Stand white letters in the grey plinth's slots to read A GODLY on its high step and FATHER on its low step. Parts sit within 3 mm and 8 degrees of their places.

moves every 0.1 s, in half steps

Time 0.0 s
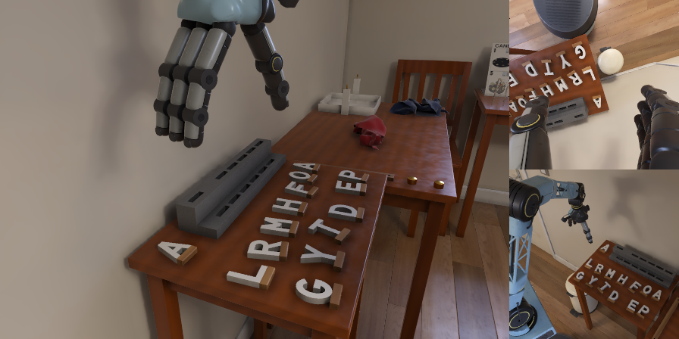C525 R491531366500600500429500430152t500408676i530590678m500590678r470590678e588398357

Rt500501500i500503499m500498500r500498500
Rt500492495i500516492
Rt500492495m500483505r500483505
Rt500495497i500515492m500483505r500483505
Rt500500499i500515490m500483504r500483504
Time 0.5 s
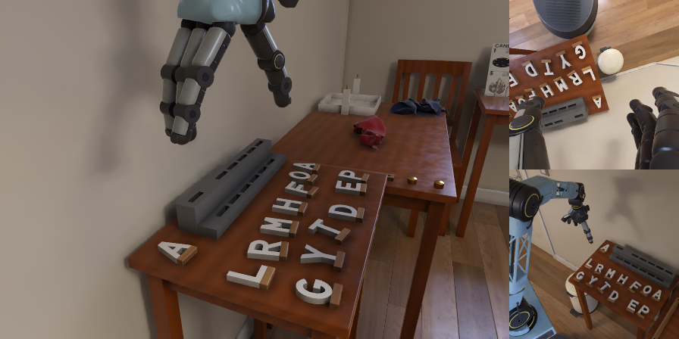C525 R491531366500600500429500430152t500402672i530606671m500577682r470577682e588398357

Ri500514490m500483503r500483503
Rt500502500i500514489m500483502r500483502
Rt500503501m500483502r500483502
Rt500504502i500507495m500483501r500483501
Rt500505502i500504497m500483500r500483500
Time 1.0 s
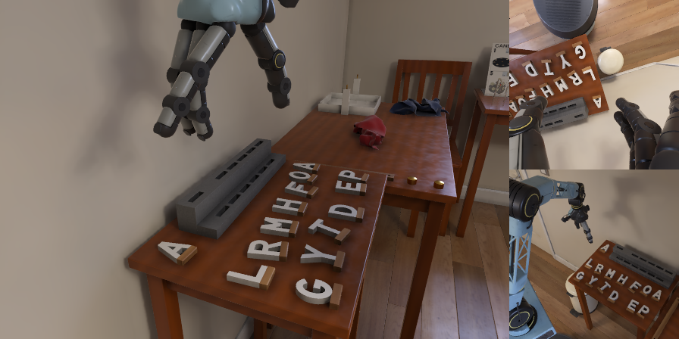C525 R491531366500600500429500430119t500406673i530625656m500549686r470549686e588398357

Rm500483499r500483499
Rt500504501m500483499r500483499
Rt500504501m500484498r500484498
Rt500505501m500484497r500484497
R505502497498498498500t500506501m500484496r500484496
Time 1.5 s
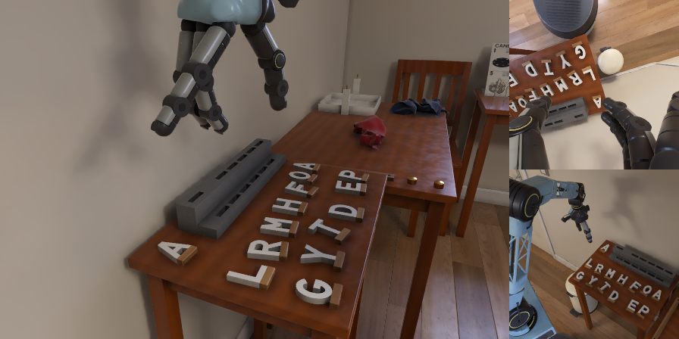C525 R491531366500600500429500430087t500413675i530626655m500523683r470523683e588398357

R514506493500496492500t500507501m500484496r500484496
R523516489499492485500t500508501m500486495r500485495
R531528482496488481500t500509500m500490495r500485494
R538548478493482476500t500510500m500493496r500485493
R542564477492478473500t500511500m500495496r500486493
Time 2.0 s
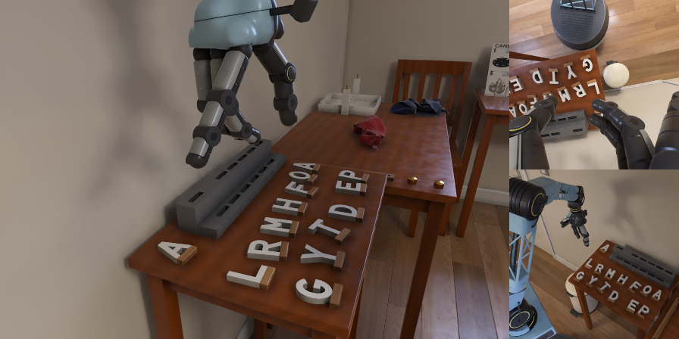C525 R499539362516599497438508422056t500425676i530626655m500505676r470499674e583401359

R547584474488476471500m500495496r500486492
R551600475486474472500m500496496r500487492
R551614475485472476500m500496496r500490493
R547618476484474482500m500496497r500493494
R542620479485478486500m500498498r500496495
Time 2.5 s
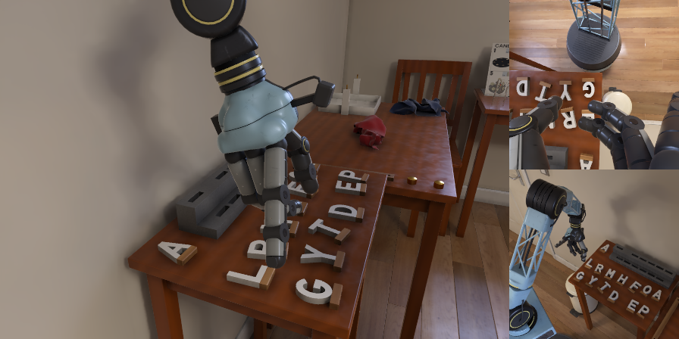C525 R512566355538592491460508409044t500431676i530626655m500499670r470483663e566414370

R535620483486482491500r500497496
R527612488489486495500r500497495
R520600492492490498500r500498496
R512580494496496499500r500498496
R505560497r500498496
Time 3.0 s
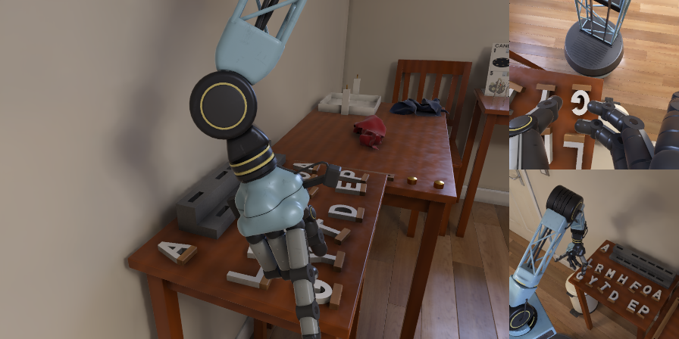C525 R518592353543590488469502405043t500431676i530626655m500498669r470479656e550431379

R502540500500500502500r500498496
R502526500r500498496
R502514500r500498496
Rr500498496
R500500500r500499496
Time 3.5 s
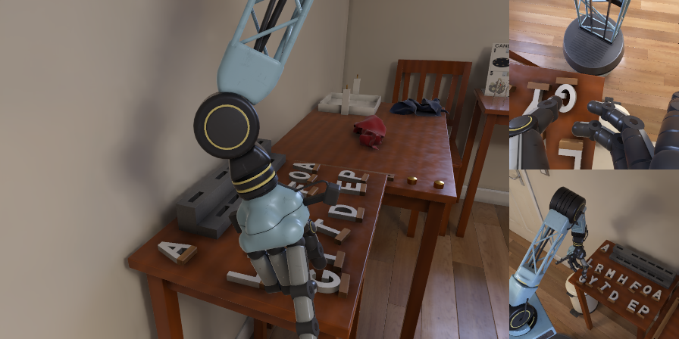C525 R518597353542590488469502405043t500431676i530626655m500498669r470476650e547436380

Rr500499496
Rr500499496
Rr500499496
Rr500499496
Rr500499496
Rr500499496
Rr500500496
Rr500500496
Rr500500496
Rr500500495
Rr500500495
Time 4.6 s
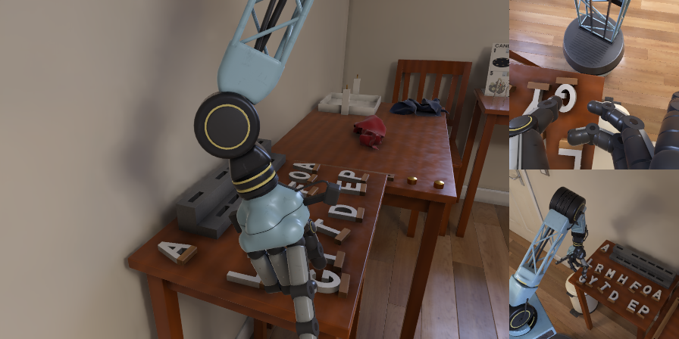C525 R518597353542590488469502405043t500431676i530626655m500498669r470474636e547435380

Rr500500495
Rr500500495
Rr500500495
Rt500500499i500501500r500500496
R505500505r500500496
R511502513t500499500r500500496
R518506519500498500500i500501499r500500496
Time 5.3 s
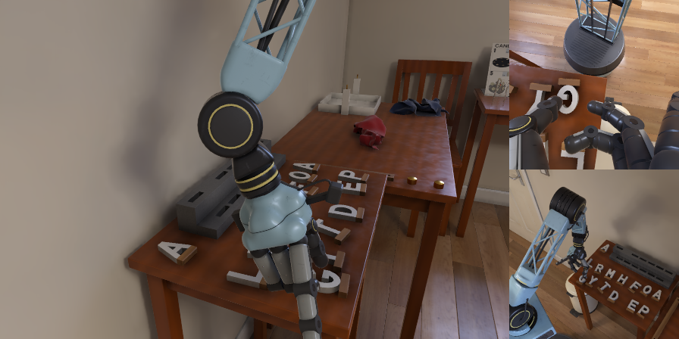C525 R519597354542590488469502405043t500431676i530626655m500498669r470474625e548435380

R519512523r500501496
R517514522500498500500r500501496
R512514517500498500500r500501497
R508516508r500500498
R503520503
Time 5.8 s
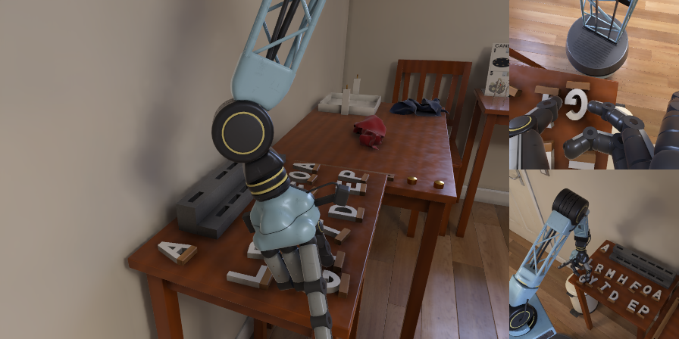C525 R523601358542590489470502405044t500430676i530626655m500498669r470475620e548437383

R502518500
R502514502
R502510502
R501506504
Rt500497500
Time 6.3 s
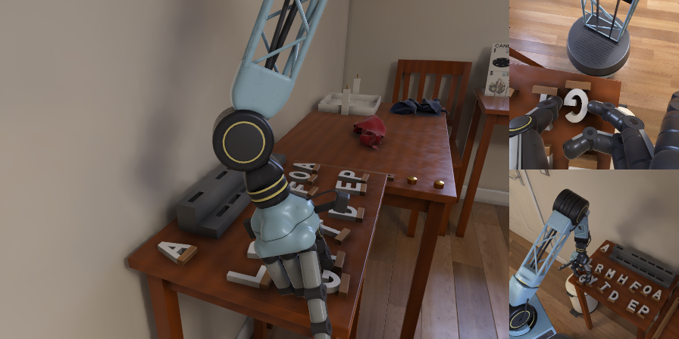C525 R523603359543590490470503405044t500431676i530626655m500498669r470475620e546439382

Rt500494500
Rt500491499
Rt500490499
hold
Rt500497499
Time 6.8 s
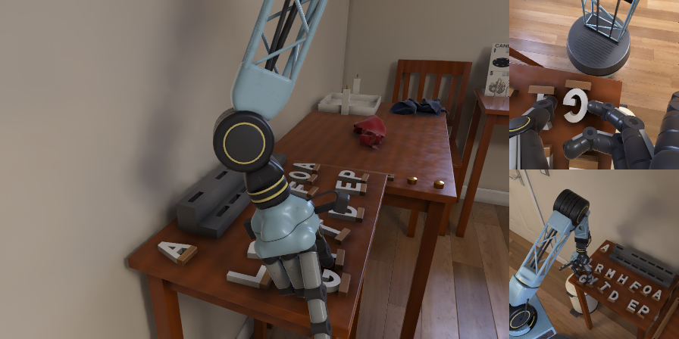C525 R523604359543590490470503405054t500421675i530626655m500498669r470475620e546439383

Rt500504500
Rt500511500
R500498502t500516501
R500496502498504500500t500519501
R502494502t500516501
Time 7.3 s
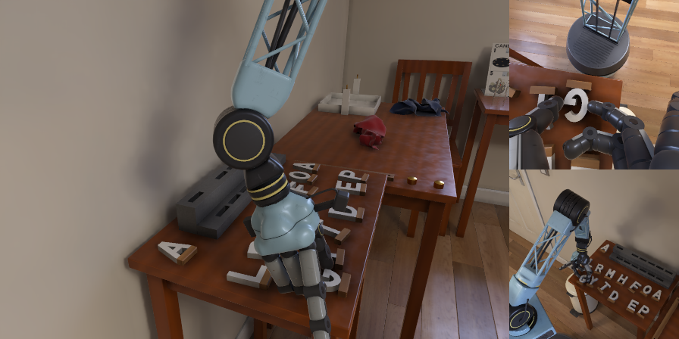C525 R523603359543590489469503405039t500436676i530626655m500498669r470475620e547439383

Rt500508502
Rt500498502m500499499
Rt500493501m500497499
Rt500487499m500496498
Rt500482497
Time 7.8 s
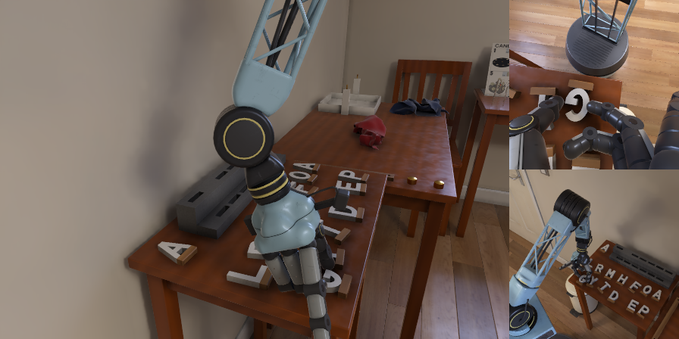C525 R523603359543590488469502405043t500430677i530626655m500496668r470475620e547438384

Rt500489498m500500499
Rt500500499m500502501
Rt500516501
Rt500516501
Rt500515500
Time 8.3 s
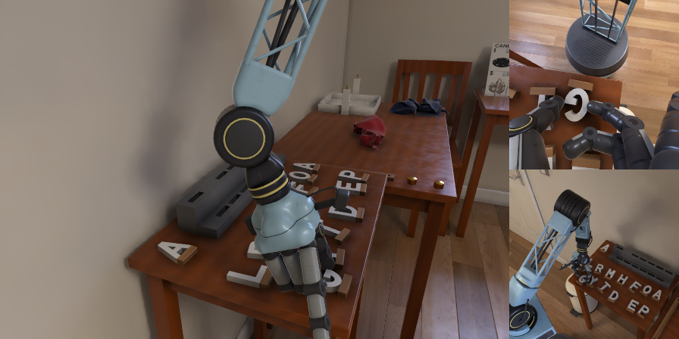C525 R523603359543590488469502405038t500436676i530626655m500498669r470475620e547438384

Rt500509500
Rt500510499
Rt500513499
R500502500t500516499m500497499
Rt500517499m500494498
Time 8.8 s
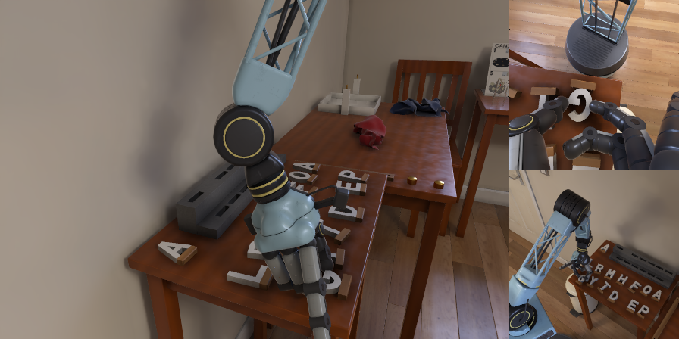C525 R523602360543590488469502405035t500443675i530626655m500501670r470475620e547438384

Rt500516499m500491496
Rt500516500
hold
hold
R500498500
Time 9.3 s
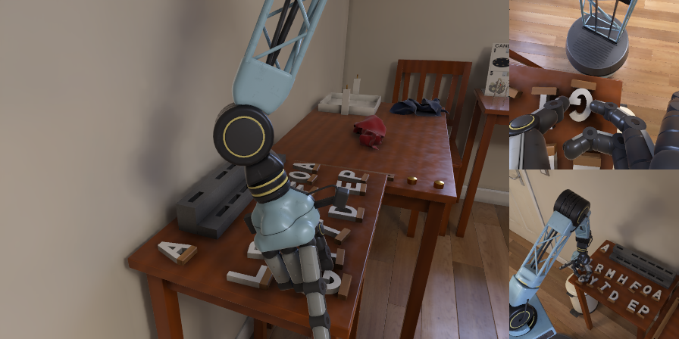C525 R523602360543590488469502405035t500444676i530626655m500502671r470475620e547438384

R499492504500500502500
R495480513501500504500
R491470529502500509500
R483462547505500515500
R478458567507500524500
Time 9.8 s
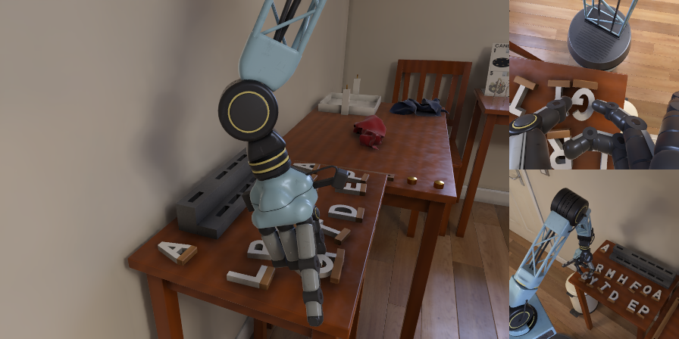C525 R520596367535593490469502405033t500449676i530626655m500506674r470475620e553432384

R472456586512500538500
R467454599515500549500
R466458603518500557500
R466464603519500560500
R473470592518500555500
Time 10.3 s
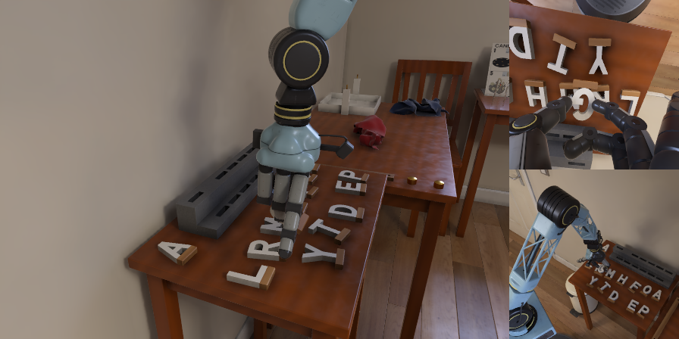C525 R512586390496600502468501405033t500449676i530626655m500506674r470475619e572416383

R473474580517500551500
R475480572515500549500
R474482570514500548500e477492456
R475482572515500551500e477506482
R472482584517500553500e486520525
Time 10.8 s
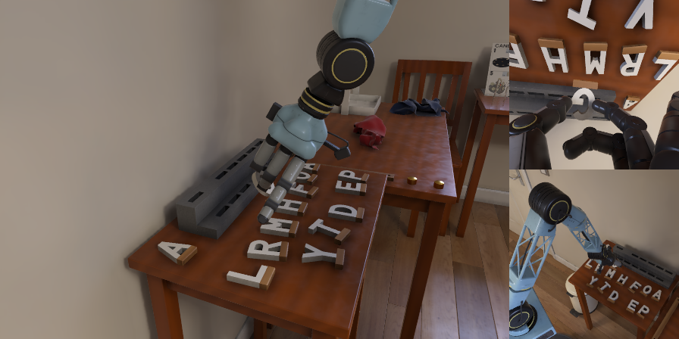C525 R503580412451586515468499405033t500449676i530626655m500506674r470475619e573412376

R468484593518500554500e488538559
R464486605520500556500e485556581
R458488611520500558500
R457492607517500553500
R460498595512500544500
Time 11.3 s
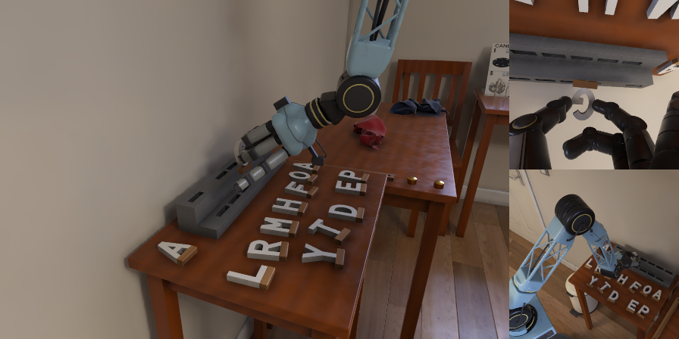C525 R493576436421556525469498405033t500449676i530626655m500506674r470475619e570426395

R466502574509500531500
R473506553508500520500
R480508534504502511500
R486510517
R492508506
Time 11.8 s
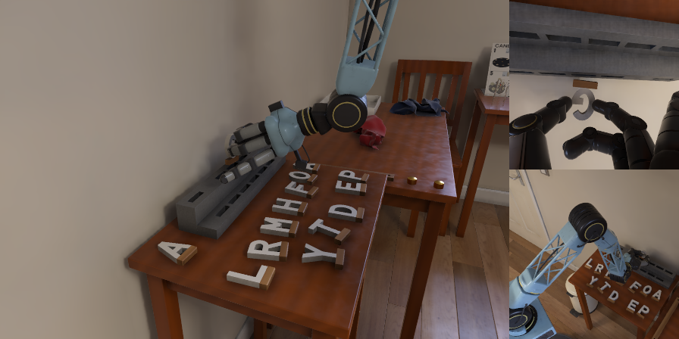C525 R487577449413541528468498405033t500449676i530626655m500506674r470475619e567437405

hold
hold
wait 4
R502500502501496504500
R505502503501492506500
R509504506498492508500
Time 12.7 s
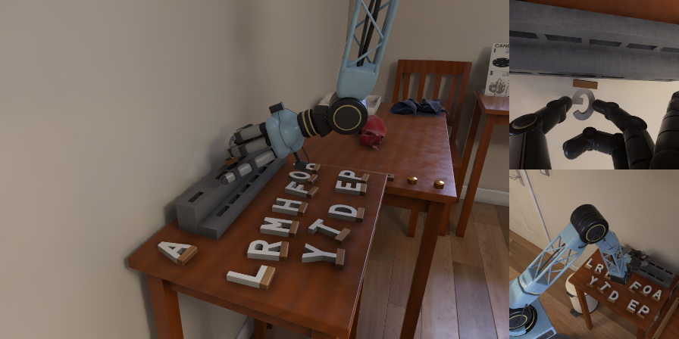C525 R487578449412539526471498404033t500449676i530626655m500506674r470475619e568439407

R507504504498492508500
R504504501499494506500
R502504500
R500506500
R500510500
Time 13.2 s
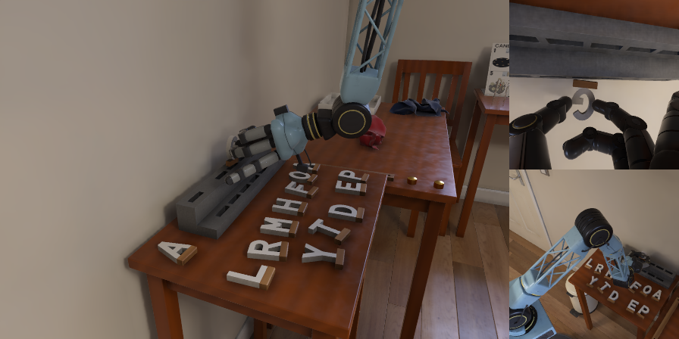C525 R488579450409536522475496403033t500449676i530626655m500506674r470475619e569441411

R502510502
R503506503504500499500
R502504500509500496500
R498506498512500492500
R498506498512500494500
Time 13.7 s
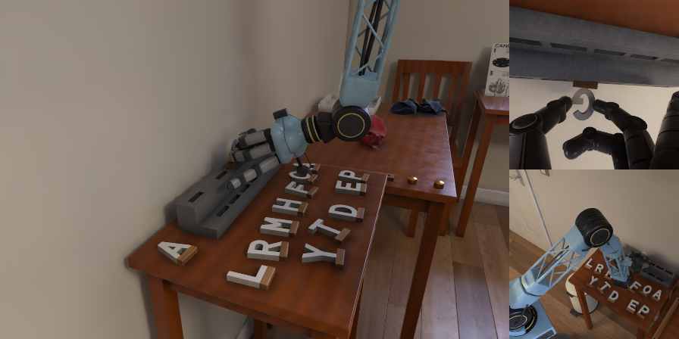C525 R488581450410537524475501403033t500449676i530626655m500506674r470475619e567442410

R498506498509500496500
hold
hold
R500500500500502500500
hold
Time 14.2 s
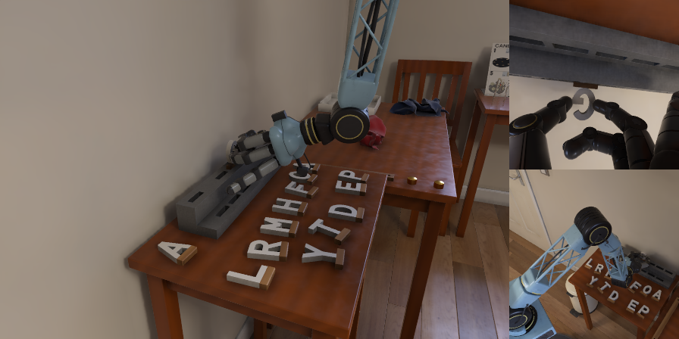C525 R488582450411538525475505403033t500450676i530626655m500507674r470475619e565443409

hold
hold
R500504500
R500508500
R500512500
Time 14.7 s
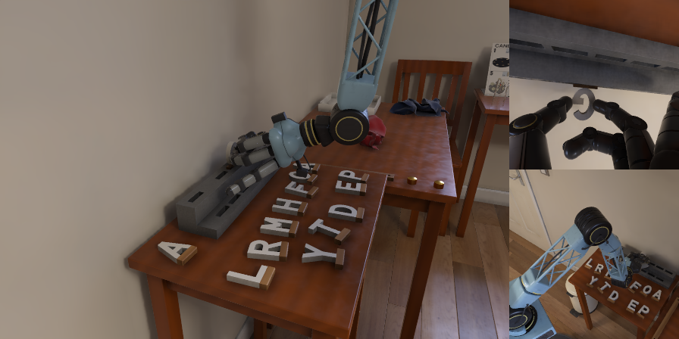C525 R487583450411538526474506403033t500450676i530626655m500507674r470475619e565443409

R500510500
hold
hold
hold
Rt500484500m500506504
Rt500477498m500508504
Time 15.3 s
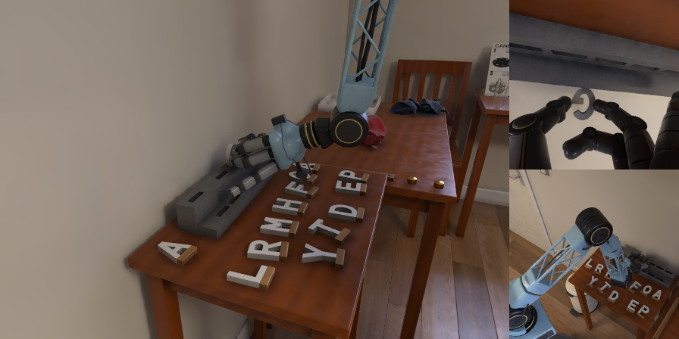C525 R487584450411538526474506403040t500444676i530626655m500508675r470475619e564444410

Rt500478498m500510505
Rt500493499m500503502
Rt500505501m500498501
Rt500509501m500496500
hold
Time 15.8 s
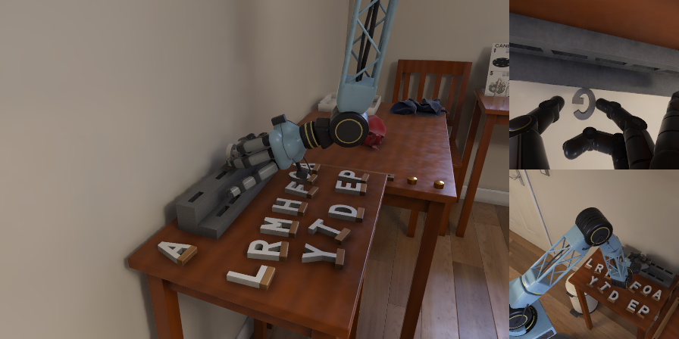C525 R487584450411538526474506404052t500436676i530626655m500512679r470475619e564444410

hold
hold
R505500497
R510500494t500501500
R522498493
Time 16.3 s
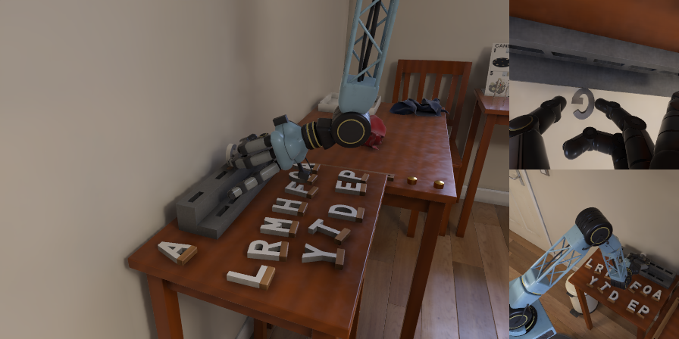C525 R489584449411538526474506404049t500438676i530626655m500511679r470475619e564444410

R534494495500500498500
R550494505496500483500
R560496514490502465500
R563496521486504454500e529424447
R557500521483504447500e504432429
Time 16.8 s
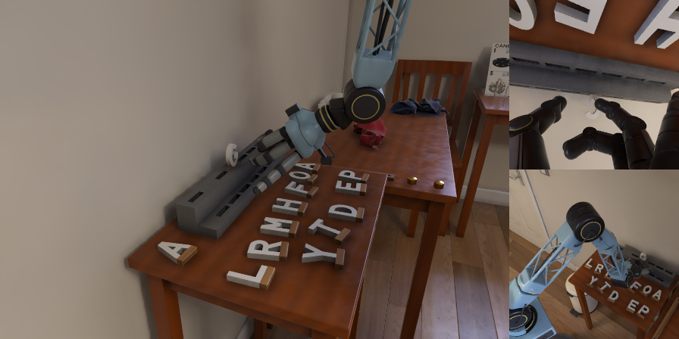C525 R503584451423559524474505404049t500439676i530626655m500511679r470475619e570433404

R546502523485504449500e491448432
R532500522489504457500e500462455
R528502519490504463500e520472484
R525500518489502467500e529480500
R519500515492502472500e525486506
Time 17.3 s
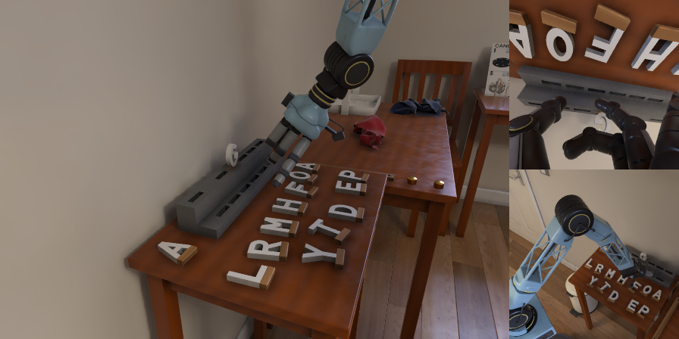C525 R511585455448583517474503404049t500439676i530626655m500511679r470475619e572424396

R513500513495502476500e511494498
R512502511494502480500e487500487
R512502511494502480500e464504471
R510504509494502480500e449508464
R512504509493502478500e435516454
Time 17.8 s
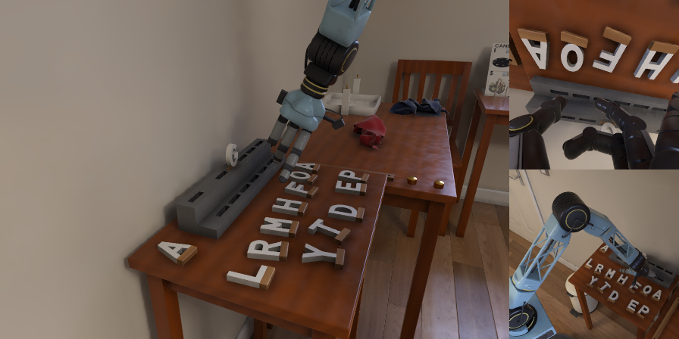C525 R515586458463592514473503404049t500439676i530626655m500511679r470475619e568424392

R516506512492502473500e424526448
R516506512492502472500e418534444
R516506512492502472500
R519508517489504467500
R527512525486504456500
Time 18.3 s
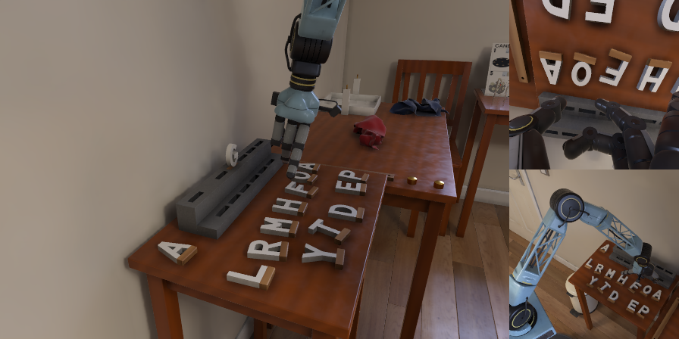C525 R521587462488599506472502404049t500439676i530626655m500511679r470475619e550433380

R531516528483504447500
R534518530484504445500
R537522533483504447500
R543526537483504447500
R543532537483504451500
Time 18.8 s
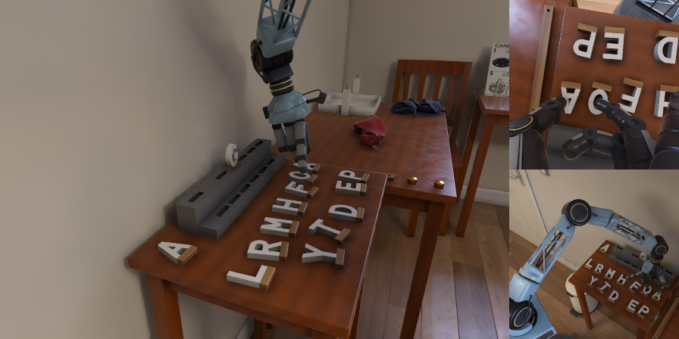C525 R531592470534594491469502405049t500439676i530626655m500511679r470474619e530461379

R536534529486504462500e471616536
R530532523491502475500e478594524
R518526510494500488500e482566506
R507518504e488538497
R502508500500500500500
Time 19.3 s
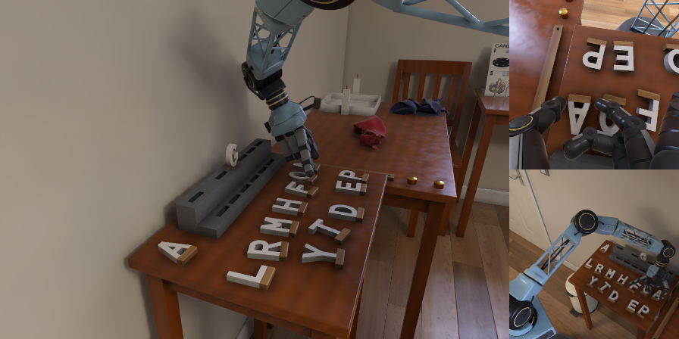C525 R537598474547587485468501405049t500439676i530626655m500511679r470475619e524482384

hold
hold
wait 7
Rt500492500m500493496
hold
Rm500493496
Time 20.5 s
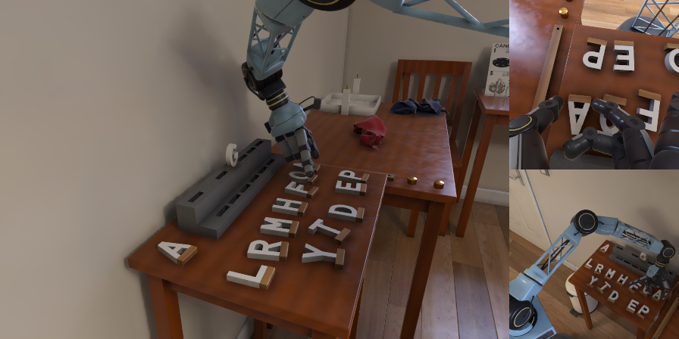C525 R537598474547587485468501405049t500433676i530626655m500505675r470475619e524482384

Rm500495497
Rm500496497
Rm500497497
Rm500497497
Rm500498497
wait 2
R500504500
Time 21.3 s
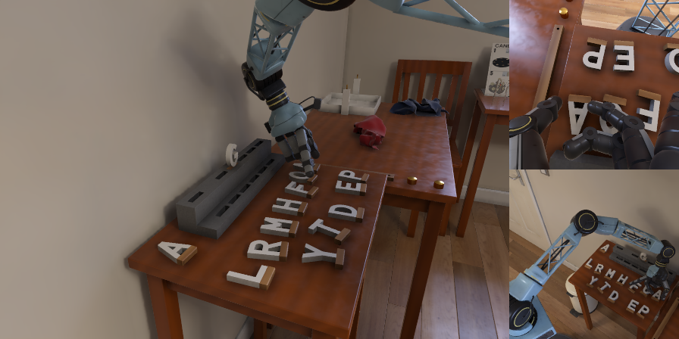C525 R537598474547587485468501405044t500431676i530626655m500498669r470475619e524482384

R500510498500502498500e491522494
R500516498e486534489
R498520498e488532491
R500516500e495520497
R502512500
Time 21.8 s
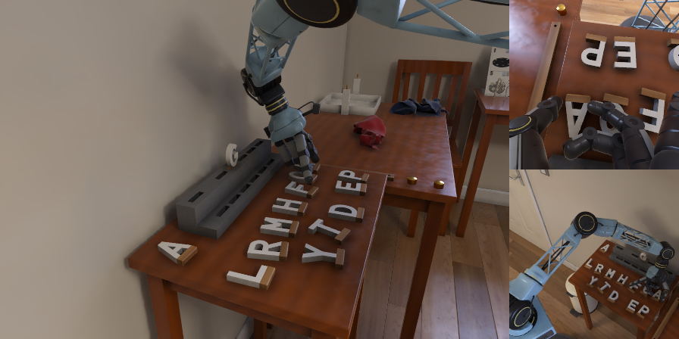C525 R537601474548586485468502405044t500431676i530626655m500498669r470475619e522488382

R502508500
R500504500
hold
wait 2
Rt500510500
hold
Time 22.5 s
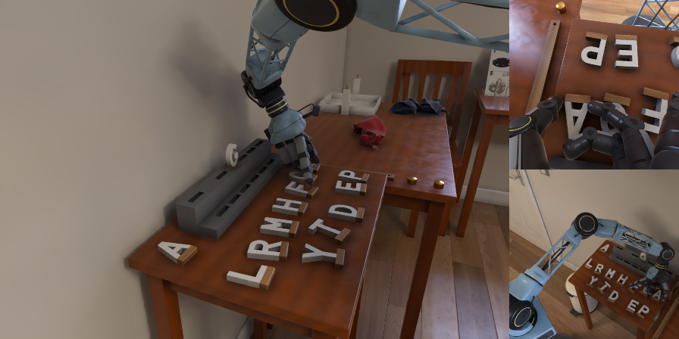C525 R537602474548586485468502405042t500433676i530626655m500498669r470475619e522489383

hold
Rt500507500m500499500
Rt500510500m500497499
R500502500t500512500m500495498
Rt500513500m500493497
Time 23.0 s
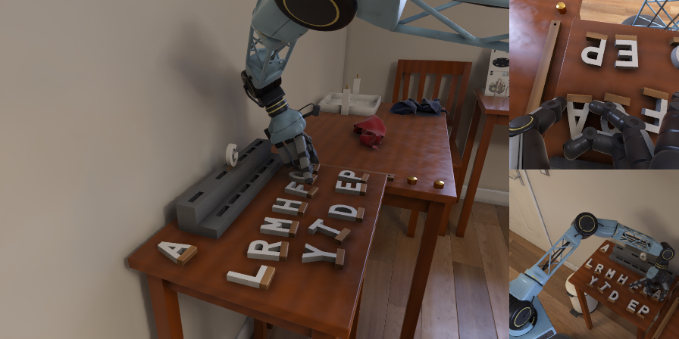C525 R537602474548586485468502405037t500440676i530626655m500500670r470475619e522489383

Rt500514499m500490495
Rm500489494
hold
hold
R500498498
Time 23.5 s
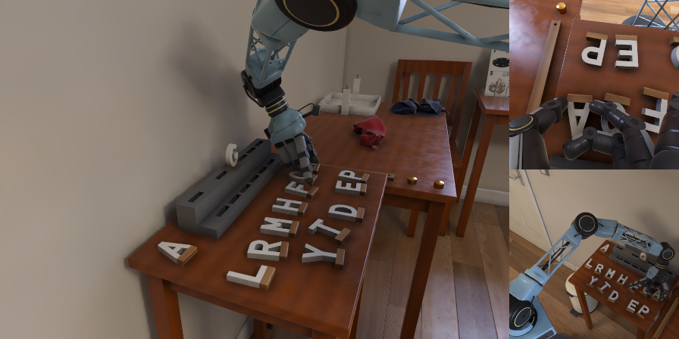C525 R537602474548586485468502405037t500441675i530626655m500501671r470475619e522489383

R497490495
R490480490501500504500
R485474484503500507500
R488480489
hold
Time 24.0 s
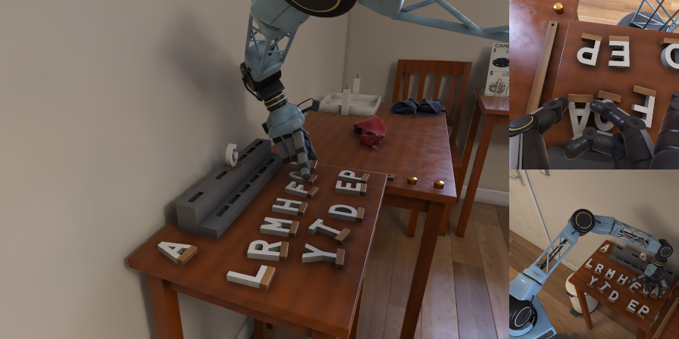C525 R534598472545588486468502405036t500443675i530626655m500503672r470474619e522484379

hold
hold
R480482479505498513500
R458468460510498527500
R442456439515498540500e492410410
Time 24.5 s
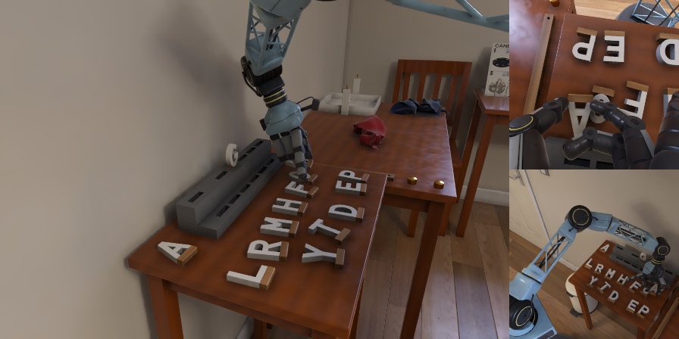C525 R530595468537592489468502405036t500443675i530626655m500503672r470475619e521477374

R437462434518498547500e490422391
R437468436519498552500e506412403
R440472441519496552500
R447478447519496552500
R450482450519498550500
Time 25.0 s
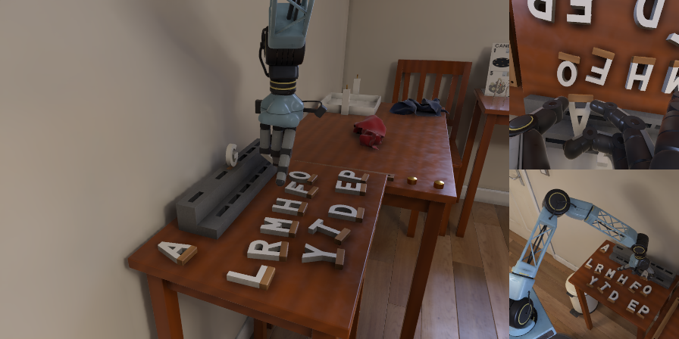C525 R515588455499600504469504405036t500443675i530626655m500503672r470474619e525453354

R455484453516498545500
R462486460513498540500
R466490468512498536500
R468492470511498531500
R466494468511498531500e521474507
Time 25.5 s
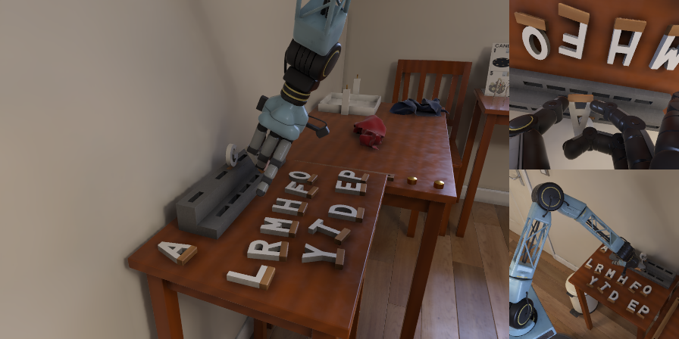C525 R502585443462591518469506405036t500443675i530626655m500503672r470474619e538435354

R466496468509498531500
R466496470509498531500
R464496469511498531500
R455496463513498534500
R447498455516498539500
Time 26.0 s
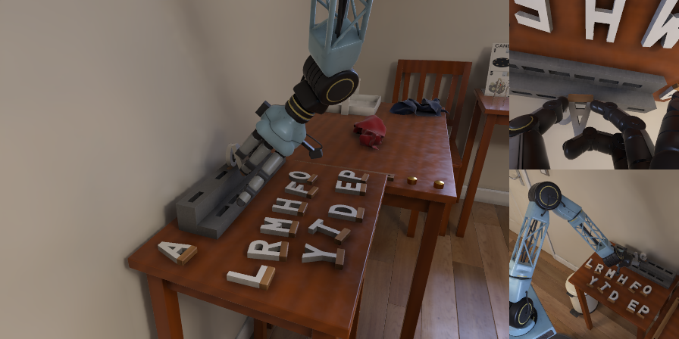C525 R492583435439575526468507405036t500443675i530626655m500503672r470474619e535436349

R439500451515498540500
R436502450515498540500
R437504455512498536500e454564459
R447508463509498525500
R457510474507498516500
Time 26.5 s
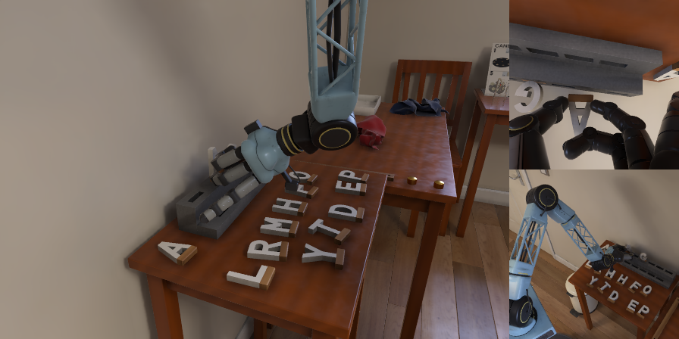C525 R477583424421551532467508406036t500443675i530626655m500503672r470474619e524450339

R474510488
R486508497
hold
hold
hold
hold
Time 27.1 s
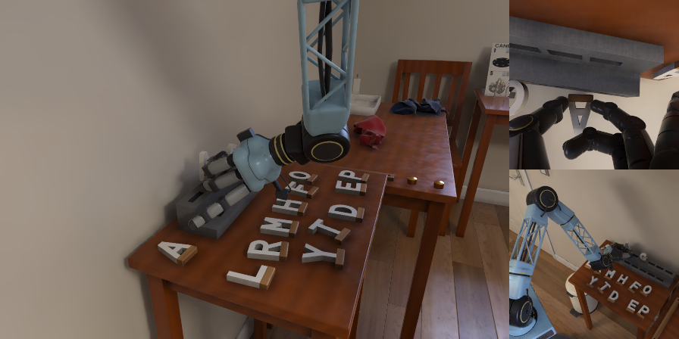C525 R473585422419548533467509406036t500443675i530626655m500503672r470474619e522453337

hold
R500500500
hold
hold
R500500500
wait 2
R504502499500500502500
R508502500499498504500
R508504500
R504504501
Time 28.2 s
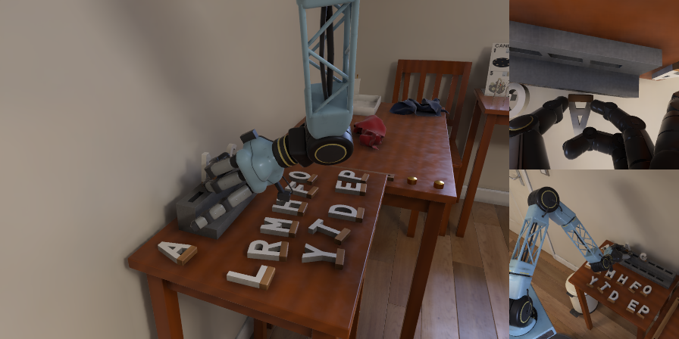C525 R474585422418547532468508406036t500443675i530626655m500503672r470474619e522454339

R500508500
R500510500
R500508498
R499506496498500500500
hold
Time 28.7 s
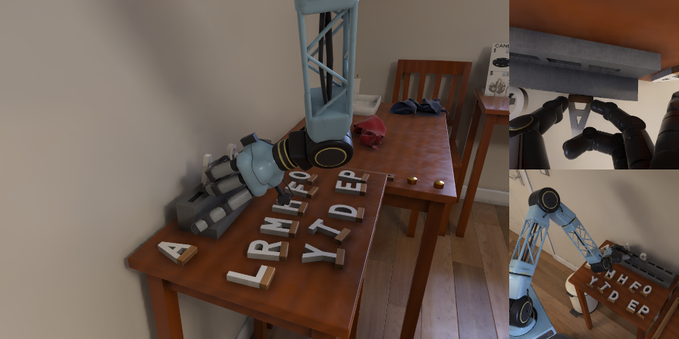C525 R474587422417547532468508406036t500443675i530626655m500503672r470474619e521456339

R498506498496500501500
R500508500496500501500
R500508500496500501500
R498508500
hold
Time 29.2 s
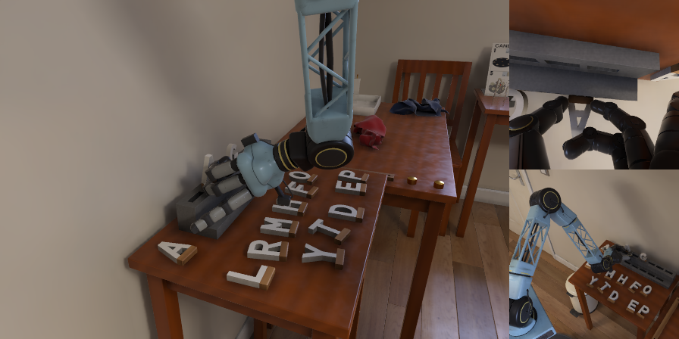C525 R474587422417546531468505406036t500443675i530626655m500503672r470474619e521456340

hold
hold
R500500500
R500494500500500500500
R500490500
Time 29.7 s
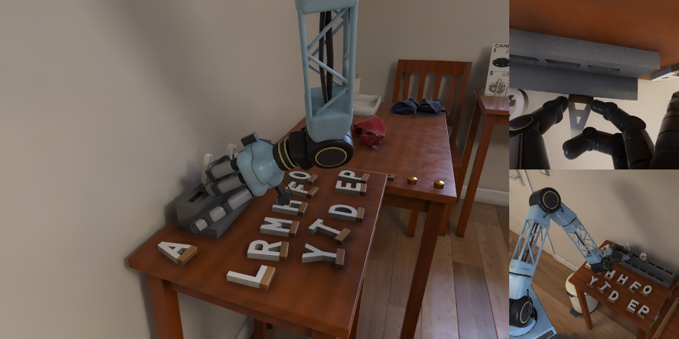C525 R474587422417547531468506406036t500443675i530626655m500503672r470474619e522456340

R500488500
hold
hold
hold
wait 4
R500500500504500493500
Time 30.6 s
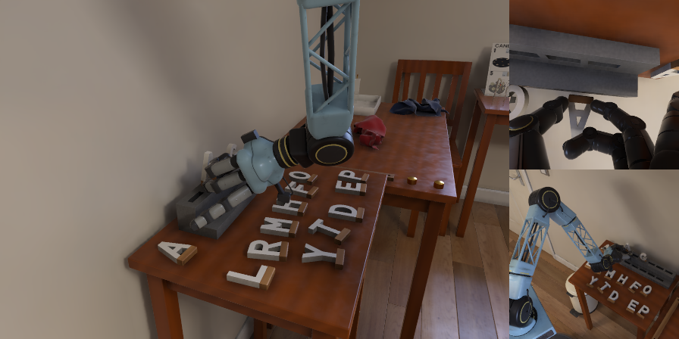C525 R474585422417546531468505406036t500443675i530626655m500503672r470474619e522454340

R500502502507498487500
R500502500510498484500
R502504502510498484500
R502502500
R502504500
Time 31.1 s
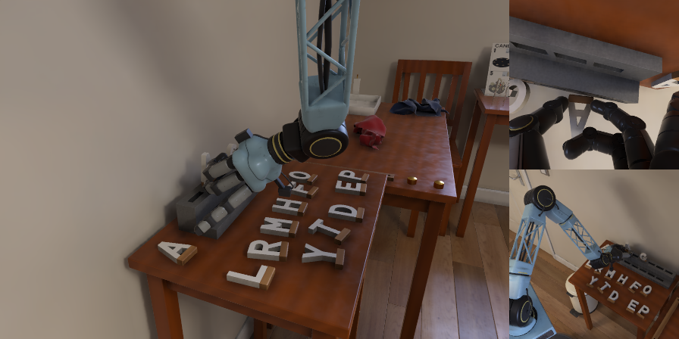C525 R474586422422553533471515406036t500443675i530626655m500503672r470474619e523453335

R502508502
R500510500500500498500
R498508498
R497508495
R497506495498500502500
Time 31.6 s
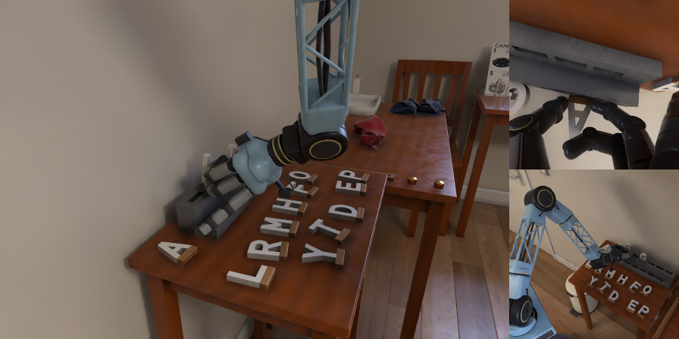C525 R475588422423554533471516406036t500443675i530626655m500503672r470474619e522454334

R498504498495500503500
R500504500495500503500t500491501m500505503
R500504502496500501500m500507504
Rm500506503
Rt500493500
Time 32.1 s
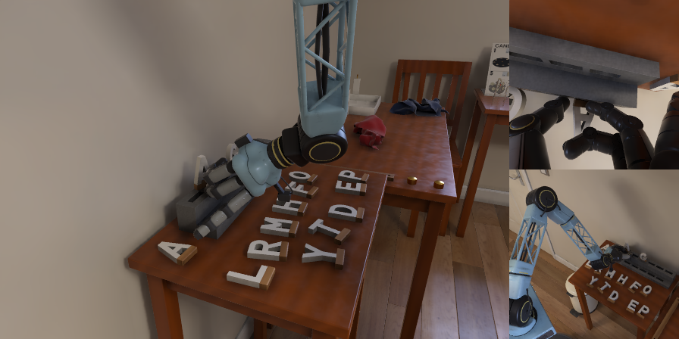C525 R474589422422554532470513405028t500444676i530626655m500496668r470474619e522454336

Rt500497500m500504502
Rt500499500m500505502
Rm500506503
Rm500506503
R500502500
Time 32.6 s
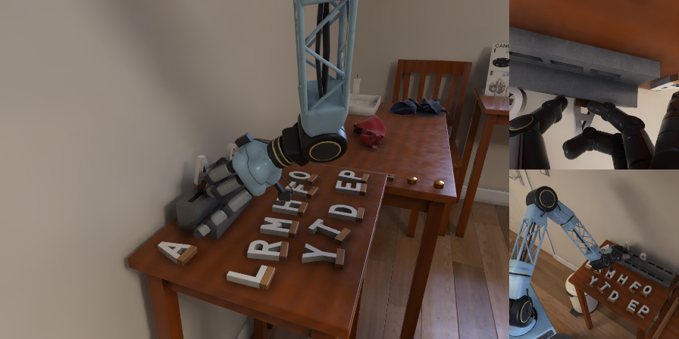C525 R474589422422554532470512405035t500441676i530626655m500499669r470474619e522454336

Rm500504502
Rm500503502
Rm500502502
Rm500501502
R500502498500502500500m500500502
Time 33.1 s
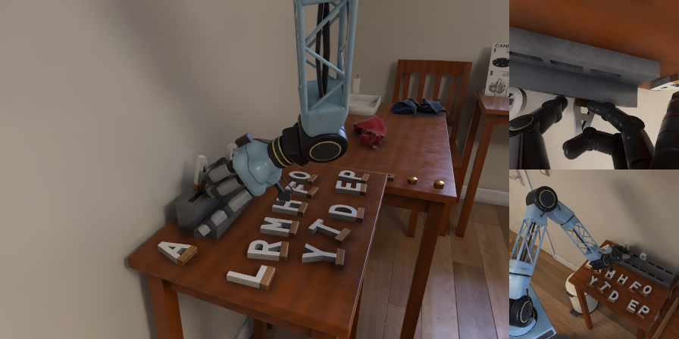C525 R474589422422554532470512405034t500441676i530626655m500498669r470474619e522454336

R495500493498512502500m500500501
R491498488497524503500m500500501
R488496483497532505500m500501500
R488494479499534506500m500500499
R490494481499534506500
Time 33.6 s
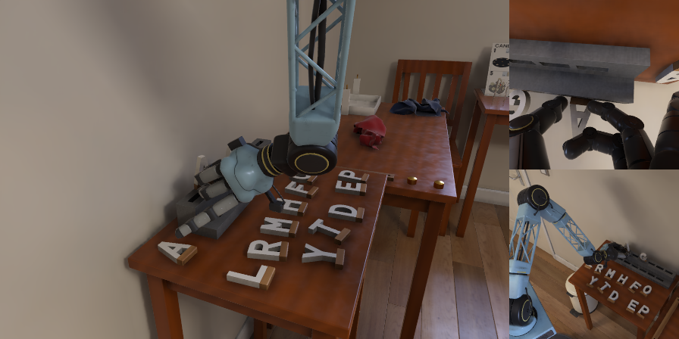C525 R472588419428552545452509413034t500441676i530626655m500498670r470474619e522453326

R490494481499534506500
R490494481499534506500
R490494481499532504500
R492496488500522502500
hold
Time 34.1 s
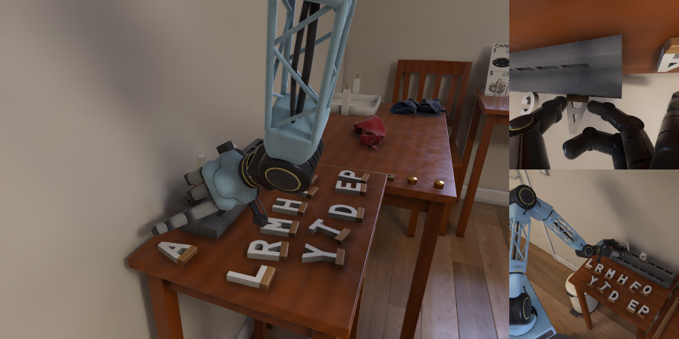C525 R470586415439550562431505428034t500441676i530626655m500498669r470474619e523454310

R502500500500502500500
R500500500
hold
hold
Rt500490500
hold
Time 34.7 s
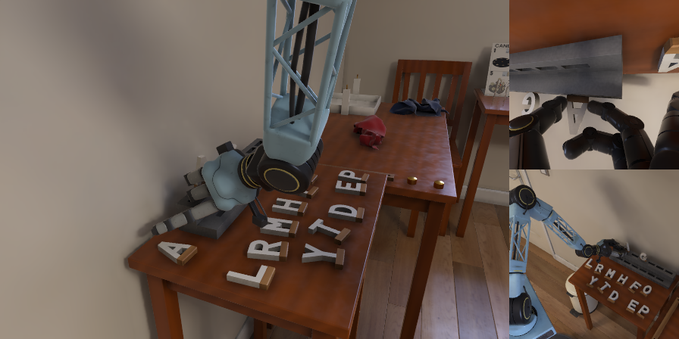C525 R470586415440550562430505428035t500439676i530626655m500498669r470474619e523454310

hold
hold
hold
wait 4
R497498503
R494498509
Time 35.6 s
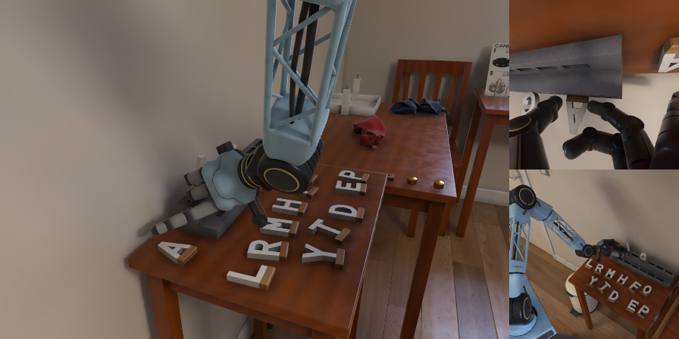C525 R470586416440550562430505428043t500431676i530626655m500498669r470474619e523454310

R491498510500502500500
R491500512
R489500512
R488500516
R487500513
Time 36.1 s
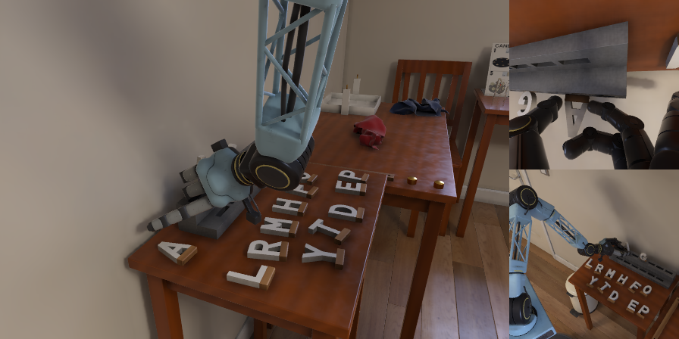C525 R467586419440550563430506429043t500431676i530626655m500498669r470474619e523455311

R490498510
R492498506
R496500507
R499500506
hold
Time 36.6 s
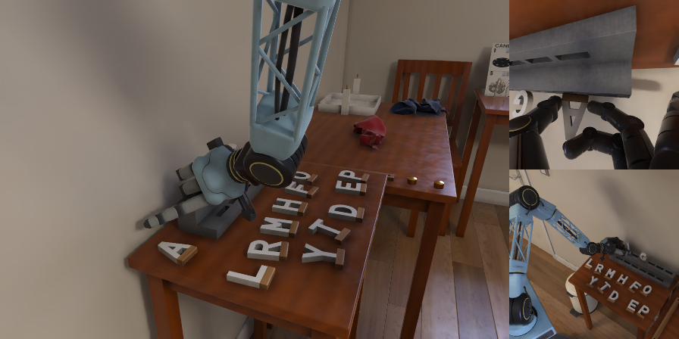C525 R465586421440550563430506429043t500431676i530626655m500498669r470474619e522456313

hold
hold
hold
Rt500510500
hold
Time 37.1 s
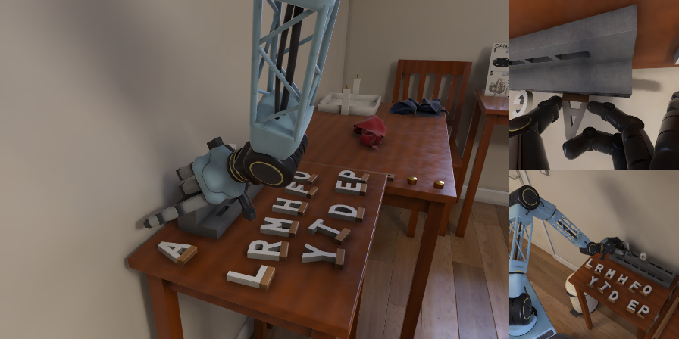C525 R465586421440550563430505429041t500435676i530626655m500499669r470474619e522456313

Rt500511500
Rt500514499m500498499
Rt500517499m500496498
Rt500518499m500492496
Rt500518500m500489494
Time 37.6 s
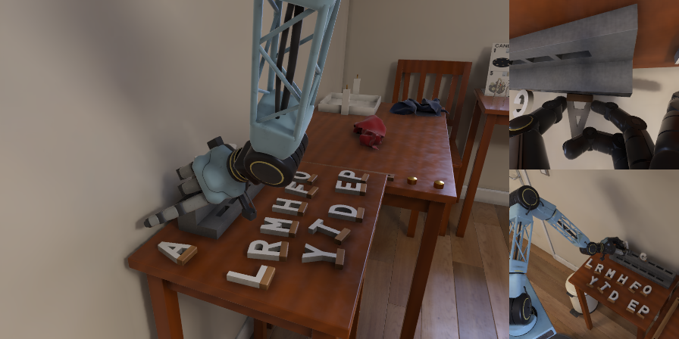C525 R465586421440550563430506429038t500442675i530626655m500504672r470474619e522456313

Rt500516500
Rt500515501
hold
hold
hold
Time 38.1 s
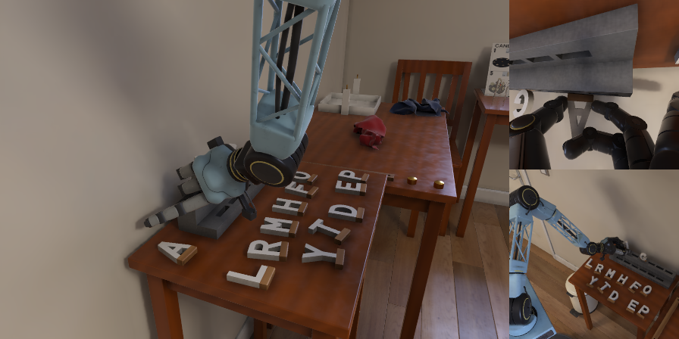C525 R465586421440550563430506429038t500443677i530626655m500504672r470474619e522456313

R500498500
R500494500
R500490500
R502488498500498500500
R504492493500490500500
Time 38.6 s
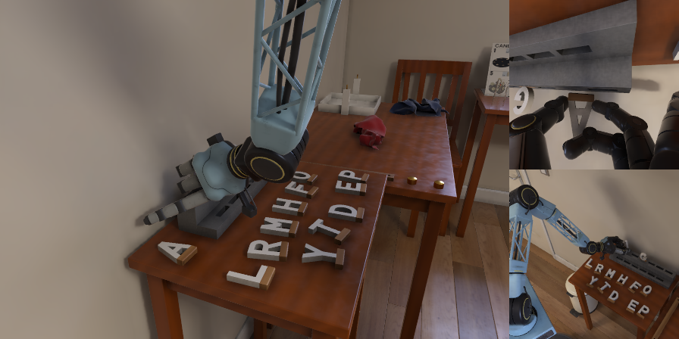C525 R465584420440550562431506428038t500444677i530626655m500505672r470474619e523454313

R504498484502482498500
R504500482502478498500
R503500478502476498500
R504500481502474498500
R503500480502474498500
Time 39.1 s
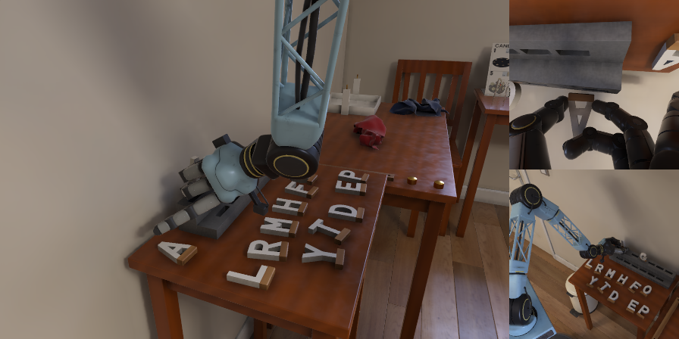C525 R466584415429550550447509416038t500444677i530626655m500505672r470474619e524451318

R502500482502476498500
R503500480500476498500
R504500481501476496500
R504502482502476498500
R503502488502484498500
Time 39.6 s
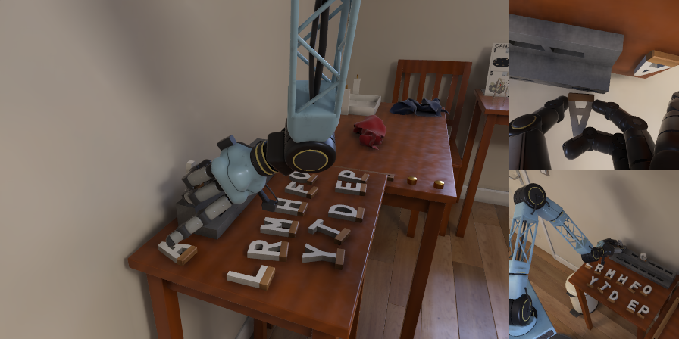C525 R467584410422551536465512407038t500444677i530626655m500505672r470474619e524450324

hold
hold
hold
hold
hold
R500500500
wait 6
R504502501498496500500
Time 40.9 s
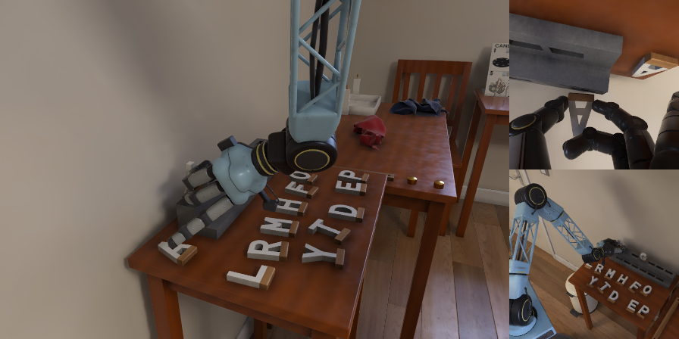C525 R467585410421551535466512407038t500444677i530626655m500505672r470474619e524450325

R506504501498494500500
R505508503
R500510500
R498508498
R498504498
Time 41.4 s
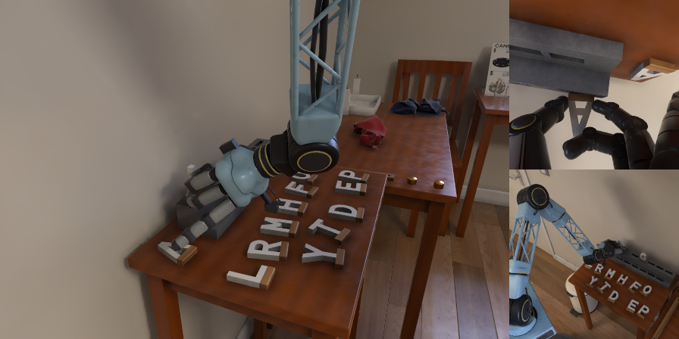C525 R467587410421551533468511406038t500444677i530626655m500505672r470474619e523451327

R498502498498500502500
R498504498496500501500
R500506500496500501500
R502508500496498501500
R502506500498498502500
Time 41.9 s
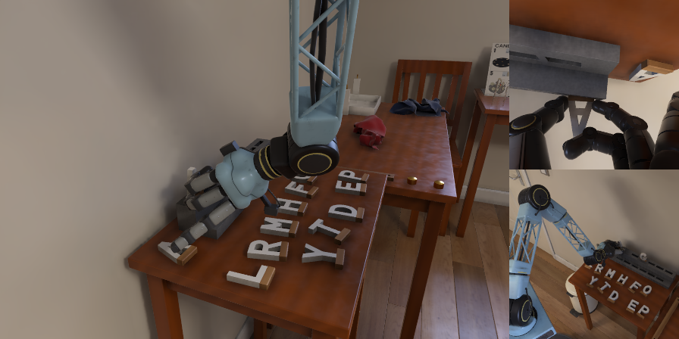C525 R467588409420552531468508405038t500444677i530626655m500505672r470474619e523452329

hold
R500502500
hold
hold
Rt500486500m500504503
Rt500482498m500505504
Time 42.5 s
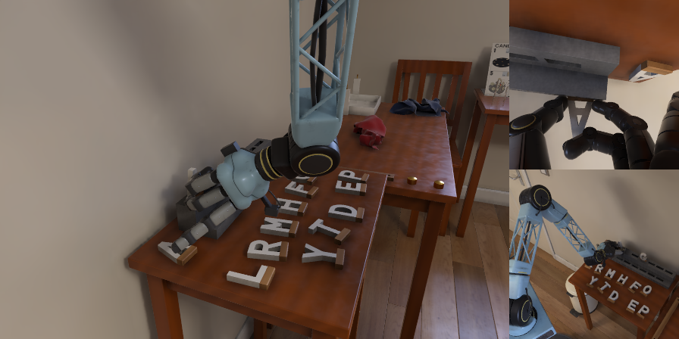C525 R467588409420551530469507405039t500443677i530626655m500505672r470474619e523452329

Rt500479497m500506504
Rt500491499m500507504
Rt500502501m500508504
Rt500508502m500509504
Rt500507501
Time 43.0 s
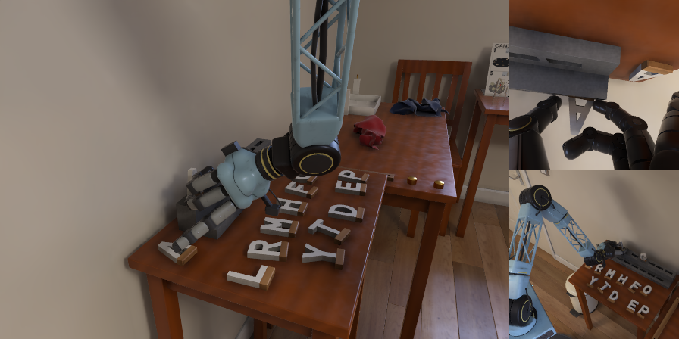C525 R467588410420551531469507405053t500431677i530626655m500507674r470474619e523452329

Rm500510504
Rm500510503
hold
Rt500501500
Rm500507503
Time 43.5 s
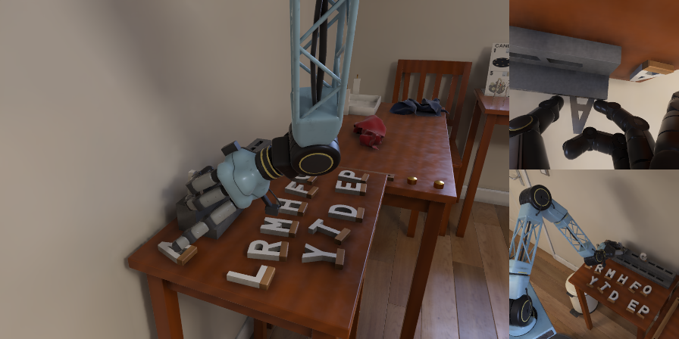C525 R467588410420551531469507405052t500434677i530626655m500509674r470474619e523452330

Rm500506503
Rm500504503
Rm500502503
Rm500501502
Rm500501502
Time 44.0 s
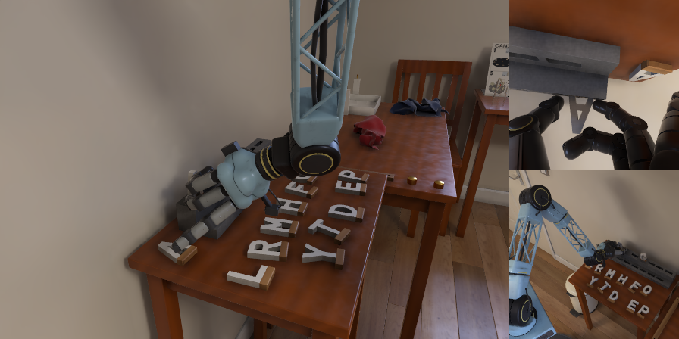C525 R467588409420551530469507405050t500434677i530626655m500507674r470474619e523452329

hold
hold
Rm500503501
R500504500m500504501
R503504497m500505501
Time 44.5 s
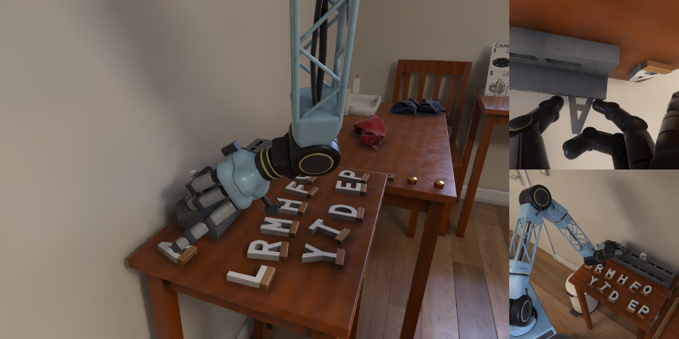C525 R467588409420551530469507405050t500434677i530626655m500507674r470474619e523452329

R510502494m500506501
R519500490
R527496490
R537492492m500501501
R541488507500502500500m500498501
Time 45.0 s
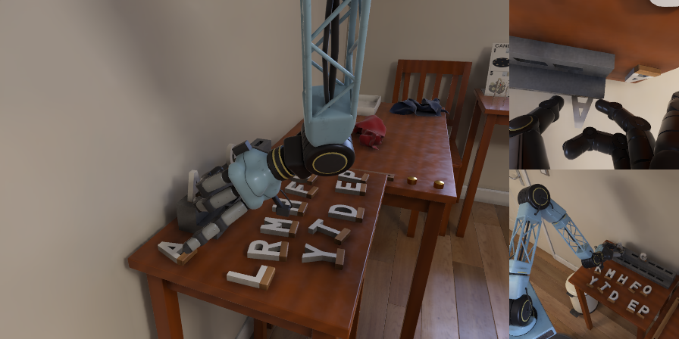C525 R474587407420551531469507405054t500434677i530626655m500512675r470474619e524450329

R546488533500502502500m500497501
R546490560499504504500m500497501
R544494584499504504500t500500499
R544496596499504504500m500499501e496520573
R541498600499504504500
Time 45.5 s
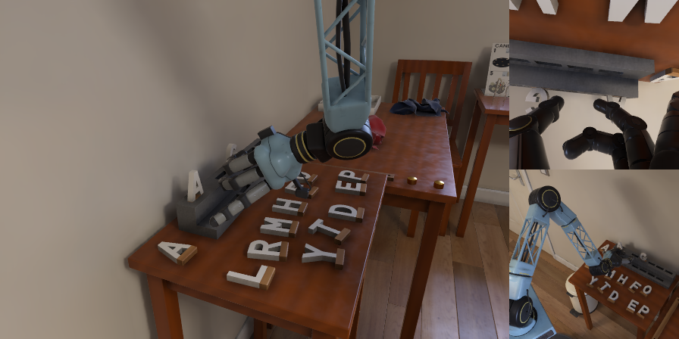C525 R485585426419549533465506406051t500434676i530626655m500509676r470474619e524451341

R534498594499504504500t500499500
R527496586499504504500
R520496572499502504500
R512498556502502502500
R504498538502502502500
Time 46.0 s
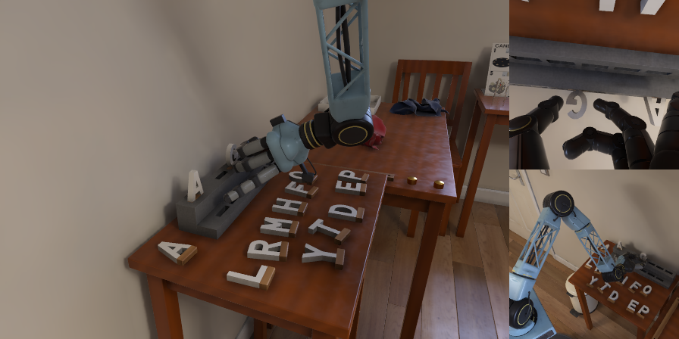C525 R490584444419547535463505407052t500433676i530626655m500509677r470474619e525455357

R500498518
hold
hold
hold
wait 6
R491500504500500498500
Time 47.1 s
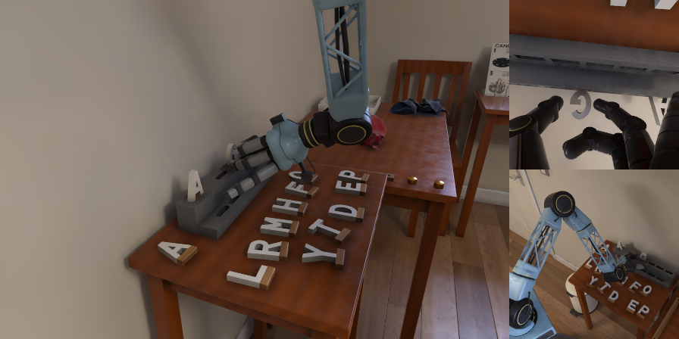C525 R490584446419547535462505408052t500433676i530626655m500509677r470474619e525456359

R482500508
R477500511498500498500
R481502510
R483500511
R488500509
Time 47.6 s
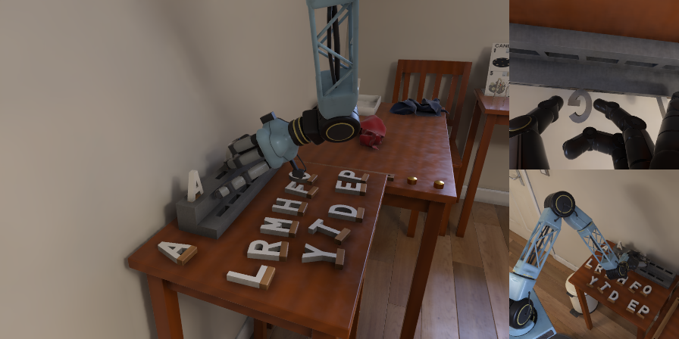C525 R485584449420548535462505407052t500433676i530626655m500509677r470474619e525456359

R492500506
R497500503
hold
hold
hold
Rt500508500m500493496
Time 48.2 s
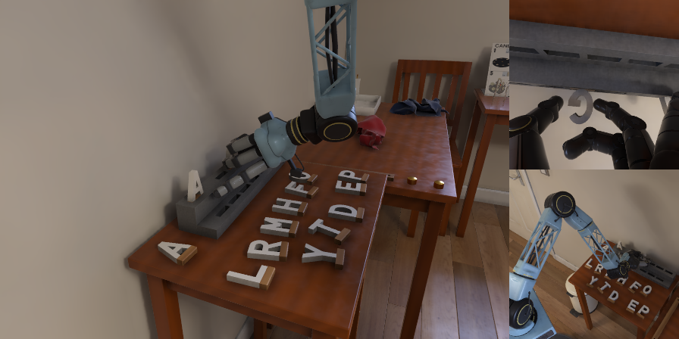C525 R484584449420548535462505407052t500433676i530626655m500508677r470474619e525456359

hold
Rt500507500m500492496
Rm500492495
Rm500490495
Rt500503500m500489494
Rt500504500m500488494
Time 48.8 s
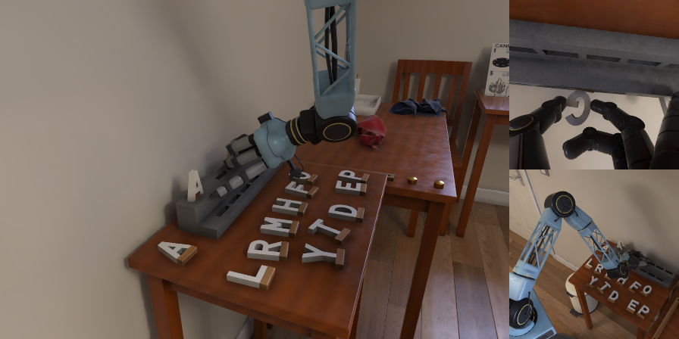C525 R484584449420548535462505407039t500440676i530626655m500503673r470474619e525456359

R502498502t500505500
Rt500506500m500488494
Rt500507500
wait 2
R502496500502500498500
R502494500
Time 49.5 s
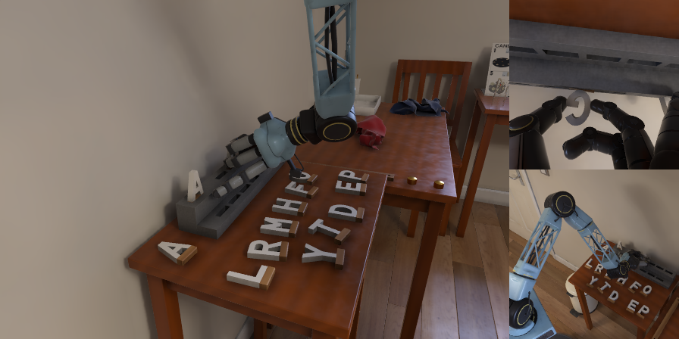C525 R484584449420548535462505407038t500441676i530626655m500503673r470474619e525456359

R500490502502500498500
R500488502503500497500
R500488502501500496500
R500486500
R500486502
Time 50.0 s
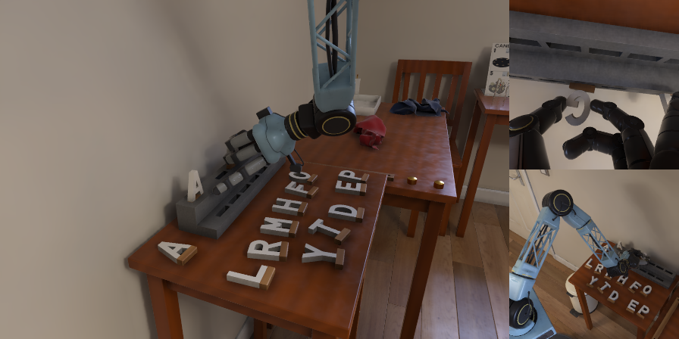C525 R484581449421549536463507408038t500441676i530626655m500502673r470474619e526453357

R500486500498500498500
R500488500t500501500m500497497
R500488500498500498500
R500492500t500503501m500497497
Rt500505501m500495496
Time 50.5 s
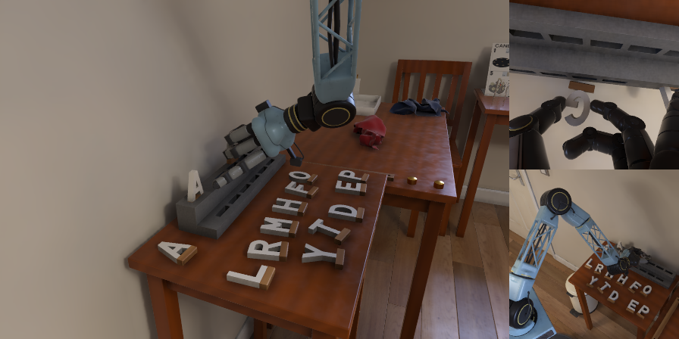C525 R484579450421551535462506408040t500439676i530626655m500502672r470474619e527450356

Rt500507501m500493495
Rt500508501m500490494
hold
hold
R495500493500502500500
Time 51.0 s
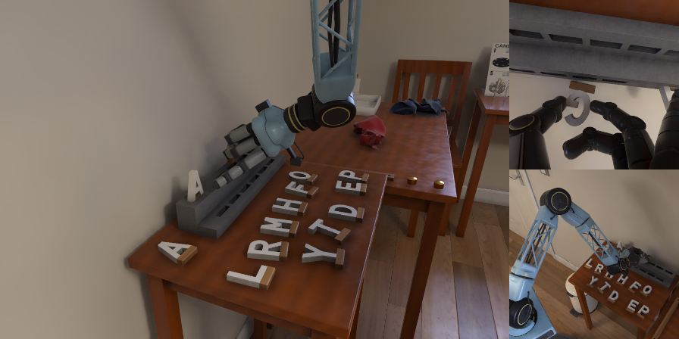C525 R484579449422551535463506407038t500441677i530626655m500502671r470474619e527450356

R491500484
R486500470500504500500
R482500463498504500500
R477500456498506502500e494496455
R479500458500506502500
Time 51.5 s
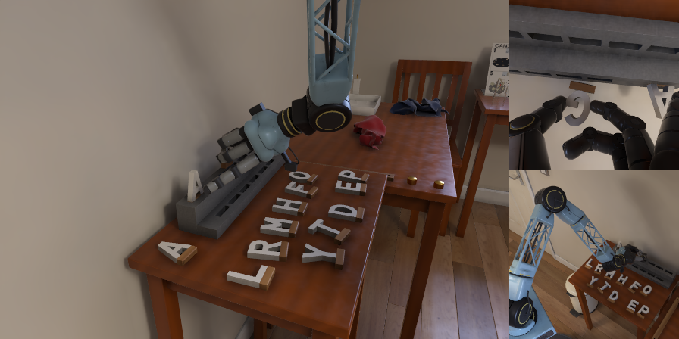C525 R480579443422551537460505408038t500441677i530626655m500502671r470474619e527448349

R482500463
R485500474500504500500t500501499m500493496
R493504486t500502498m500490494
R496506491t500503497m500488493
R499504496t500506498m500489493
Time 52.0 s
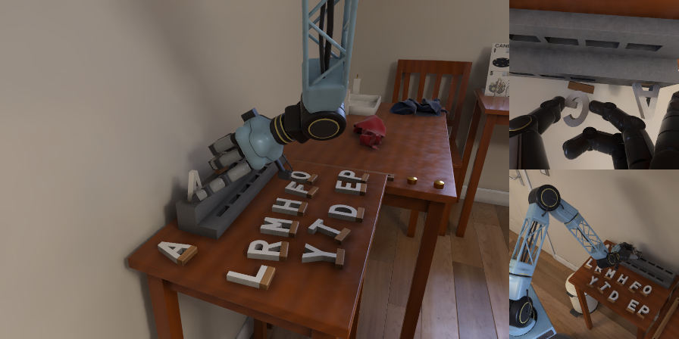C525 R477579436424551540457505410038t500438675i530626655m500500670r470474619e526448343

Rt500510499m500489494
Rt500514501
hold
hold
Rt500503502m500497499
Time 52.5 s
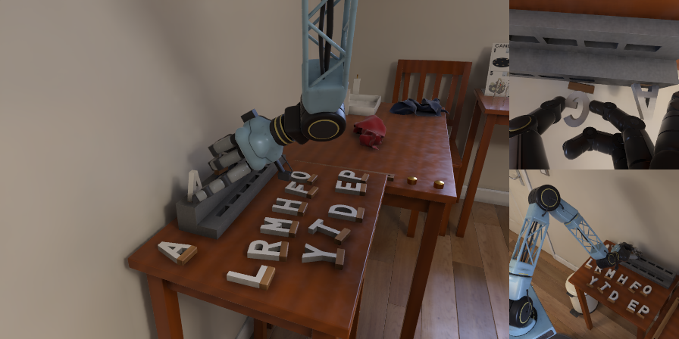C525 R477580436424551540457505410037t500440675i530626655m500501670r470474619e526448342

Rt500504503m500495498
Rt500506503m500492496
Rt500509503m500490494
Rt500511501m500488493
Rt500512499
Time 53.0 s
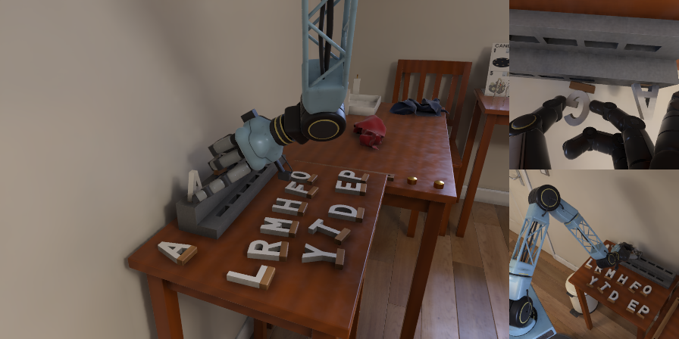C525 R477580436424551540457505410038t500440678i530626655m500501671r470474619e526448342

hold
hold
hold
R500500500502504500500
R498502498504508499500
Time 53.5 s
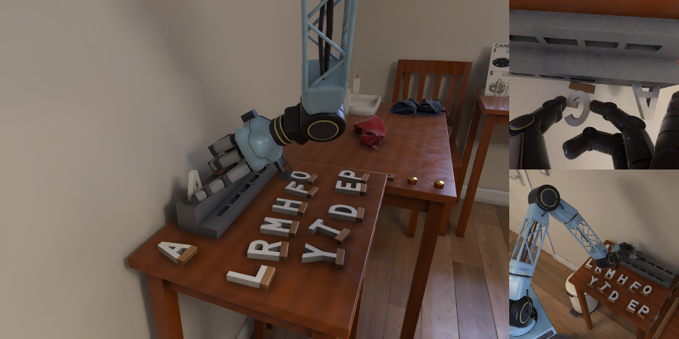C525 R477580436424550541455506411037t500441677i530626655m500501671r470474619e525449342

R499504496507510497500
R498502498507510497500
R500502500
R500504500
R500508500
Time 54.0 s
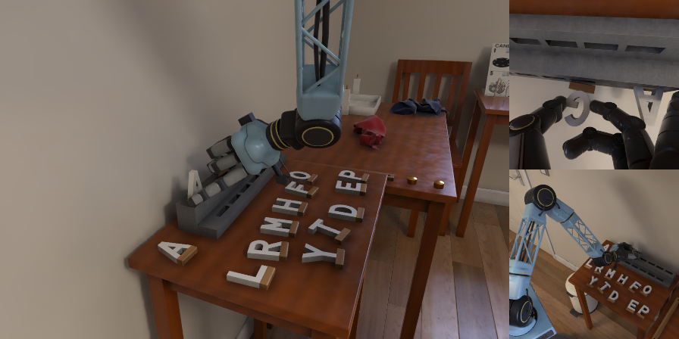C525 R477581436427550547451509413037t500441677i530626655m500501671r470474619e524450336

R500508500
R502506502502500500500
R501506504504500499500
R502508502509498496500t500501499i500504496m500494497
R502510498514494493500t500502498i500504496m500491495
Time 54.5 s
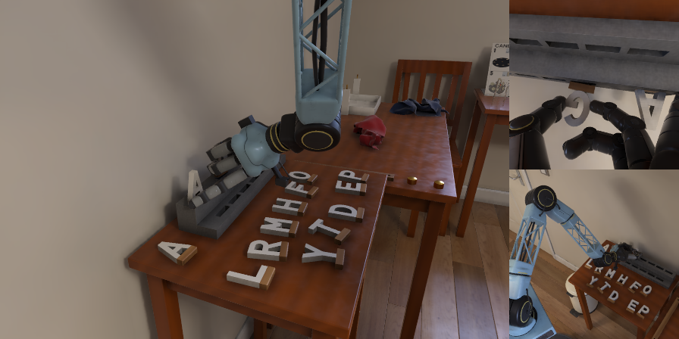C525 R476581436427549548451511413039t500439676i530629652m500501671r470474619e523452336

R501514496516494493500t500503497m500489493
R503520495514496491500t500506498m500489493
Rt500510499m500489493
R503520495514496491500t500514501
hold
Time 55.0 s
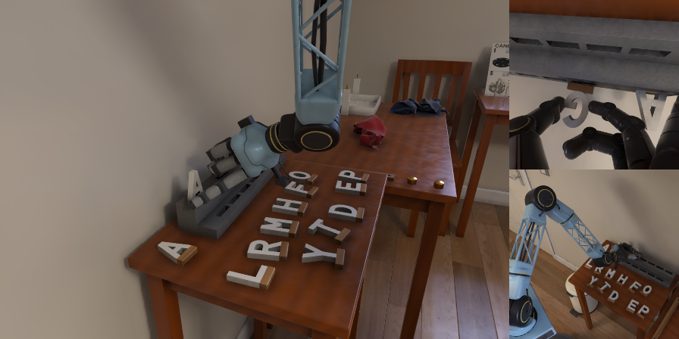C525 R476581436427549548451512414037t500439674i530630651m500500669r470474619e523453336

hold
R501512494512494494500t500504503i500496504m500497500
R501506494507492495500t500505504m500494499
R499500496505492497500t500507504m500492498
R498494498500492498500t500509502i500497502m500490495
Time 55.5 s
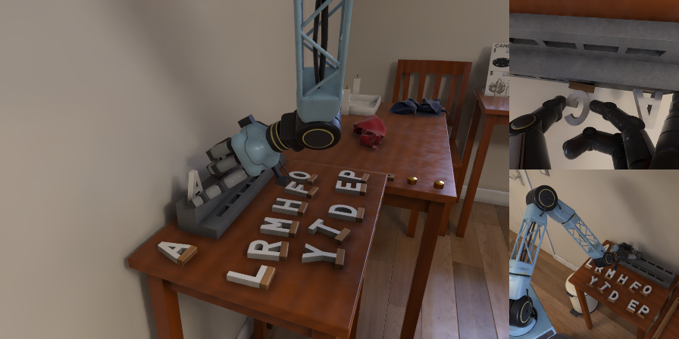C525 R476581435426550545453509412038t500439678i530626655m500501672r470474619e523452338

R498490500498492500500t500510500i500499501m500488493
R500488502496494501500t500511497
R500492502496496501500
R500496500
hold
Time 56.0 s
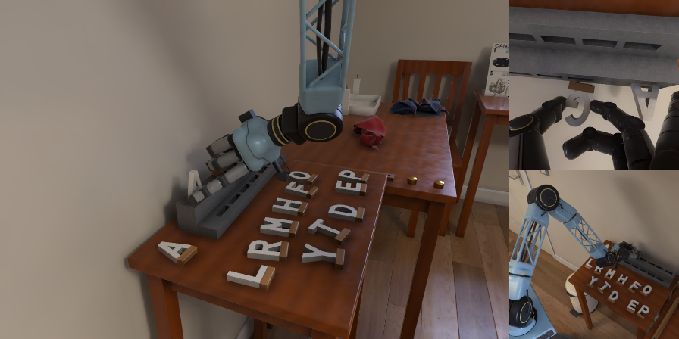C525 R476580436424551540456506410037t500441676i530626656m500501672r470474619e525449341

hold
hold
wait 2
R506500501498498502500
R510502502497494505500
R510502502
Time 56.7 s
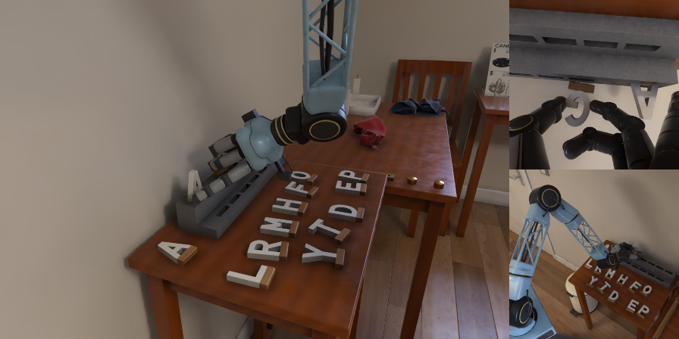C525 R477580436422550538458504409037t500441675i530626656m500501672r470474619e526449343

R504506501
R500508498
R500510500
R501508504500500498500
R501506504503500497500
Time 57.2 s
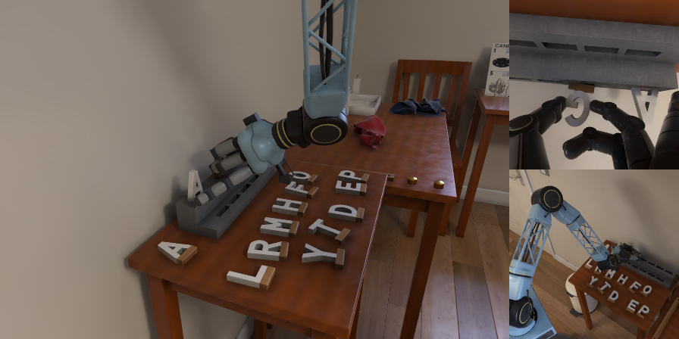C525 R477582436422550538459504409037t500441675i530626656m500501672r470474619e525450345

R502506500509496496500
R501508496513494495500
R501508496511494496500
R500506498509498498500
R502504500
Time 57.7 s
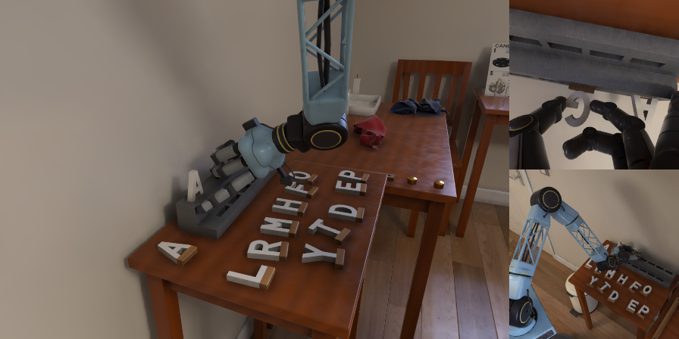C525 R477583436422549539462513408037t500441675i530626656m500502672r470474619e522454342

R500502500
hold
hold
hold
R500506500
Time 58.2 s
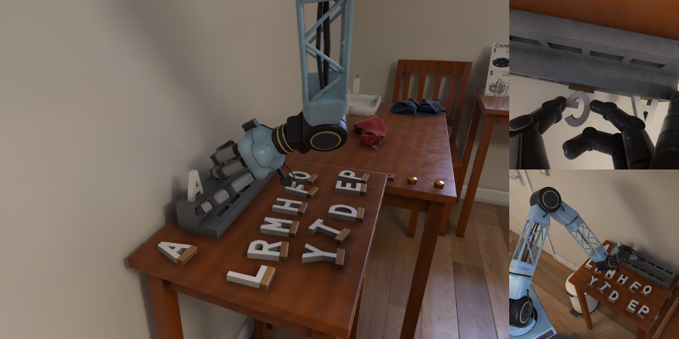C525 R477583436422549540462514409037t500441675i530626656m500502672r470474619e522455341

R500510500
R500512500
R500508500
R502506500
hold
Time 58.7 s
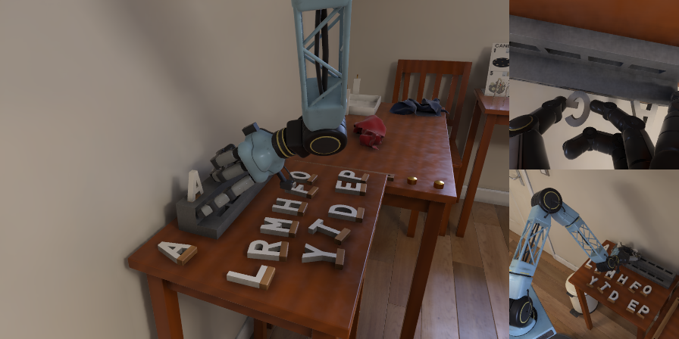C525 R477586436422549540462514409037t500441675i530626656m500502672r470474619e521457341

hold
R500500500
Rt500488500m500505504
Rt500483498m500506504
Rt500479496m500508504
Rt500488498i500500499m500504502
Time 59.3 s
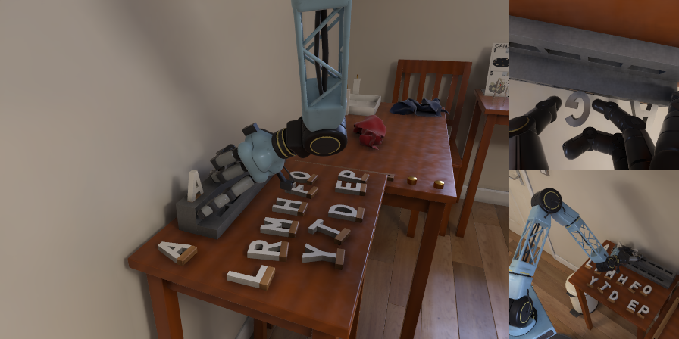C525 R477586436422549540462514409057t500427674i530626656m500507676r470474619e521457341

Rt500500501m500500501
Rt500507502i500501499m500498499
Ri500501500
Rt500505501m500498499
Rt500503501
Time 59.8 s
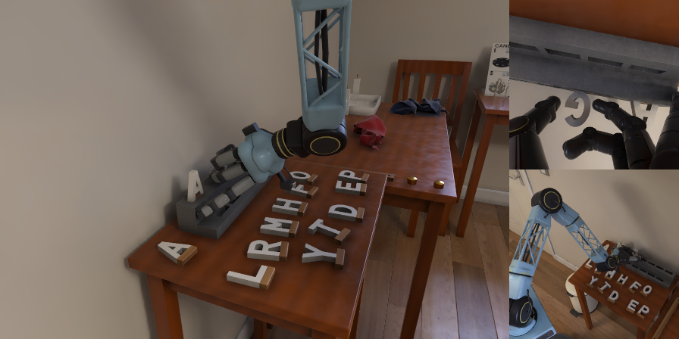C525 R477586436422549540462514409055t500429675i530627655m500507675r470474619e521457342

hold
hold
R505500497
R512500494
R522496493
R536494496499500496500
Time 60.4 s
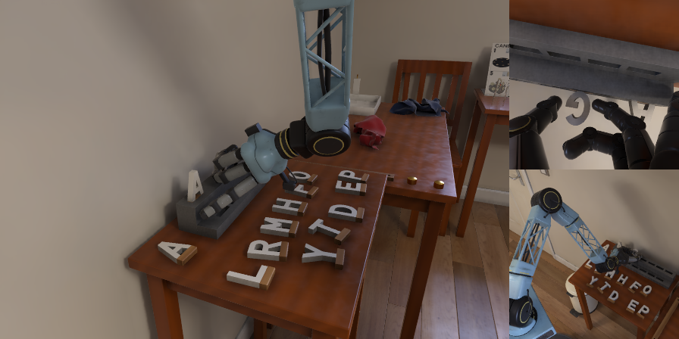C525 R479586435422549540462514409052t500430676i530626656m500506675r470474619e521456341

R552494506492502482500
R562496516484504470500
R561496522480506461500
R554500525477506458500e556422533
R542498524478506460500
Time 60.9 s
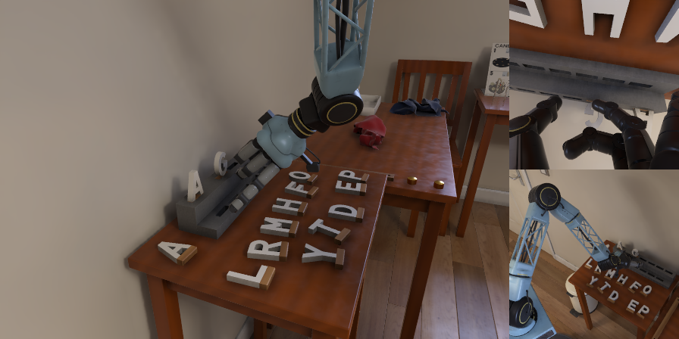C525 R493586438439571534462511408052t500430676i530626656m500506675r470474619e530442346

R532498522483504465500
R523498518488502473500
R517500514489502477500
R518500512489504477500
R517500514489504477500
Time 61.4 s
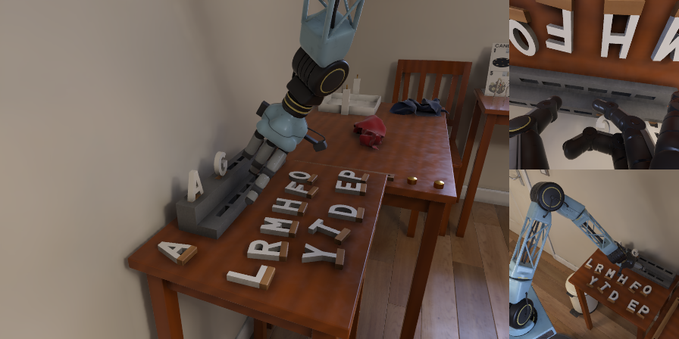C525 R500586442459587526462510408052t500430676i530626656m500506675r470474619e541431357

R515500514490504479500e517490526
R513502515490502481500e492510500
R514504511490502481500e470526479
R516504510488502481500e458536468
R516504512490504481500e451546462
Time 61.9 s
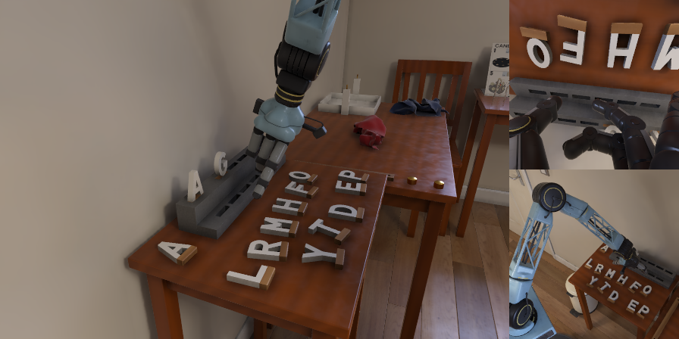C525 R504587445473594520461508408052t500430676i530626656m500506675r470474619e539434357

R517506516487504475500e445562465
R524510522481504465500e438582475
R532512530477506458500
R539516536474506451500
R542518540473506449500
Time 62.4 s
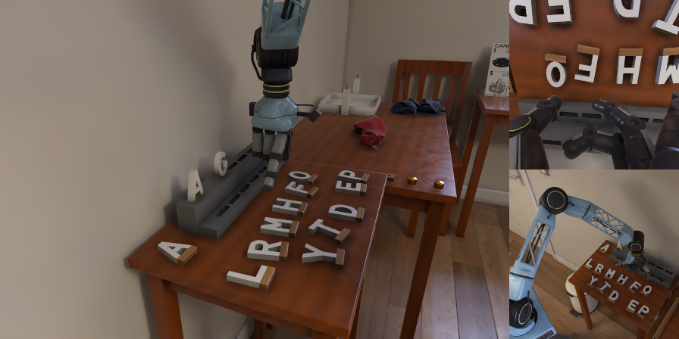C525 R512589451505600503459505409052t500430676i530626656m500506675r470474619e525454354

R545526543473508449500
R547532546474508453500
R542532539479506464500
R533530528486502478500
R519524515492500490500
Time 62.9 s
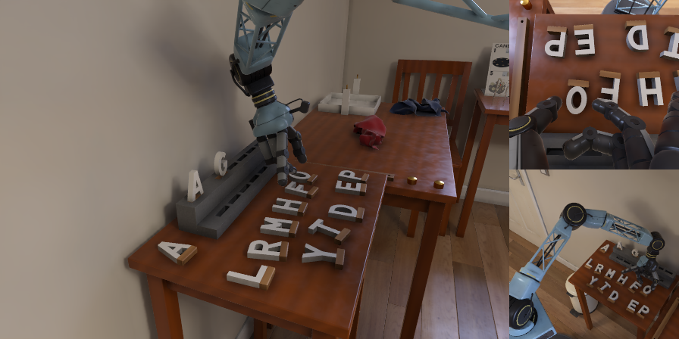C525 R524595460539591484456503410052t500430676i530626656m500506675r470474619e519480370

R507518506
hold
hold
hold
R500500500
hold
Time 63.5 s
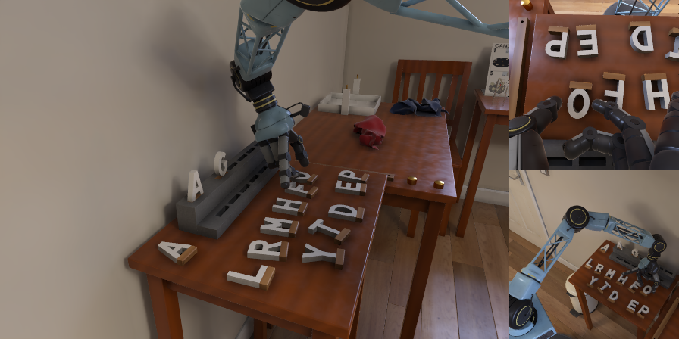C525 R525598461540590482456502410052t500430676i530626656m500506675r470474619e519482372

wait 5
Rm500494496
hold
Rm500495496
Rm500496496
hold
Rm500499499
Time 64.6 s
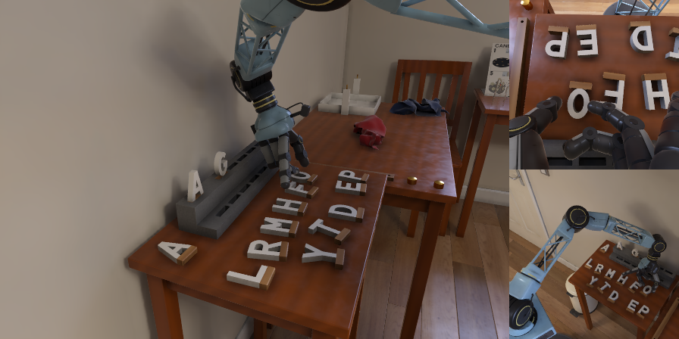C525 R525598461540590482456502410045t500430676i530626656m500498669r470474619e519482372

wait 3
R500504500
R498508498502502500500
R498514498
R500518500
R502518500
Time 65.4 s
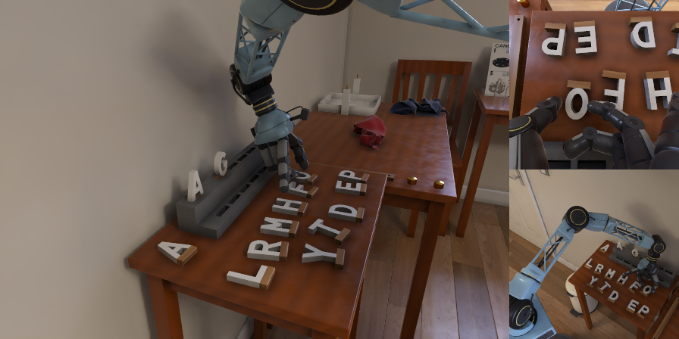C525 R524600460540590483455503411045t500430676i530626656m500498669r470474619e519484372

R502512500
R500506500
R502504502
hold
hold
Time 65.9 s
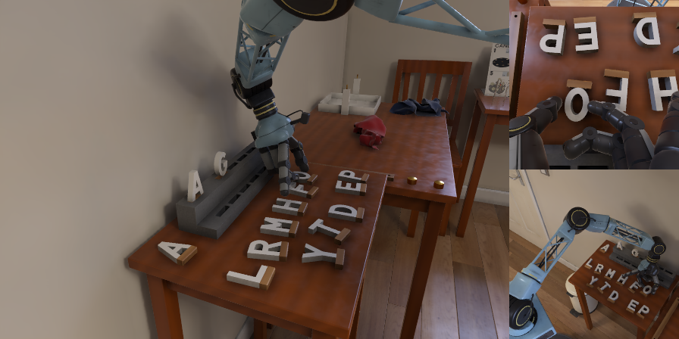C525 R525602461540590483455503411045t500430676i530626656m500498669r470474619e518485372

hold
Rt500511501
Rt500511501
Rt500509500
Rt500506500m500499500
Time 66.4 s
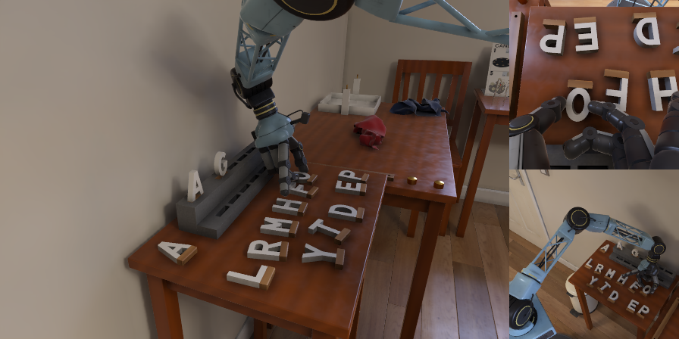C525 R525602461540590483455503411037t500439676i530626656m500499669r470474619e518485372

Rt500508498m500498499
Rt500509498m500497498
Rt500510498m500495497
Rt500510499m500493496
Rt500509501m500490496
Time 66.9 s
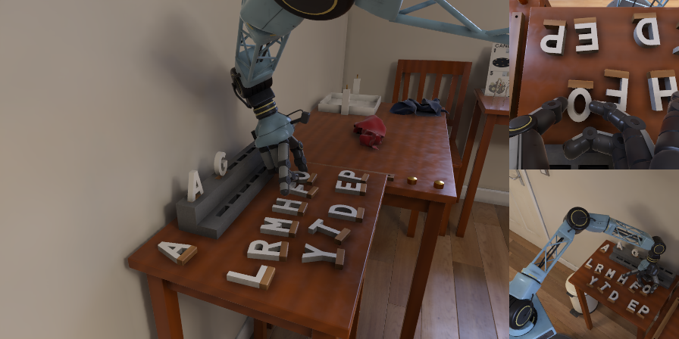C525 R525602461540590483455503411036t500442674i530626656m500501670r470474619e518485372

hold
hold
R500496500
R498490500500500502500
R493476496501500506500
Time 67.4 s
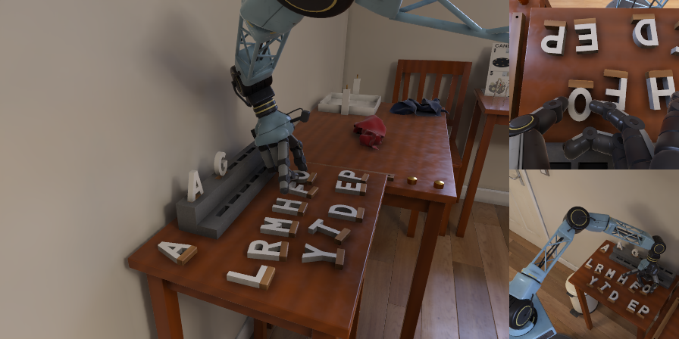C525 R524601461539590483455502411035t500443676i530626656m500501672r470474619e519484372

R487464493505498513500
R476452488512498529500e504428454
R469448485516498545500e512406441
R467448484521498552500
R469456485520498554500
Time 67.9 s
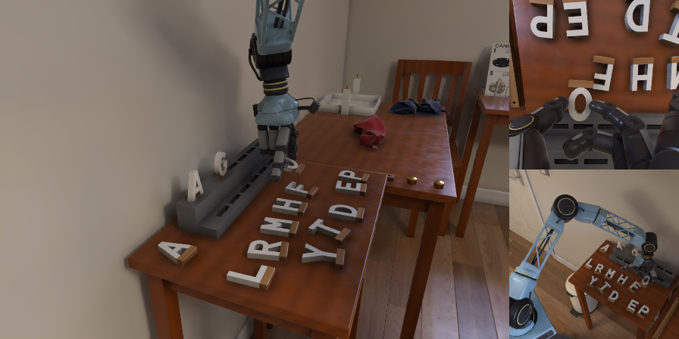C525 R516589458508600496457499410035t500443676i530626656m500501672r470474619e521465362

R469464485520498556500
R469468485518498555500
R473472485517500551500
R476476488516500547500
R476480488515498542500
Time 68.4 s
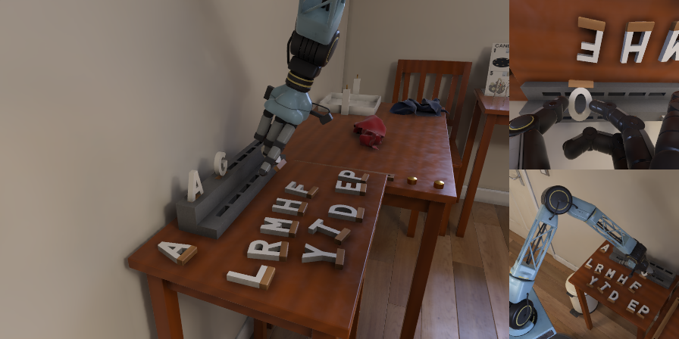C525 R509583455467594509459495409035t500443676i530626656m500501672r470474619e538438364

R476482488513498542500e543462528
R474484488511498542500
R472486489512498544500e523490532
R468486488514498546500e512504536
R463486490515498551500e494524534
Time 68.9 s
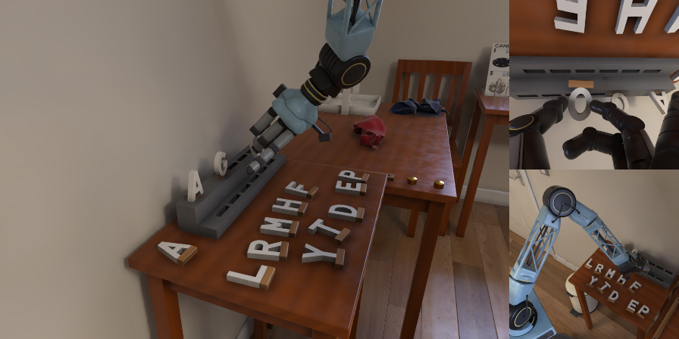C525 R500578452433572519463491408035t500443676i530626656m500501672r470474619e545432370

R452486487514498555500e478544534
R443488487514498557500
R447494490512498546500
R456504494509498531500
R468508497504498517500
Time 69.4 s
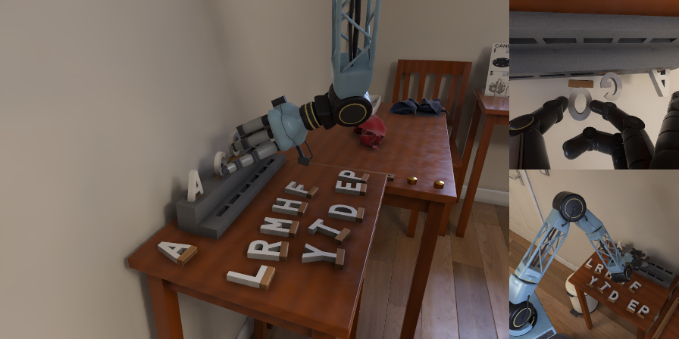C525 R487576449412542524468488406035t500443676i530626656m500501672r470474619e539443377

R482508500
R493504503
R498502502502500502500
hold
hold
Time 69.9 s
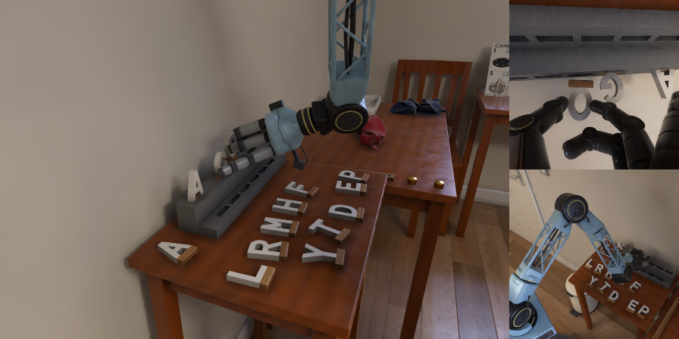C525 R486577450411539524468487406035t500443676i530626656m500501672r470474619e538447378

hold
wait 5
R503502497500498502500
R505504495
R507504495501498504500
R507504497503496505500
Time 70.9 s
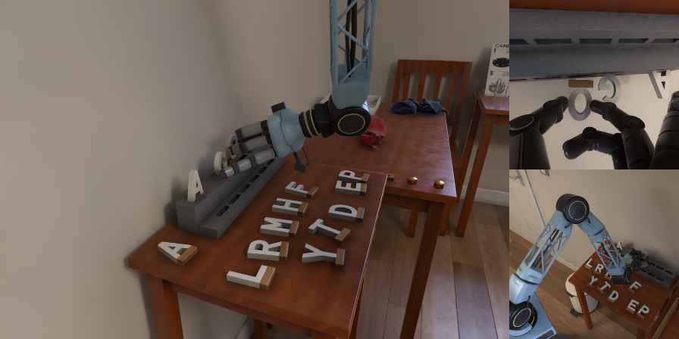C525 R487577449410537523470487405035t500443676i530626656m500501672r470474619e538448380

R504506499
R500506500
R498506500
R500508500498500502500
R503508503
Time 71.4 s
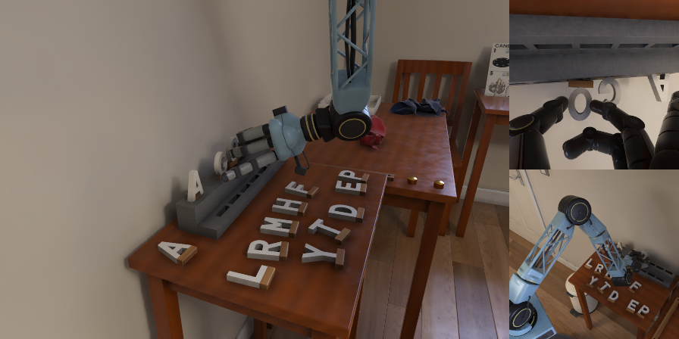C525 R487579449410536522471487405035t500443676i530626656m500501672r470474619e537450381

R503506505
R502504502502500498500
R500504500505500497500
R500506498507500497500
R500506498505500497500
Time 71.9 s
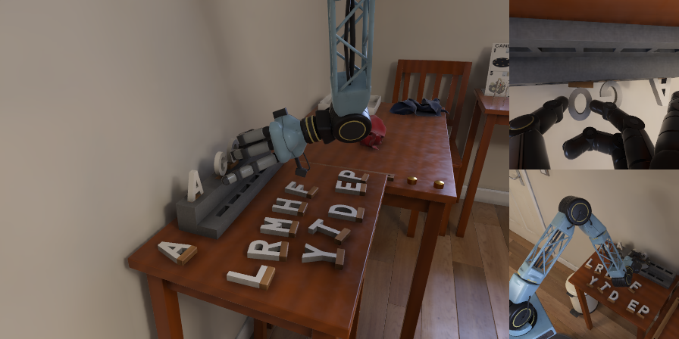C525 R487581449410537523471490405035t500443676i530626656m500501672r470474619e536451381

R500506498
hold
hold
hold
R498502498502500498500
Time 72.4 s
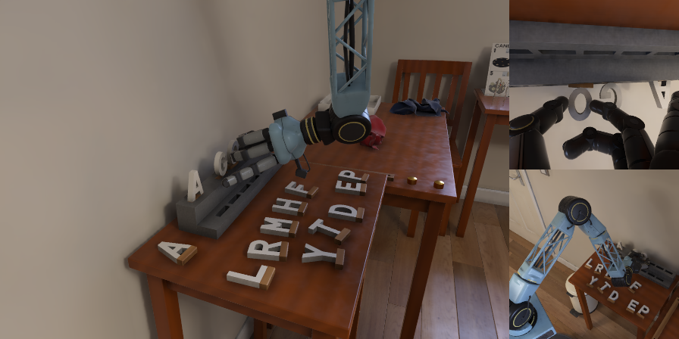C525 R487581449410537523471491405035t500443676i530626656m500501672r470474619e536452381

R498508498504500499500
hold
hold
hold
R500494500
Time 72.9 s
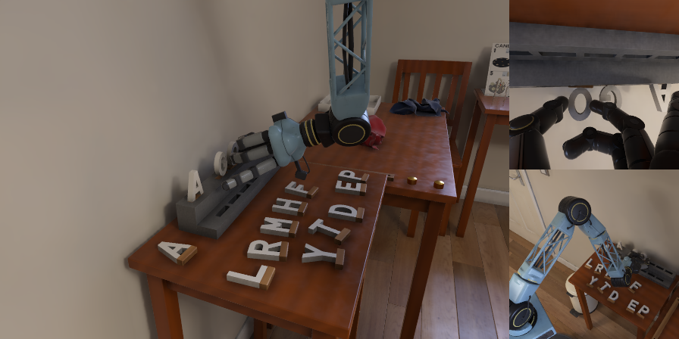C525 R487582449410537524471493405035t500443676i530626656m500501672r470474619e535453380

R500490500
R500488500
R500488500
R500488500
R500488500
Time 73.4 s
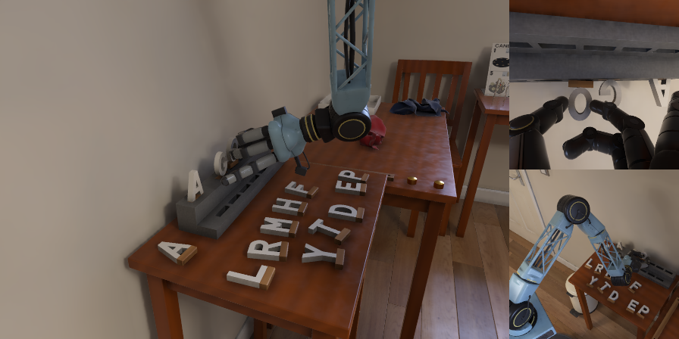C525 R487579449410537524471492405035t500443676i530626656m500501672r470474619e536450379

R500488500
R500490500
R500492500
hold
hold
hold
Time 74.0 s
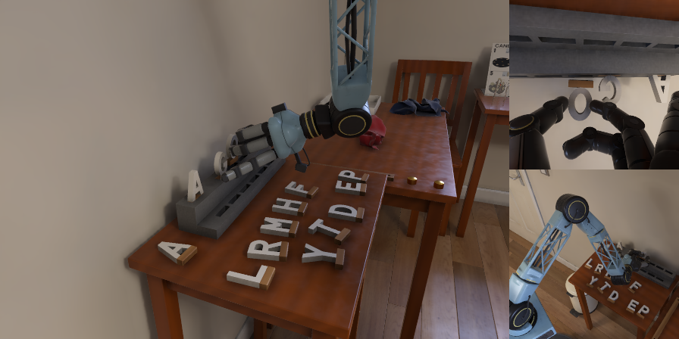C525 R487577449410537524471492405035t500443676i530626656m500501672r470474619e537448379

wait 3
R502500500495500503500
R504502499491500504500
R504504501
R502504500496498501500
R500506500498498502500
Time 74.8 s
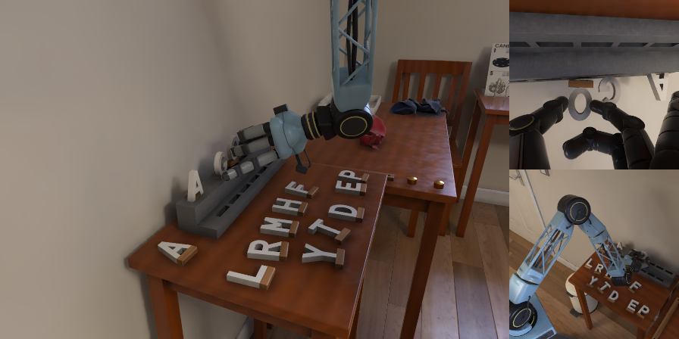C525 R487578448410537522472488405035t500443676i530626656m500501672r470474619e538449381

R502510502
R502508502
R501506504
R503504503502500498500
R502506500505500497500
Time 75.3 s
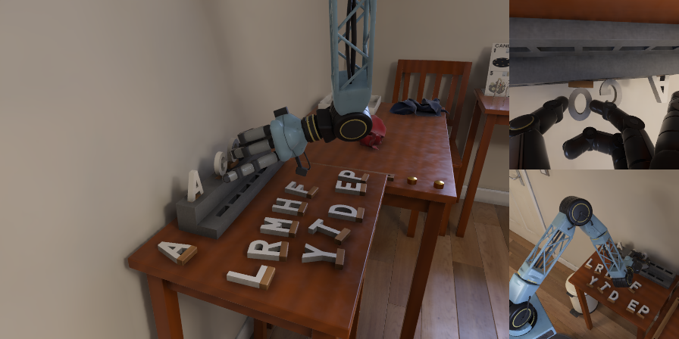C525 R487580449409536522472487405035t500443676i530626656m500501672r470474619e537451382

R500506498
R498506498504502499500
hold
R500502498
hold
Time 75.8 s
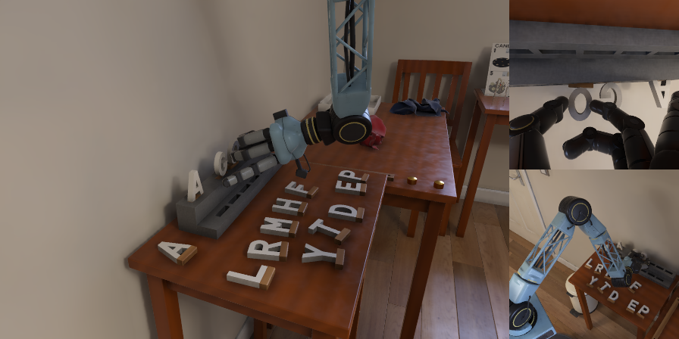C525 R488581449410537523471491405035t500443676i530626656m500501672r470474619e536452381

hold
hold
R498504500502500498500
R496508499
R498506498502500498500
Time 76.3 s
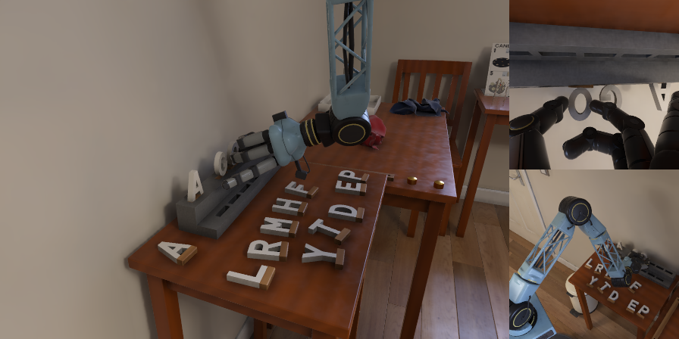C525 R487582449410537524471492405035t500443676i530626656m500501672r470474619e535453381

R500502500
hold
hold
Rt500487499m500503502
Rt500482498m500505504
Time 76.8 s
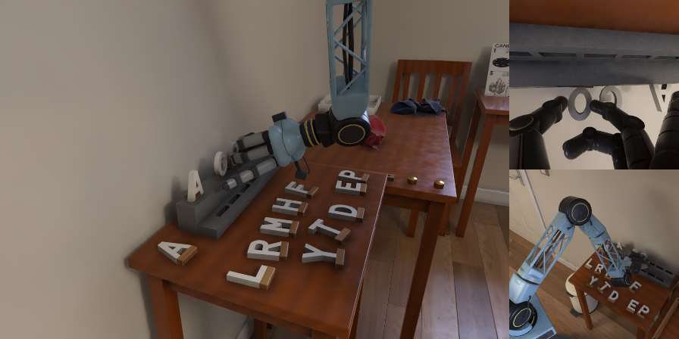C525 R487582449410537524471492405040t500438675i530626656m500502673r470474619e535453381

Rt500479497m500506504
Rt500491499m500502501
Rt500502501m500499499
Rt500507502
Rt500507502m500499499
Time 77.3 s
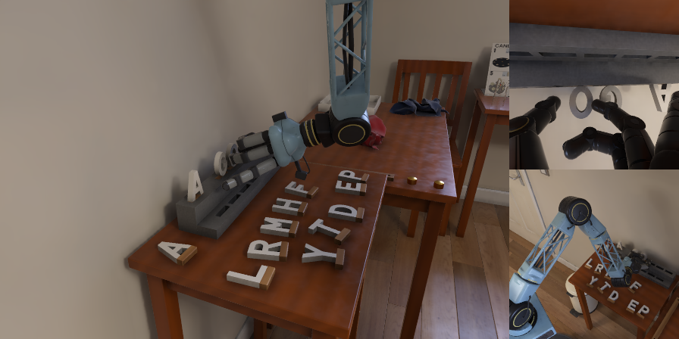C525 R487582449410537524471492405052t500430675i530626656m500505675r470474619e535453381

Rm500499499
hold
hold
R505500497
R510498492
R522496486
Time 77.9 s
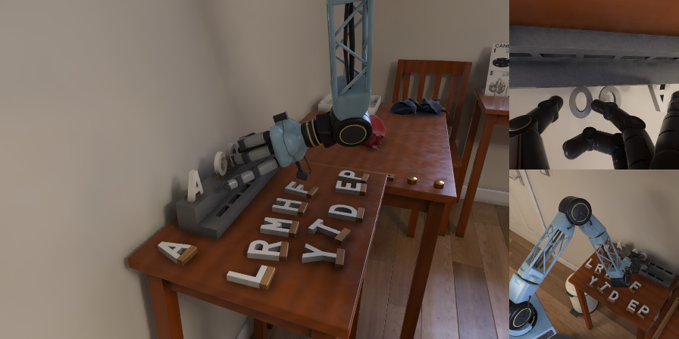C525 R488582448410537524471492405048t500433676i530626656m500504674r470474619e535452381

R531494482500500498500
R547496476497498485500
R557498468492498472500e515448460
R566500462488498456500e522426441
R567502458486498445500
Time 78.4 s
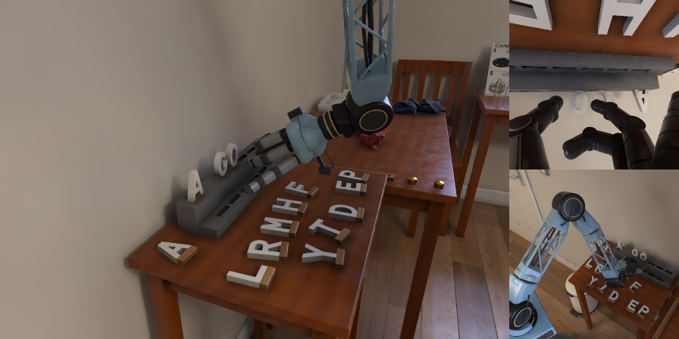C525 R500582441418553521471493405048t500433676i530626656m500504674r470474619e538443374

R564502461485498441500
R559506464485498439500
R549506472486500443500
R540506476487500448500e512468447
R536506477488498452500e481498432
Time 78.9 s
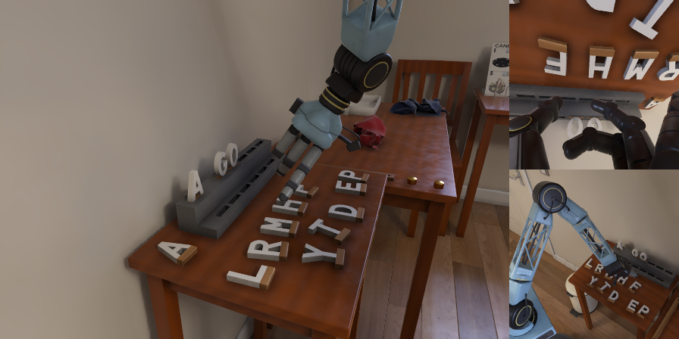C525 R515584432452587511469495405048t500433676i530626656m500504674r470474619e546427360

R534508477490498453500e452526415
R534510477490500455500e433552407
R536512476488500452500e427570407
R541516474487498448500e429580418
R546518470486498443500
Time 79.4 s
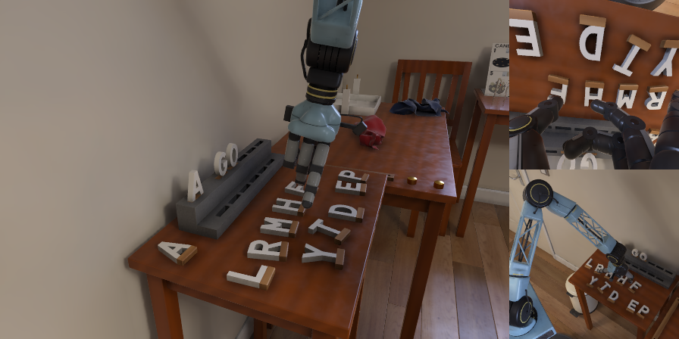C525 R525586426485599502469498405048t500433676i530626656m500504674r470474619e532439339

R553524467485498439500
R558528464487498440500
R558532464488498444500
R555532467490500455500
R543532473491500469500
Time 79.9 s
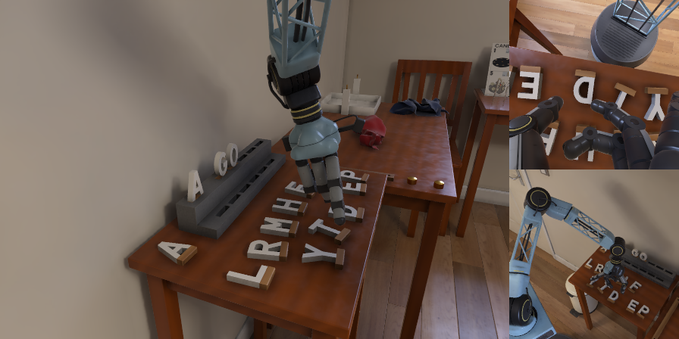C525 R541593416535593491470502404048t500433676i530626656m500504674r470474619e518462327

R529528482494500482500
R514520491
R505512497
hold
hold
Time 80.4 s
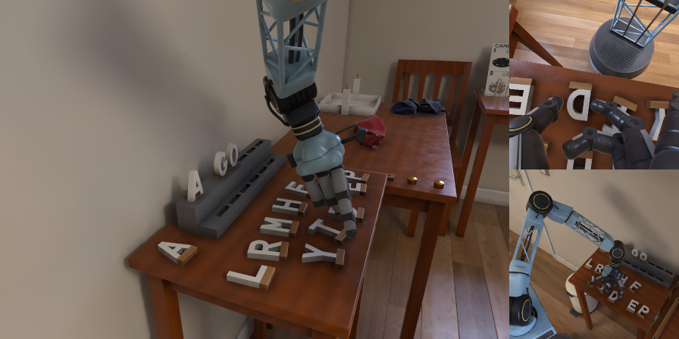C525 R545598414542590488471501404048t500433676i530626656m500504674r470474619e516468327

R500500500
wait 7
Rt500498500m500495496
hold
Rm500495496
hold
hold
hold
hold
hold
hold
R500504500
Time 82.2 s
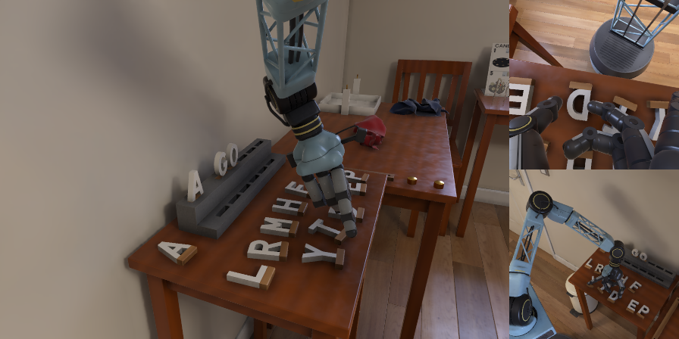C525 R545598414542590488471501404044t500431676i530626656m500498669r470474619e516468327

R500508500502500498500
R500516500
R500518498
R502516500
R502512500
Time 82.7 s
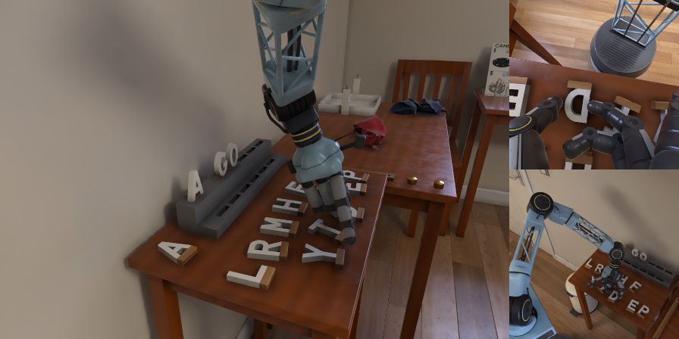C525 R545601414543590489471503404044t500431676i530626656m500498669r470474619e515471326

R502508500
R500504502
hold
hold
hold
Rt500510500
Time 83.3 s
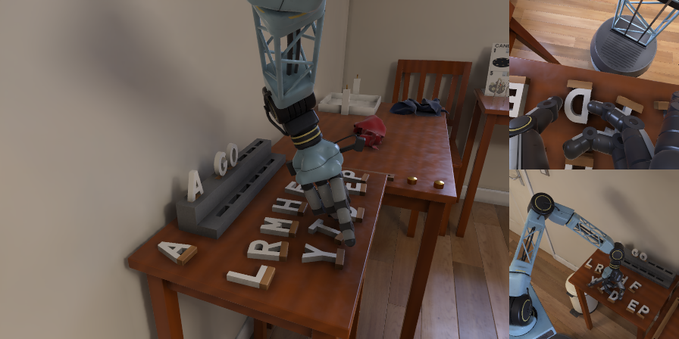C525 R545602414543590489471503404043t500431676i530626656m500498669r470474619e514472327

hold
hold
Rt500507500
Rt500510499
Rt500512499m500497499
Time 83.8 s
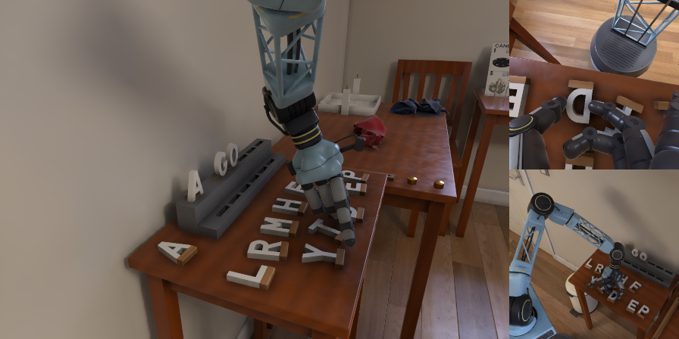C525 R545602414543590489471503404037t500440676i530626656m500501670r470474619e514472327

Rt500513499m500495498
Rt500512499m500492496
Rt500511500m500490495
hold
hold
R500498500
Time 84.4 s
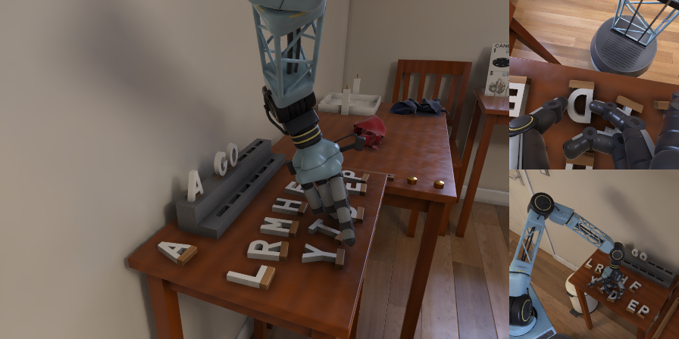C525 R545602414543590489471503404036t500442675i530626656m500501670r470474619e514472327

R500490502
R494478507501500504500
R486468515502500509500
R475458527504502519500
R464454539507502530500
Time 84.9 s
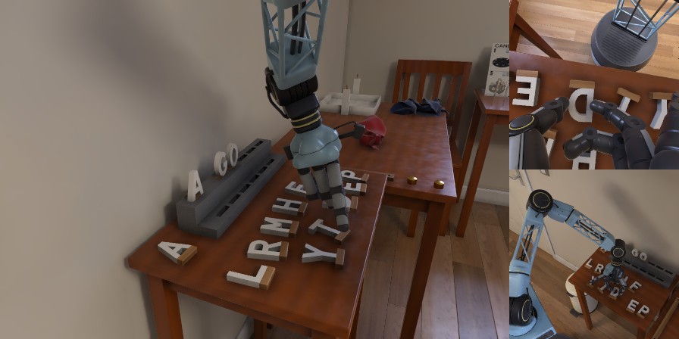C525 R541595418534594491470502405035t500444675i530626656m500503672r470474619e517465328

R453452551511502543500
R448454556513502552500
R450460556516502557500
R453464555515504559500
R456468549516504557500
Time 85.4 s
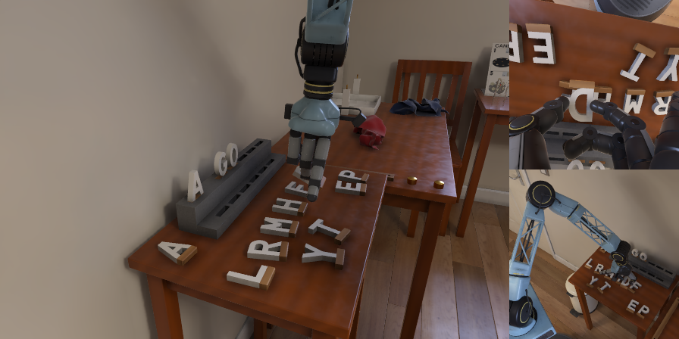C525 R527585432489599502467498405035t500444675i530626656m500503672r470474619e531440342

R459474546514502555500e567430575
R460478540515502553500e554454570
R460480540513502550500e538476566
R459482544513502550500e521498562
R454484547514502555500e502522562
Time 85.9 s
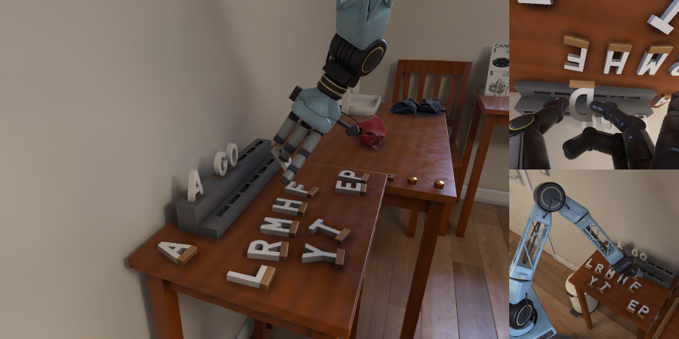C525 R516580442452587513467495406035t500444675i530626656m500503672r470474619e542430359

R448488549516504557500
R440488556517504559500
R437492559517502559500
R438496557515502553500
R441500550511502542500
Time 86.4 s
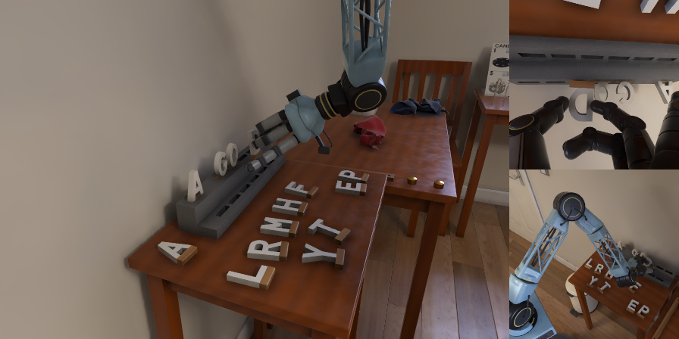C525 R499576458417550524468492406035t500444675i530626656m500503672r470474619e539444377

R451504536508502527500
R464508523505500515500
R476508513502500509500
R488506506501500504500
R494502501
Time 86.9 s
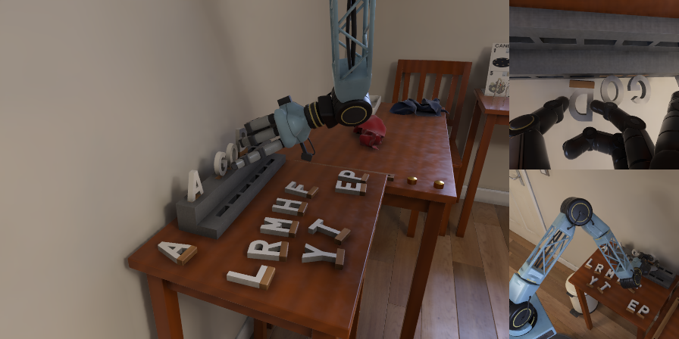C525 R492577463412541526468492406035t500444675i530626656m500503672r470474619e537452383

hold
hold
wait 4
R504502499501498506500
R509506498501498513500
R509508498502498511500
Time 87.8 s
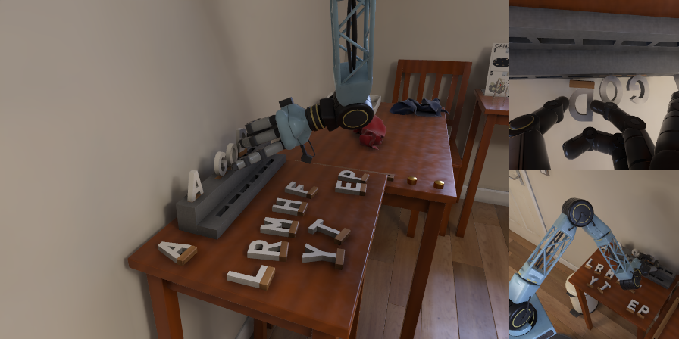C525 R492578462411537525469491405035t500444675i530626656m500503672r470474619e537454385

R504506499
R498506498500500502500
R500510502
R501508504
R503504505
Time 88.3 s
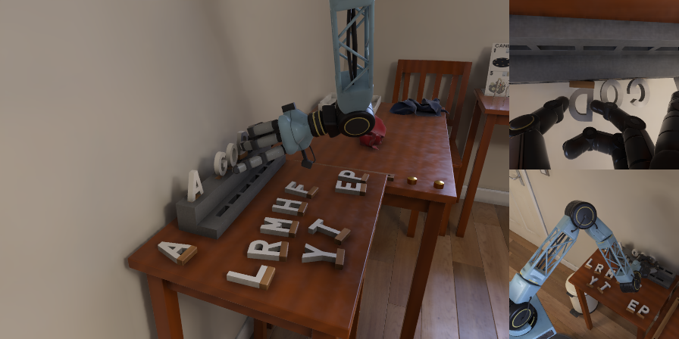C525 R493580462410535525470490405035t500444675i530626656m500503672r470474619e536456387

R502504502502500500500
R500506500504500499500e490510491
R500508498505500497500
R500506498505500497500
R500504500
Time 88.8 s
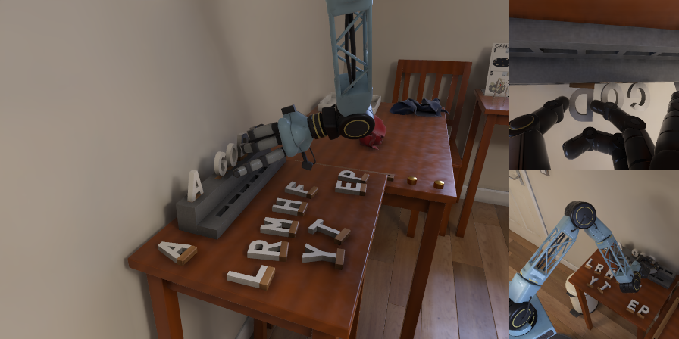C525 R493581462410535526470494405035t500444675i530626656m500503672r470474619e535458386

hold
R500500500
hold
hold
R500504498502500498500
R498508498
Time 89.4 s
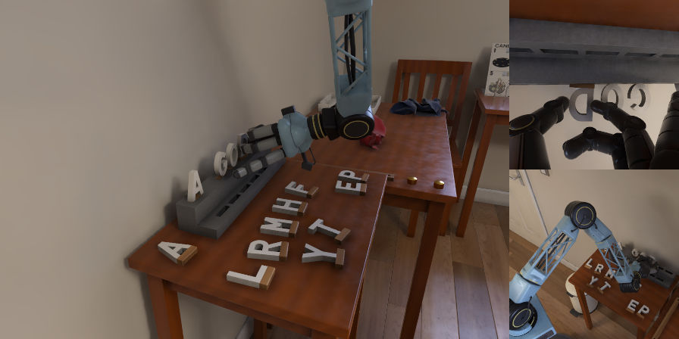C525 R493582462410535527470495405035t500444675i530626656m500503672r470474619e534459385

R498508498502500498500
hold
hold
hold
Rt500487499m500503502
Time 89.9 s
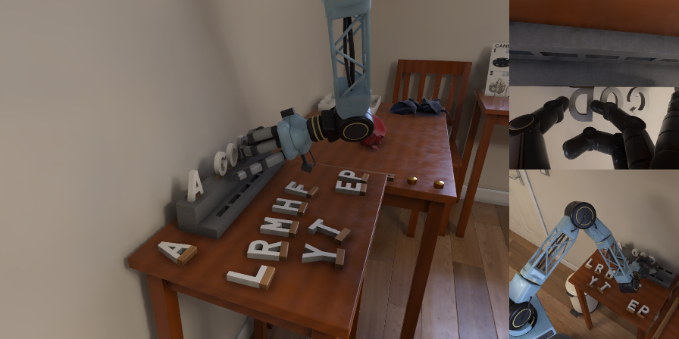C525 R493583462411536527470496405035t500444675i530626656m500503672r470474619e534459385

Rt500481498m500505504
Rt500479497m500506504
Rt500491499m500503501
Rt500503501m500499500
Rt500508502
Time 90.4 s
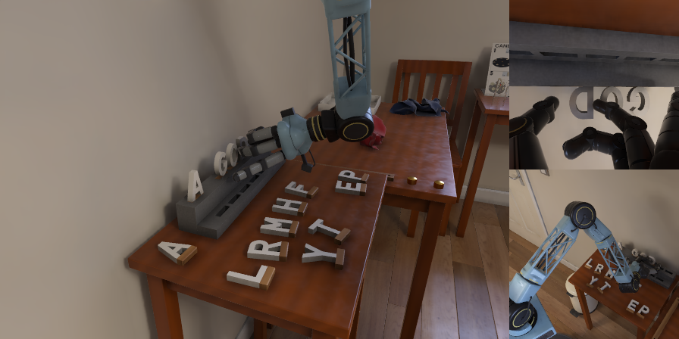C525 R493583462410536527470496405057t500427674i530626656m500507675r470474619e534459385

Rt500508502m500499500
hold
hold
R505500497
R510498492
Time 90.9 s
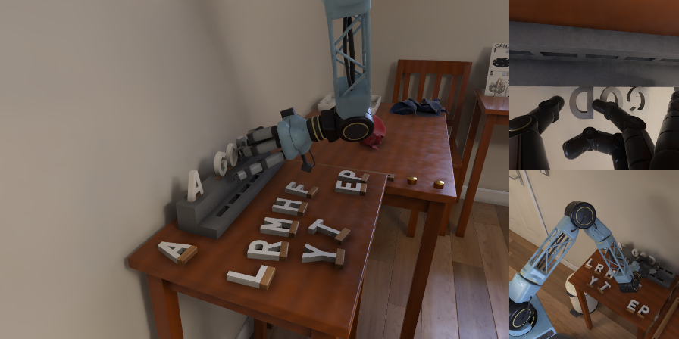C525 R493583462411536527470496405048t500434676i530626656m500506675r470474619e534459385

R516496483
R521494472
R521496454498500491500
R519498435494500480500
R514498411491498469500
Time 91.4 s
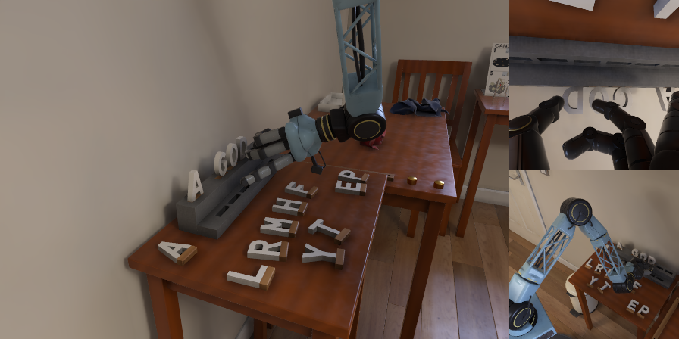C525 R498582452413541526469496405048t500435676i530626656m500506675r470474619e534453379

R510502396487498458500
R505504390485498449500
R500504391484498445500
R500504403486498445500e535418401
R499504414487498448500e540430425
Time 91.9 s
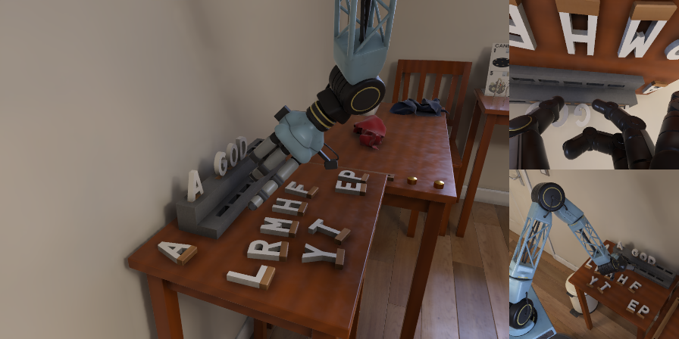C525 R500584426436575518470497405048t500435676i530626656m500506675r470474619e539432353

R496504427488498454500e544440459
R497502444490498463500e545450492
R495502458493498470500e534466502
R494502462492498472500e515482487
R494504462492500472500e492500461
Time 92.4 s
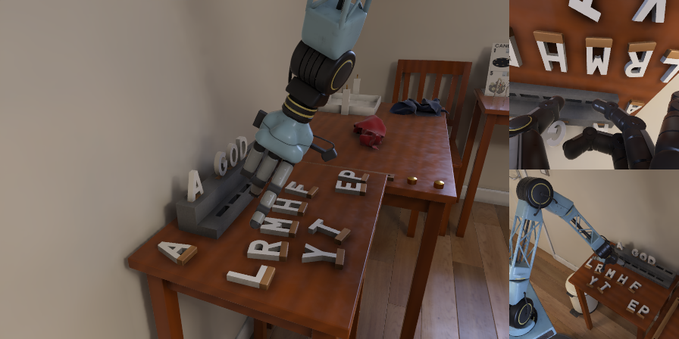C525 R500585412460591511470499405048t500435676i530626656m500506675r470474619e547422347

R495506460494500472500e472518434
R494508455494498472500e461530419
R494508454492498472500e458538414
R494506455492500472500
R494510447491500467500
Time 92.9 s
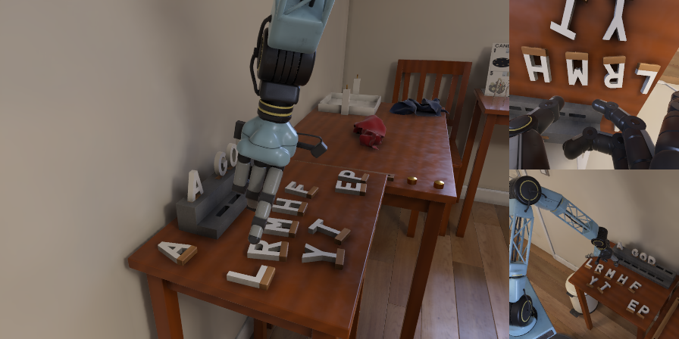C525 R499587400485599504471499404048t500435676i530626656m500506675r470474619e539429329

R492514428489498457500
R490518411487498450500
R489524397488498446500
R489526395487498448500
R490528401490498455500
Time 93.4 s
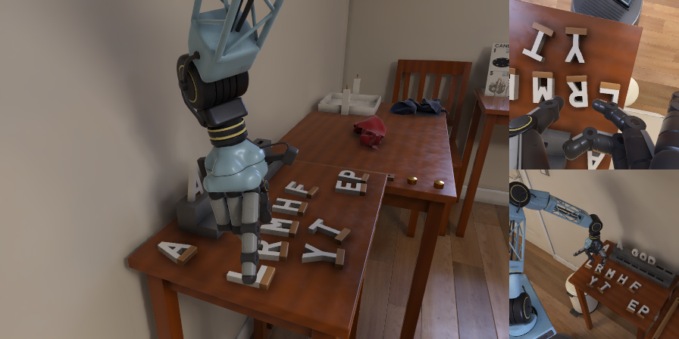C525 R498591377526597494472502404048t500435676i530626656m500506675r470474619e527449305

R492526418492498465500
R494524439493500478500
R495522458494500488500
R497518477
R501512488
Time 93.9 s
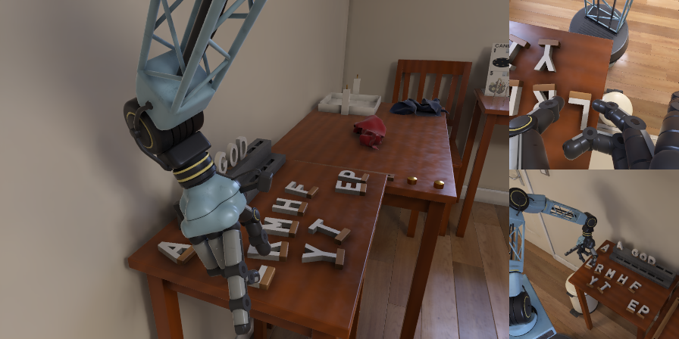C525 R496596363542590491474503404048t500435676i530626656m500506675r470474619e523461299

hold
hold
hold
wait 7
Rt500496500m500494496
hold
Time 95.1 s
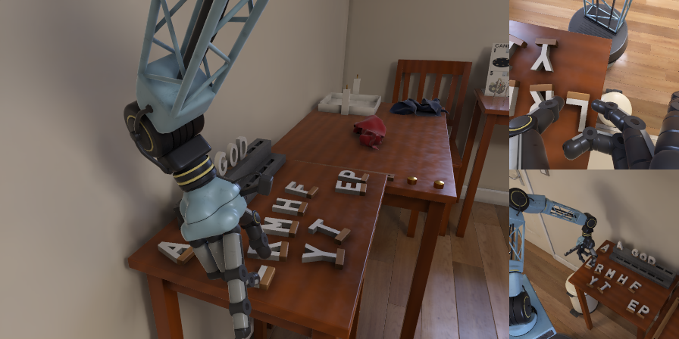C525 R496597362542590490473502404046t500433676i530626656m500503673r470474619e523461299

Rm500494496
Rm500496497
hold
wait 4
R502506500
R504512501500502498500
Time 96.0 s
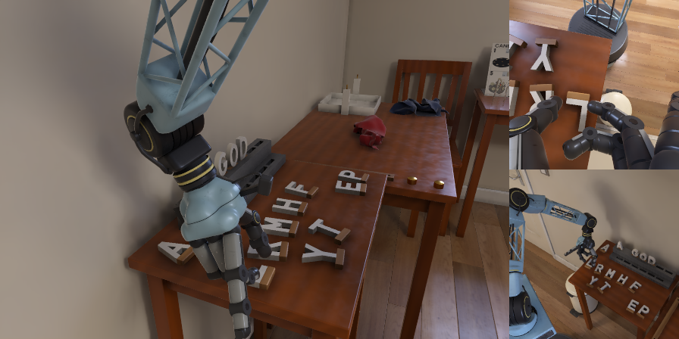C525 R496598362542590490473502404044t500431676i530626656m500498669r470474619e523461299

R502516500
R500518502
R500516502
R502514502
R502508502
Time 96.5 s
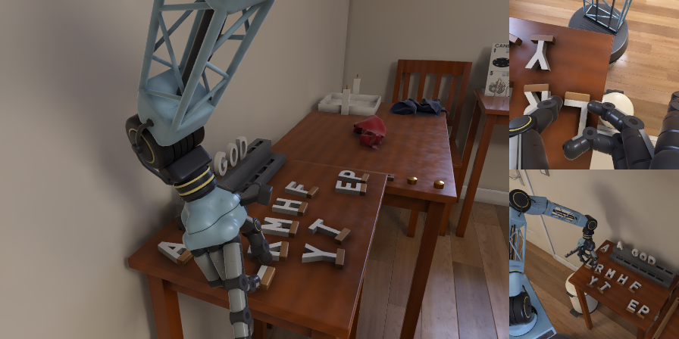C525 R497602362543590490473502404044t500431676i530626656m500498669r470474619e521464299

R501504504
hold
hold
hold
Rt500510500
hold
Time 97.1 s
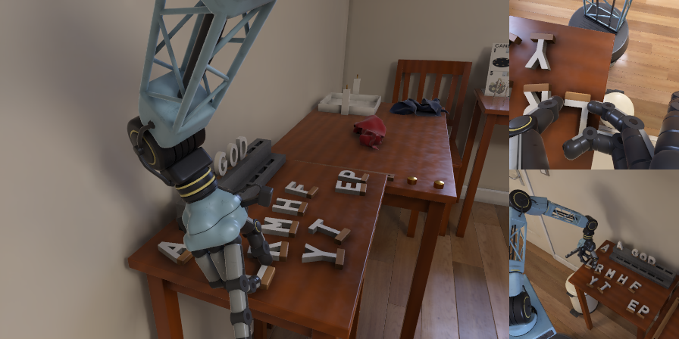C525 R497602363543590490473502404040t500435676i530626656m500498669r470474619e521465300

hold
Rt500508500m500499499
Rt500510500m500498498
Rt500513499m500496497
Rt500513499m500493496
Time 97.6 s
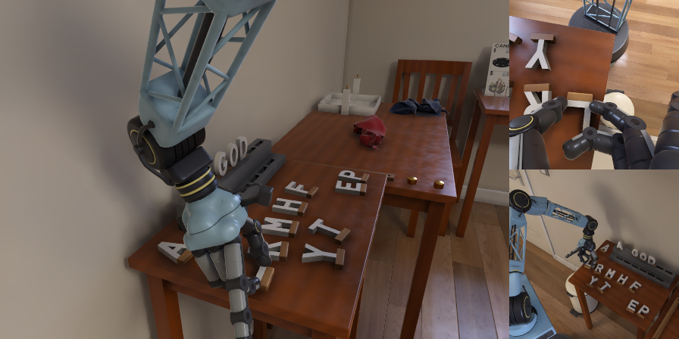C525 R497602363543590490473502404037t500441676i530626656m500502670r470474619e521465300

Rt500513499m500489494
hold
hold
R502496500
R503488505
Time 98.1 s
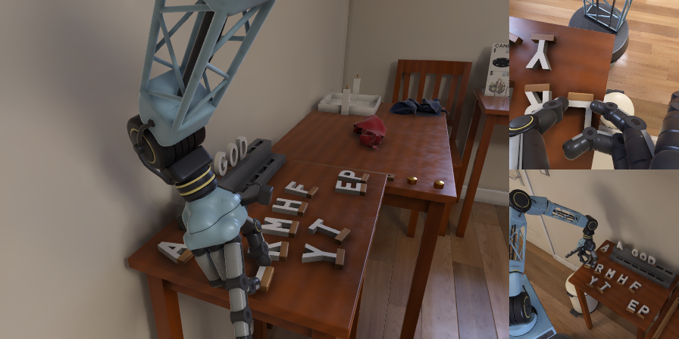C525 R497602363543590490473502404036t500443675i530626656m500503671r470474619e521464300

R505480515499500504500
R507474530501500506500
R511468552503502513500
R514464571505502522500
R518462592507502532500
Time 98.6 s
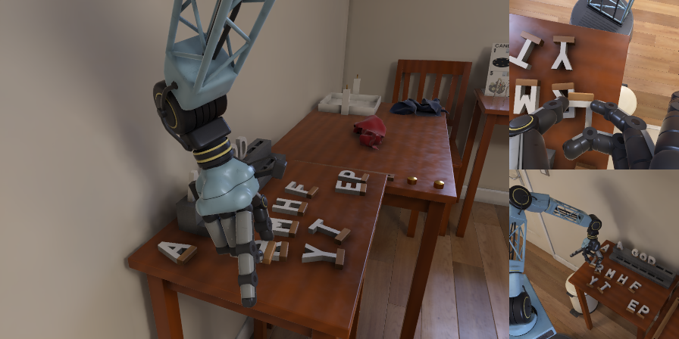C525 R499594375532594492472501404036t500444675i530626656m500503672r470474619e524456304

R521464605509502539500e536414566
R521466612512504546500
R522470610513504550500
R520476599514502548500
R518480584513502542500e552430594
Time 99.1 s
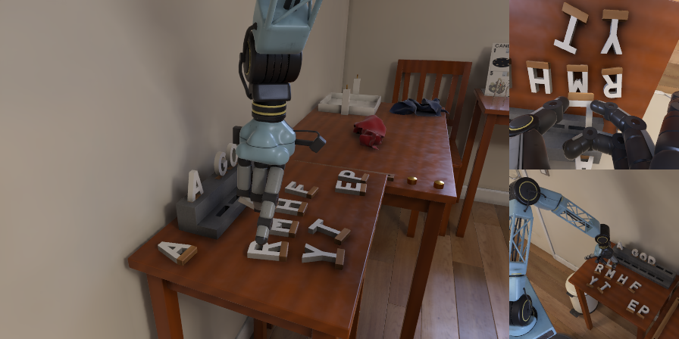C525 R503587402492600501469498405036t500444675i530626656m500503672r470474619e535434326

R514484571510502537500e541452579
R511486566510502535500e539462581
R510490564511502533500e541466588
R510490562509502533500e538474585
R509490560507502532500
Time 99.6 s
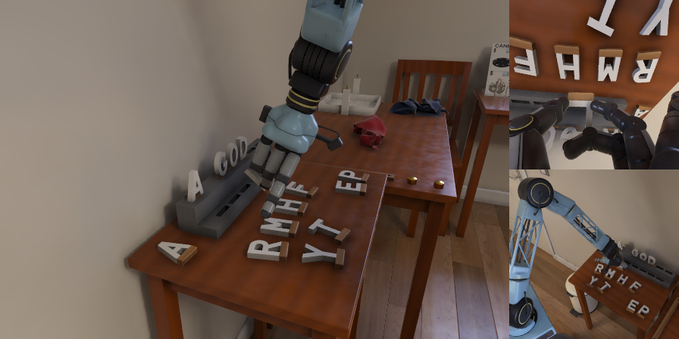C525 R505585418467594508468497405036t500444675i530626656m500503672r470474619e545424347

R508492563508502535500
R505492575511502542500
R505494583512502544500
R504494599513502550500
R502492615516504557500e477580608
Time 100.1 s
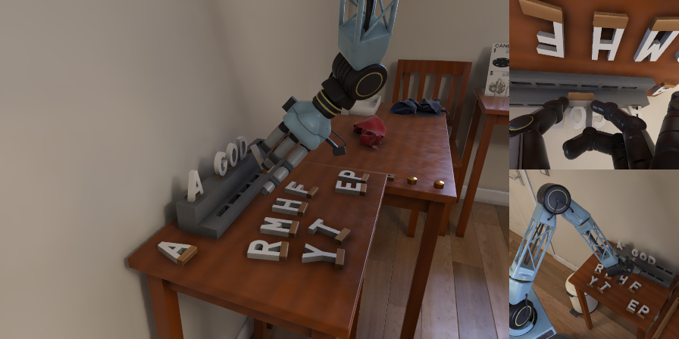C525 R506582437437576517468494405036t500444675i530626656m500503672r470474619e544431365

R499494629516504557500e482594623
R493498630517502553500
R484504613514502546500
R476508595510502537500e514578600
R470510569506502526500e516556573
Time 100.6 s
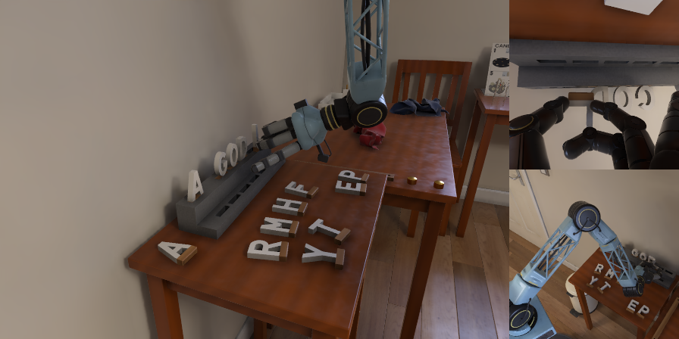C525 R502582470413541526468492406035t500444675i530626656m500503671r470474619e543452393

R468508548504500517500
R473508527
R479506512501500504500
hold
hold
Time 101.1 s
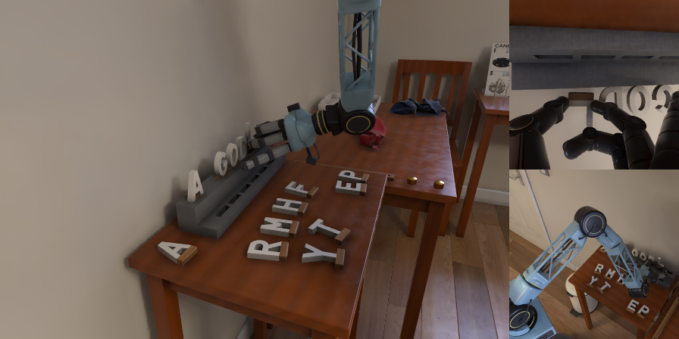C525 R498583475411536527468492405035t500444675i530626656m500503671r470474619e544458399

R498500500
hold
hold
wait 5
R504500501496498501500
R508500502491496502500
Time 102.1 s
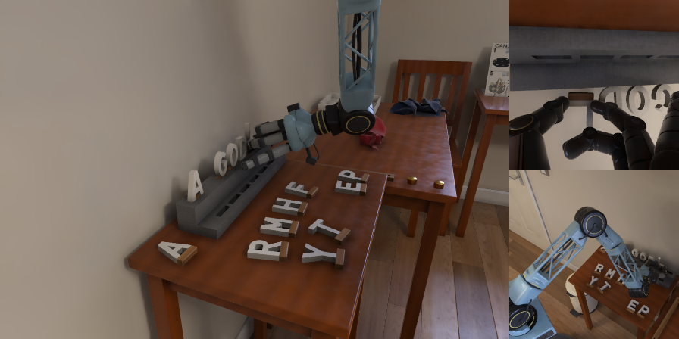C525 R498583475410536525469490405035t500444675i530626656m500503671r470474619e544458400

R507502504
R502504500498498502500
R498506498
R500508500
R502508502
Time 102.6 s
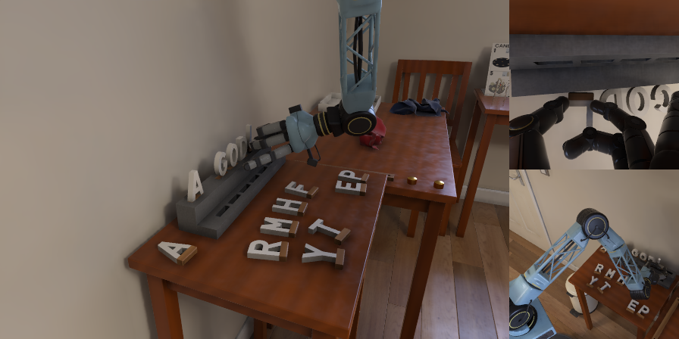C525 R498585475409535524470488405035t500444675i530626656m500503671r470474619e545460402

R501506504504500499500
R502506502509500496500
R500506500512500494500
R500508498512500494500
R500508498509502496500
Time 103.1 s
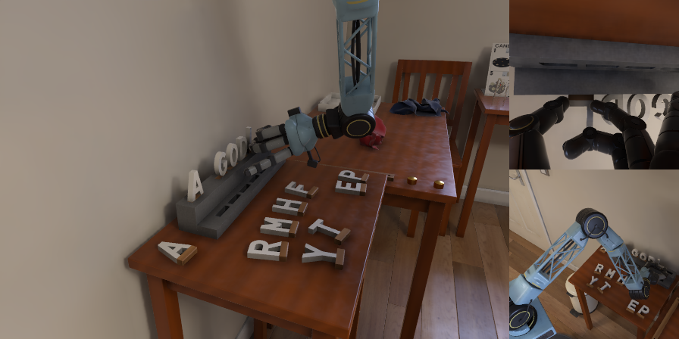C525 R498587475411536526471496404035t500445675i530626656m500503672r470474619e543461400

hold
R500502500
hold
hold
R500502500
hold
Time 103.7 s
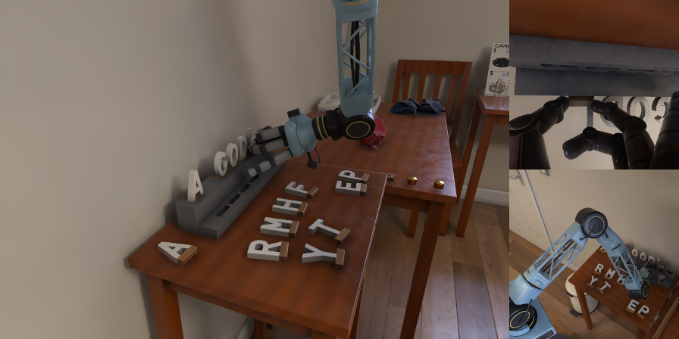C525 R498587475411537527470498405035t500445675i530626656m500503672r470474619e542462400

R500504500502500498500
R500504500
R500504500502500498500
hold
hold
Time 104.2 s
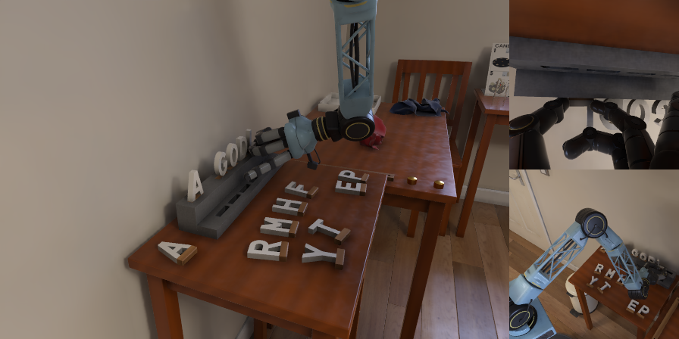C525 R498588475411537528470500405035t500445675i530626656m500503672r470474619e542462399

Rt500487500m500503502
Rt500481498m500505504
Rt500479497m500506504
Rt500479495m500502501
Rt500490498m500499499
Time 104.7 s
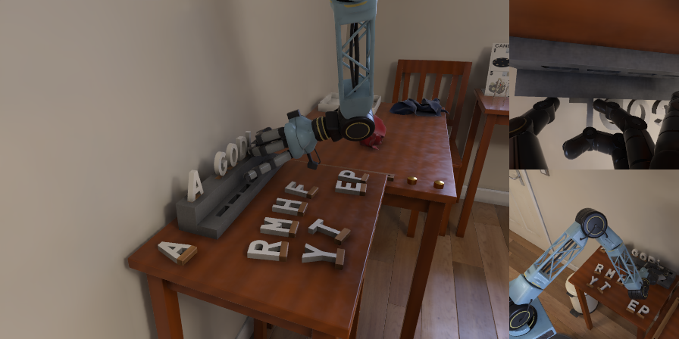C525 R498588475411537528470500405060t500424673i530626656m500508675r470474619e542462399

Rt500504502m500498499
Rt500512504
Rt500513503
Rt500509502m500500501
Rt500509502
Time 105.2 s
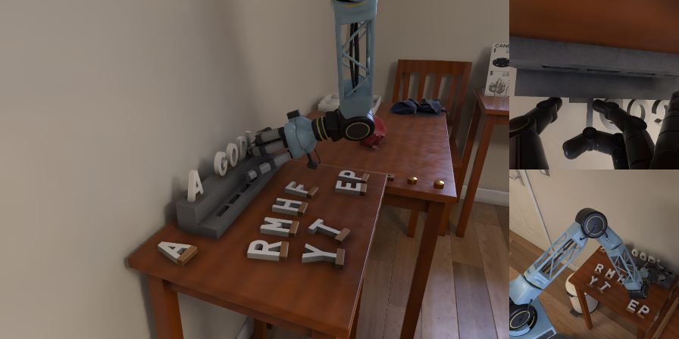C525 R498588475411537528470500405051t500432675i530626656m500506674r470474619e542462399

Rt500508502
hold
R500500498t500501501
R503500495t500495500
R508498492t500489498
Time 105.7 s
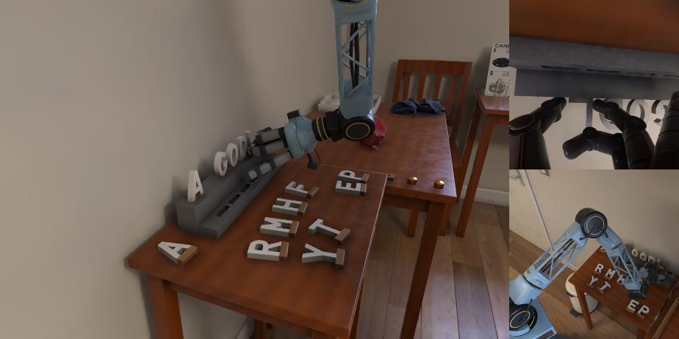C525 R499588475411537528470500405046t500437677i530626656m500506675r470474619e542462399

R517496488t500486497
R527492480t500486496
R535490463497502493500t500500499
R537486445493506484500t500508501
R536486424490510473500t500510502
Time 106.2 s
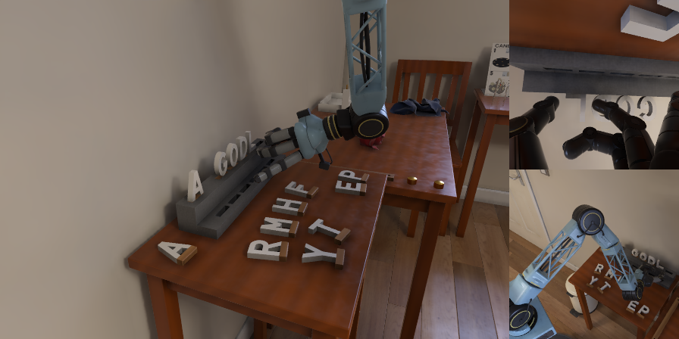C525 R506586467414542529468499405055t500428675i530626656m500506675r470474619e542455395

R534490407488514464500t500507501
R526494395483516457500
R520496394480518452500
R515498399478518452500
R511500406476518451500e530418398
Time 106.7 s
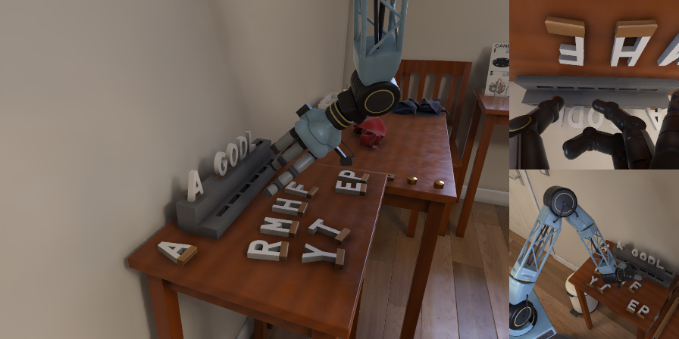C525 R513585442438572530455499411048t500434676i530626656m500506675r470474619e544432368

R506500421479516458500e532436423
R504500439481514465500e538450461
R503502449484512472500e548456499
R502502455483510474500e557456528
R501502459485508476500e563464549
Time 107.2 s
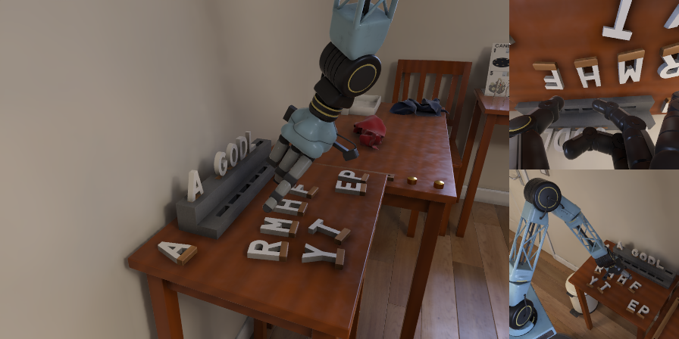C525 R515587425465591523445500417048t500434676i530626656m500506675r470474619e553420359

R502502472489506483500e561474563
R500500484494504490500e557482564
R494498488495502493500e526492531
R493500486493502494500
R499504479492504492500e461510448
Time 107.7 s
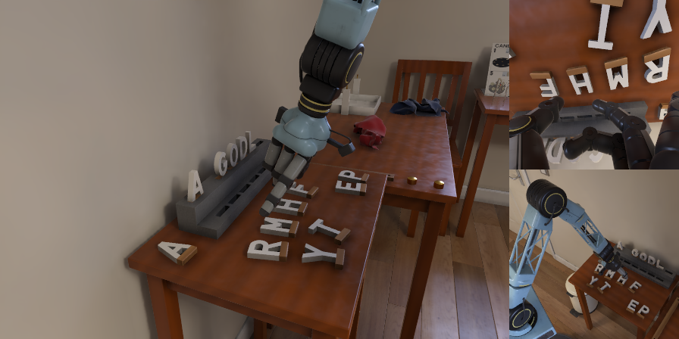C525 R514586420474595519442500419048t500434676i530626656m500506675r470474619e562416367

R503506480494504490500e455514438
R504502482494504490500e459514439
R502502484494504490500e462516444
R500502482494504490500
R500504482494504490500
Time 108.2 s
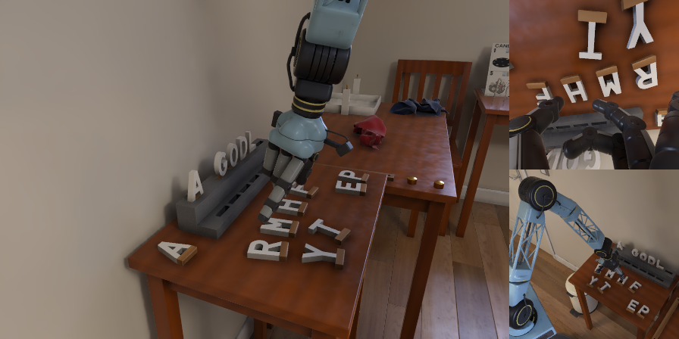C525 R515587415483598513439500421048t500434676i530626656m500506675r470474619e552419353

R501504476492506488500
R501506461488508483500
R498508448483508478500
R498510444481510477500
R499514432478512472500
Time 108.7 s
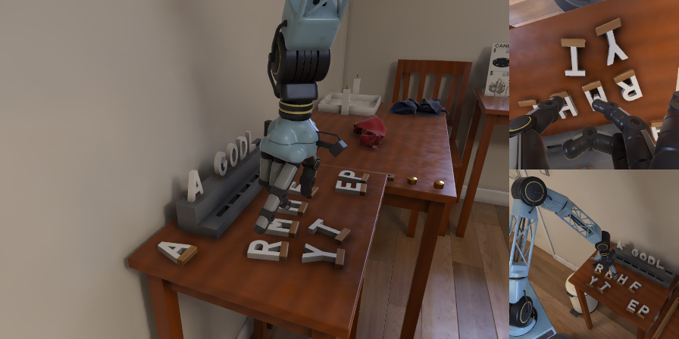C525 R515589404498600502434500425048t500434676i530626656m500506675r470474619e541427337

R500520412470516469500
R498524403470514469500
R499526416475512476500
R501524434483508484500
R501522451488504491500
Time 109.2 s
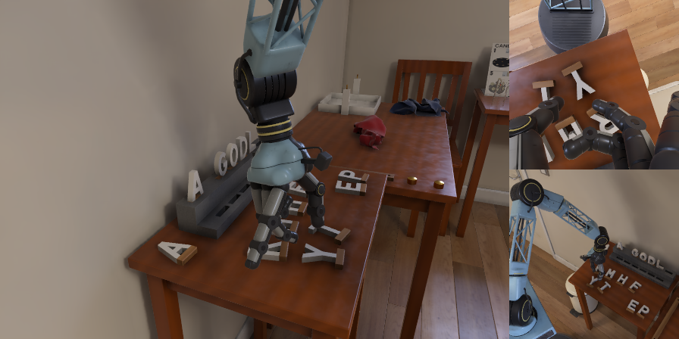C525 R516594383520596481426502433048t500434676i530626656m500506675r470474619e531438327

R497518469493502496500
R499514485
R501508494
hold
R500500500
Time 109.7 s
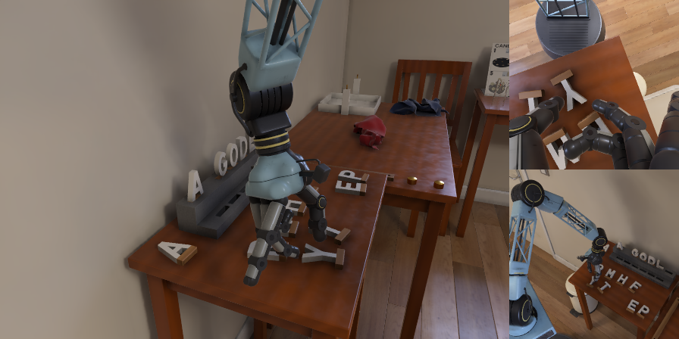C525 R516597379521595478425501434048t500434676i530626656m500506675r470474619e530441327

hold
hold
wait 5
Rm500493496
hold
Rm500494496
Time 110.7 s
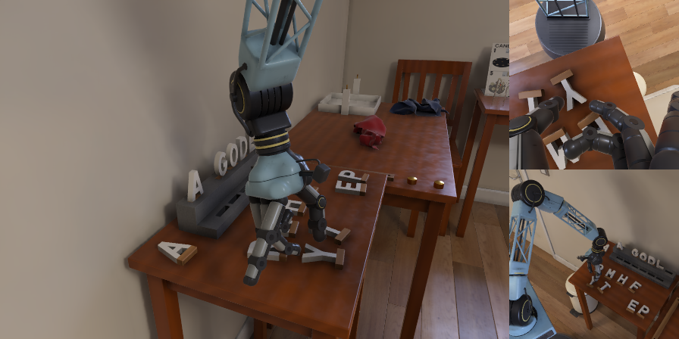C525 R516597379521595478425501434043t500434676i530626656m500501672r470474619e530441327

Rm500497497
hold
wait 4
R504504499500490498500i500501499
R508510500500482498500e498502502
R506516499500486500500e496504507
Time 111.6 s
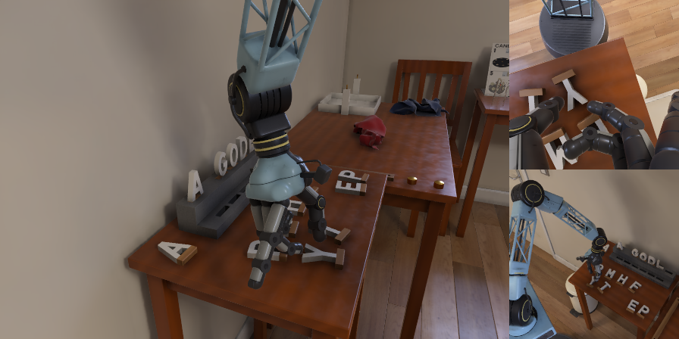C525 R516598378523595479430502429040t500434676i530626655m500498669r470474619e530441327

R503518503
R502516502
R502512500
R503506503
R505504503
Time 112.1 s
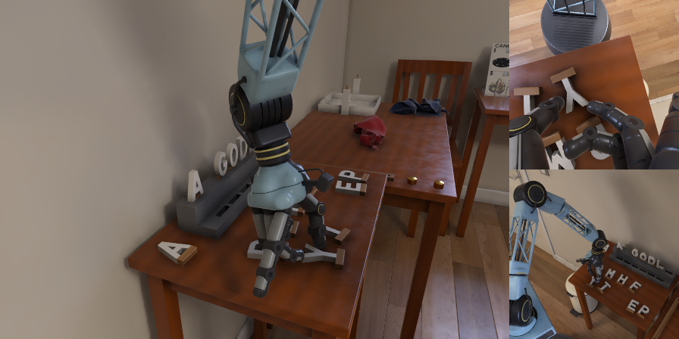C525 R517601379523595479431501427040t500434676i530627655m500498669r470474619e528443328

hold
hold
hold
Rt500511500
hold
hold
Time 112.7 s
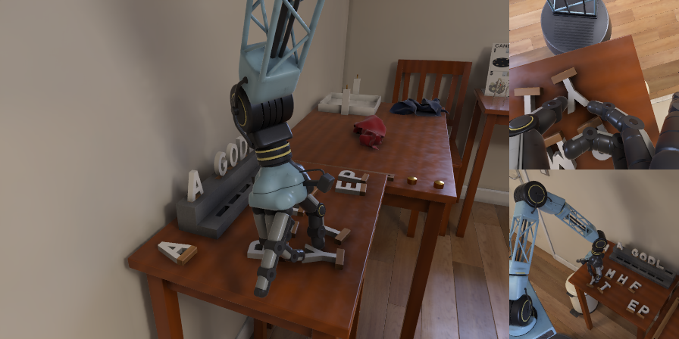C525 R517602379523595479431501427033t500442676i530627655m500499669r470474619e528443328

Rt500505500
Rt500506500m500498498
Rt500507501m500497498
Rt500508501m500495496
Rt500508501m500492495
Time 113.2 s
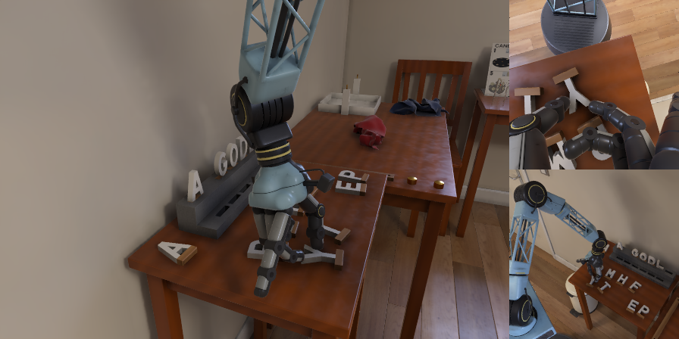C525 R517602379523595479431501428032t500446676i530627655m500501670r470474619e528443328

hold
Rt500507500m500493496
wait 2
R500494502
R501488506
R500478516502500502500
R500474527503500505500
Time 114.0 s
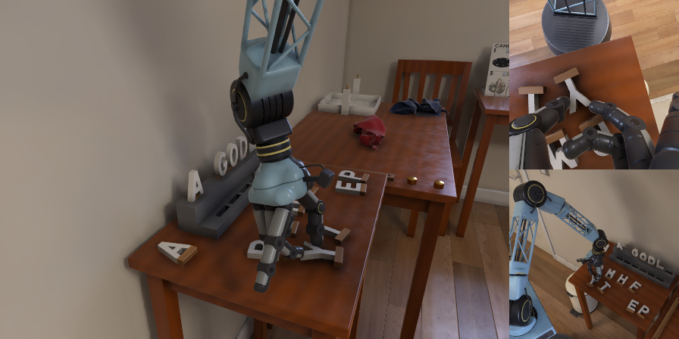C525 R517600381523595480431501427032t500446677i530627655m500501670r470474619e529442329

R499480520
hold
hold
hold
R499482531504500509500
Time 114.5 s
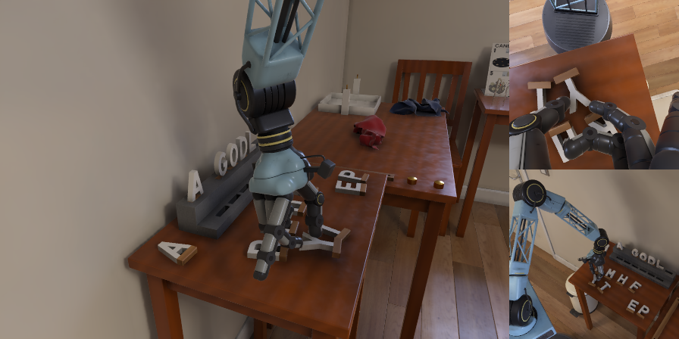C525 R517597383521596481431501428032t500446677i530627655m500501670r470474619e530440329

R498466563508500518500
R498454590512502529500
R499454600516502537500
R498458600517502541500e557442562
R501462595517502541500e551454557
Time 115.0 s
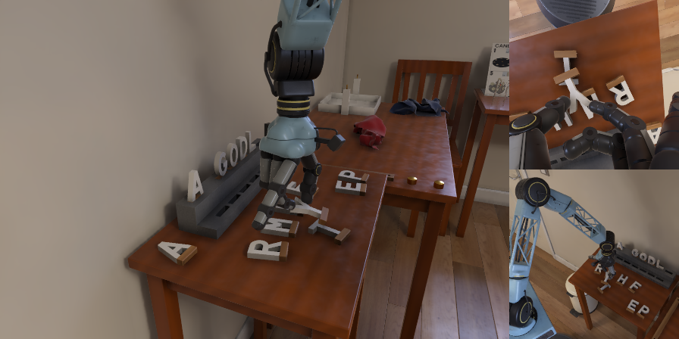C525 R516587405496600491432491428032t500446677i530627655m500501670r470474619e541427342

R500468590515502540500e546464558
R500470582514502538500e551466571
R501474576514502538500e557470581
R499476574514502538500e555476582
R501478576511502540500e544492578
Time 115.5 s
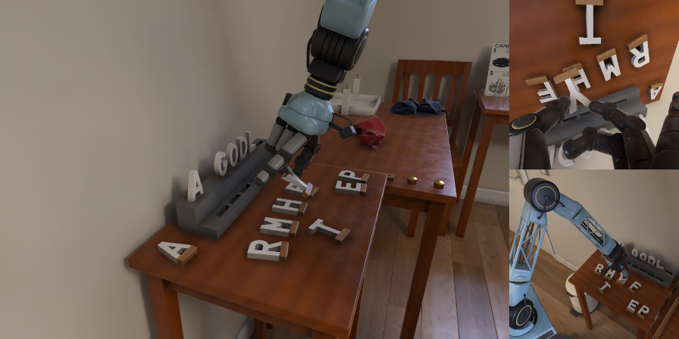C525 R515581424466594502435478427032t500446677i530627655m500501670r470474619e554419360

R499478578511502542500e528506574
R497478583512500546500e515520577
R496476598512502554500e508538592
R496476616511502560500
R496476626510502562500
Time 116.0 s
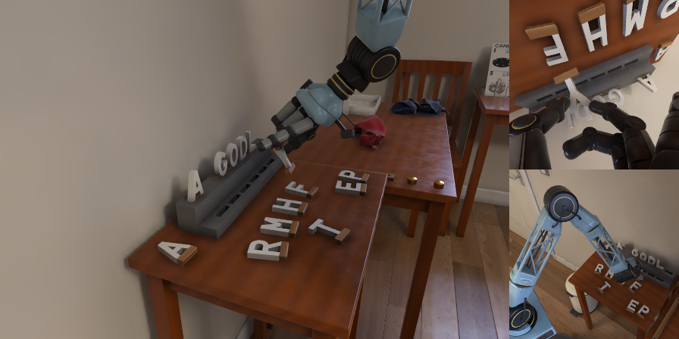C525 R513574449429570512448460425032t500446677i530627655m500501670r470474619e559426382

R491478627510502562500
R488482624507502559500
R485486620504502552500
R482490607503502542500e534578600
R478496585503502531500e528566574
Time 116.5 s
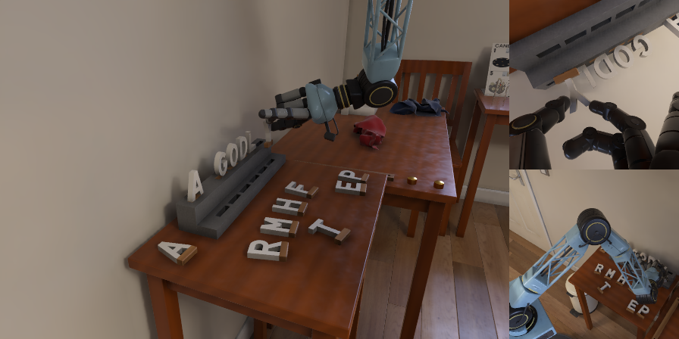C525 R509569480407532516468445423032t500446677i530627655m500501670r470474619e565446411

R476500560501502521500e515550549
R477506538501500513500
R481504520
R490506510
R495502503
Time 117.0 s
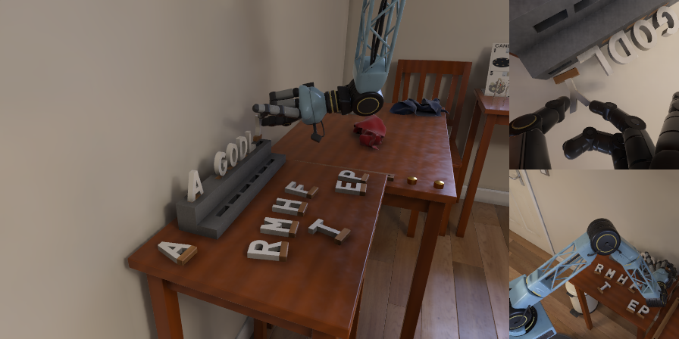C525 R504569490404522516474443422032t500446677i530627655m500501670r470474619e567454419

hold
hold
hold
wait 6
R498500498501506496500
R497502495501510494500
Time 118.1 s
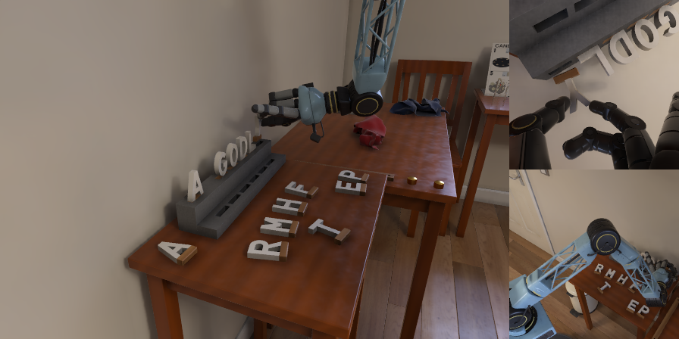C525 R504569490404523518472443423032t500446677i530627655m500501670r470474619e566454418

R496502491502512492500
R498502491500510492500
R499502496499508494500
R498504498
R498508500
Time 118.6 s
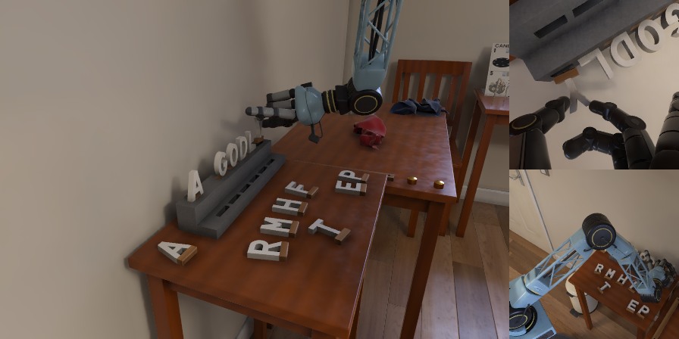C525 R504570489407528525463445425032t500446677i530627655m500501670r470474619e564450414

R500510500
R502508500502500498500
R502506502504500499500
R498506498509500496500
R497506493513500495500
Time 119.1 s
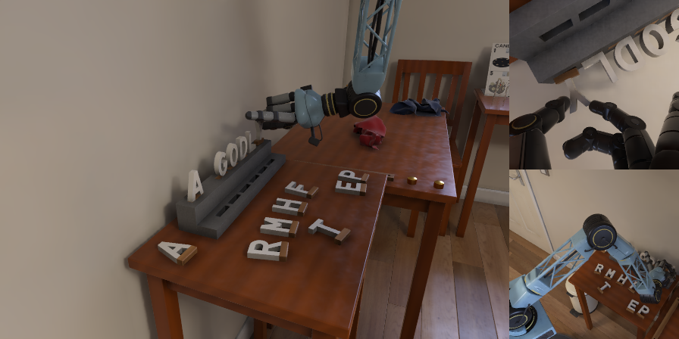C525 R504572489407528526463447424032t500446677i530627655m500501670r470474619e563451414

R496506491512500494500
R499506494507500495500
R498504498504500499500
hold
hold
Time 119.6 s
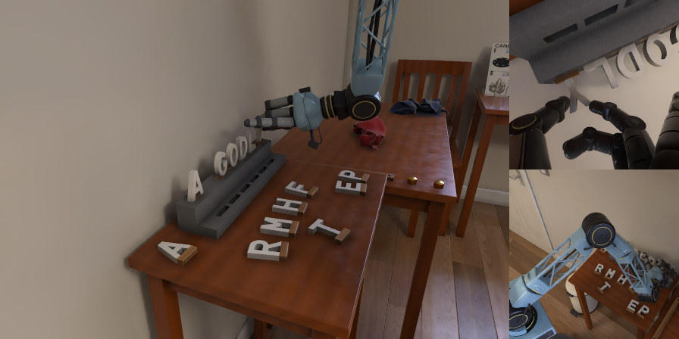C525 R503574488408529528461454420032t500446677i530627655m500501670r470474619e561452413

hold
R500504500
R500510500
R500512498
R500508498
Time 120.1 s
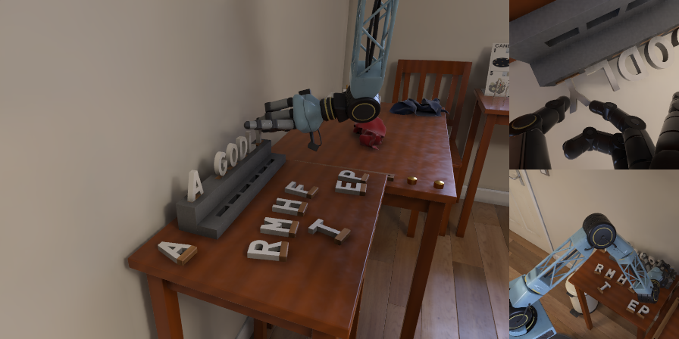C525 R503575488408529528462454420032t500446677i530627655m500501670r470474619e561453413

R500504500
hold
hold
hold
Rt500489500m500503503
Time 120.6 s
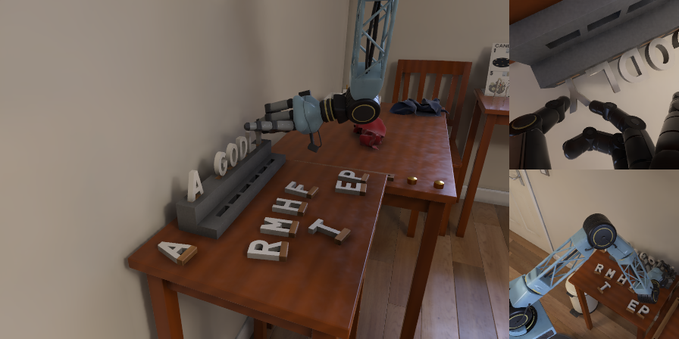C525 R503576488408529528462454420032t500446677i530627655m500501670r470474619e561454414

Rt500486499m500504503
Rt500486498m500505503
Rt500493499m500502501
Rt500499500
Rt500502500m500499500
hold
Rt500502500
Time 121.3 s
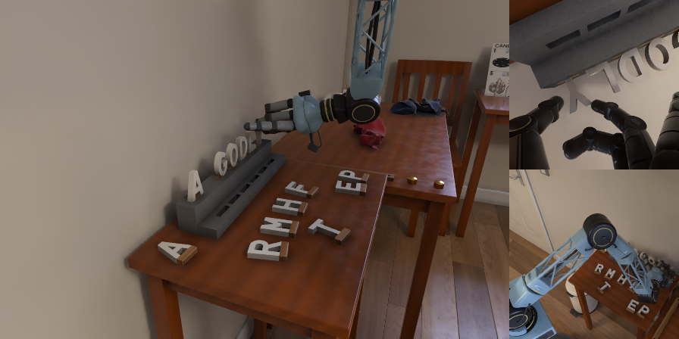C525 R503576488408529528462454420047t500434676i530627655m500505673r470474619e561454413

hold
hold
hold
R505500497
R510498492
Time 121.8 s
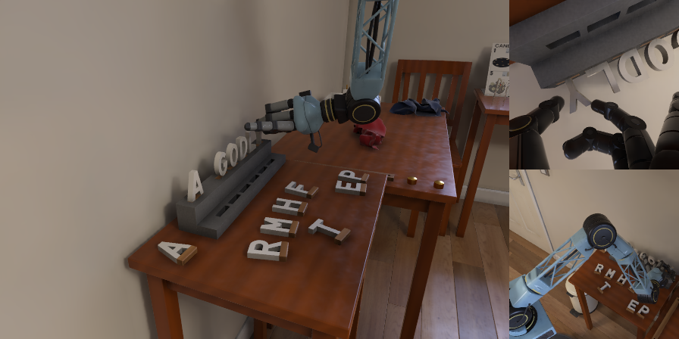C525 R504576487408529528461454420046t500435676i530627655m500504673r470474619e561453414

R518496486
R526494477499498496500
R531498464494494480500
R529502453490492463500
R522506450489488450500
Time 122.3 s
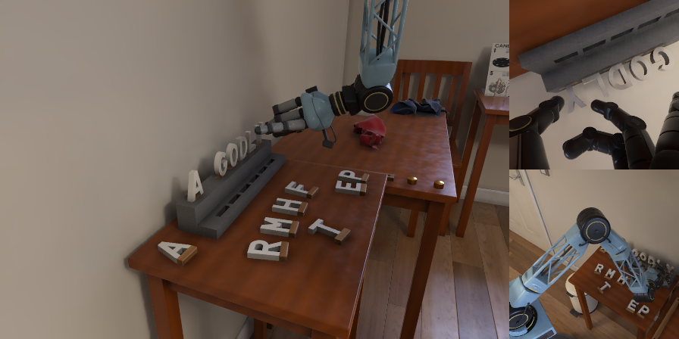C525 R510576480412541524458457420046t500435676i530627655m500504673r470474619e561446408

R515508452488488444500
R512510458487488442500e476446418
R507512461485488439500e470462423
R504514464487488442500e465478430
R503512470488488446500e457494437
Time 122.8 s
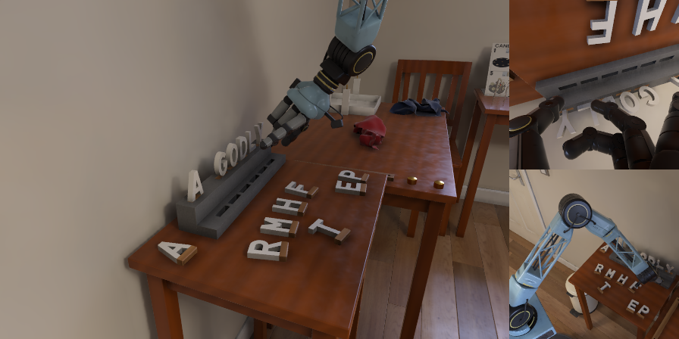C525 R514580468443582507449472419046t500435676i530627655m500504673r470474619e555434390

R503514470488488446500e443514436
R501516469488490446500e429534434
R499520467488490444500
R500522465487488442500
R500526463485486439500
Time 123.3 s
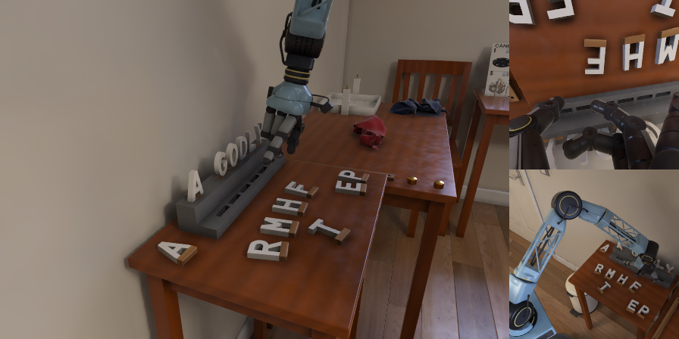C525 R515585459486599493448487416046t500435676i530627655m500504673r470474619e538443374

R501528459485488439500
R500532457487488442500
R501538453487488442500
R502542457487488448500
R502540464491492461500
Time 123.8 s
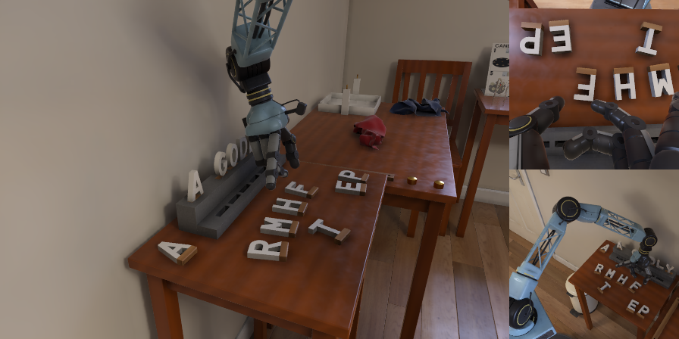C525 R516592449531594483453500412046t500435676i530627655m500504673r470474619e521468363

R503532476495496478500
R503522486498498491500
R501512494
R500506498
hold
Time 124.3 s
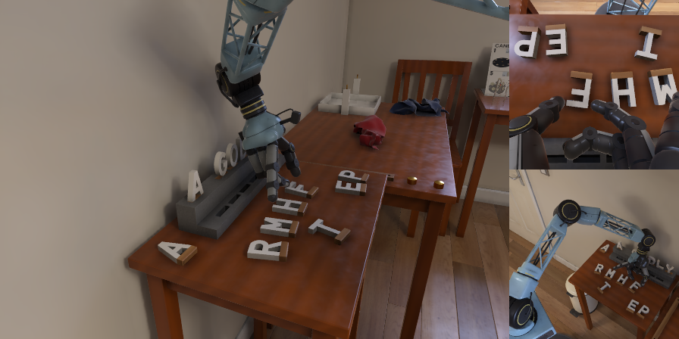C525 R517597445540590482455502411046t500435676i530627655m500504673r470474619e518475362

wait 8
Rt500495500m500494496
hold
hold
hold
hold
hold
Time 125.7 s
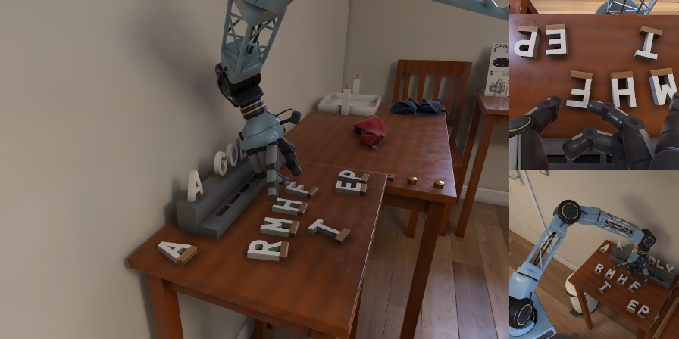C525 R517597445540590482455502411045t500431676i530627655m500499669r470474619e518475362

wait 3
R502504502t500501500i500499500
R501510504
R501516504
R500518502i500501500
R500516500i500499501
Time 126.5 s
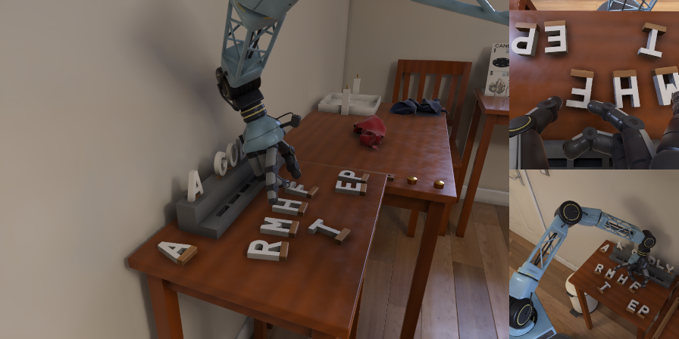C525 R517600446540590482455502411044t500431676i530626655m500499669r470474619e517477363

R500514500i500500501
R502508502
R502504502
hold
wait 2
Rt500510500
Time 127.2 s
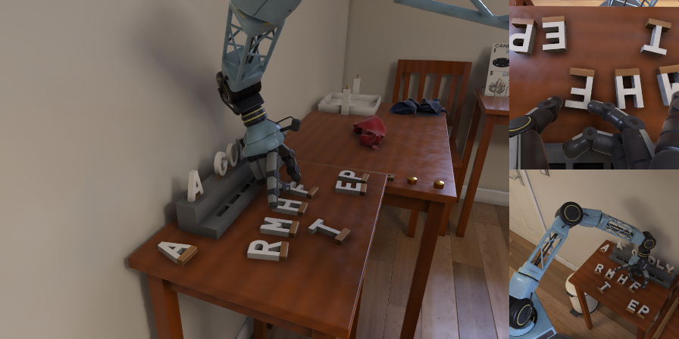C525 R517602446540590482455502411044t500431676i530626656m500499669r470474619e517479363

hold
hold
Rt500505500
Rt500506500m500498499
Rt500508501
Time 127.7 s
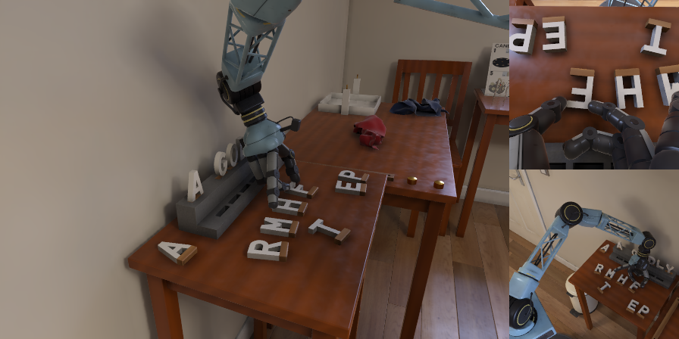C525 R517602446540590482455502411037t500440676i530626656m500499670r470474619e517479363

Rt500509501m500495498
Rt500510501m500494497
Rm500491495
Rt500509500m500489494
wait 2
R500496500
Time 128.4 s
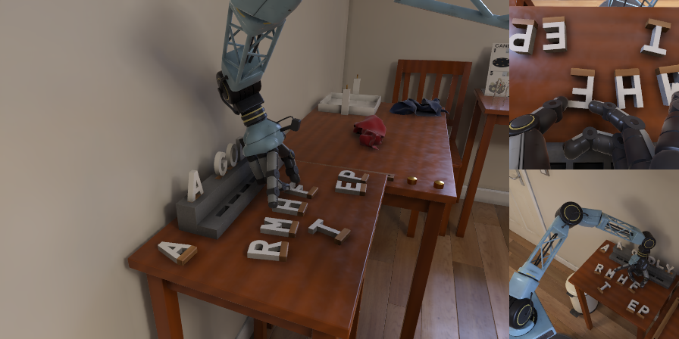C525 R517602446540590482455502411035t500442676i530626656m500500670r470474619e517479363

R500486498
R497472495501500504500
R494460490505500513500
R486448478512498529500t500493500m500506503e513422445
R479438466517498541500t500492500e514412413
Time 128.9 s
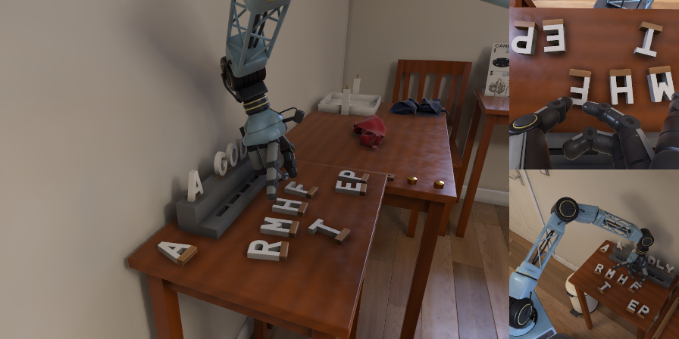C525 R516596445534593484455501411018t500449676i530626656m500490665r470474619e519469357

R474444459520498548500e514420396
R473454459521498552500m500502501e522422406
R472466461521498552500e540408435
R473470459521498552500e559392468
R476478464519498550500e561400492
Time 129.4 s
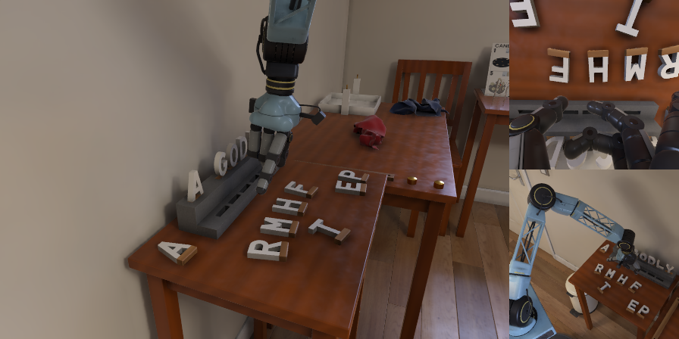C525 R507583434487599504457498410033t500442676i530626656m500498669r470474619e527446339

R479484468517498543500e554422504
R480488473514498536500
R480490473511498533500
R480492473510498535500e524472514
R480494473512498536500e507490504
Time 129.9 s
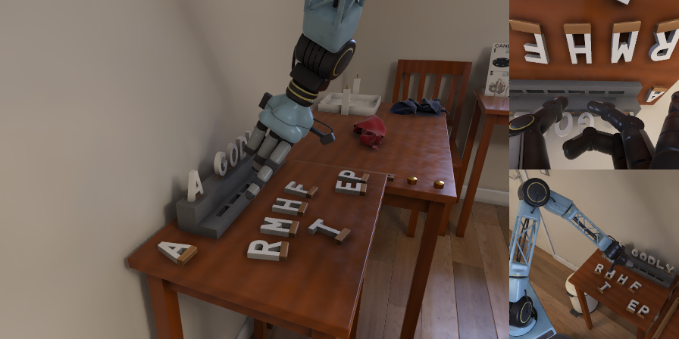C525 R501580427455588515460495409033t500441676i530626656m500498669r470474619e537432340

R480496473512498536500
R475496467512498538500
R469498466513498542500
R463502463514498546500
R453506456515496551500
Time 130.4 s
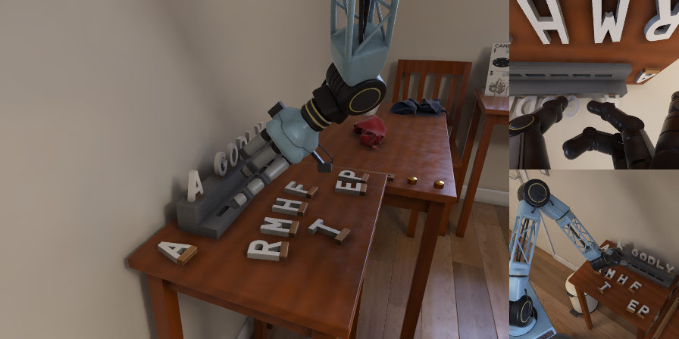C525 R493578419429566524463493408033t500441676i530626656m500498669r470474619e531439335

R447510455515496551500
R453514464513498540500e450586486
R463516475508498527500e463566490
R475516486
R484512496
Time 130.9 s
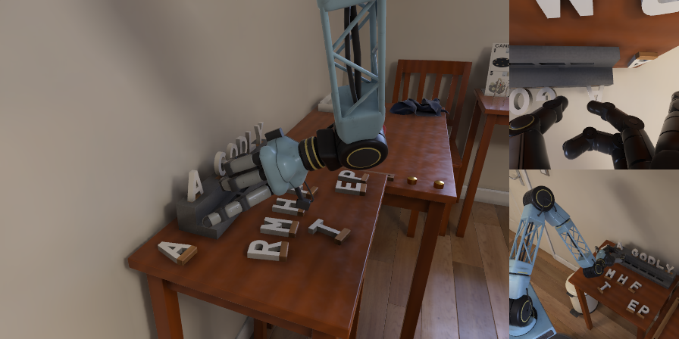C525 R483581411413541528466492406033t500441676i530626656m500498669r470474619e521455332

hold
hold
hold
hold
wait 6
R505500497
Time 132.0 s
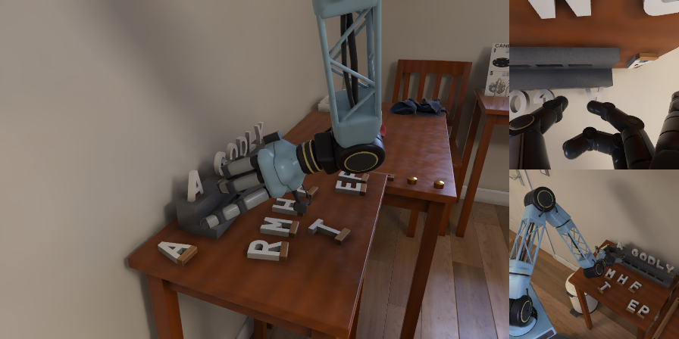C525 R482582411413541527467491406033t500441676i530626656m500498669r470474619e521456333

R510498494
R520496494
R533494499498500498500
R546496513495500485500
R554498525489502467500
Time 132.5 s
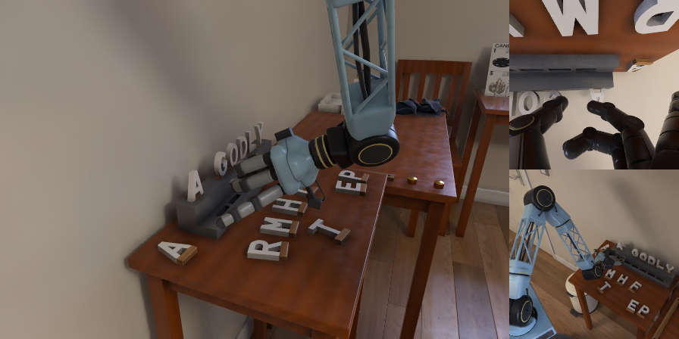C525 R490581412416547526466492406033t500441676i530626656m500498669r470474619e522453334

R554500535486502456500
R547502537483502449500e551420510
R539504538483502449500e548428513
R529502533486502454500e553430529
R525502533487502458500e552438541
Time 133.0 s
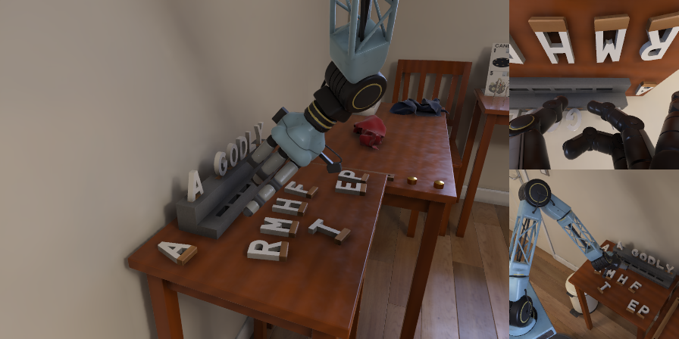C525 R500583419439577520462493408033t500441676i530626656m500498669r470474619e534436338

R520502529489502460500
R517500526488500464500e528472529
R513502524489500467500e504496509
R515504526489502467500e475526484
R515508526488502464500e451556464
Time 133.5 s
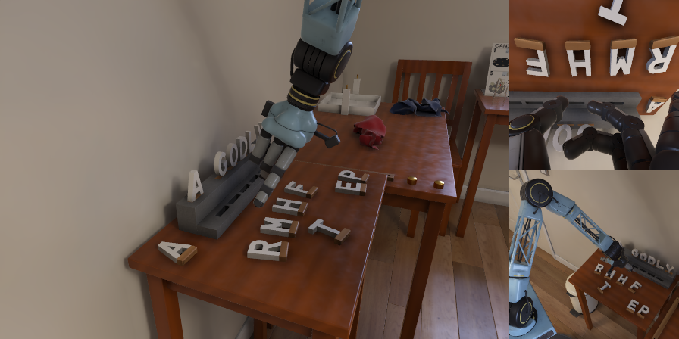C525 R506584426467594510459496409033t500441676i530626656m500498669r470474619e538432343

R515510526486502462500e442570466
R518512531485502458500e443580481
R522512538482502453500e440594501
R525518543480502446500
R528522548478502444500
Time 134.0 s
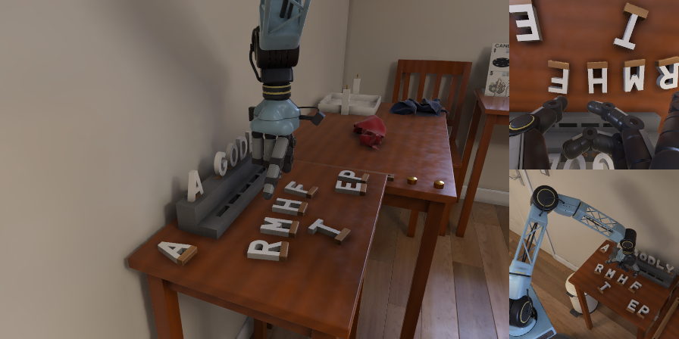C525 R511587434502600497457498410033t500441676i530626656m500498669r470474619e523453340

R530526550478502444500
R533530553478502446500
R531534552480502452500
R526534541485502468500e484604562
R518530527490500481500
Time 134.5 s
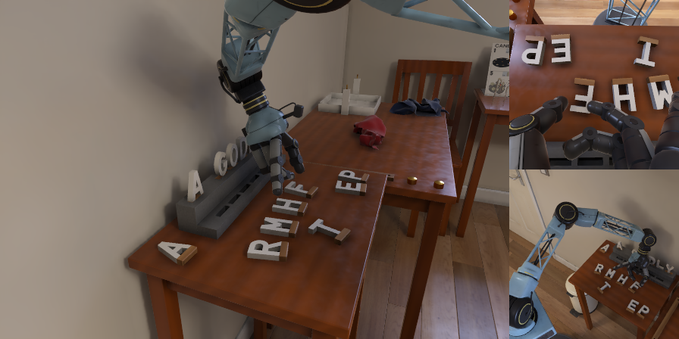C525 R520594446542588480455502411033t500441676i530626656m500498669r470474619e514483357

R511522513
R505514507
hold
hold
hold
hold
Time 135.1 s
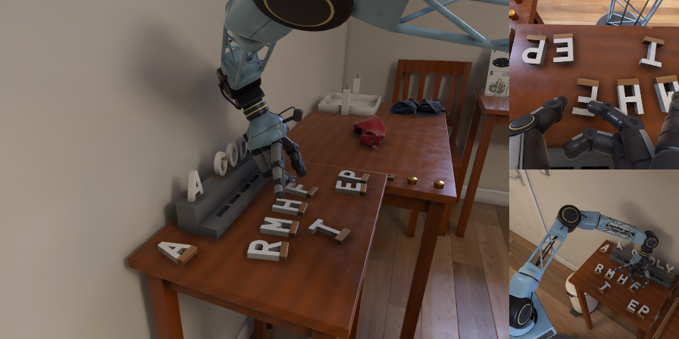C525 R521597447545586479455501411033t500441676i530626656m500498669r470474619e514488360

hold
hold
hold
hold
hold
hold
Rt500489500
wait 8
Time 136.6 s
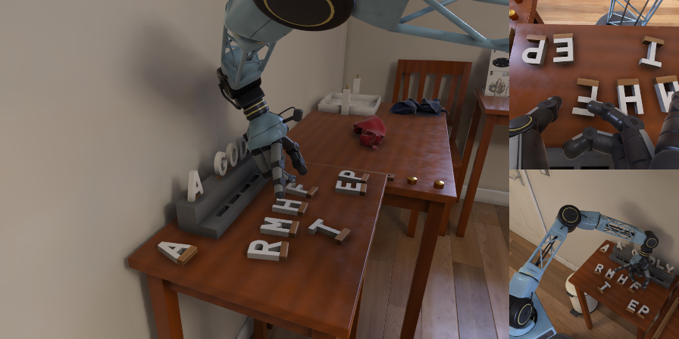C525 R521597447545586479455501411044t500431676i530626656m500498669r470474619e514488360

R491500496503500503500
R483502494505502507500
R479504491506502510500
R483508494505500507500
R489512495503500505500
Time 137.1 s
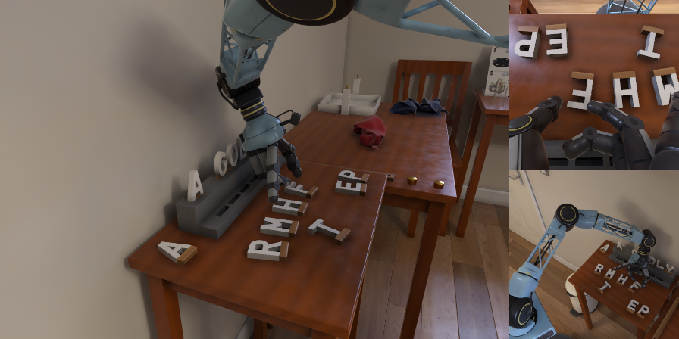C525 R517599446541590482455502411044t500431676i530626656m500498669r470474619e514486357

R496518499
R502518502
R502512502
R500506500
R502504500
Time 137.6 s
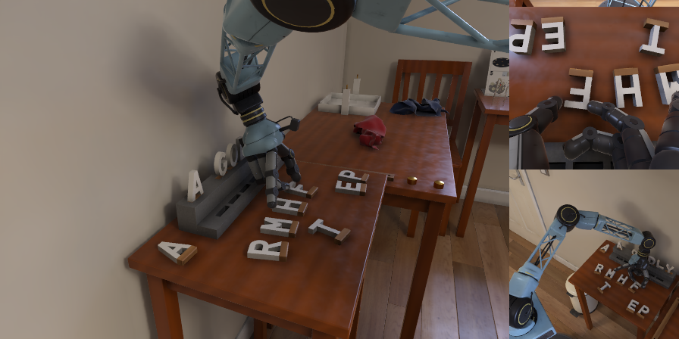C525 R517602446540590482454502411044t500431676i530626656m500498669r470474619e513488357

hold
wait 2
Rt500510500
hold
hold
Rt500506500
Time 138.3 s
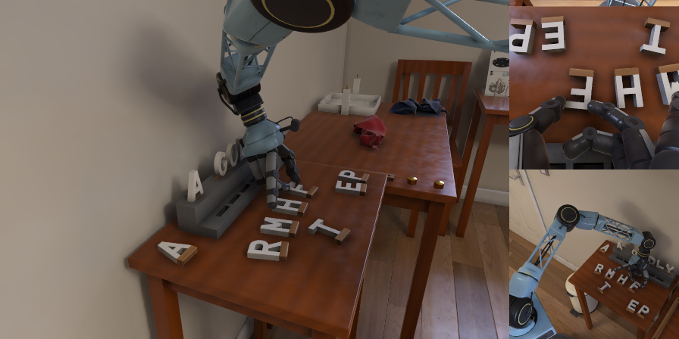C525 R517602446540590482454502411037t500438676i530626656m500499669r470474619e513488357

Rt500508499
Rt500510499m500498499
Rt500511498m500496498
Rm500493496
R500502500m500490494
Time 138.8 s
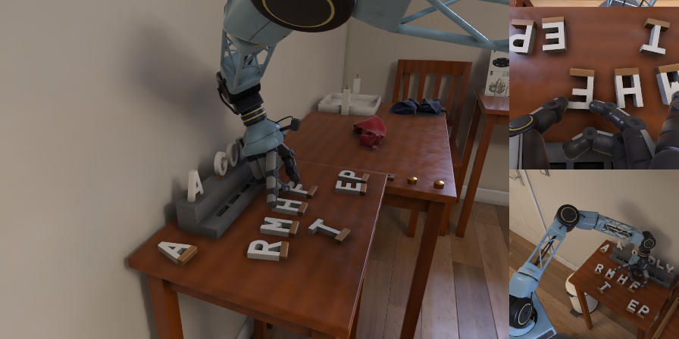C525 R517602446540590482454502411035t500443675i530626656m500501671r470474619e513488357

Rt500507501m500489494
hold
hold
R500496500
R498488498
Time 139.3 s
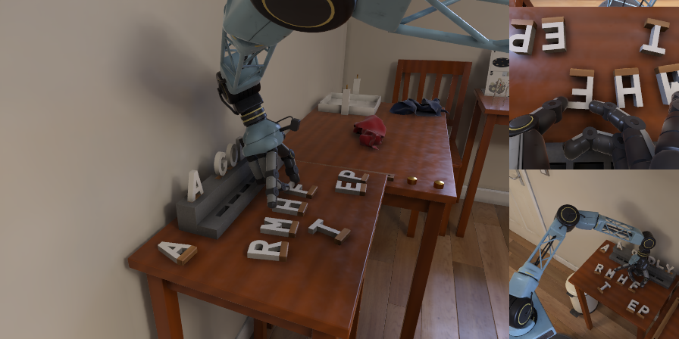C525 R517602446540590482454502411036t500442675i530626656m500501670r470474619e513488357

R494474490503500505500
R491468484504500511500
R494476488504500509500
R499490496
hold
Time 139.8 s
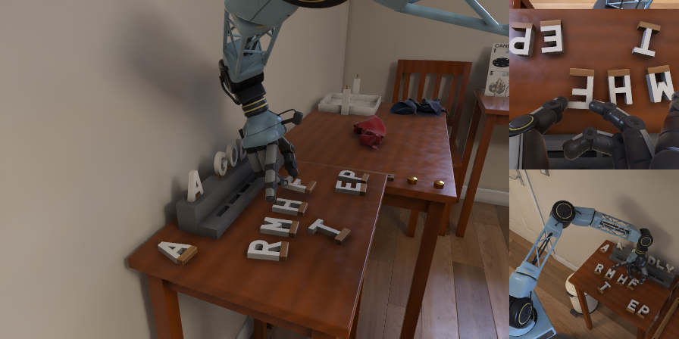C525 R516597444535592484454502411036t500442676i530626656m500501671r470474619e514482353

hold
hold
hold
R486480480508498520500
R476462460515498540500
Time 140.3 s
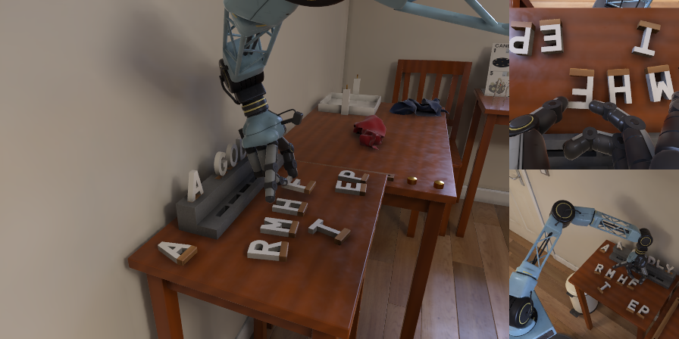C525 R515596443531594485454501411036t500442676i530626656m500501671r470474619e514478351

R474452445521498552500e522394404
R475462449522498554500e528404412
R473472455520498554500e541398440
R479474458519498552500e552392471
R482478463518498547500e552406487
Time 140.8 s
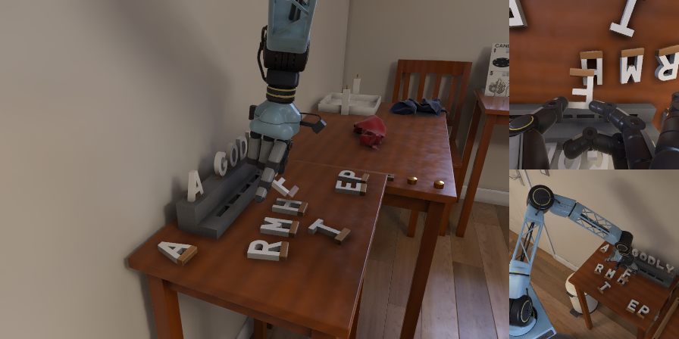C525 R507587432490599502456497410035t500442676i530626656m500501671r470474619e523451334

R481484467515498542500e544428498
R482488469513498540500e533450501
R483488474511498540500e527460508
R482490471511498540500e517476508
R478490470511498540500
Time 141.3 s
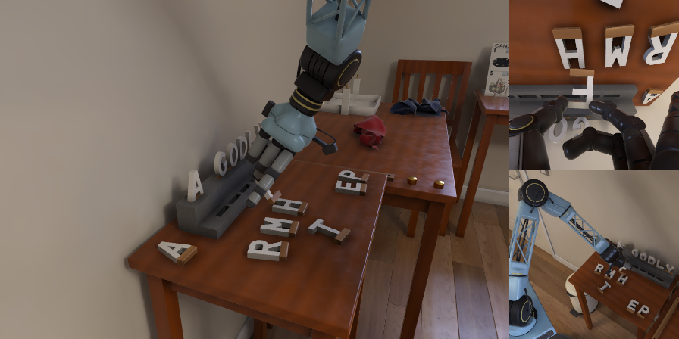C525 R501583423452586514460493409035t500442676i530626656m500501670r470474619e532438334

R475494467513498542500
R469494466514498546500
R465494465515498551500
R453496463514496555500
R445500465515496553500e449588497
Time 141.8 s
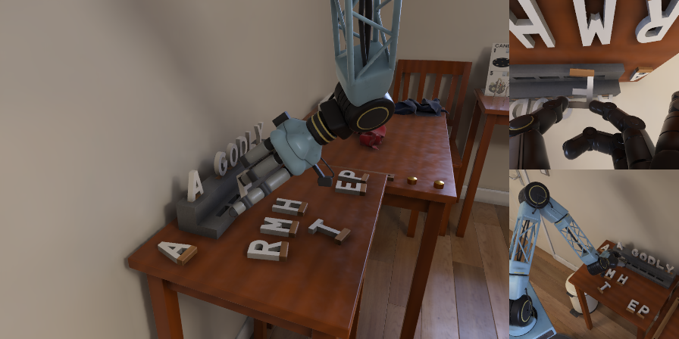C525 R494581416425563522464490407035t500442676i530626656m500501670r470474619e525448331

R448506476511498542500
R458510486506498526500
R472508498503498515500
R482506500
hold
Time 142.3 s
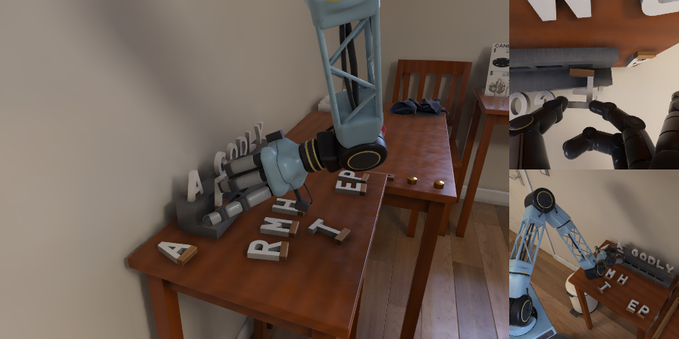C525 R482582412412540524468488406035t500442676i530626656m500501670r470474619e519460331

hold
R500500502
hold
hold
hold
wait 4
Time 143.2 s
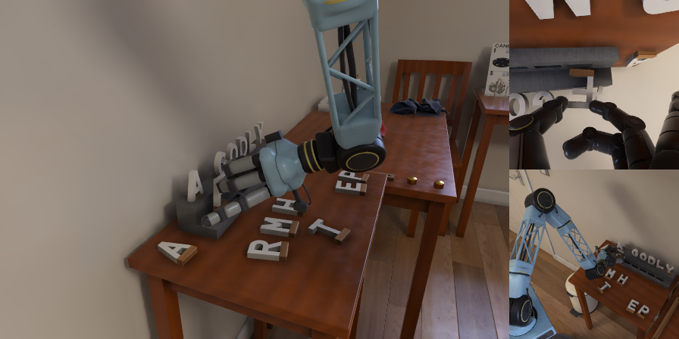C525 R482582412411540524469487406035t500442676i530626656m500501671r470474619e519460331

R500502498503506497500
R501502494505512495500
R500502492
R501504496
R502508502500502498500
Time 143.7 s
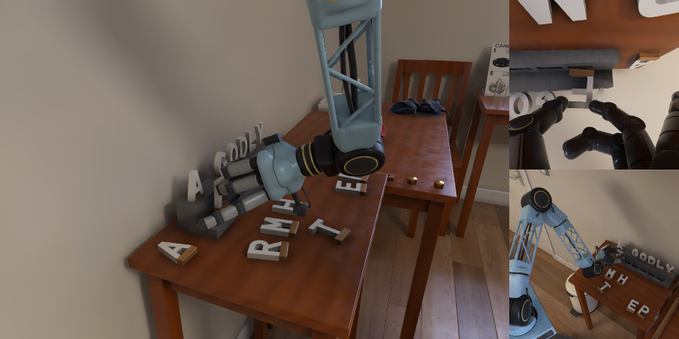C525 R482583411414541530463490407035t500442676i530626656m500501671r470474619e519459327

R502508500
R500508500
R502506502504500499500
R500506500509500496500
R497506493513500495500
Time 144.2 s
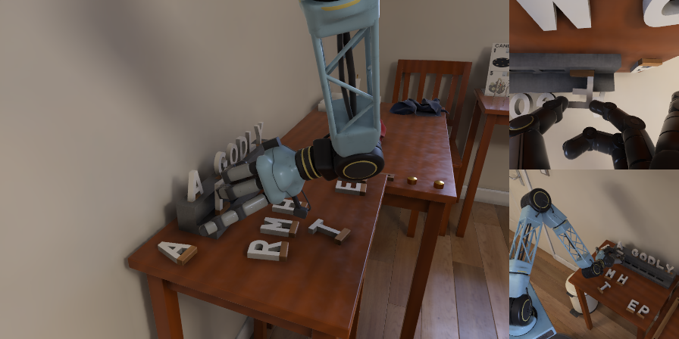C525 R482585411415542532463495407035t500442676i530626656m500501671r470474619e518461325

R497508493512500494500
R499506496509500496500
R498504498
R500502500
R500500502500502500500
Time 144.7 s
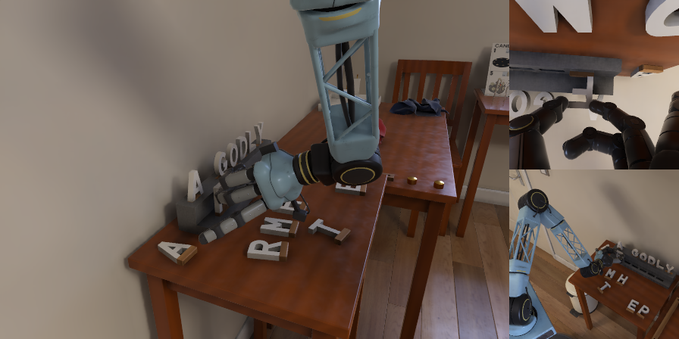C525 R482586410416542534463501407035t500442676i530626656m500501671r470474619e518464321

hold
hold
hold
R502504500
R502508500
R500512500
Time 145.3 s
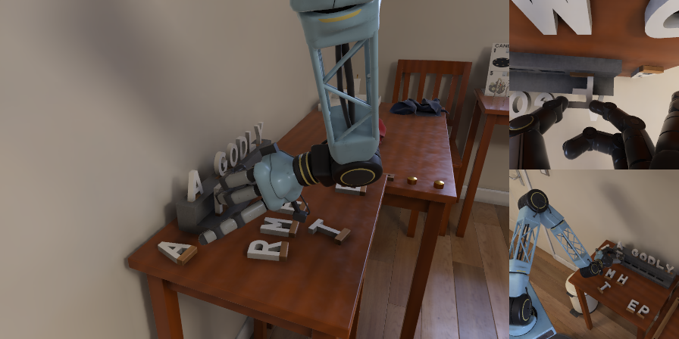C525 R482586410416542534463501407035t500442676i530626656m500501671r470474619e517464321

R500510500
R500506500
hold
hold
Rt500486499m500504503
Rt500481498m500505504
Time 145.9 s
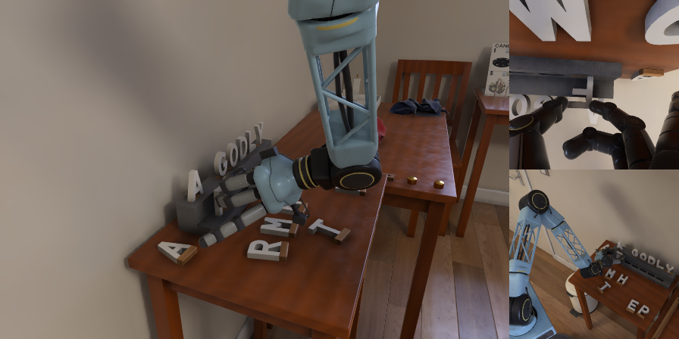C525 R482588410416542534463501407037t500440676i530626656m500501671r470474619e517465321

Rt500479496m500506504
Rt500490499m500502501
Rt500501502m500499500
Rt500507503
Rt500507502
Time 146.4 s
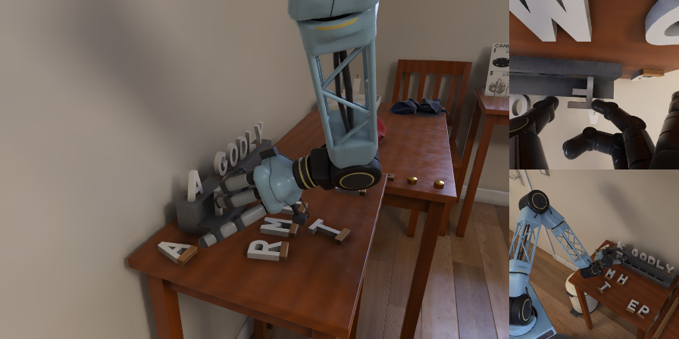C525 R482588410416542534463501407055t500426675i530626656m500505674r470474619e517465321

hold
hold
R505500497
R510498492
R516494483
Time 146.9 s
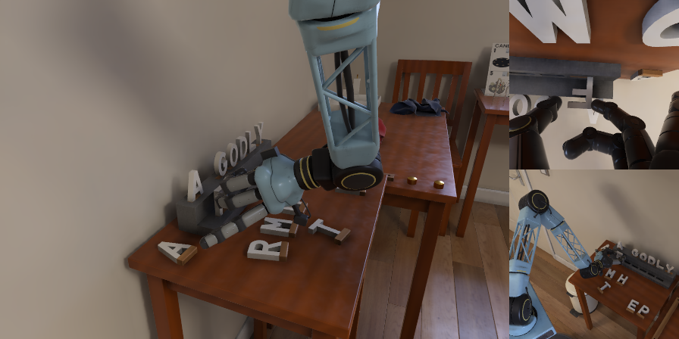C525 R483588410416542534463501407051t500430676i530626656m500504674r470474619e517465321

R518490473498500498500
R507486459493500484500
R494484445487502468500e554404445
R484484443485504460500e566396437
R478488452483506457500e569396460
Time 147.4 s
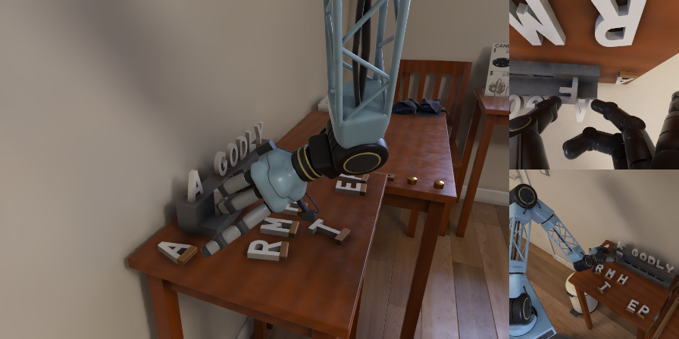C525 R484585400423555532462501407051t500430676i530626656m500504674r470474619e526450311

R474492461483504457500e564400496
R476492470484504461500e559410528
R479494475486504464500
R479496477487504466500
R481496483490502473500
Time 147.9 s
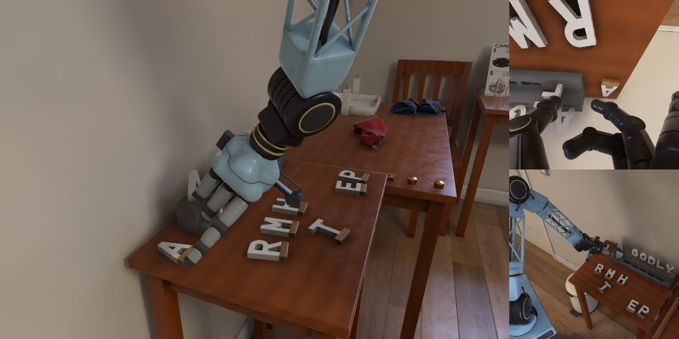C525 R478585390449582525459502409051t500430676i530626656m500504674r470474619e539429317

R488498491492502482500
R493500494494500488500
R493500494495500493500
R495502493494500492500
R495502495494502490500
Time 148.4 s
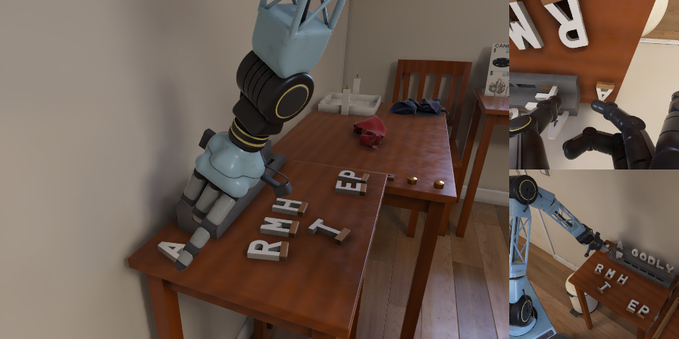C525 R476585388459589521458502409051t500430676i530626656m500504674r470474619e544423331

R494498499495502493500
R495500495495500493500
R495504493496500491500
R494502499496500491500
R495498497495500493500
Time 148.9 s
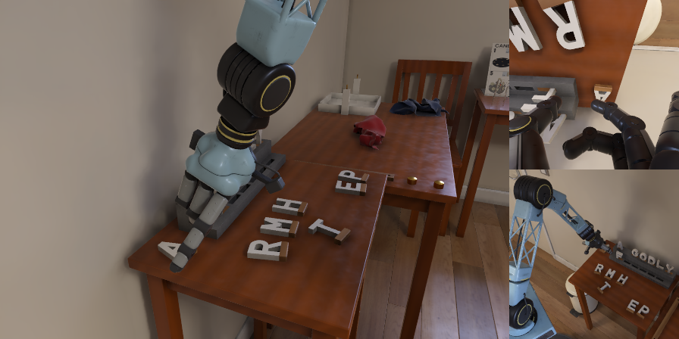C525 R475586387466592519457503410051t500430676i530626656m500504674r470474619e550420350

R493498494497500493500
R495502495495502493500
R493502494495502493500
R489502495492502488500
R484504488490500481500
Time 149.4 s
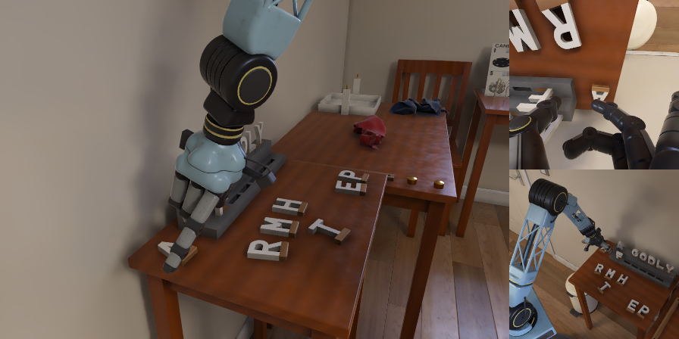C525 R473586385473595517456503410051t500430676i530626656m500504674r470474619e554422368

R480508489489502477500e499540576
R479510485487502476500e483542547
R472514477486502472500e468552534
R464526479482504463500e444576528
R460538478479506458500e428596518
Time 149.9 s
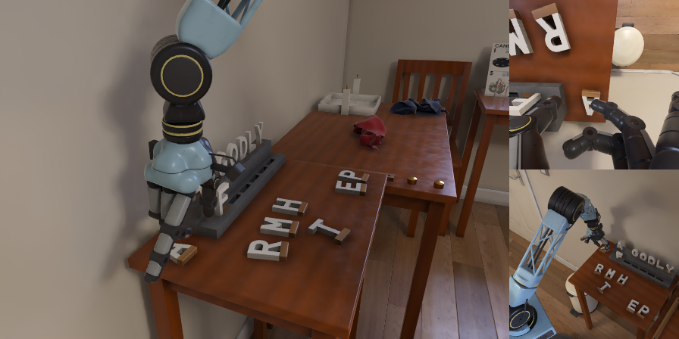C525 R467589381497600506455504411051t500430676i530626656m500504674r470474619e548435381

R463542481481504467500e436590512
R476536490488502479500e455570508
R488524499e476540507
R494516501
hold
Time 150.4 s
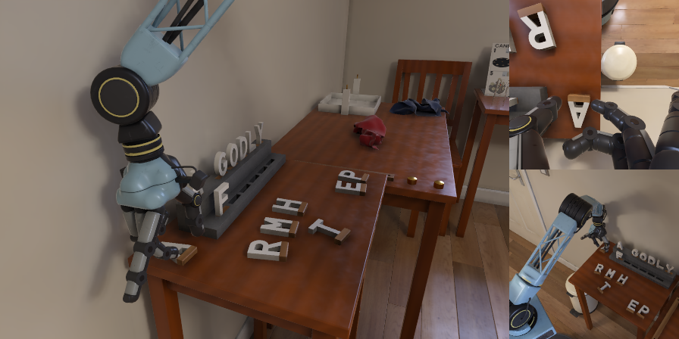C525 R461597378514599496454503411051t500430676i530626656m500504674r470474619e538451383

hold
hold
hold
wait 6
Rt500498500m500495496
hold
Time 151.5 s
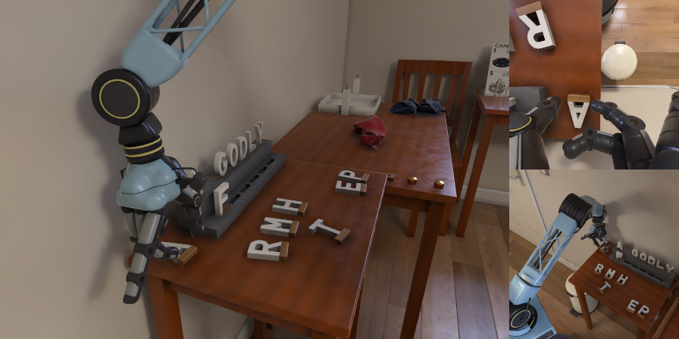C525 R461597378514599496454503411049t500429676i530626656m500502672r470474619e538451383

Rm500495496
hold
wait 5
R500506500
R500514500
R498520500
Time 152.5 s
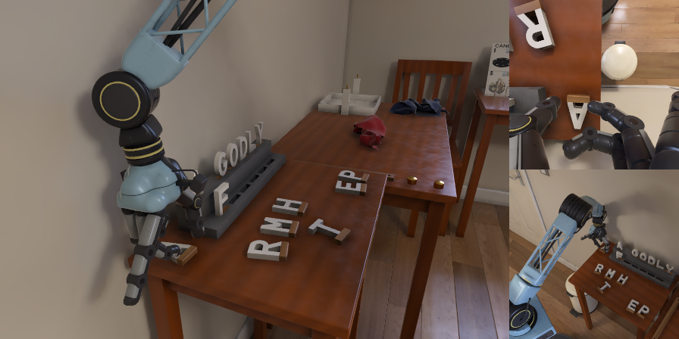C525 R461599378514599496454503411046t500429676i530626656m500498669r470474619e537451383

R498520500
R500516500
R502512500
hold
R500504500
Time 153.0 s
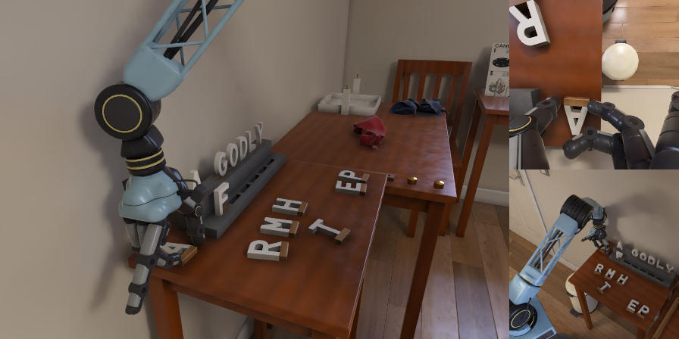C525 R461602378514599496454503411046t500429676i530626656m500498669r470474619e536454383

hold
hold
hold
Rt500513500
hold
hold
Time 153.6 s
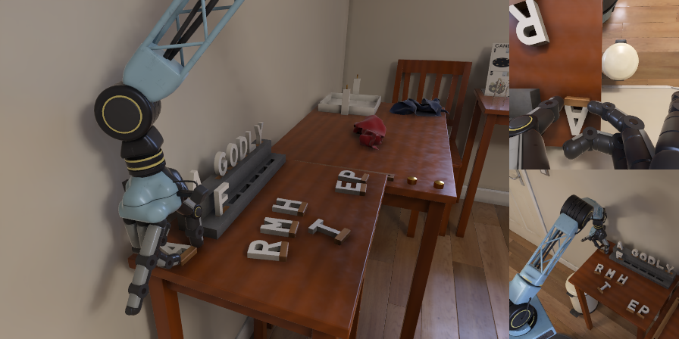C525 R461603378514599496454503411039t500436676i530626656m500499669r470474619e536454383

Rt500509499m500499499
Rt500512499m500497499
Rt500514499m500495498
Rt500515499m500493496
Rt500516499m500490494
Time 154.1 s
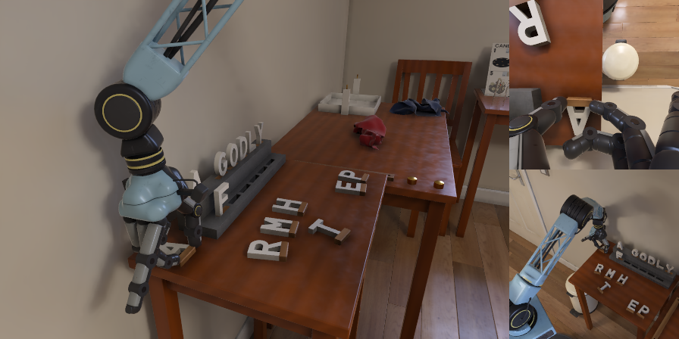C525 R461602378514599497454503411037t500441675i530626656m500502671r470474619e536454383

Rt500516500m500488493
hold
hold
R512502492
R525502487
R535502483
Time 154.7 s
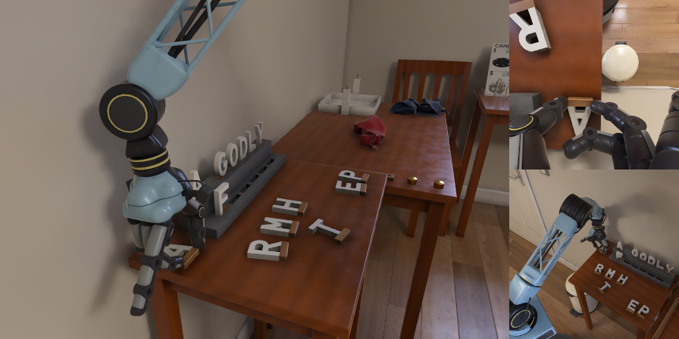C525 R463602377514599497454503411037t500442675i530626656m500503671r470474619e537452383

R534502485
R534502485
R534504487
R534504487
R534504487
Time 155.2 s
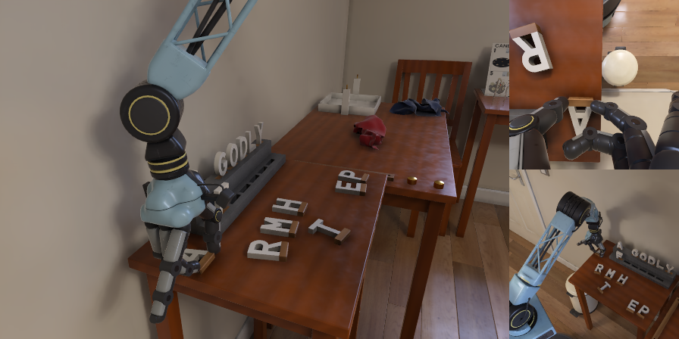C525 R471602374514599497454503411037t500443675i530626656m500503671r470474619e539447382

R534504485t500497501m500490496
R536504486t500495501m500489494
R536504488500498500500t500495501m500488493
R535502490500496500500t500500501m500489493
R533498491500496500500t500506501m500490494
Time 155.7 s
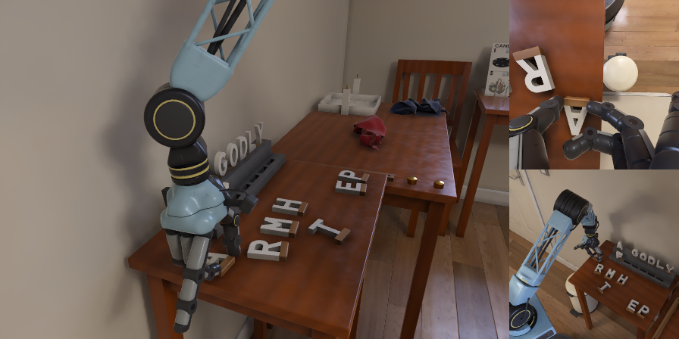C525 R481603370513599497456503410039t500434676i530626656m500496668r470474619e542443381

R530498493500496500500t500513499m500492495
R521500497498494500500
R510500500498494498500
Rt500508500m500499500
R500500500t500510500m500498499
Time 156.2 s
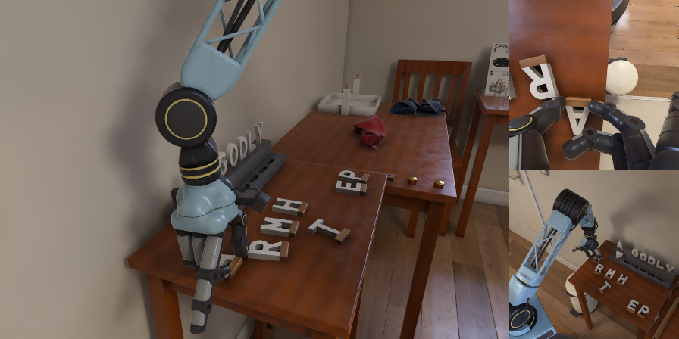C525 R484602370514599497459503409038t500439675i530626656m500500670r470474619e543441381

Rt500512501m500496498
Rt500514500m500493496
Rt500493501m500500502
Rt500486499m500501503
Rt500480497m500502503
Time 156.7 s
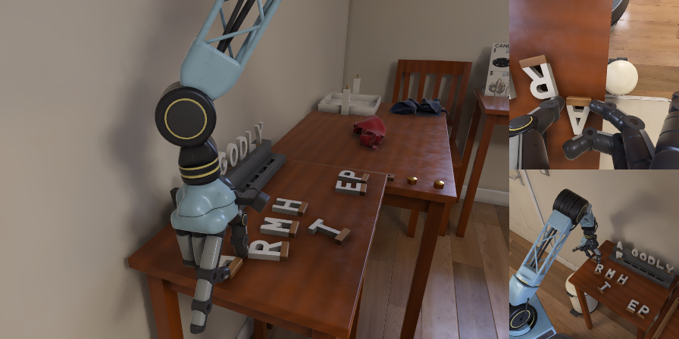C525 R484602369514599497459503409042t500435676i530626656m500501672r470474619e543441381

Rt500482497m500507504
Rt500492499m500504502
Rt500500501m500502500
Rt500504501m500499499
Rt500505502
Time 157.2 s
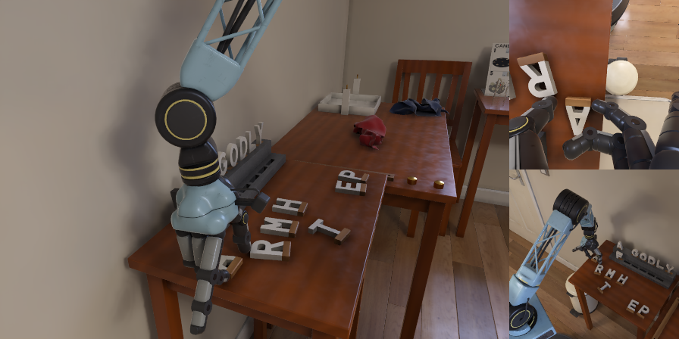C525 R484602369514599497459503409060t500423675i530626656m500506674r470474619e543441381

Rt500505501m500500501
hold
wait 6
R498496498
R499492496
R497482497499500496500
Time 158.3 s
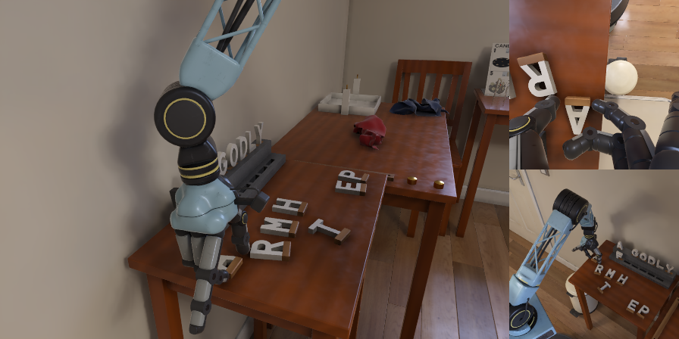C525 R484602369514599497459503409055t500427676i530626656m500506675r470474619e544440381

R496476499494498488500
R494474501488496473500
R489478502480496461500
R486490499479496456500
R486500499482496461500
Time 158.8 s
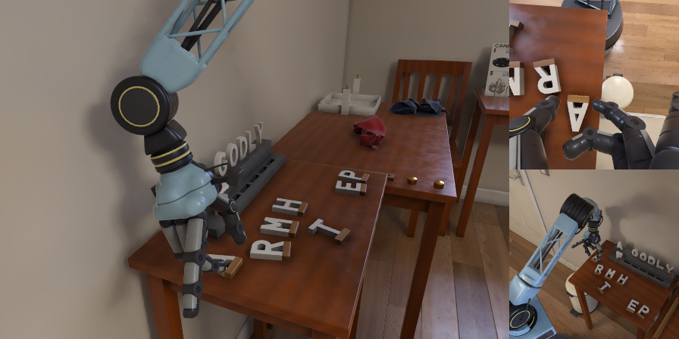C525 R482596369537592487462502407055t500427676i530626656m500506675r470474619e539451386

R490506498489496477500
R494510499496498491500
hold
hold
hold
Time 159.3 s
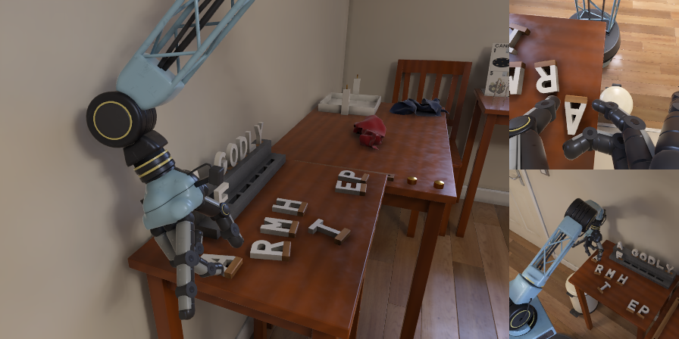C525 R481597368547587483464502407055t500427676i530626656m500506675r470474619e535459387

hold
hold
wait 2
Rt500504500m500494496
hold
Rm500495496
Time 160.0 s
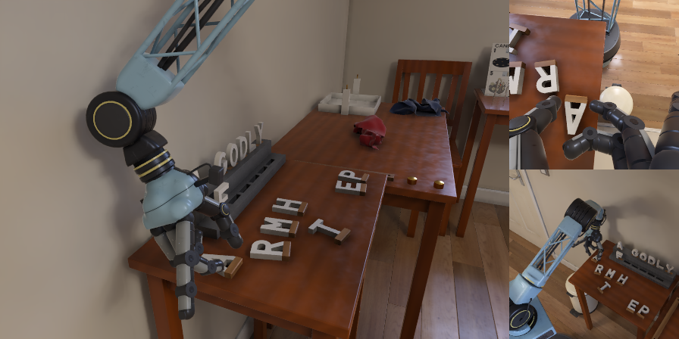C525 R481597368547587483464502407048t500430676i530626656m500501672r470474619e535459387

Rm500496497
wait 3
Rm500500499
hold
hold
R503506507
R504512511
R504518509
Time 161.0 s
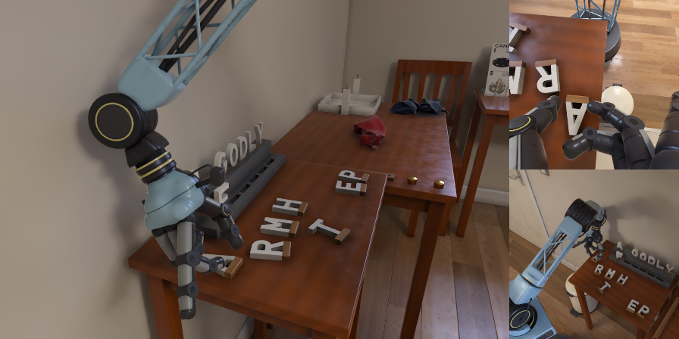C525 R482599369547587483464502407044t500431676i530626656m500498669r470474619e535460387

R501518504
R500516500
R500512500
R502508500
R502504502
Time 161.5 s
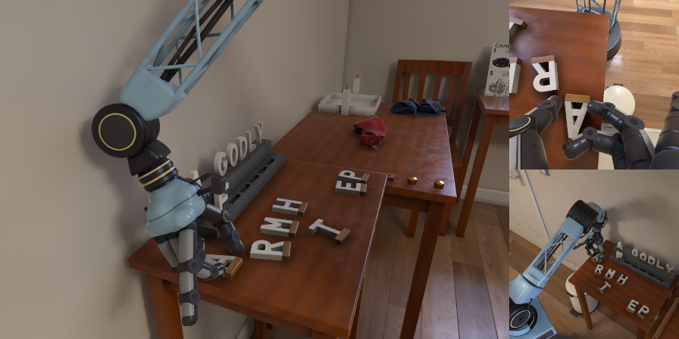C525 R482602370547587483464502407044t500431676i530626656m500498669r470474619e534463388

hold
hold
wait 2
Rt500511500
hold
hold
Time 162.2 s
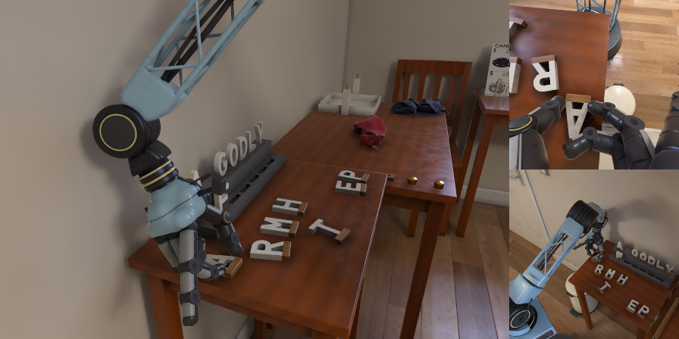C525 R482602370547587483464502407037t500438675i530626656m500499669r470474619e534463388

Rt500506501
Rt500508501m500498500
Rt500510501m500497499
Rt500511500m500495498
Rm500492496
Rm500489494
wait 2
R502496500
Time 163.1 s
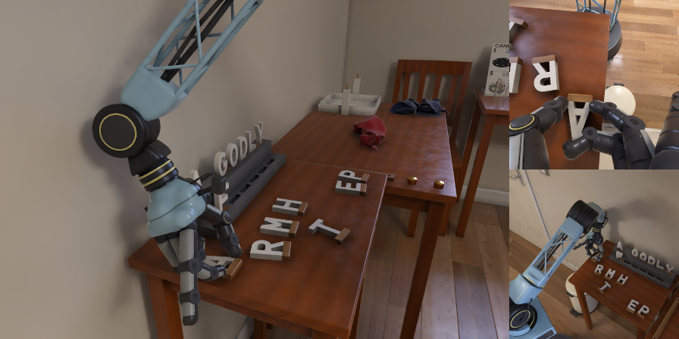C525 R482602370547587484464502407035t500442676i530626656m500501671r470474619e534463388

R503488503
R508476512501500504500
R512472519502500509500
R509478514502500509500t500492500m500505503
Rt500491500m500507504
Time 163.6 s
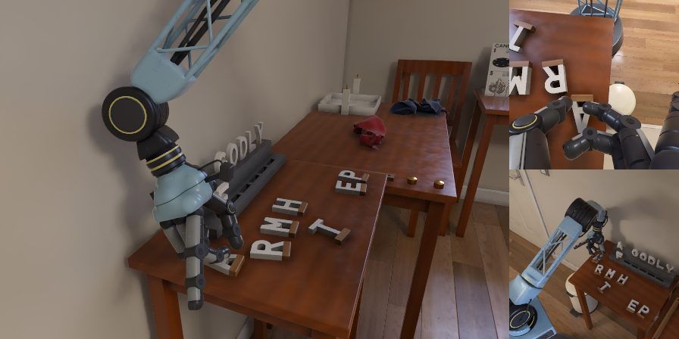C525 R483598373544589485464502407018t500449676i530626656m500491665r470474619e538456389

R500500500t500493500m500506503
hold
hold
hold
R498490500
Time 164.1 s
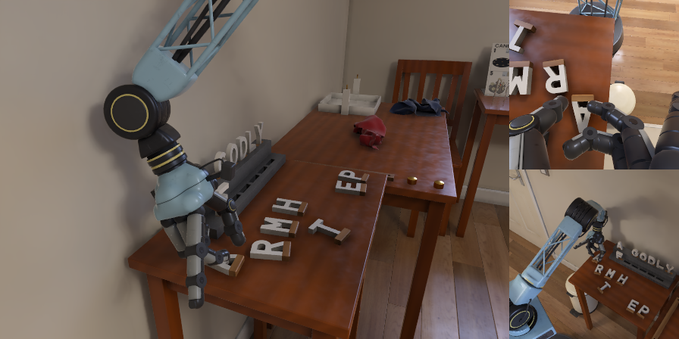C525 R484597373543589485464501407033t500442676i530626656m500498669r470474619e538456389

R500482498
R502476492499492496500
R505480487497484493500
R503500488497484493500
R504520493499488494500
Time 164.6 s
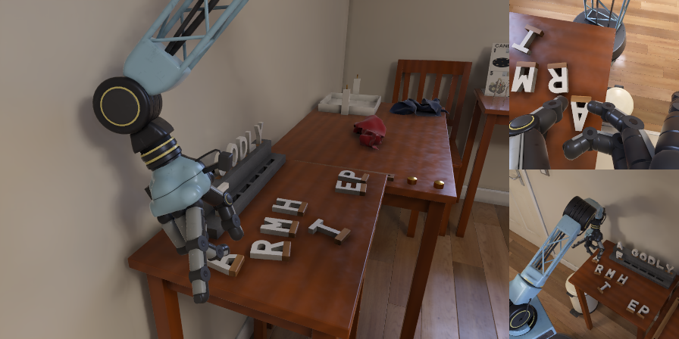C525 R484593371547588487472501404033t500442676i530626656m500498669r470474619e537455387

R502526498499494496500
R498518500
hold
hold
hold
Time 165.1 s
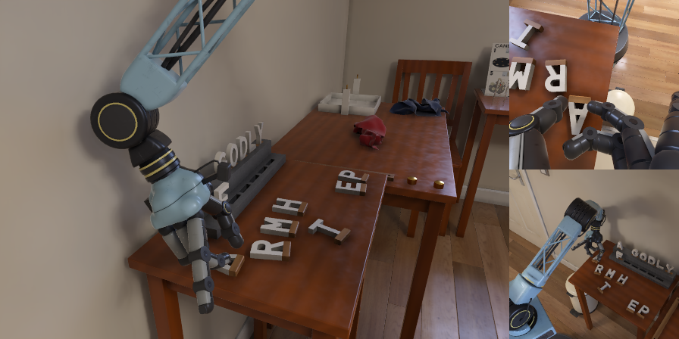C525 R484597371549587488474501403033t500442676i530626656m500498669r470474619e535458386

hold
R502500500
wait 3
Rt500489500
hold
hold
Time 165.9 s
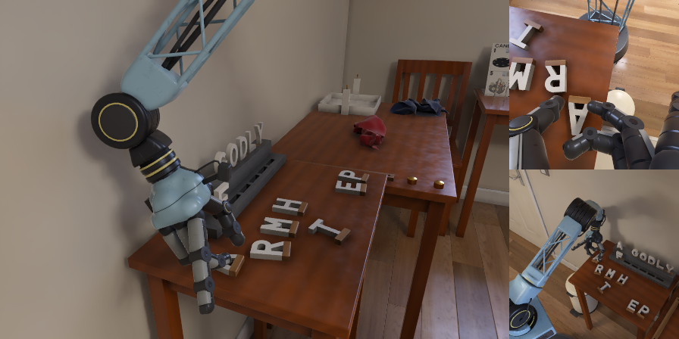C525 R484597371549587488474501403041t500433676i530626656m500498669r470474619e535458386

hold
hold
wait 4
R498506498
R497512497
R497518497
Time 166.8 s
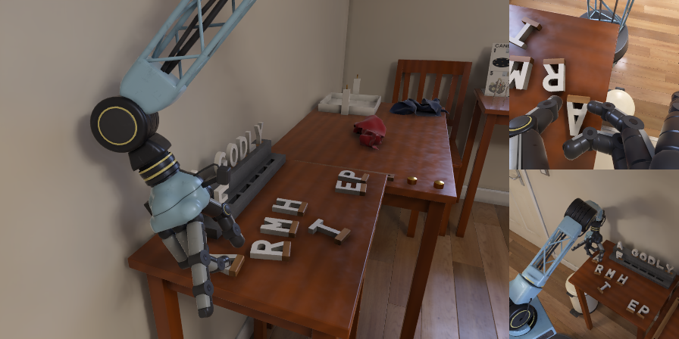C525 R484599370549587488474501403043t500431676i530626656m500498669r470474619e535459386

R500518500
R502516500
R500512500502500500500
R500508500
R502504502
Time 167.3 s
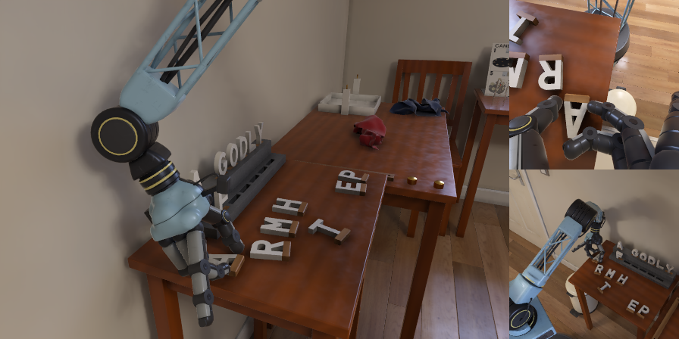C525 R484602370549587489474502403043t500431676i530626656m500498669r470474619e533462386

hold
hold
hold
Rt500510500
R500500500
hold
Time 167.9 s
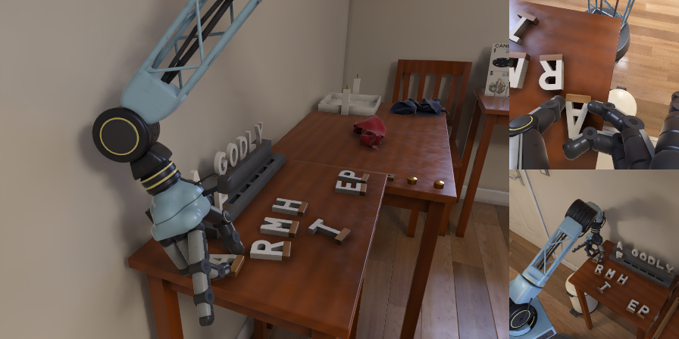C525 R484602371549587489474502403038t500438676i530626656m500499670r470474619e533462386

Rt500507500
Rt500509499m500498498
Rt500511499m500496497
Rt500511499m500493496
Rm500490494
Rt500508500m500489493
hold
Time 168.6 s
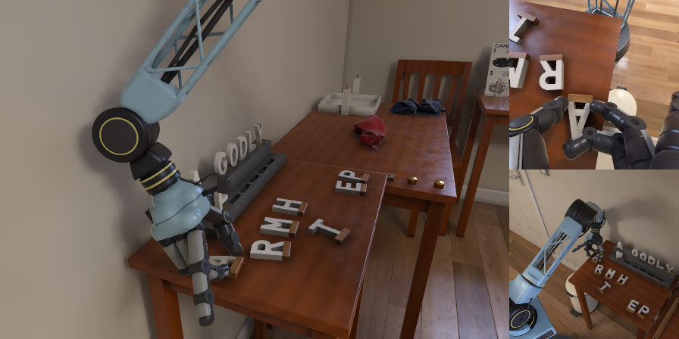C525 R484602371549587489474502403036t500443675i530626656m500502670r470474619e533462386

hold
Rt500484499m500506504
Rt500479497m500507505
Rt500479497m500509505
Rt500490499m500503503
Rt500503502m500499501
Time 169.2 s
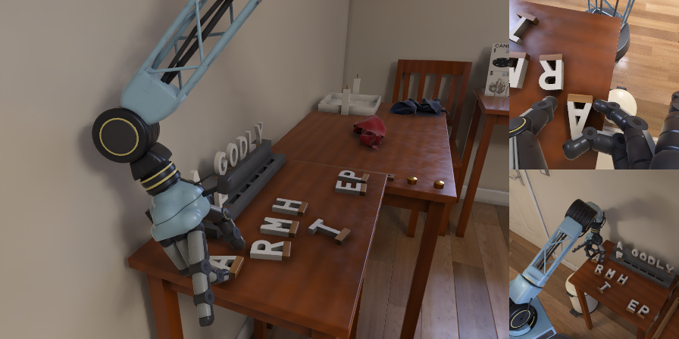C525 R484603371549587489474502403063t500423673i530626656m500509675r470474619e533462386

Rt500509503m500497500
Rt500509502
Rt500506501
hold
Rt500502500
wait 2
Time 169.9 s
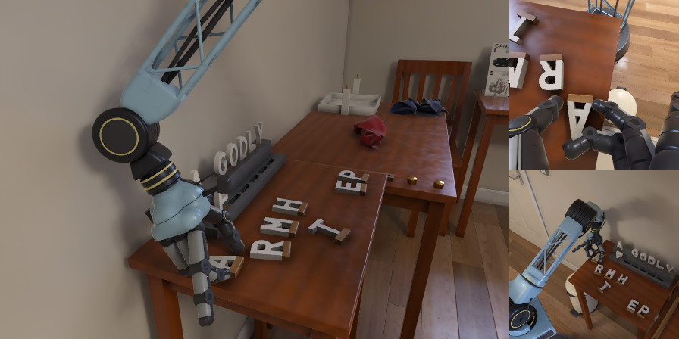C525 R484603371549587489474502403050t500433676i530626656m500506675r470474619e533462386

R500496498
R499490496
R499478496
R499470496500498500500
R499474494
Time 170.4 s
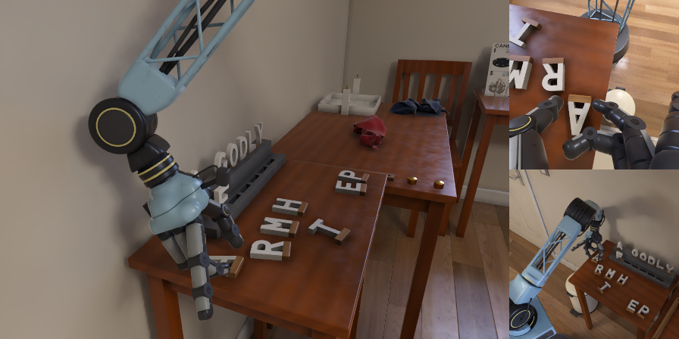C525 R484598370549587489475502403050t500433676i530626656m500506675r470474619e534459386

R500482492
R499496496
R500504498
R500506500
hold
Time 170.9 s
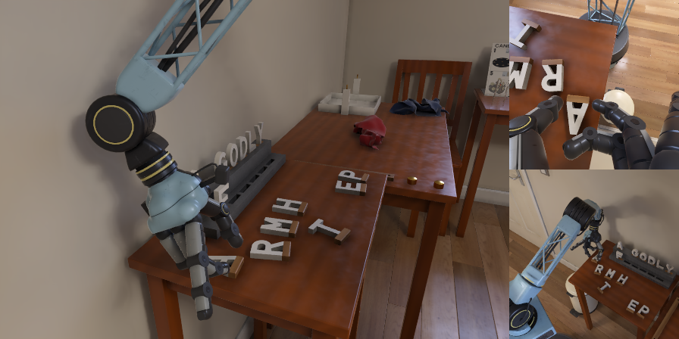C525 R483597369549587489475502403050t500433676i530626656m500506675r470474619e534458385

R500500500500498500500
hold
hold
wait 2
Rt500498500m500494496
hold
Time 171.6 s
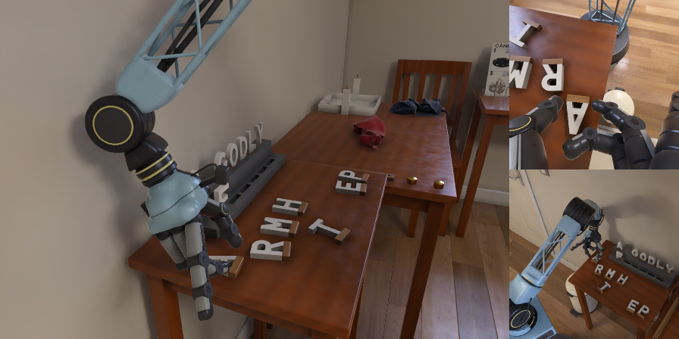C525 R484598369549587490476502403048t500432676i530626656m500503673r470474619e534458385

Rm500495496
Rm500496496
hold
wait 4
R502506502498502500500
R501514504
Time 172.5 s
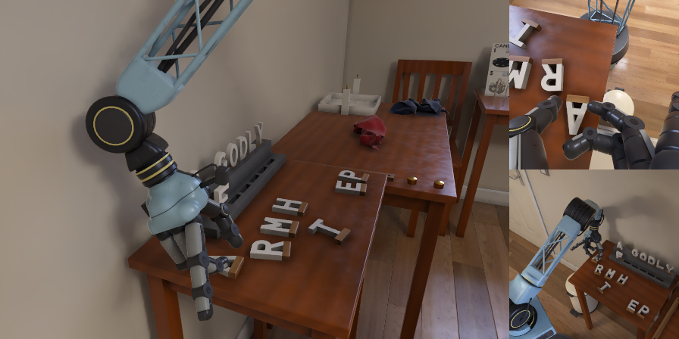C525 R484598369549586489475501403044t500431676i530626656m500498669r470474619e534459385

R501520504
R500520502
R500516500
R500512500500502500500
R500508500
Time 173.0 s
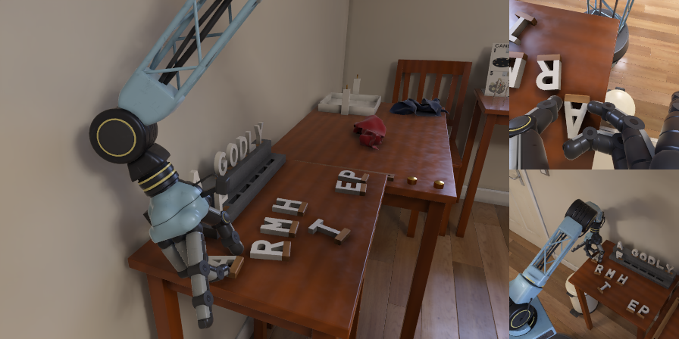C525 R484603369549586488474501403044t500431676i530626656m500498669r470474619e533462386

hold
hold
R502500502
hold
hold
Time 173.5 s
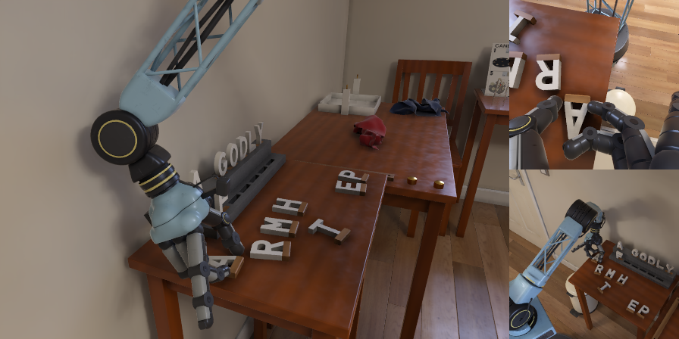C525 R484603370549586488474501403044t500431676i530626656m500498669r470474619e533462386

Rt500510500
hold
Rt500511500
Rt500513500m500499500
R500500498t500516500
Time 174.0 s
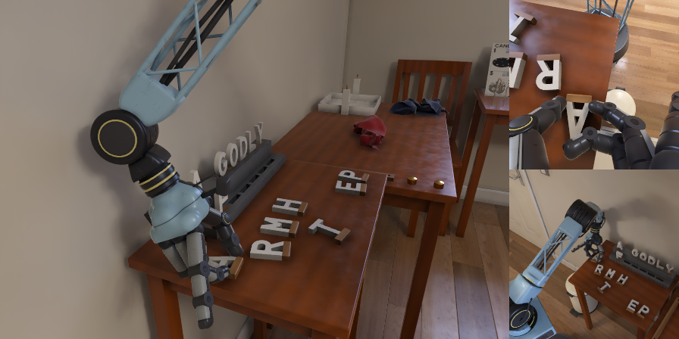C525 R484603370549586488474502403037t500440676i530626656m500501670r470474619e533462386

Rt500517500m500495499
Rt500516500m500491497
Rm500490496
Rt500512500m500488494
Rt500510500
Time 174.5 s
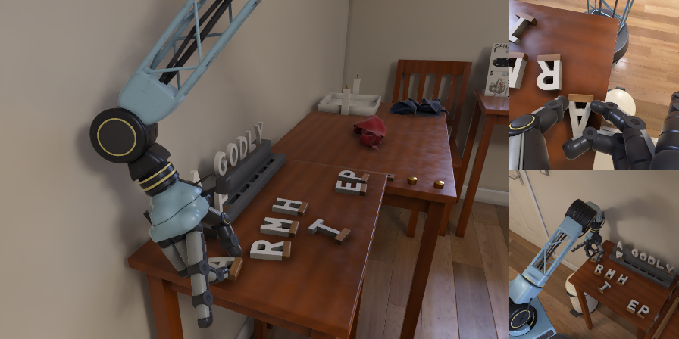C525 R484602370549586488474502403036t500443676i530626656m500503672r470474619e533462386

hold
hold
R502498500
R503490503
R508478512501500506500
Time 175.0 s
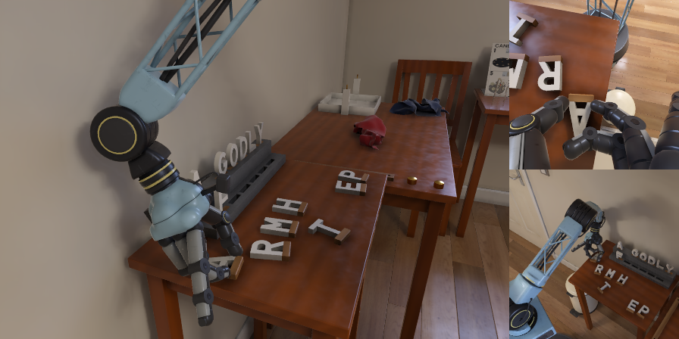C525 R484601370549586488474501403036t500444676i530626656m500503672r470474619e533461386

R510472519504500511500
R509478514
hold
hold
R500498502
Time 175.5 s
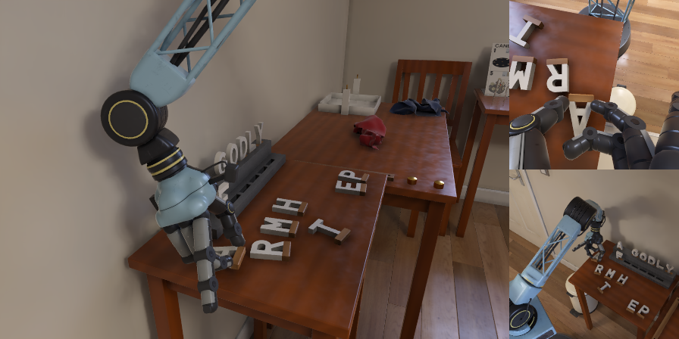C525 R485598372545589490474502403036t500444676i530626656m500503673r470474619e537455387

hold
hold
hold
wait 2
R513484525506500520500e543458526
R525472551512500538500e583412533
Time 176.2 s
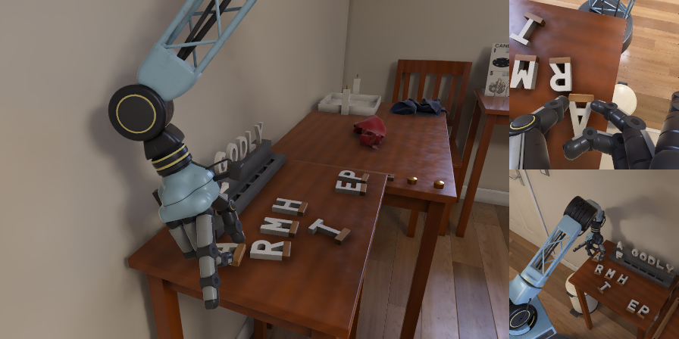C525 R486596376538592492474502403036t500444676i530626656m500503673r470474619e540453389

R536464566515500551500e600388521
R533474561515498553500e595390499
R526482555515498553500
R525486553515500551500
R522488546514500544500
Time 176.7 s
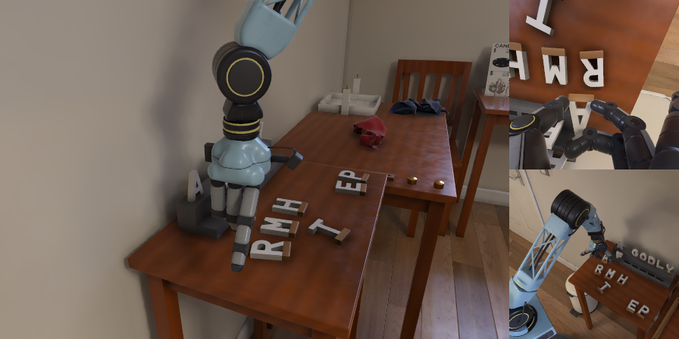C525 R492591391494600505473503404036t500444676i530626656m500503673r470474619e561428388

R513492532511500533500
R507496522507500524500
R508498518506500518500
R507500516507500516500
R505498515507500516500
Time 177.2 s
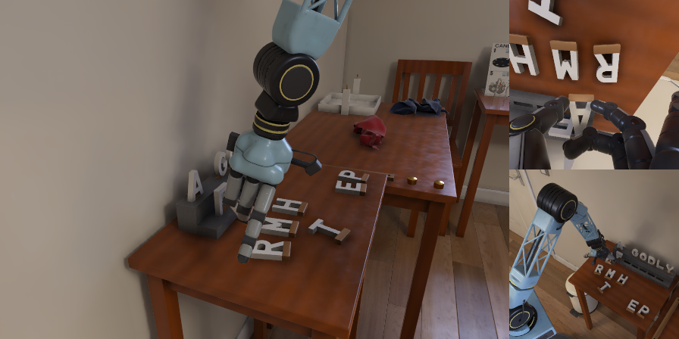C525 R494590396475596511473504404036t500444676i530626656m500503673r470474619e562420378

R507500516507500516500
R507498516506500518500
R507498516506500518500e458502416
R505498522508500520500e459510429
R506500528509500523500e461516446
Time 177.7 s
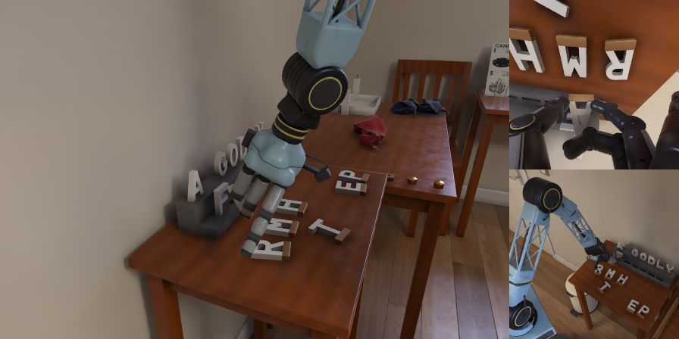C525 R495590402460590516472504404036t500444676i530626656m500503673r470474619e554419360

R504500526509500525500e465520463
R504500526509500523500e473522485
R505504534510500529500e473530512
R501506548514500538500e472544549
R501512558516500545500e476560587
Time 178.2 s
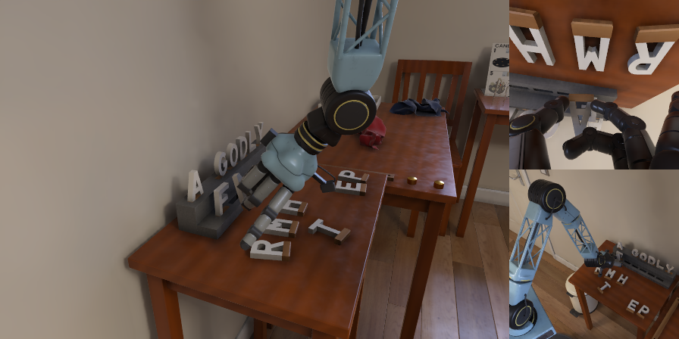C525 R495590411437574523471506404036t500444676i530626656m500503673r470474619e547426360

R489514565517500549500e474580605
R478518567517500549500e465596599
R471520553514500538500
R472518534509500525500
R476510517
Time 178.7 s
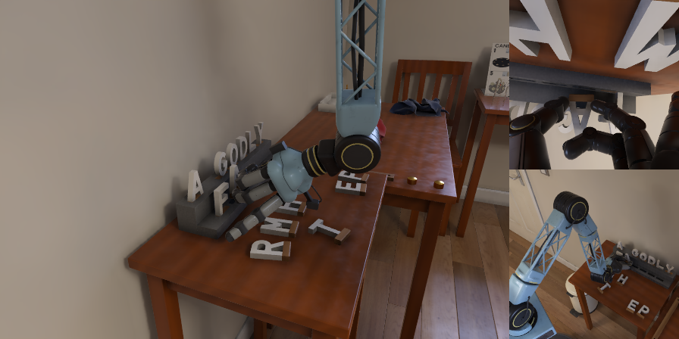C525 R489593424418549530469507405036t500444676i530626656m500503673r470474619e539445379

R484506509
R493504503
hold
hold
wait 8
R502500498500500502500
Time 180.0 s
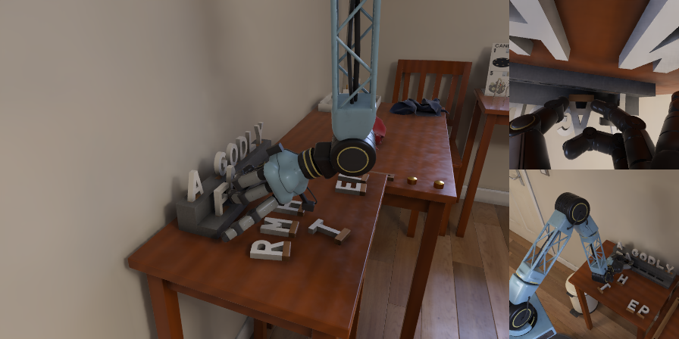C525 R487594425418548530469507405036t500444676i530626656m500503673r470474619e539447380

R505502497
R505504497500502502500
R505504497
R503506497
R502506498
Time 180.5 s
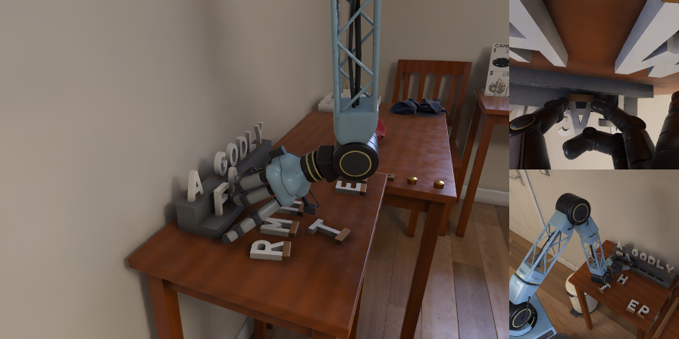C525 R488595424418548531468507405036t500444676i530626656m500503673r470474619e538448380

R500508500
R500510500
R500508498
R499504496
R499502496500500502500
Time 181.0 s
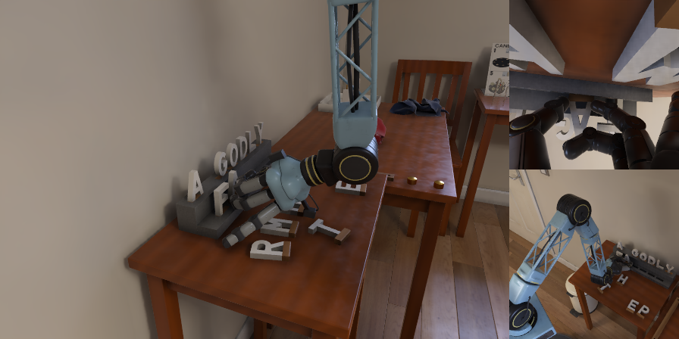C525 R488597424418548531468507405036t500444676i530626656m500503673r470474619e537450381

R498504498498500502500
R500506502495500503500
R500506502
R500506500498500502500
R500502500
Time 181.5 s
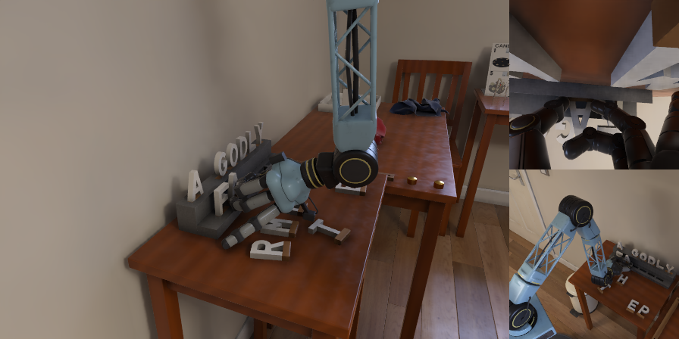C525 R488598424417547530468503405036t500444676i530626656m500503673r470474619e537452382

hold
hold
hold
hold
R502500498
hold
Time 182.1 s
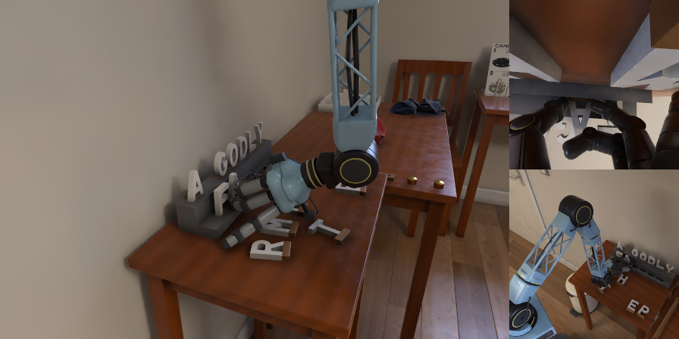C525 R488598424417547530468503405036t500444676i530626656m500503673r470474619e537452383

hold
hold
Rt500486500m500504503
Rt500482498m500505504
R500500500t500479497m500507504
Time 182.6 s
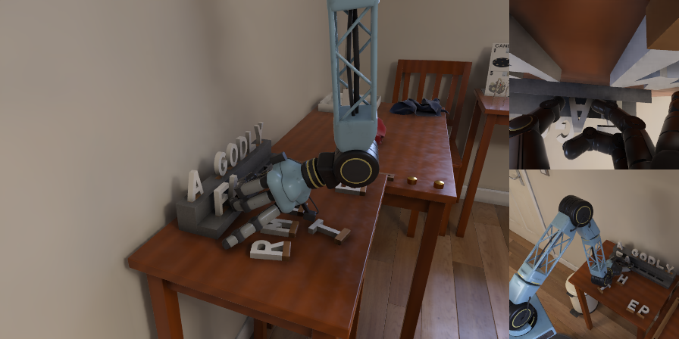C525 R488598423417547530468504405049t500432676i530626656m500505675r470474619e537452383

Rt500479495m500504502
Rt500497500m500504501
Rt500508502m500503500
Rt500512503m500503499
Rt500509502m500501499
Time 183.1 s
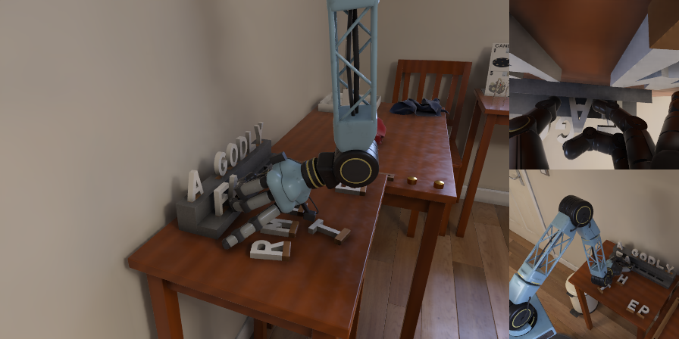C525 R488598424417547530468503405054t500430676i530626656m500507674r470474619e537452383

Rt500505501
Rt500504500m500498500
Rt500503501m500497501
Rt500502501m500495501
Rt500499501m500495501
R505502497t500497501m500496500
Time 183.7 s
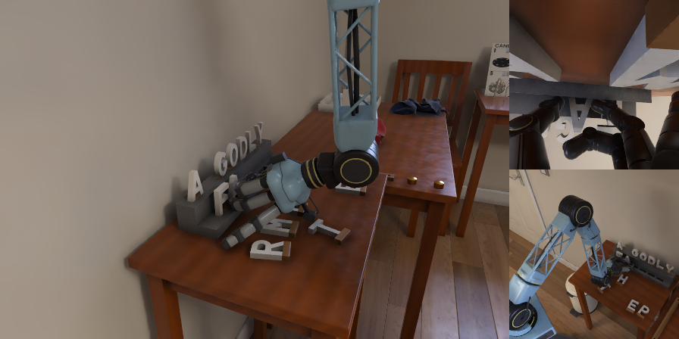C525 R488598423417547530468503405047t500434677i530626656m500504675r470474619e537452383

R510500494t500495500m500498499
R519490490498500498500t500497499m500502498
R528478486497500495500m500506500
R535468483494504482500t500501499m500504500e521434455
R537464480489506469500t500503499m500502501e534406434
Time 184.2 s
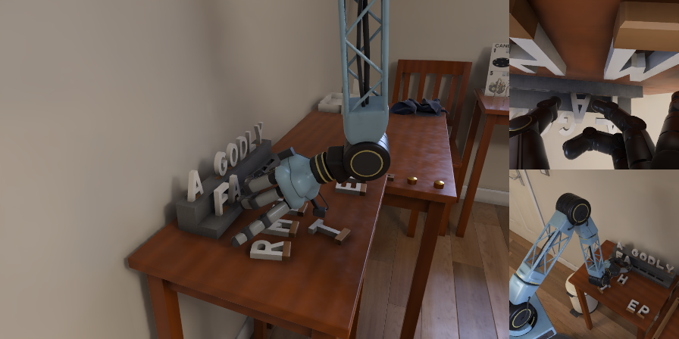C525 R494595421420552530467503406052t500430676i530626656m500506674r470474619e539445379

R534464477485508460500e551394432
R534472479483510457500t500502500m500500501e561400442
R531478482482510455500
R527482482482510455500
R526482483481510457500
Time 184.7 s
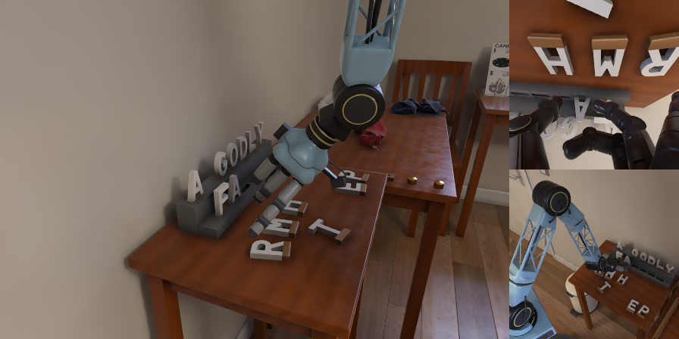C525 R503589415446580525461502408050t500433676i530626656m500506675r470474619e553422366

R524486485481510459500
R521490488484508463500
R516492493485508468500
R514494493486506470500
R516496493486506470500e544500566
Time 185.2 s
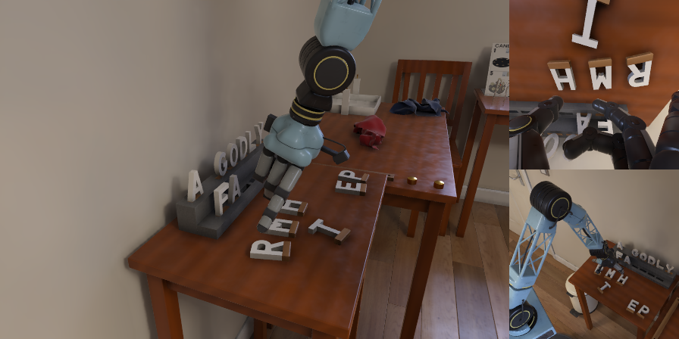C525 R509587412474595516455503411050t500433676i530626656m500506675r470474619e568415375

R519498488481508465500e527512560
R522502483476510460500e507522549
R527506480471512454500e486534542
R530510478467512449500e471550547
R531518474465512447500e458568556
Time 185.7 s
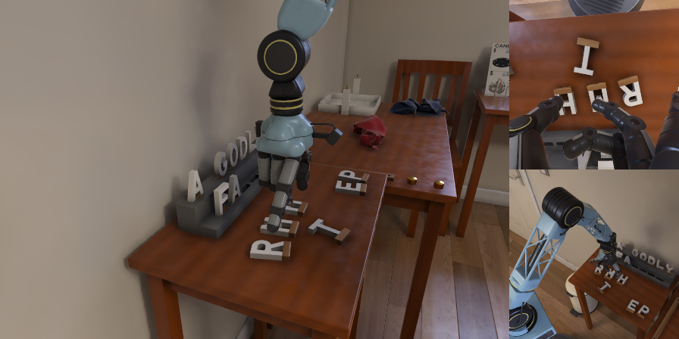C525 R516588407510599497448503415050t500433676i530626656m500506675r470474619e568421387

R534530475463512446500e449584560
R533536475468512454500e451586554
R527540480477510466500
R520536486486506480500
R510526492
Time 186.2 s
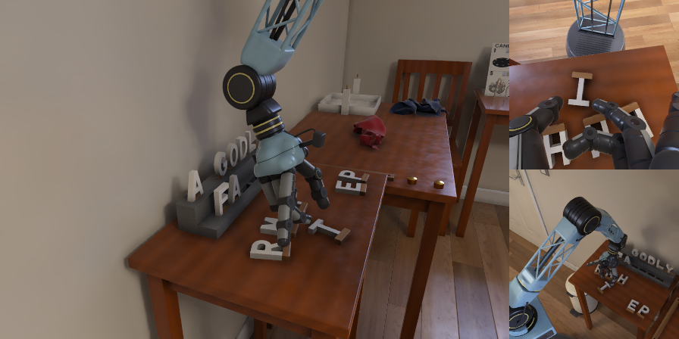C525 R524596401540588473441502419050t500433676i530626656m500506675r470474619e558439398

R502514498
hold
hold
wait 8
Rt500498500m500494496
hold
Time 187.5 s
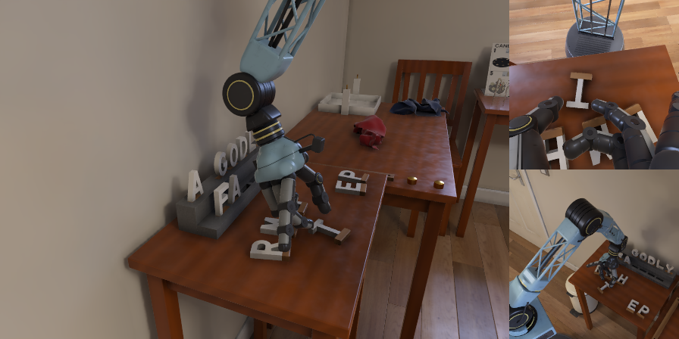C525 R525598401541587472441502419047t500432676i530626656m500503673r470474619e557441399

Rm500494496
Rm500496497
hold
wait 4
R500506502498498498500
R500510502
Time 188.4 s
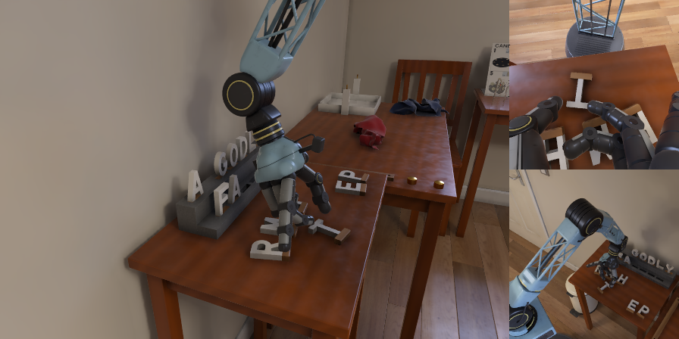C525 R525598401541587472442502419043t500431676i530626656m500498669r470474619e556441399

R500518502
R500518500
R500516500
R500512502
R502508502
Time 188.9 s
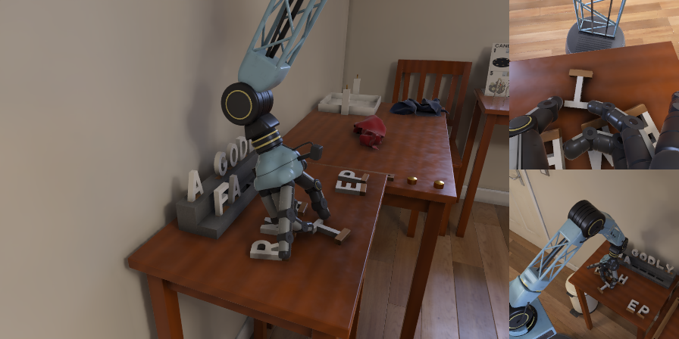C525 R525602401542586472442502419043t500431676i530626656m500498669r470474619e555444400

hold
hold
hold
Rt500510500
hold
hold
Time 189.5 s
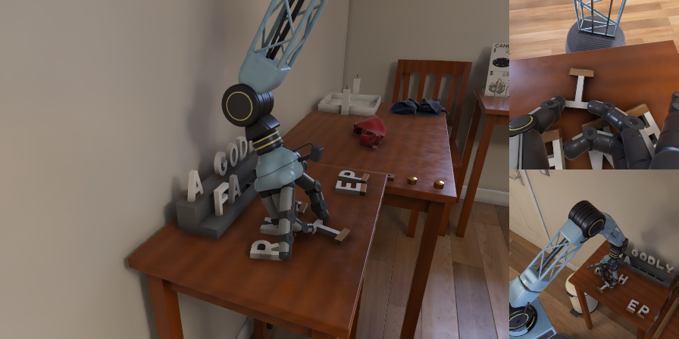C525 R525603401542586472442502419038t500438676i530626656m500499670r470474619e555445400

Rt500507500m500499499
R500502500t500509499m500498498
Rt500511499m500497498
Rt500512499m500495497
Rm500492496
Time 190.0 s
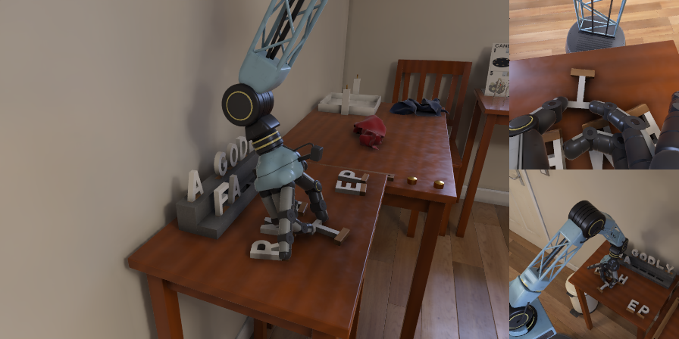C525 R525603401542586472442502419036t500442675i530626656m500501670r470474619e555445400

Rt500511500m500490495
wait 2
R500496500
R498488502500500502500
R494476507503500507500
R491464514508498512500
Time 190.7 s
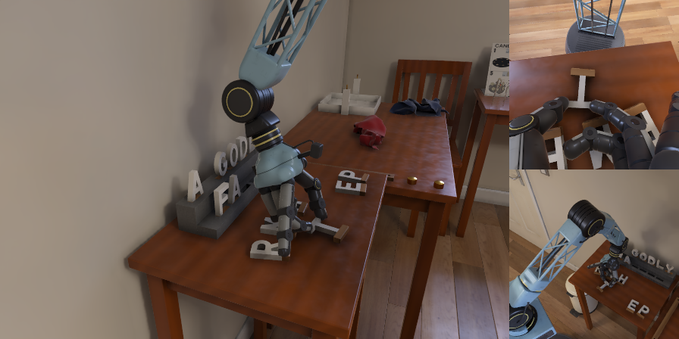C525 R524600402541587473442501419035t500443675i530626656m500502671r470474619e556443400

R482452527515496526500
R475450535522494538500
R472452541528492549500
R473460539531490554500
R473466537529492554500
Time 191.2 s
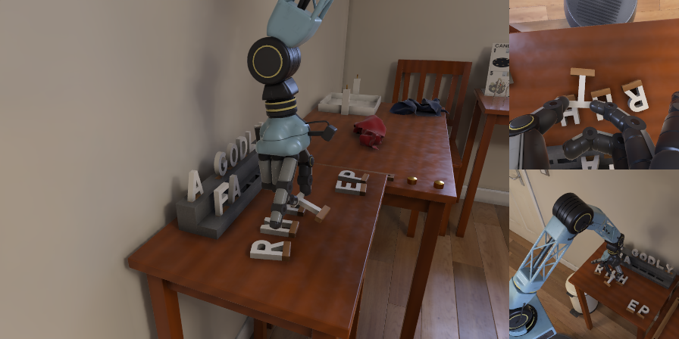C525 R517589411510599493447499415035t500444675i530626656m500502671r470474619e570424393

R475472535527492553500
R477476536527492553500
R478480534524492555500
R478482534522492554500
R477486536522492554500e526504531
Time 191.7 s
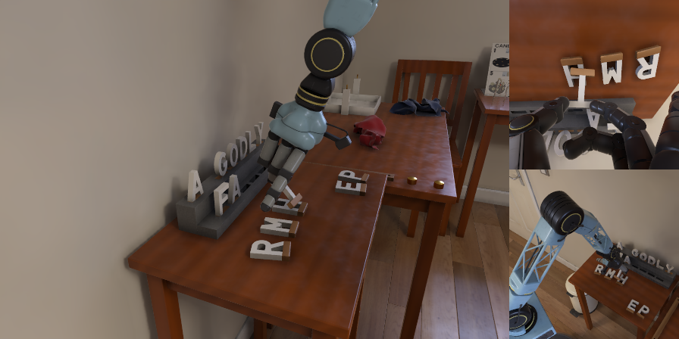C525 R510583421464592513454495411035t500444675i530626656m500502671r470474619e581415390

R473486537522492554500e526522555
R472488543522492556500e526540576
R468492548520492558500
R462496551518490557500
R460500548515492551500
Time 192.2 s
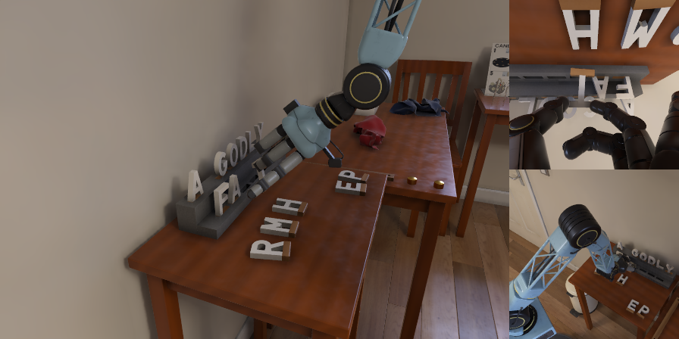C525 R502580431429566523463492407035t500444675i530626656m500502671r470474619e586425407

R464506541510496537500
R473510527505498522500
R482510514
R490508506
hold
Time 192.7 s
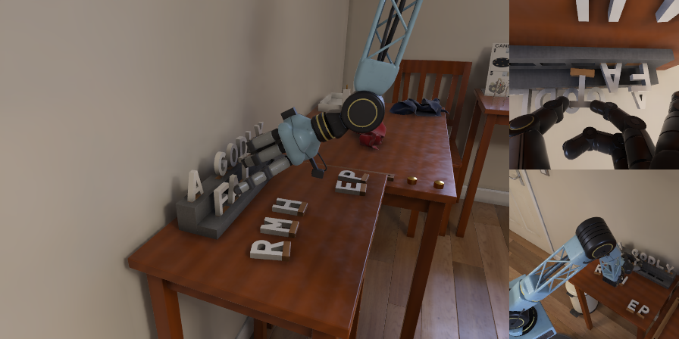C525 R494581439416548524467491406035t500444675i530626656m500502671r470474619e585436418

R500502500
hold
hold
hold
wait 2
R500502498499500504500
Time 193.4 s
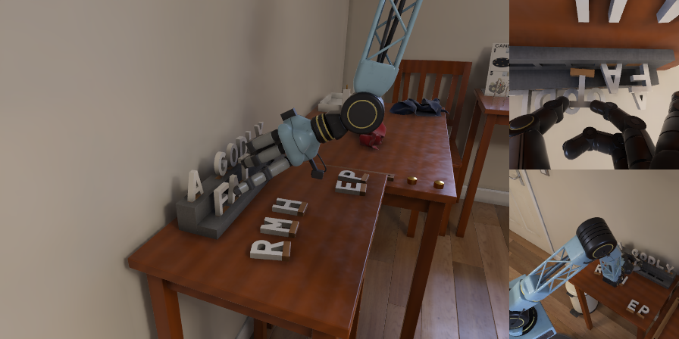C525 R494581439415547524467490406035t500444675i530626656m500502671r470474619e585437418

R499504496498500508500
R501506496
R500506498
R500508500
R500510500
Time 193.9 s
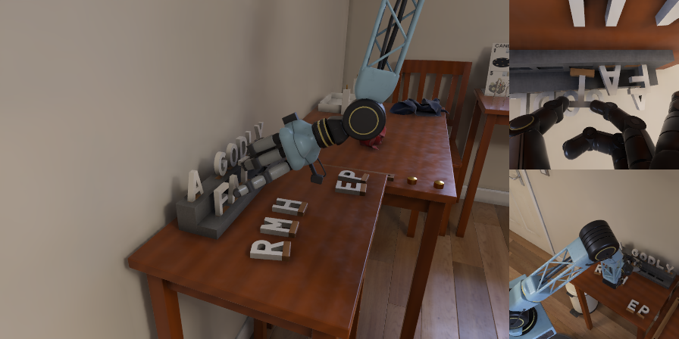C525 R494583438414545524468489406035t500444675i530626656m500502671r470474619e585440420

R502508502502500498500
R502504502504500499500
R498504498509500496500
R497508493512500494500
R497508493512500494500e482500490
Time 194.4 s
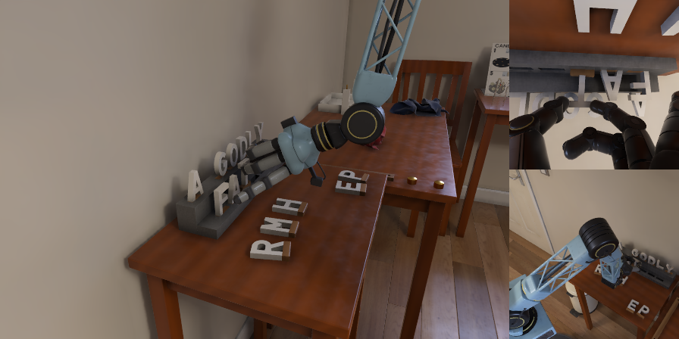C525 R494585437415546527468496405035t500444675i530626656m500502671r470474619e582440419

R499506496509500496500
R498504498
hold
hold
hold
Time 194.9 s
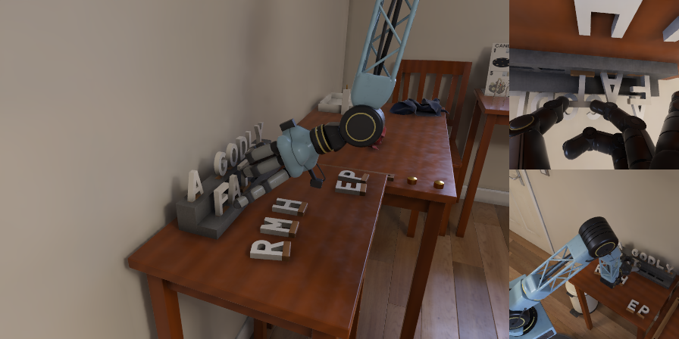C525 R494585437416546528468499405035t500444675i530626656m500502671r470474619e580441418

hold
R500504500
R500508500
R500510500
R500510498
R500506498
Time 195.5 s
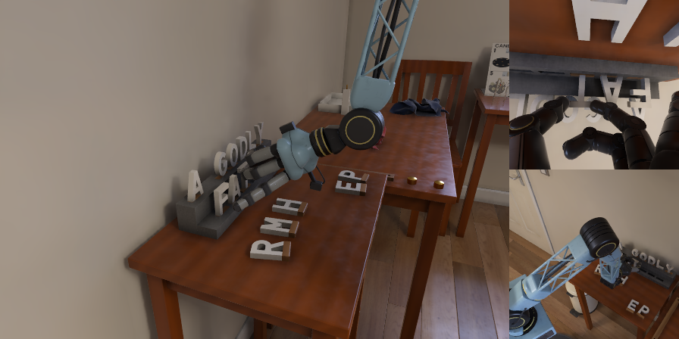C525 R494587437416546528468499405035t500444675i530626656m500502671r470474619e579442419

hold
hold
Rt500487500m500503503
Rt500482498m500505504
Rt500479497m500506504
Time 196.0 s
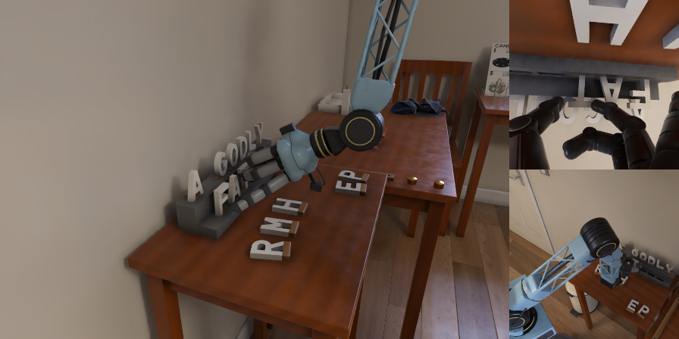C525 R494588437416546528468499405050t500432675i530626656m500505674r470474619e579443419

Rt500490499m500502501
Rt500501501m500498499
Rt500507502
hold
hold
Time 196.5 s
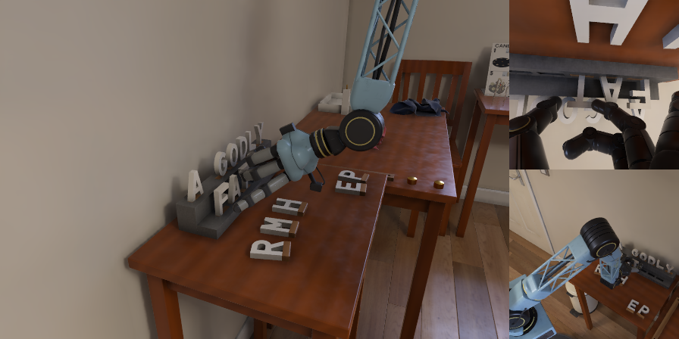C525 R494588437416546528468499405050t500431676i530626656m500505674r470474619e579443419

hold
R505500497
R510500494t500501500
R519496488
R528492484499500496500t500501500
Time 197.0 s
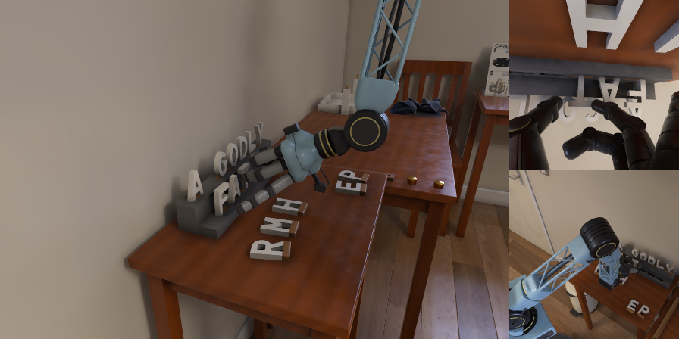C525 R496587435416546528468499405049t500432676i530626656m500505674r470474619e580442419

R531492482492500480500
R529494480487498460500
R522492483485498451500e499412416
R518494486485498449500e498426421
R513496489485500449500e502444439
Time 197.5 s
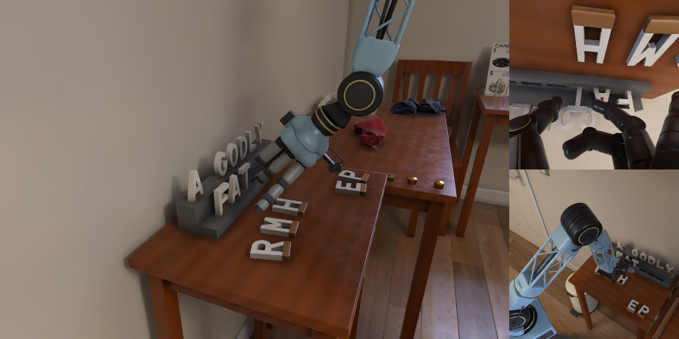C525 R503587431436574520469499405049t500433676i530626656m500505674r470474619e581426405

R512498491485500447500
R511500488483500449500
R507502487483500449500
R508502492485500449500
R506504491485498447500e460514487
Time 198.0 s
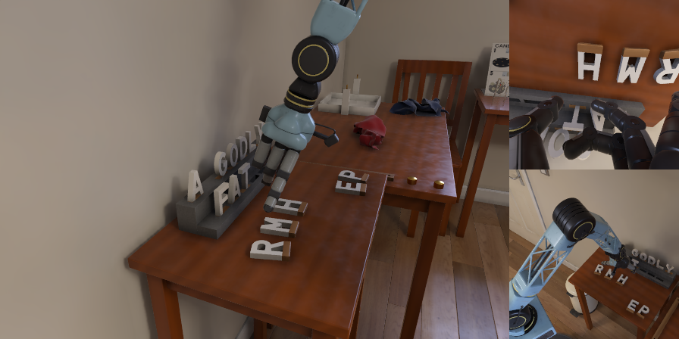C525 R507588428473596509469500405049t500433676i530626656m500505674r470474619e581421399

R507506487484498445500e436524477
R504510484482498443500e421540480
R504514484483498441500
R503518486483498439500
R505522487483498439500
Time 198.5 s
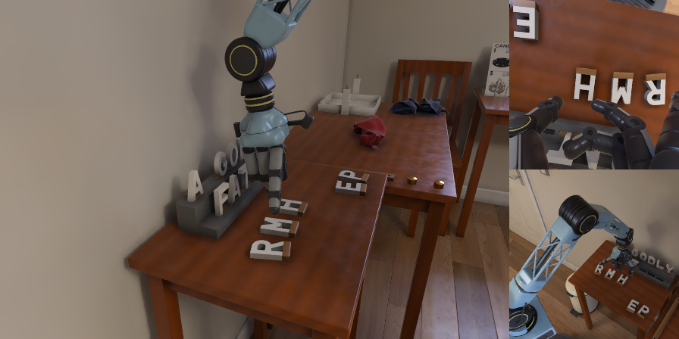C525 R510591424523597494471500404049t500433676i530626656m500505674r470474619e563432396

R506528485486500445500
R505534487489500457500
R504532491493500470500
R501524494
R500512498
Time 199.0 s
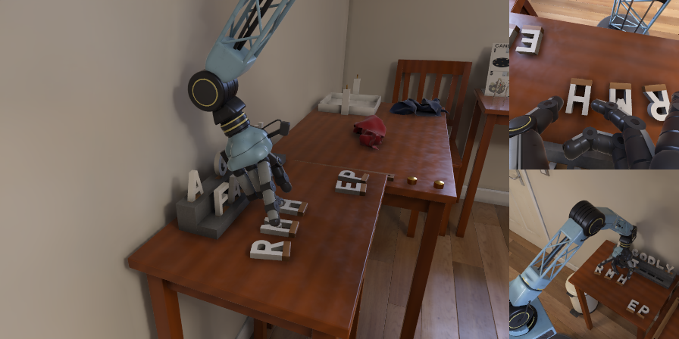C525 R511597422548587487472501404049t500433676i530626656m500505674r470474619e548450398

hold
hold
hold
R502500500
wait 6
Rt500498501m500494496
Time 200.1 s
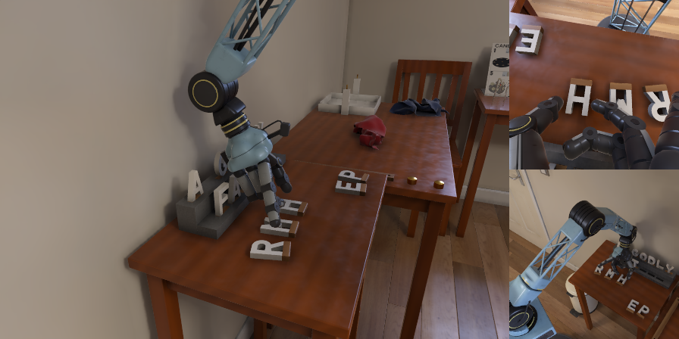C525 R511598421548587487472501404048t500433676i530626656m500504674r470474619e548450398

hold
Rt500499500m500495496
hold
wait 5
R500506500500498500500
R498514500
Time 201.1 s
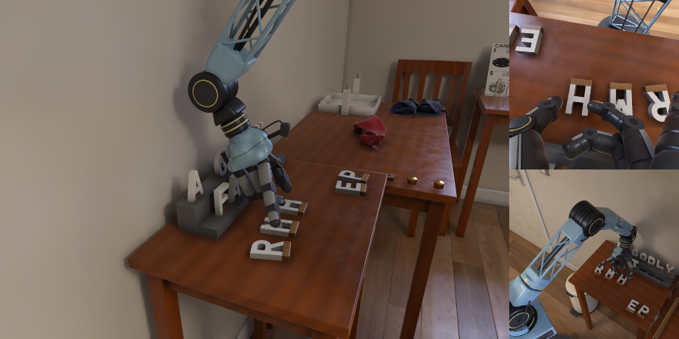C525 R511598421548587487472501404044t500431676i530626656m500498669r470474619e548451398

R498520500
R500522502
R502518502
R500512500
R500506500
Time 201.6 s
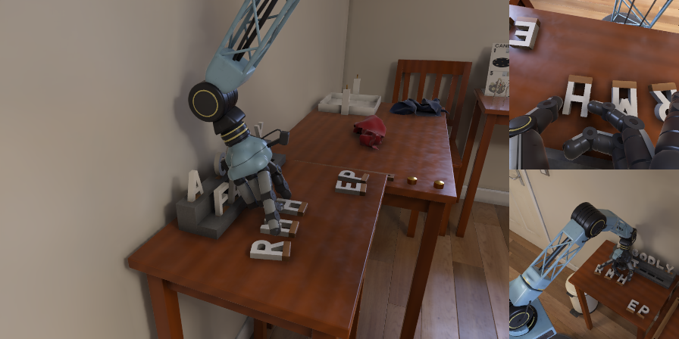C525 R511603422548587487473501404044t500431676i530626656m500498669r470474619e546454399

R500504502
hold
Rt500498500
Rt500494500
Rt500492500
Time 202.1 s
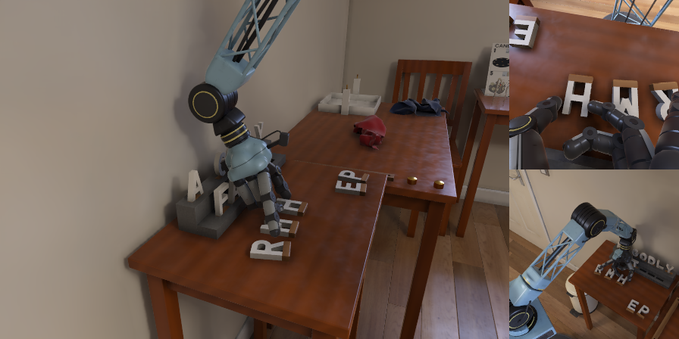C525 R511603422548587488473502404047t500428676i530626656m500498669r470474619e546454399

Rt500509501
Rt500513500
Rt500516500
Rt500517499
Rt500518499
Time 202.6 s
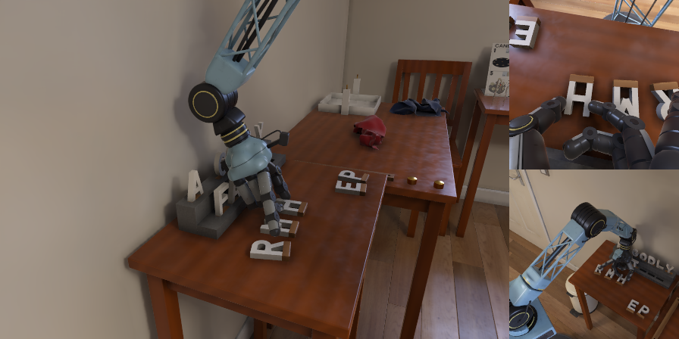C525 R511603422548587488473502404037t500440676i530626656m500500670r470474619e546454399

Rt500519498m500498499
Rt500518498m500494498
Rt500515499m500490496
Rt500512500m500490496
Rt500509501m500489495
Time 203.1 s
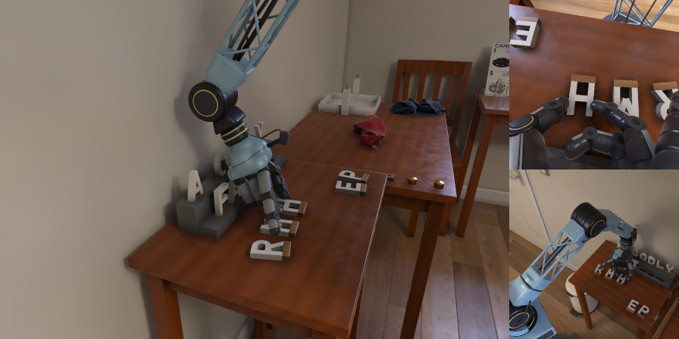C525 R511602422548587488472502404036t500444675i530626656m500503671r470474619e546454399

Rt500506502m500489494
hold
hold
R502498500
R502490500
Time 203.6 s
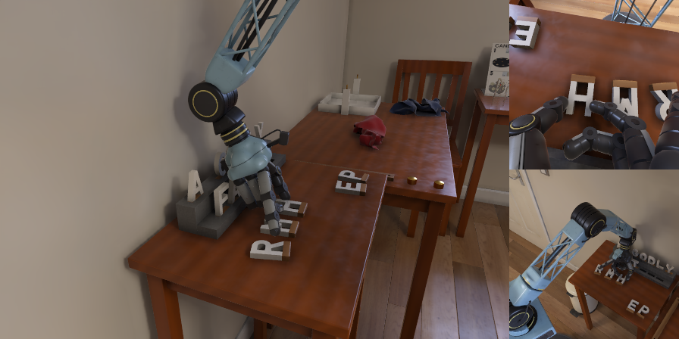C525 R511602422548587488473502404036t500442677i530626656m500502670r470474619e546454399

R501476504501500506500
R500464510504502517500
R503454521509502533500
R503454530512502548500
R503456531512502556500
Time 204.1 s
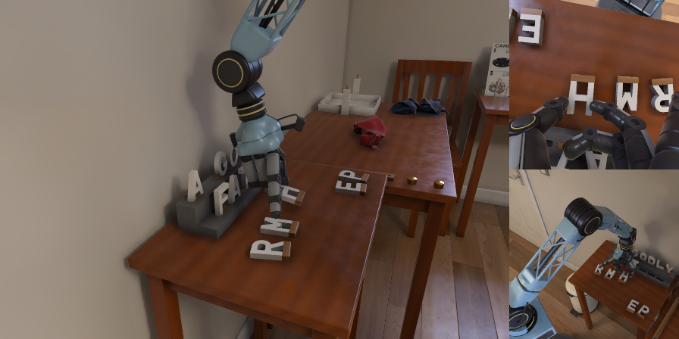C525 R511593427524597493471501404036t500443677i530626656m500502671r470474619e558439398

R503464530513504558500t500497499m500493497
R503470531513504558500t500496497m500490495
R502474529513504558500t500496497m500490495
R502480529512502554500t500499497m500489494e590466527
R500486525511502550500t500504499e584482538
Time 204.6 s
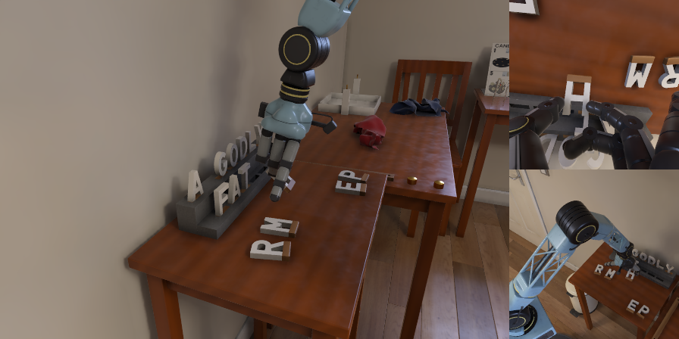C525 R510587434480598504469498405037t500436674i530626656m500496668r470474619e582423402

R499490524510502545500t500510501m500494495
R499490524511502543500
R499492524511502543500
R494494527510502547500t500505503m500501501e588538574
R490494533512502554500t500507504e591558587
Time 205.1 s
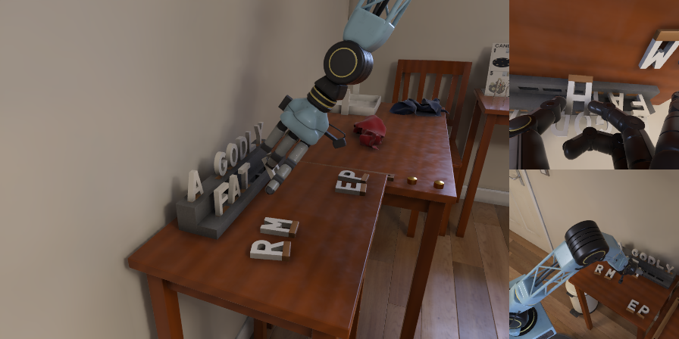C525 R508584441442580515469495405037t500439676i530626656m500500670r470474619e601426415

R486496536513502558500t500509505m500499500e589582596
R480500541515504561500t500509503m500496498e566598595
R475506537512502554500t500508501m500493495e537598578
R472512531508502539500t500506497m500490494e517584559
R477512521505500522500e508558539
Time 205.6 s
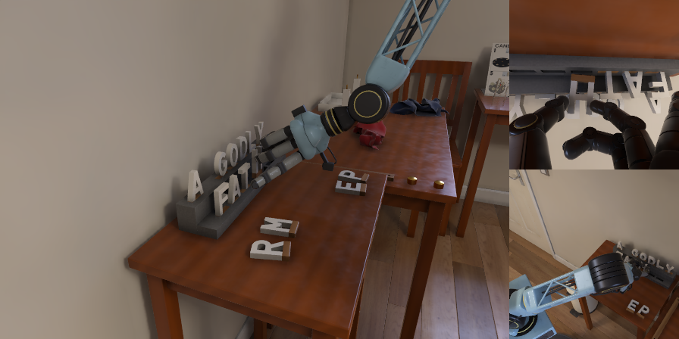C525 R501584450416549523469491405036t500443677i530626656m500502671r470474619e613446434

R483508512e501534521
R491506504501500504500e498518510
hold
hold
hold
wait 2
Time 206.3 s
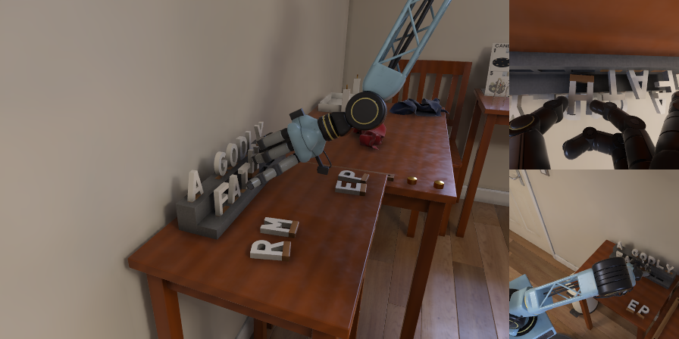C525 R500585452415546523469491405035t500443676i530626656m500502671r470474619e613450437

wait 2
R499500496498502500500
R499502494496504499500
R499502494496504499500
R500504498
R500506500
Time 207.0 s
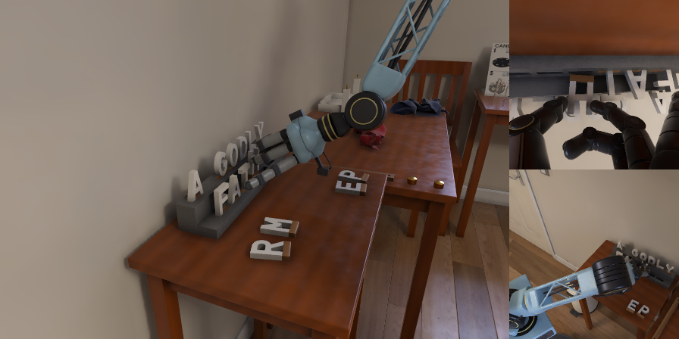C525 R500585451415547524467489406035t500443676i530626656m500502671r470474619e612450436

R500510500
R500508500502500498500
R502506502504500499500
R498504498509500496500
R497506495512500494500
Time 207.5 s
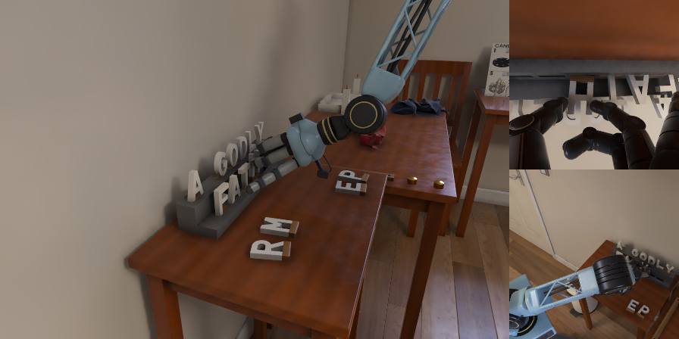C525 R500587451416548526467493406035t500443676i530626656m500502671r470474619e610450436

R497506495512500494500
R499506496509500496500
R500504498
hold
hold
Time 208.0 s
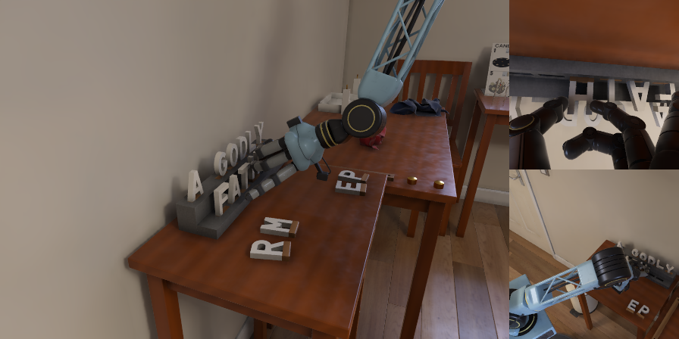C525 R499588450417548528467500405035t500443676i530626656m500502671r470474619e605449434

hold
R500504500
R500508500
R500512500
R498510500
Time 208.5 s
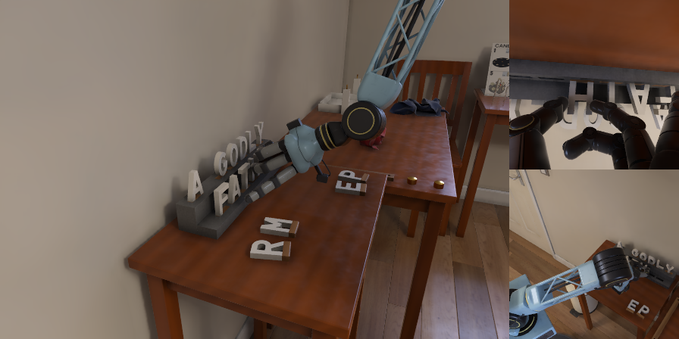C525 R499590450417548528467500406035t500443676i530626656m500502671r470474619e604450435

hold
R500502500
hold
hold
Rt500488500m500505504
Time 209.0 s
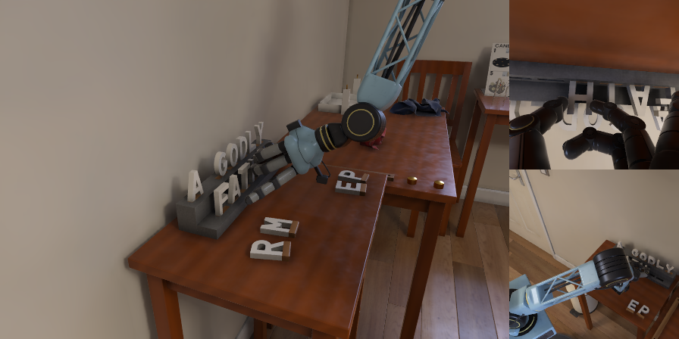C525 R499591450417548529467500406036t500443676i530626656m500502671r470474619e604451435

Rt500484499m500506504
Rt500480497m500508505
Rt500492499m500504502
Rt500502501m500500501
Rt500507502m500498500
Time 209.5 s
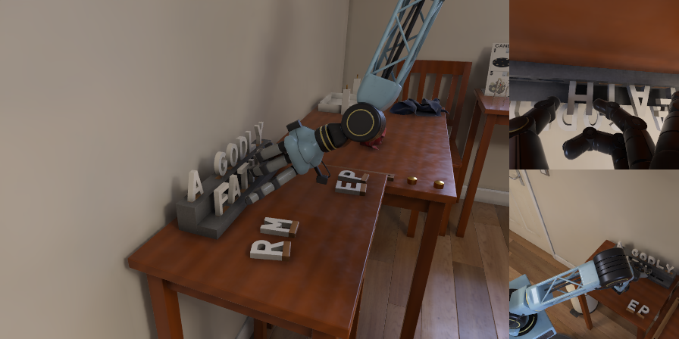C525 R499591450417548529467500406056t500428675i530626656m500508676r470474619e604451435

Rt500506501
hold
hold
hold
R505500495
R510498492
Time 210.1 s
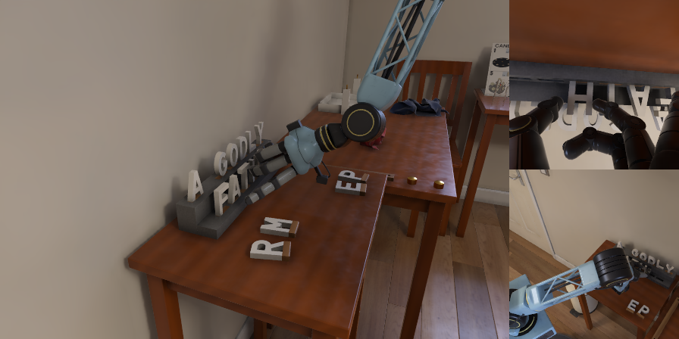C525 R500591450417548529467500406050t500433676i530626656m500506676r470474619e604451435

R523496489e516494502
R535494490499500496500e527484498
R552490489492500480500e541454481
R560490487487498460500e531418454
R562490490483496449500
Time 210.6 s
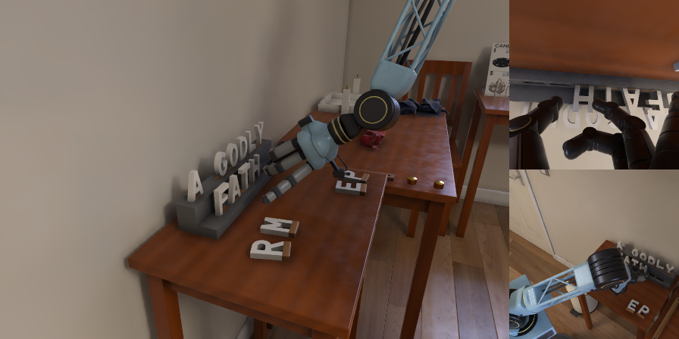C525 R508590447422556527467500406050t500433676i530626656m500506676r470474619e610442431

R555492492482496445500
R550494497483498441500
R548496499481498438500
R543498500481498438500
R543500502481498438500
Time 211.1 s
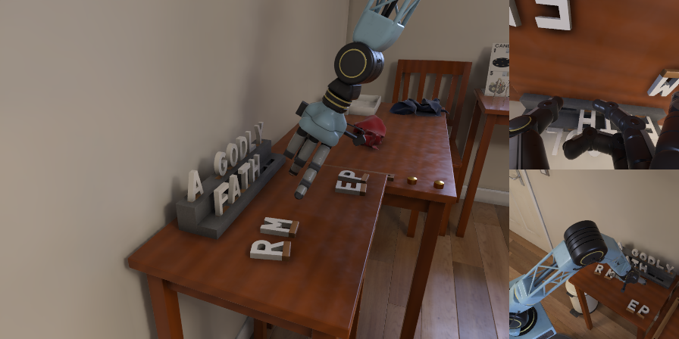C525 R524590445462592512470500405050t500433676i530626656m500506676r470474619e601424413

R541500499482498436500
R543502500484498437500
R545506502484498437500
R547510503484498437500
R551516503484498435500
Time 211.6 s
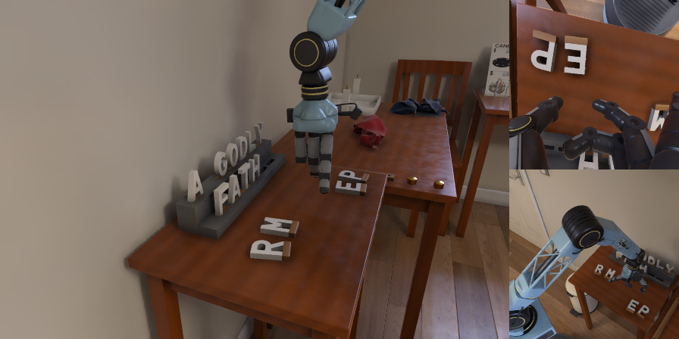C525 R537591445513599497473500404050t500433676i530626656m500506676r470474619e582427407

R553522502486496437500
R549526501489496448500
R541526501494498466500
R528524502496500481500
R514518501
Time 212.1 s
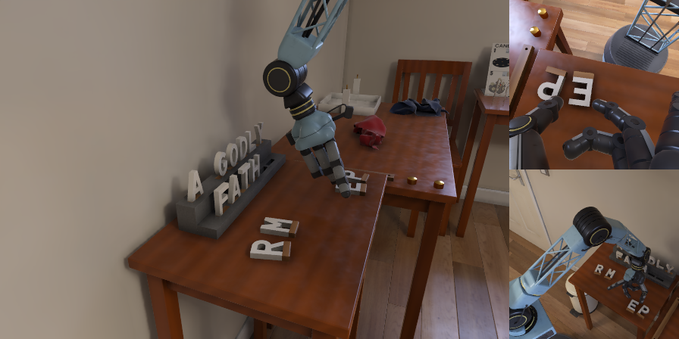C525 R549596445547587488475501403050t500433676i530626656m500506676r470474619e568441410

R504510501
hold
R500500500
hold
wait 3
Rt500498500m500494496
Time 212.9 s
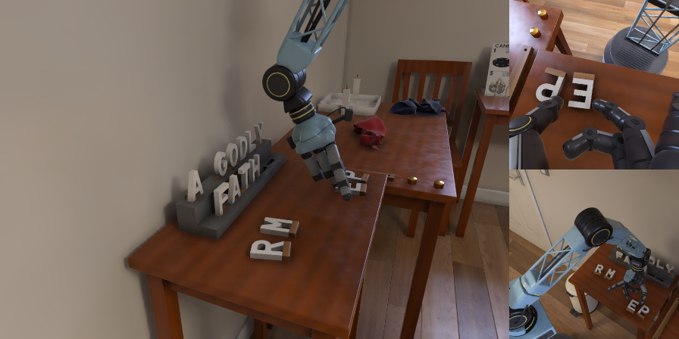C525 R550598445549587488475501403050t500433676i530626656m500506676r470474619e567442410

hold
Rm500495496
Rm500496497
Rm500497497
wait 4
R500506498502500498500e489504493
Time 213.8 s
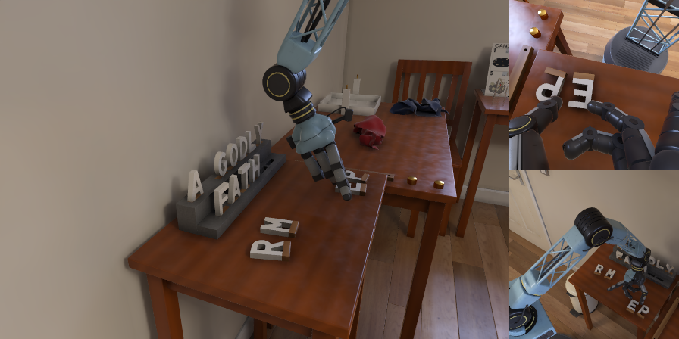C525 R550598445549587489475501403043t500431676i530626656m500498669r470474619e567442410

R499514496e485508494
R499520496e486512499
R498520498
R500516500
R500512500
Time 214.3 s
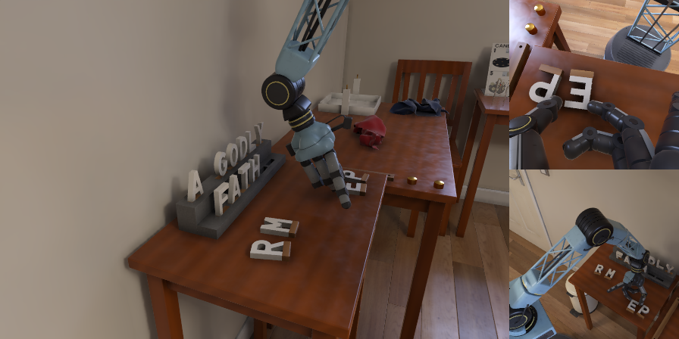C525 R550602445549586489475502403044t500431676i530626656m500498669r470474619e564445410

hold
R502504502
hold
hold
hold
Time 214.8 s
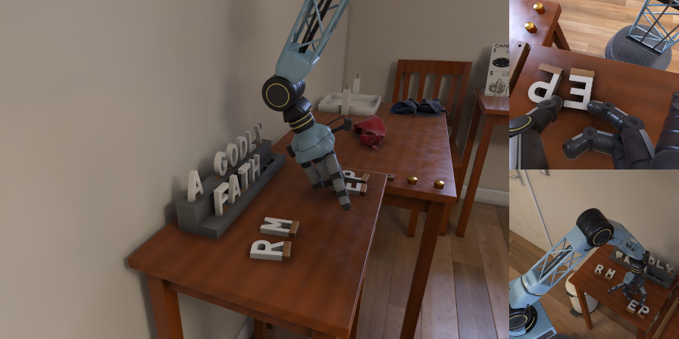C525 R550603445549586489475502403043t500431676i530626656m500498669r470474619e564446411

hold
Rt500510500
hold
hold
Rt500511500
Rt500513500
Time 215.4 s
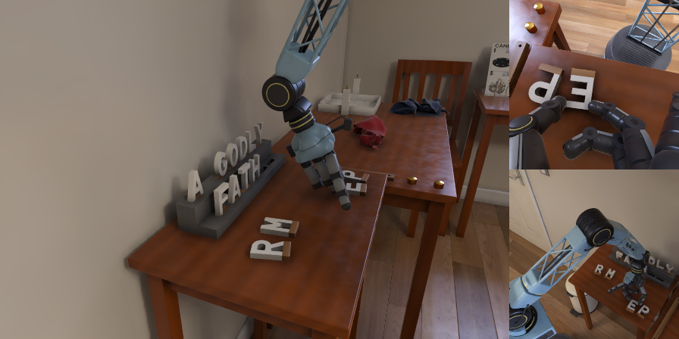C525 R550603445549586489475502403037t500439676i530626656m500500670r470474619e564446410

Rt500515499m500497499
Rt500515499m500493498
Rm500490496
Rt500512500m500489495
hold
hold
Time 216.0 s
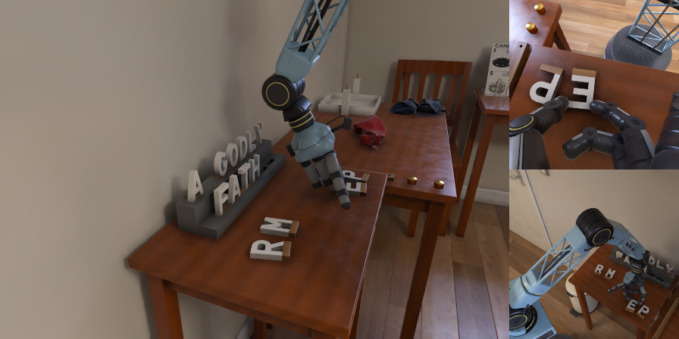C525 R550602445549586490475503403036t500443675i530626656m500502671r470474619e564446410

R500498498
R498490500
R493478503501500506500
R484466509503500515500
R472454514505502530500
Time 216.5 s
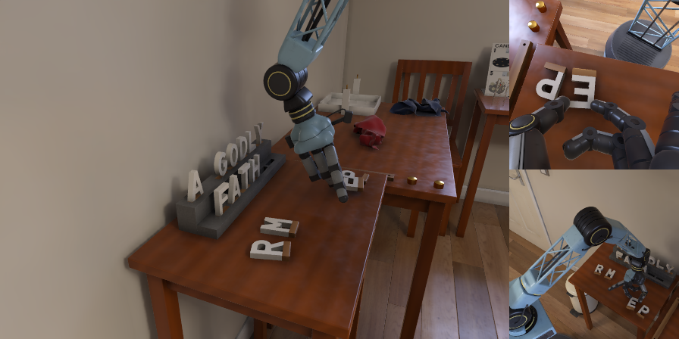C525 R547597446543590491475502403035t500445676i530626656m500503673r470474619e567441409

R461450518510504545500
R458452521512504556500
R458460521513504558500
R461468520513504558500
R463474518512504556500e592462511
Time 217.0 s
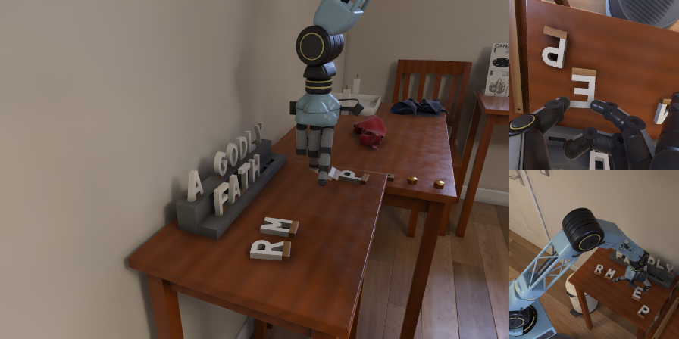C525 R536588451502600500471500404035t500445676i530626656m500503673r470474619e588425408

R468478515511502552500
R472482516512502548500
R474486515511502543500
R475488513511502543500
R473490512509502543500
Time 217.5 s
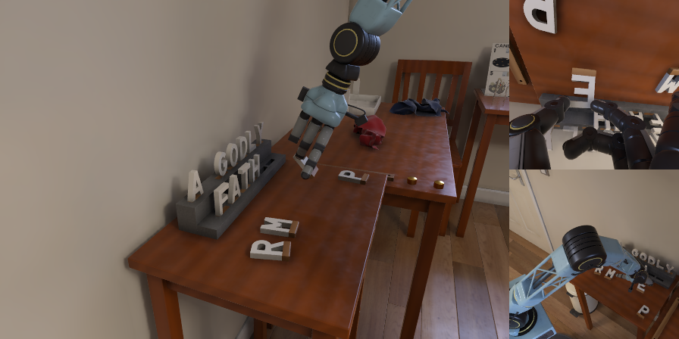C525 R527583455460591511469498405035t500445676i530626656m500503673r470474619e609423415

R472492514511502543500
R467490519512504546500
R458490521515504553500e604584575
R449492525515504559500e587598577
R439494525515502561500e557608575
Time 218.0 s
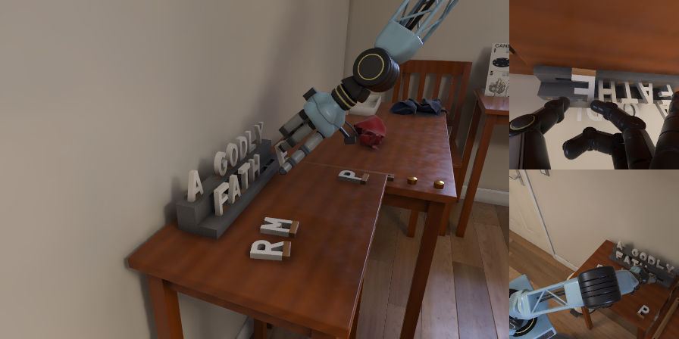C525 R515580461427565522467496406035t500445676i530626656m500503673r470474619e631439431

R442500521511502550500e521594560
R453508518509500533500e498574543
R467510511506500520500e494548527
R480510508e494532517
hold
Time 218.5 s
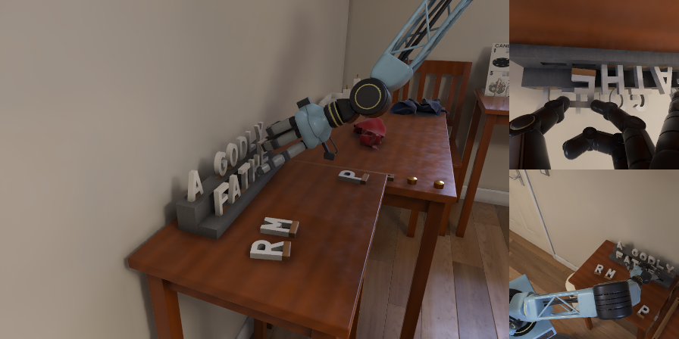C525 R506582465416547525468494405035t500445676i530626656m500503673r470474619e632454441

R498502502
hold
hold
hold
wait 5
R502504498499496506500
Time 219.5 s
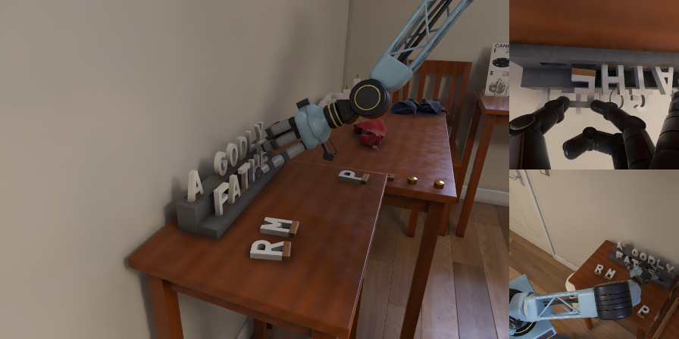C525 R505582465415547525468494405035t500445676i530626656m500503673r470474619e632455441

R506506499496494509500
R508506502496496507500
R504504501
R497506497
R500510502
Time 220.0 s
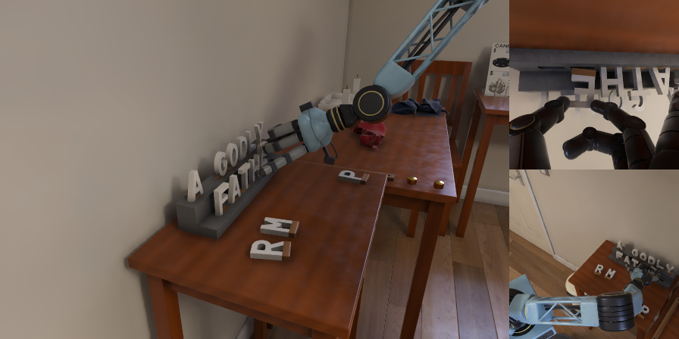C525 R506583465413544522471491405035t500445676i530626656m500503673r470474619e638461444

R502508502502500500500
R500506500504500499500
R499506496509500496500
R497506493512500494500
R497506493512500494500
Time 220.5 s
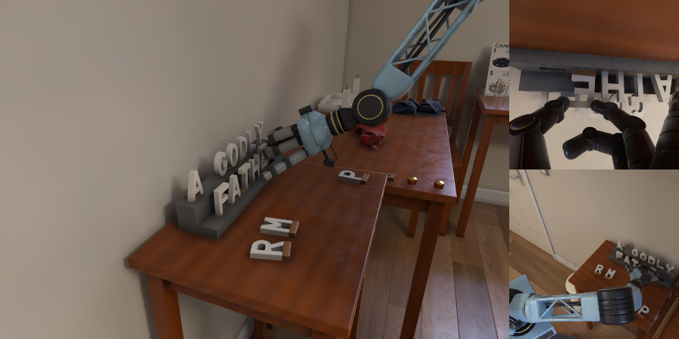C525 R506585464414544525471498404035t500445676i530626656m500503673r470474619e633460444

R497506495509500496500
hold
R500502500502502498500
hold
hold
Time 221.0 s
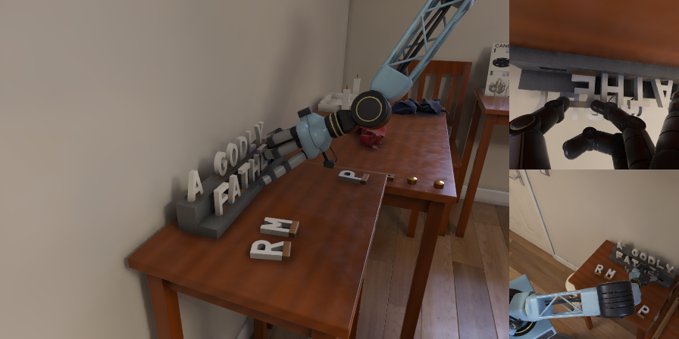C525 R506586464415545527471501404035t500445676i530626656m500503673r470474619e629458443

hold
R500504502
R500508500
R500512500
R500510500500500500500
hold
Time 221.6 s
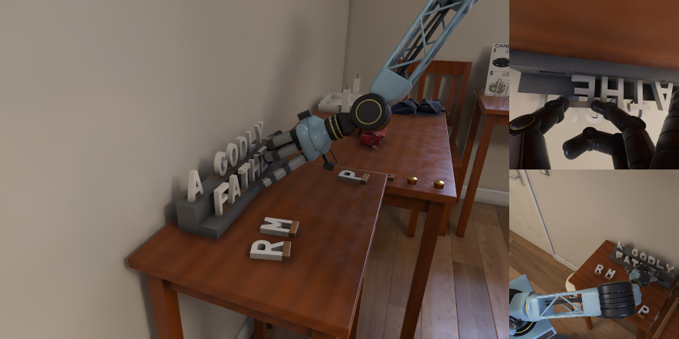C525 R506588464415545527471501404035t500445676i530626656m500503673r470474619e628460443

hold
R500502500
hold
Rt500489500m500503502
Rt500484499m500505504
Rt500479497m500506504
Rt500491499m500502502
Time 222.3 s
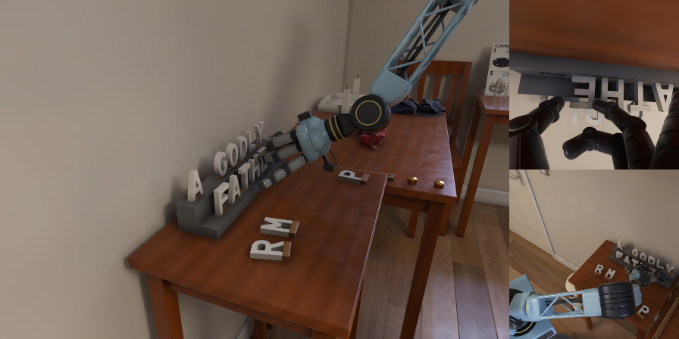C525 R506588464415545527471501404052t500432675i530626656m500507676r470474619e628460443

Rt500501501m500499500
Rt500506502m500498499
Rt500506501
Rm500499499
hold
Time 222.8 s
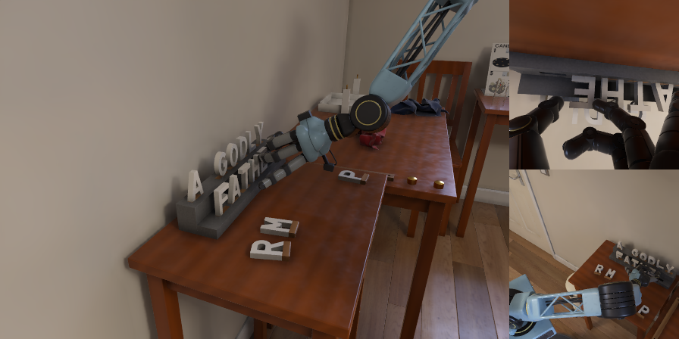C525 R506588464415545527471501404049t500434676i530626656m500506675r470474619e628460443

hold
R503500497
R508498492e512500501
R517496481
R522494468498500498500
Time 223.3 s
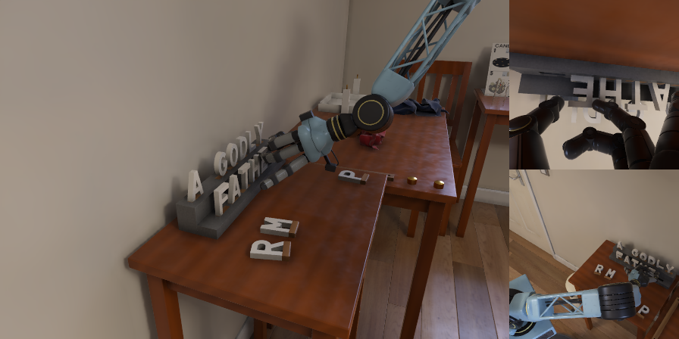C525 R507588462415545527471501404048t500435676i530626656m500506675r470474619e630459443

R518494447497498487500
R510492428493496476500e453422456
R502494420490496465500e433408442
R498498420489494458500e414402427
R493498424488494456500e400404416
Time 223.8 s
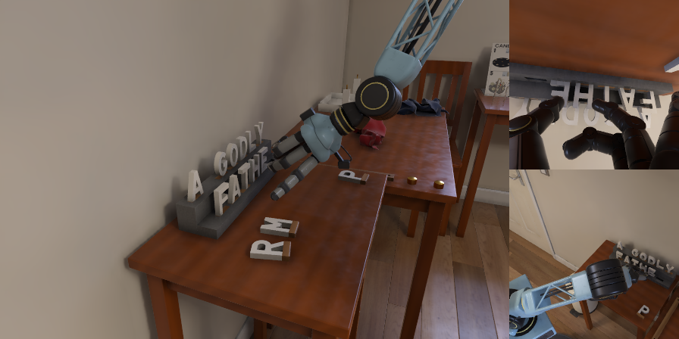C525 R510587447424561522473501404048t500435676i530626656m500506675r470474619e618441432

R491498434489496460500
R492498447492496463500
R493500451492496463500
R490498453492496465500
R490498455493496468500
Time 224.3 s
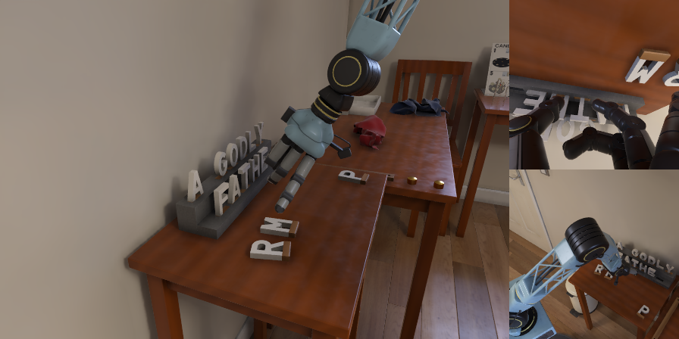C525 R509588430448585512478501402048t500435676i530626656m500506675r470474619e596425412

R491500461495498470500
R490500463495498470500
R489502458493496468500
R489502457494496466500e425490425
R488504454494496464500e429498434
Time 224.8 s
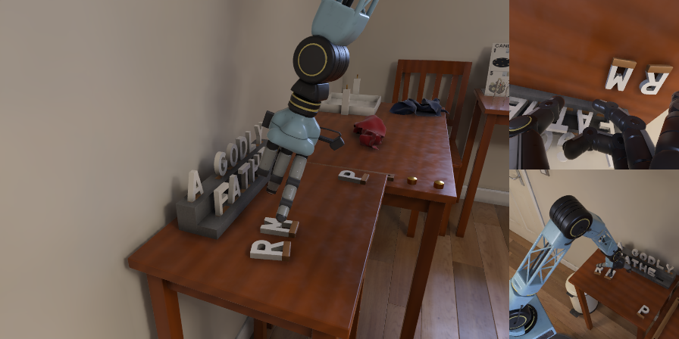C525 R508588420472596506482501402048t500435676i530626656m500506675r470474619e578420394

R488502454496496464500e436506446
R484504445493496457500e432518456
R481508432494494447500e416534454
R476514417494494439500
R472516407494494437500
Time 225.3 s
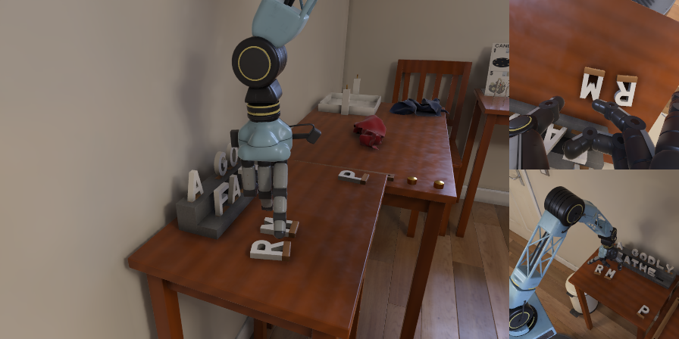C525 R505590404511599500487501401048t500435676i530626656m500506675r470474619e559425382

R474520406495492441500
R476524408496492448500
R479526421497496460500
R483524439498498475500
R492520463499498485500
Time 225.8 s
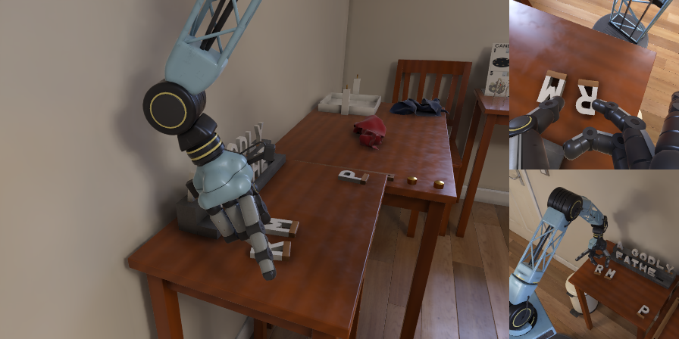C525 R500596383548588497492502400048t500435676i530626656m500506675r470474619e538443373

R496516481
R497510493
hold
hold
hold
hold
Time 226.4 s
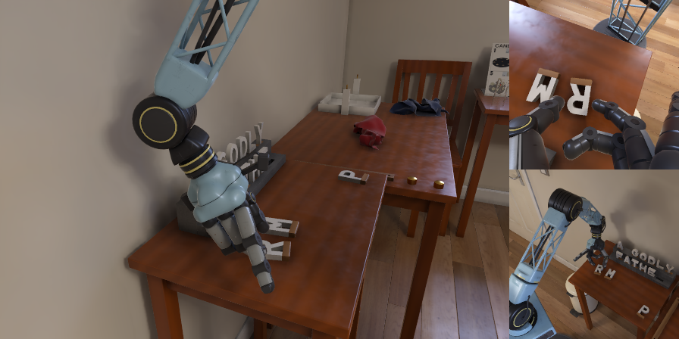C525 R499598381550586498492502400048t500435676i530626656m500506675r470474619e535446371

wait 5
Rt500498500m500494496
hold
Rm500494496
Rm500496497
hold
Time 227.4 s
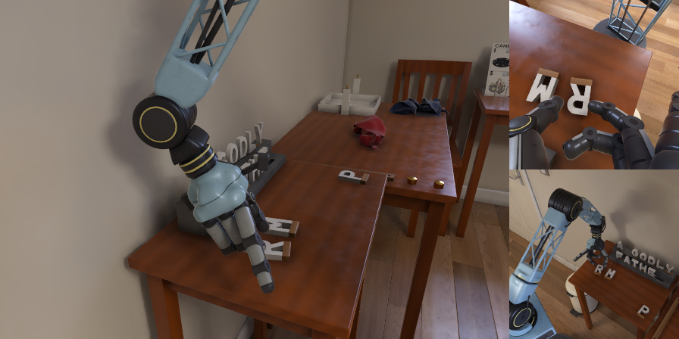C525 R499598381550586498492502400041t500433676i530626656m500498670r470474619e535446371

hold
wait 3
R502506500
R502512502
R501518504
R500520502500500502500
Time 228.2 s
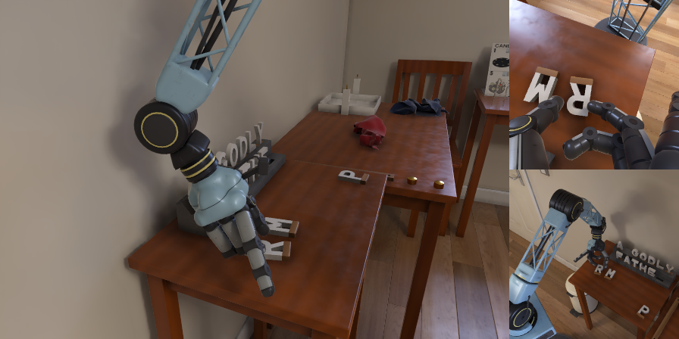C525 R499600381550586498492502400041t500433676i530626656m500498669r470474619e534448372

R500518500
R500512500
R500506502
R502504502
hold
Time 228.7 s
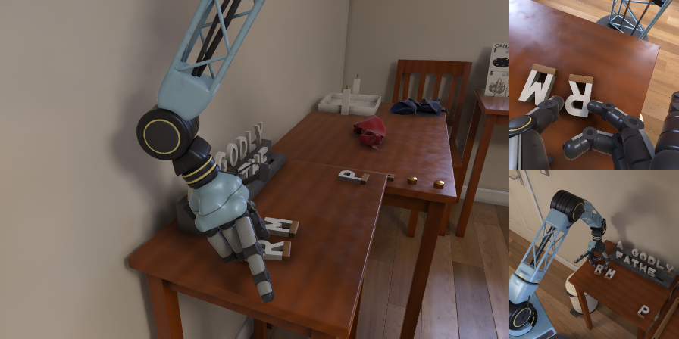C525 R499603381550587498492502400041t500433676i530626656m500498669r470474619e533449373

hold
Rt500499501
hold
Rt500513500
Rt500519499
hold
Rm500499499
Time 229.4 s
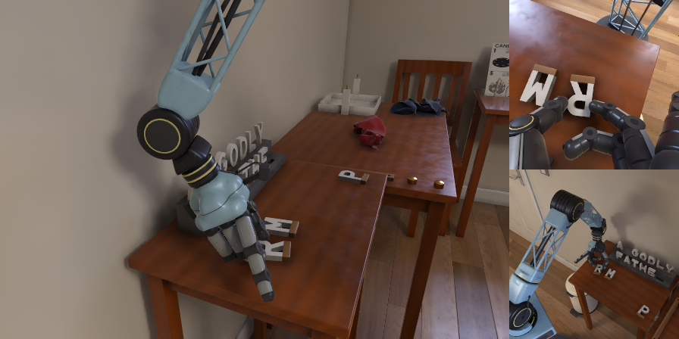C525 R499603382550587498492502400035t500442676i530626656m500501670r470474619e534449372

Rm500496497
Rm500492496
Rm500489494
hold
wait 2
R502496502
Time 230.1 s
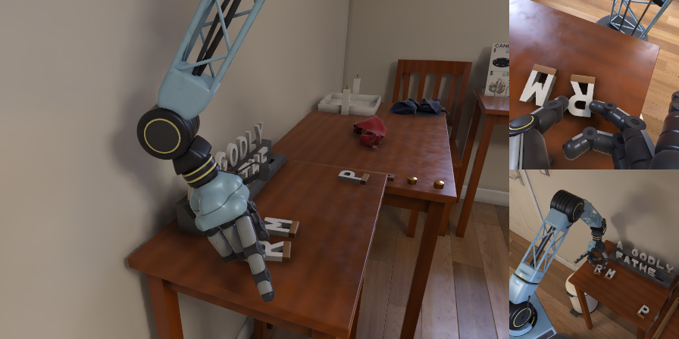C525 R499603381550587498492502400035t500443675i530626656m500501670r470474619e534449373

R503488505
R507478516499502504500
R511470531500502508500
R520464554500504516500
R527462570502506527500
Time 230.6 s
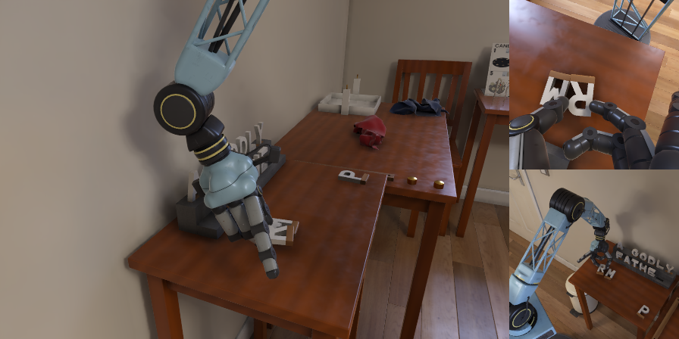C525 R502596389542591497490501400035t500443675i530626656m500501670r470474619e540442376

R534462592503508540500
R538462603503508548500e603414536
R535468596503508548500e599426533
R528474582504508546500e592444538
R524482573505506542500
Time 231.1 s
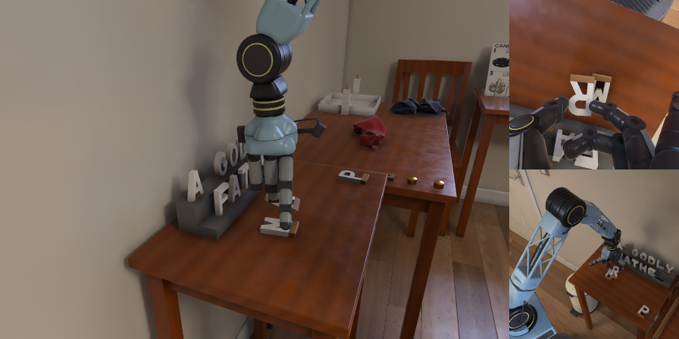C525 R509589413504600498483499401034t500443675i530626656m500501670r470474619e563424385

R522486567506506538500
R520488556505506534500
R515490549503506531500
R515492549503504530500
R515494549503504530500
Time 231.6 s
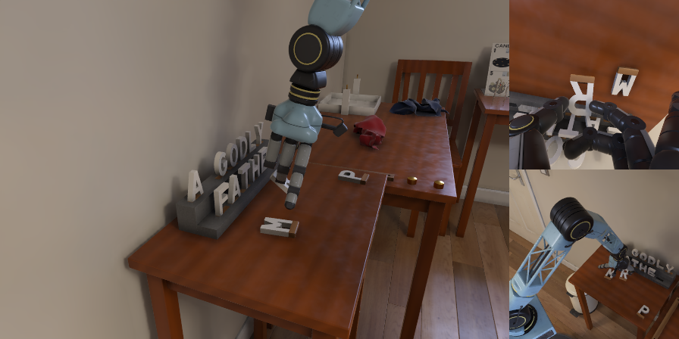C525 R513586426478598502479498402034t500443675i530626656m500501670r470474619e582419398

R512494546503504530500
R512494544504506528500
R512494544504506528500
R512496544504504528500
R512496548506504528500
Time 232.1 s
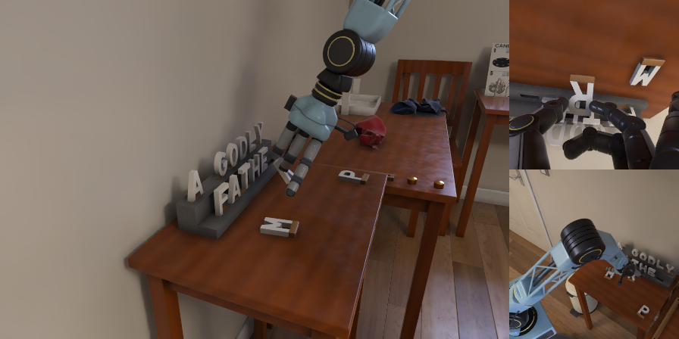C525 R516584439454588508475497403034t500443675i530626656m500501670r470474619e603423412

R511498552505504530500
R509498551505504530500e597550568
R512498554505504532500e594554563
R508498565508506537500
R506500590511508543500e606590574
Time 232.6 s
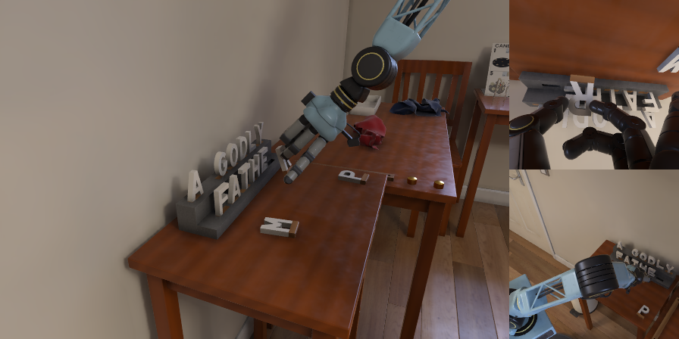C525 R517583454433572517472496404034t500443675i530626656m500501670r470474619e625435428

R504502606512508548500e600606572
R493506601511506543500
R481510584508504535500
R472514561505504524500
R473514539503504513500
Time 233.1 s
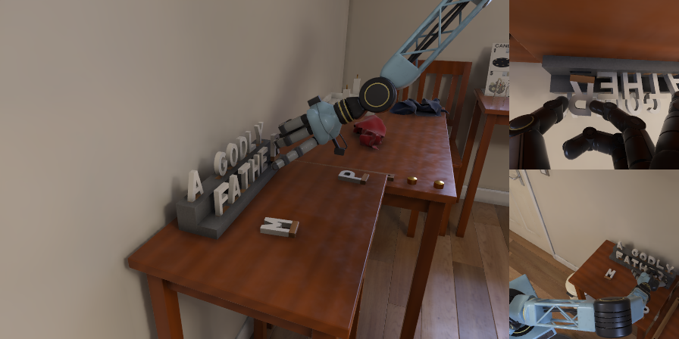C525 R514584475416549524469493405034t500443675i530626656m500501670r470474619e643459443

R477508519503502507500
R486504507
hold
R498502500
hold
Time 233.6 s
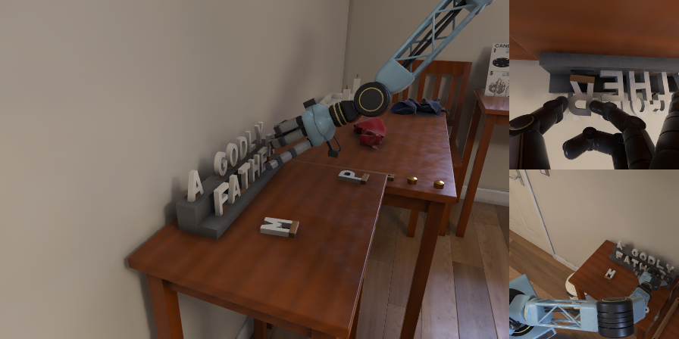C525 R511585477415547525468494405034t500443675i530626656m500501670r470474619e642463445

hold
hold
R500500500
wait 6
R498500498500502500500
R499502496498504500500
R499504496
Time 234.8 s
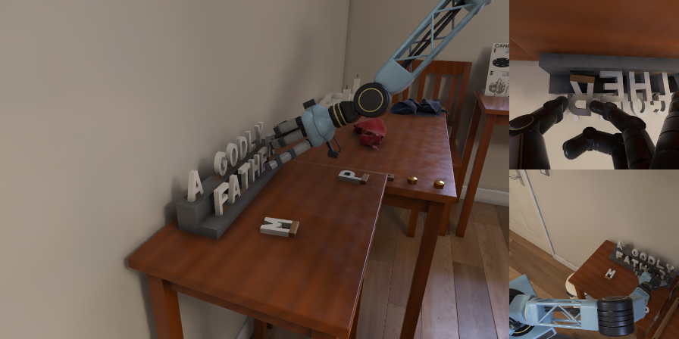C525 R511585477415547526467493406034t500443675i530626656m500501670r470474619e640462444

R500504498
R502508500
R500510500
R502508500502502498500
R502506502505502497500
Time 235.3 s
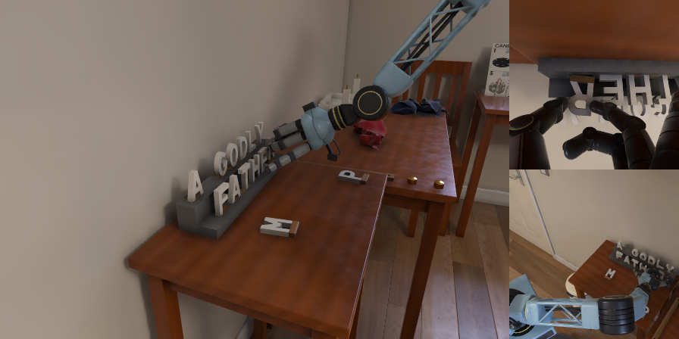C525 R511587477416547527466493406034t500443675i530626656m500501670r470474619e639463445

R498506498509500496500
R497506495512500494500
R497506495512500494500
R497506495509500496500
hold
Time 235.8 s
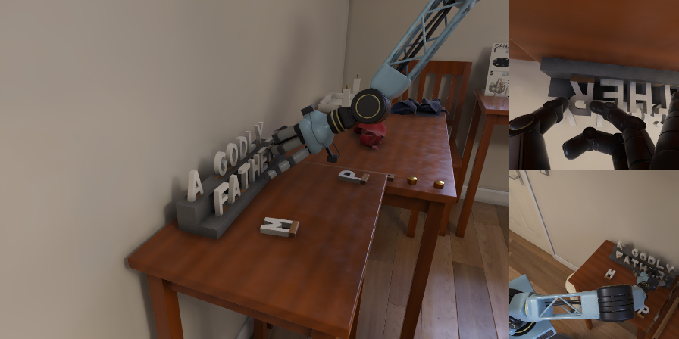C525 R511589476418548531467503406034t500444675i530626656m500501670r470474619e631459443

hold
hold
R500504500
R500508500e501510504
R500512500e501512504
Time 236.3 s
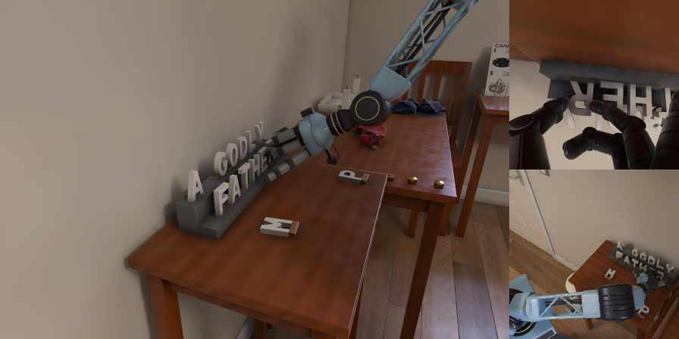C525 R511590476418548531466503406034t500444675i530626656m500501670r470474619e630460444

R500510500e499510504
Re500504502
hold
hold
hold
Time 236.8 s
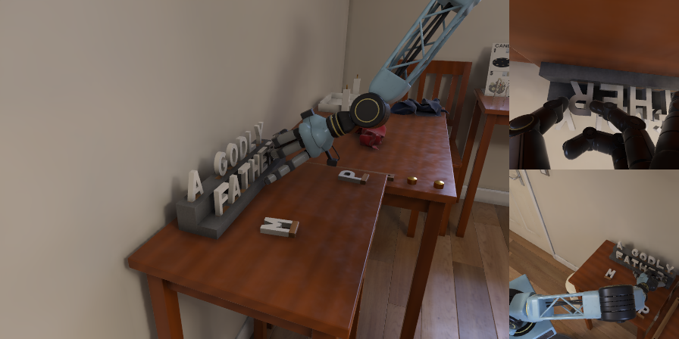C525 R511591476418548531466503406034t500444675i530626656m500501670r470474619e630461444

Rt500487500m500505504
Rt500482498m500506504
Rt500479497m500509505
Rt500491499m500504503
Rt500502501m500500501
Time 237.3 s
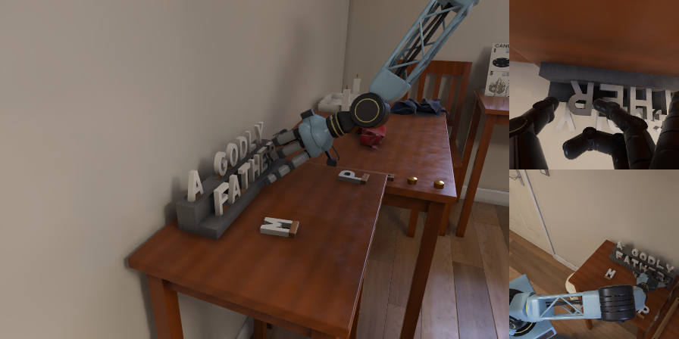C525 R511591476418548531466503406060t500425674i530626656m500508676r470474619e630461444

Rt500507502m500498500
hold
Rt500504501
hold
hold
R505500495
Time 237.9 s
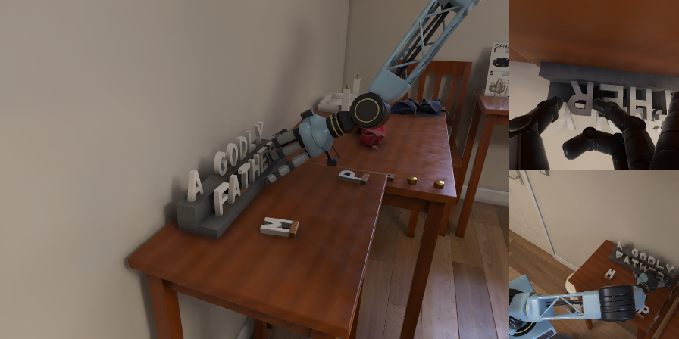C525 R511591476418548531466503406051t500432676i530626656m500507675r470474619e630461444

R510498492t500501500
R522492485
R529484480499500496500e517472488
R530470468494502488500e511442472
R527458461490504479500e488410452
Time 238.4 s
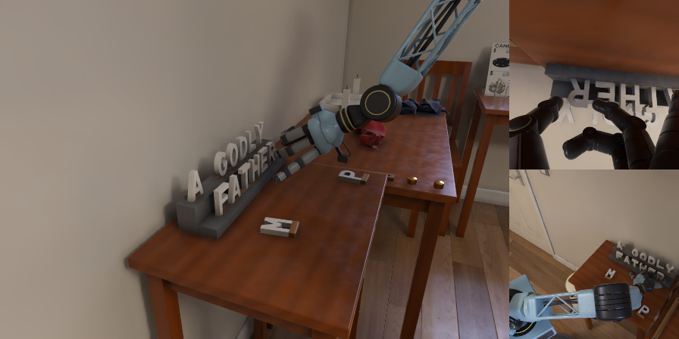C525 R517587471421553531465503406050t500433676i530626656m500507675r470474619e633455441

R522456456488504473500e466390435
R514456458487504468500e448386422
R509456461485504466500
R505452462483504465500
R506446456482506463500
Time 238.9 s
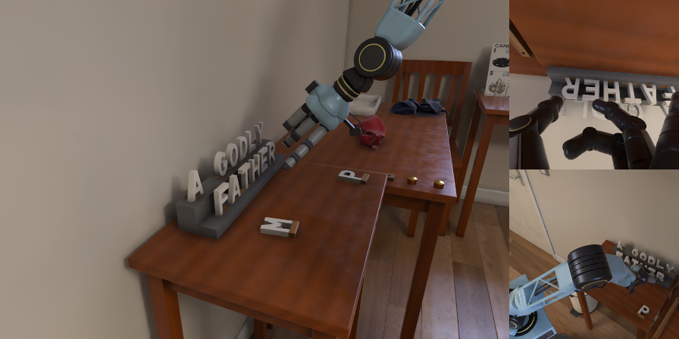C525 R521576460439575525463501407050t500433676i530626656m500507675r470474619e622428422

R507442452482506461500
R507442452483506465500
R509450461487504475500
R510464474493502484500
R507476485
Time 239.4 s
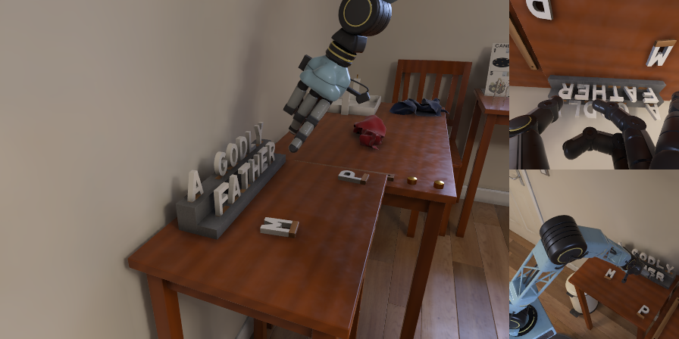C525 R524564451458589519459500409050t500433676i530626656m500507675r470474619e613411401

R504488493
hold
hold
hold
hold
hold
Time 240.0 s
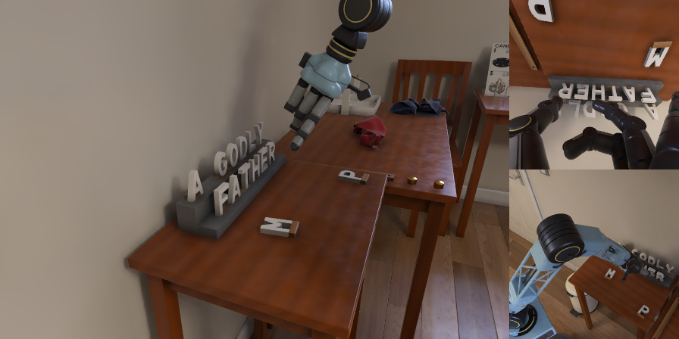C525 R524564450458589519459500409050t500433676i530626656m500507675r470474619e613410400

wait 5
Rt500503503i500491508m500508501r500505509
Rt500508504i500488510m500510503
Rt500506504i500488510m500513505r500505509
Rt500502503i500487509m500513504r500506509
Rt500497502i500487509m500514504r500506509
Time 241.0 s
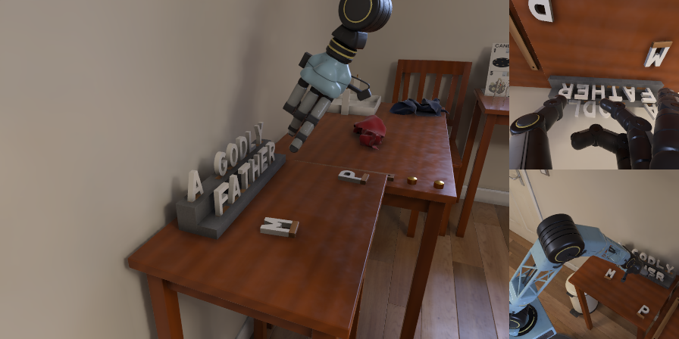C525 R524564450458589519459500409059t500438680i530612667m500520680r470480631e613410400

Rt500495501i500489507m500514503r500506509
Rt500493500i500492504m500514502r500507508
Rt500492500i500496502m500514502r500507508
Rt500493500i500496502m500514501r500508508
Rt500493500i500494503m500514501r500508508
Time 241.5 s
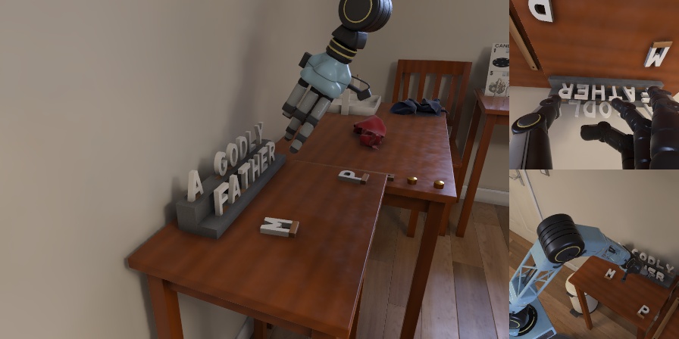C525 R524564450458589519459500409093t500427681i530599675m500544684r470492645e613410400

Rt500492499i500495502m500515500r500508508
Rt500492498m500515499r500509507
Rt500492498i500497501m500515499r500509507
Rt500493498i500496501m500515498r500510507
Rt500494499m500515498r500510506
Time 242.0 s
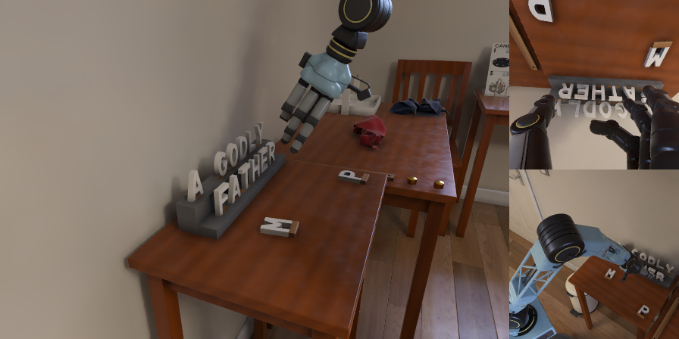C525 R524564450458589519459500409127t500417679i530591678m500567683r470506657e613410400

Rt500494499m500515497r500510506
Rt500494498m500511497r500511505
Rt500493497m500509498r500511505
Rt500493497m500506499r500511505
Rm500504499r500512504
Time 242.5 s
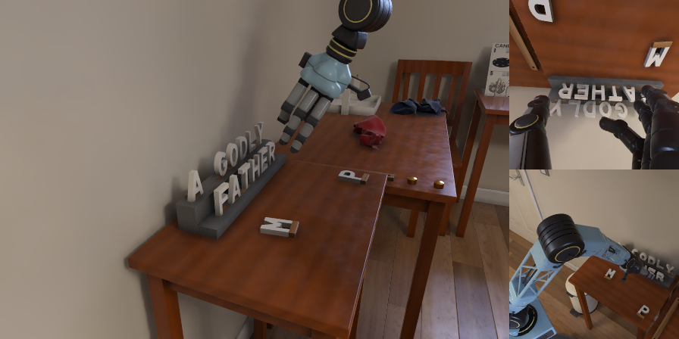C525 R524564450458589519459500409152t500407676i530590678m500583680r470523665e613410400

Rm500504499r500512504
Rt500499500m500504499r500512503
Rr500512503
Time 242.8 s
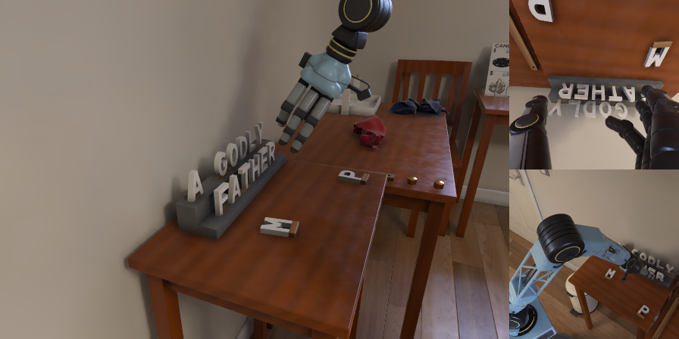C525 R524564450458589519459500409152t500405675i530590678m500587679r470534669e613410400

Rt500501501m500503500r500509503
Rm500503499r500507502
Rr500505502
Rt500501500r500505502
Rm500501500r500504502
Rt500501500r500504502
Rr500504502
Rr500504502
Rr500504502
Rr500504502
Rr500504502
Rr500504501
Rr500505501
Rr500505501
Rr500504501
Rr500504501
Rr500504501
Rr500504501
Rr500504501
done
